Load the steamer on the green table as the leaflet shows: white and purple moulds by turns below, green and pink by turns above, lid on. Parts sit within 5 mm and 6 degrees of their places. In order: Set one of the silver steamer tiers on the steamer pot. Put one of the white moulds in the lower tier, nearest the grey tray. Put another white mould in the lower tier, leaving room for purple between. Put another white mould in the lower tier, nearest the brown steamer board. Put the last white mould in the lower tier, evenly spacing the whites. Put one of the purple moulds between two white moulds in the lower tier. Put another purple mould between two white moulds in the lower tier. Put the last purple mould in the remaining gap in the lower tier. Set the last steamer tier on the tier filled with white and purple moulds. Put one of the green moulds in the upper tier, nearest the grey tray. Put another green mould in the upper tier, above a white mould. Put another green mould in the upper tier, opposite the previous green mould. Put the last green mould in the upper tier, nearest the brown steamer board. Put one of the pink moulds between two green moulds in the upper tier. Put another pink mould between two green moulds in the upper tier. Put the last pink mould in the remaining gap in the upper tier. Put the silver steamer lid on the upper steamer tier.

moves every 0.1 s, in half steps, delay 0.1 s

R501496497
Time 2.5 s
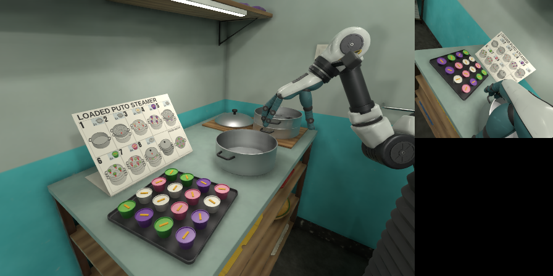C523 R555546383500600500403500526096t515488623i521606624m504606625r487607622l472604602e626561376

R502498499
R500502509504502500500
R497510524512504500500
R493516545518506499500
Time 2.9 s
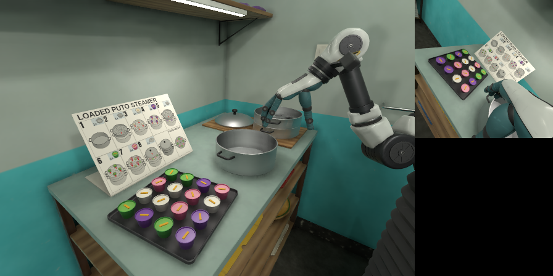C523 R555547386500600503404499527096t515488623i521606624m504606625r487607622l472604602e626562377

R493524566526508497500
R493530588535510497500
R495534608543512495500
R501534627553512492500
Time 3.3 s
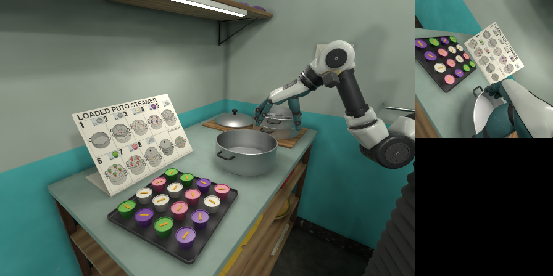C523 R554553404504597525406495533096t515488623i521606624m504606625r487607622l472604602e629565383

R512530646561512487500
R523524663572512481500
R535510672579512477500
R546494676587510468500
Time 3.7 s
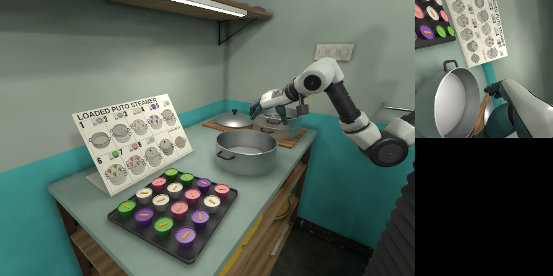C523 R558557437518575564408490537096t515488623i521606624m504606625r487607622l472604602e636569394

R556476674593508458500
R563454670601506447500
R566436653603506439500
R561418633609506429500
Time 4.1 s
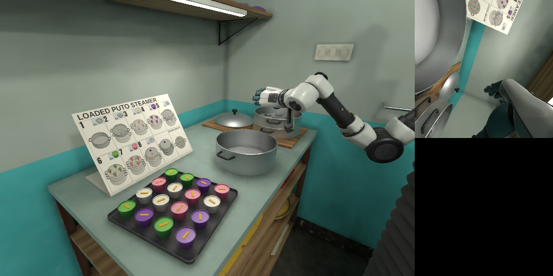C523 R571548472537511592407498537096t515488623i521606624m504606625r487607622l472604602e648572408

R551406606612508421500
R538400577613510411500
R521404550613512406500
R503420526614512399500
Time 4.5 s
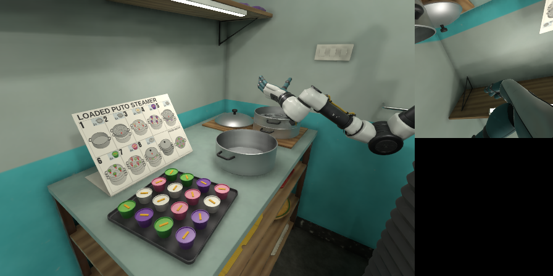C523 R578526489522427565416519550096t515488623i521606624m504606625r487607622l472604602e662571422

R485444506611514398500
R474472494610516397500
R467502490608518398500
R467530493606518399500
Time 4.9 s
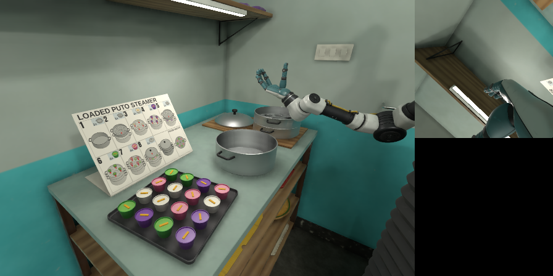C523 R571519487460408497440523576096t515488623i521606624m504606625r487607622l472604602e677565436

R473554501603518400500
R483574514601518401500
R497584527597516406500
R512584539589516413500
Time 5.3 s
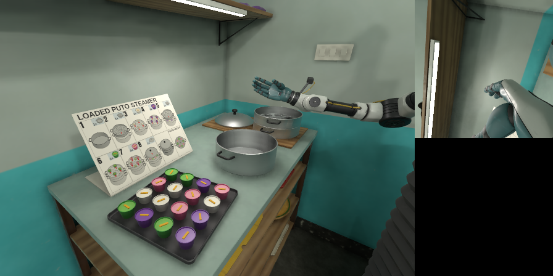C523 R565536488413472460459498591096t515488623i521606624m504606625r487607622l472604602e687554447

R525580550583514418500
R537574560577512424500
R545560562571510429500
R548548563564510438500
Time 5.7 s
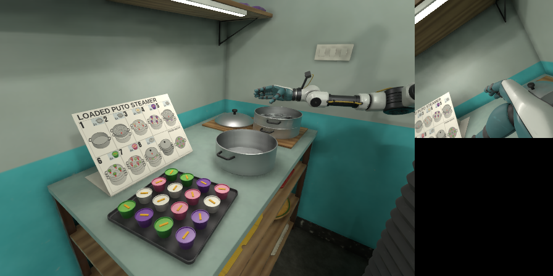C523 R571555501413541471457471586096t515488623i521606624m504606625r487607622l472604602e693544453

R549534560554508445500
R545522553545508453500
R541512546536506462500
R533508535528504471500
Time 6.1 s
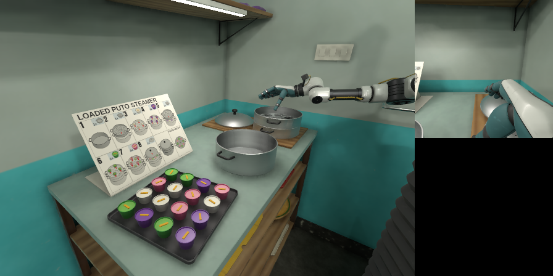C523 R581562513432573494450460577096t515488623i521606624m504606625r487607622l472604602e696536457

R524502523519502481500
R513500511510502490500
R505498502504502495500
hold
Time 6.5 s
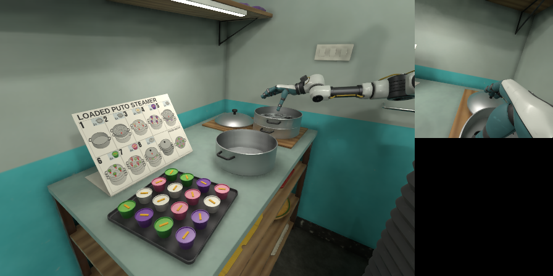C523 R585563518440580502447458574096t515488623i521606624m504606625r487607622l472604602e697534458

hold
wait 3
R502494495
R502492492
hold
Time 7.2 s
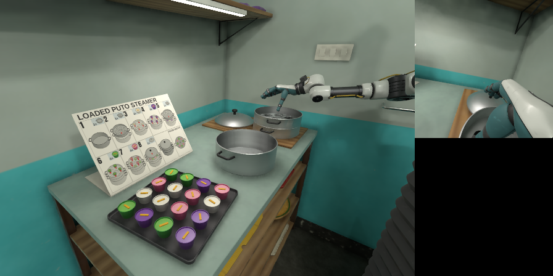C523 R584563517440580502447458574096t515488623i521606624m504606625r487607622l472604602e697534458

hold
hold
R503496494503504494500t500509501i500491501m500491500r500491500l500493504
R507498487507512485500t500512501i500488501m500488500r500488500l500491505
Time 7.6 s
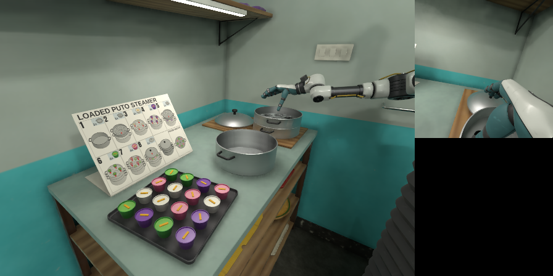C523 R585563517440580502447458574096t515488623i521605624m504606625r487607622l472604602e697533458

R517506473513520474500t500512501i500486501m500488500r500488500l501491504
R530514459519526469500t500512500i500489500m500488500r500488500l501490504
R547522445525532466500t500513500i500488500m500488500r500488500l500491503
R559526436526534468500t500512500i500489500m500488500r500488500l500485502
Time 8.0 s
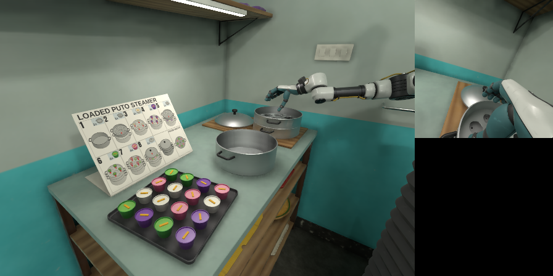C523 R589565512456588518451459577071t515504624i521589626m504591625r488591622l473592608e700534457

R565528435524534473500t500512500i500489500m500488500r500488500l500486501
R561528444518532479500t500511500i500488500m500488500r500488500l500489500
R546522459512526484500t500510500i500493500m500489500r500489500l500497499
R529514473507518487500t500507500i500494500m500495500r500495500l500497500
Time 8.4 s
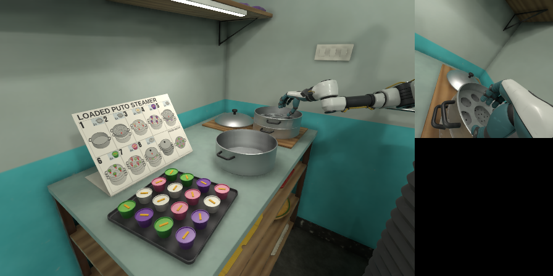C523 R602571501478589539462455581042t515518624i521574626m504575625r488576622l472576610e702547449

R513506486t500502500i500497500m500496500r500497500l500497500
Rt500499500m500499500
Rt500507498i500495499m500496499l500498500
Rt500501500i500499500m500499500r500499500
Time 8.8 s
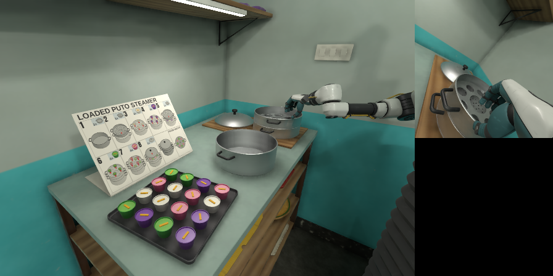C523 R605572499484589542465455582034t515522624i521570626m504571625r488571622l472573609e701551447

Rt500507499i500496499m500498499
Rt500498501i500502500m500501500
hold
R497498499
R496498500
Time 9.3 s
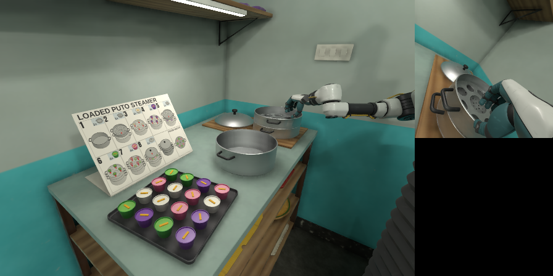C523 R605572499484589542465455582031t515524624i521569625m504570625r488570622l472573609e701551447

hold
hold
hold
R496508502500502500500
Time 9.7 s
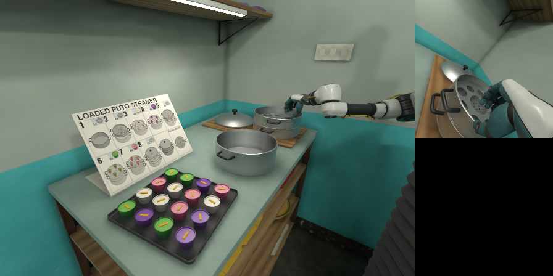C523 R605572499484589542465455582031t515524625i521570625m504570625r488570622l472573609e701552446

R494522506
R493546504498502501500
R496558500
R499560498
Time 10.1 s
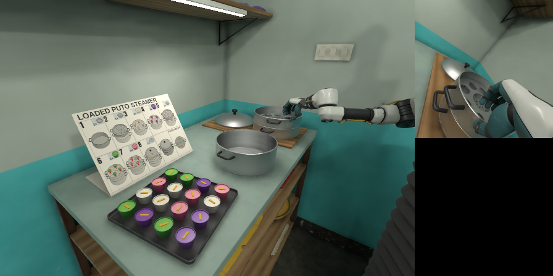C523 R604581500484590541466456583031t515524625i521570625m504570625r488570622l472573609e698559440

R499548498t500503500i500497500m500497500r500497500l500497500
R499532498t500506499i500498500m500499500
R499518498t500503500i500497500m500498500l500497500
R501506497t500508499i500497500m500499500
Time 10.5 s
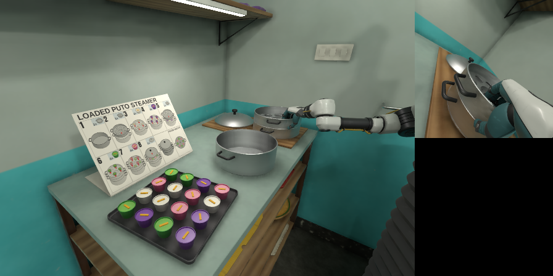C523 R604589501484590542466456583025t515528624i521567625m504568625r488568622l472570609e697563436

Rt500499500i500501500m500501500
Ri500500501m500499500
R499496498t500502500i500496500m500496500r500495500l500495500
Rt500503500i500495500
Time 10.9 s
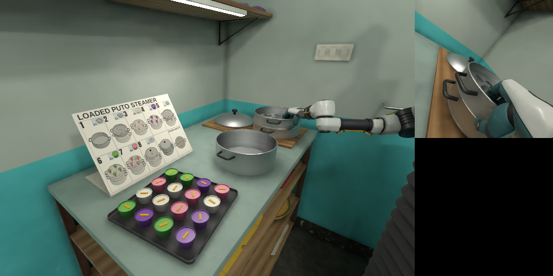C523 R604589500484590542466456583024t515528624i521566626m504567625r488567622l472569609e697564435

Ri500493499m500496500r500495500l500494500
Rt500503500i500495500m500496500r500495500l500494500
Ri500501500m500496500r500495500l500494500
Rt500503500i500501500m500496500r500495500l501494500
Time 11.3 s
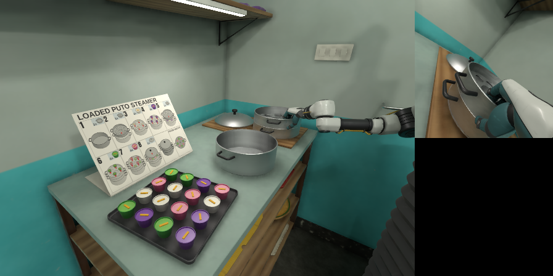C523 R604589501484590541466456583013t515533624i521561626m504561625r488560622l472561610e697564436

Rt500503500i500502500m500496500r500495500l501494500
Rt500503500m500496500r500495500l500494500
Rt500503500m500496500r500495500
Rt500503500m500496500r500496500l500499499
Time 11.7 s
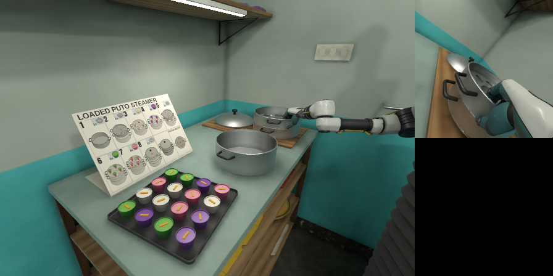C523 R604589500484590541466456583009t515536624i521562625m504557625r488554622l472555610e697564436

Rt500499500m500496500
Rm500496500
Rt500504499i500498499m500500499r500502500
Rt501513496i500493498m500499499
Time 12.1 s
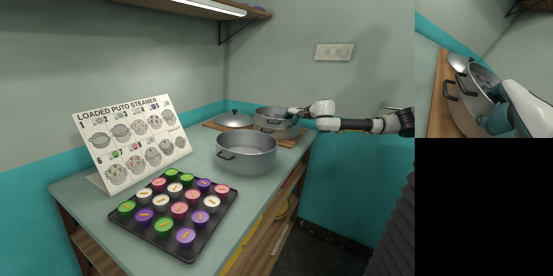C523 R604589500484590541466456583007t515536624i521562625m504552625r488552622l472555609e697564436

Rt502521493i500489497m500497498
Rt502522491i499490497m500496498
Rm500496498r500499500
R499492498t500512495i500494498m500497499
R499486498t500511496l501498500
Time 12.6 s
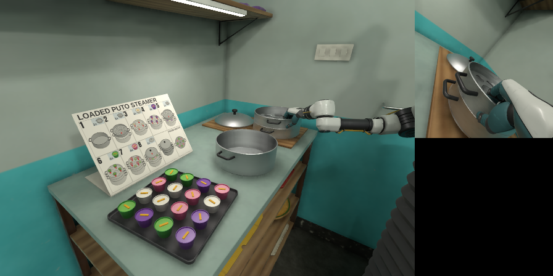C523 R604589500484590541466456583000t516541623i520559624m504553624r488553622l472556609e697563436

R499478498t499511496
R501470497t499514495i500493498m501497498
R501464497t499517493i499492497m501497498
R501458497504500500500t499519492i499491497m501496498l500498499
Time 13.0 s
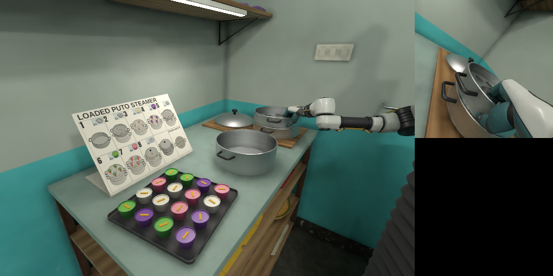C523 R604586500484590540466457583001t517539624i521559624m504552624r488553622l473556609e697561438

R501464497m500497498
R501470497l501498499
R501482497504500500500
hold
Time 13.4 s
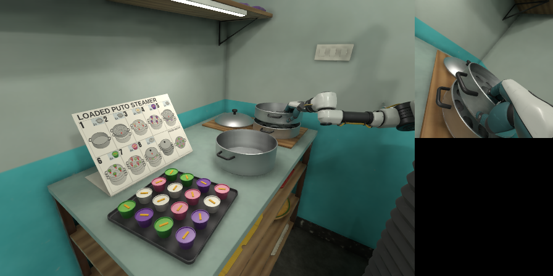C523 R604580501485590541466456583000t517540623i520558624m504552624r488553622l473555609e698558441

hold
hold
R497492495
R495490491504502500500
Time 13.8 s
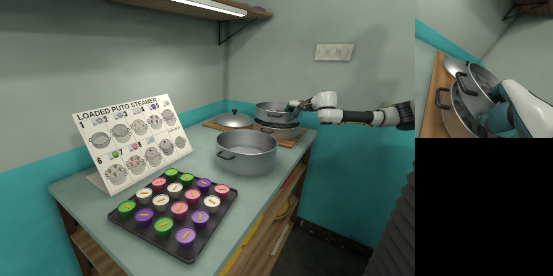C523 R604580501485590541466456583000t517540623i520558624m504552624r488553622l473555609e698559441

R492482486503504501500t497519492m500496498l500499500
R492478481502504499500
R488472474502506499500
R484466470501508497500
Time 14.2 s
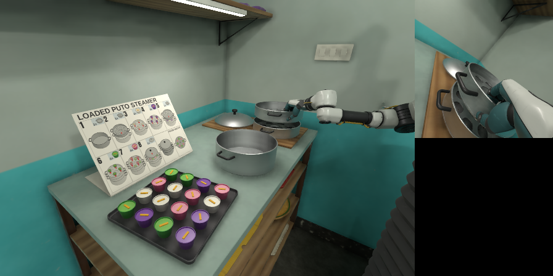C523 R603578498486590541467457584000t517540623i520558624m504552624r488553622l472556609e694562438

R480460463499510498500
R478458460499508498500t497518492l501497499
R484464466502506499500
R488472474502504499500
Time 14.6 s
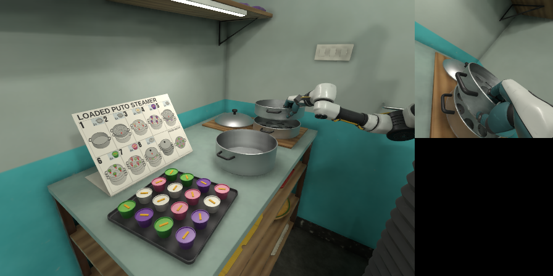C523 R598571491489591540472459587000t517540623i520558624m504552624r488553622l472555609e682568432

R495484487
R499490494
hold
hold
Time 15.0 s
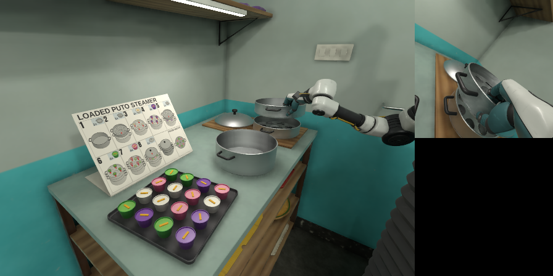C523 R597569489490591539473460587000t517540623i520558624m504552624r488553622l473555609e680569430

hold
hold
hold
R504494498
Rt496518492i501492497
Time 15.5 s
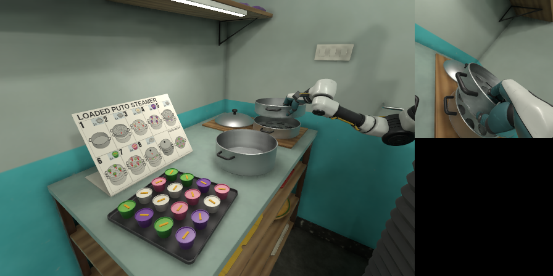C523 R597569489490591539473460587000t517540623i520558624m504552624r488553622l473555609e680569430

hold
hold
hold
Rt495518492i499493498 B502504499
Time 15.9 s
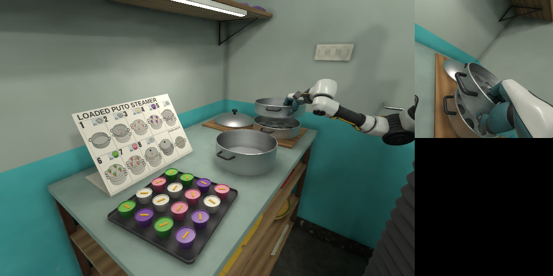C523 R598569489490591539473460587000t517540623i521558624m504552624r488553622l473555609e680569431

B506510497
B510518495
B514526493
B518534491
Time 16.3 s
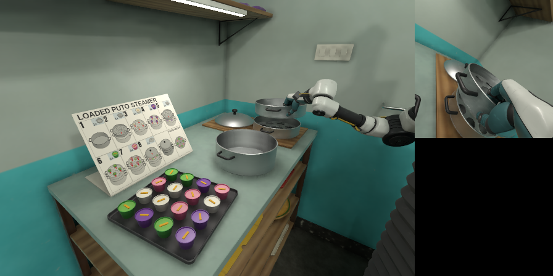C523 R596569486490592539474460588000t516540623i520559624m504552624r488553622l473555609e676569425

B522540489
B526546487
B529550486
B532555485
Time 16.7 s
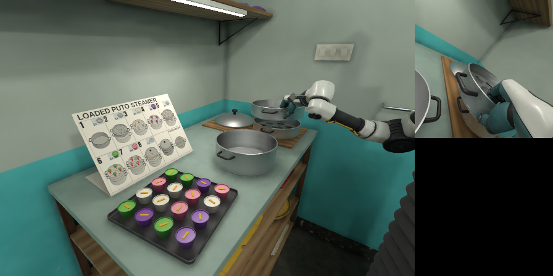C523 R587569474492591540477460588000t516540623i520559624m504552624r488553622l473555609e664569410

B534559484
B535562483
B536564482
B537564482
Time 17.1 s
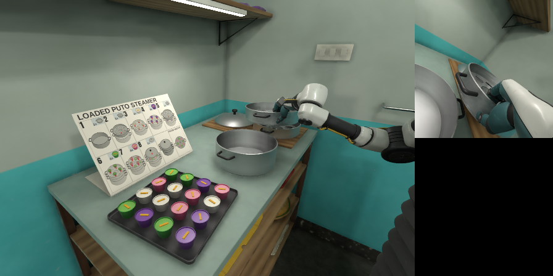C523 R573569459494591540481460589000t516540623i520559624m504552624r488553622l473555609e648569390

B537566482
B537565482
B536563482
B534560483
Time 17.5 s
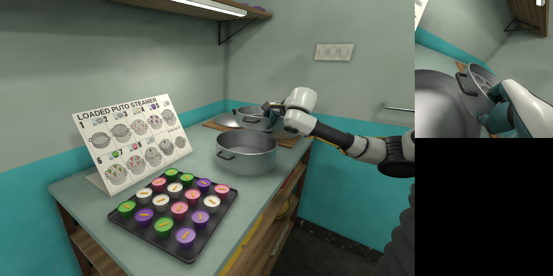C523 R558569442496591540486460590000t516540623i520559624m504552624r488553622l473555609e629569370

Rt494518493l500498499 B532556484
B529552486
B526546487
B523541489
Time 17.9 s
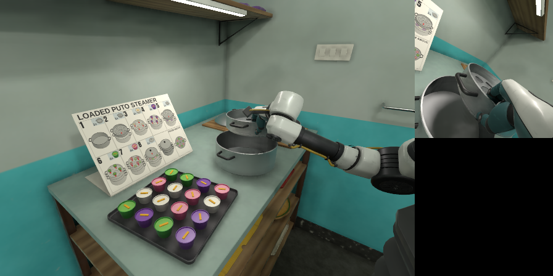C523 R544569429498591540489460591001t515540624i520559624m504552624r488553622l472555609e613569354

B519534491
B515527493
B511520494
B507512496
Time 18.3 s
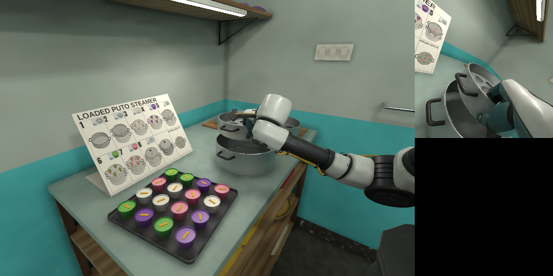C523 R536569421499591540492460591001t515540624i520559624m504552624r488553622l472555609e604569346

hold
hold
B500500500
E490497
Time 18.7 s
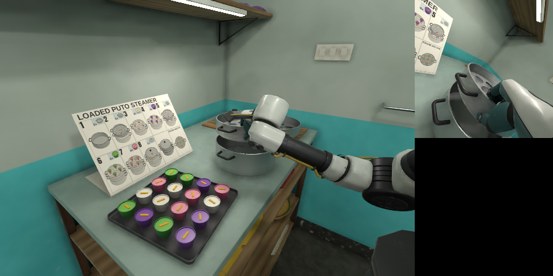C523 R535569420499592540492460591001t515540624i520559624m504552624r488553622l472555609e603569345

E465491
E435483
E413477
E413477
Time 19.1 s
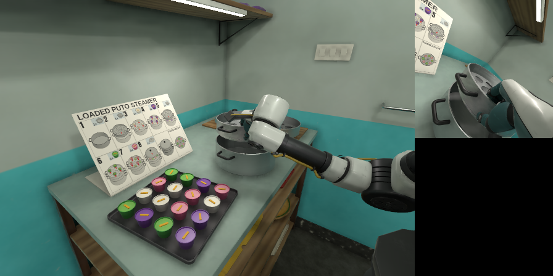C523 R534569420499591540492460591001t515540624i520559624m504552624r488553622l472555609e602569345

E434482
hold
hold
hold
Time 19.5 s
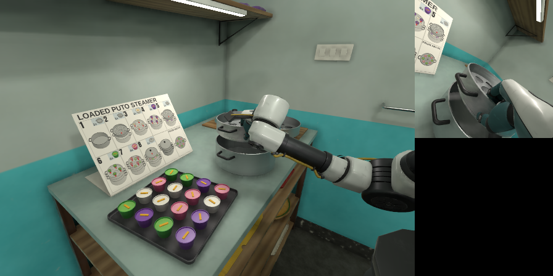C523 R535569420499591540492460591001t515540624i520559624m504552624r488553622l472555609e602569345

hold
hold
hold
R498498495
R496504494504502502500
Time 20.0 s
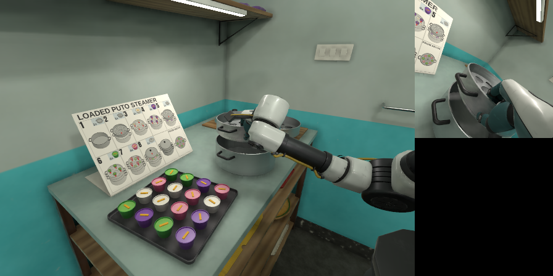C523 R534569420499591540492460591001t515540624i520559624m504552624r488553622l472555609e602569345

R496514494
R496520494503502503500
R498520495
R500512496
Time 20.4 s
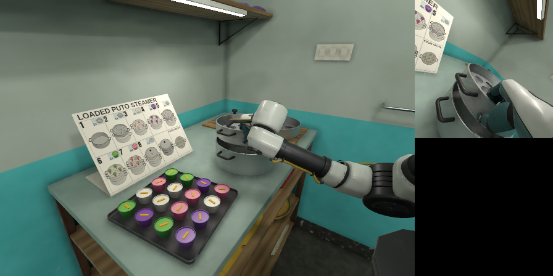C523 R534574419497592540494460591001t515540624i520559624m504552624r488553622l472555609e602571342

R502508496
R502510496
R501508498
R501506498
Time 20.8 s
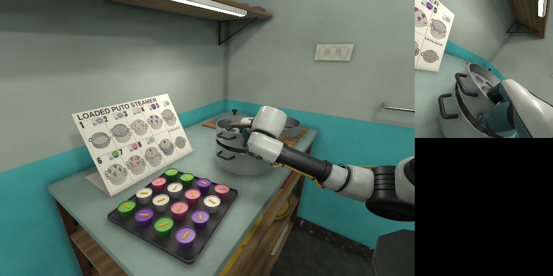C523 R534577419497592540494460591001t515540624i520559624m504552624r488553622l472555609e602572341

R500502500
R502502501
R501502503
R503502503505500498500
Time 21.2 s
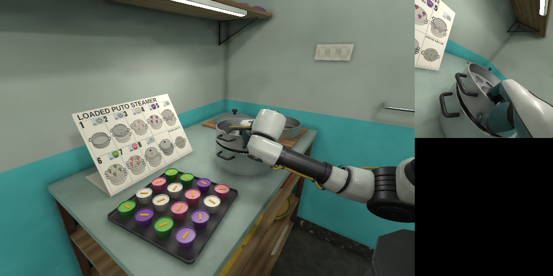C523 R534579420497592540494460591001t515540624i520559624m504552624r488553622l472555609e603572341

R502504501
R501506498507500499500
R500506496
R500506496
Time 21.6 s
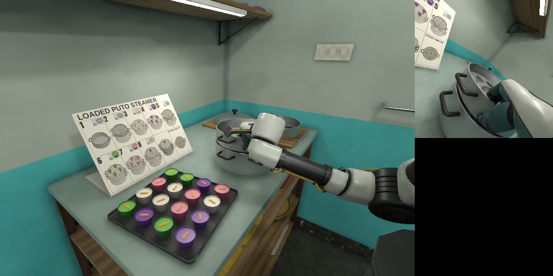C523 R534581420498591542494458590000t515540624i520559624m504552624r488553622l472555609e603572339

R500506496505500498500
R501504494
R501502494
R500496496
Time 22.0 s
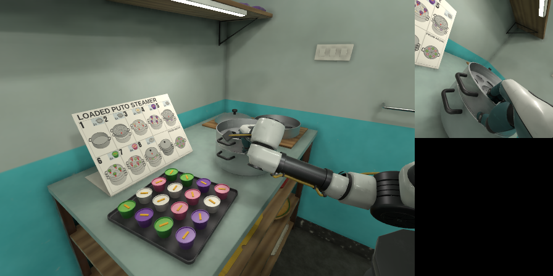C523 R534582420498590543494457590000t515540624i520559624m504552624r488553622l472555609e603573338

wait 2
R499496497500500500500t497509497i501496499m500498499l500499500
R499494497t500501500i500499500m500499500l500501500
Rt500498500i500502500m500502500r500502500l500502500
Rt500496500i499504500m500504500r500505500l500502500
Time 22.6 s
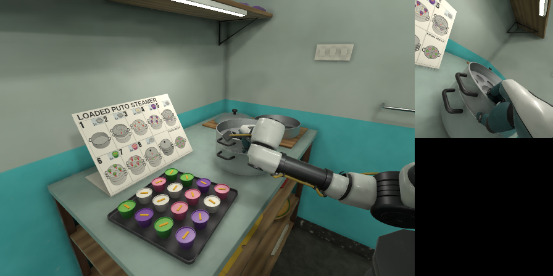C523 R534582420498590543494457590003t516539624i520559625m504553625r488553622l472556609e603573338

R501496498t499488500i500511500m500514500r500511500l499510500
R501496498t499485499i500514500m500514500r500516500l498513501
R501492498t500489500i501508501m500511501r500512500l500512500
R499484497t500495500i501500500l501507500
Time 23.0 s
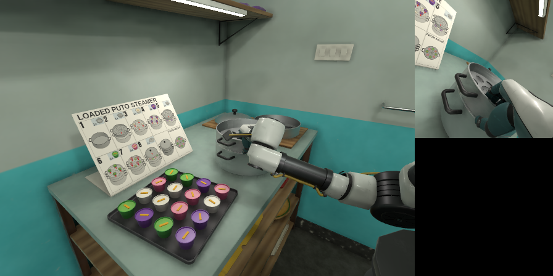C523 R534582420498590543494457590027t515527624i520571625m504566625r488565622l471566609e603573338

R499466497
R499448497i500497500
R499430497
R501424498
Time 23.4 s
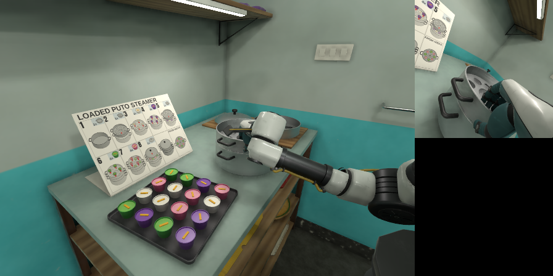C523 R534575420498590543494457590030t515524624i521569625m504568625r488569622l472571609e602571342

R501436498
R499456497
R499476497
hold
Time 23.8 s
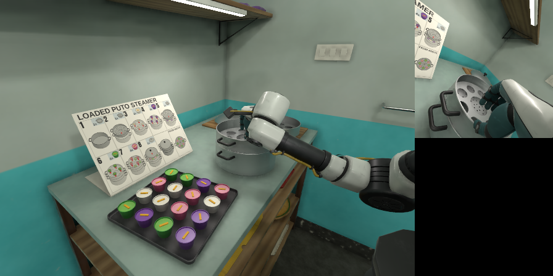C523 R534564420498590543494457590030t515524624i521569625m504568625r488569622l472571609e601569346

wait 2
Rt500499501i500502501
Rt500492502i499511502m501492494r500495497l500499500
Rt500479502i497524502m501481478r501479485l503487495
Rt500470499i495531498m502478463r502473467l507471480
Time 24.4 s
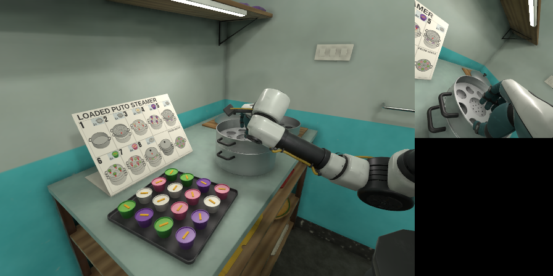C523 R534564420498590543494457590038t515517626i520580628m504559618r488562618l473568608e601569346

Rt500471497i495526496m502486460r502477453l507470462
Ri497514496r501492462l505483460
Rm500497489r501498480l501496471
Rm500498494r500500496l500500489
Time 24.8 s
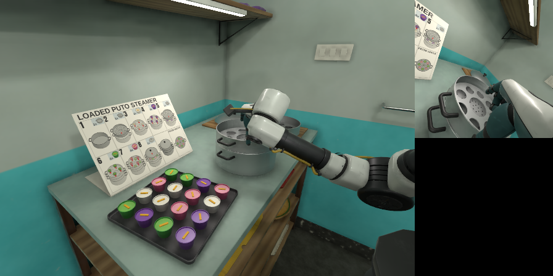C523 R534564420498590543494457590072t515489623i515605624m506545579r490541570l479539565e601569346

Rr500500498
Rm500500496r500500498l500500498
Rl500500498
Rr500500498
R497496497t501511502i500488502r500500498l500500498
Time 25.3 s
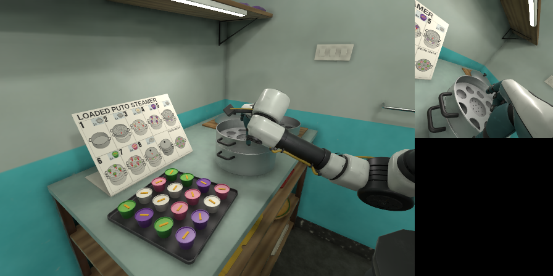C523 R534564420498590543494457590072t515488623i515605624m506544574r490540568l479539561e601569346

R493498492t501516502i500483502
R484502486497500501500t500515501i500484501
R471508476497498503500t500510500i500489500
R457512469495498502500t500508500i500496500
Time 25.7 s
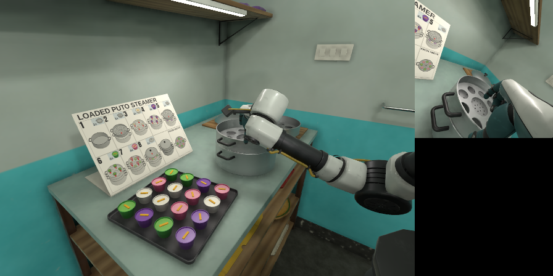C523 R531565418497591542494458590047t515504625i515587625m506544574r490540566l479539560e596571343

R439518459492498503500t500505500i500497500
R426522451489498504500t500504500i500496500
R415530444486498507500t500510499i501488499m500500497r500501498l500500498
R410534442483496508500t500503500i500496500m501500500r500501500l501500500
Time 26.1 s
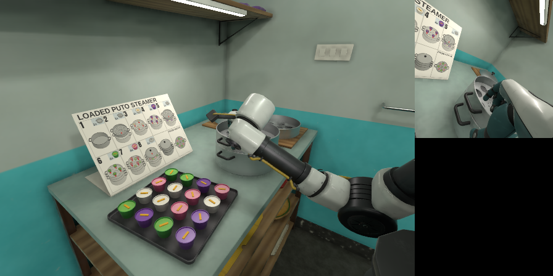C523 R517570409494593535494464593037t515511625i515581625m506544574r490540566l479539559e579576331

R410536442483496508500t500499500i500503500m500500501
R411536444482496510500i499507500r500500501l500500501
R411536444480498511500
R411534444480498511500
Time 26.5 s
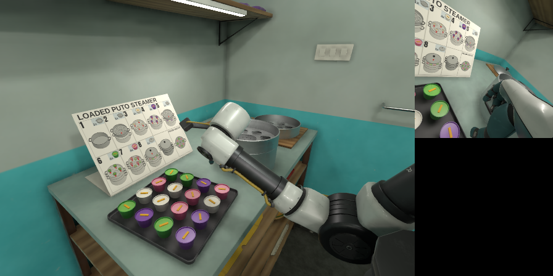C523 R498578397488596523494476597039t515510625i515584625m506543574r490541566l479539559e563575320

R409534444480498511500
R410536442480500511500
R410536442480500511500
R414534443481500509500
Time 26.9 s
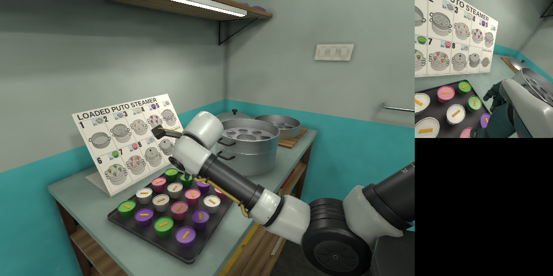C523 R480586386481598510494489599039t515510625i515584625m506544575r490541566l478539560e551570312

R422530449483500508500
R436524458486500507500
R455516469490500507500
R473508481494500504500
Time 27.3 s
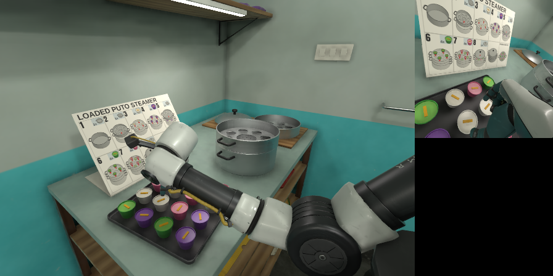C523 R466592377477597500495499600039t515510625i515584625m506544575r490541566l478539560e544566309

R487502490
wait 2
R502496496
hold
R502500496
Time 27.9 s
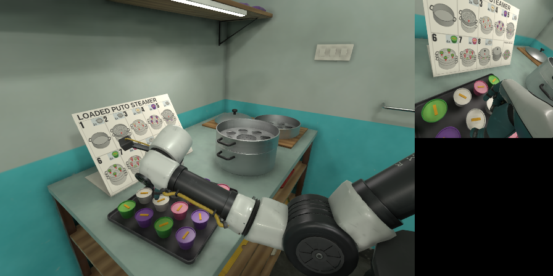C523 R464592376476597499495500600039t515510625i515584625m506544575r490541566l478539560e543565309

R503512497
R506528496502498501500
R504542495
R502550496t500506499i500494500
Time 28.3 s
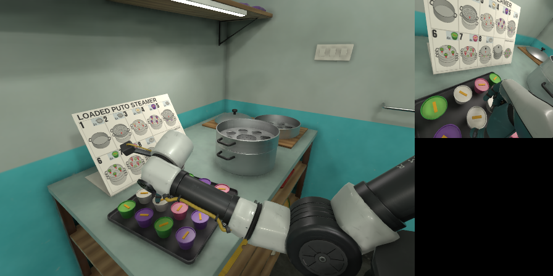C523 R465598376476597499494499600039t515510625i515584625m506544575r490541566l478539560e545567308

R501540498
R501526498
R501508498t500504500i500495500
Ri500495500
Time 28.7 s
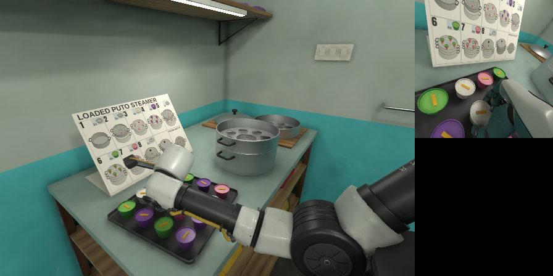C523 R465604376476597499494499600030t515516624i515578625m506544575r490541566l478539560e546568308

Rt500503500
Rt500499500i500499500
Rt500504500i500496500m500500499r500500499
Rt500509499i501491499m500500497r500500497l501500498
Rt500512498i501489498
R501490498m500500497r500500497l501501497
R501484498t501512498i501488498m500500497r500500497
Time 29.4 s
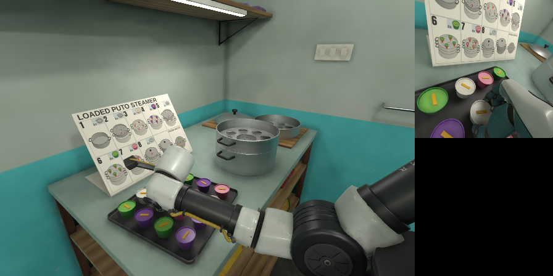C523 R465604376476597499494499600026t515518624i515575625m506544572r490540563l479539558e546568308

R500468496m500500497l501500497
R500456496m500500497r500500497l500500498
R501450498500498500500m500500497l500500498
R505460502500496500500m500500497r500500497l500500498
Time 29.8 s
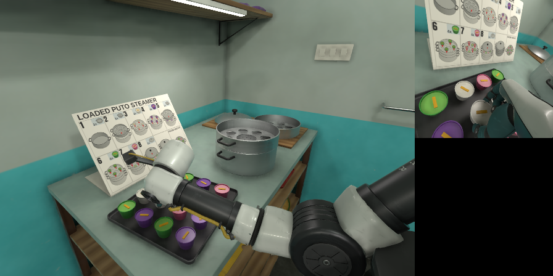C523 R465598376476597499494499600026t515518624i515574625m506544568r490540560l479540555e545567308

R516466509500494500500
R526466520500492500500m500500497r500501497l500501498
R540462533500490500500
R552454545500490500500
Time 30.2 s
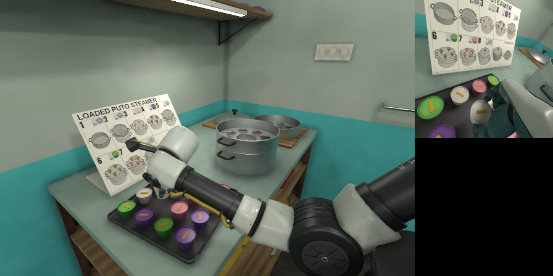C523 R468592379476597498489500599026t515518624i515574625m506544565r490541557l479540552e547568312

R563448555500492500500m500501498r499501499l500501499
R571442561500492500500
R574442564500492500500
R575440567500494500500r500502499
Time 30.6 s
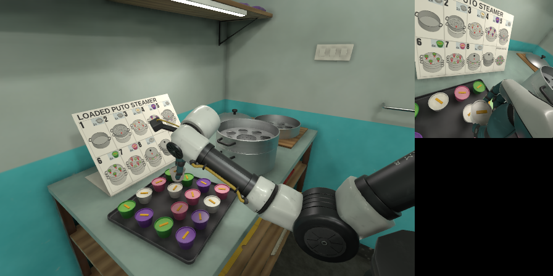C523 R481582390476597496483500599027t515518624i515574625m506545563r490542556l478541551e556570324

R574442569500494500500
R574442569
R574444570501496498500
R575446571501496498500
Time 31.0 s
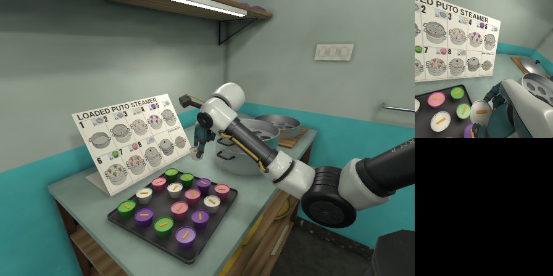C523 R496572404476597495480500598027t515518624i515574625m506545562r490543556l478541551e568567342

R577452572500494500500
R576456574500494500500
R579462577
R579472577500496500500
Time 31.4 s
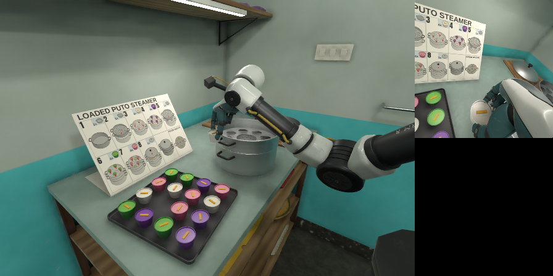C523 R511563419477597494476500597027t515518624i515574625m506545562r490543556l478541551e587557359

R575486571500496500500
R567498561500496500500
R550506545
R534506531502498501500
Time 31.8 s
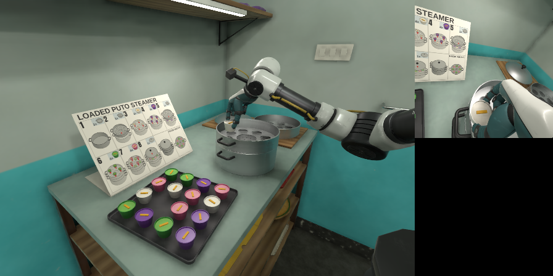C523 R525561433477597493473500596027t515518624i515574625m506545562r490543556l478541551e606544368

R516502514
hold
R501496498500500500500
hold
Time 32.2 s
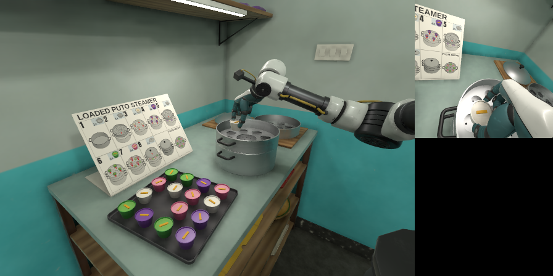C523 R529562436477597494473500596027t515518624i515574625m506545562r490543556l478541551e609542369

hold
R500514500500498500500
R497532501
R498556499500498500500
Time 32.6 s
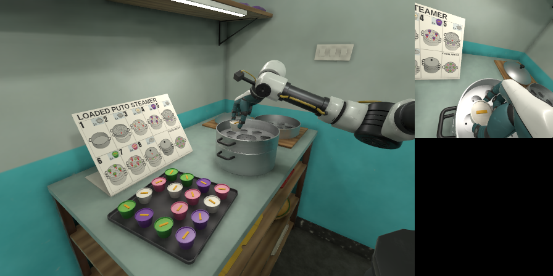C523 R529566437477597493472500596027t515518624i515574625m506545562r490543556l478541551e608543368

R499566497
R502568496
R501554498
R501534498
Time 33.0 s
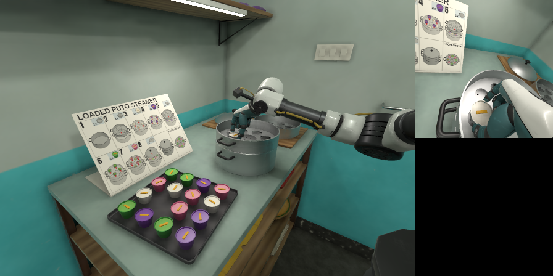C523 R529579437477597493471500596027t515518624i515574625m506545562r490543556l478541551e607549364

R499520497t501509499i501491499
Rt500503500i500497500
Rt500499500i500501500
Rt500497500i500503500
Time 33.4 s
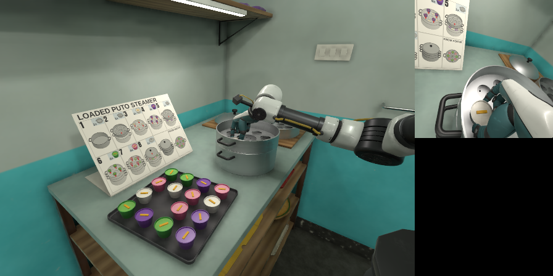C523 R528582437477597493471500596029t515517624i514576625m506545562r490543556l478541551e607551363

Rt500495500i500505500
hold
Rt500498500i500503500m500499503r500499502l500499502
Ri500502500m500499507r500496504l500499504
R499490497t500497500i500504500m500499509r500499505l500499503
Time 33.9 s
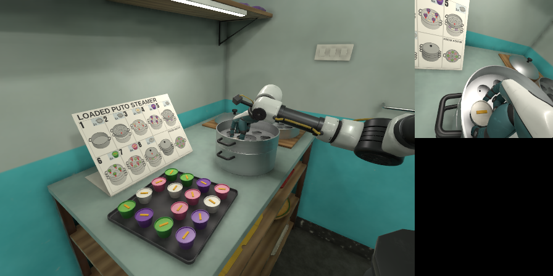C523 R528582437477597493471500596035t515513624i514580625m506544564r490543557l478541552e607551363

R499482497r500499503l501499505
R501466498m500500505r500500506
R502450496l501499504
R500444496500498500500m500500502r500499504
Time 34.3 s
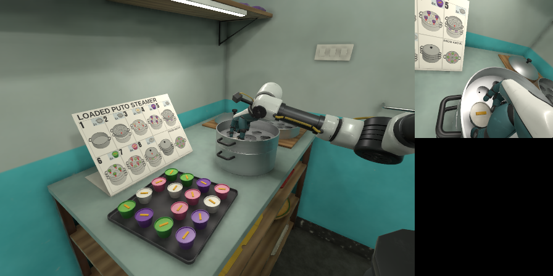C523 R528578437477597493471500596039t515510624i514584625m506543572r490541563l479540557e608548365

R498450495500494500500r500500502
R487462490502490501500l500500501
R471476481502486501500
R452484465502484501500
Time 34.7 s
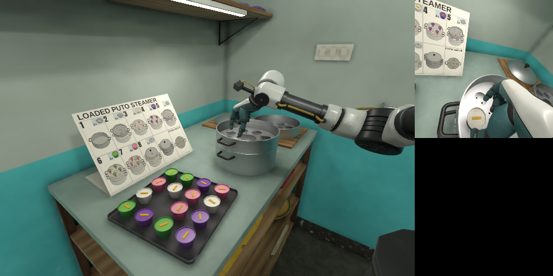C523 R527569436477597493467499594039t515510624i514584625m506543574r490540566l479539559e607546367

R434488453502484501500
R418492443503488499500
R406496436501490498500
R399502432500492500500
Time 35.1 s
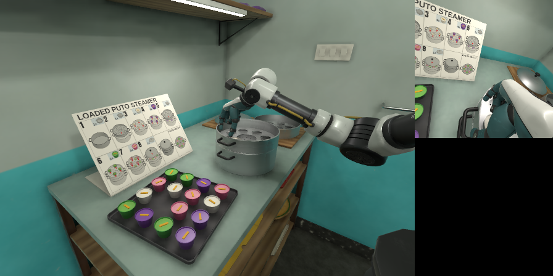C523 R513568427478597492458498591039t515510624i514584625m506543574r490540566l478539560e590555361

R400506431500492500500
R403514432500494500500
R405520433500496500500
R407528434
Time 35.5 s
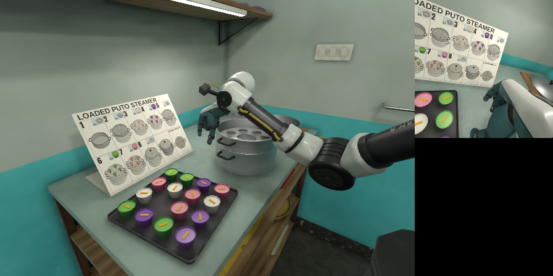C523 R493570414478597490454499589039t515510624i514584625m506543574r490540566l478539560e567561348

R407534434500498500500
R409542435500496500500
R412548438499496502500
R413554439497496501500
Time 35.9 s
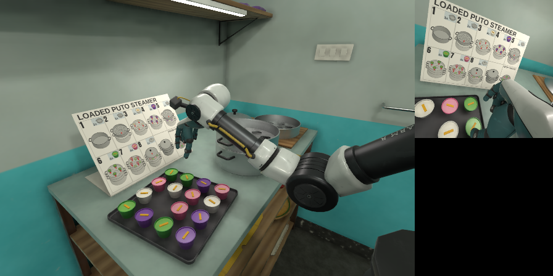C523 R474578401479597489452499588039t515510624i514584625m506543574r490540566l478539560e552562335

R413554439
R419546441500496500500
R426538445500494500500
R441524456502494501500
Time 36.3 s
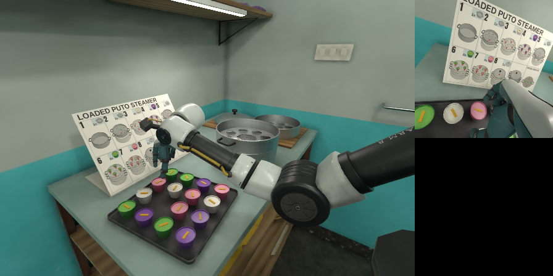C523 R457589390479597487449500586039t515510624i514584625m506543574r490540566l478539560e541559326

R458512466
R478502481502498501500
hold
hold
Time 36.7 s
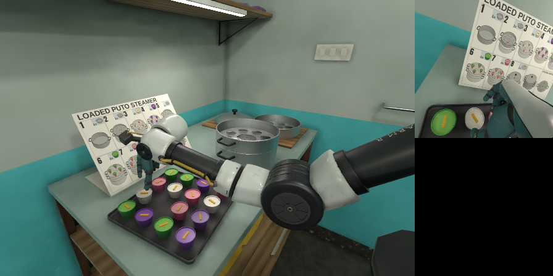C523 R449592384479597487447500585039t515510624i514584625m506543574r490540566l478539560e538556323

R501496498
hold
R502498496
R501510498
R502526501498498499500
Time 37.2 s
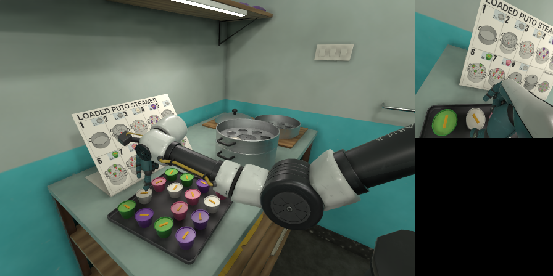C523 R449593384479597488447500585039t515510624i514584625m506543574r490540566l478539560e538556323

R502544501
R503550499t500505500i500495500
R502542496
R502526496t500505500
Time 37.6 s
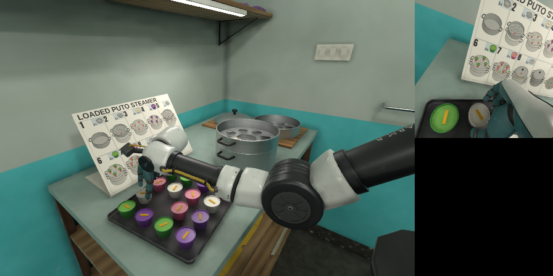C523 R450603385480597486446501584034t515513624i514580625m506543574r490540566l478539560e538557324

Rt500504500i500495500
R502502496t500504500i501495500
Ri500495500
Rt500499500i500499500
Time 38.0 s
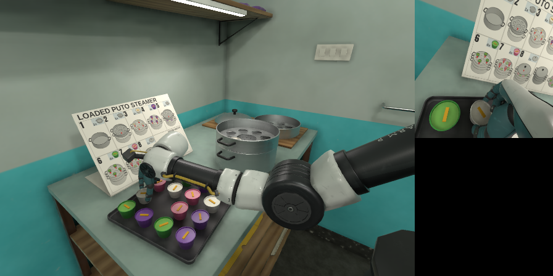C523 R450604385480597486446501584029t515516624i515576626m506543574r490540566l478539560e538557324

Rt500503500i500496499
Rt501508499i501491498m500500498r500500498l500500498
Rt501512499i502488498m500500497r500500497l501500497
R501492498i501490499m500500497
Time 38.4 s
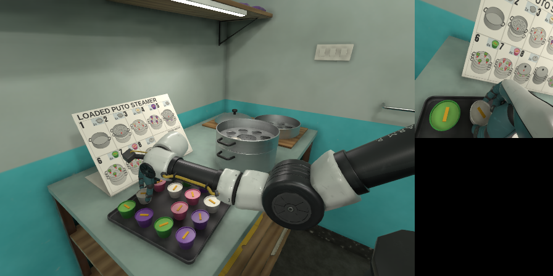C523 R450604385480597486446501584027t515517624i515574625m506543572r490540564l478539558e538557324

R501482498t501512499i501489499m500500497r500500497l501501497
R501466498m500500497r500500497
R501452498m500500497l500500498
R503448499500502500500m500500497r500500497l500500498
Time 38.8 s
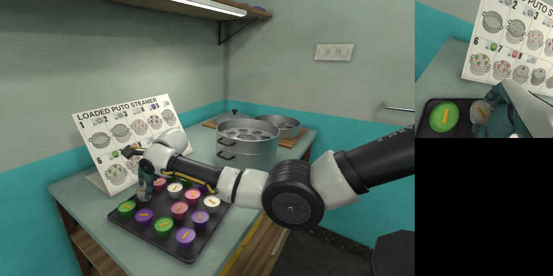C523 R450599385480597486446501584027t515517625i515574625m506543568r490540561l479540555e538557324

R507454503500508500500
R519458515500512500500m500500497r500501497l500501498
R534460531500514500500
R550454549500514500500
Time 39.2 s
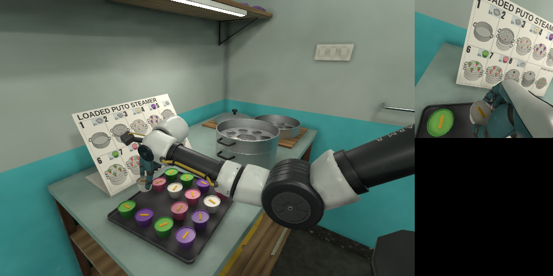C523 R453591388479597488452500588027t515517625i515574626m506543565r490541558l479541553e539557325

R564452562500516500500m500501498r499501498l500501498
R573446572500516500500
R578446575500516500500
R579444577500516500500m500501499r500502499
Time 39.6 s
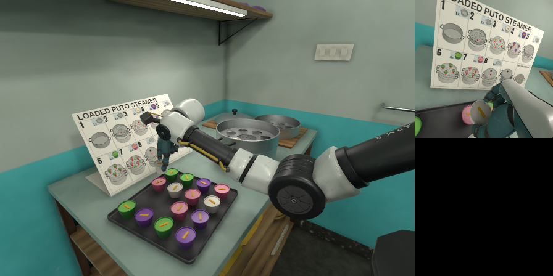C523 R467582402477597490462500593027t515517625i515574626m506544563r490542556l478542551e546558334

R579448577500516500500
R578448579501516498500
R578450579501518498500
R580452580501518498500
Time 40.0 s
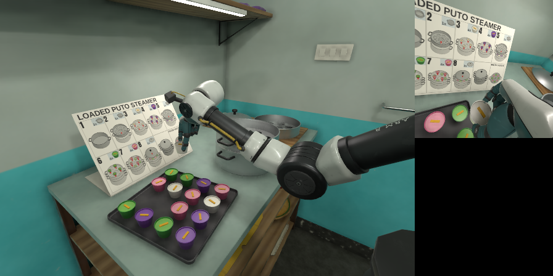C523 R482572418477597493473501596028t515517625i515574626m506545563r490543556l478542551e554556346

R580454580500518500500
R582456581500520500500
R580460580500522500500
R582466581501524498500
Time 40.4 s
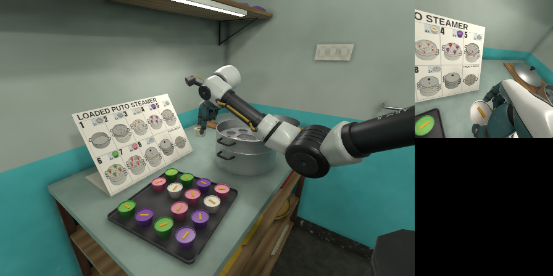C523 R498564435476597496486501599028t515517625i515574626m506545563r490543556l478542551e563550357

R583470584503524499500
R583476584502526501500
R584484582500530500500
R582496576500532500500
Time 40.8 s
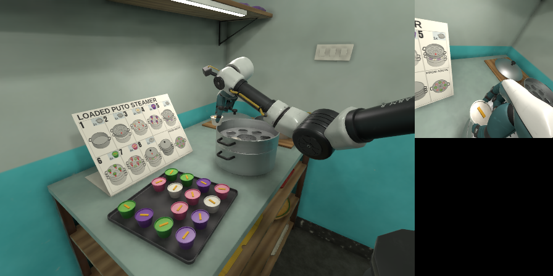C523 R515561452476597500505501600028t515517625i515574626m506545563r490543556l478542551e569543365

R574504569501530498500
R559510553503524499500
R540506533502518501500
R523504517
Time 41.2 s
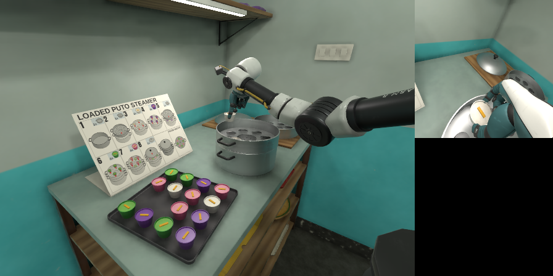C523 R527563464476597505522501598028t515517625i515574626m506545563r490543556l478542551e570538368

R511498505
R503496497501502498500
hold
hold
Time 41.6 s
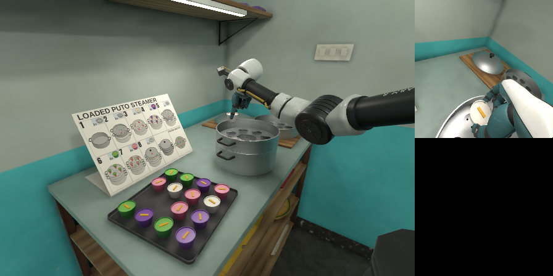C523 R528563465477597505524501597028t515517625i515574626m506545563r490543556l478542551e570538369

hold
hold
R501512498
R499530497502498501500
R500554496
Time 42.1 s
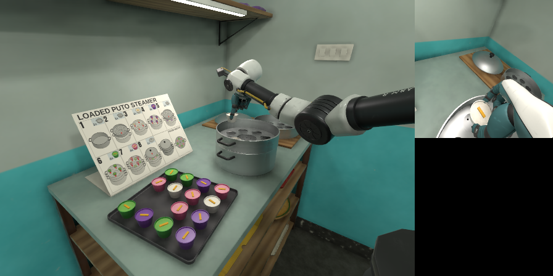C523 R528566466477597505524500597028t515517625i515574626m506545563r490543556l478542551e570539368

R500564496
R500562496
R499550497
R502532496
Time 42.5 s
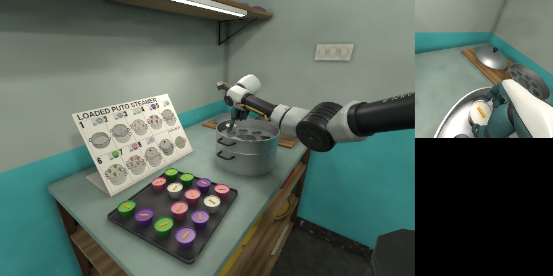C523 R528579466476597506523500597028t515517625i515574626m506545563r490543556l478542551e570542366

R502518496t501508499i501491499
Rt500503500i500497500
R502496496t500499500i500501500
Rt500497500i500503500
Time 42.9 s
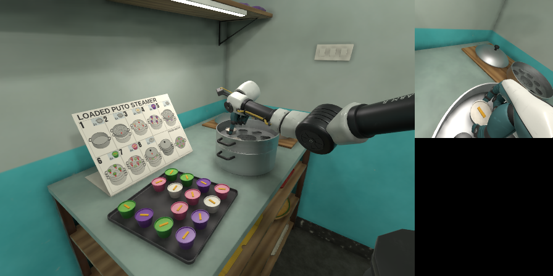C523 R528581466476597506523500597029t515517625i515575626m506545563r490543556l478542551e570543366

Rt500495500i500505500
Rt500494500i500506500m500499505r500498504l500499504
Rt500497500i500504500m500498507l500499503
Rm500499508r500498507l501498506
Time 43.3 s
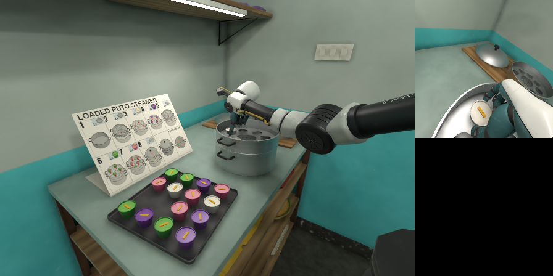C523 R528581466476597506523500597037t515511625i515581626m506544567r490542559l478541553e570543366

Rt500501500m500500506l500500503
Rm500500505r500500504l500500503
R502494496r500500502l500500502
Rr500500502
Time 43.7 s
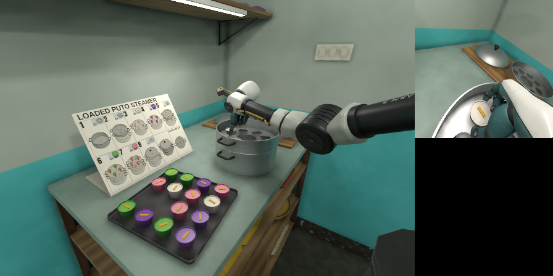C523 R528581466476597506523500597036t515512625i515581626m506543574r490541564l478540558e570543366

hold
R502494495r500500502l501500501
Rr500499501
hold
R502492496t500497500i500503500l500499501
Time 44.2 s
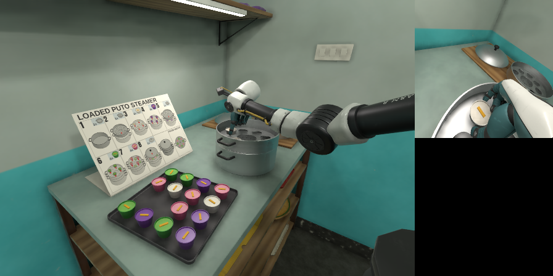C523 R528581465476597506523500597036t515512625i515581626m506543574r490540566l479540559e571543366

R502484496
R502466496
R502448496
R500440496
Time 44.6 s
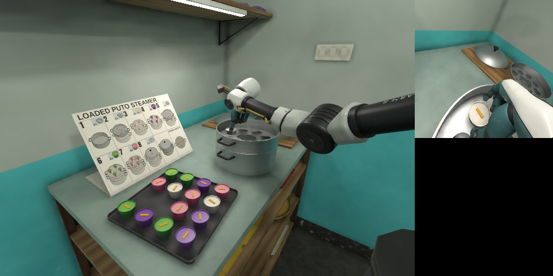C523 R528576465476597506523500597039t515510625i515584626m506543574r490540566l478539560e571542367

R498450495499498497500
R493462486498492495500
R482472472498488490500
R468476455499482488500
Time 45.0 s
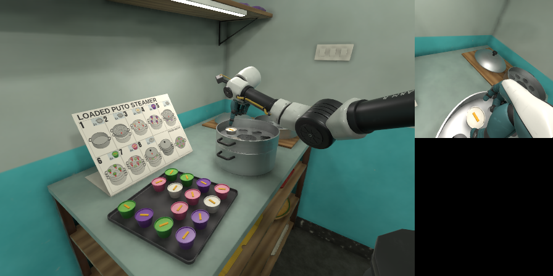C523 R527568463479598504519500598040t515510625i515584626m506543574r490540566l478539560e570540367

R454478437499480487500
R443478422500476485500
R433482410499474482500
R429490404500472480500
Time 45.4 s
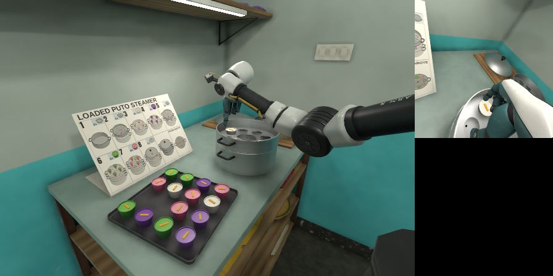C523 R516565449489599501504499600040t515510625i515584626m506543574r490540566l478539560e565545362

R425498403502470481500
R427514404502470481500
R429530404503468479500
R433544406503470479500
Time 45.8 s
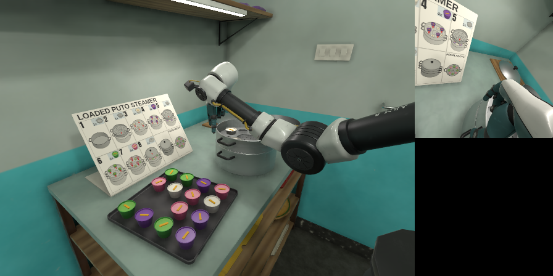C523 R502568431503600502483498598040t515510625i515584626m506543574r490540566l478539560e556551352

R437554410504472482500
R438556413505476485500
R439558411504480486500
R437554410503484488500
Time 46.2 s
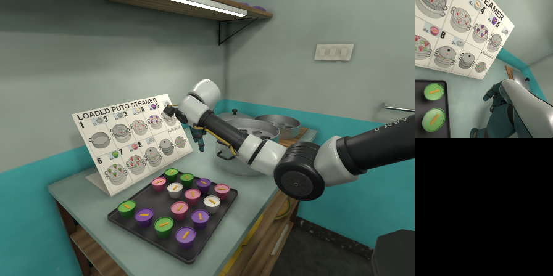C523 R489579414514599506466499594040t515510625i515584626m506543574r490540566l478539560e548558338

R438550408502486490500
R443544413502488490500
R448536420503490493500
R458526437502494495500
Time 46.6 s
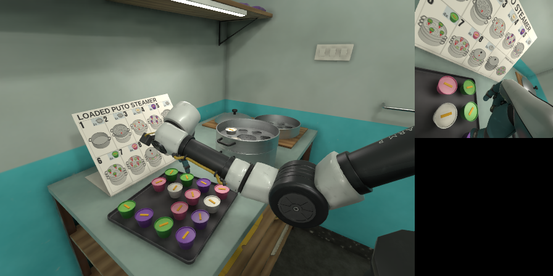C523 R478589397520597510458500591040t515510625i515584626m506543574r490540566l478539560e542560324

R472518455
R485506476501498498500
R494500489
hold
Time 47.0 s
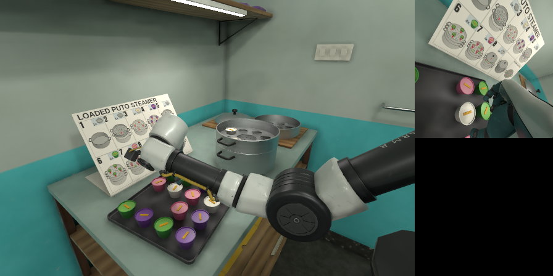C523 R473592391522597511456500590040t515510625i515584626m506543574r490540566l478539560e539559320

hold
hold
hold
R501498498
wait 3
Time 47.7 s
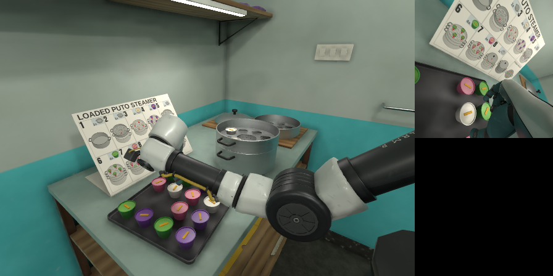C523 R473592391522597511456500590040t515510625i515584626m506543574r490540566l478539560e539559320

R499510497
R498526499
R499546497
R501552498t500505500i500496500
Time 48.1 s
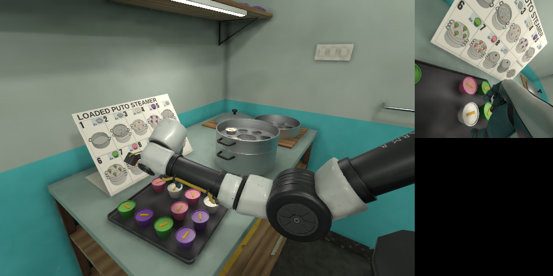C523 R473597391522597511456500590040t515510625i515584626m506543574r490540566l478539560e540560320

R501544498
R501526498
R499510497t500503500i500495500
Rt500503500i500495500
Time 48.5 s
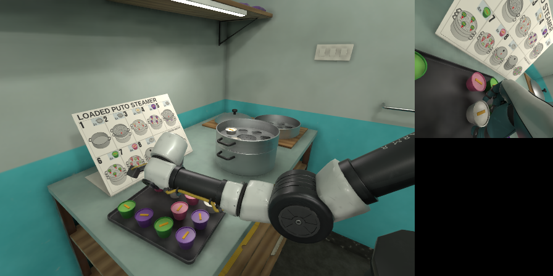C523 R473604391522597511456500590033t515514625i515580626m506543574r490540566l478539560e540560320

Rt500503500i500495500
R502496496t500504500i500494500
Rt500504500i500494500
Rt500502499i500497499
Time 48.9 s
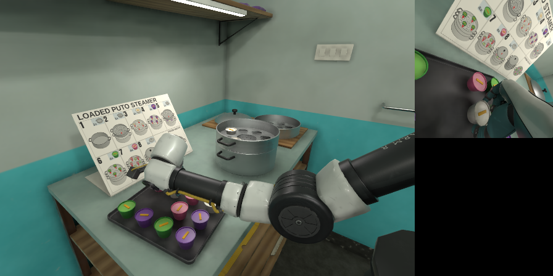C523 R473604391522597511456500590028t515516625i515575626m506543574r490540566l478539560e540560320

Rt501507499i501493499m500500499r500500499l501501499
R501492498t501511498i501489498m500500497r500500497l501500497
R501484498t501512498i501489498
R501468498t501513498i501488498m500500497r500500497l501500497
R501454498m500500497r500500497l501500497
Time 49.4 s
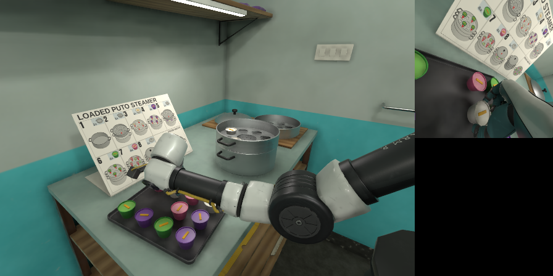C523 R473603391522597511456500590026t515517624i515574625m506543571r490540563l479539557e540560320

R503450499500502500500m500500497
R504458502500504500500m500500497r500500497l500500498
R510466507500506500500m500500497r500500497l500500498
R520466518500508500500
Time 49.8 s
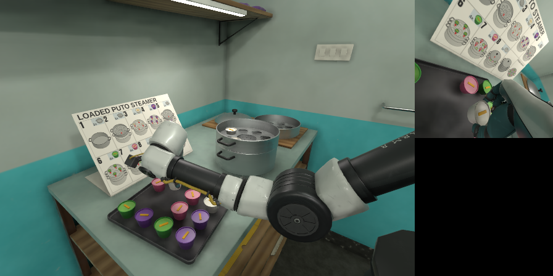C523 R473595392522597510458500591026t515518624i515574625m506543568r490540560l479539554e539559321

R533456530500510500500m500500497r500501498l500501498
R546444543500512500500
R556436552500512500500
R565430560500514500500m500501498r499501499l500501499
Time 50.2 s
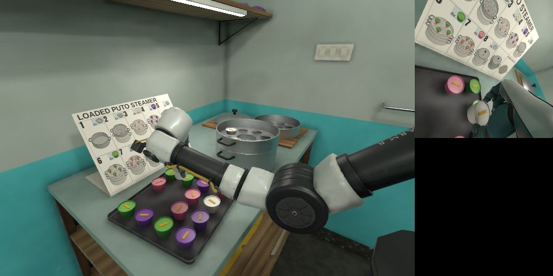C523 R480586398522597508464500593026t515518624i515574625m506543565r490540558l479540552e542559327

R569428562500514500500
R573428566500512500500
R573434566501512498500m500501499r500501499l500501499
R577438568501512498500
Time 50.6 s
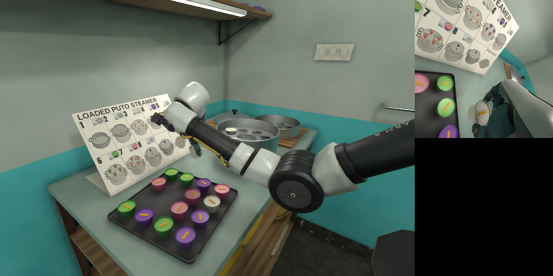C523 R494573412522597506472500596027t515518624i515574625m506544563r490541557l478541551e547556339

R579444568501512498500
R581448569500512500500r500502499
R584454571500512500500
R586464572500512500500
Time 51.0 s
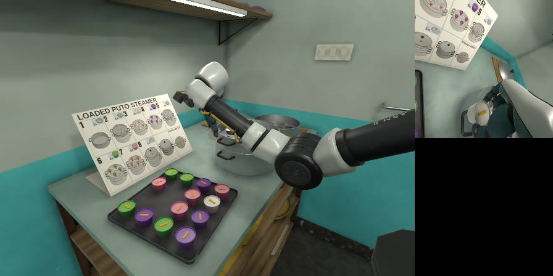C523 R510563426523597504481500598027t515518624i515574625m506545562r490543556l478542551e556552351

R588474573500512500500
R589482575500512500500
R592492574503512499500
R592498574503510499500
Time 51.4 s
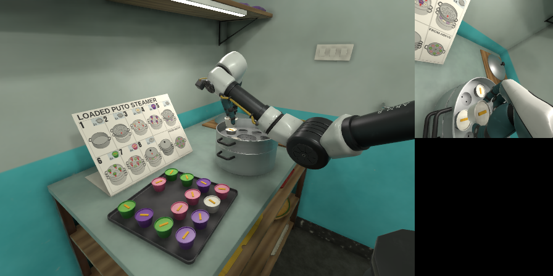C523 R527559441524597502489501599027t515518624i515574625m506545562r490543555l478542551e567547362

R590504573500508500500
R589506575500508500500
R582510570502508501500
R575510562
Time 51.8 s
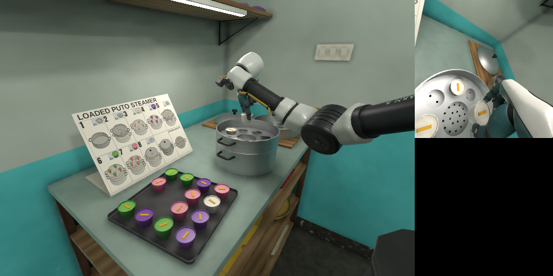C523 R546561456524597500495501600027t515518624i515574625m506545562r490543555l478542551e577541369

R558508546502504501500
R541502532
R521498516t500512499i502488498
R509496504
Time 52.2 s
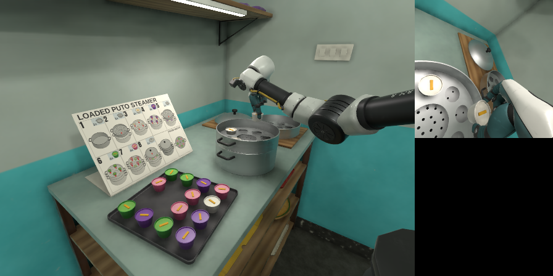C523 R556563466523597500498500600027t515518624i515574625m506545562r490543555l478542551e580538371

hold
hold
hold
hold
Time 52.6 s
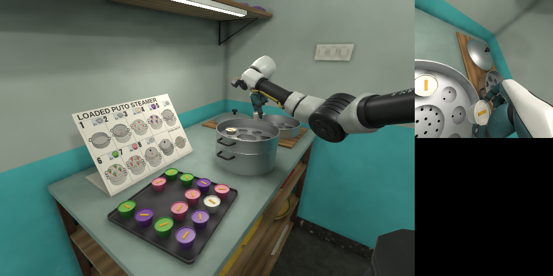C523 R557563466524597501497500600027t515518625i516574626m506545562r490543555l478542551e580538371

R499512497
R497530497501502498500
R497554497
R499566497
R502562496
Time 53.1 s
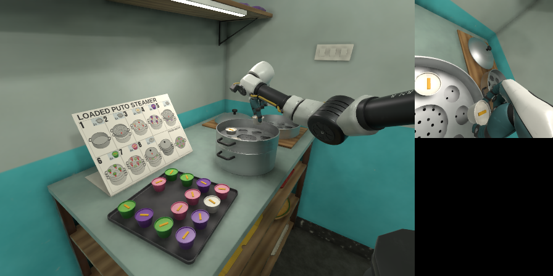C523 R556571466525597500498500600027t515518625i516574626m506545562r490543555l478542551e579540370

R502550496
R500532496
R500518496t501509498i500491498
Rt500503500i500497500
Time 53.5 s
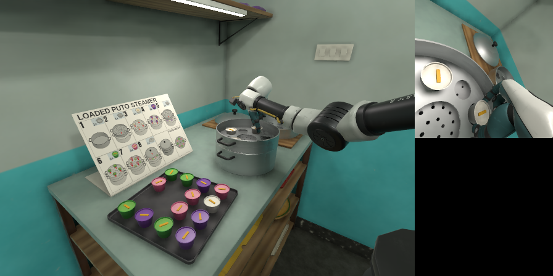C523 R556581466524597501498500600027t515518625i516574626m506545562r490543555l478542551e579543368

R502496496t500499500i500501500
Rt500497500i501503500
Rt500495500i500505500
Rt500494500i500507500m500499505r500498504l500498504
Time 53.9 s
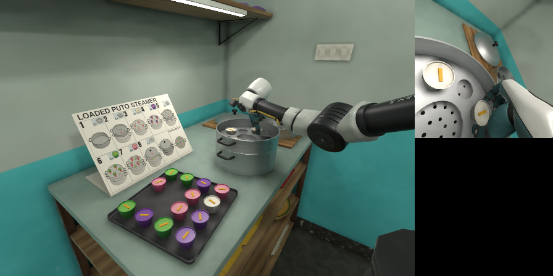C523 R556581466524597501498500600031t514515625i516576626m506545562r490543555l478542551e579543368

R502494496t500497500i499505500m500498507l500499503
Rm500499508r500498507l501498506
Rm500500507l501499503
Rt501501500i500499500m500500505r500500503l500500502
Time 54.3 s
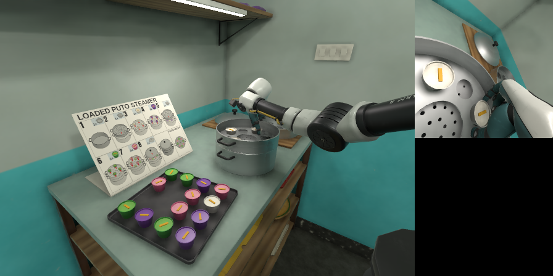C523 R556581466524597501498500600037t514511625i515582626m506544570r490541561l478540555e579543368

R502494495r500500502l500500502
Rr500500502
Rm500500501
Rr500500502l500500502
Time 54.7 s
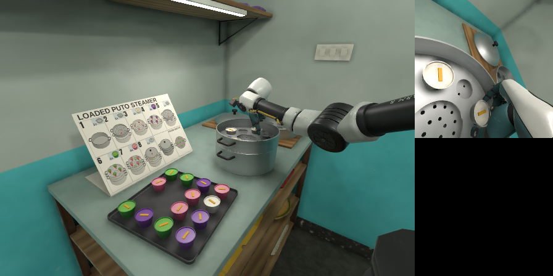C523 R556581466524597501498500600035t515512625i515581626m506543574r490541564l478539558e579543368

hold
Rr500499501l501500501
R502490496t500497500i500503500
R502482496
R502466496
R502448496
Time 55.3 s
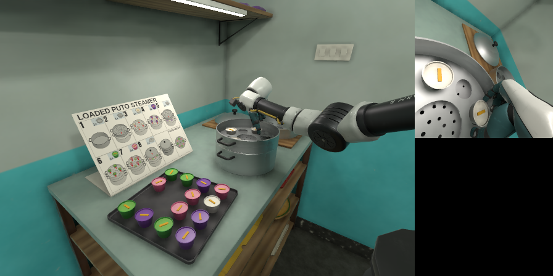C523 R556580466524597501498500600039t515510625i515583626m506543574r490540566l479539559e580542369

R500442496
R499450493498496499500
R491464485496492500500
R482474472496486500500
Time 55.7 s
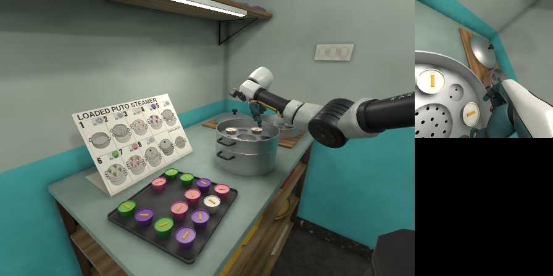C523 R556570466525597500497500600039t515510625i515584626m506543574r490540566l479539559e580540370

R470478456497478501500
R456478436497470503500
R446476421495464506500
R437478406496460509500
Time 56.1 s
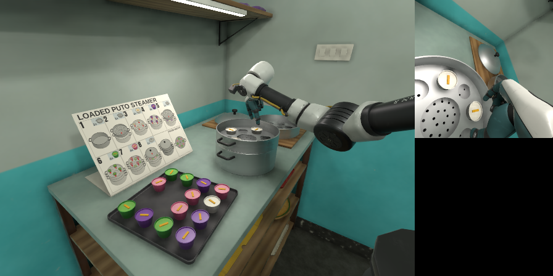C523 R549566457523597502481503598039t515510625i515584626m506543574r490540566l479539559e587545368

R432482397495456511500
R432488393494454513500
R434492393492452514500
R437498391491448516500
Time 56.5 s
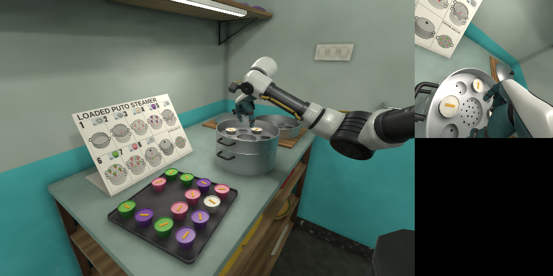C523 R535564437515599505452503588039t515509625i515584626m506543574r490540566l479539559e597549366

R440504390488444517500
R442514390485442518500
R447524393484442517500
R452534393482440516500
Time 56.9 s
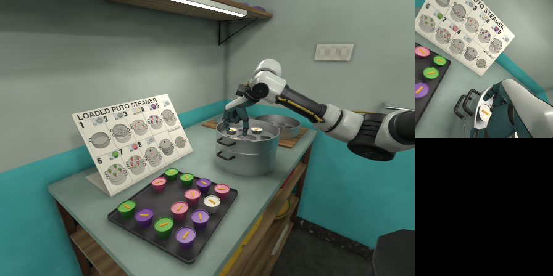C523 R523566416504600502423502564039t515509625i515584626m506543574r490540566l479539559e607548365

R456544394478440514500
R458554400479444512500
R457562401478448510500
R457568406481454507500
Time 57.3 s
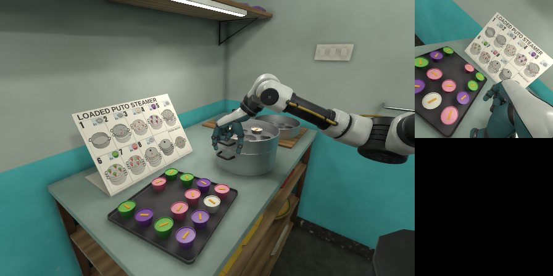C523 R514576396497599489404501529039t515509625i515584626m506543574r490540566l479539559e607554361

R458564413485460504500
R461560421486468502500
R467544437491478500500
R477528454494488499500
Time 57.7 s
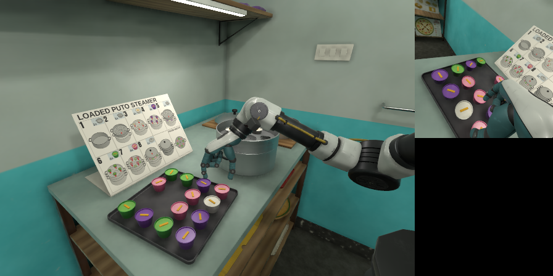C523 R506589379499597477400500503039t515509625i515584626m506543574r490540566l479539559e596565351

R487514475498494499500
hold
hold
R501496498
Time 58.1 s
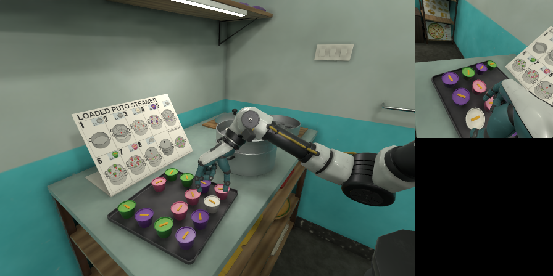C523 R504592374501597476400500499039t515509625i515584626m506543574r490540566l479539559e593567348

hold
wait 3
R498498499
hold
hold
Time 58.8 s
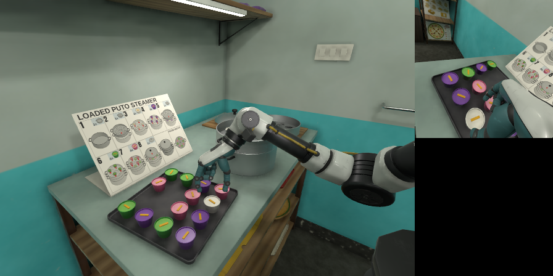C523 R503592374501597476400500499039t515509625i515584626m506543574r490540566l479539559e593567348

hold
R501510498499502502500
R503526499
R503544497
R502550496500502500500t500505500i500496500
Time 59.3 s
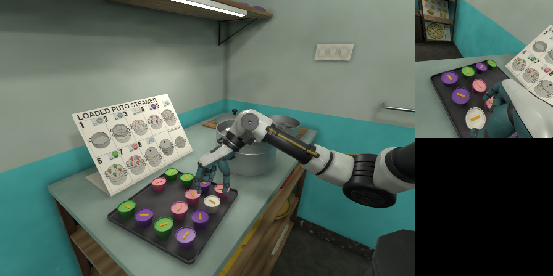C523 R504596375500597475400500500039t515509625i515584626m506543574r490540566l479539559e593568346

R500544496
R499528497i500495500
R501510498t500504500i500495500
Rt500503500i500495500
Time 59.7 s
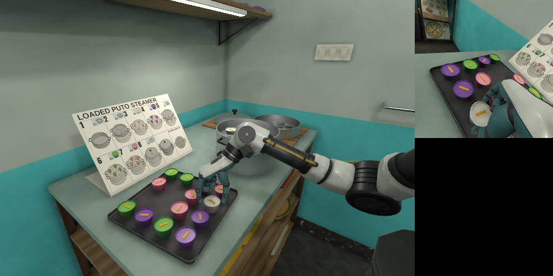C523 R504604374499597475400500500033t515514625i515579626m506543574r490540566l479539559e593570344

Rt500503500i500495500
Rt500504500i500494500
Rt500501500i500497500
Rt500506499i500494499m500500498r500500499l500500499
Rt501511498i501490498m500500497r500500497l500500497
R501492498t501512498i501489498m500500497
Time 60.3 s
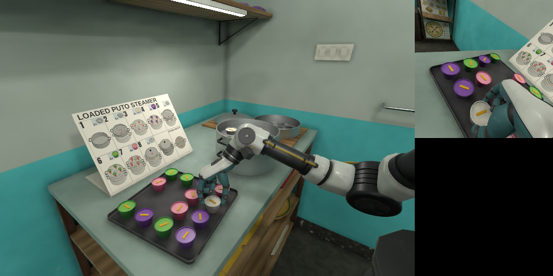C523 R504604374499597475400500500028t515516625i515575626m506544573r490540565l479539559e593570344

R501484498t501513498i502488498m500500497r500500497
R501468498m500500497r500500497l501501498
R499454497m500500497l501501498
R502450501m500500497r500500497l501501498
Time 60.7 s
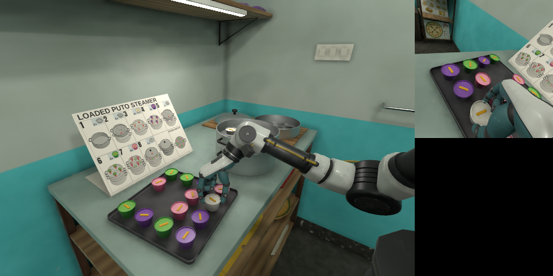C523 R504600374500597475400500500027t515517624i516574626m506544569r490540561l479540556e594569345

R503458503m500500497r500500497l500500498
R512462512
R520460524500498500500m500500497r500501498l500500498
R532450541
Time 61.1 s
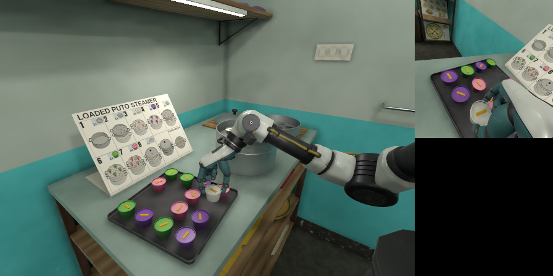C523 R505592376500597475400500500027t515517624i516574626m506544566r490540559l479540553e596565351

R542438554
R551428567m500501498r499501499l500501499
R557424572
R559424577
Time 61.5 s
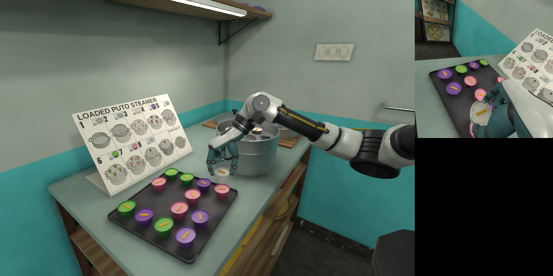C523 R514581388500597476400500499027t515517624i516574626m506544564r490541557l479541552e607549364

R560426580500498500500r500501499
R562430581
R566436582
R571446587
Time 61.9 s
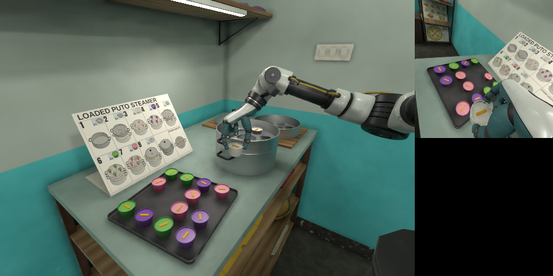C523 R526567404500597476400499499027t515517624i516574626m506545563r490542556l478542551e615530373

R574458588
R577472587500498500500
R583486588
R581500578
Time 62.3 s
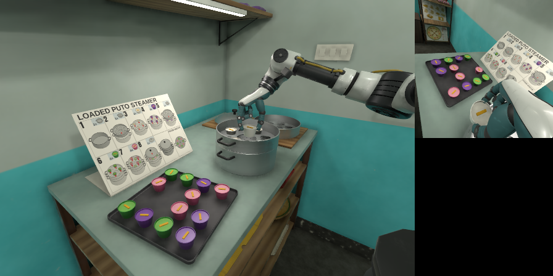C523 R541560422499597475400499498027t515517624i516574626m506545563r490542556l478541551e614524376

R578510570
R563514550501498498500
R543512531
R523506513
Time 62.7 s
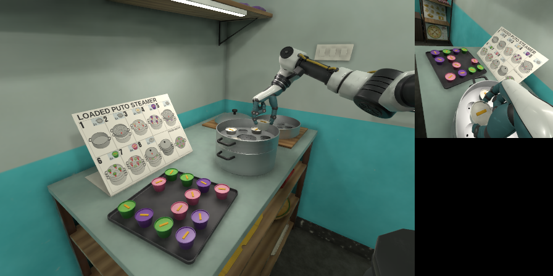C523 R556562436499597475400499497027t515517624i516574626m506545563r490542556l478541551e607524377

R510500502
hold
hold
hold
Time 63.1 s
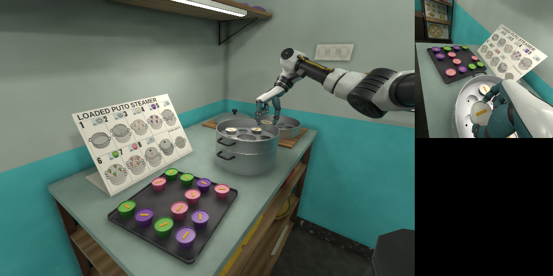C523 R558563438500597475400499497027t515517624i516574626m506545563r490542556l478541551e606524377

hold
R501496494
R501496492
hold
Rt502512498i500487497r500501499
hold
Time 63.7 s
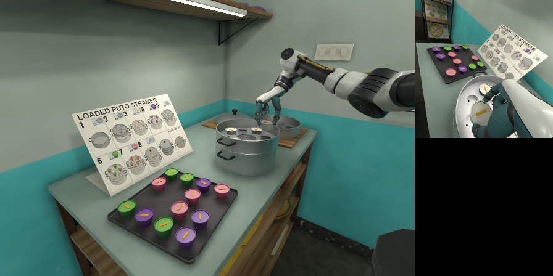C523 R558563437500597475400500497027t515517624i516574626m506545563r490542556l478541551e607524377

hold
R498512495
R497530497501500498500
R496552498
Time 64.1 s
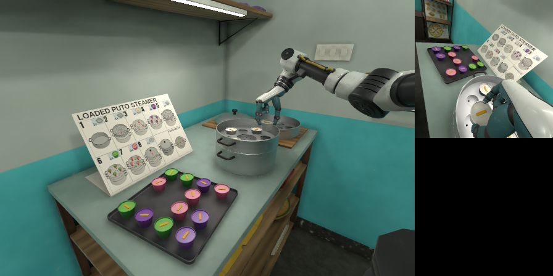C523 R557565437500597475400500497028t516517624i514574625m506545563r490543556l478542551e605525377

R499564497
R498564495
R501552494
R500532496t499513498i502489498
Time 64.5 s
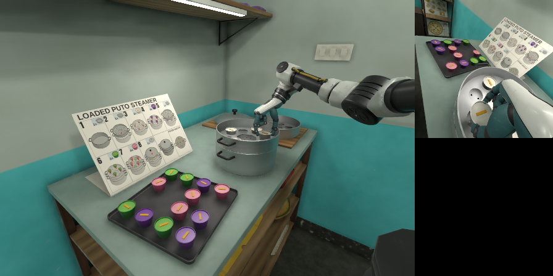C523 R557577438501597475400500497028t516517624i514574625m506545563r490543556l478541551e601529376

R502518495t499509499i501491499
Rt500503500i501497500
R502496495t501499500i500501500
Rt501497500i500503500
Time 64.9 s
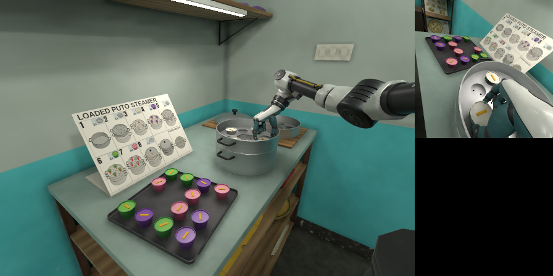C523 R557581438501597476400500497029t515516624i515574625m506545563r490543556l478541551e600530376

Rt501495500i500505500
Rt500495500i500506500m500499505r500498504l500499502
Rt499498500m500498507r500499504l500498505
Ri500502500m500499509r500498507l500499504
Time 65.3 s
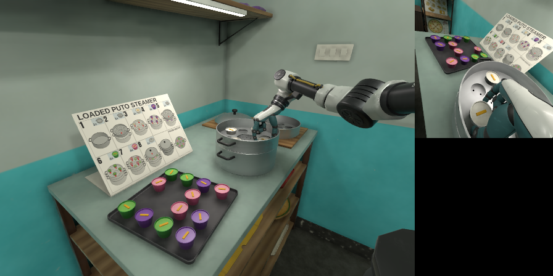C523 R557581438501597476400500497036t516511624i515580625m506544565r490542558l478541552e600530376

R501490494t499498500i500503500m500500506
R501484494m500501504r500500504l500500502
R501468494r500500502
R501452492m500500502r500500502
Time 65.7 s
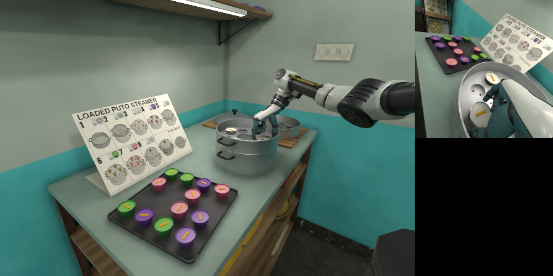C523 R557580438501597476400500497039t515510624i514583625m506544573r490541563l478540556e601529376

R501442492502498501500m500500501r500500502l500500502
R500448491502496501500r500500502
R491460487504492500500
R475470478506488501500l501500501
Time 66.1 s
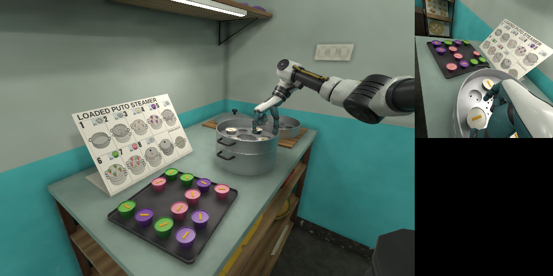C523 R557570437501597477400500495040t515509624i514584625m506544574r490541566l478540558e604527377

R459478464509484500500l501499501
R441480451511484500500
R427480438511484500500
R415482431510486502500
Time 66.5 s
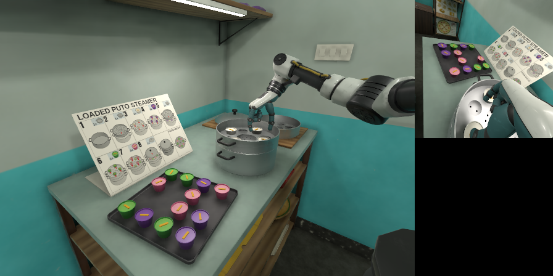C523 R547566431504599483401501485040t515509624i514584625m506544574r490540566l479539559e606529375

R408488426512486503500
R407494425511486505500
R407498423511486505500
R408502421511488505500
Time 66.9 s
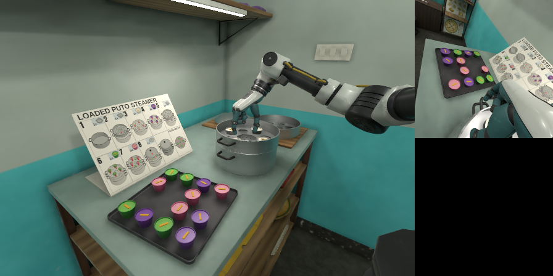C523 R529565417503600491403501475040t515509624i514584625m506544574r490540566l479539559e601537373

R408508421511488505500
R410516422511488505500
R412522423511488505500
R414526424513490506500
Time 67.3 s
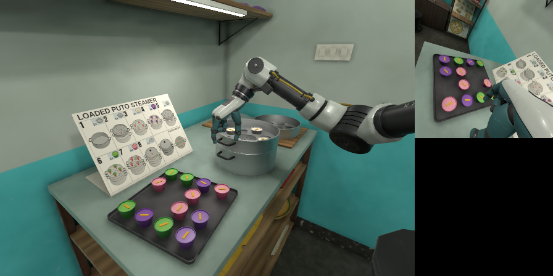C523 R511568403501600499405500467040t515509624i514584625m506544574r490540566l479539559e588549365

R416530423513490506500
R417536425513490506500
R419540426511490505500
R419542426511490505500
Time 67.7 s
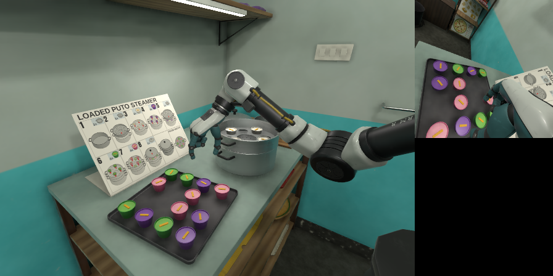C523 R494575389497600507408500461040t515509624i514584625m506544574r490540566l479539559e571560351

R419542426511490505500
R418542428512490508500
R418540430512490508500
R415540431511490505500
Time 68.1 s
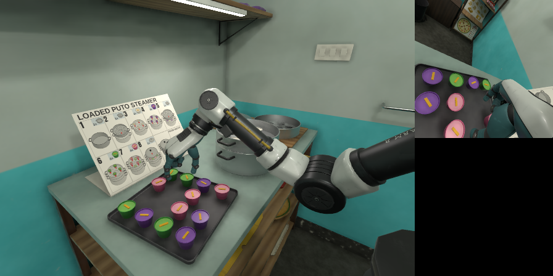C523 R477584375492599514411500454040t515509624i514584625m506544574r490540566l479539559e557566334

R416534434509490504500
R423526441507492503500
R439516455506494505500
R459508468
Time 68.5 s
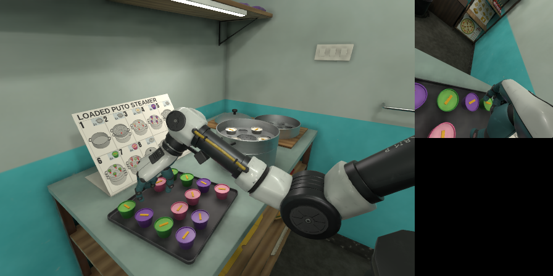C523 R460591363489598519414500449040t515509624i514584625m506544574r490540566l479539559e545563322

R480502482504498502500
R493498490
hold
hold
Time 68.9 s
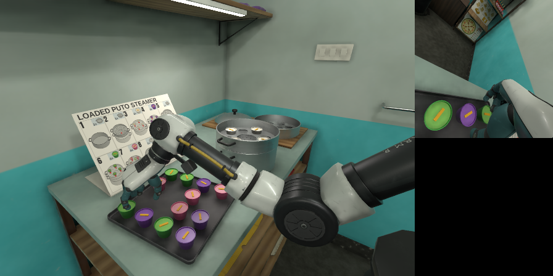C523 R456592360488597521415500448040t515509624i514584625m506544574r490540566l479539559e543563320

hold
hold
hold
R501498503
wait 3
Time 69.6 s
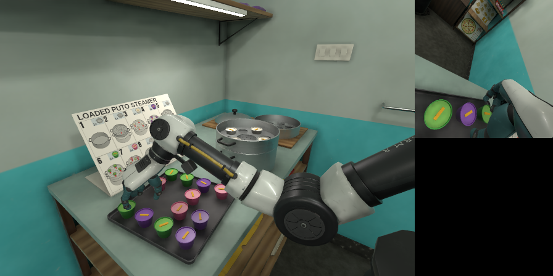C523 R456592361488597521415500448040t515509624i514584625m506544574r490540566l479539559e543562321

R502508496
R500524496499500502500
R500544496
R502552496t500505500i501495500
R502542496
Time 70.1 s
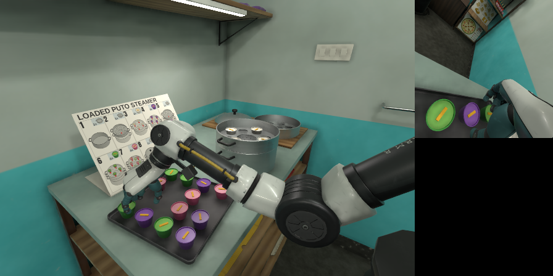C523 R456599360487597520415500448040t515509624i515584625m506544574r490540566l479539559e545564320

R501526498
Rt500504500i500495500
R502502496i500495500
Rt500503500i500495500
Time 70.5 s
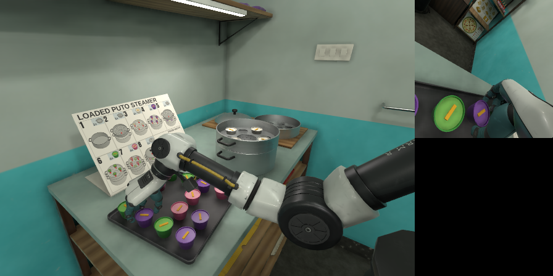C523 R456604361487597520415500448031t515515624i515577625m506544574r490540566l479539559e545564320

Rt500499500i499500500
Rt500504500i500496500m500500499r500500499
Rt501509499i501492499m500500497r500500497l500500498
Rt501512498i502488498l501500497
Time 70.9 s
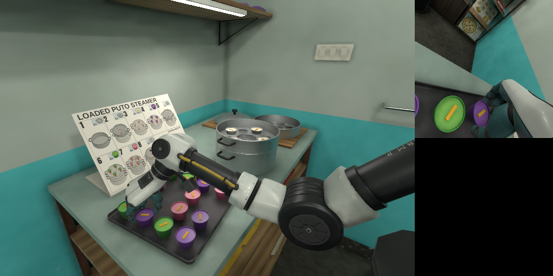C523 R456604360487597520415500448030t515515625i515575626m506544574r490540566l479539559e545564320

R501492498m500500497r500500497
R501484498t501512498i501487498m500500497r500500497l501501497
R501470498m500500497r500500497
R501454498i500488498m500500497r500500497l500500498
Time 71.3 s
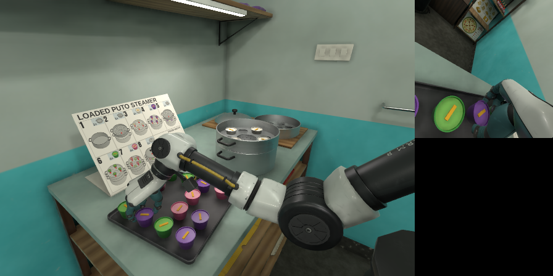C523 R456603360487597520415499448028t515517624i516574625m506544570r490540562l479539556e545564320

R501450498500502500500m500500497r500500497l500500498
R504458502500504500500
R512472512500508500500m500500497r500501497l500501498
R523476526501510498500
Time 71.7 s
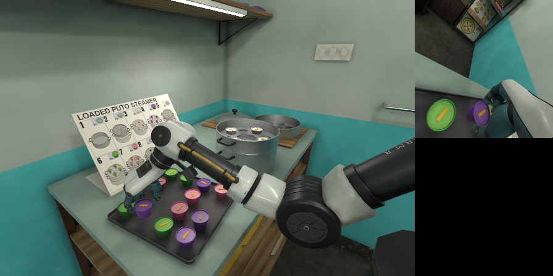C523 R456595361487597520414499449028t515516624i514574625m506544566r491540559l479540553e545564321

R536474542501514498500
R547468556500516500500t500512499i502488498m500501498r499501499l500501499
R556462569500518500500
R565458580500518500500
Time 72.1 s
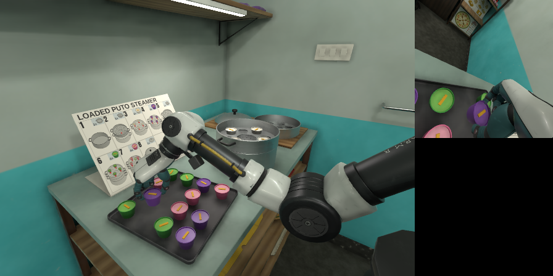C523 R464590370490597522409500458028t515516624i515574625m506544564r490542557l479541552e551565328

R567456585500520500500r500501499l500501499
R569454586500520500500
R567452585500522500500
R567452585500522500500
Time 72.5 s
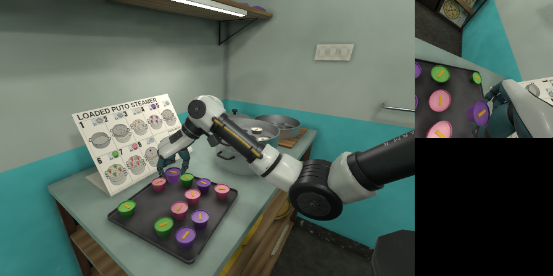C523 R477581388493597523404499471028t515516625i515574625m506545563r490542556l478542551e561563342

R565452584500524500500
R565452584501526498500
R565454584501528498500
R566454587502532501500
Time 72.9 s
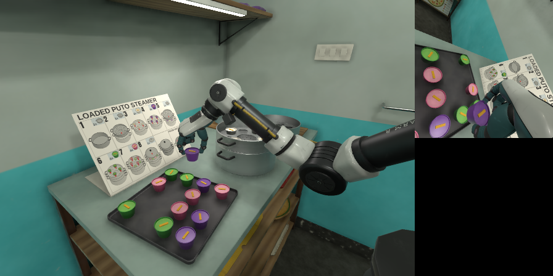C523 R491573405497597523401500488028t515516625i515574625m506545563r490543556l478542551e571558354

R566456587502534501500
R566456587500536500500
R566460587500540500500
R567464590501544498500
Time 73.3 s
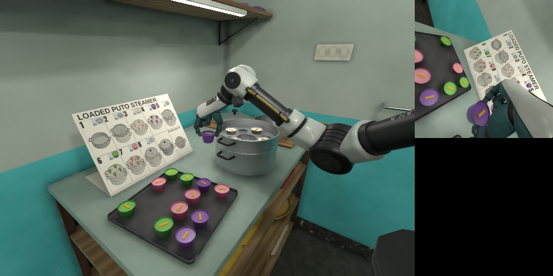C523 R504565423502597523401500512028t515516625i515574625m506545563r490543556l478542551e581551363

R567472590501546498500
R568476592502548501500
R569486590502548501500
R571490591503546499500
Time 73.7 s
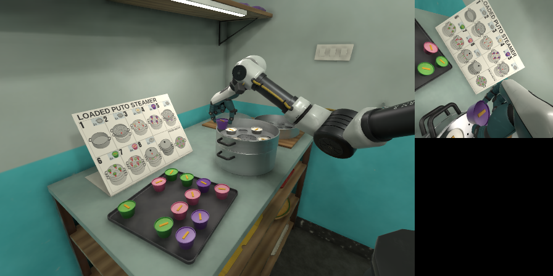C523 R518560442510597521409500542028t515516625i515574625m506545563r490543556l478542551e584544368

R573498592501546498500
R573502590501544498500t502513498
R568506583500540500500
R561506574503534499500
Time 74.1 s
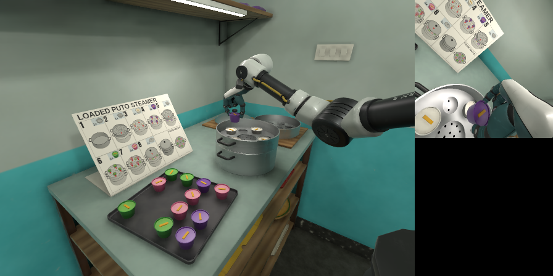C523 R533561460516597517427501568028t515516624i515574625m506545563r490543556l478542551e581537372

R549506557503528499500
R534504537503518499500
R518502519503510499500
hold
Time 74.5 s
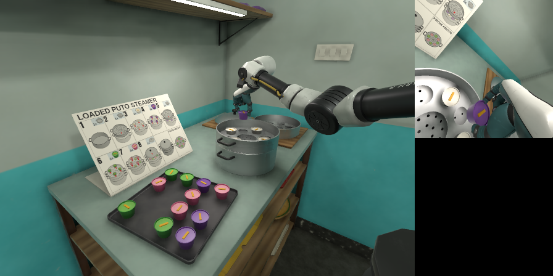C523 R542562471519597514440500580028t516517624i515574625m506545563r490543556l478542551e577532373

hold
hold
hold
hold
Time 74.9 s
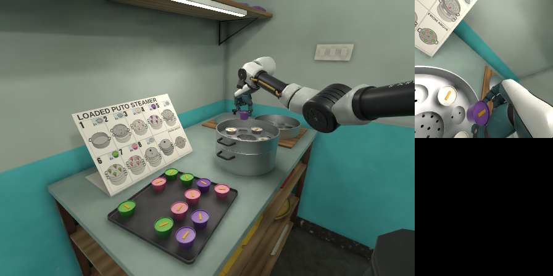C523 R542563472519597515440500580028t516517624i515574625m506545563r490543556l478542551e576532373

hold
R502494495
R501494492
hold
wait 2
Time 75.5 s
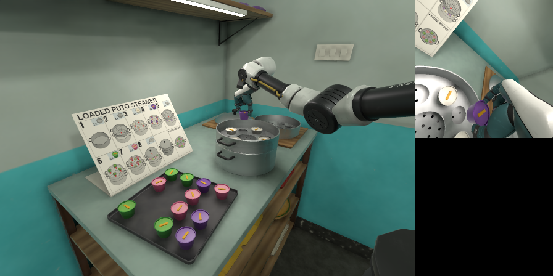C523 R542563471519597515440500580028t516517624i515574625m506545563r490543556l478542551e577533373

R499510497499500502500
R497528497
R497554497
R500566496
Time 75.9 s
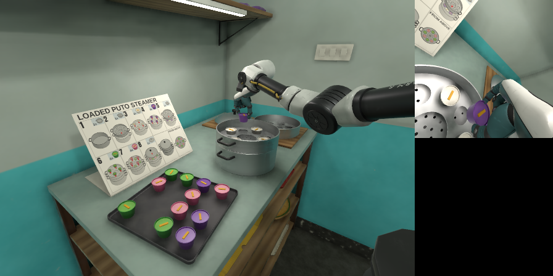C523 R541568472519597514440500580028t516517624i515574625m506545563r490543556l478542551e576534372

R502564496
R502552495t500512498
R501532494500500500500
R501518494t500509499i501491499
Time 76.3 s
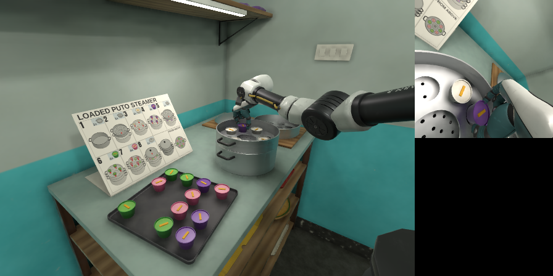C523 R541580472519597514440500580028t515517624i515574625m506545563r490543556l478542551e575536371

Rt500503500i500497500
Rt501499500i500501500
Rt501497500i500503500
Rt501495500i500505500
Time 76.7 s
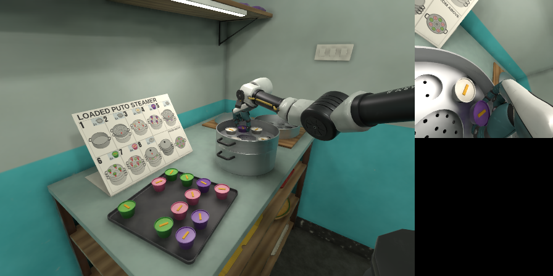C523 R541581472519597514440500580031t515515624i515576626m506545563r490543556l478542551e575536371

Rt500495500i500507500m500499505r500500503l501498502
Rt499498500i500504500m500498507r500499504l500499503
Rm500499509r500498507l501498506
Rm500500506r500499504l500499503
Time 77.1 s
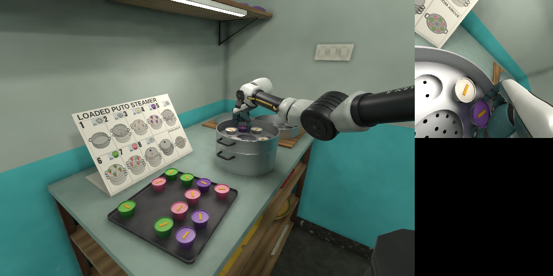C523 R541581472519597514440500580036t515511624i515581626m506543570r490541560l478541554e575536371

Rt500501500m500501504r500500504
R504494495r500500502l500499503
Rr500500502l501499503
Rm500500501r500500502
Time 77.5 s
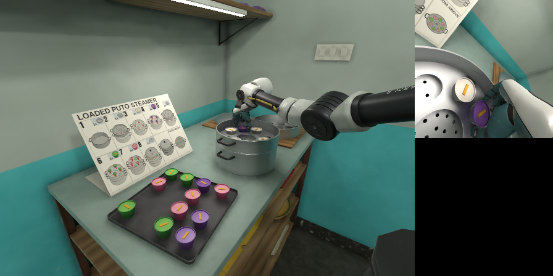C523 R542581472519597514440500580036t515512624i515581626m506544574r490541564l479539558e575536371

Rr500500502l500500502
Rr500499501
Rr500499501
R502490496t500497500i500503500
R502482496
R502466495
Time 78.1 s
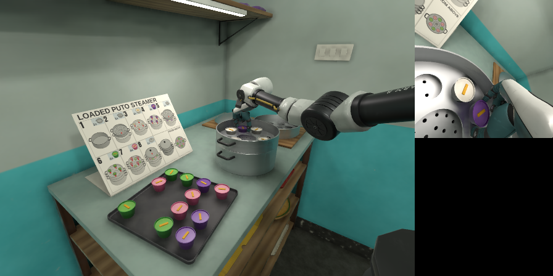C523 R542580472519597514440500580039t515510624i515583626m506544574r490540566l478539560e575536371

R502450495t500499500
R502444495
R501448494498502504500
R493460486496506505500
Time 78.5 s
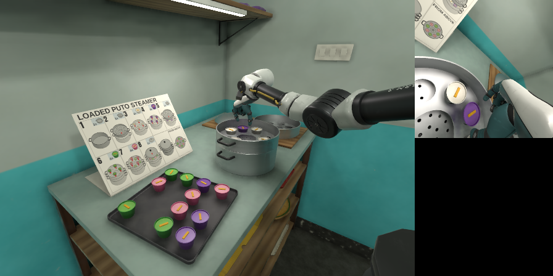C523 R541571472518597514441500580040t515509624i515584626m506544574r490540566l478539560e576534372

R486470474494508508500
R471476456493510510500
R464478440492510512500
R449478422492510514500
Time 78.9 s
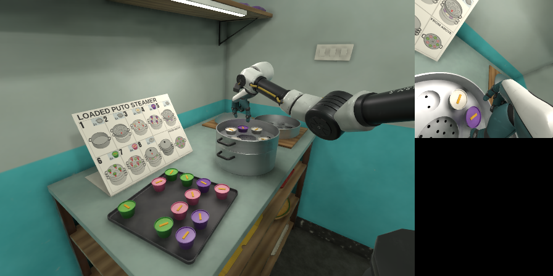C523 R536566465513599508446500584040t515509624i515584626m506544574r490540566l478539560e579538371

R442478410492510514500
R436482403492510512500
R437488401492510512500
R436496399492510512500
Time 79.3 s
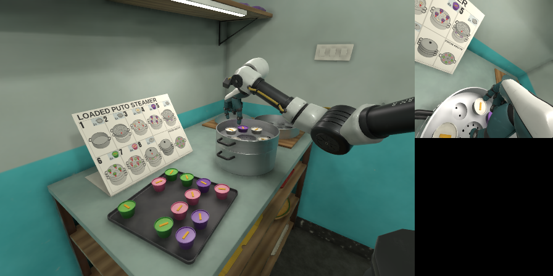C523 R524564446504600503452499588040t515509624i515584626m506544574r490540566l478539560e581547366

R439502398492510512500
R440510399492510512500
R444520400492510512500
R447532399492512512500
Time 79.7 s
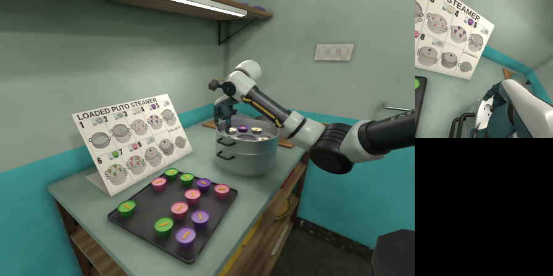C523 R511566427496600499459499591040t515509624i515584626m506544574r490540566l478539560e577556358

R451544403492514514500
R458558409493516515500
R465570416493516515500
R470576425493516515500
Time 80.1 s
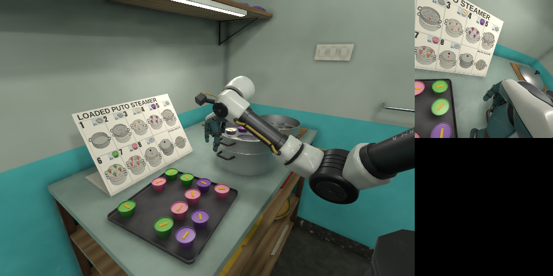C523 R502577409486599495468500595040t515509624i515584626m506544574r490540566l478539560e573567343

R476574437495516515500
R484558453496514514500
R491540467499510508500
R497520483498506504500
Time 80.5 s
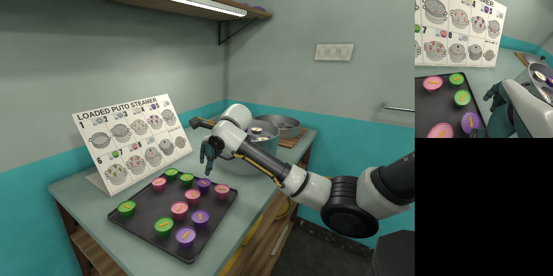C523 R498590399477597494478500597040t515509624i515584626m506544574r490540566l478539560e574574332

R498508490499502502500
hold
R501496498
hold
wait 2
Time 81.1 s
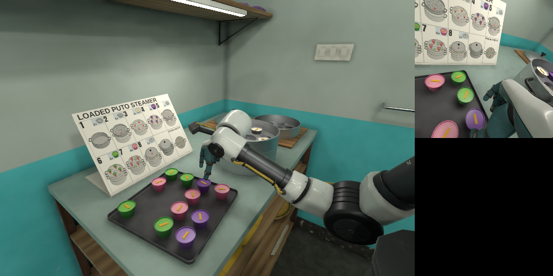C523 R497591398476597494478501598040t515509624i515584626m506544574r490540566l478539560e574575331

R500496500
R497498501
hold
hold
hold
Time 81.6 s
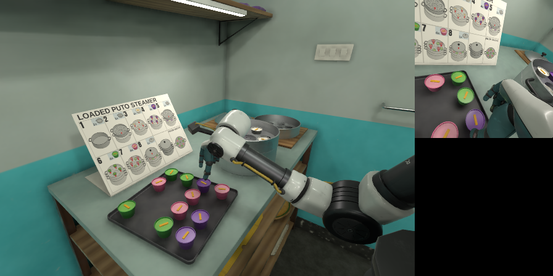C523 R497592398476597494478501598040t515509624i515584626m506544574r490540566l478539560e573574331

R503510497
R504526495502502501500
R504546495
R502552496501502498500t500505500i500496500
R501544498
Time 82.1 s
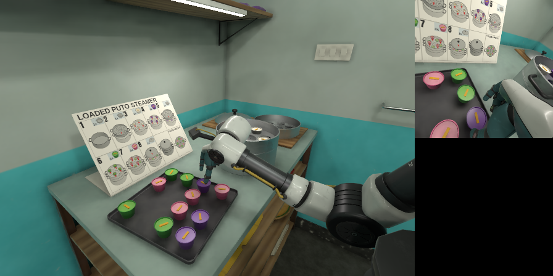C523 R497598398476597495479500598040t515509624i515584626m506544574r490540566l478539560e575576328

R500528496i500496500
R502512496t500504500i500495500
Ri500495500
Rt500503500i500495500
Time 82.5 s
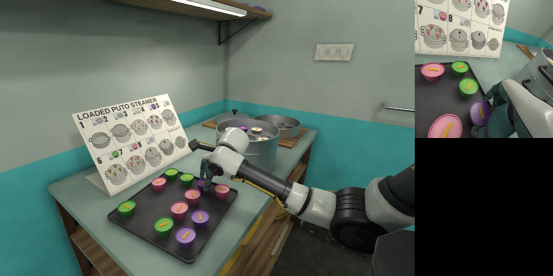C523 R497604398477597495480500598032t515515624i515579626m506544574r490540566l478539560e575576327

Rt500504500i500494500
Rt500501500i500497500
Rt501505499i501494499m500500499r500500499l501500499
Rt501510498i501490498m500500497r500500497l501500497
R499492497t501512498i501489498
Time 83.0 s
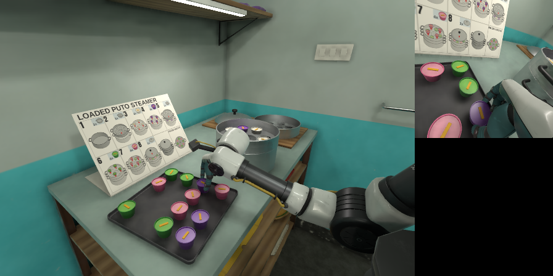C523 R497604398477597495480500598029t515516624i515575625m506544573r490540565l479539559e575576327

R499484497t501513498i501488498m500500497r500500497
R499470497m500500497r500500497l501500497
R501454498m500500497r500500497
R501434503500492500500m500500497r500500497
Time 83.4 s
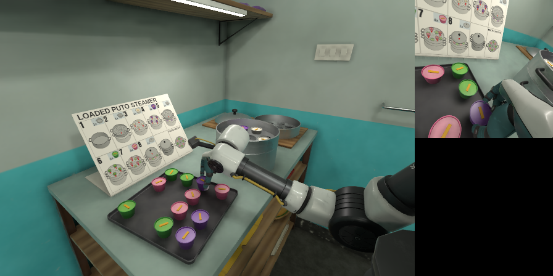C523 R497599398477597495480500598028t515517624i515574625m506544569r490540561l479539555e575576328

R501416512500478500500m500500497r500500497l500500498
R503404528502466501500
R505402548500458500500m500500497r500501497l500501498
R508406565500456500500
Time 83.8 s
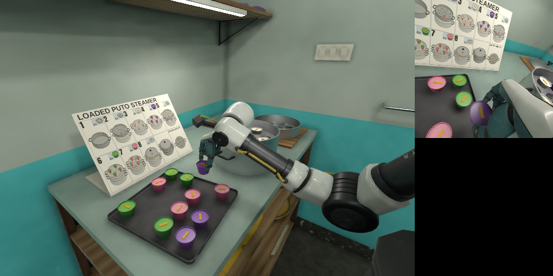C523 R498582403478597491461500592028t515517624i515574625m506544566r491540558l479539553e577570341

R514414576500458500500m500500497
R519422583499460502500m500501498r499501499l500501499
R526428588499462502500
R534440590499464502500
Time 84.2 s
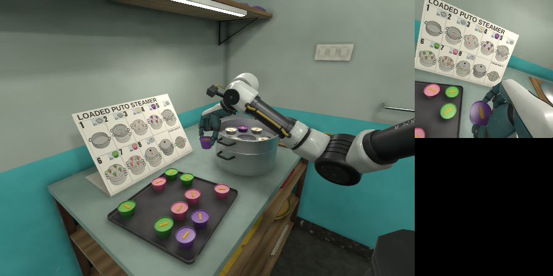C523 R501568420482597484437500577028t515517624i515574625m506545563r490541557l479541552e581555360

R541450593502466501500r500502499l500501499
R551464591502472501500
R560476591502478501500
R564490582500484500500
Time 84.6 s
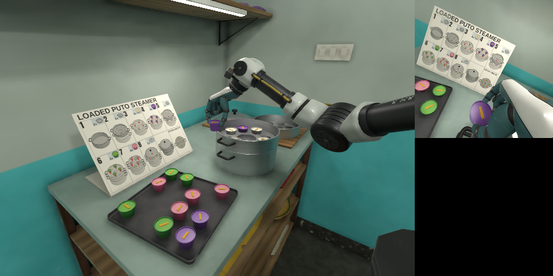C523 R511560439485597481422500563028t515517624i515574625m506545563r490543556l478542551e581539371

R561500569500490500500
R549506551502494501500
R534506531
R520502514
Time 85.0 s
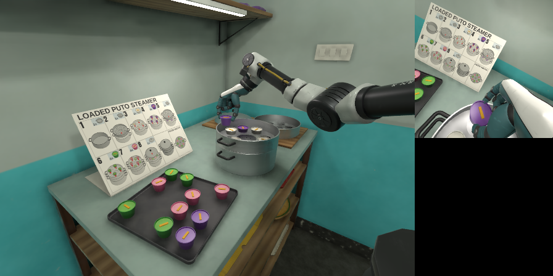C523 R521562450485597480419500558028t515517624i515574625m506545563r490543556l478542551e579530374

hold
hold
hold
hold
R502496496
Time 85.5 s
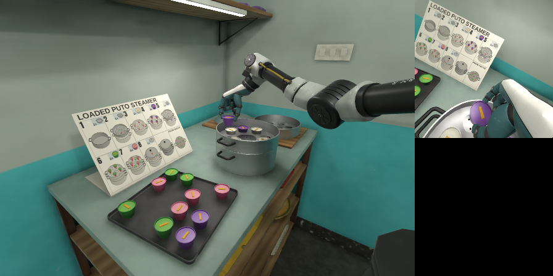C523 R522562451485597481419500559028t515517624i515574625m506545563r490543556l478542551e579530375

R502504496
R500520496500502500500
R500542496
R500564496
R500568496500502500500
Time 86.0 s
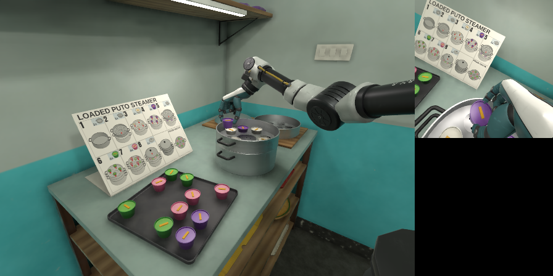C523 R522568452485597480419500559028t515517624i515574625m506545563r490543556l478542551e579532374

R501562494
R502542495
R502526495
R502510496t500506499i501494499
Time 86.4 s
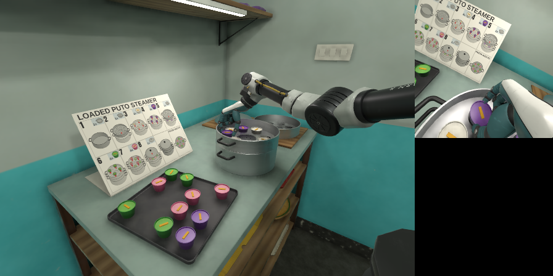C523 R522580452485597480420500560028t515517624i515574625m506545563r490543556l478542551e578534372

Rt500501500i500499500
Rt500498500i500502500
R501494494t500496500i500504500
Rt500496500i500505500
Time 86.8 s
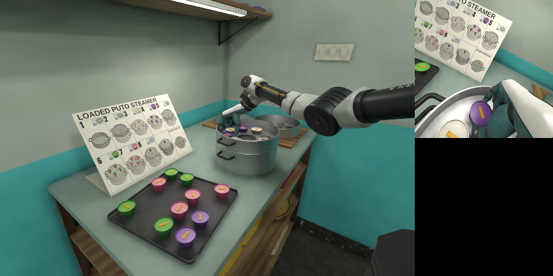C523 R522581452485597480420500560031t515515624i515576625m506545563r490543556l478542551e577534372

hold
Rt500499500i500503500m500499504r500498503l500499501
Rm500500506r500498506l500498505
R502496495m500500506r500499504l500499504
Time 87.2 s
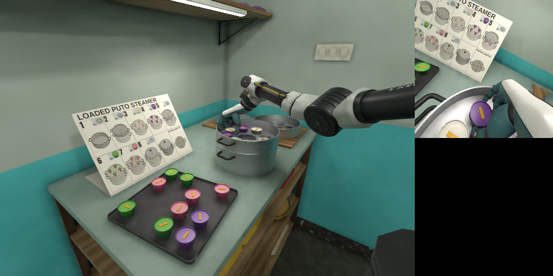C523 R522581452485597480420500560036t515512624i515581625m506544565r490542557l478541551e577534372

R503496493m500500506r500499503l500499503
R504496491m500499505r500500502l501498503
Rm500499504l501498503
Rr500500502
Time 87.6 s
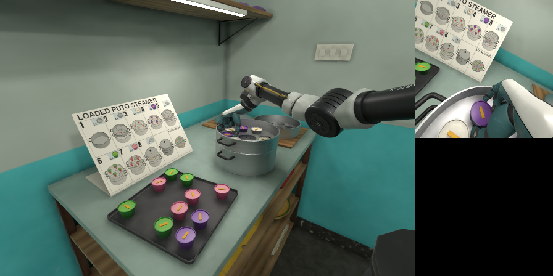C523 R522581451485597481420500560036t515512624i515581625m506544572r490540562l478539556e579535372

Rm500500501r500500502
Rr500500502l500501501
Rt500497500i500503500r500500502
R502488495r500500502l500501501
R502476495l500500501
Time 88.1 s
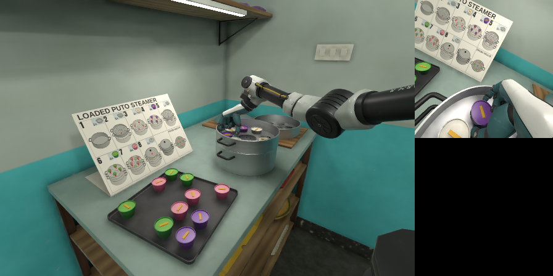C523 R522581451485597480420500560038t515510624i515583625m506543574r490540565l479539559e579535372

R502460496
R502446496
R502444496
R501454494498500499500
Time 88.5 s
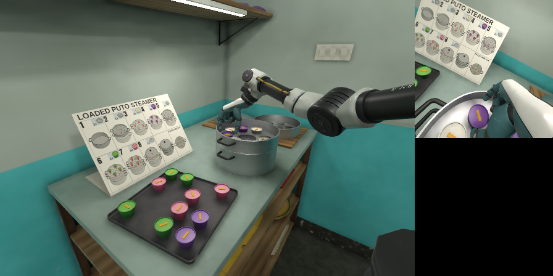C523 R522572451485597481420500560040t515509624i515584625m506543574r490540566l478539559e580534373

R496470485496500498500
R488478473495502498500
R480484456492502499500
R473484439491502500500
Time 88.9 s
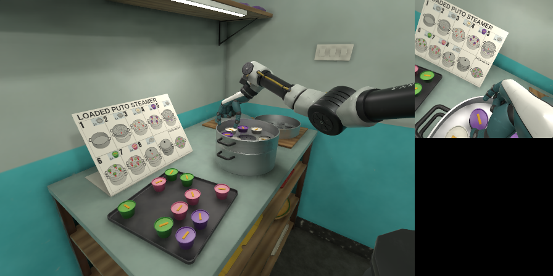C523 R520568447486596477421503561040t515509624i515584625m506543574r490540566l478539559e581535373

R466488421493502501500
R462492404493504501500
R463498393492504503500
R463506391493504506500
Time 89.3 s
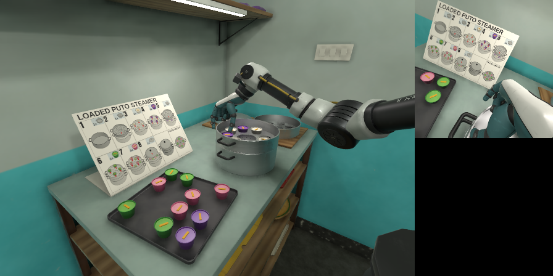C523 R512567430485595473422505563040t515509624i515584625m506543574r490540566l478539559e589544369

R467514389493504506500
R469522389493504506500
R475530390493506506500
R479538392494506508500
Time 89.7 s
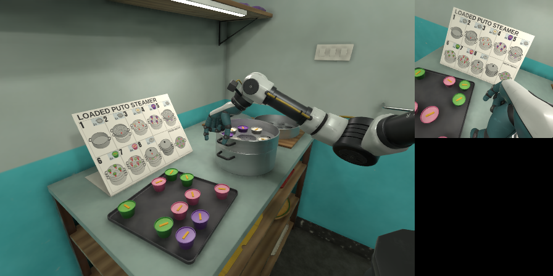C523 R506572408480593470424505565040t515509624i515584625m506543574r490540566l478539559e596553363

R482542393494508508500
R484546394494508508500
R486546395494510508500
R484548394494510508500
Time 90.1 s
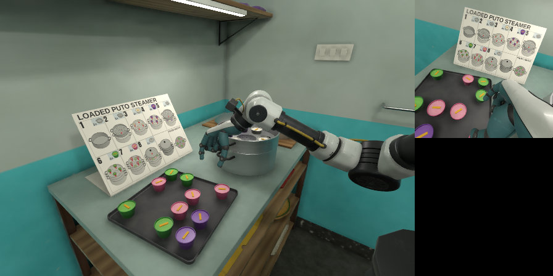C523 R502581387473591468428503569040t515509624i515584625m506543574r490540566l478539559e600565350

R482544393496510509500
R482540395496510509500
R480534403496510509500
R482524419497508507500
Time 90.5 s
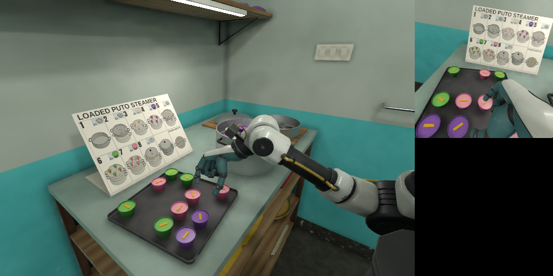C523 R498589367465588468433501574040t515509624i515584625m506543574r490540566l478539559e596579327

R485516441498506504500
R489508462
R493502481499502502500
hold
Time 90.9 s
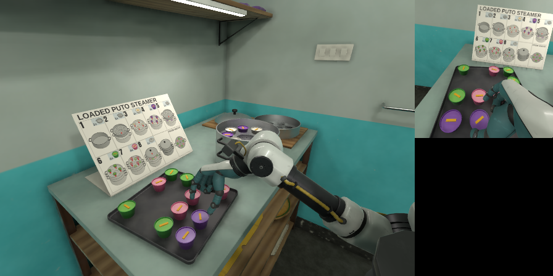C523 R496592358462587468436500576040t515509624i515584625m506543574r490540566l478539559e592582314

hold
hold
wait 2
R496498498
hold
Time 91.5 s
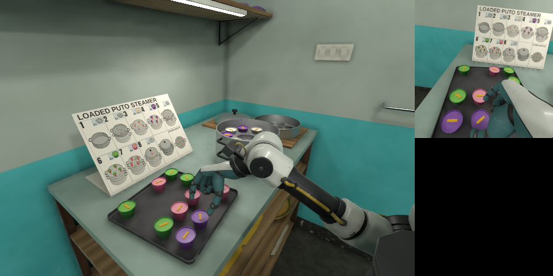C523 R496592359462587468436500577040t515509624i515584625m506543574r490540566l478539559e592582314

R497498501
hold
hold
hold
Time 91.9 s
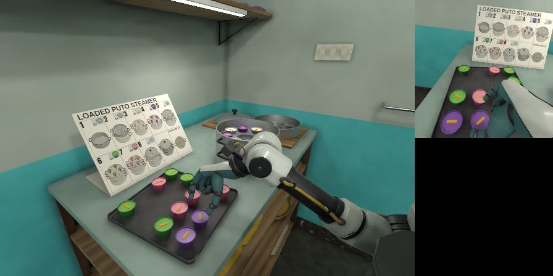C523 R495592359462587468436500577040t515509624i515584625m506543574r490540566l478539559e591582314

R501512498500496500500
R500528500500492500500
R502546501
R502550501500496500500t500506500i500495500
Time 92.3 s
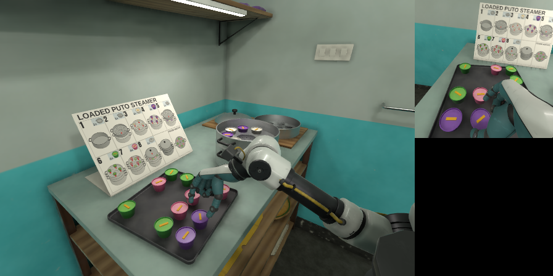C523 R495597359463586466433500574040t515509624i515584625m506543574r490540566l478539559e593582315

R501544498
R499526497t500506500i500495500
R499510497t500504500i500495500
Rt500503500i500495500
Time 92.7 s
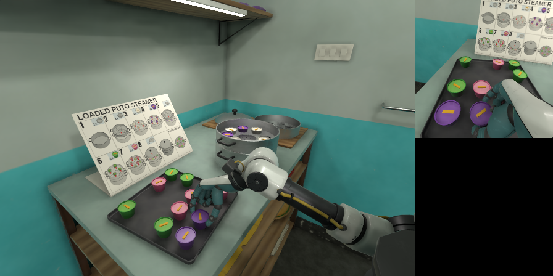C523 R495604359463586466432500574031t515515624i515578625m506543574r490540566l478539559e595582314

Rt500503500i500495500
Rt500501500i500498500
Rt501506500i501495499m500500499r500500499l501501499
Rt501510499i501491498m500500497r500500497l501500497
Rt501511498i501489498
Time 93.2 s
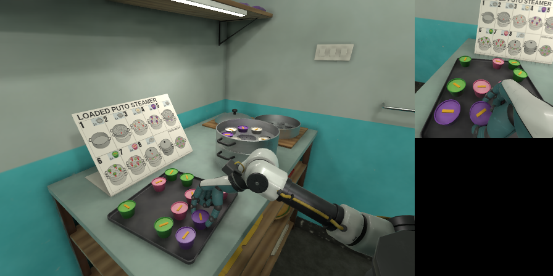C523 R496604359463586466432500574029t515516624i515576625m506543573r490541565l479539559e595582314

R499492497t501512498i501488498m500500497r500500497l501500497
R499484497m500500497r500500497l501500497
R499470497m500500497
R501456498m500500497r500500497l500500498
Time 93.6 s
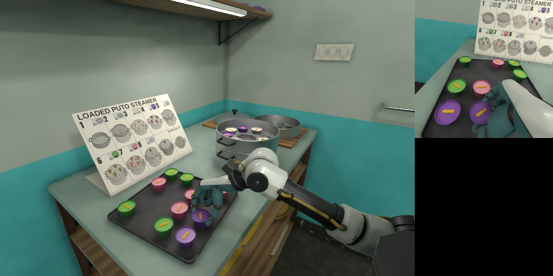C523 R496603359463586466432500574027t515517624i515575625m506544569r490540561l480539555e594582314

R500452500
R501462503500502500500t500512499m500500497r500500497l500501498
R504470511500504500500
R511470525500506500500
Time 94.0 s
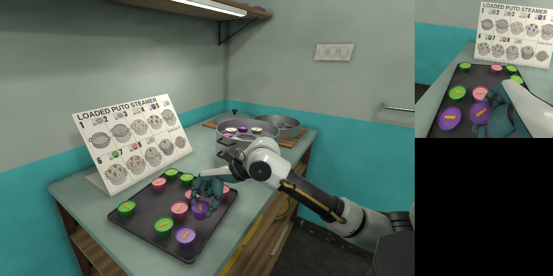C523 R496595360463586466433500574027t515517624i515575625m506544566r491540559l479540553e594582317

R518462543m500501498r499501498l500501499
R523454561500504500500
R527446576500504500500
R532442585500504500500
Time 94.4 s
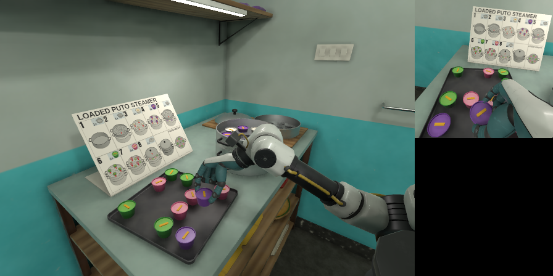C523 R499588370462586468435500576028t515517624i515575625m506544564r490541557l479541552e601576334

R536440591500504500500t501512498m500501499r500502499l500501499
R536438595500504500500
R535440597500504500500
R533442596500504500500
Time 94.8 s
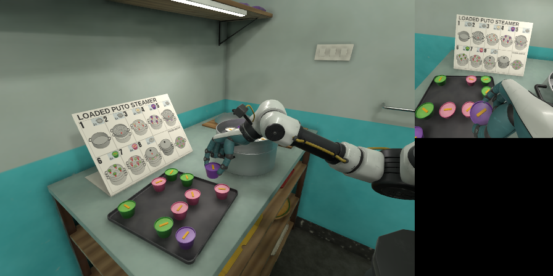C523 R507576388461586468437500578028t515517624i515575625m506545563r490543556l478542551e614556357

R535444597500506500500
R536446600503506499500
R535450602502506501500
R536454604500508500500
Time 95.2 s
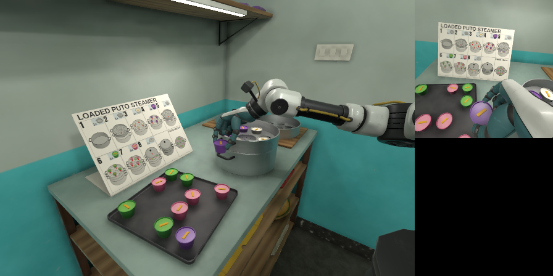C523 R514566408460587470440500580028t515517624i515575625m506546563r490543556l478542551e621534369

R537462602500510500500
R540470606501512498500
R542478607503514499500
R543486605502516501500
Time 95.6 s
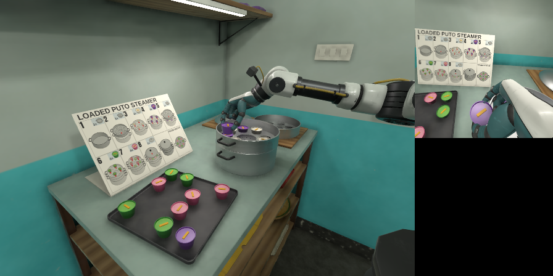C523 R521559430458587472446501584028t515517624i515575625m506546563r490543556l478542551e618530372

R543496599502516501500
R540502586500516500500
R533504568501514498500
R522504543501510498500
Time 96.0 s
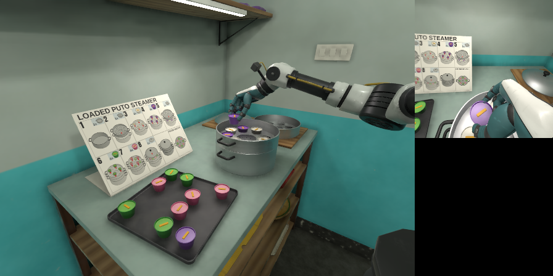C523 R530559450455586477455501589028t515517624i515575625m506546563r490543556l478542551e609532374

R512500521
hold
hold
R502496496
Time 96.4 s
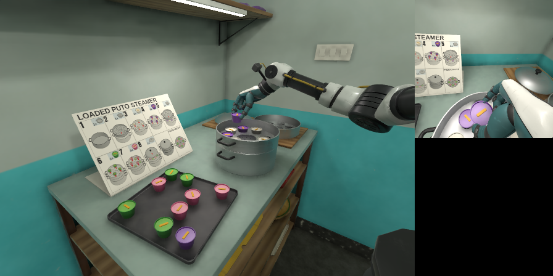C523 R532560454455587478458501591028t515517624i515575625m506546563r490543556l478542551e607533374

hold
hold
B494499504
B483496510
B469493518
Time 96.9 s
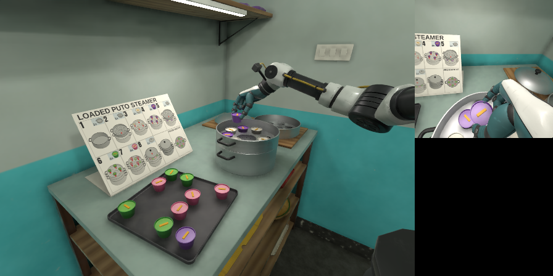C523 R531561454455587478457501590028t515517624i515575625m506546563r490543556l478542551e608533374

B459491524
B450489530
B444487533
B441486535
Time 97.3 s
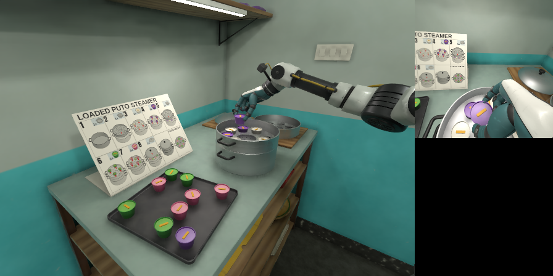C523 R536560446457587475451500587028t515517624i515575625m506546563r490543556l478542551e619532371

B443487534
B447488533
B455489528
B464491522
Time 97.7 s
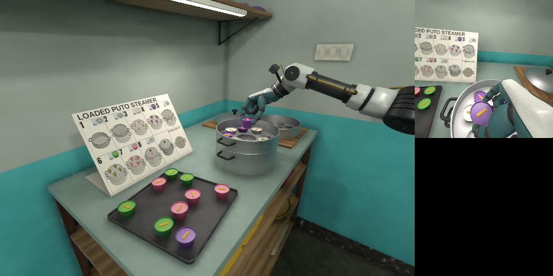C523 R541560435459586471443500582028t515517624i515575625m506546563r490543556l478542551e629533369

B474494516
B487498508
Rt502512498
hold
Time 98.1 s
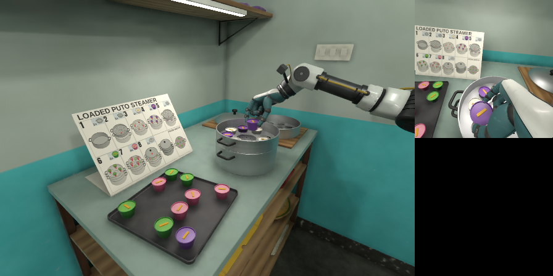C523 R543560431460587469440500580028t515517624i515575625m506546563r490543556l478542551e632533368

hold
hold
hold
hold
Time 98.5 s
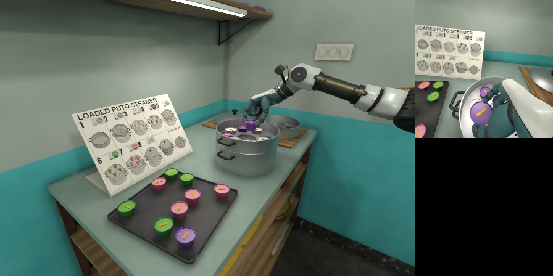C523 R542560431461587469440501580028t516517624i515575625m506546563r490543556l478542551e632533369

hold
hold
hold
hold
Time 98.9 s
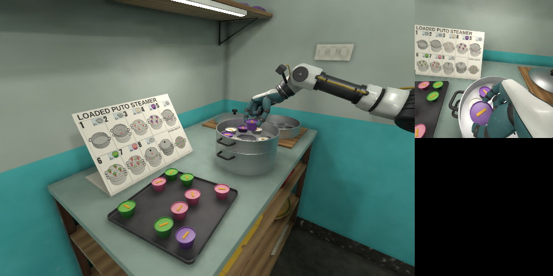C523 R542560431460587470440500580028t516517624i515575625m506546563r490543556l478542551e632533369

R502508497
R504522498
R504544498
R504558498
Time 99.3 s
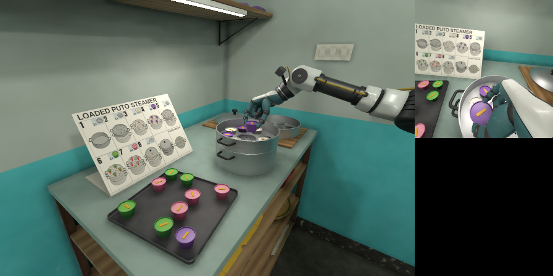C523 R543563431461587469440501580028t516517624i515575625m506546563r490543556l478542551e632534368

R502566497
R502560497502500501500
R501548496
R502536497
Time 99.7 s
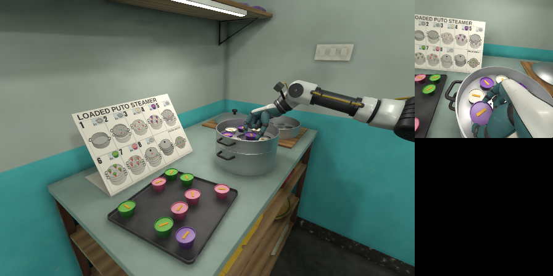C523 R543576432460587470439500580028t516517624i515575625m506546563r490543556l478542551e631539365

R502522497
R502512497t500509499i501492499
Rt500503500i500497500
R502496497t500499500i500501500
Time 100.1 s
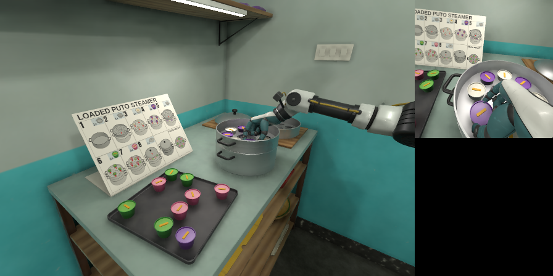C523 R543581432460587470439500580028t516517624i515575625m506546563r490543556l478542551e630541365

R502494497t500497500i500503500
Rt500496500i500504500
hold
Rt500497500m500499503r500499502l500499501
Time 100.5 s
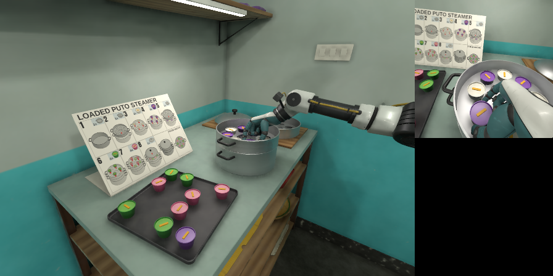C523 R543581432460587470439500580034t515514624i515580625m506546563r490543556l478542551e630540365

Ri500501500m500499506r500497503l500498505
Ri500501500r500498506l500499504
Rm500500506r500499504l501498504
R504494495m500499505l501499504
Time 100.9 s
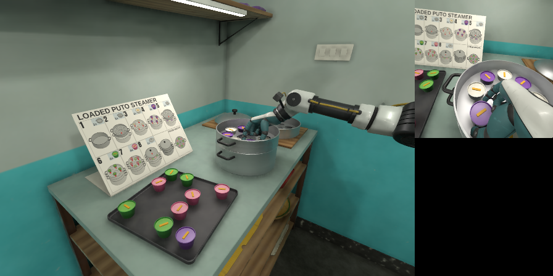C523 R543581432460587470439500580036t515512624i515581625m506544569r490540561l478540555e630540365

Rm500499505r500501504l501499504
hold
hold
R502488497t500497500i500504500r500500502l500500501
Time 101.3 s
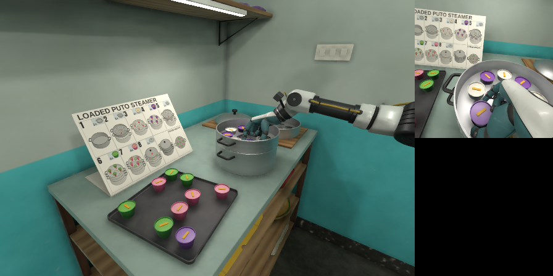C523 R543581431460587470439500580035t515512624i515581625m506543574r490541565l479539559e631540365

R502476497
R502458497i500503500r500499501
R501446496
R499444494501498498500
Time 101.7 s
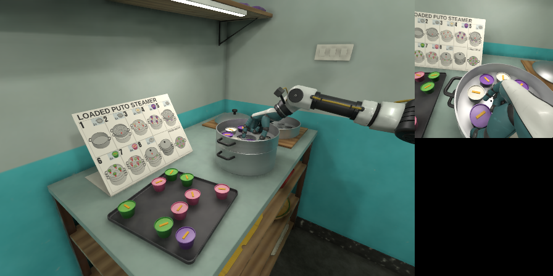C523 R543575431460587470439500580040t515509624i515584625m506543574r490540566l478539559e632538366

R497452490504494495500
R489468477506488492500
R477478461510484490500
R462484440512480487500
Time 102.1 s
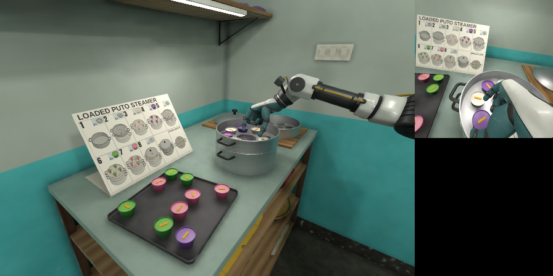C523 R541568428466589471434500575040t515509624i515584625m506543574r490540566l478539559e631537367

R453486423515476486500
R443486408516474485500
R438490399518472486500
R433496396518470486500
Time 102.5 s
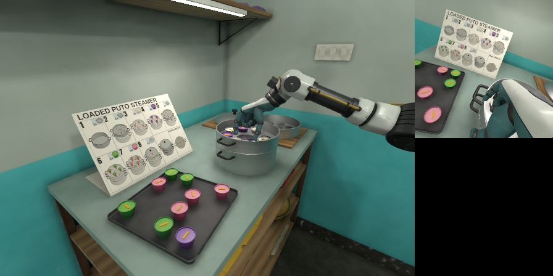C523 R531566412480595476422499563040t515509624i515584625m506543574r490540566l478539559e622544362

R433502393520468487500
R434508394522466487500
R437512396524464488500
R436520398526460489500
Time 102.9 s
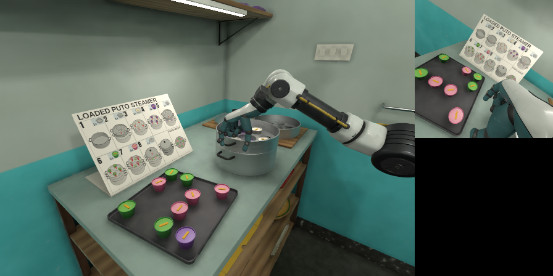C523 R518568392493599488410499543040t515509624i515584625m506543574r490540566l478539559e606553349

R438530399527456490500
R439542400530452493500
R443548403532450494500
R445554407535448496500
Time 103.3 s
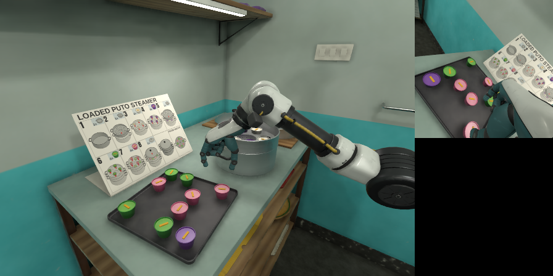C523 R505577373500600507401499512040t515509624i515584625m506543574r490540566l478539559e593559332

R446558408534448501500
R449556405533450502500
R450548403529456504500
R453534408521464505500
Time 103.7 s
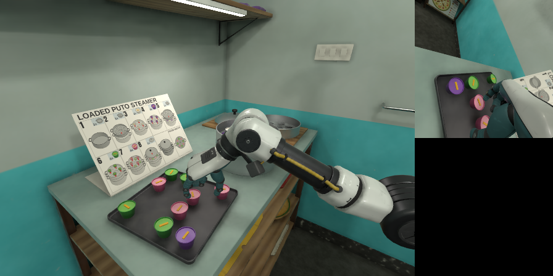C523 R494587356494596528402500479040t515509624i515584625m506543574r490540566l478539559e587564315

R459524417516472505500
R472512444510482503500
R482504464506490502500
R493500482
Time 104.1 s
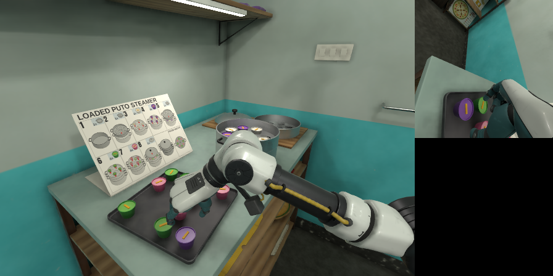C523 R487592344487593535406501465040t515509624i515584625m506543574r490540566l478539559e584564305

R499496492500498503500
hold
hold
hold
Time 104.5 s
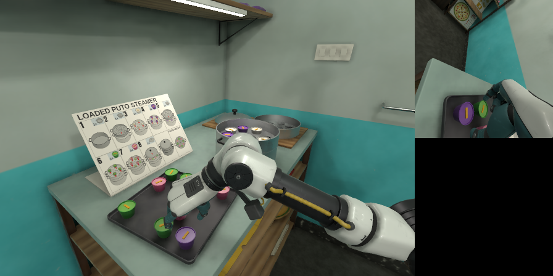C523 R487592343486593535407500464040t515509624i515584625m506543574r490540566l478539559e584565304

hold
R501498498
R502498501
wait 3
R500510497
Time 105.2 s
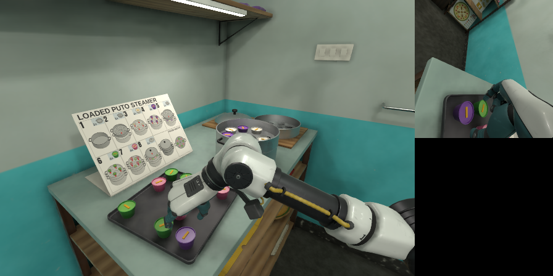C523 R487592343486593535407500464040t515509624i515584625m506543574r490540566l478539559e584565305

R498528496501500498500
R498548496
R500552497t500505500i500495500
R502544497
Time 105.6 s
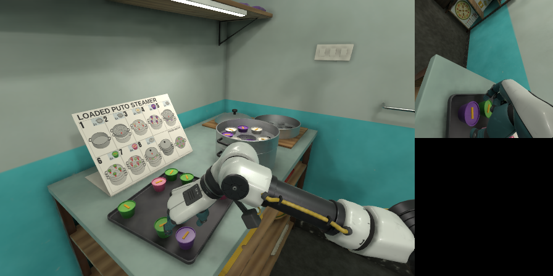C523 R486600343487593535407501464039t515510624i515584625m506543574r490540566l478539559e585565304

R502526497t500505500i500495500
R501510498t500504500i500495500
Rt500503500i500495500
Rt500503500i500495500
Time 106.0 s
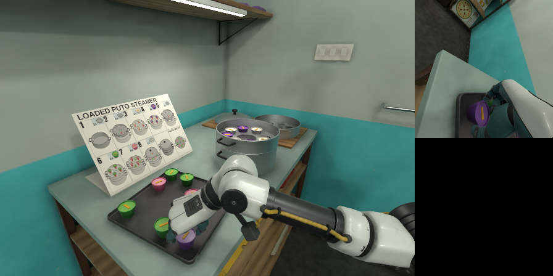C523 R486604343487593535407500464030t515515624i515577625m506543574r490540566l478539559e586566304

Rt500504500i500495500
Rt500501500i500498500
Rt500506499i500495499m500500499r500500499l500500499
Rt501510498i501490498m500500497r500500497l501500497
R501492498t501512498i501489498
R501484498t500512498i501488498m500500497r500500497
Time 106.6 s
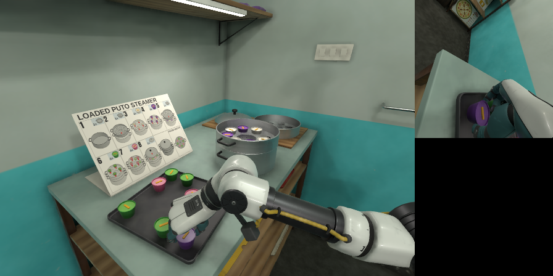C523 R486604343487593535407500464027t515517624i515574625m506543572r490540564l479539557e586566304

R501470498m500500497r500500497l501501497
R502456497m500500497
R501452498500504500500m500500497r500500497
R503456500500508500500m500500497r500500497l500500498
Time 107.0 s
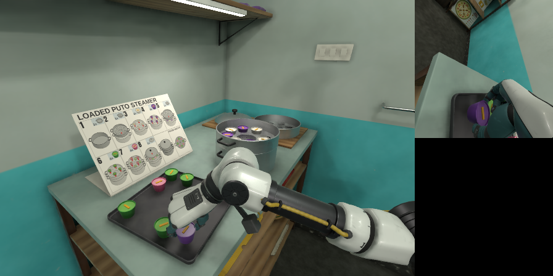C523 R487598343487593535407500464027t515517624i515574625m506544568r490540561l479540554e585565304

R510462507500512500500
R519462519500516500500m500500497r500501497l500500498
R529456534500522500500
R540446547500526500500
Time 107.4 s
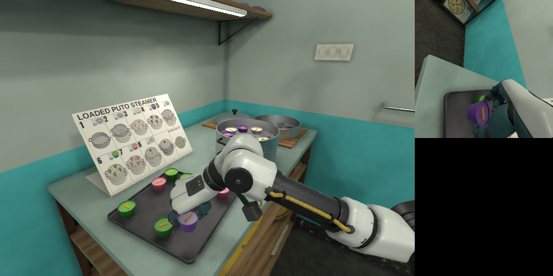C523 R490590347491593536403500475027t515517624i515574625m506544565r490541557l479540552e585565305

R547438555500530500500m500501498r499501499l500501499
R553430559500534500500
R555428563501536498500
R556428566501540498500r500502499l500501499
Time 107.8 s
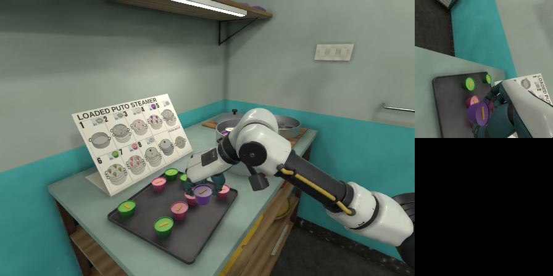C523 R500578359499593537400500497027t515517624i515574625m506545563r490542557l478541551e588566311

R556426566500544500500
R556426566500550500500
R554432562501550498500
R547440555501544498500
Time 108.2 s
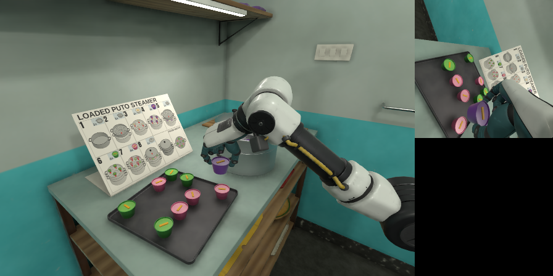C523 R511564373511593535404500529027t515517624i515574625m506545563r490543556l478542551e587562319

R536452542501532498500
R524466528501518498500
R515480514501508498500
hold
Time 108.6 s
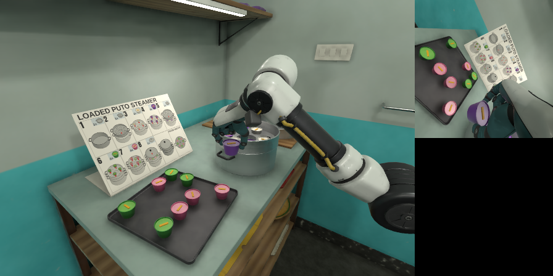C523 R517558379517593534410501544027t515517624i515574625m506545563r490543556l478542550e586559324

hold
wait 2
R501496498
B500497499
B501490494
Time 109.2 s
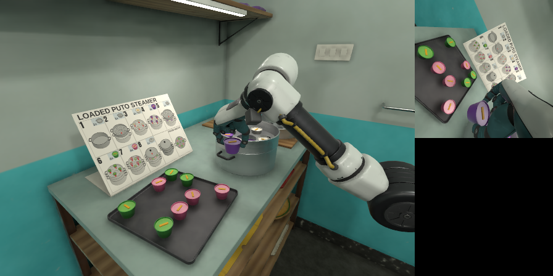C523 R517557379517593534410501544027t515517624i515574625m506545563r490543556l478542550e586559325

B502480488
R502498504499500502500 B502469482
B502459477
B503451473
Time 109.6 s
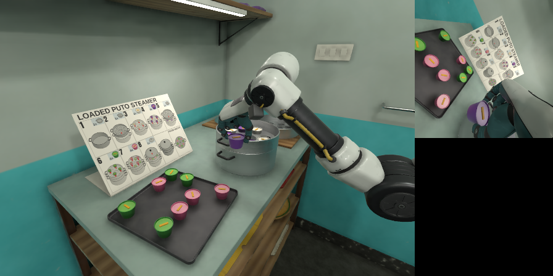C523 R524557392518593533412500547027t515517624i515574625m506545563r490543556l478542550e593559338

B503446470
B503444469
B503444469
B503447470
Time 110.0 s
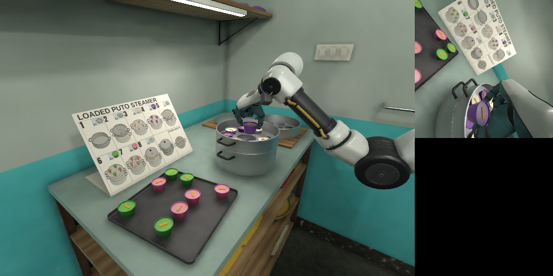C523 R542558423521593531416500555027t515517624i515574625m506545563r490543556l478542550e606559363

B502453473
B502459477
B502469482
B502480488
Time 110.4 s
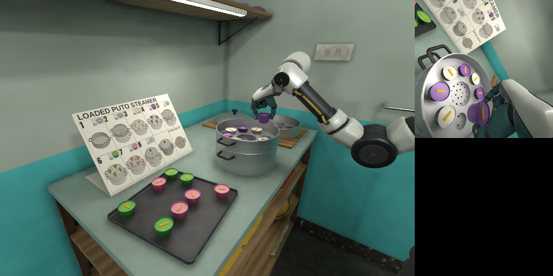C523 R559557447523593529421500561027t515517624i515574625m506545563r490543556l478542550e617559380

B501491494
hold
hold
hold
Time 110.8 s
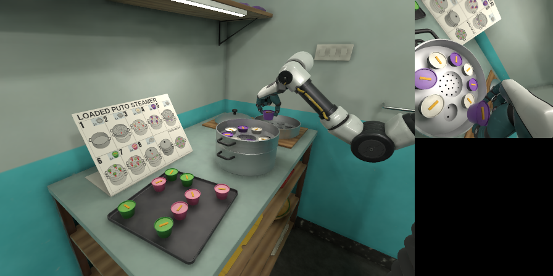C523 R562557451523593529421500562027t515517624i515574625m506545563r490543556l478542550e618559382

hold
hold
hold
R502496496
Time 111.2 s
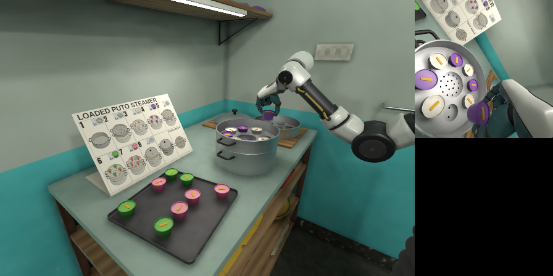C523 R563557452523593529422500562027t515517624i515574625m506545563r490543556l478542550e619559383

hold
hold
hold
R499510497
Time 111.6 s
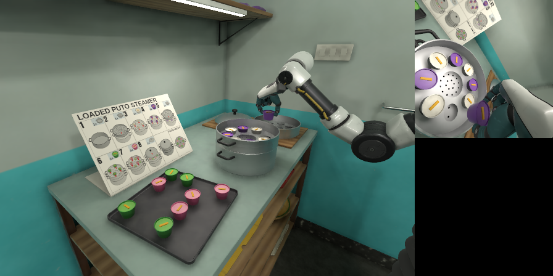C523 R563557452523593529421500562027t515517624i515574625m506545563r490543556l478542550e619559383

R499526497500502500500
R498552495
R498568495502502501500
R500576496
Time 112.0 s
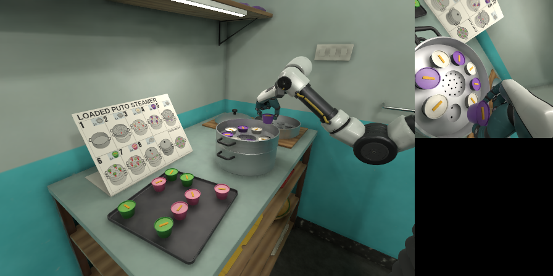C523 R562565451524593529422500563027t515517624i515574625m506545563r490543556l478542550e622563380

R501568498
R501556498
R501542498
R502526496
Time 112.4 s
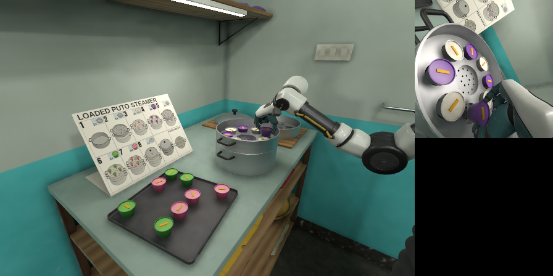C523 R562578451524593529422500563027t515517624i515574625m506545563r490543556l478542550e626567377

R502514496t500509499i501491499
Rt500503500i500497500
R499496497t500499500i500501500
Rt500497500i500503500
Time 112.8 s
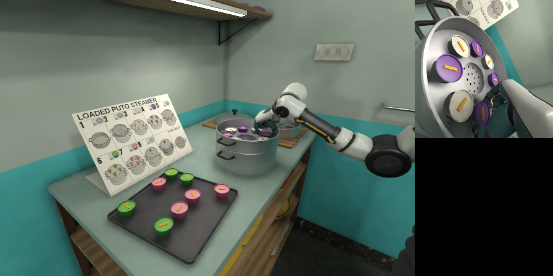C523 R562582451524593529422500563029t514516624i514575625m506545563r490543556l478542550e626568377

Rt500495500i500505500
hold
Rt500498500i500504500m500499503r500499502l500499501
Rm500500506r500496504l501498505
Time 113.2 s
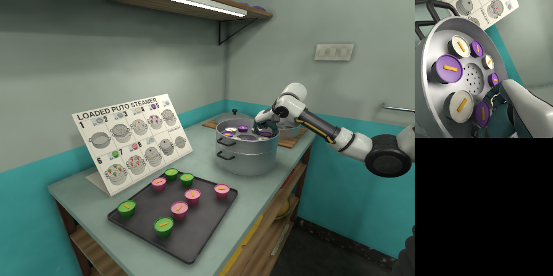C523 R562582451524593529422500563035t514512624i514580625m506544563r490543556l478541551e626567377

Rm500500507r500499505l500499504
R501494498t501500500m500500506r500499503l501498504
R501488498m500500505r500501505l500499504
R501478498m500499504l501499504
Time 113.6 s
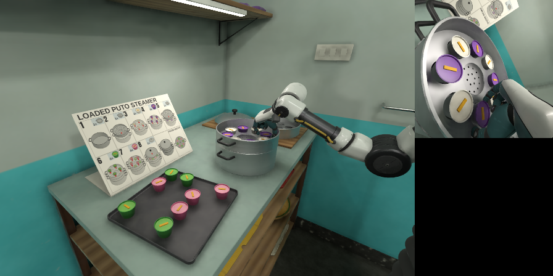C523 R562581451524593529422500563035t515512624i515581625m506544571r490541561l479539556e626567377

R502462496m500500503l500501503
R502446496r500500502l500500502
R501430498l500500501
R501424498r500499501
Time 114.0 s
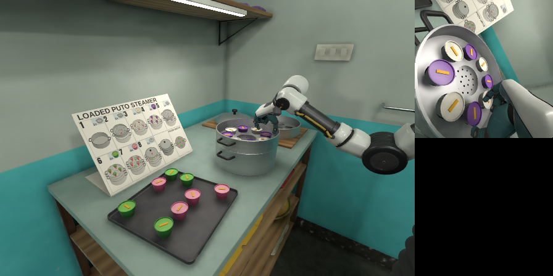C523 R562572451523593529422500563035t515512624i515581625m506544574r490541565l478539559e623565379

R501434498r500499501
R502456496
R502476496
hold
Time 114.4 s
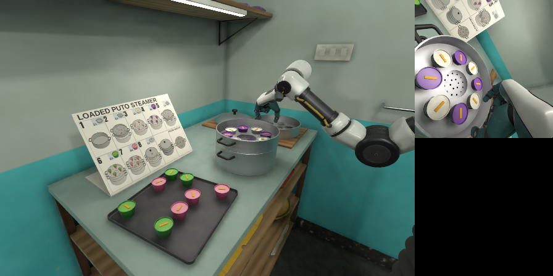C523 R562563451523593529422500563036t515512624i515581625m506544574r490540566l478539559e620561381

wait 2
Ri501502501m500500501
Rt500494501i502508501m499501511r500499505l501500501
Rt500486501i504516501m498514535r499501525l501498514
Rt500479500i505517500m498536547r496526550l499510538
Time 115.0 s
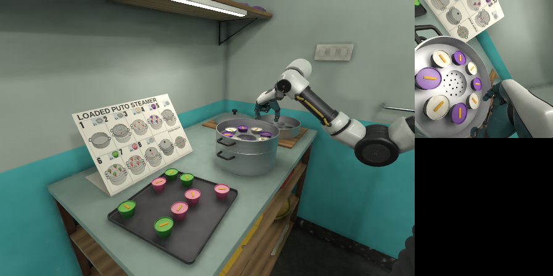C523 R562563451524593529422500563046t515507625i516589627m506544587r490538573l479538562e620561381

Rt500481498i505516498m498557539r496557550l494541547
Ri503509498m499544519r498559531l492562530
Rm500526503r500545507l494553508
Rm500513499r501517498l499528495
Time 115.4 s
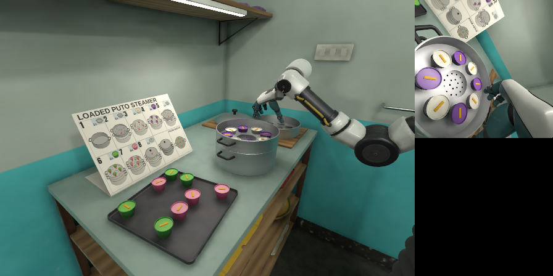C523 R562563451524593529422500563096t515488623i521605625m504598626r487598623l472592607e620561381

Rr501509498l500510496
R504496502499502502500t500511501i500486501m500490499r500490499l501491504
R510494507i500485501m500489499r500488500l500489504
R522496519500506504500t500515501i500487501m500489500r500488500l500490504
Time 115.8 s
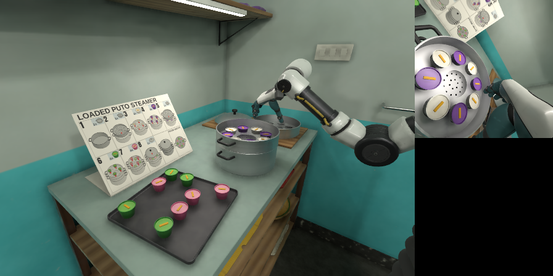C523 R563563452523593529423500564084t515496624i521594626m504595625r487596621l473593608e621561382

R534498531500510509500t500512500i500489500m500488500r500488500l500489501
R550506549499516517500t500513500i500489500m500488500r500488500l500487500
R565512565500520524500t500513500i500490500m500488500r500488500l500488500
R574524575502524529500t500512500i500489500m500488500r500488500l500490500
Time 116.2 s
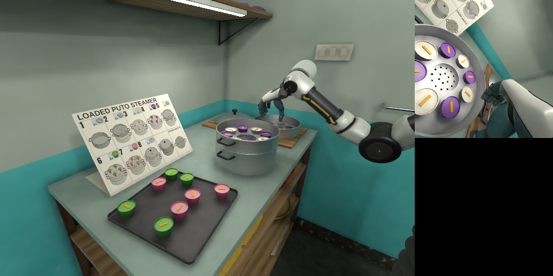C523 R572565461516595526430492571056t515511624i521581626m504582625r487582622l473578609e634562390

R578532579505526533500t500510500i500489500m500488500r500489500
R576540579507526534500t500509500i500494500m500495500r500495500
R576544579510526535500t500503500i500495500m500495500r500496500l500499500
R574548580512524532500t500503500r500498500
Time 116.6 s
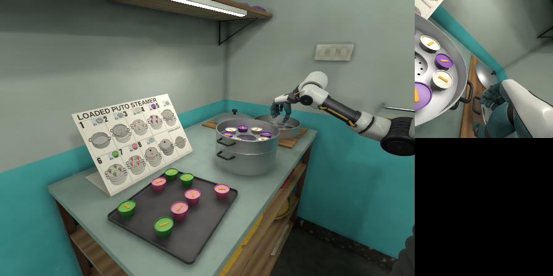C523 R586573478499596529447475581036t515522624i521572626m504573625r487573622l473572609e660561398

R572550579514520528500i500497500m500499500
R569548575513516524500t500506499i500496499m500498500
R562542567513512519500t500502500i500500499m500499500
R550532554511508514500i500501500
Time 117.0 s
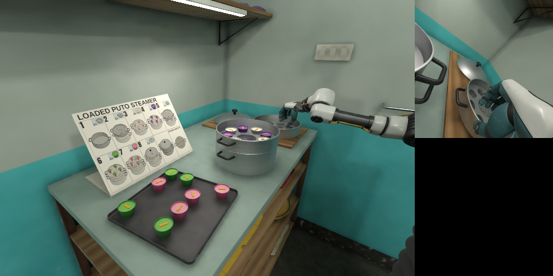C523 R600583494487592538463460584029t515525624i521568625m504570625r487571622l473572609e675557401

R533520535507506508500
R519508517t500499500
R506502505
hold
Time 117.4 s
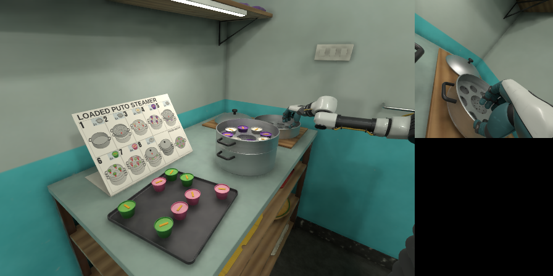C523 R604586499485590541466456583031t515524624i521570626m504570625r487570622l473572609e676556401

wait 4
R499496497
hold
R499496497
R499496497
hold
hold
R487498501502510501500
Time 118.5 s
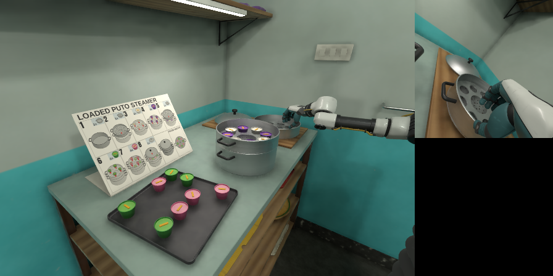C523 R604586499485590541466456583031t515524624i521570626m504570625r487570622l473572609e676556401

R474502504502520501500
R463512505502528501500
R463522505502526501500
R473538501500518500500
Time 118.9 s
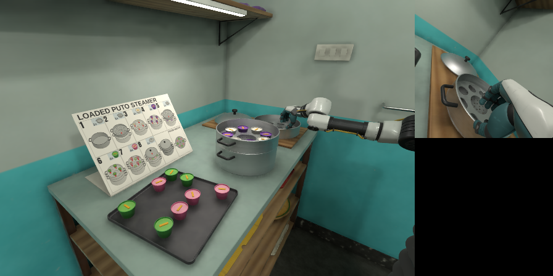C523 R599588500490589544478455587031t515524624i521570626m504570625r487570622l473572609e661562397

R489550500500508500500
R501552498
R503546497i500499500r500497500l500497500
R502530496t500506499i500496499m500498499
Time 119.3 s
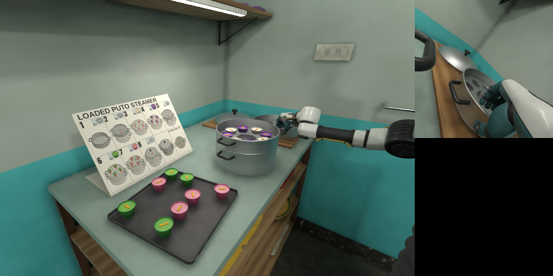C523 R597598501493590544483455588031t515524624i521570626m504570625r487570622l473572609e655564395

R502518496t500503500i500497500m500497500
R501504498t501508499i500496499
Rt500500501i500500501
Rt500506498i500496499m500499499
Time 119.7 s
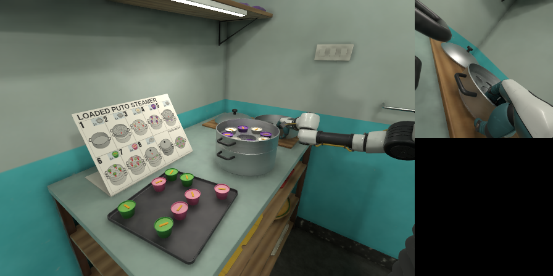C523 R597602501493589544483455588023t515529624i521566625m504567625r488568622l472569609e654564394

Rt499502500i500496500m500495500r500495500l500495500
Rt500503500i500495500
Rr500495500l500495500
Rt500501501i500496500m500495500r500495500l500495500
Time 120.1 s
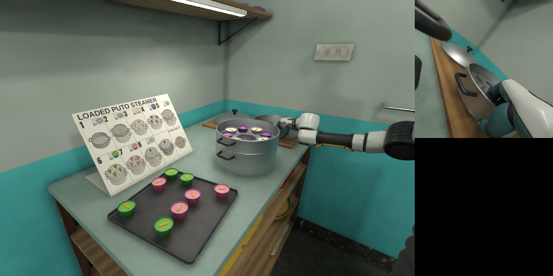C523 R597602501493589544483455588016t515532624i521562625m504563625r488563622l472565609e654564394

Rt500502501i500500499m500495500r500495500l500495500
Rt500503500i500501500m500495500r500495500l500495500
Rt500505500i500501500m500495500r500495500l500494500
Rt500505500i500501501m500495500r500495500l500494500
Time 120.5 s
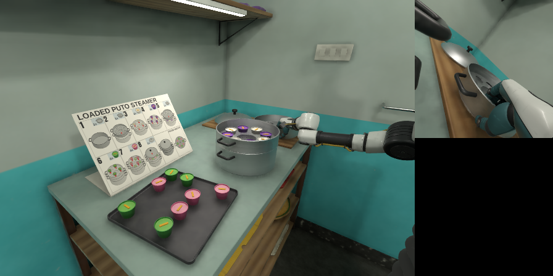C523 R597602501493589544483455588011t515534624i521562625m504557625r488558622l472559609e654564394

Rt500505500m500495500r500495500l500494500
Rt500501500i500499500m500499500r500497500l501499500
Rt501509496i500495498m500499498r500499500
Rt502517493i500490497m500498498
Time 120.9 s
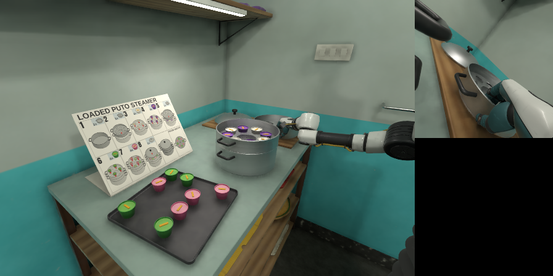C523 R597602501493590544483455588004t515538624i521560625m504553624r487553622l473556610e654564394

Rt502522490i499489496m500496497l500499499
R501492498t501516494i499492498m500497499l500498499
R501486498t500512496i499494498
R501476498
R502466496t501513495
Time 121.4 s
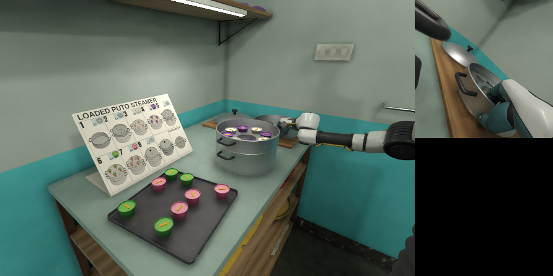C523 R597602501493590543483456588001t516539624i520559625m504552624r487553622l473555609e655564395

R500460496l500499500
R502458496t500516493i500493498m501497498
R502462496504500500500t500519492i500492497
R502470496t499520492i500491497m501497498l500498499
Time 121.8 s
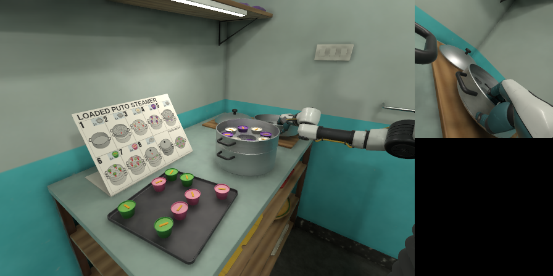C523 R597595501492590543483456588002t517539624i520559624m504552624r487553622l472556609e657563396

Rl500497499
Rt498519492i501493498m500496498
R499492497504500500500
hold
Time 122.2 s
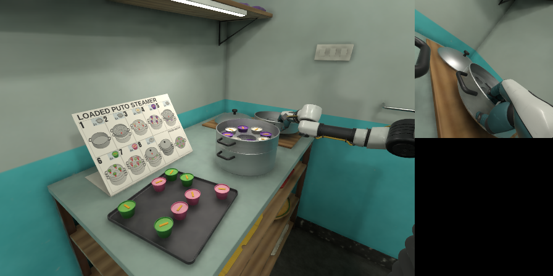C523 R597593501493590544483456588001t517539624i521558624m505552624r487553622l472554609e657563396

hold
R502492496
hold
hold
R504490495t497519492l501498500
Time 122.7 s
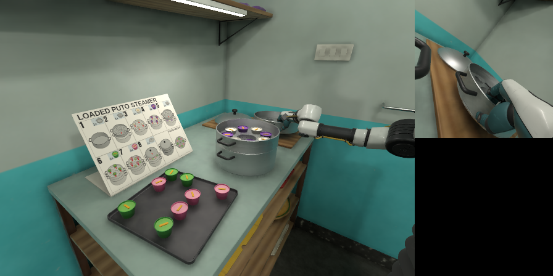C523 R597593501492590544483455588001t517539624i521558624m504552624r487553622l472555609e657563396

hold
hold
hold
R502490495
R503484493t496519492
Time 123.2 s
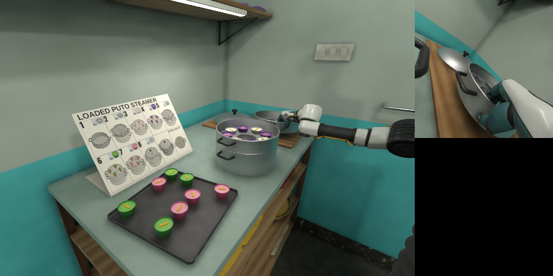C523 R597593501492590544483455588001t517539624i521558624m504552624r487553622l473555610e658563396

R506478487504502500500
R506470481503504499500
R508462473
R510454467503504497500
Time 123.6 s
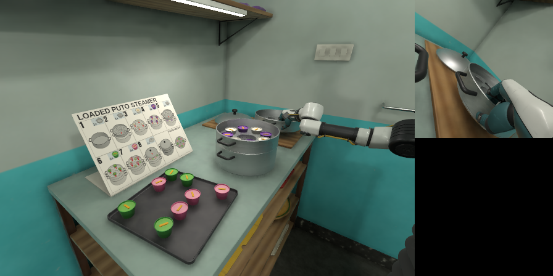C523 R598590498493590544484456588001t517539624i521558624m504552624r487553622l473555610e661563396

R513446462503504497500
R517440457502504496500t495518492
R519430449502504496500
R521424444502504496500
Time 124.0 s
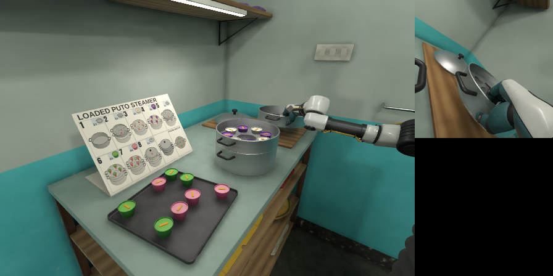C523 R601580491496590544486456589001t517539624i521558624m504552624r487553622l473555610e669562397

R523416436501506498500
R524410432499506497500
R523414436500506496500
R519424443
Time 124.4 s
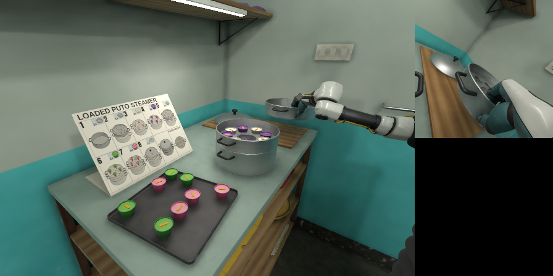C523 R605564479499590543488458590001t516539624i521558624m504552624r487553622l473555610e678556401

R515444458502504496500
R511462472
R504480486t495518493i500494499l501497499
R501490494
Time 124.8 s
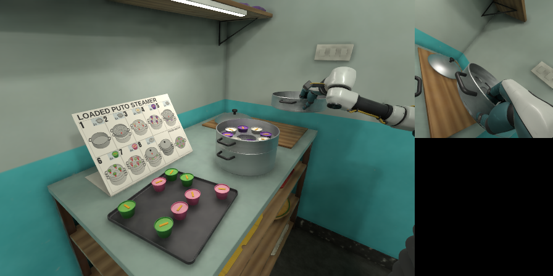C523 R608555471501591542490458590001t516539624i521558624m504552624r487553622l473555610e681552403

R499494497
hold
hold
hold
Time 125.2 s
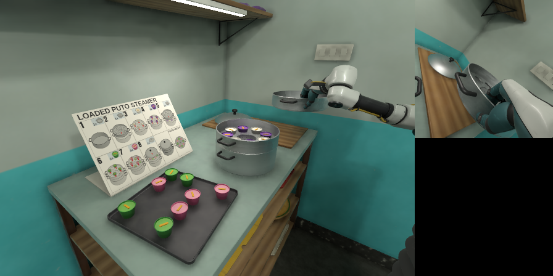C523 R608555471501591542490459590002t516538624i521559625m504552624r487553622l473554609e681552403

hold
R497494497
hold
hold
hold
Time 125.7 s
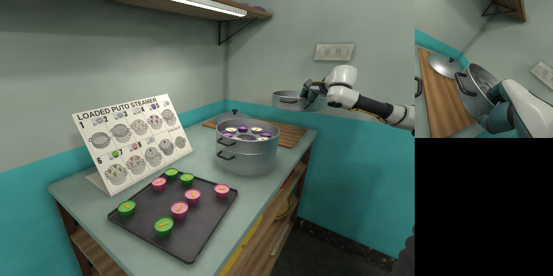C523 R608555471501591542490459590002t516539624i521559625m504552624r487553622l473554609e680552403

hold
B502505500
B507513500
B512523500
B517532500
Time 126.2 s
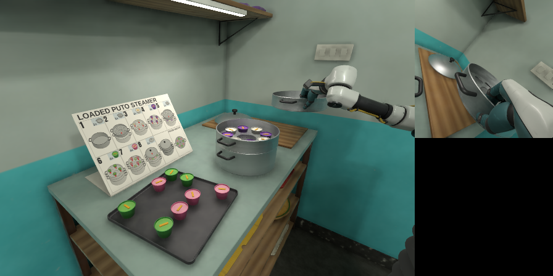C523 R606555470501591542490459590002t516538624i521559625m504552624r487553622l473554609e676553400

B521541500
B526549500
B528555500
B531560500
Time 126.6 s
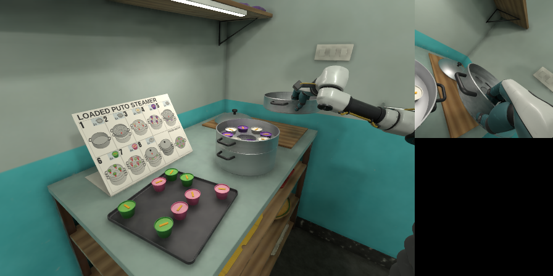C523 R589555457501591542490458590002t516539624i521559625m504552624r487553622l473554609e658553387

B532562501
B533563501
R498496499 B532562500
Rt494518492l500497499 B532561500
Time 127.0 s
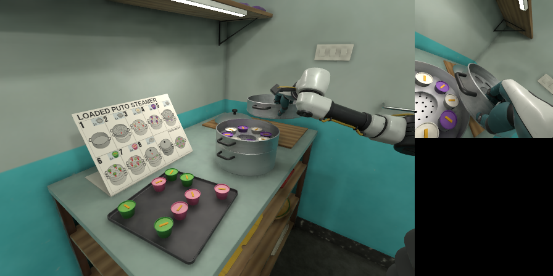C523 R565555441501591542489458590002t516539624i521559625m504552624r487553622l473554609e635552371

B530558500
B527553500
B524547500
B521540500
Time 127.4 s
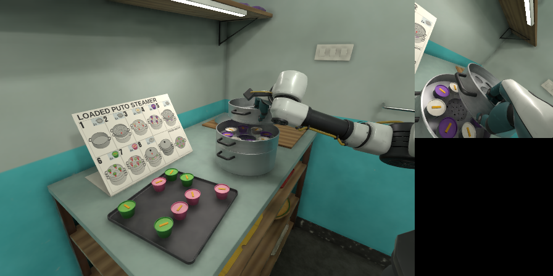C523 R544555426501591542489459590002t515538624i521559625m504552624r487553622l472554609e615552356

B516531500
B511522500
B506511501
hold
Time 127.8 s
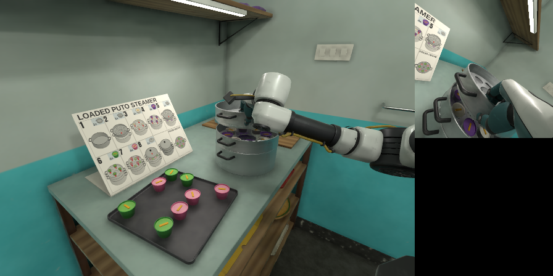C523 R533555418501591542489459590002t515538624i521558625m504552624r487553622l472554609e606551350

hold
hold
hold
hold
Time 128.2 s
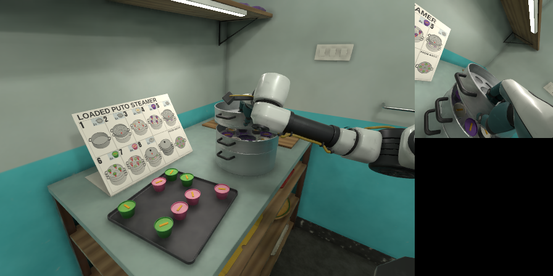C523 R533555419501591542489459590002t515538624i521558625m504552624r487553622l472554609e605552350

hold
hold
hold
hold
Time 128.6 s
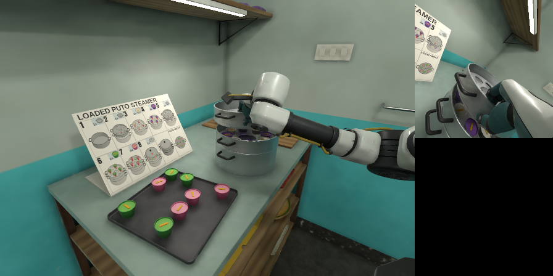C523 R533555418501591542489458590002t515538624i521558625m504552624r487553622l472554609e605552350

hold
R503498499502500501500
R504502500501500503500
R509512504502502505500
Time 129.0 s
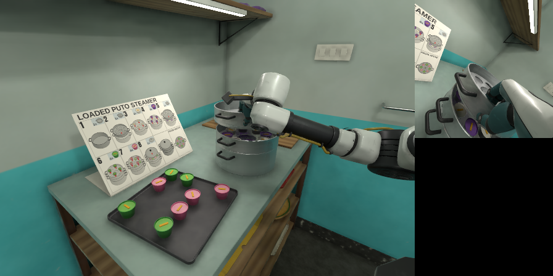C523 R533556418500591541490459591002t515538624i521558625m504552624r487553622l472554609e607551350

R509520504t496518492l501498499
R507520503
R503514499502500501500
R499510497
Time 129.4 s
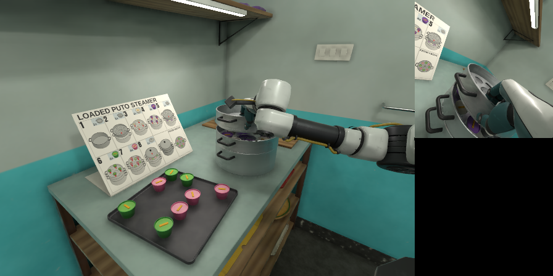C523 R534560419499591541491459591002t515538624i521558625m504552624r487553622l473555609e610550350

R500508496
R499508497
R501504498
R502502501
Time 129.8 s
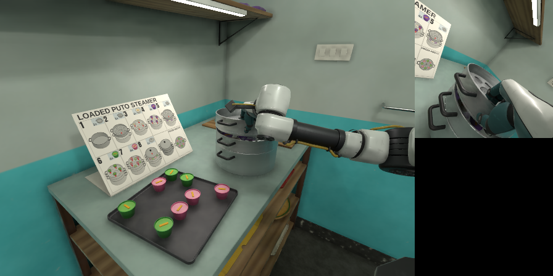C523 R534563419498592540492460591002t515538623i521558625m504552624r487553622l473555609e610551349

R501502503
R501502503
R501502503t497518493l500497499
R500504500505500498500
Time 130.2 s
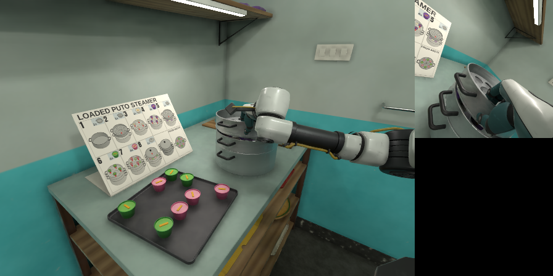C523 R535564420498591540491460591002t515539623i521558625m504552624r487553622l473555609e610551349

R501506498
R500508496507500499500
R500506496
R498508495
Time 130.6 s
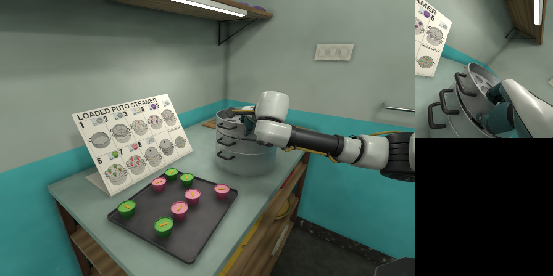C523 R535567421498590543491458590002t515539624i521558625m504552624r487553622l472554609e610554347

R498504495
hold
R500496496
hold
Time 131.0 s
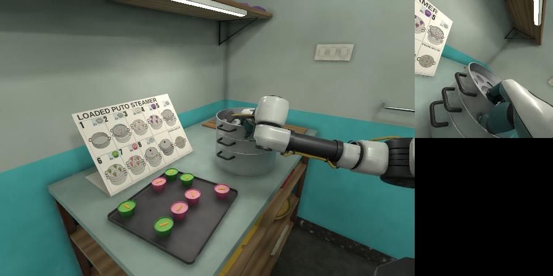C523 R535568420499590543491457590001t515539624i521558625m504552624r487553622l472554609e609555346

R500496496503500499500
hold
hold
R501494498500500500500t499509497i500497499m500498499l501499500
Rt499500500i500499500m500499500l500500501
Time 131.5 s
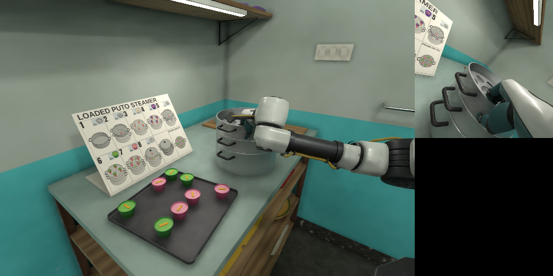C523 R535568420499590543491457590001t515539624i521558625m504552624r487553622l472554609e610555346

Rt500498500i500502500m500502500r500502500l500502500
R499494497t500496500i500505500m500504500r500505500l499505500
Rt500490500i500511500m500516501r500511500l499513500
Rt500487500i500513500m500514501r500515500l500511500
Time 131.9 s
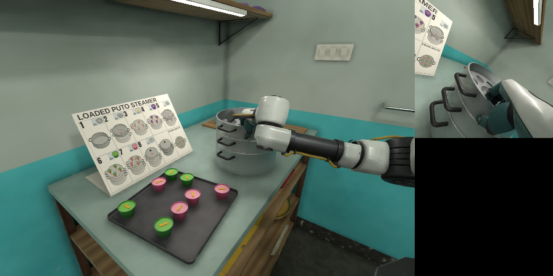C523 R535568420499590543491457590008t515535624i521561625m504555624r487556622l472557609e610555346

R499492497t500490500i500506500m500511501l499512500
R498484499t500496500m500504500l501507500
R498466499i500498500m500502500
R499448497
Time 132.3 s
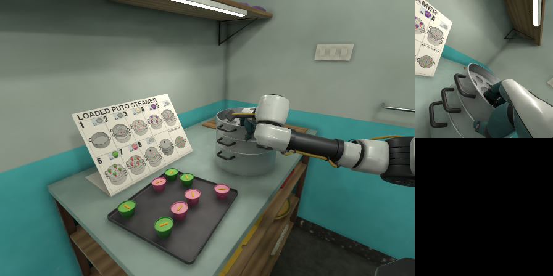C523 R535566420499590543491457590029t515525624i521570625m504568625r487569622l472571609e610554347

R499430497
R499424497
R499436497
R499456497
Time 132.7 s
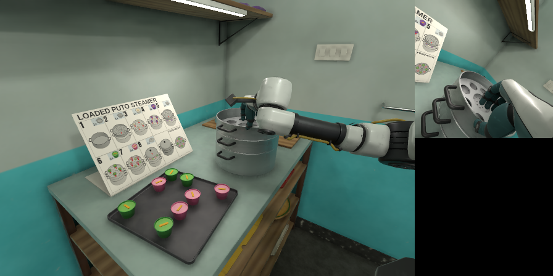C523 R535553420499590543491457590029t515525624i521569625m504569625r487570622l473571609e612544354

R499476497
hold
hold
hold
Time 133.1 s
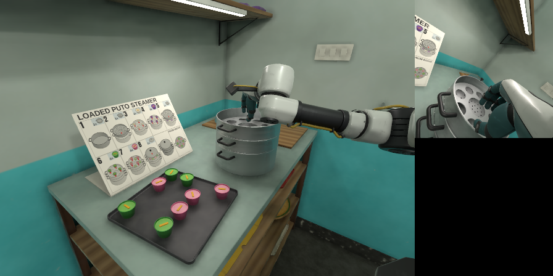C523 R535549420499590543491457590029t515525624i521569625m504569625r487570622l473571609e612541355

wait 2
R496498498
hold
R496498498
hold
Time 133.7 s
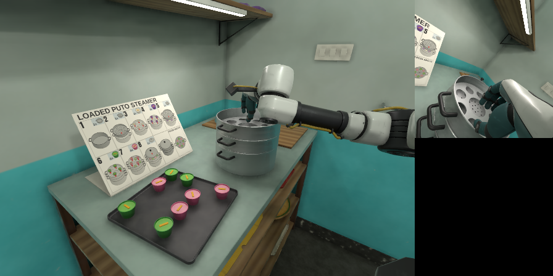C523 R535550420499590543491457590029t515525624i521569625m504569625r487570622l473571609e611542355

hold
hold
Rt499496501i499505502m500496498r500499499
Rt500485502i498517502m500484486r501487493l501494498
Rt500472501i496529500m501476469r502474476l505477488
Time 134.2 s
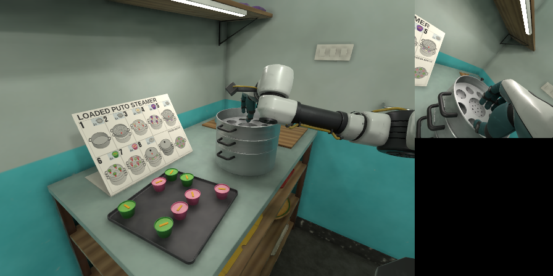C523 R535550420499590543491457590034t515521625i520575627m504563622r488566620l473570609e611542355

Rt501470499i495529497m502479460r502472455l507467469
Rt500476497i496521497m502492468r502483457l504476459
Rm501500480r501496469l501491465
Rm500500490l500500480
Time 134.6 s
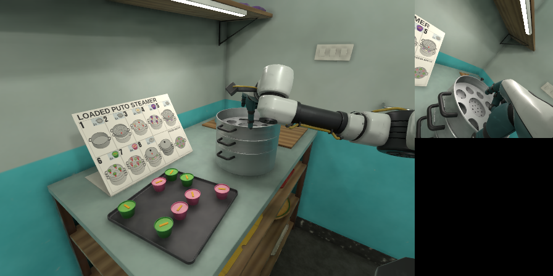C523 R535550420499590543491457590070t515490624i516606624m506544579r490539572l479539568e611542355

Rm500499495r500501496
R497498497t500505501i499495501r500501498l501500496
R493500490t500511501i499488501
R486504483498498499500t500515501i500488501r500500499
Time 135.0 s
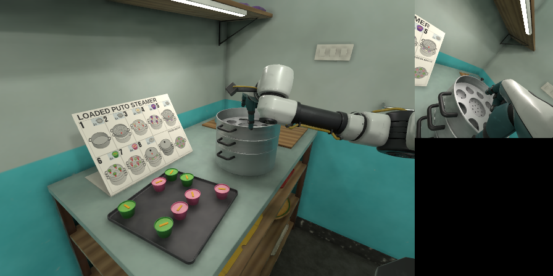C523 R534550420499590543491457590063t515493624i515598626m506543575r490540566l479539560e611544354

R474510470496494500500t500512500i500492499
R464516459496490500500t500511500i500492499
R451526444491484500500t500504500i500497500m500500499
R440534433488480501500t501512500i501487500m500500497r500500498l500500498
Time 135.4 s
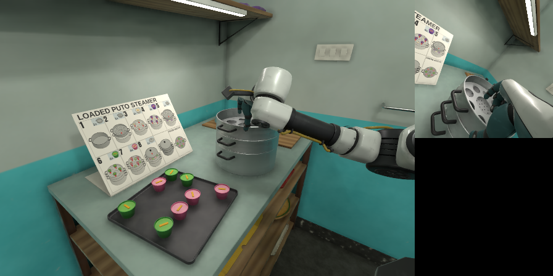C523 R528554412496592539485461591043t515507624i515587625m506543574r490540566l479539560e601556348

R433540425486476502500t500504500i500495500m500500499r500500499l500499500
R428544421484472501500t501512499i501487499m500500498r500500498l500500498
R428546421479466502500t499497500i499504500m500500502r500500501l500500501
R427546423478462501500i500505500
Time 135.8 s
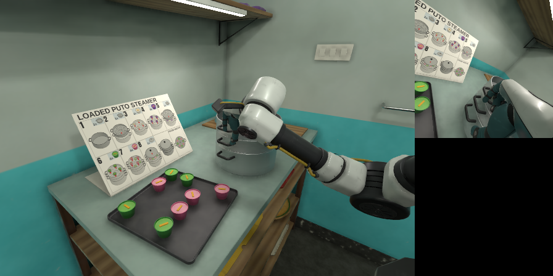C523 R514563397489596527468471590029t516516624i516577625m506544573r490540564l479539558e588569335

R428548426475460502500
R427548425475460502500
R427546425475462502500
R426546422475462502500
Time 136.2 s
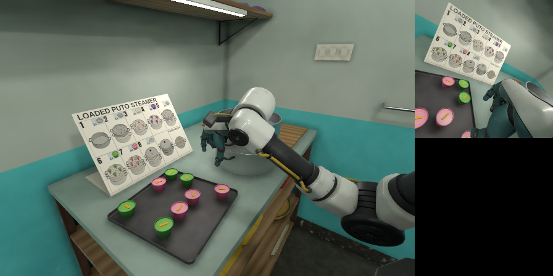C523 R499573382484598507445485582039t515510625i515584625m506544574r490540566l479539559e578574326

R426544422479466502500
R426546422482470501500
R426546422485476500500
R427546425485480500500
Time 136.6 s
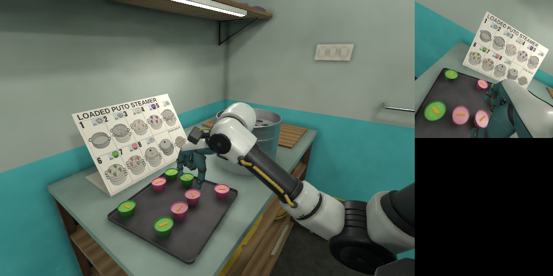C523 R484583366484598490429495570039t515510625i515584625m506544574r490540566l479539559e566577314

R433544430488484501500
R442538439491486500500
R459526455496490500500
R476512471497494501500
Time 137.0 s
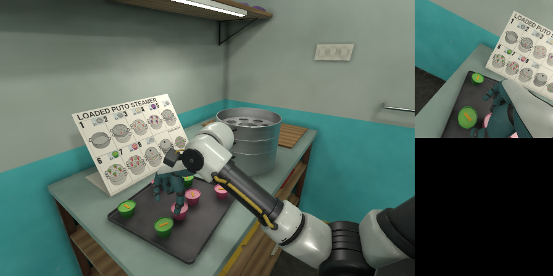C523 R472591354485597482422500563039t515510625i515584625m506544574r490540566l479539559e556577304

R491506485
hold
R501498498
hold
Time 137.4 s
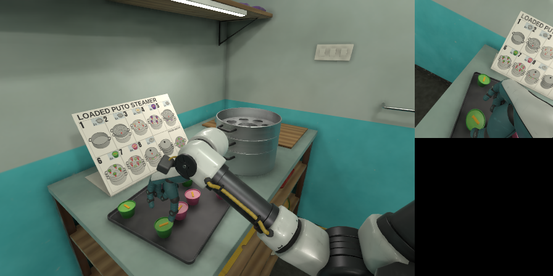C523 R471592352485597481422500562039t515510625i515584625m506544574r490540566l479539559e556577302

hold
hold
hold
R503496497
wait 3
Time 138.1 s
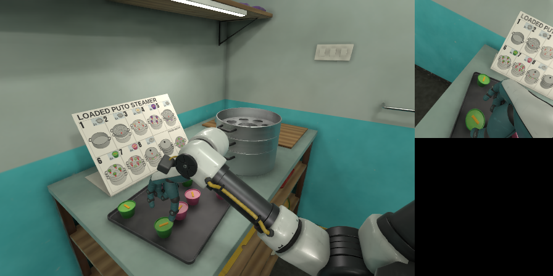C523 R471592352485597481422500562039t515510625i515584625m506544574r490540566l479539559e556577302

R503510497
R503526497498498499500
R503544497
R501548498t501505500i500495500
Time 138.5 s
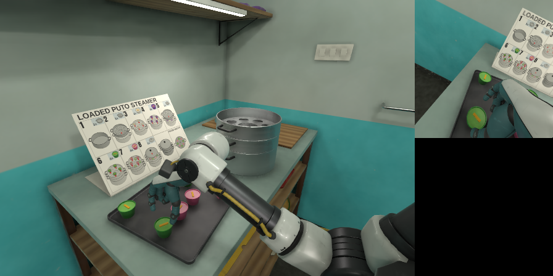C523 R471597352486597480421501561039t515510625i515584625m506544574r490540566l479539559e558578302

R501542498
R501526498t500505500i499495500
R501510498t500504500i500495500
Ri500495500
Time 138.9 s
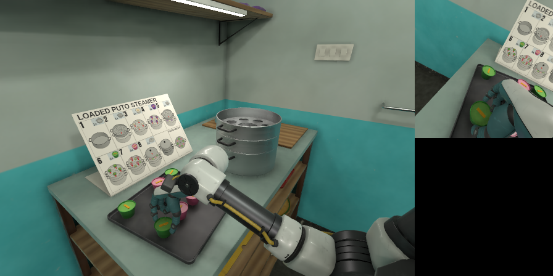C523 R471604352486597480421501561031t515515625i515579625m506544574r490540566l479539559e560578301

Rt500503500i500495500
Rt500499500i500501500
Rt500504500i500497500m500500499
Rt501508499i501492499m500500497r500501498l500500498
Rt500512498i501488498r500500497l501500497
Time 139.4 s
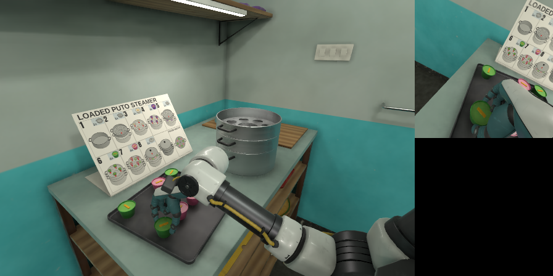C523 R471604352486597480421501561028t515517625i515576625m506544573r490540565l479539559e560578301

R502492496m500500497
R502484496t500512498i501487498m500500497r500500497l501501497
R501470498t501512498i501488498m500500497r500500497
R499454497m500500497l500500498
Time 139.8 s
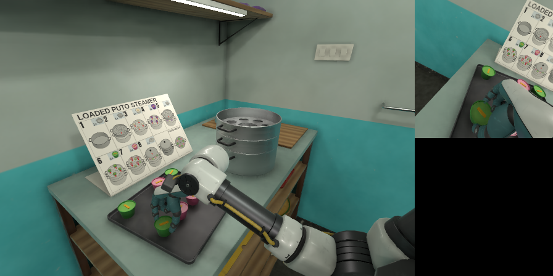C523 R472602352485597480421501561027t515518624i515575625m506544569r490540562l479540555e559578302

R502450501m500500497r500500497l500500498
R505456504500496500500
R513464515500492500500m500500497r500501497l500501498
R520462529500490500500
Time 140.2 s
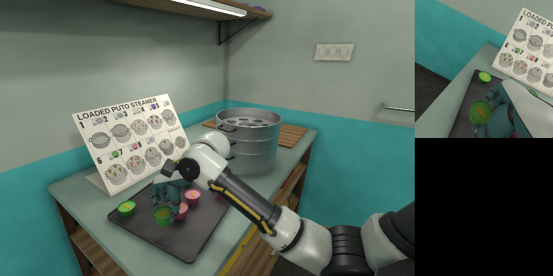C523 R472593354486597480420501559027t515518624i515575625m506544566r490540559l479540553e558577305

R531456547500490500500m500500497l500501498
R541448565500488500500m500501498r499501498
R549442575500488500500
R552436583500490500500
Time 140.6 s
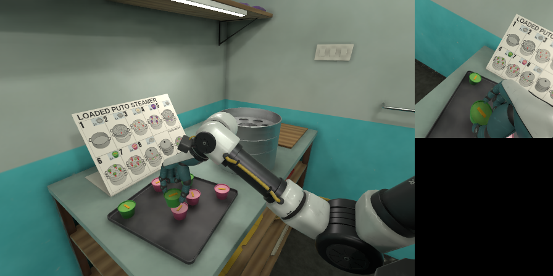C523 R480584366487597479415501553027t515518624i515575625m506544563r490542556l478541551e566573323

R554434584500490500500m500501499r500502499l500501499
R553434586500490500500
R553434586500490500500
R553434586499492502500
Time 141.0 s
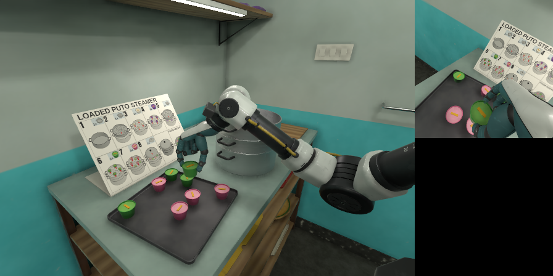C523 R491572383489597478412501547028t515518624i515575625m506545563r490543556l478542551e579561345

R551434585499492502500
R552434588500492500500
R551436587500492500500
R552436588502492501500
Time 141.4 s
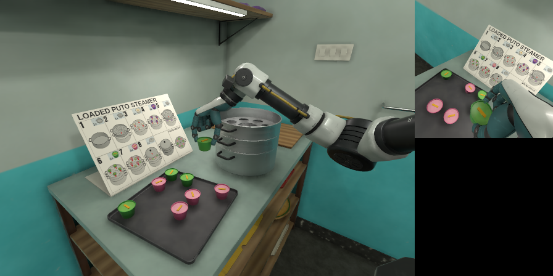C523 R501560401490597477409501542028t515518624i515575625m506545562r490543555l478542550e587545358

R555440587502494501500
R559444588502494501500
R562454590500494500500
R567464590500494500500
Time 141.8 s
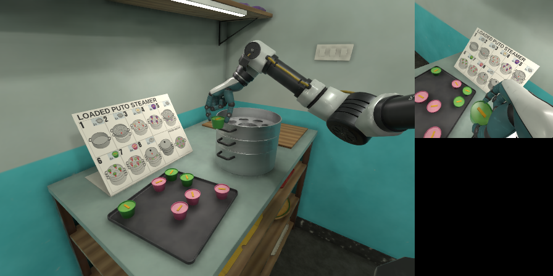C523 R513549420491597477407500538028t515518624i515575625m506545562r490543555l478542550e586533364

R568480582
R565494569
R557504553503498499500
R541504532
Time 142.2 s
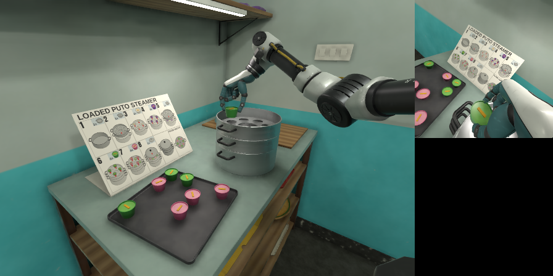C523 R526548435491597477407500536028t515518624i515575625m506545562r490543555l478542550e580524367

R522504514
hold
hold
hold
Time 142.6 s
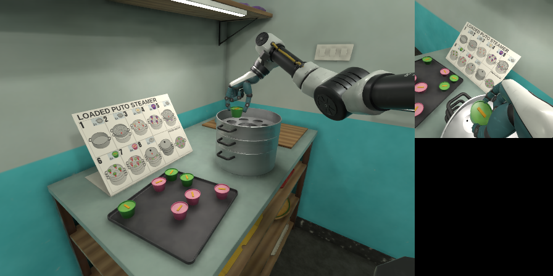C523 R528549437491597477406500535028t515518624i515575625m506545562r490543555l478542550e579522368

R502496495
R502498495
R502510495500498500500
R501528494500494500500
R501552494500494500500
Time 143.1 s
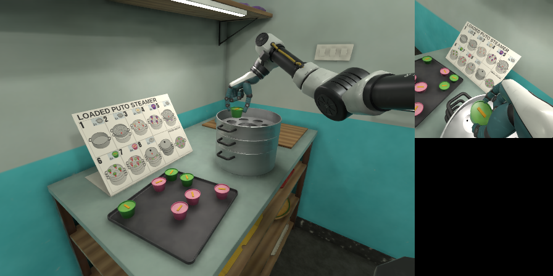C523 R528551437492597477406500535028t515518624i515575625m506545562r490543555l478542550e579523368

R501566494500496500500
R502564495
R502552495
R502532495t500512498i502488498
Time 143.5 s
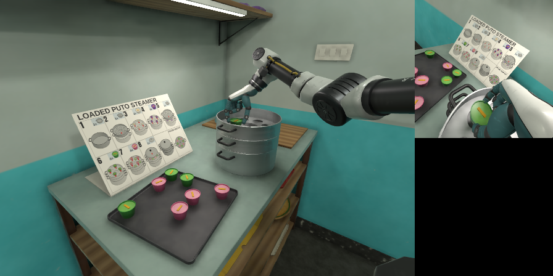C523 R528563437492597477405500532028t515518624i515575625m506545562r490543555l478542550e578526367

R501520494t499509499i501491499
Rt500503500i500497500
R501496494t500499500i499501500
Rt501497500i500503500
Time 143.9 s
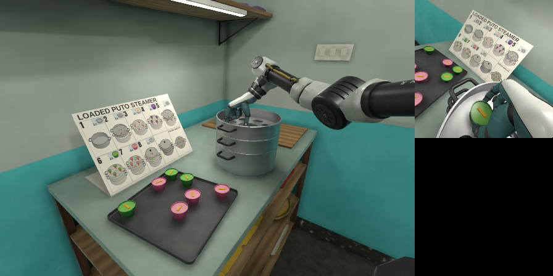C523 R528568437492597477405500532029t514517624i515576625m506545562r490543555l478542550e578527366

R502494495t501495500i500505500
hold
Rm500499502r500499502l500499501
Rt500499500m500498506r500498504l500499503
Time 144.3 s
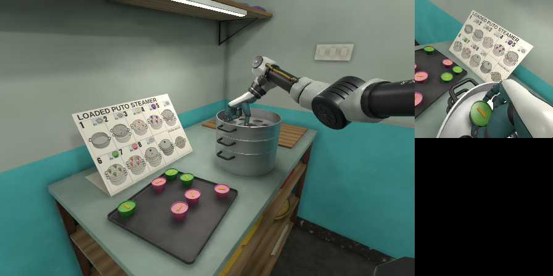C523 R528567437492597477405500532035t515513624i514580625m506545562r490543556l478542550e578527366

Rm500498507r500496505l501498506
Rm500499507r500498506l501499504
R502496490m500500506
Rl501498503
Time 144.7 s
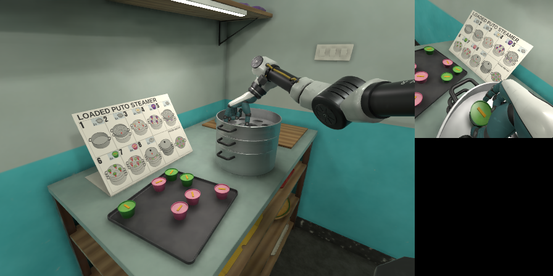C523 R528567437492597477405500532035t515512624i514581625m506543570r490540562l478540556e578527366

Rm500500503r500500502
Rr500500502
Rr500500502l500500502
Rr500500502
R501490494t500497500i501504500
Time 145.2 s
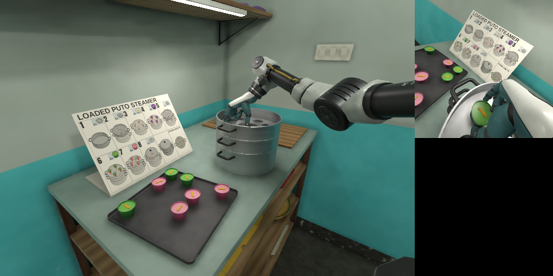C523 R528567437492597477405500532035t515512624i514581625m506543574r490540565l479538559e579528366

R502482495
R502468495
R502450495i500501500
R501442494
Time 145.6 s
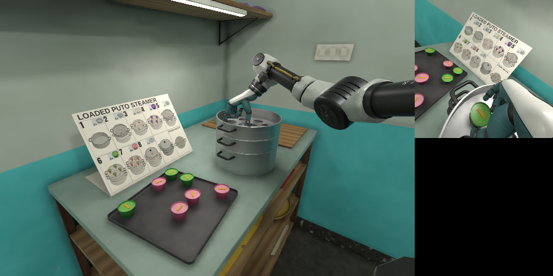C523 R528563437492597477405500532040t515509624i515584625m506543574r490540566l479539560e580526367

R499446493503496497500
R489460486507492494500
R473472472508490493500
R456480458510488492500
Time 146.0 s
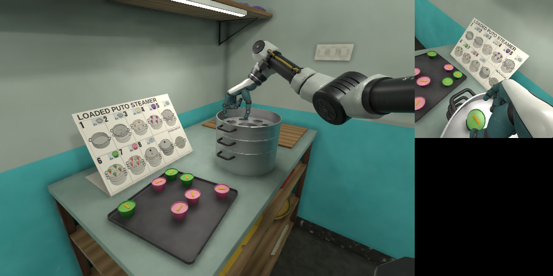C523 R526554435496598480404502528040t515509624i515584625m506543574r490540566l479539560e578525367

R435484444515486491500
R420488435517482492500
R409496425518480495500
R406510426519480498500
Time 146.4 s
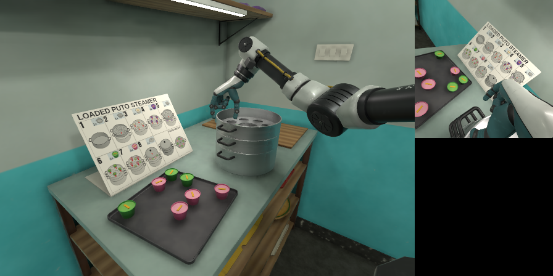C523 R511553424503600491402505517040t515509624i515584625m506543574r490540566l479539560e573533363

R408532427522478501500
R420556439523476502500
R435582450523476504500
R447598463523476504500
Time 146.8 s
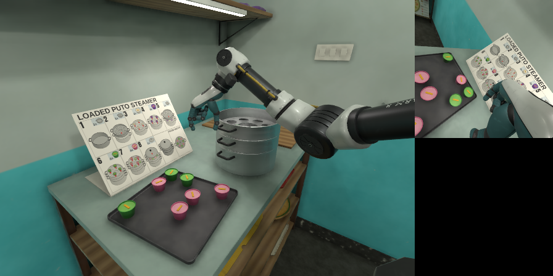C523 R494564413503600507400503502040t515509624i515584625m506543574r490540566l479539560e565544355

R458606472522476505500
R461606474520478505500
R464594473515480505500
R466572473512484503500
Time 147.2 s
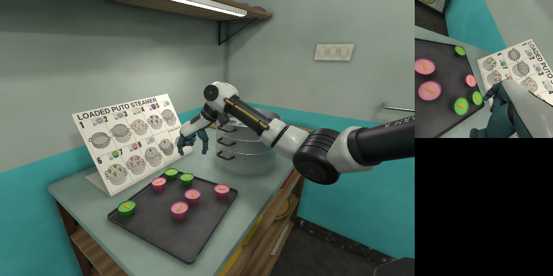C523 R486585408498598519401501487040t515509624i515584625m506543574r490540566l479539560e562554347

R474544479509490504500
R484522486505494502500
hold
hold
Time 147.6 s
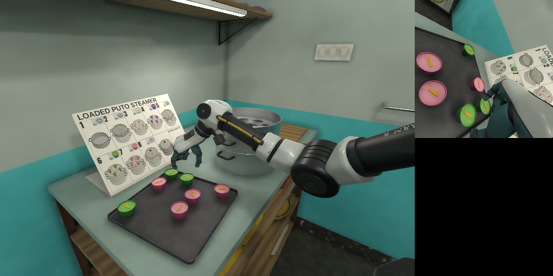C523 R482592405496597523402500482040t515509624i515584625m506543574r490540566l479539560e560557344

R501494498
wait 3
R501496498
R500496500
hold
hold
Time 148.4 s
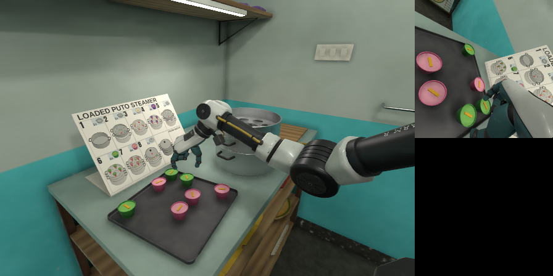C523 R482592406496597523402500482040t515509624i515584625m506543574r490540566l479539560e560556344

hold
R501510498
R501528498
R501546498
R501552498502502501500t500505500i500495500
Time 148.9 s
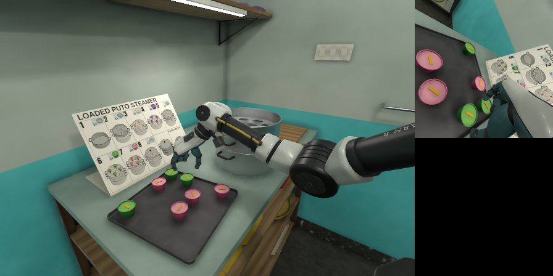C523 R482596406496597523402500482040t515509624i515584625m506543574r490540566l479539560e559557343

R502544496
R502526496i500495500
R501508498t500504500i500495500
Ri500495500
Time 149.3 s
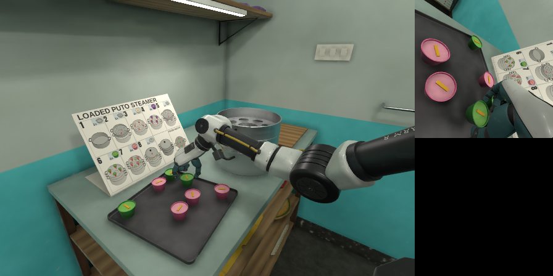C523 R482604406495597524402500482033t515513624i515579625m506543574r490540566l479539560e559558341

Rt500503500i500495500
Rt500504500i500495500
Rt499500500i500499500
Rt500505499i500495499m500500499r500500499l500501499
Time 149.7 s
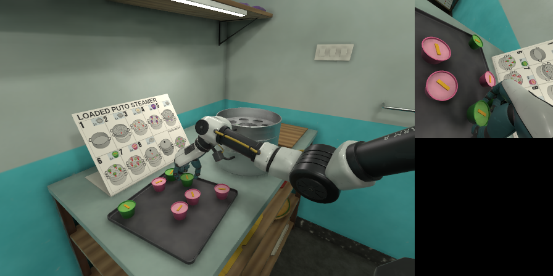C523 R482604406495597524402500482029t515516625i515575626m506543574r490540566l479539560e559558341

Rt501509499i501491499m500500497r500500497l500501498
R502490496t501512498i501489498l501500497
R502482496m500500497r500500497l501500497
R502466496t501513498i501488498m500500497r500500497
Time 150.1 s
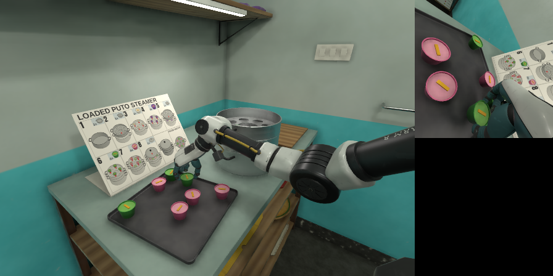C523 R482603406495597524402500483027t515517624i515574625m506543571r490540563l479539557e559558342

R501448498m500500497r500500497l501500498
R506424496500496500500m500500497r500500497l500500498
R518404495500488500500m500500497r500500497l500500498
R534392493500484500500
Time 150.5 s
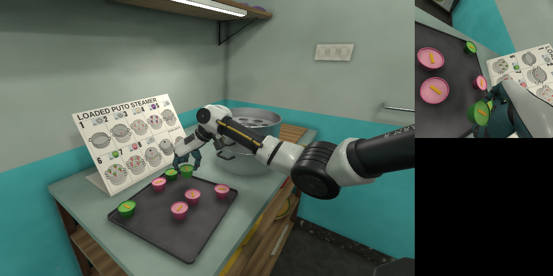C523 R483590406495597524402500479027t515517624i515574625m506543567r490540560l479539554e562557344

R550390496500482500500m500500497r500501498l500501498
R563390498498480499500
R572394502498478499500
R577398509498478499500m500501498r499501499l500501499
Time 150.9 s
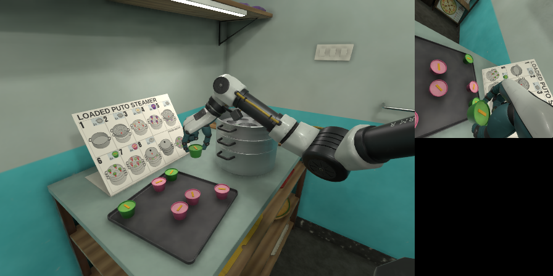C523 R494569406492597523406500467027t515517624i515574625m506543565r490540558l479540552e573549354

R583408516500480500500
R590414525500480500500
R595424532498478499500m500501499r500501499l500501499
R598434540498480499500
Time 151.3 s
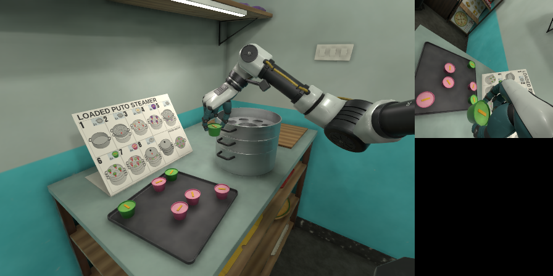C523 R511553411489597522412500453027t515517624i515574625m506544563r490541557l478541552e589535363

R600446550500480500500
R602462555500482500500t500512499r500502499
R602476560500484500500
R604490561500488500500
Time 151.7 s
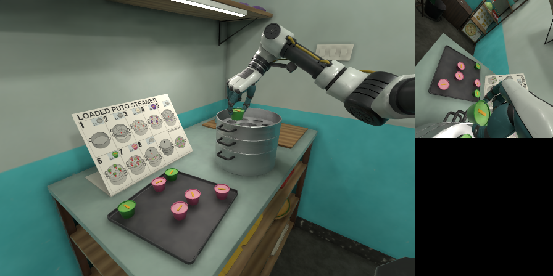C523 R531545422486597520418500443028t515517624i515574625m506545562r490543556l478542551e599522367

R605502563500490500500
R601510557501492498500
R591514546501494498500
R572514531501496498500
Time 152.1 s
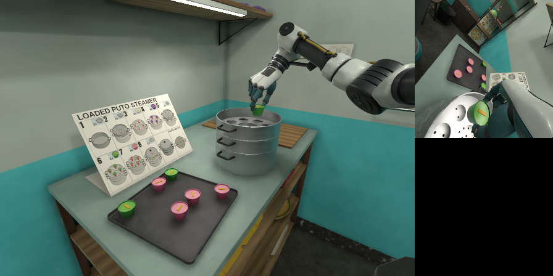C523 R551547434484597519422499438028t515517625i515574625m506545562r490543556l478542551e597517368

R549510518
R526506505
hold
R502498495501500498500
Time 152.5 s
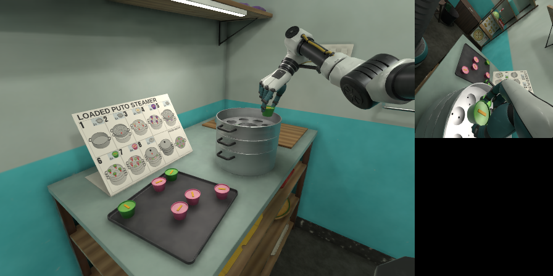C523 R558549437484597519422499437028t515517625i515574625m506545562r490543556l478542551e594515369

R501496494
hold
hold
hold
R500496491
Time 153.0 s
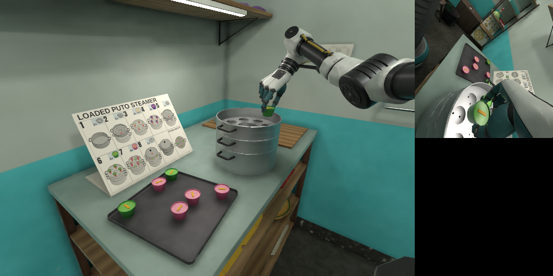C523 R558549437485597519422500437028t515517625i515574625m506545562r490543556l478542551e593515369

R501496489
hold
hold
hold
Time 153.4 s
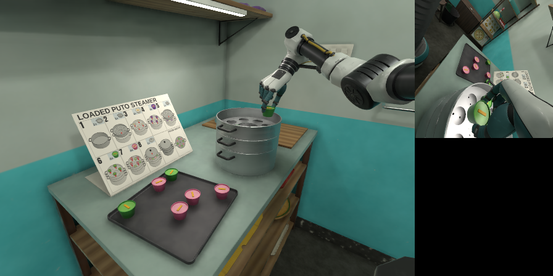C523 R558549437485597519422500437028t515517625i515574625m506545562r490543556l478542551e595516369

R499506493
R498520495
R498540495
R498554495
R498560495
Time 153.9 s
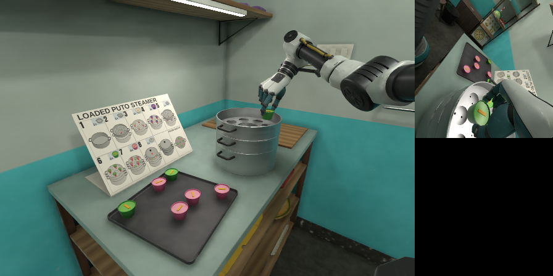C523 R557555437485597519422500437028t515517625i515574625m506545562r490543556l478542551e595518369

R501554494
R501542494
R502532492
R502520492
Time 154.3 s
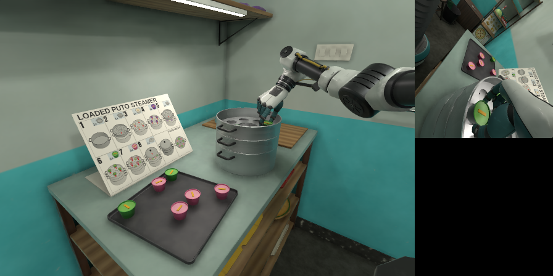C523 R557566437485597519422500437028t515517625i515574625m506545562r490543556l478542551e594521368

R502510492t501509499i501491499
Rt500503500i500497500
R499496493t500499500i500501500
Rt500497500i500503500
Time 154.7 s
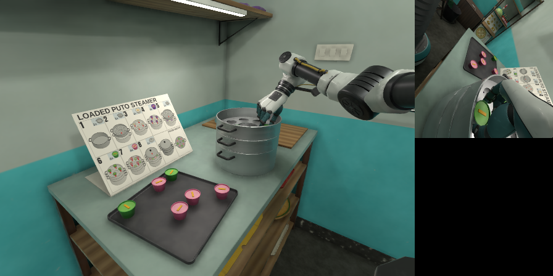C523 R557568437485597519422500437029t515517625i515575626m506545562r490543556l478542551e593522368

Rt500495500i500505500
Rt500495500i500507500m500499505r500498504l500498504
Rt500497500i500505500m500498507r500499503l500499503
Ri500502500m500498508r500498507l501498506
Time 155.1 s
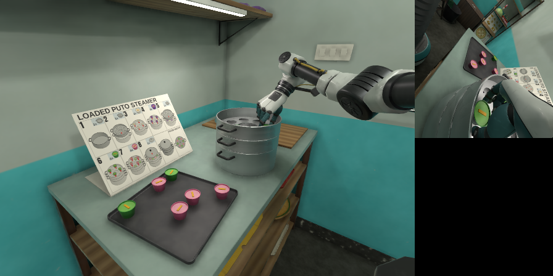C523 R557568437485597519422500437036t515512625i515581626m506544565r490542558l478541553e593522368

Rt500501500m500500506r500499504l500500503
R502494492t500498500i500503500m500500505r500500504l500500503
R502486492i500503500r500500502l500500502
R502476492m500500502r500500502
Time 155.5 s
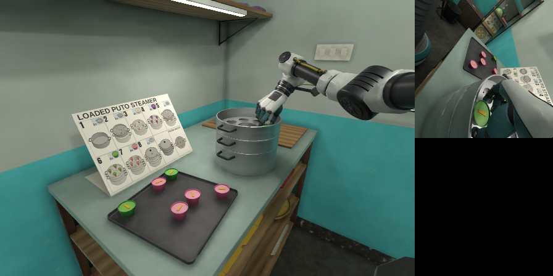C523 R557568437485597519422500437037t515511625i515583626m506543573r490541563l478540557e593522368

R502458492r500500502
R502446492r500500502l501500501
R501446494r500499501
R497458492500498500500r500499501
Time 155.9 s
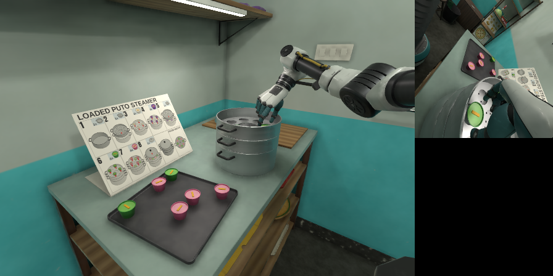C523 R557560437485597519422500437040t515509625i515584626m506543574r490541565l479540559e595519368

R486472487501498498500l500499501
R472480480502500496500
R454482470
R436480462502502496500
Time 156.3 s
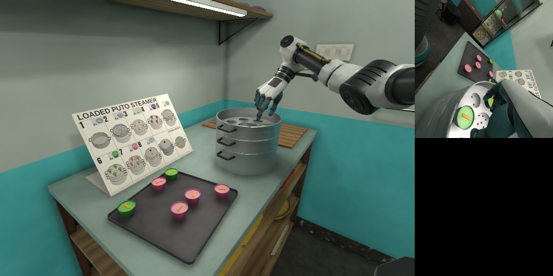C523 R553555436486597519423502437040t515509625i515584626m506543574r490540566l479539560e595520368

R416480453503504499500
R400482445504506500500
R395488441504508502500
R394492438503510503500
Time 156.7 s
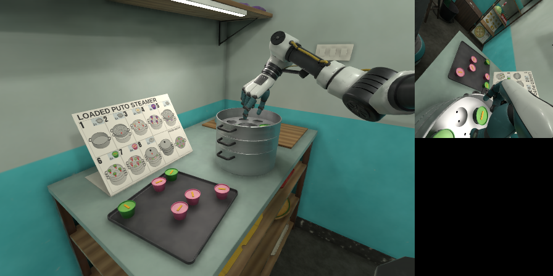C523 R536552427488597522421504439040t515509625i515584626m506543574r490540566l478539560e595525367

R394500438503512503500
R397504437505512504500
R396510435505514504500
R400516435506514505500
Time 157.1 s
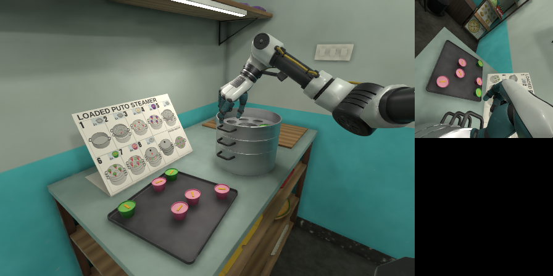C523 R515553416488596525416504446040t515509625i515584626m506543574r490540566l478539560e587535364

R401526433506516505500
R405532434507516503500
R405538433507518503500
R408542432508518506500
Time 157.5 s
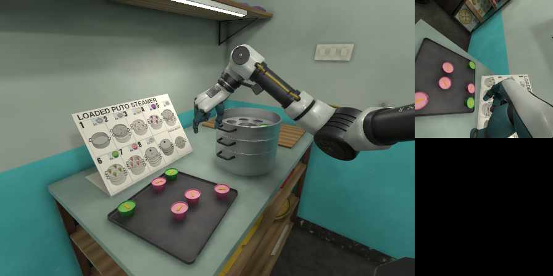C523 R495559403489595531410504456040t515509625i515584626m506543574r490540566l478539560e572549354

R412550433508520506500
R415554435508520506500
R415556435509522504500
R417558436511520505500
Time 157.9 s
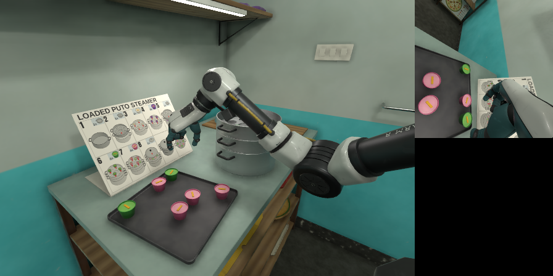C523 R477569391490593536405502468040t515509625i515584626m506543574r490540566l478539560e556561337

R415560435511520505500
R416560438509522504500
R413558440510522502500
R411554444510520502500
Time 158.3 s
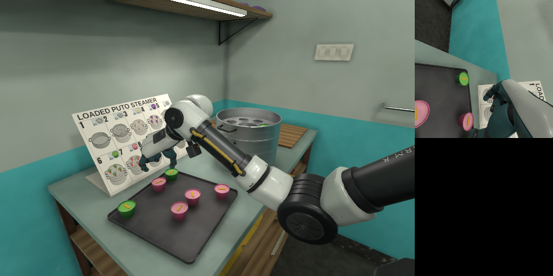C523 R460581379494590543401501483040t515509625i515584626m506543574r490540566l478539560e542565316

R416548448510518502500
R428536456509516504500
R447526467507512503500
R465514480
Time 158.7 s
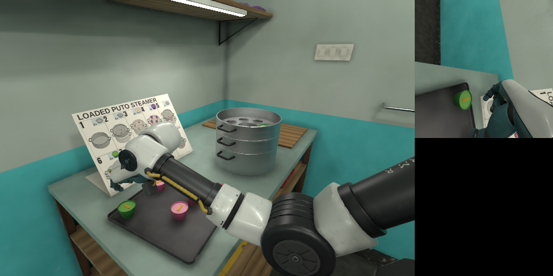C523 R444591369498587549400500495040t515509625i515584626m506543574r490540566l478539560e532562304

R484504491
R495498496502500501500
hold
hold
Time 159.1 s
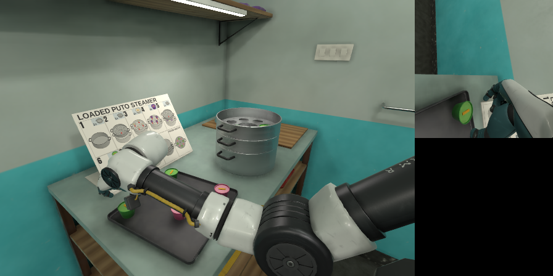C523 R441592368498587550400500496040t515509625i515584626m506543574r490540566l478539560e531561303

R501496498
hold
hold
R501496503
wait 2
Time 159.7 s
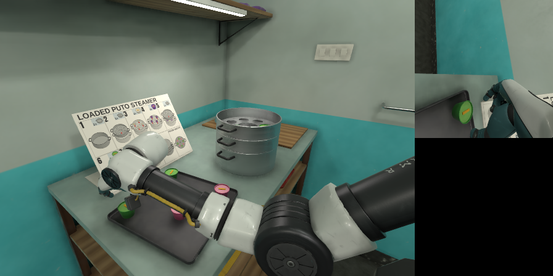C523 R441592368498587550400500496040t515509625i515584626m506543574r490540566l478539560e531561304

hold
R501510498
R500526500
R500546500
R501550498t500504500i500496500
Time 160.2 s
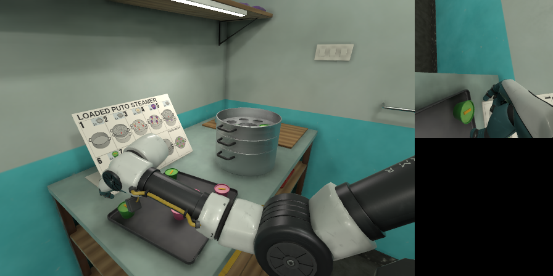C523 R441596369498587550400500496040t515509625i515584626m506543574r490540566l478539560e531561304

R502544496
R501524498i500496500
R501508498t500503500i500495500
R501500498t500503500i500495500
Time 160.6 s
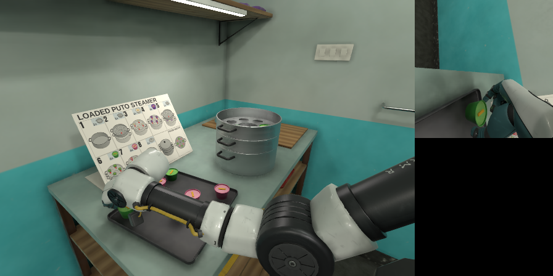C523 R441604369498587550400500496034t515513625i515580626m506543574r490540566l478539560e532562304

Rt500503500i500495500
Rt500504500i500494500
Rt500504500i500494500
Rt500502499i500497499
Rt501506499i501494499m500500499r500500499l500500499
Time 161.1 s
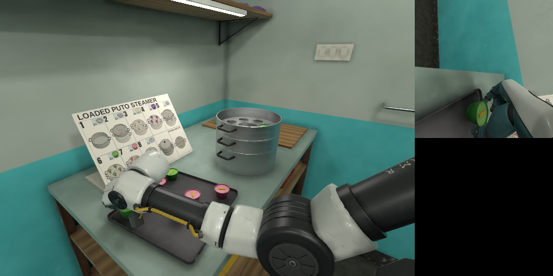C523 R441604369498587550400500496029t515515625i515574626m506543574r490540566l478539560e532562304

R501492498t501511498i501490498m500500497r500500497l501500497
R501482498t501512498i501489498
R501468498t501513498i501488498m500500497r500500497l501501497
R502454496m500500497r500500497l501501497
R503452499500502500500m500500497
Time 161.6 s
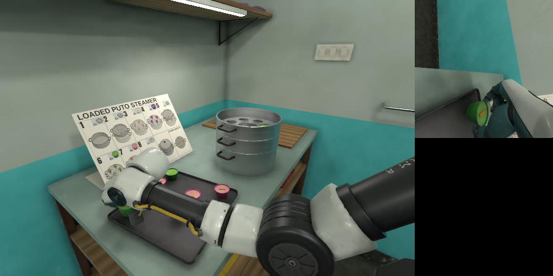C523 R441601369498587550400500496027t515517624i515574625m506543571r490540563l479539556e531562304

R504460502m500500497r500500497l500500498
R512470512500504500500m500500497r500500497l500500498
R524474524501504498500
R541472541501504498500t500512499m500500497r500501497l500501498
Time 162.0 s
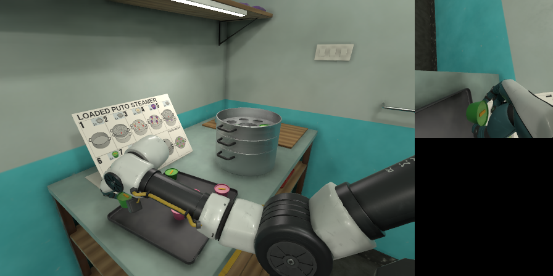C523 R442594371499587550400500498027t515517624i515574625m506543567r490540559l479540553e532561306

R553464557500504500500
R563456568500504500500
R570450578500504500500m500501498r499501499l500501499
R572448579
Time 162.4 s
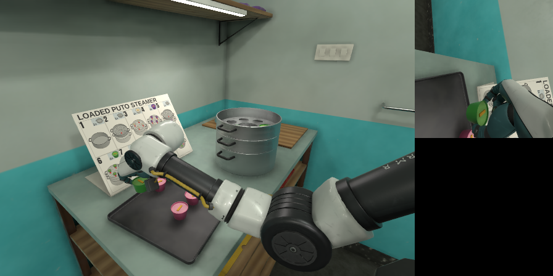C523 R453587383501587550400500501027t515517625i515574625m506543564r491541557l479541552e538563315

R573444582500502500500
R573442582500502500500m500501499r500502499
R573440582
R573438582500502500500
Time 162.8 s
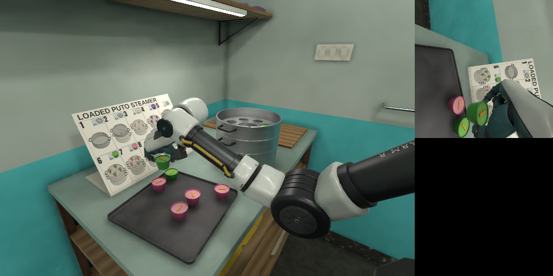C523 R468577399501587550400500502028t515517625i515574625m506545563r490542556l478542551e548561330

R571436581
R570436578500502500500
R570436578
R572438579500504500500
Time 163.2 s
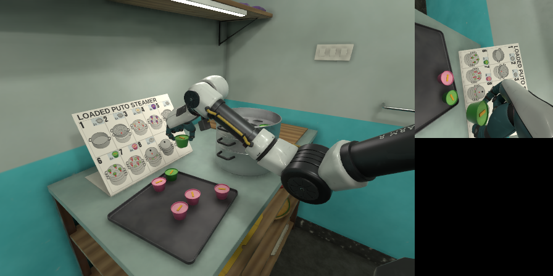C523 R482565416502587550400500503028t515517625i515574625m506545562r490543556l478542551e558554345

R571438581
R573438582
R574442580500502500500
R577448581
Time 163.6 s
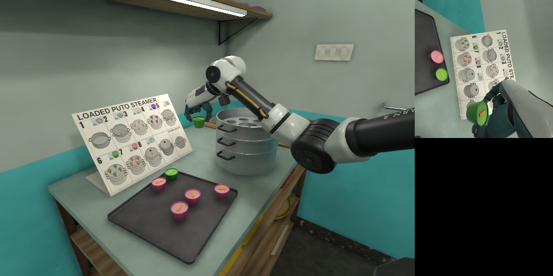C523 R496554432502587549400500505028t515517625i515574625m506545562r490543556l478542551e566544356

R581456583503504499500
R581468583503504499500
R585482583502504501500
R582494579500504500500
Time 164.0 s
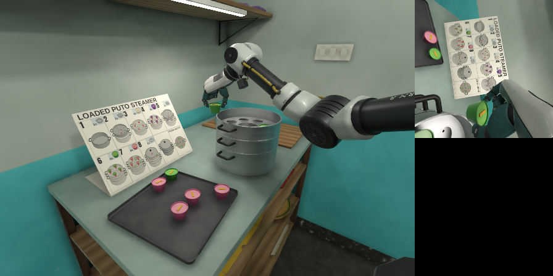C523 R512547450504587550400500507028t515517625i515574625m506545562r490543556l478542551e571533363

R578504571500504500500
R560508552500504500500
R541506534
R522502514
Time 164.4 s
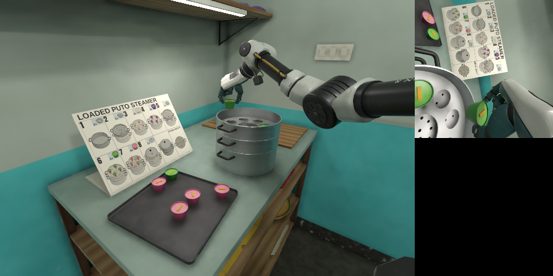C523 R526548463505587549400500510028t515517625i515574625m506545562r490543556l478542551e572524366

R508498502
hold
hold
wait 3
R502494492
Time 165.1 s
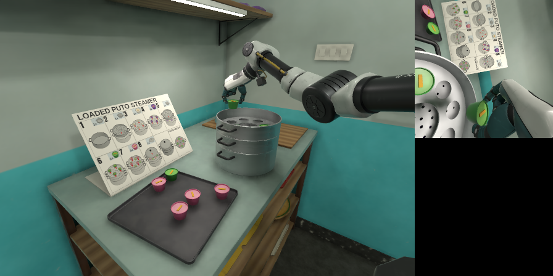C523 R528549465505587549401500510028t515517625i515574625m506545562r490543556l478542551e571523367

hold
hold
hold
R500506496502502501500
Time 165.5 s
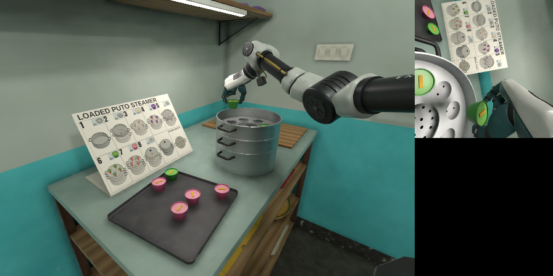C523 R528549465505587549401500510028t515517625i515574625m506545562r490543556l478542551e572524366

R499518497
R497540497
R499554497500502500500
R500560496
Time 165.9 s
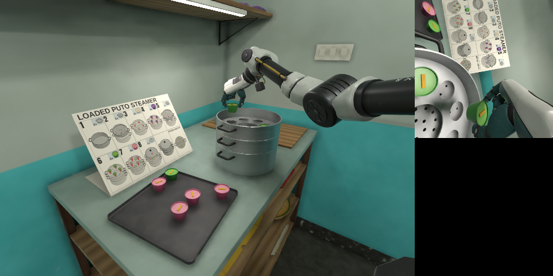C523 R527557465506587550401500511028t515517625i515574625m506545562r490543556l478542551e572527366

R502552495
R502542495
R502530495
R501520494
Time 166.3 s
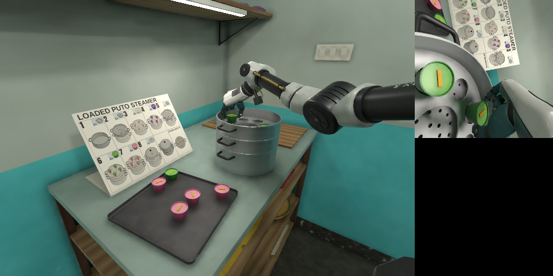C523 R527566465506587550401500512028t515517625i515574625m506545562r490543556l478542551e572530365

R501510494t500509499i501491499
Rt500503500i500497500
Rt500499500i500501500
R502494495t500497500i500503500
Rt500495500i500505500
Rt500495500i500507500m500499505r500498504l500500503
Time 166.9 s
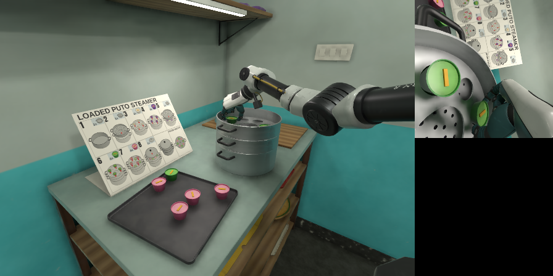C523 R527568465506587550401500512031t514515625i515576626m506545562r490543556l478542551e572530364

Rt500497500i500505500m500498507r500499504l500499503
Rt501500500i500502500m500499508r500498507l501498506
R501490494t501498500i501503500m500500507r500500504
R501482494i500502500m500500505r500500504l500500503
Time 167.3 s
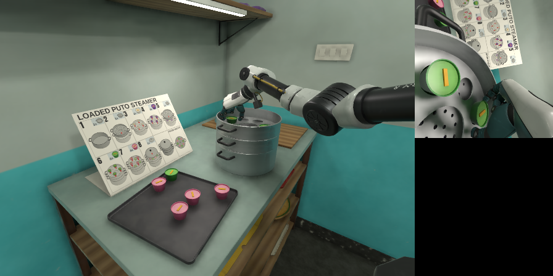C523 R527568465506587550401500512036t515512625i515582626m506544570r490541561l479540556e572530364

R502468495i500502500r500500502l500500502
R502450495r500500502l500500502
R502442495l501499502
R501448494r500499501
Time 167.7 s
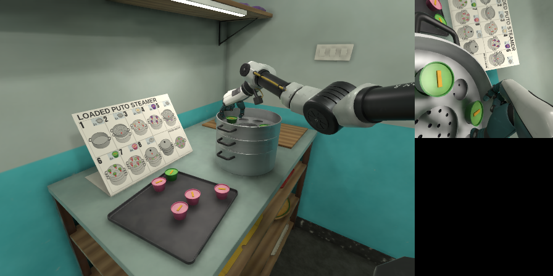C523 R527562465506587550401500512039t515510625i515584626m506543574r490541564l478540559e573528365

R493462490r500499501
R483472484498500499500r500499501
R467478472496500498500
R450476460496502498500
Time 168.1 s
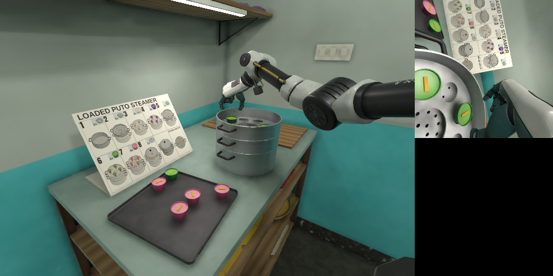C523 R525555463506587549401501512040t515509625i515584626m506543574r490540566l479539560e571527365

R432476447496502498500
R418478438496500500500
R408488432496500500500
R405498428496500500500
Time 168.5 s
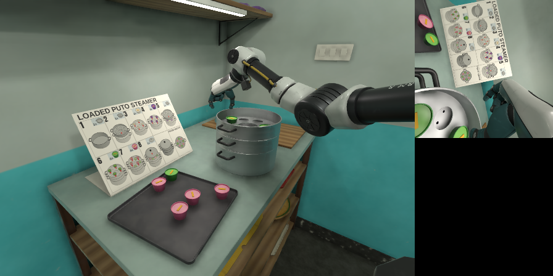C523 R511551453507588546401501512040t515509625i515584626m506543574r490540566l479539560e563532361

R408514427496500500500
R413530430495500502500
R421550431495500502500
R429566435495500502500
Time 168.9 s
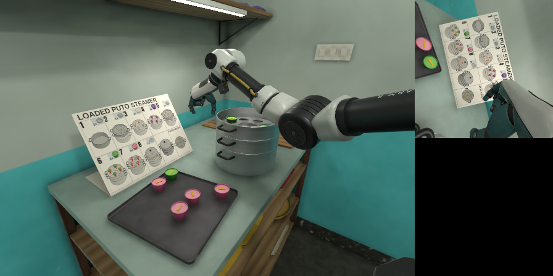C523 R492556440507590543401501513040t515509625i515584626m506543574r490540566l479539560e553538354

R436578438495500502500
R445584442
R449588444496500500500
R450590442495500502500
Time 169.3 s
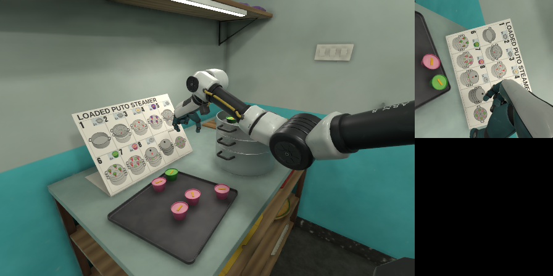C523 R479572428506591540401501513040t515509625i515584626m506543574r490540566l479539560e547546346

R451580444
R454572446
R461554456499500502500
R473534468
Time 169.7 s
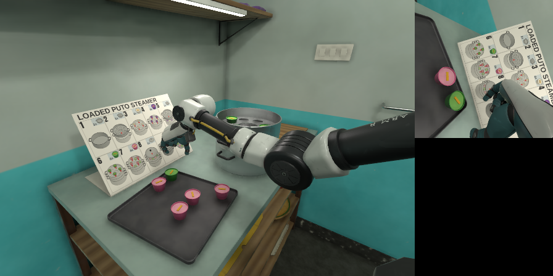C523 R469589418505592538401500513040t515509625i515584626m506543574r490540566l479539560e543551338

R486514483
R496504489
R500498496500500500500
hold
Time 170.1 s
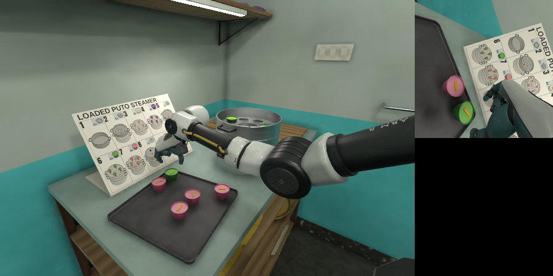C523 R467593415505592538401500513040t515509625i515584626m506543574r490540566l479539560e542552337

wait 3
R501494498
hold
hold
R503496499
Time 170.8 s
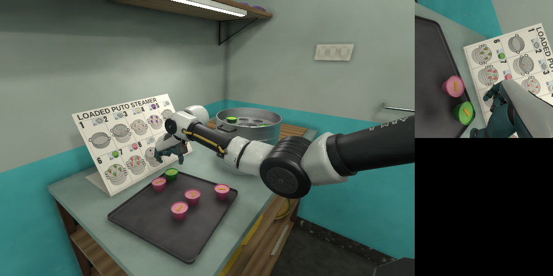C523 R466592415505593538401500513040t515509625i515584626m506543574r490540566l479539560e541551337

hold
hold
R500510496
R501524494498498499500
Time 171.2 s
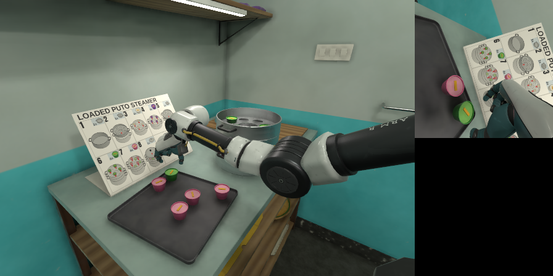C523 R466593415505592538401500513040t515509625i515584626m506543574r490540566l479539560e541551337

R502544492
R501548494t500504500i500496500
R501542494
R501524498i500495500
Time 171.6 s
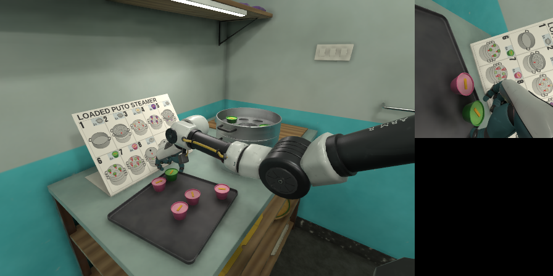C523 R466603414505593537401501512036t515512625i515581626m506543574r490540566l479539560e540551336

R501508498t500503500i500495500
Rt500503500i500495500
Rt500504500i500494500
Rt500504500i500494500
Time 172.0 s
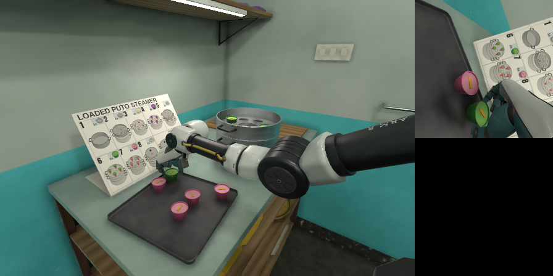C523 R466604414505593537401500512030t515515625i515576626m506543574r490540566l479539560e540551336

Rt499500500i500499500
Rt500504499i501496499
Rt500509498i501492498m500500498r500500498l500500498
R502492496t501512498i501488498m500500497r500500497
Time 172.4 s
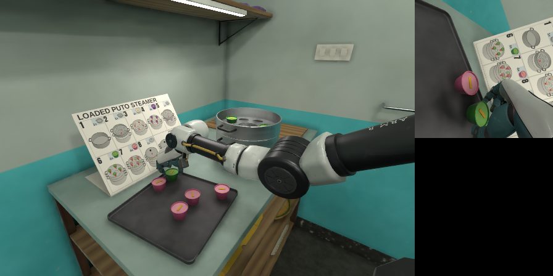C523 R466604414505593537401501512028t515516624i515574625m506543573r490540566l479539559e540551336

R502484496m500500497l501500497
R502470496t501512499i501488498m500500497r500500497
R503454499m500500497r500500497l501501497
R503448499500502500500m500500497
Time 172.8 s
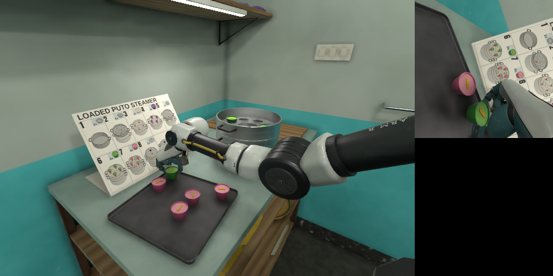C523 R466600414505593537401500512027t515517624i515573625m506544569r490540562l479539556e541551336

R506452501500506500500m500500497r500500497l500500498
R511454505500510500500m500500497r500500497l500500498
R522448514500512500500
R532434526500512500500m500500497r500501498l500501498
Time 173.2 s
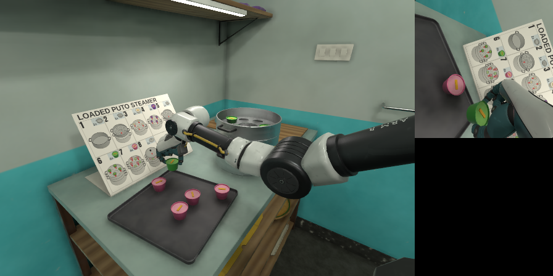C523 R469591416507593536402500518027t515517624i515573625m506544566r491540559l479540553e542551337

R544422533500512500500
R551410537500512500500
R559406540500512500500m500501499r499501499l500501499
R564406542500512500500
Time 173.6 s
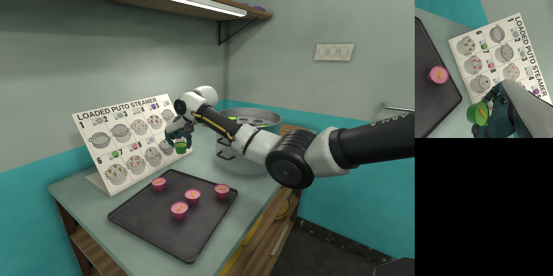C523 R478575424510593536403500526027t515517624i515573625m506544564r490541557l479541552e547549344

R568412544500510500500
R572414544500510500500m500501499r500501499l500501499
R575418543500510500500
R581422544500512500500
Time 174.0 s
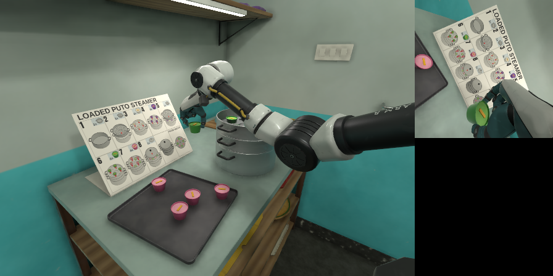C523 R492558433512593535405500533028t515517624i515573625m506545563r490542556l478542551e554543352

R585432545500512500500
R590440548500512500500
R595450548501512498500
R599460547501512498500
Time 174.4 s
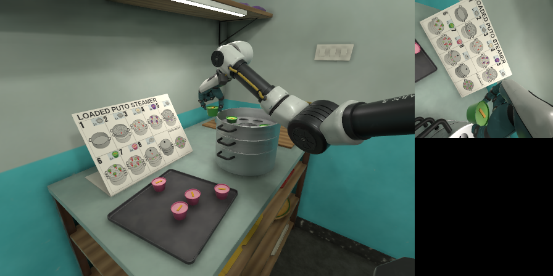C523 R510547443515593534409500540028t515517624i515573625m506545562r490542556l478542551e565537360

R602472546500512500500
R606484548500514500500
R606494548500514500500
R606504548500514500500
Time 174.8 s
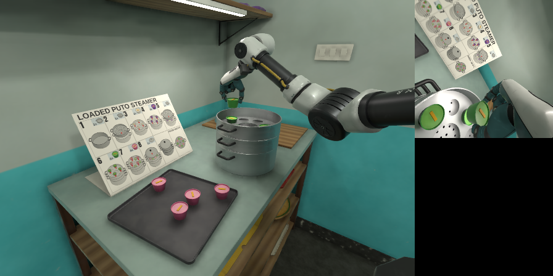C523 R531544453518593532413500548028t515517624i515573625m506545562r490542556l478542551e580532365

R603512549502514501500
R596516546502514501500
R585516541500512500500
R566512533500508500500
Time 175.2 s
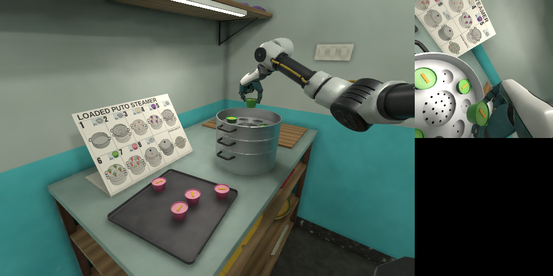C523 R550547463521593530417500556028t515517624i515573625m506545562r490542556l478542551e591527366

R545508521501506498500
R524504509
R509498500
hold
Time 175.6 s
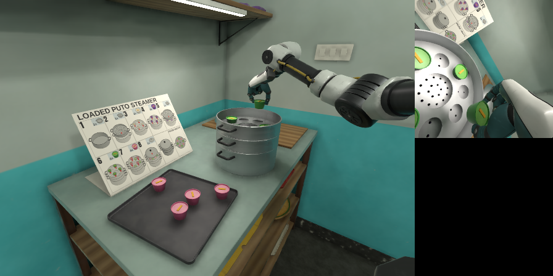C523 R556549466522593530419501558028t515517624i515573625m506545562r490542556l478542551e592526367

hold
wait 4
R501496494
hold
hold
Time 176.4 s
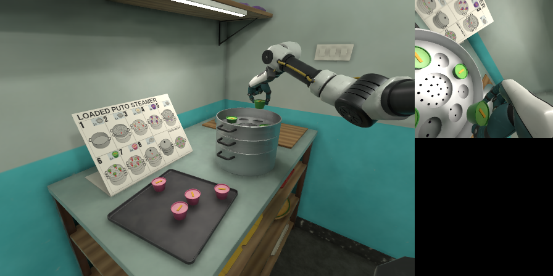C523 R556549466522593530419501558028t515517624i515573625m506545562r490542556l478542551e592526367

hold
R500512496501500503500
R500532496
R500556496
R499566497
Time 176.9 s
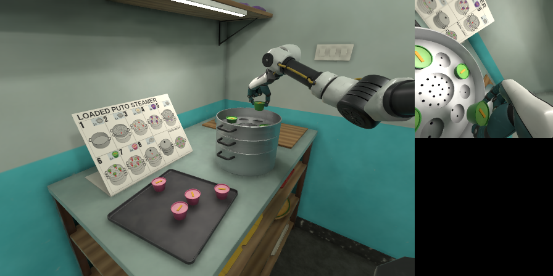C523 R556554466521593530419500558028t515517624i515573625m506545562r490542556l478542551e594528366

R500566496
R500552496
R501534494
R501518494t500509499i501491499r500501500
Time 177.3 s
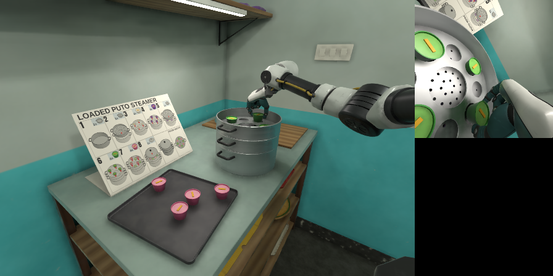C523 R556566466521593530419500558028t515517624i515573625m506545562r490542556l478542551e594532364

Rt500503500i500497500
R502496496t500499500i500501500r500499500
Rt500497500i500503500r500499500
Rt500495500i500505500
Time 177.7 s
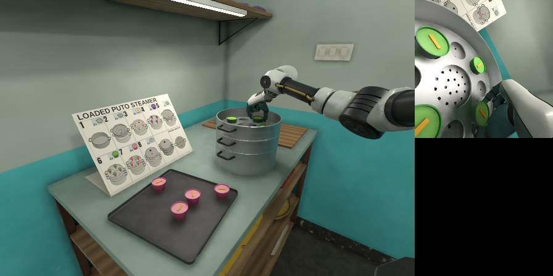C523 R556568466521593530419500558030t515515625i515575626m506545562r490542556l478542551e594532364

Rt500494500i500507500m500499505r500499504l500498503
Rt500498500i500505500m500498507l500499503
Rm500499508r500499507l501498506
Rm500499507l500499504
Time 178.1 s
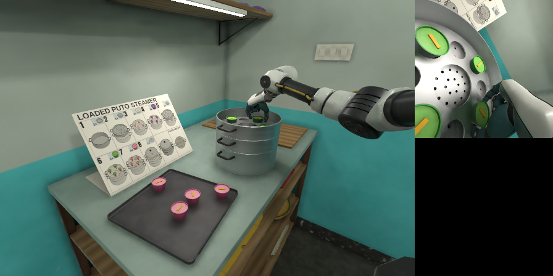C523 R556568466521593530419500558037t515511624i515581626m506544568r490541559l478541553e594532364

Rt500501500m500500505r500500504l500500503
Rl500500502
R502494495r500500502
hold
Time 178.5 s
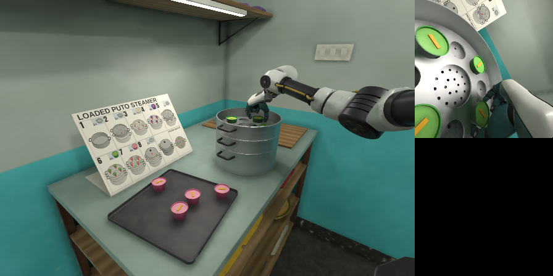C523 R556568466521593530419500558036t515512624i515582626m506543574r490541564l478540558e594532364

Rr500500502l500500501
hold
hold
R500488496t500497500i500503500l501499501
R500478496
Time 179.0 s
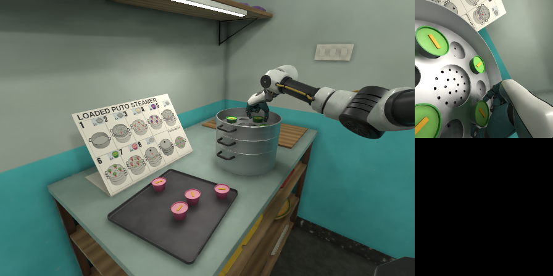C523 R556567466521593530419500558036t515512624i515582626m506543574r490541566l478540559e594532364

R502458496
R502444496
R501444494501498498500
R495454491499494497500
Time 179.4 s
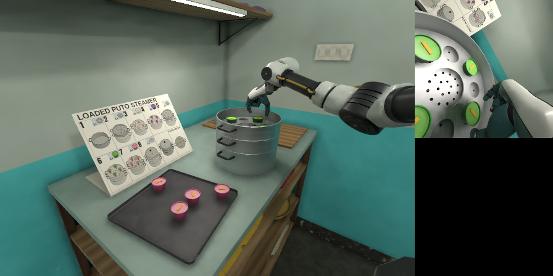C523 R556559466521593531419500558040t515509624i515584626m506543574r490540566l479539560e594529365

R485468484500490496500
R470474475500486496500
R449478462501484494500
R432474451501484494500
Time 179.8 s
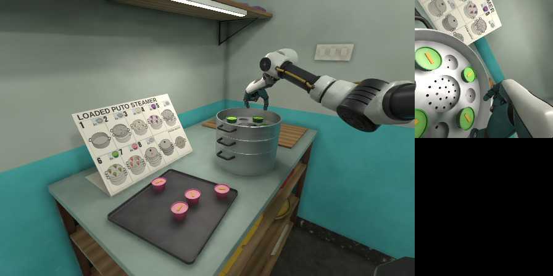C523 R550554462522592532414503551040t515509624i515584626m506543574r490540566l479539560e593529366

R416476442502484495500
R407476438502484496500
R403482434502484496500
R401486433503486497500
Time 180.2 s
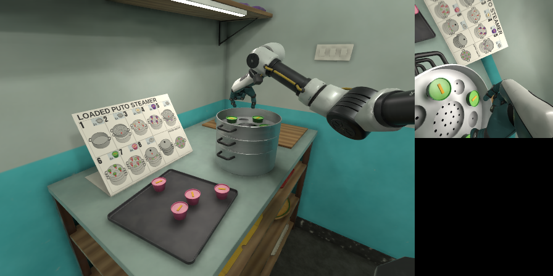C523 R532550451521591536409505541040t515509624i515584626m506543574r490540566l479539560e584534364

R399496432503486497500
R401502433503486499500
R403510434503484499500
R405518434503484499500
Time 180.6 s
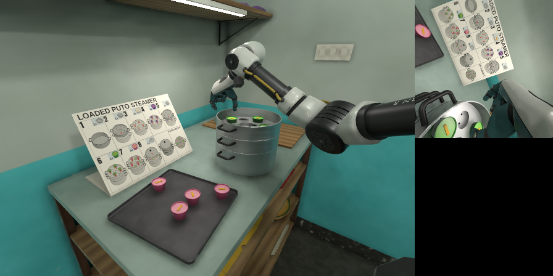C523 R512550439519590540405505532040t515509624i515584626m506543574r490540566l479539560e570541359

R407528434504484500500
R409536434504486502500
R413546436504486502500
R418554438504486502500
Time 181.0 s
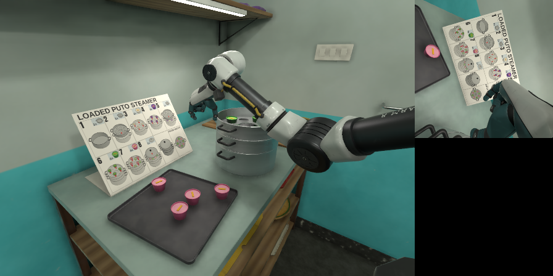C523 R494558427514589544403504522040t515509624i515584626m506543574r490540566l479539560e558548350

R421562437504484502500
R424564439504484502500
R428566441503486503500
R429570439505488504500
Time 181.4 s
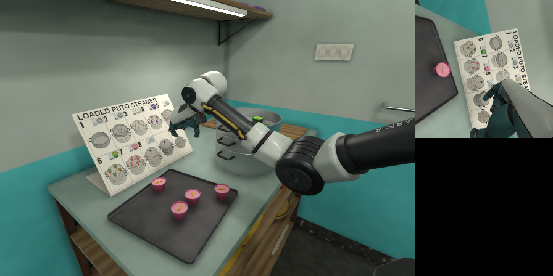C523 R478571415508588547401503512040t515509624i515584626m506543574r490540566l479539560e549555339

R431572440505488504500
R433568439503486503500
R438562443503488503500
R447552452503490503500
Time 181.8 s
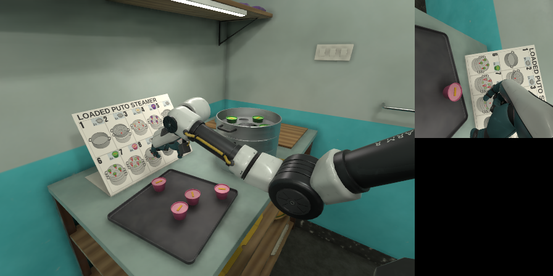C523 R464585404502587549400501504040t515509624i515584626m506543574r490540566l479539560e543559329

R462538463
R478520477501496503500
R491508487
R498502495500498500500
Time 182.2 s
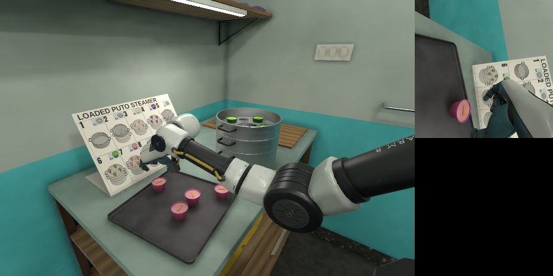C523 R458591399499587550400499500040t515509624i515584626m506543574r490540566l479539560e541560325

hold
R501494498
hold
R501502498
R501518498500502500500
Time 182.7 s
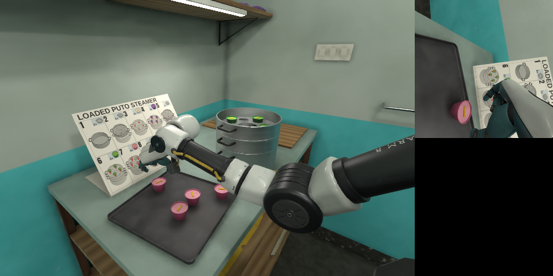C523 R458592399500587550400500500040t515509624i515584626m506543574r490540566l479539560e540560325

R501536498500504500500
R501550498
R501550498t500505500i500496500
R503538499
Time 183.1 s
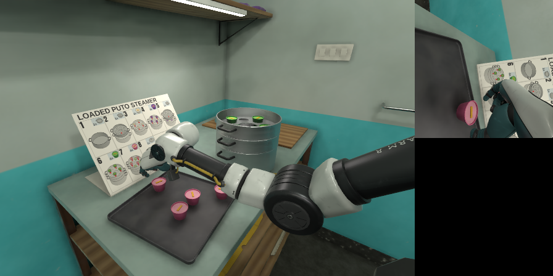C523 R458600399501587550400500502040t515509624i515584626m506543574r490540566l479539560e540560324

R502518496t500505500i500496500
R502506496t500504500i500495500
Rt500503500i500495500
Rt500503500i500495500
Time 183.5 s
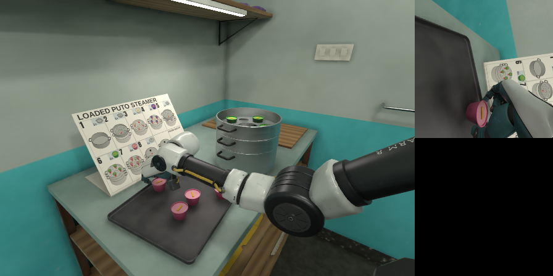C523 R458604399501587550400500502031t515515624i515579626m506543574r490540566l479539560e541561323

Rt500504500i500494500
Rt500499500i500499500
Rt501504499i501495499r500500499
Rt501509499i501491499m500500497r500500497l500500498
Rt501513498i501488498
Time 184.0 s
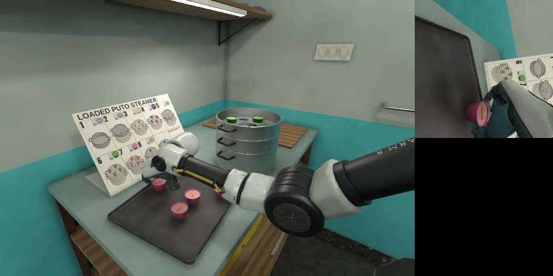C523 R458604399500587550400500502029t515516624i515575625m506543574r490540566l479539560e541561323

Ri501489498m500500497r500500497l501500497
R502496501t500513498i501488498m500500497r500500497l501501497
Rm500500497
Rm500500497r500500497l500500498
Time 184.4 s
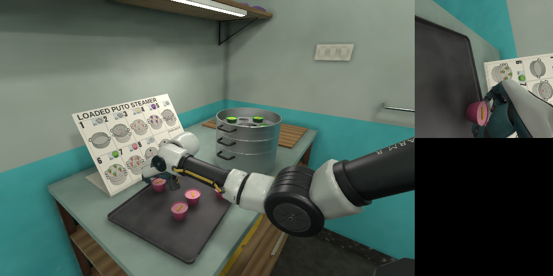C523 R458604399501587550400500502027t515517624i515574625m506544570r490540562l479539556e541561324

Rm500500497r500500497l500500498
hold
R499494497m500500497r499501497l500501498
R499486497
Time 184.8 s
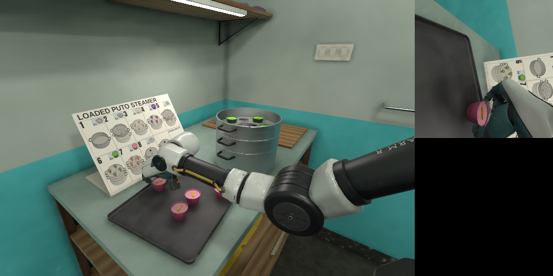C523 R458604400500587550400500502027t515517624i515574625m506544566r491540559l479540554e540560324

R502476496
R502462496m500501498r500501498l500501498
R503452497
R503452499501498498500
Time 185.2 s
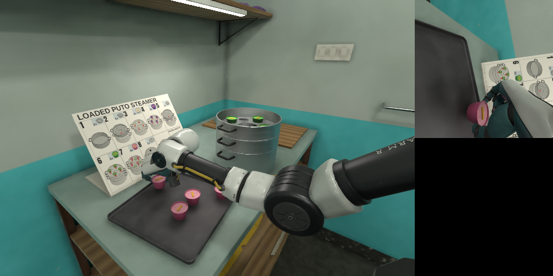C523 R458600399500587550400499502027t515517624i515574625m506544564r490541557l478541552e541560324

R507462503501496498500
R517464512500492500500t501512498r500502500
R530458520500488500500
R547446532500484500500
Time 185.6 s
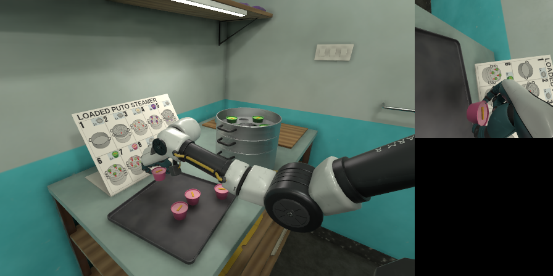C523 R460592401499587550400500498027t515517624i515574625m506545563r490543556l478541551e543560328

R557438539500482500500
R565426550500478500500
R571420552500476500500
R575418556500472500500
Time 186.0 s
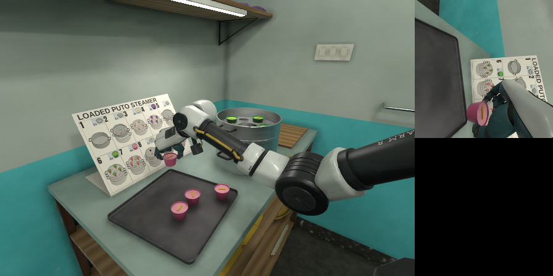C523 R471580410492586550401500484027t515517624i515574625m506545563r490544556l478541551e554557340

R576420555500468500500
R576420555500464500500
R579420554497460501500
R581422554497456501500
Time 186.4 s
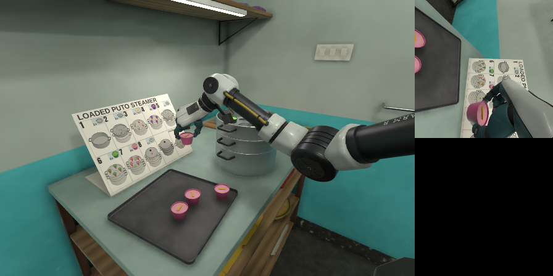C523 R486565421481586547407500463027t515517624i515574625m506545563r490544556l478541551e567546355

R579424554500456500500
R571430548500466500500
R559438540500476500500
R542454528500486500500
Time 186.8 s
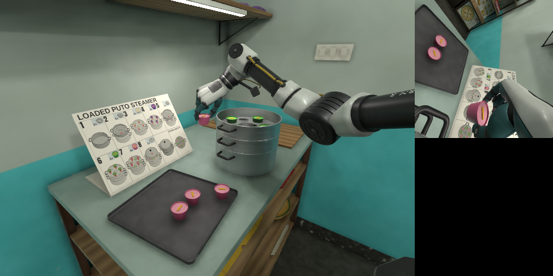C523 R500551432470587540420500440027t515517624i515574625m506545563r490544556l478541551e569530364

R527468517500492500500
hold
hold
R502496496
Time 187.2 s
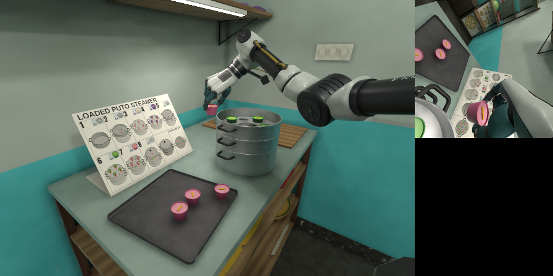C523 R505547435467587538424500435027t515517624i515574625m506545563r490544556l478541551e568525365

hold
hold
B499499500
B498497501
B495493503
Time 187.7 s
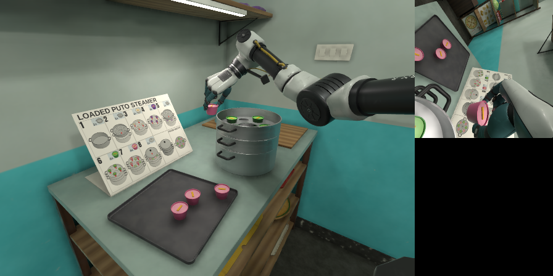C523 R505547436468587538423500436027t515517624i515574625m506545563r490544556l478541551e568525366

B492488505
B490484506
B488480507
B485476509
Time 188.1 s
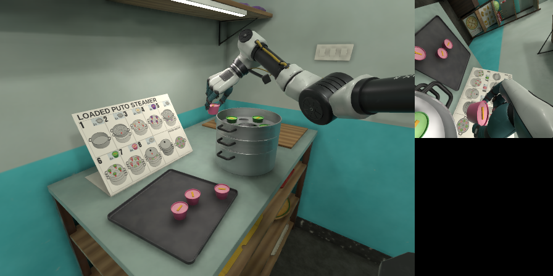C523 R508546438467587538424500435027t515517624i515574625m506545563r490544556l478541551e573525369

B482473511
B481470512
B479468512
B478465513
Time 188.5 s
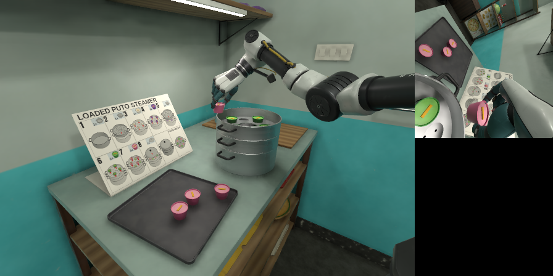C523 R513546443466587537426500432027t515517624i515574625m506545563r490544556l478541551e581525377

B477463514
B476461514
B474460514
B474460515
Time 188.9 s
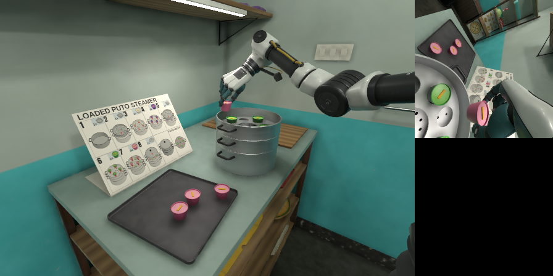C523 R521547450465587535429500430027t515517624i515574625m506545563r490544556l478541551e591525387

B475460515
B475460515
B475461515
B476463515
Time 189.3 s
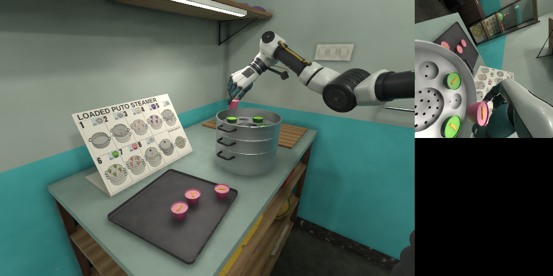C523 R529547458463587534432500427027t515517624i515574625m506545563r490544556l478541551e602525397

B477464514
B478465513
B480468512
B482471511
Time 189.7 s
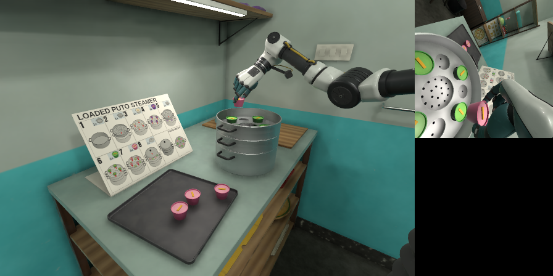C523 R536546465462587532435500424027t515517624i515574625m506545563r490544556l478541551e611525407

B483474510
B485477508
B488481507
B491485506
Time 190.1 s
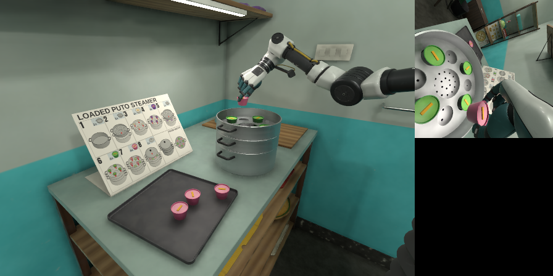C523 R541547470461587531437500422027t515517624i515574625m506545563r490544556l478541551e616525414

B493489504
B495493502
hold
hold
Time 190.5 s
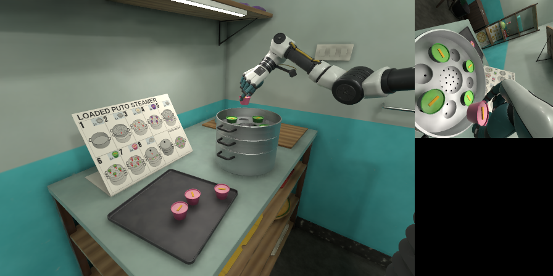C523 R542547473461587531438500422027t515517624i515574625m506545563r490544556l478541551e618525417

hold
hold
hold
hold
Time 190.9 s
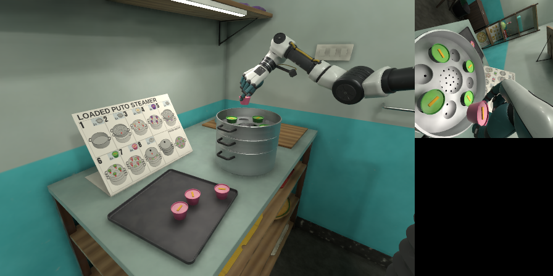C523 R542547472461587531438500422027t515517624i515574625m506545563r490544556l478541551e618525416

hold
hold
hold
R500508493500502500500
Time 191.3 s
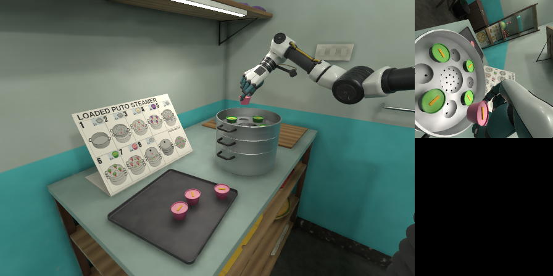C523 R542546472461587531438500422027t515517624i515574625m506545563r490544556l478541551e618525417

R500522493500504500500
R500546493500504500500
R502560494500504500500
R502566494
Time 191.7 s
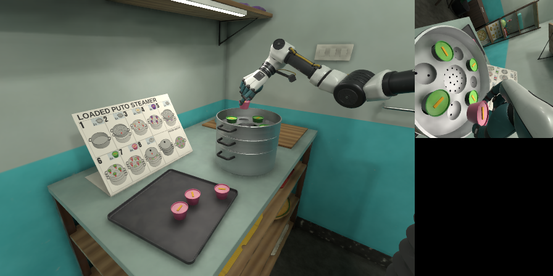C523 R542555472462587532436500423027t515517624i515574625m506545563r490544556l478541551e621530416

R501560496
R501548496
R501538496
R504524495
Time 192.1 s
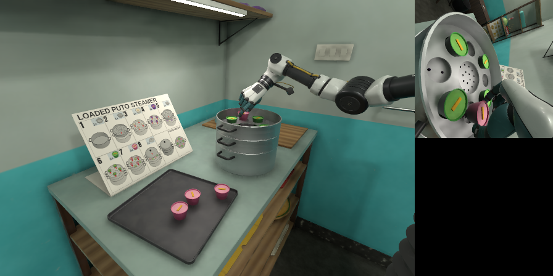C523 R542566472462587532436500423027t515517624i515574625m506545563r490544556l478541551e622533415

R502512497t501509499i501490498
Rt500503500i500497500
R501496496t500499500i500501500
Rt500497500i500504500
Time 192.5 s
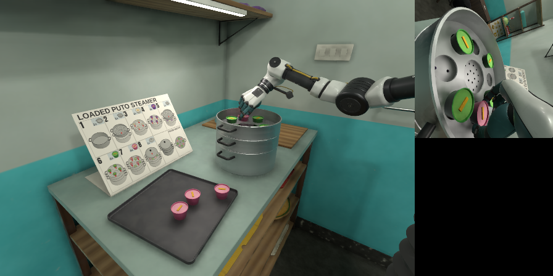C523 R542568472462587532436500423029t515516624i515575626m506545563r490544556l478541551e622534414

Rt500495500i500505500
Rt500495500i500506500m500499505r500498503l500500503
Rt500497500m500498507r500499503l500499503
Rt501500500i500502500m500498508r500498506l501498506
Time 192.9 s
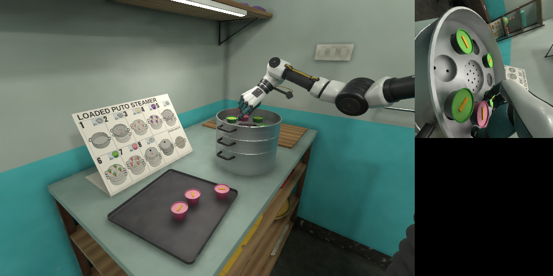C523 R542568472462587532436500423036t515511624i515581626m506543567r490542558l478541553e622534414

Rt500501500m500500506r500499503l500499504
Rm500501504l500500503
R506496495m500501503r500498503l500500502
hold
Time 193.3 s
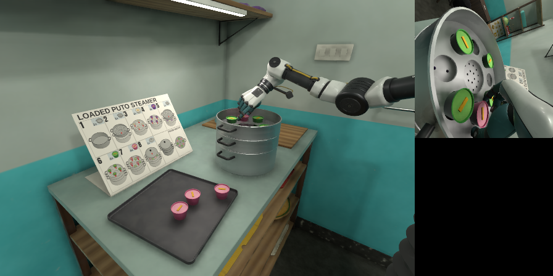C523 R542568472462587532436500423036t515512624i515581626m506543573r490541562l478540557e622534414

Rr500499503
R501494496r500500502l500500501
hold
Rr500501501
R502492497t500497500i500503500l501499501
R502482497
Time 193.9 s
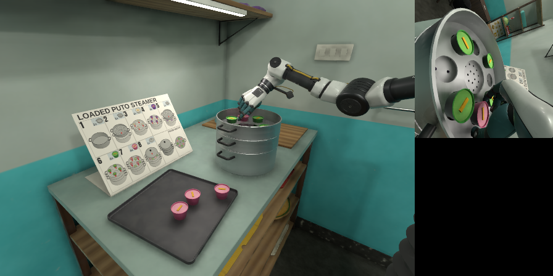C523 R542568472462587532436500423036t515512624i515581626m506543574r490540566l478540559e622534414

R502466497
R502448497
R504442495
R502448494501502498500
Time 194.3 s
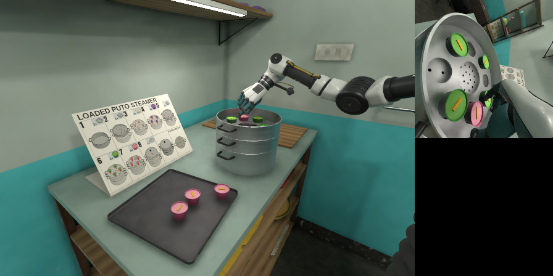C523 R542561472462587532436500423040t515510624i515584626m506543574r490540566l479539560e622532415

R498462486501504496500
R490470473499506494500
R481472451498508493500
R474472431496510492500
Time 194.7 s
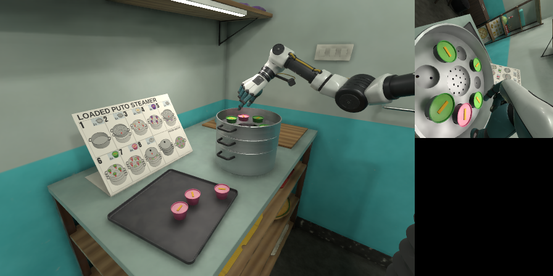C523 R541554469465588533433501425040t515509624i515584626m506543574r490540566l479539560e621533415

R468470412496510492500
R463468398496512492500
R458472388496512492500
R457478382496512495500
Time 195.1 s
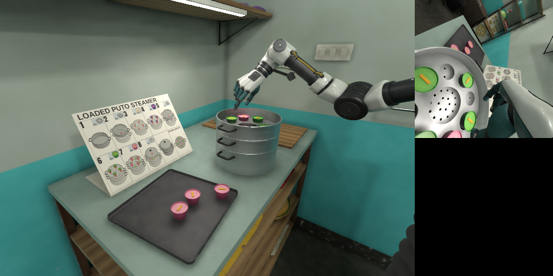C523 R534549451473590533428503431040t515509624i515584626m506543574r490540566l479539560e617540409

R460486382496512495500
R460496382494512495500
R462508383494514495500
R465522385494514495500
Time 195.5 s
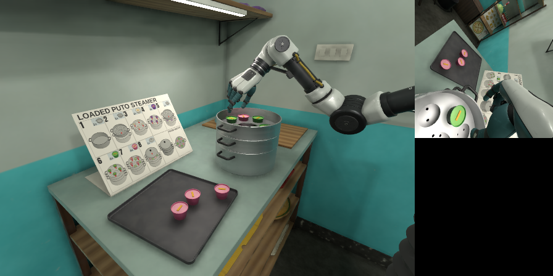C523 R526548428479592532422504437040t515509624i515584626m506543574r490540566l479539560e607548396

R467538389494514495500
R471554397492514497500
R476572408492512497500
R479584420492512497500
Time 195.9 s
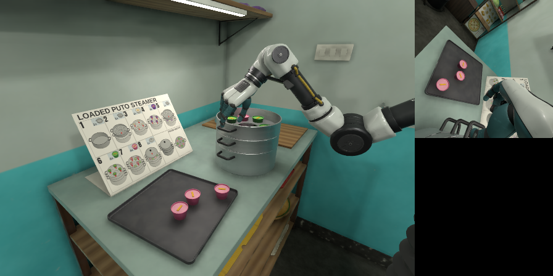C523 R519557407484594529416503445040t515509624i515584626m506543574r490540566l479539560e601558377

R481596431492512497500
R484604441491510498500
R485604452493508500500
R487594463493508500500
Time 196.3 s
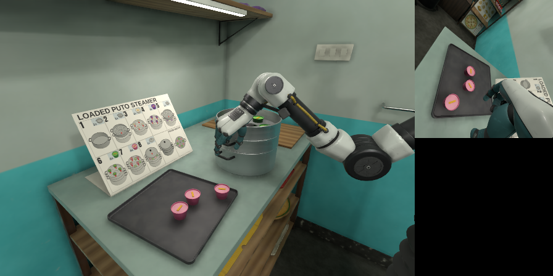C523 R515577394488596524413502451040t515509624i515584626m506543574r490540566l479539560e604566364

R488574472494506501500
R493548482
R495526489499502502500
R499508494
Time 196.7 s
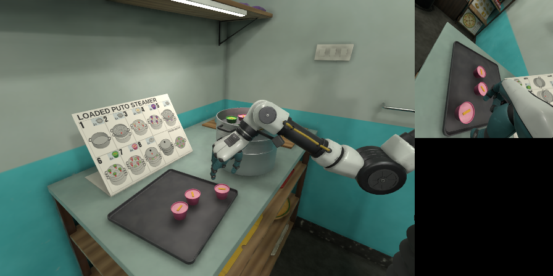C523 R513591389489597522411500454040t515509624i515584626m506543574r490540566l479539560e606569359

R501500496500500500500
hold
R501496498
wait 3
R500496500
hold
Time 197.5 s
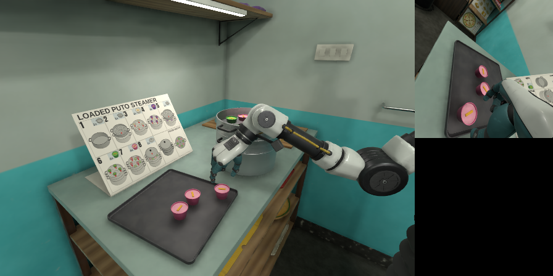C523 R513592389489597521411500454040t515509624i515584626m506543574r490540566l479539560e606569359

hold
hold
R498510496500502500500
R498526493
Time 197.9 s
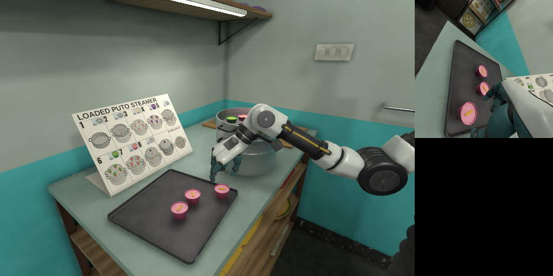C523 R513593389489597522411500455040t515509624i515584626m506543574r490540566l479539560e606569359

R499544494500502500500
R501550496t500506500i500496500
R502542497
R502526497i500496500
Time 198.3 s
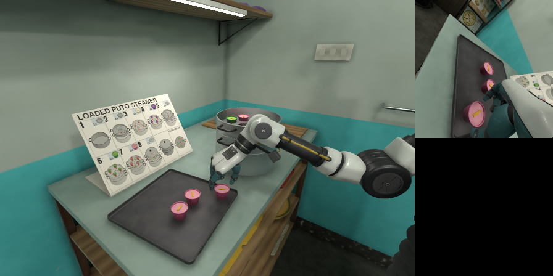C523 R512602389490597521410500456035t515513624i515582626m506543574r490540566l479539560e608570358

R501510498t500504500i500495500
Ri500495500
Rt500503500i500495500
Rt500504500i500494500
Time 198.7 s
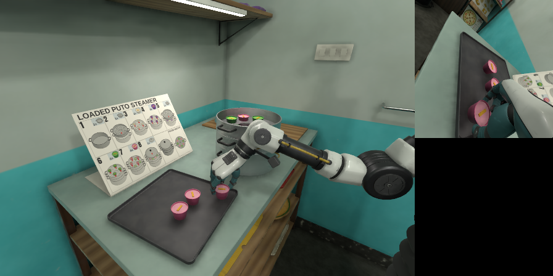C523 R512604389489597521410500456029t514516624i515577626m506543574r490540566l479539560e608570358

Rt501502500i501497500
Rt501507499i501493499m500500498r500500498l500501498
Rt501511498i501489498m500500497r500500497l500500497
R501492498i501489498m500500497l501500497
R500484497t501513498i501488498m500500497r500500497l501500497
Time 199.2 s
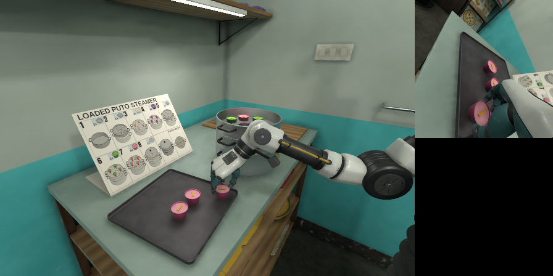C523 R512604389489597521410500456027t515517624i515575625m506544572r490540563l479539557e608570358

R500466497m500500497r500500497
R500448497m500500497l500500498
R502428501500498500500m500500497r499500497l500500498
R502410507500494500500
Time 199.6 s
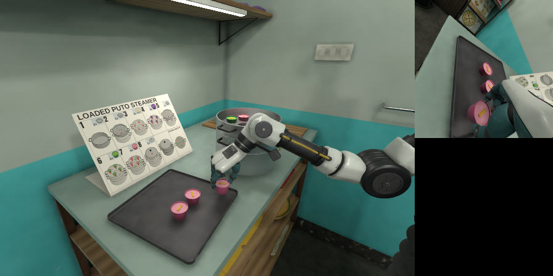C523 R512595389489597521411500455027t515518624i515575625m507544568r490540560l479539554e606569359

R502394514500492500500m500500497r500501497l500501498
R502386524500490500500
R503384537500490500500m500500497r500501498l500501498
R506388546500490500500
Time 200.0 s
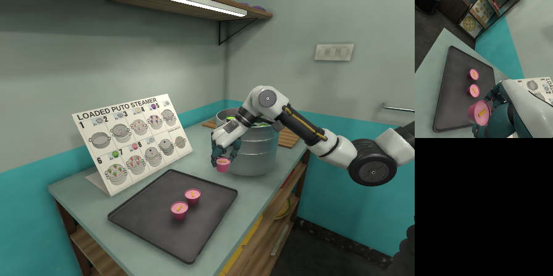C523 R512574394488597521414500450027t515518624i515575625m507544565r490541558l479540552e601562367

R506394556500492500500
R508400563500492500500m500501499r500501499l500501499
R509408576500492500500
R513418587500494500500
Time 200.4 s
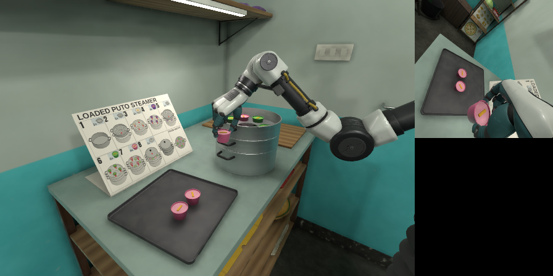C523 R514555407486597520417500445027t515518624i515575625m507544563r490542556l478541551e596551381

R518436597500494500500r499501499
R520452604500494500500
R521474610
R524490612500496500500
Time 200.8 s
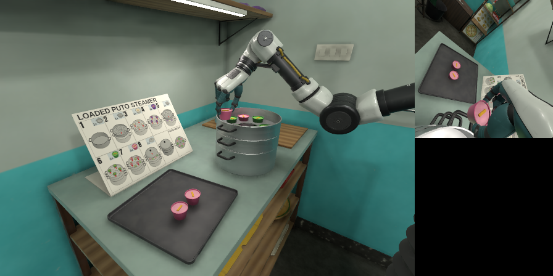C523 R517546428486597519419500442027t515518624i515575625m507545563r490542556l478541551e597538395

R525504605
R524510592502498501500
R520512571
R515508548
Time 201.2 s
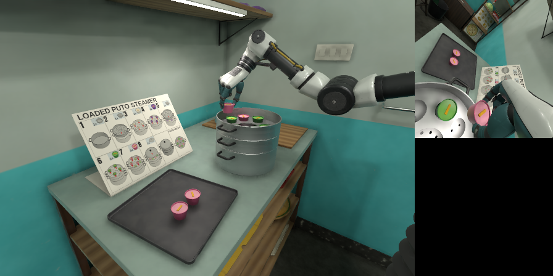C523 R522548447486597519420500440027t515518624i515575625m507545563r490542556l478541551e599528403

R507504525
R504498508
hold
hold
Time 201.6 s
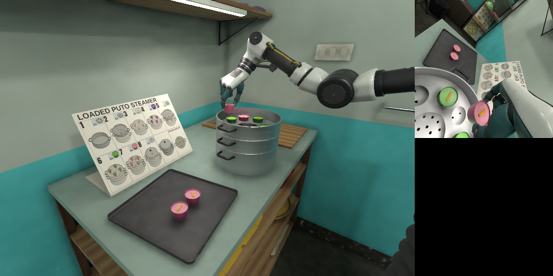C523 R522549451485597519420500440027t515518624i515575625m507545563r490542556l478541551e598525403

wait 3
R502496494
R503496492
hold
hold
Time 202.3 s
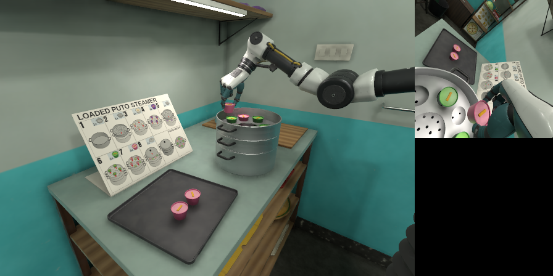C523 R522549450485597519420500440027t515518624i515575625m507545563r490542556l478541551e599526403

hold
R501512498500502500500
R500530497500504500500
R500556497
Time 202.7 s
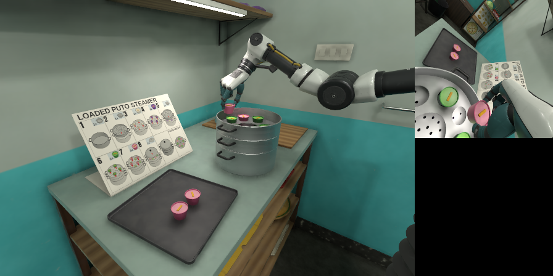C523 R522552451486597519419500441027t515518624i515575625m507545563r490542556l478541551e599527403

R500566497500502500500
R502566497
R502552497
R502534497
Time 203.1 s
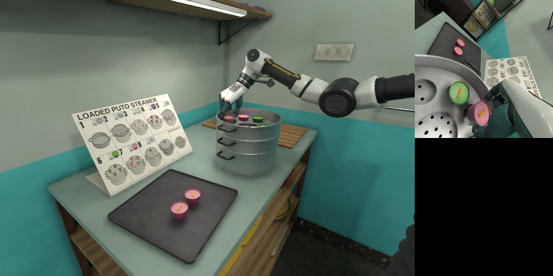C523 R522565451486597519418500442027t515518624i515575625m507545563r490542556l478542551e601533402

R501520496t500509499i501491499
R501504496t500503500i500497500
Rt500499500i500501500
R502496497t500497500i500503500
R502496497t500495500i500505500
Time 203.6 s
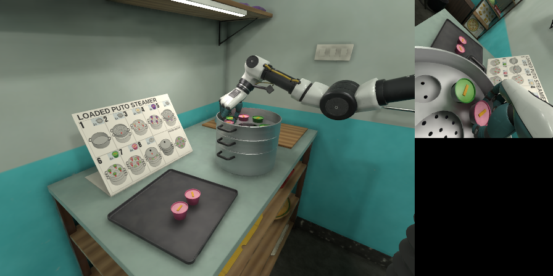C523 R522568451486597520418500442030t515516624i515576626m507545563r490542556l478542551e601533402

R502494497
Rt500498500i500503500m500499503r500499502l500499502
Rm500500506r500499504l500499503
Rm500500506r501497505l501498506
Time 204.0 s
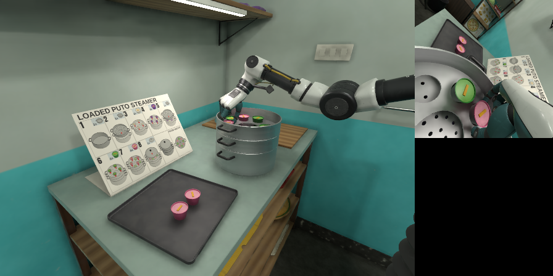C523 R522568451486597519418500442035t514512624i515581626m507544565r490542557l478541552e601533402

R502494497t500497500i500504500m500500506r500499506l500500504
R502486497m500499505l500500502
R502476497i500503500m500499504r500501503l500500502
R502456497m500500503r500500502
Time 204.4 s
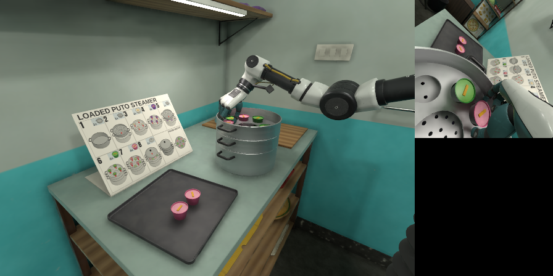C523 R522567451486597519418500442039t514510624i515584626m507543572r490540563l478540556e601533402

R502444497500502500500r500500502
R499442494498506496500r500500502l501500502
R495454486495510494500
R482464470492516491500r500500501
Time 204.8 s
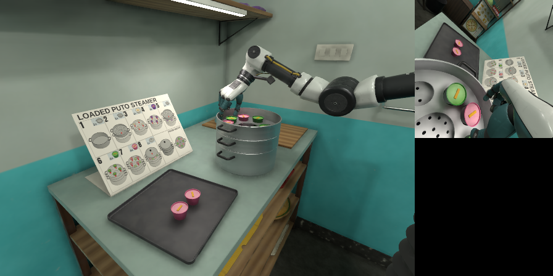C523 R522557450488597519417501444040t515509624i515584626m507544574r490540565l478540558e599529402

R473472453488522489500l500499501
R459478430487528488500
R449480413484532488500
R444488400483538490500
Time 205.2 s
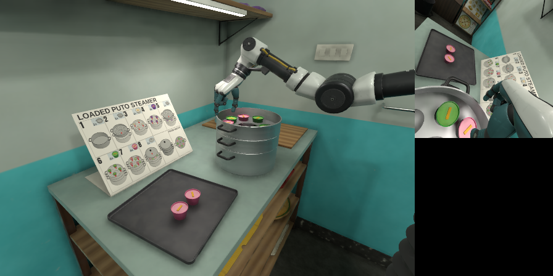C523 R515553440498599512409503458040t515509624i515584626m507544574r490540566l478539560e592528395

R444498394480542490500
R448518392479546492500
R451532395478548496500
R459552403478550499500
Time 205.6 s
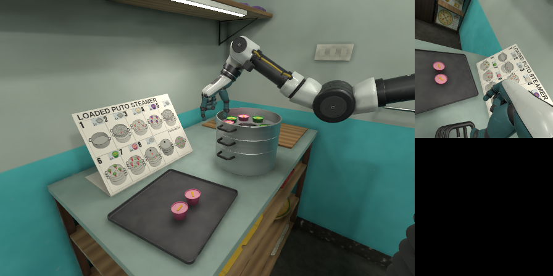C523 R504554420505600497401505486040t515509624i515584626m507544574r490540566l478539560e586534383

R464564407477552501500
R473578416478554503500
R475584419477554508500
R477592426479552509500
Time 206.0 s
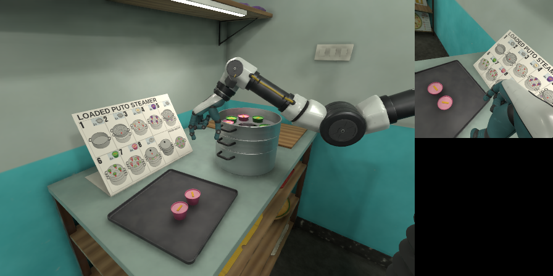C523 R497568401500598481402504521040t515509624i515584626m507544574r490540566l478539560e588548369

R478590429482550511500
R480586433483546513500
R479570440488540513500
R483550455491528508500
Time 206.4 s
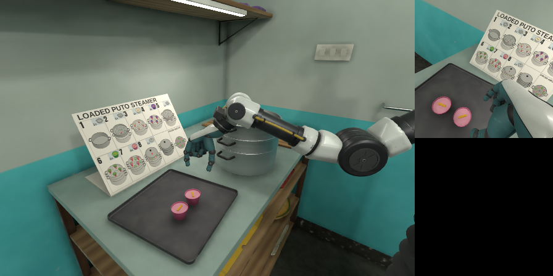C523 R492586388484594471414501551040t515509624i515584626m507544574r490540566l478539560e593558356

R490530470495518506500
R496512485
hold
R501496498500500500500
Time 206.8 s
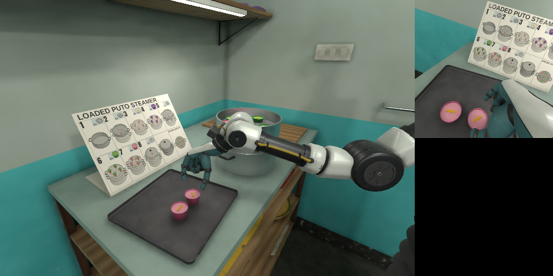C523 R489592383477593470420500561040t515509624i515584626m507544574r490540566l478539560e594560352

hold
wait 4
R500496500
hold
hold
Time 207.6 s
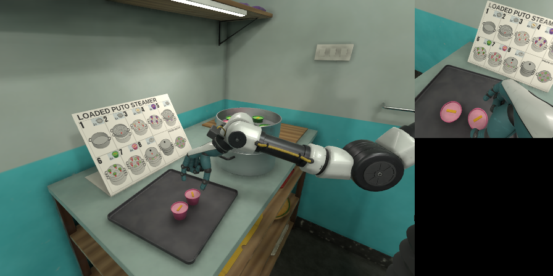C523 R489592383477593470420500561040t515509624i515584626m507544574r490540566l478539560e593560352

hold
R500510497500502500500
R500526497
R500542497
R501548498t500505500i500496500
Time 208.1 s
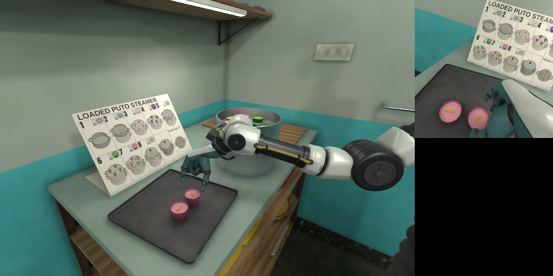C523 R489596383477593470421501561040t515509624i515584626m507544574r490540566l478539560e593560352

R501542498
R501526498i500496500
R501510498t500504500i500495500
Ri500495500
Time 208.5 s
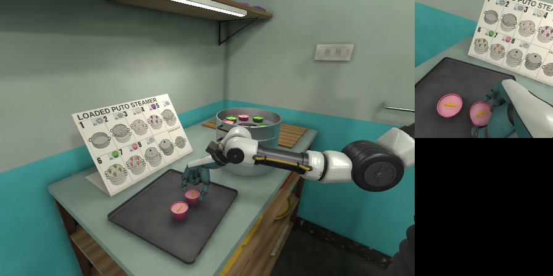C523 R489604383477593470421501561033t515514624i515580626m507544574r490540566l478539560e594560352

Rt500503500i500495500
Rt500504500i500494500
Rt501500500i501498500
Rt501505500i501494499m500500499r500500499l501500499
Rt501510499i501490498m500500497r500500497l501500497
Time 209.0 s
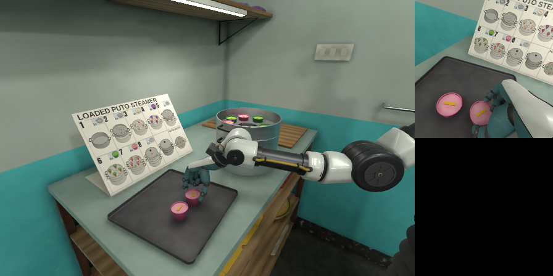C523 R489604383477593470421500561030t515515624i515576626m507544574r490540566l478539560e594560352

R501490498t501512498i501489498
R501482498m500500497r500500497
R501468498t500513498i501488498m500500497r500500497l501501497
R502454497m500500497
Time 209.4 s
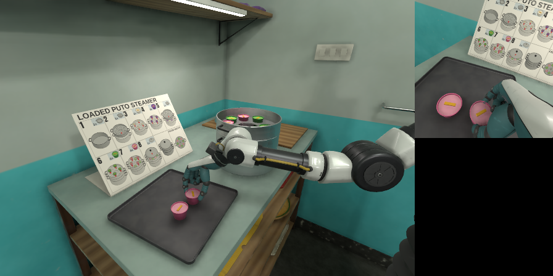C523 R489602383477593470421500561027t515517624i515574625m507544571r490540563l479539557e594560352

R502450497502502501500m500500497r500500497
R506456499502504501500m500500497r500500497l500500498
R516460505500506500500
R526454512500508500500t501513498m500500497r500501497l500500498
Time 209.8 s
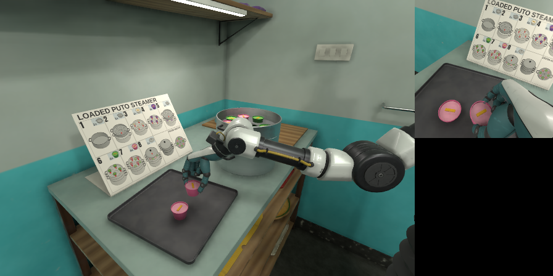C523 R489594383476593471422499563027t514517624i515574625m507544567r490540560l479540554e594561352

R542442521500508500500
R553430529500506500500m500500497l500501499
R563418536500506500500
R568410542m500501498r499501499l500501499
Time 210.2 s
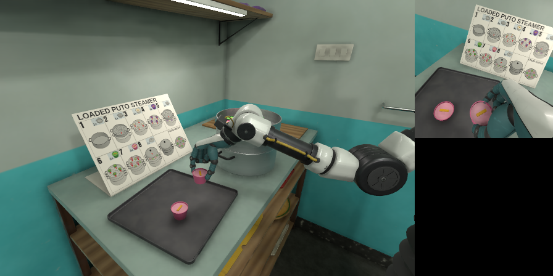C523 R498582388474593472426499567027t514517624i515574625m507544564r490541557l479540552e599564354

R570408544500504497500
R571410549
R570412554500502500500t501512498r500501499l500501499
R571414559500502500500
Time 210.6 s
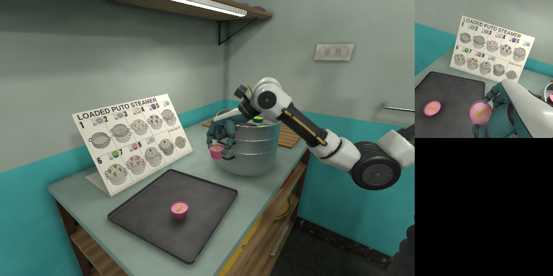C523 R511565398474593473427500569028t514517624i515574625m507545563r490542557l478541551e603565365

R570422564500504500500
R572426570
R573442576498504499500
R576458583498506499500
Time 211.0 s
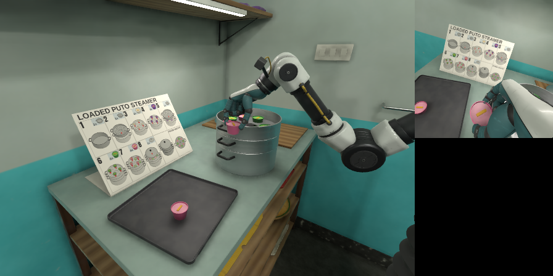C523 R525551411473593474429499570028t515517624i515574625m507545563r490542556l478542551e611561386

R574478582500506500500
R572494575500506500500
R556504556500506500500
R540506537
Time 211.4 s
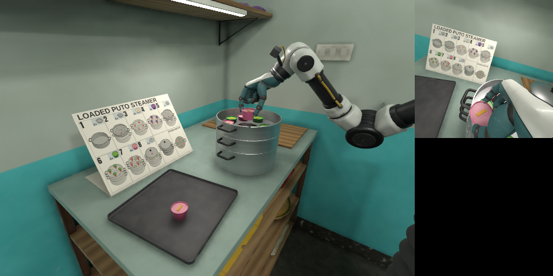C523 R540548427472593474432500574028t515517624i515574625m507545563r490542556l478542551e633553406

R520502517
R509498504
hold
hold
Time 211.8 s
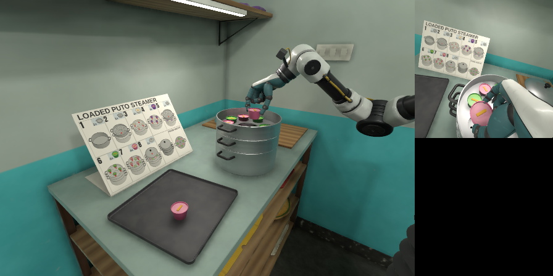C523 R544549431472593475433500574028t515517624i515574625m507545563r490542556l478542551e639550410

R500498497500502500500
hold
R500496497
R500498500
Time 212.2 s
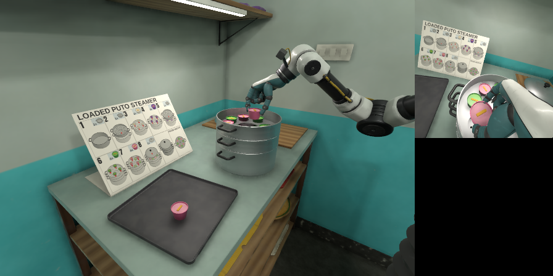C523 R544549431472593475434500575028t515517624i515574625m507545563r490542556l478542551e639551409

R497512500500498500500
R497530500
R497552500501498498500
R498566499503498500500
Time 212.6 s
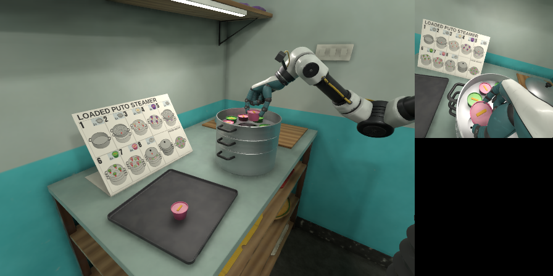C523 R543553432472593475433500574028t515517624i515574625m507545563r490542556l478542551e640553408

R500566497
R500552497
R501534498
R501520498t500509499i501491499
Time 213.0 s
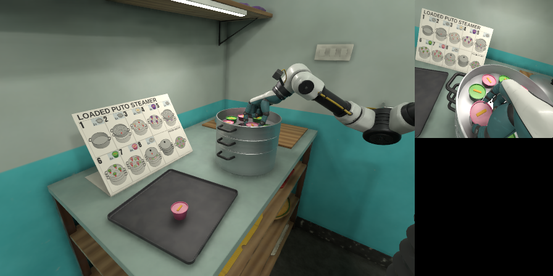C523 R543566432473593475432500574028t515517624i515574625m507545563r490542556l478542551e643558404

Rt500503500i500497500
Rt500499500i500501500
Rt500497500i500503500
Rt500495500i500505500
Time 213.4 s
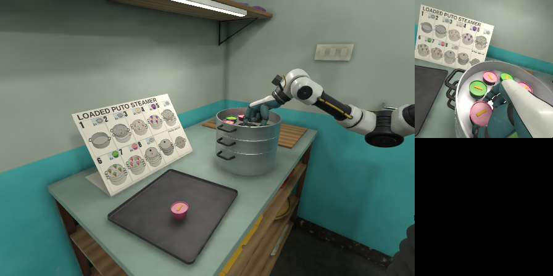C523 R543568432472593475433500574031t514515624i515576626m507545563r490542556l478542551e643558404

Rt500495500i500506500m500499505r500500503l500498504
Rt500498500i500504500m500499506r500499504l500499503
Rm500500506r500498507l501498506
R500492497t501498500i501503500m500500506r500500504
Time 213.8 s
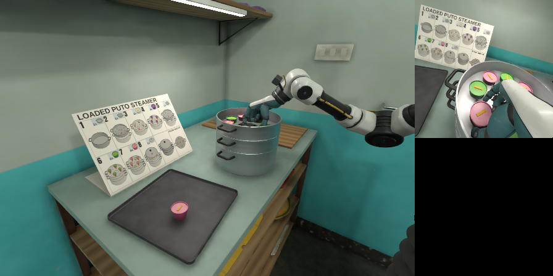C523 R543567432472593475433500574036t514512624i515582626m507544568r490541560l478540554e643558404

R501484496m500500506r500500504l500500503
R501470496i500502500r500500502l500500502
R501454498r500500502l500500502
R500446497r500500502l501499502
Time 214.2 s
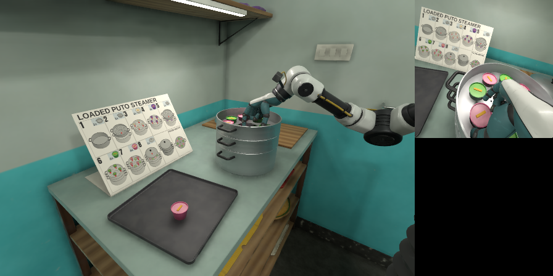C523 R543563432472593475433499574039t515510624i515584626m507544574r490541564l478540558e642556405

R500450497r500500502
R497460490501496498500r500499501
R489472482505490496500r500499501
R476482468509484494500
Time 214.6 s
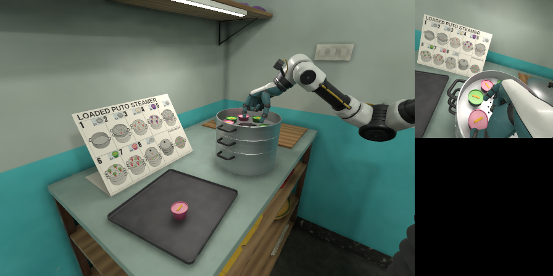C523 R542555431474593476431499572040t515509624i515584626m507544574r490540566l479539559e638554406

R464486451510480493500
R450490436514474491500
R438492422515468489500
R431500412519464487500
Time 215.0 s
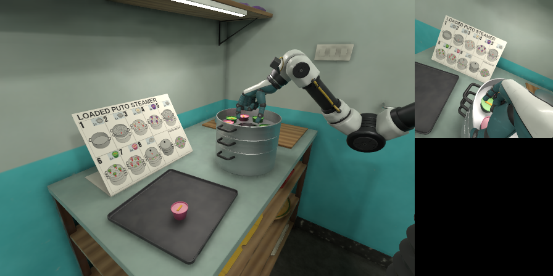C523 R533554420484597480419498559040t515509624i515584626m507544574r490540566l479539559e618560392

R426506408521460488500
R426518408524456488500
R427528414524454491500
R427540417526454492500
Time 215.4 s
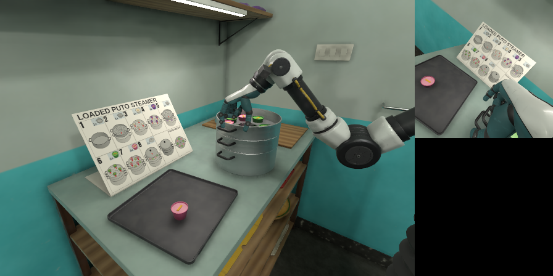C523 R518557403496600492405499533040t515509624i515584626m507544574r490540566l479539559e598559371

R430550424528454493500
R430558426528452496500
R434564432528452498500
R434570434529454501500
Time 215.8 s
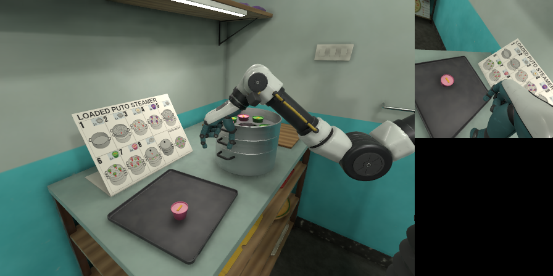C523 R504569389500599510400500500040t515509624i515584626m507544574r490540566l479539559e591557356

R437570437528456503500
R437568437525460506500
R436566436522462507500
R437560437520466507500
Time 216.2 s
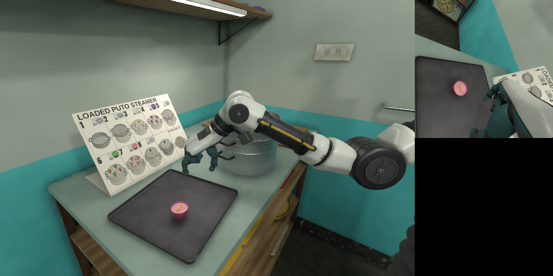C523 R491583377493596526404501472040t515509624i515584626m507544574r490540566l479539559e588555346

R444548441517472507500
R457532451512480507500
R470518466508488506500
R484506481
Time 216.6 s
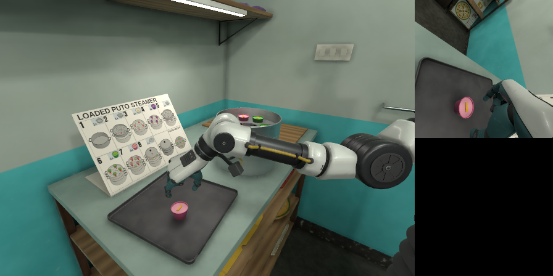C523 R481591368485593534410501457040t515509624i515584626m507544574r490540566l479539559e584550342

R496502492500498503500
hold
hold
hold
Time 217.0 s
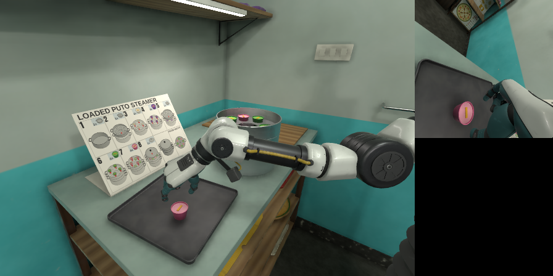C523 R480592367484593534410500457040t515509624i515584626m507544574r490540566l479539559e584550342

R502512497
R502528497
R502546497
R501550498t499505500i500496500
R501542498
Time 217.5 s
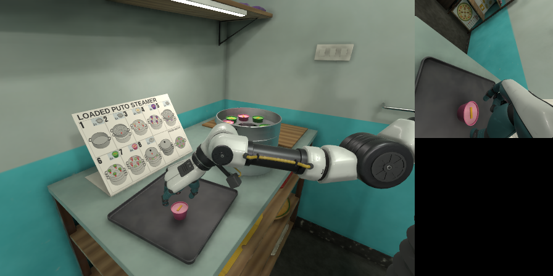C523 R480599367484593534410500457040t515509624i515584626m507544574r490540566l479539559e585550342

R501526498t500505500i500495500
R501508498t500504500i500495500
R504502498t500503500i500495500
Rt500503500i500495500
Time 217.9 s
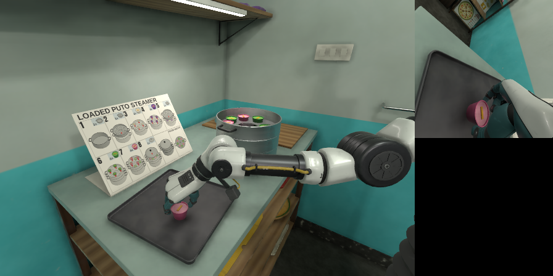C523 R480604367484593534410500457031t515515624i515578626m507544574r490540566l479539559e585550343

Rt500504500i500494500
Rt501501500i501497500
Rt501506499i501494499m500500499r500500499l500500499
Rt501511499i501490498m500500497r500500497l500500497
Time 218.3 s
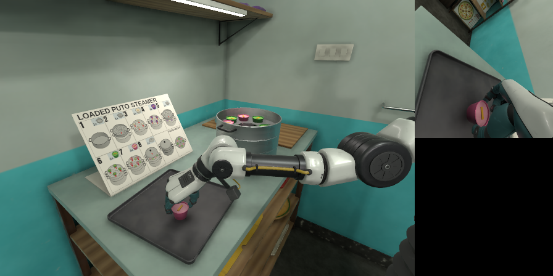C523 R480604367484593534410500457029t515516624i515575626m507544574r490540566l479539559e585550343

R501492498t501512499i501489498l501500497
R501484498t501513498i501488498m500500497r500500497
R502470497m500500497r500500497l501501497
R502456497m500500497
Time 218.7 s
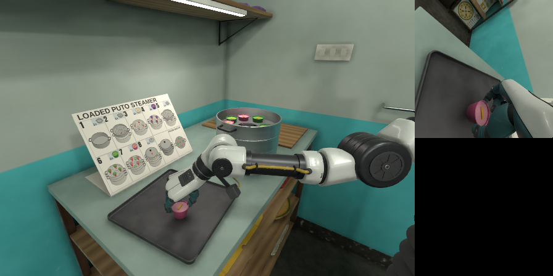C523 R480602367484593534410500457027t515517624i515574625m507544570r490540562l479539556e585550343

R504450498500502500500m500500497r500500497
R506456502500506500500m500500497r500500497l500500498
R514462508501510498500
R523460519501512498500t500512498m500500497r500501497l500501498
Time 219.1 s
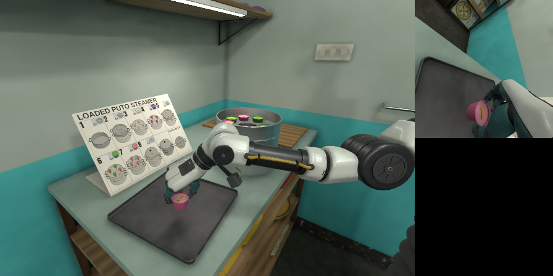C523 R481594368485593534408500460027t515517624i515574625m507544566r490540559l479540553e585551341

R536450532500514500500
R551442542500516500500
R559432551500516500500m500501498r499501499l500501499
R566428558500516500500
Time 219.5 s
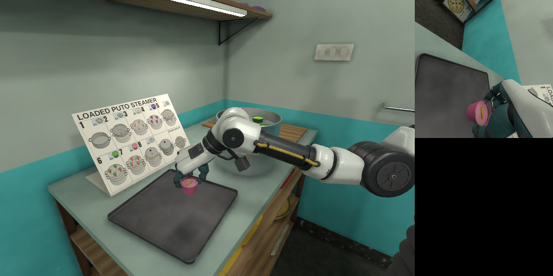C523 R490583376488593536405500469027t515517624i515574625m507544564r490541557l479541552e590556342

R567428561500516500500
R568428562501516498500r500501499
R568428562501516498500
R569428565501516498500
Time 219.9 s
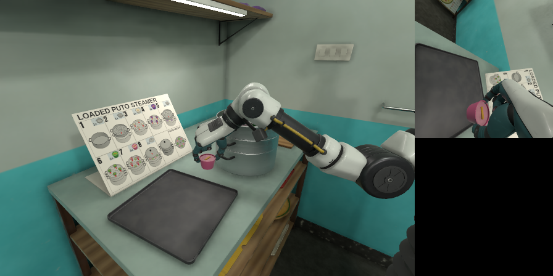C523 R504570389492593537402499480028t515517624i515574625m507545563r490542556l478542551e593560348

R568432567501516498500
R569434568500518497500
R571438569498520499500
R571438572500522500500
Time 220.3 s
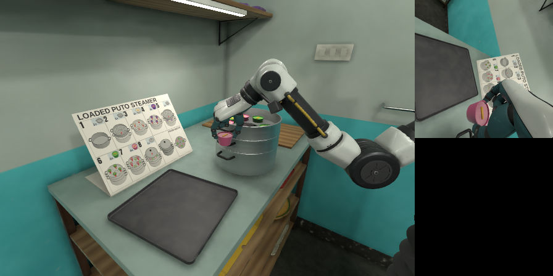C523 R518557402497593537400500492028t515517624i515574625m507545563r490542556l478542551e596561360

R571444572500522500500
R572448575501524498500
R572456578501528498500
R573462580500532500500
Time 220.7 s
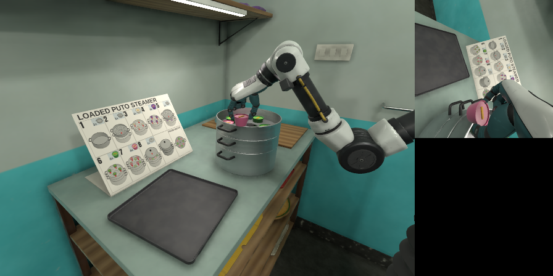C523 R532548418503593537400500509028t515517624i515574625m507545563r490542556l478542551e601559375

R574472582500536500500
R575484584501540498500
R575496584501544498500
R573508583500544500500
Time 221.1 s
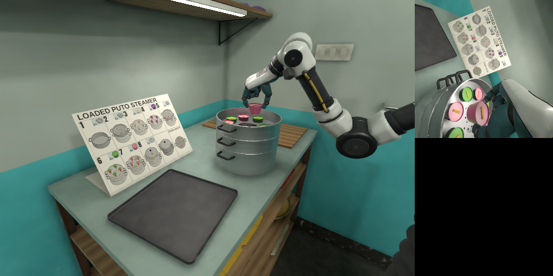C523 R547545435513593535406500535028t515517624i515574625m507545563r490542556l478542551e612557390

R571514579500544500500
R565514570501540498500
R551510552501530498500
R535506533502520501500
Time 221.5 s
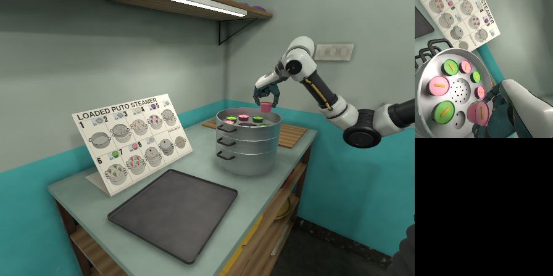C523 R560548449522593530419501559028t515517624i515574625m507545563r490542556l478542551e624555401

R521502515502510501500
hold
R501496498
hold
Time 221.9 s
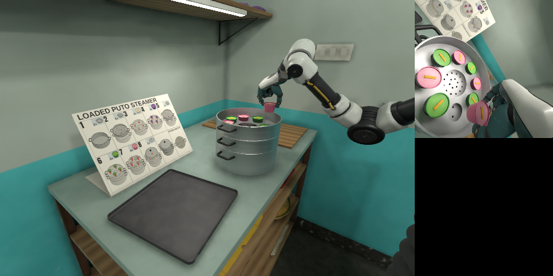C523 R563549452523593529422500562028t515517624i515574625m507545563r490542556l478542551e628554403

hold
R500508497500504500500
R498520499500506500500
R498540499500508500500
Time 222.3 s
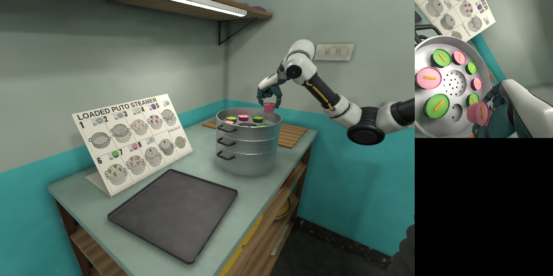C523 R562551452524593529423500564028t515517624i515574625m507545563r490542556l478542551e627556402

R498554499500506500500
R500560497
R501554496
R502542497
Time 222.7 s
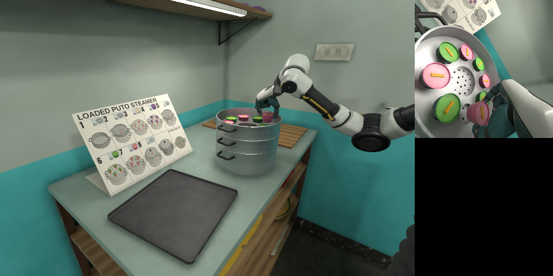C523 R562562452525593528425500566028t515517624i515574625m507545563r490542556l478542551e631560398

R502532497
R500522497
R500512497t501509499i501491499r500501500
Rt500503500i500497500
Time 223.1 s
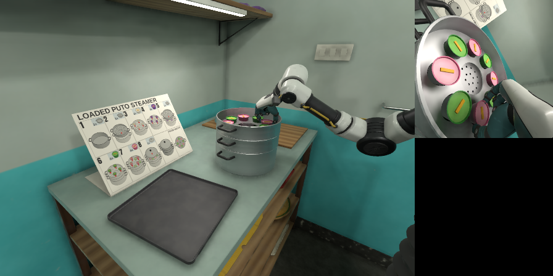C523 R562568452525593528425500566028t514517624i515574625m507545563r490542556l478542551e633562397

R502496497t500499500i500501500r500499500
Rt500497500i500503500r500499500
R501496498t500495500i500505500
Rt500495500i500506500m500499505r500498503l500500503
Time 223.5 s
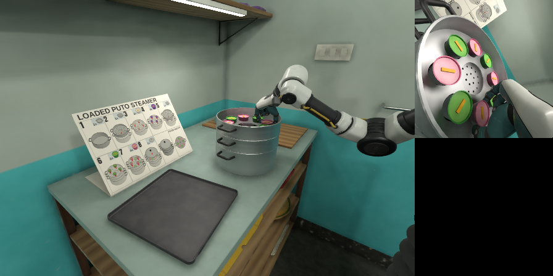C523 R562568452525593528425500566032t514514624i515577626m507545563r490542556l478542551e633562397

Rt501498500i500504500m500499506r500499506l500499503
Rm500500506r500499505l501498506
R500492497m500500506l500499503
R501484498m500500505r500500502l500500503
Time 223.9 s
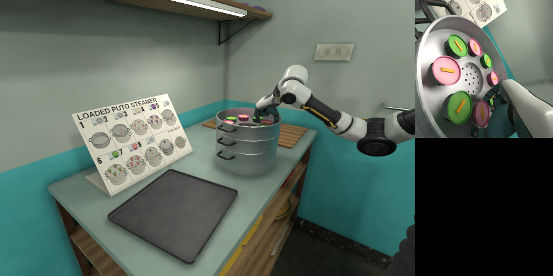C523 R562568452525593528425500566036t515512624i515581626m507544570r490540562l479540556e633562397

R501470498m500499504r500500502l500500502
R502454497r500500502
R501438496r500500502
R500424497r500500502l500500501
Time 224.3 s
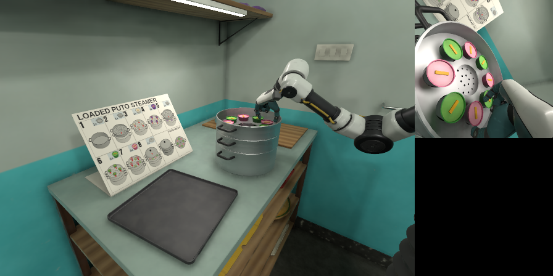C523 R562560452525593528425500566035t515512624i515581626m507543574r490540564l478540558e630559399

R501428498r500500502
R501444498
R502468497l501499501
R502484497
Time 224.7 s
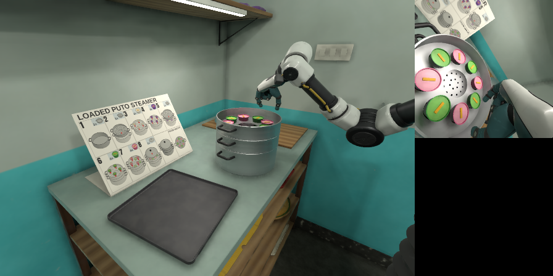C523 R562550452525593528425500566035t515512624i515581626m507543574r490540566l478540559e625555401

hold
hold
R500496497
hold
B500497501
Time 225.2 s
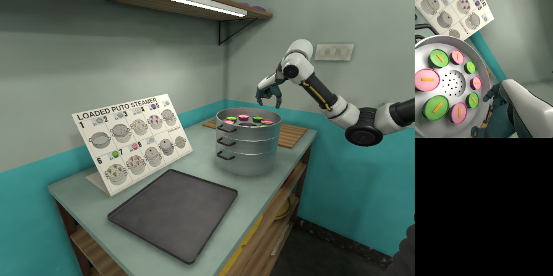C523 R562549452525593528425500566035t515512624i515581626m507543574r490540566l479539560e625555401

B501490503
B502482506
B502475509
B502469511
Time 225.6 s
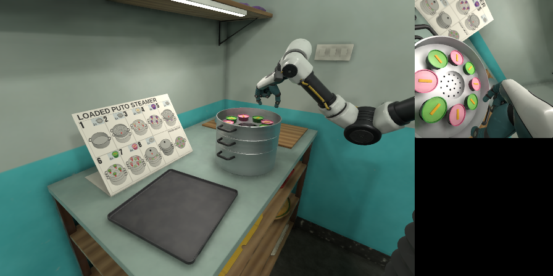C523 R561549455524593529424500565035t515512624i515581626m507543574r490540566l479539560e625555407

B503462513
B504456515
B504453516
B505449517
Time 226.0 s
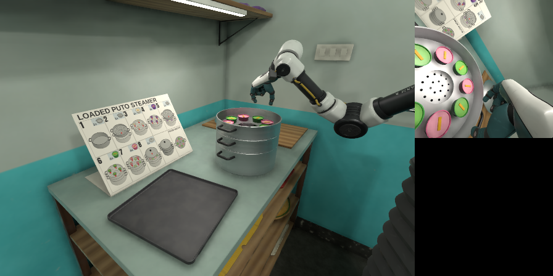C523 R558549468523593529422500562035t515512624i515581626m507543574r490540566l479539560e623555423

B505446519
B505444520
B505443520
B506442519
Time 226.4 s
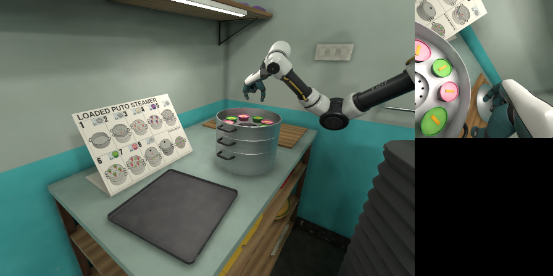C523 R553549486522593530418500558035t515512624i515581626m507543574r490540566l479539560e620555444

B505443519
B505445519
B505448518
B505452517
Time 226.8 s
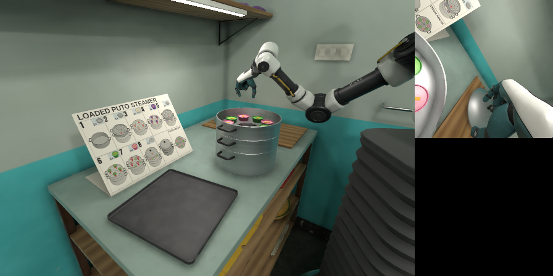C523 R546549503520593532415500553035t515512624i515581626m507543574r490540566l479539560e616555465

B504456515
B503462513
B502468511
B502475509
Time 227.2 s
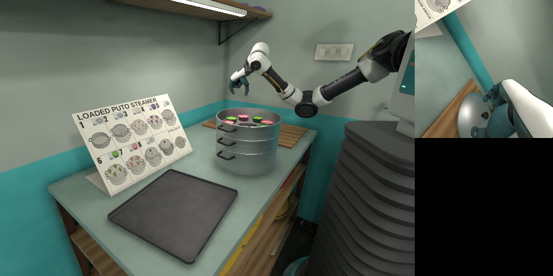C523 R541549516519593532413500550035t515512624i515581626m507543574r490540566l479539560e612555480

B502481507
B501489504
hold
hold
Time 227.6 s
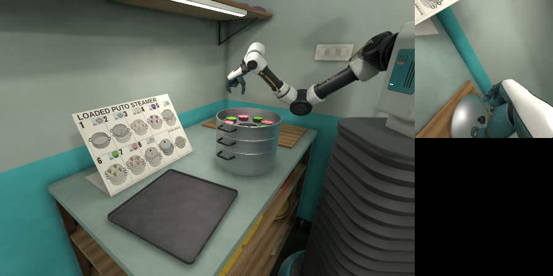C523 R538549521518593533412500548035t515512624i515581626m507543574r490540566l479539560e610555485

hold
hold
hold
hold
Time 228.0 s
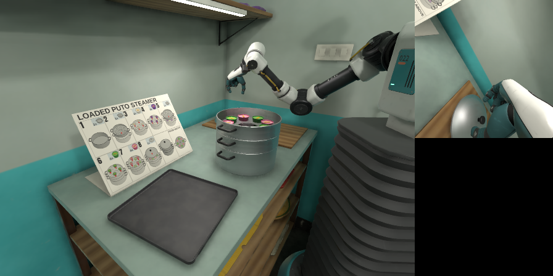C523 R539549520518593533412500548035t515512624i515581626m507543574r490540566l479539560e611555485

hold
hold
hold
Rm500500501
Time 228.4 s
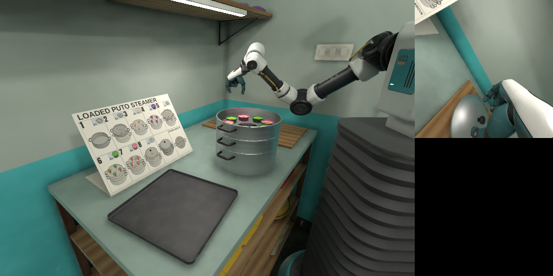C523 R539549521518593533412500548035t515512624i515581626m507543574r490540566l479539560e611555485

R502496499t500496501i501505501m499500507
Rt500488501i504512501m498507526
Rt500481500i507520499m498532545
Rt500480498i506519498m499556543
Ri505513498m500555526
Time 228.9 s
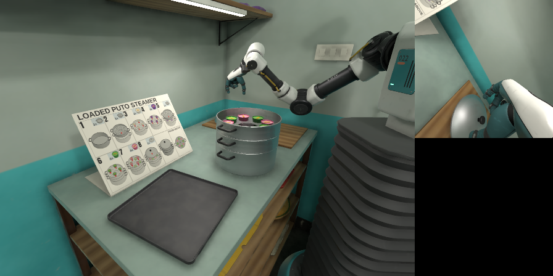C523 R539549521518593533412500548065t515498625i520597626m503558611r490540566l479539560e611555485

Rm503536507
Rm502515500
hold
hold
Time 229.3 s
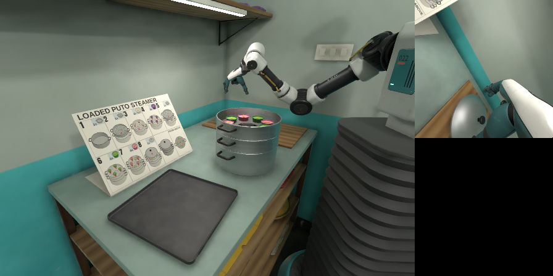C523 R539549521518593533412500548096t515488623i523605625m506605626r490540566l479539560e611555485

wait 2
R503500503t500510501i501494500m500494499
R505504512498502501500t500516501i501488500m500488499
R508512527497504503500t500515501i500488501
R511518543495506504500t500512500i500488500m500488500
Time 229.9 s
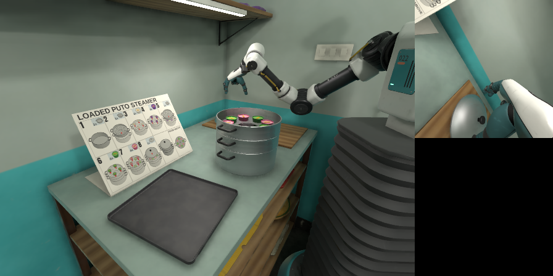C523 R539550523518593532413500549082t515500624i524595625m506598625r490540566l479539560e613554488

R513528560492508507500t500511500i500487500m500487500
R516534573489512509500t500507500m500488501
R520542586486516512500t500506500i500495500m500495500
R520544592486518515500i500498500m500495500
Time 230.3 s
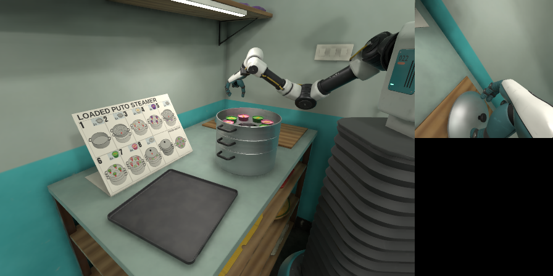C523 R541557536516595525416499554057t515511624i524582625m506584625r490540566l479539560e625548500

R521546596486520518500t500504500i500498500m500499500
R521546596486520520500t500501500i500499500m500497500
R521546596487520522500t500503500i500497500
R521546596490518522500t500499500i499500500
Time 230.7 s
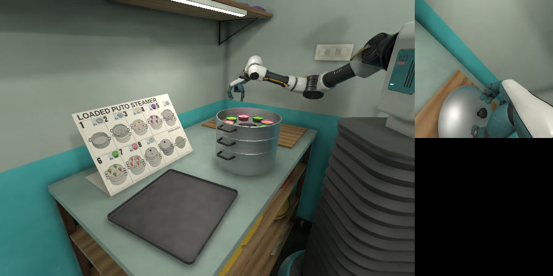C523 R545567555507599514424496565052t515514624i524580625m506581625r490540566l479539560e636539508

R519542585492516521500i500501500
R517534571495512518500i500501500
R511524549498510513500
R508514530501506507500
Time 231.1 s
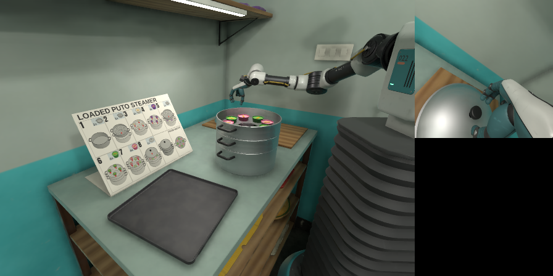C523 R548576571495600508432491573052t515514624i524580625m506580625r490540566l479539560e638537509

hold
R503498503
R503496497500500500500
hold
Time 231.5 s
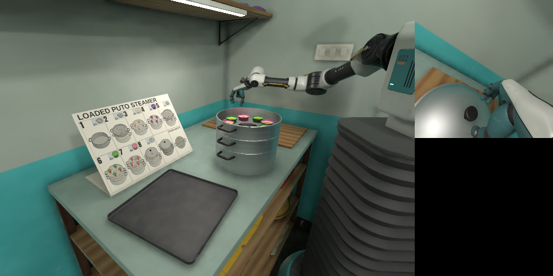C523 R548577574493599508434489574052t515514624i524580625m506580625r490540566l479539560e637538509

hold
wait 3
R500496494
hold
hold
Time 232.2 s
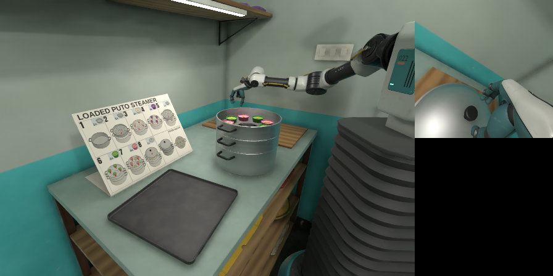C523 R548577574493599508434489574052t515514624i524580625m506580625r490540566l479539560e637538509

hold
R497504503
R490518506
R488540505
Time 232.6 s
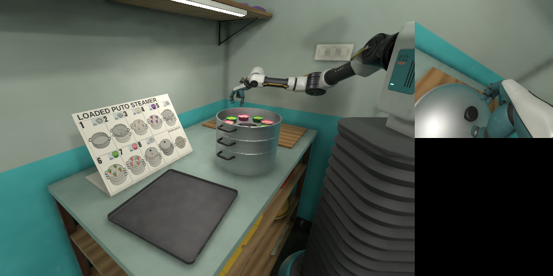C523 R547579575493599508434490574052t515514624i524580625m506580625r490540566l479539560e634539507

R491554502
R497554500
R502544499t500501500
R503530497t500505500i500498500m500498500r500500499
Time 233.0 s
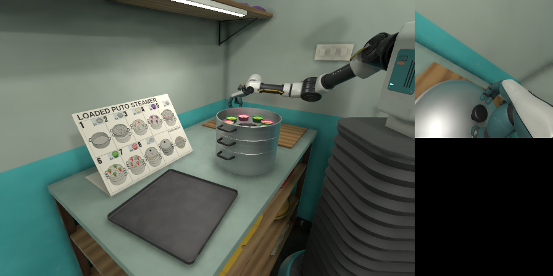C523 R546590575493599508434490574052t515514624i524580625m506580625r490540566l479539560e629545503

R503518497t500503500i500497500m500497500r499500500
Rt500505500r500500499
Rt500499500i500499500m501500500r500500501
Rt500499500m500499500
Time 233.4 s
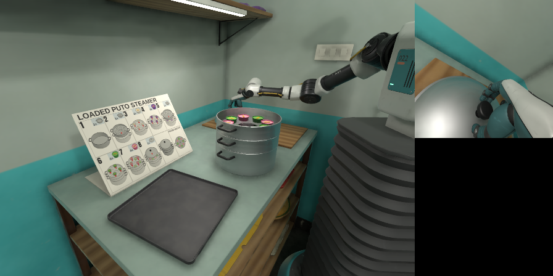C523 R546593575493599508434490574046t515517624i524578625m507578625r490540566l479539560e629546502

Rt500504500i500495500m500495500
hold
Ri500495500m500495500
Rt500504500i500495500m500495500
Rt500504500i500495500m500495500
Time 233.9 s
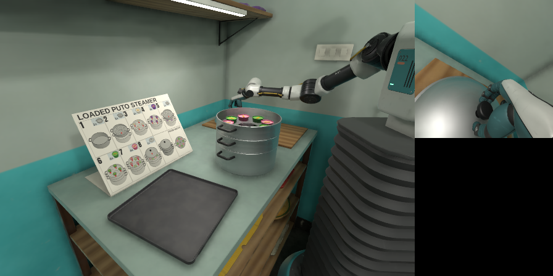C523 R546593575493599508434490574036t515521624i524572625m506573625r490540567l479539560e629546502

Rt500504500i500495500m500495500
Rt500504500i500495500m500495500
Rt500505500i500495500m500495500
Rt500505500i500499500m500495500
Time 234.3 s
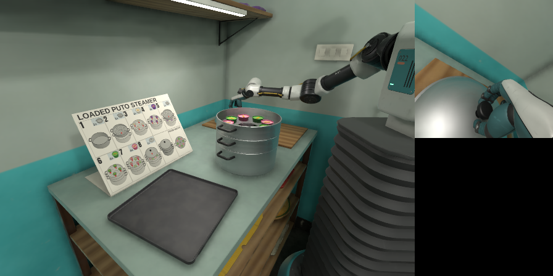C523 R546593575493599508434490574026t515526625i524567626m506566625r490540567l479539560e629546502

Rt500505500i500501500m500495500
Rt499500500m500495500
Rm500495500
Rm500494500
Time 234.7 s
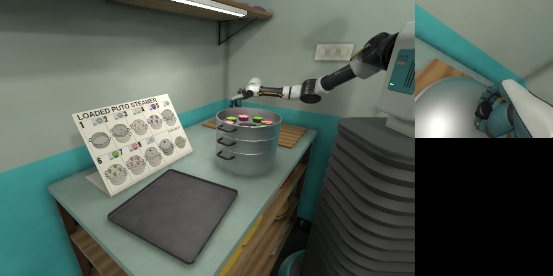C523 R546593575493599508434490574021t515529625i524567626m506562626r490540567l479539560e629546502

Rm500493499
Rt500505499i500497500m500497499r500500499
Rt501512497i499495499m500496497r500500497l500501498
Rt501517495i499493498m499494496l500500497
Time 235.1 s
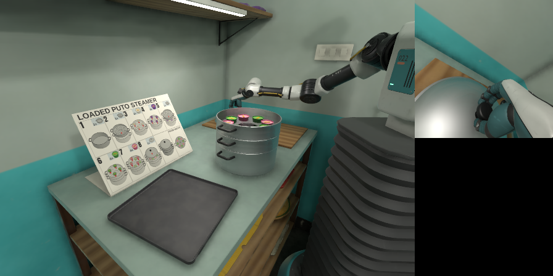C523 R546593575493599508434490574020t515527625i524566626m506559626r490540566l479539560e629546502

Ri499494498r500500497l501500497
Rm499492496r500500497l501500497
R502488496t501512497i499494498r500500497
R502480496r500500497l500500498
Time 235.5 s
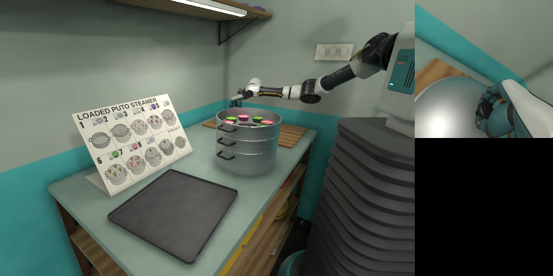C523 R546593575493599508434490574015t515532623i523564625m506559625r490540562l479539556e629546502

R503472497r500500497l500500498
R503466497
R503460497t500511497r500501497l500501498
R503462497
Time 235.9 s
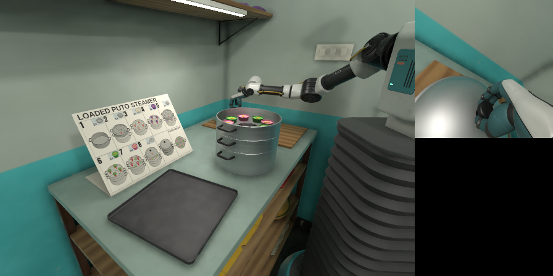C523 R546588575493599508434490574014t516532623i523564625m506559625r490540559l479539554e630544504

R503468497
R503478497498500501500r499501499l500501499
hold
hold
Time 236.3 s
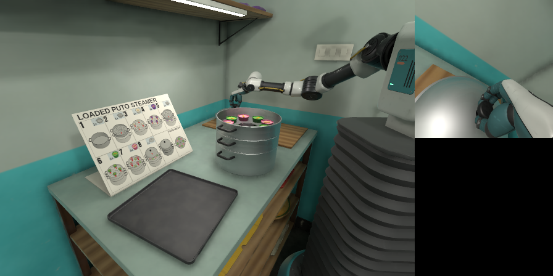C523 R546584575493599507434490574014t515532623i523564625m506559625r490541557l478541552e631542505

Rr500501499l500501499
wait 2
R502490493
R501486489500496500500
R500480484500492500500
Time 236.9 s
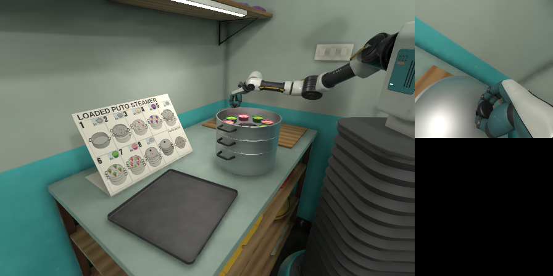C523 R546583575493599507433490574014t515532623i523564625m506559625r490542556l478542551e632542505

R497476479500488500500
R493470471502486499500
R491462463500482500500
R486452457500478500500t499511497r500501499
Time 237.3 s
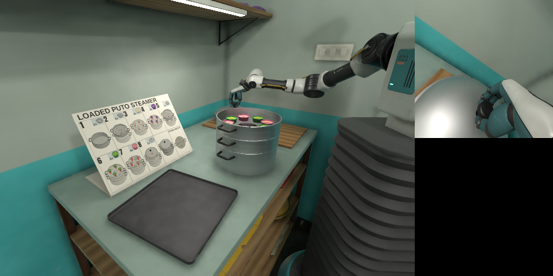C523 R544578570492599507427490567014t515532623i523564625m506559625r490542556l478542551e635539507

R483446451500474500500
R480438443500472500500
R477432438500470500500
R475426429500466500500
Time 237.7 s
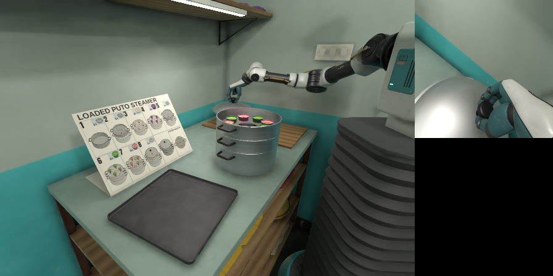C523 R540568559491599506415490552014t515532623i523564625m506559625r490543556l478542551e638533511

R474422422500462500500
R476418415498462501500
R477420411498460501500
R482424404500460500500
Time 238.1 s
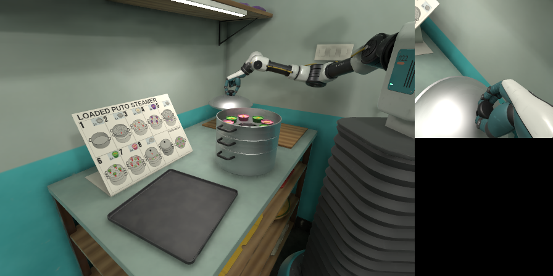C523 R534553543490599503405490529014t515532623i523564625m506559625r490543556l478542551e638528513

R487430400500460500500
R494436396500460500500
R500444397498460501500
R506452391498460501500
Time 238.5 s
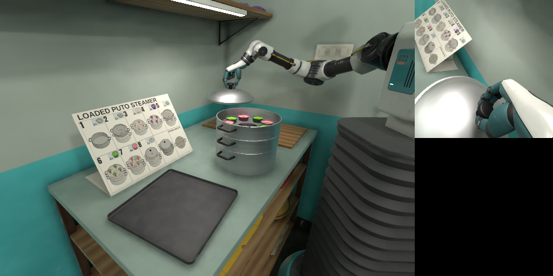C523 R532541524489599501401489501014t515532623i523564625m506559625r490543556l478542551e636525513

R510460387499460498500
R513468385499460498500
R515474383500458500500
R515482383500460500500
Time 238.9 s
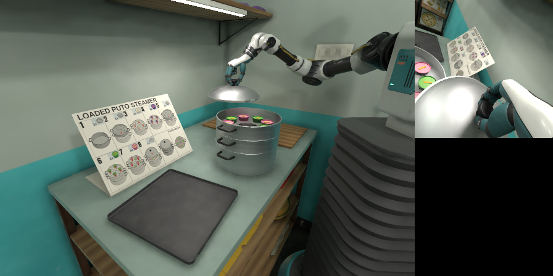C523 R534535501490599498404490474014t515532623i523564625m506559625r490543556l478542551e633526512

R515488381498460501500
R509494380497460500500
R506496383499460498500
R497496391500464500500
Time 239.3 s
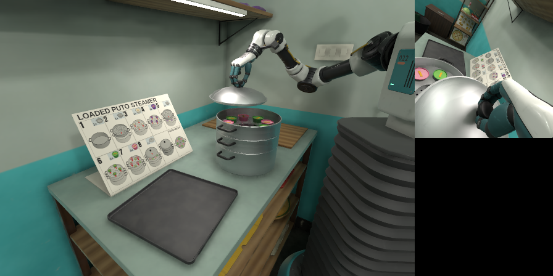C523 R537534478491599495415490448014t515532623i523564625m506559625r490543556l478542551e622538504

R493496407500470500500
R493496432500478500500
R497496457500486500500
R498496480500492500500
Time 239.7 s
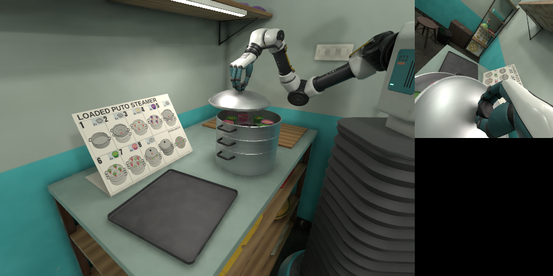C523 R535535463492599494425490435014t515532623i523564625m506559625r490543556l478542551e609547492

hold
hold
hold
hold
hold
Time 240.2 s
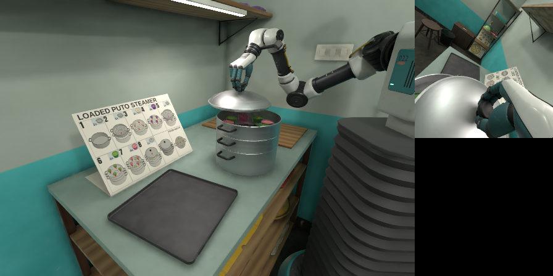C523 R535535463492599493426490434014t515532623i523564625m506559625r490543556l478542551e608547491

R506496492
R509496486
R519500476500500497500
R523502466
R528506459500500497500
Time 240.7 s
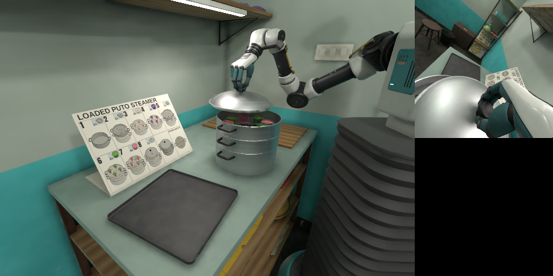C523 R537535460493600493425491434014t515532623i523564625m506559625r490543556l478542551e609549489

R528510456500500497500
R525516465
R517516474499500498500
R509514486
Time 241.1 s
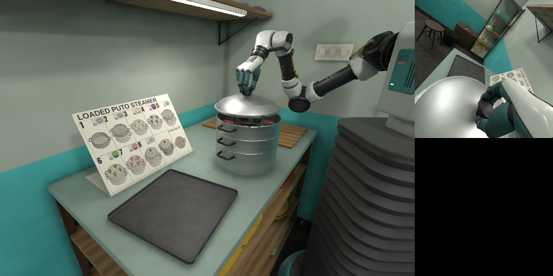C523 R542538453495600493425492434014t515532623i523564625m506559625r490543556l478542551e611554486

R505508493
hold
R502498496
hold
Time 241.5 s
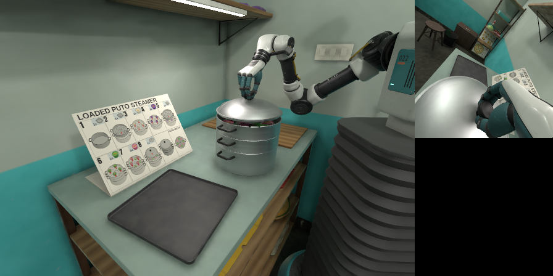C523 R543541452495600493425491434014t515532623i523564625m506559625r490543556l478542551e612555486

hold
R500500497502500499500
R500506497
R500512497
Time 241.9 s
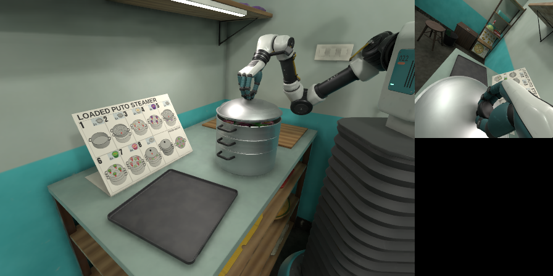C523 R542541452496600493425492434014t515532623i523564625m506559625r490543556l478542551e611556485

R502516499
R503516497
R503512497
R500506497
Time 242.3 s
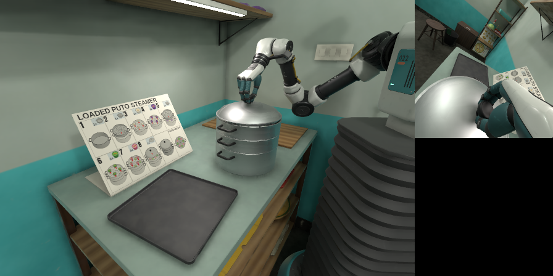C523 R543545452496600493425492434014t515532623i523564624m506559625r490543556l478542551e614557485

R499504498
hold
hold
hold
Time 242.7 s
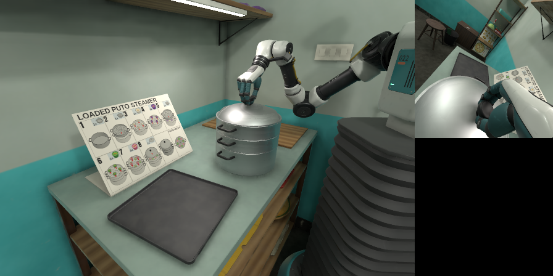C523 R542546452496600493425492434015t515532623i523564624m506559625r490543556l478542551e614558485

Rt500505499i500497499m500496498
R500496497t500499500i500499500m500499500
Rt500498500i500502500m500502500
Rt500496500i500504500m500504500
R502496496t500489500i500512500m500516499r500499502l500499501
Rt500479500i500520500m500524499r500498506l501497503
Rt500482501i500514501m500518500r500499504l500499504
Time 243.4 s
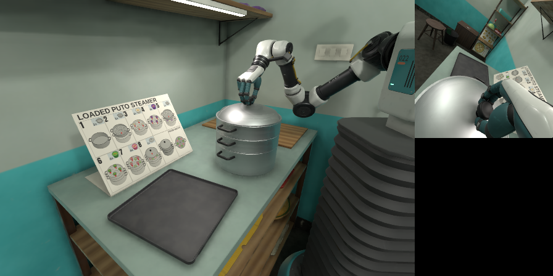C523 R542546452496600493425492434031t515525624i524572625m506569625r490542556l478541551e614558484

Rt500490501i500506501r500499503l500499503
Rm501501501r500499505l500501504
Ri500499500r500499505l501499505
R500492497l501499504
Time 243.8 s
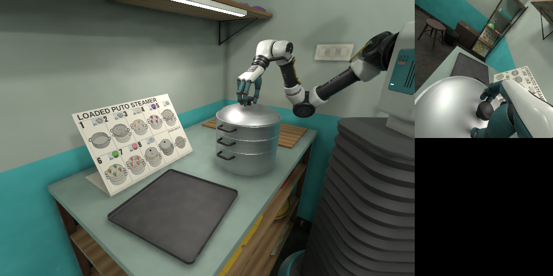C523 R542546452496600493425492434056t515511625i524582626m506582625r490540563l478540556e614558484

R500484497r500500502
R500470497
R503458497t500494500i500506500m500506500r500500501
R503460503t500483500i500515500m500517500
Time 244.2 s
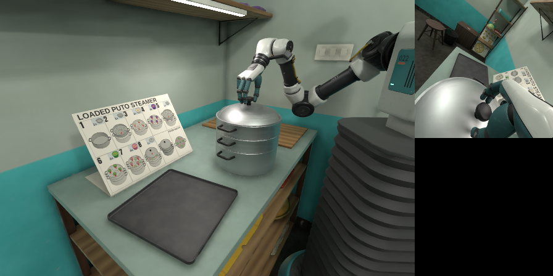C523 R542542452496600493425492434056t515511625i524582625m507582626r490540566l479539559e611555485

R505468509i500515500
R507472523i500511500
R507468539
R510464557i500502500
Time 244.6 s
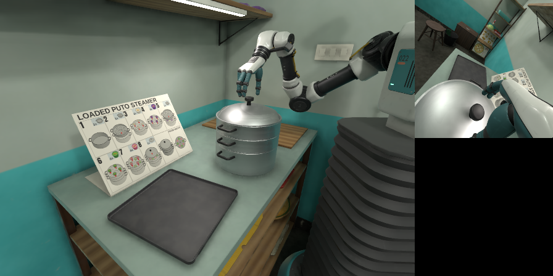C523 R543536455496600493425492434089t515495625i524598626m507598626r490540566l479539559e613548493

R512460572
R513458579
R511462573
R509470553
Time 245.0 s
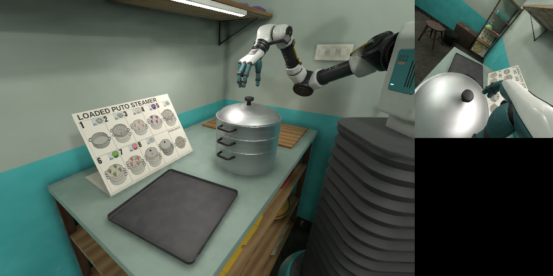C523 R545529470496600493425492434090t515494625i524599626m507599626r490540566l479539559e625530509

R505480533
R501490513
hold
hold
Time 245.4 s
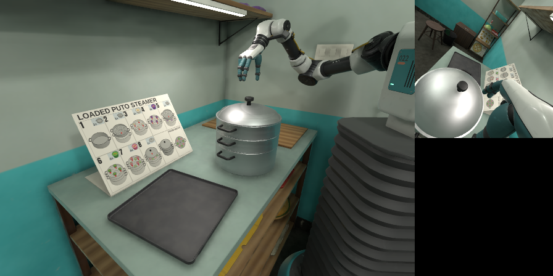C523 R546526477496600493425492434090t515494625i524599626m507599626r490540566l479539559e628525512

hold
hold
hold
hold
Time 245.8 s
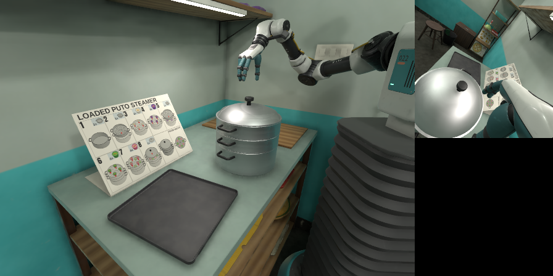C523 R546526477496600493425492434090t515494625i524599626m507599626r490540566l479539559e628525512

R500498497
hold
hold
hold
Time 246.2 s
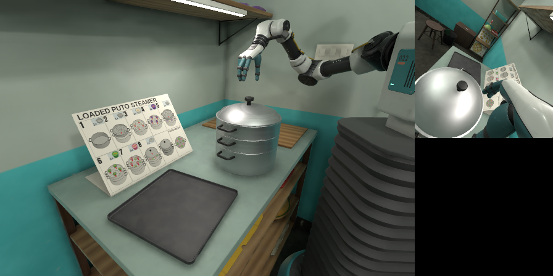C523 R546526477496600493425492434090t515494625i524599626m507599626r490540566l479539559e629525512

done
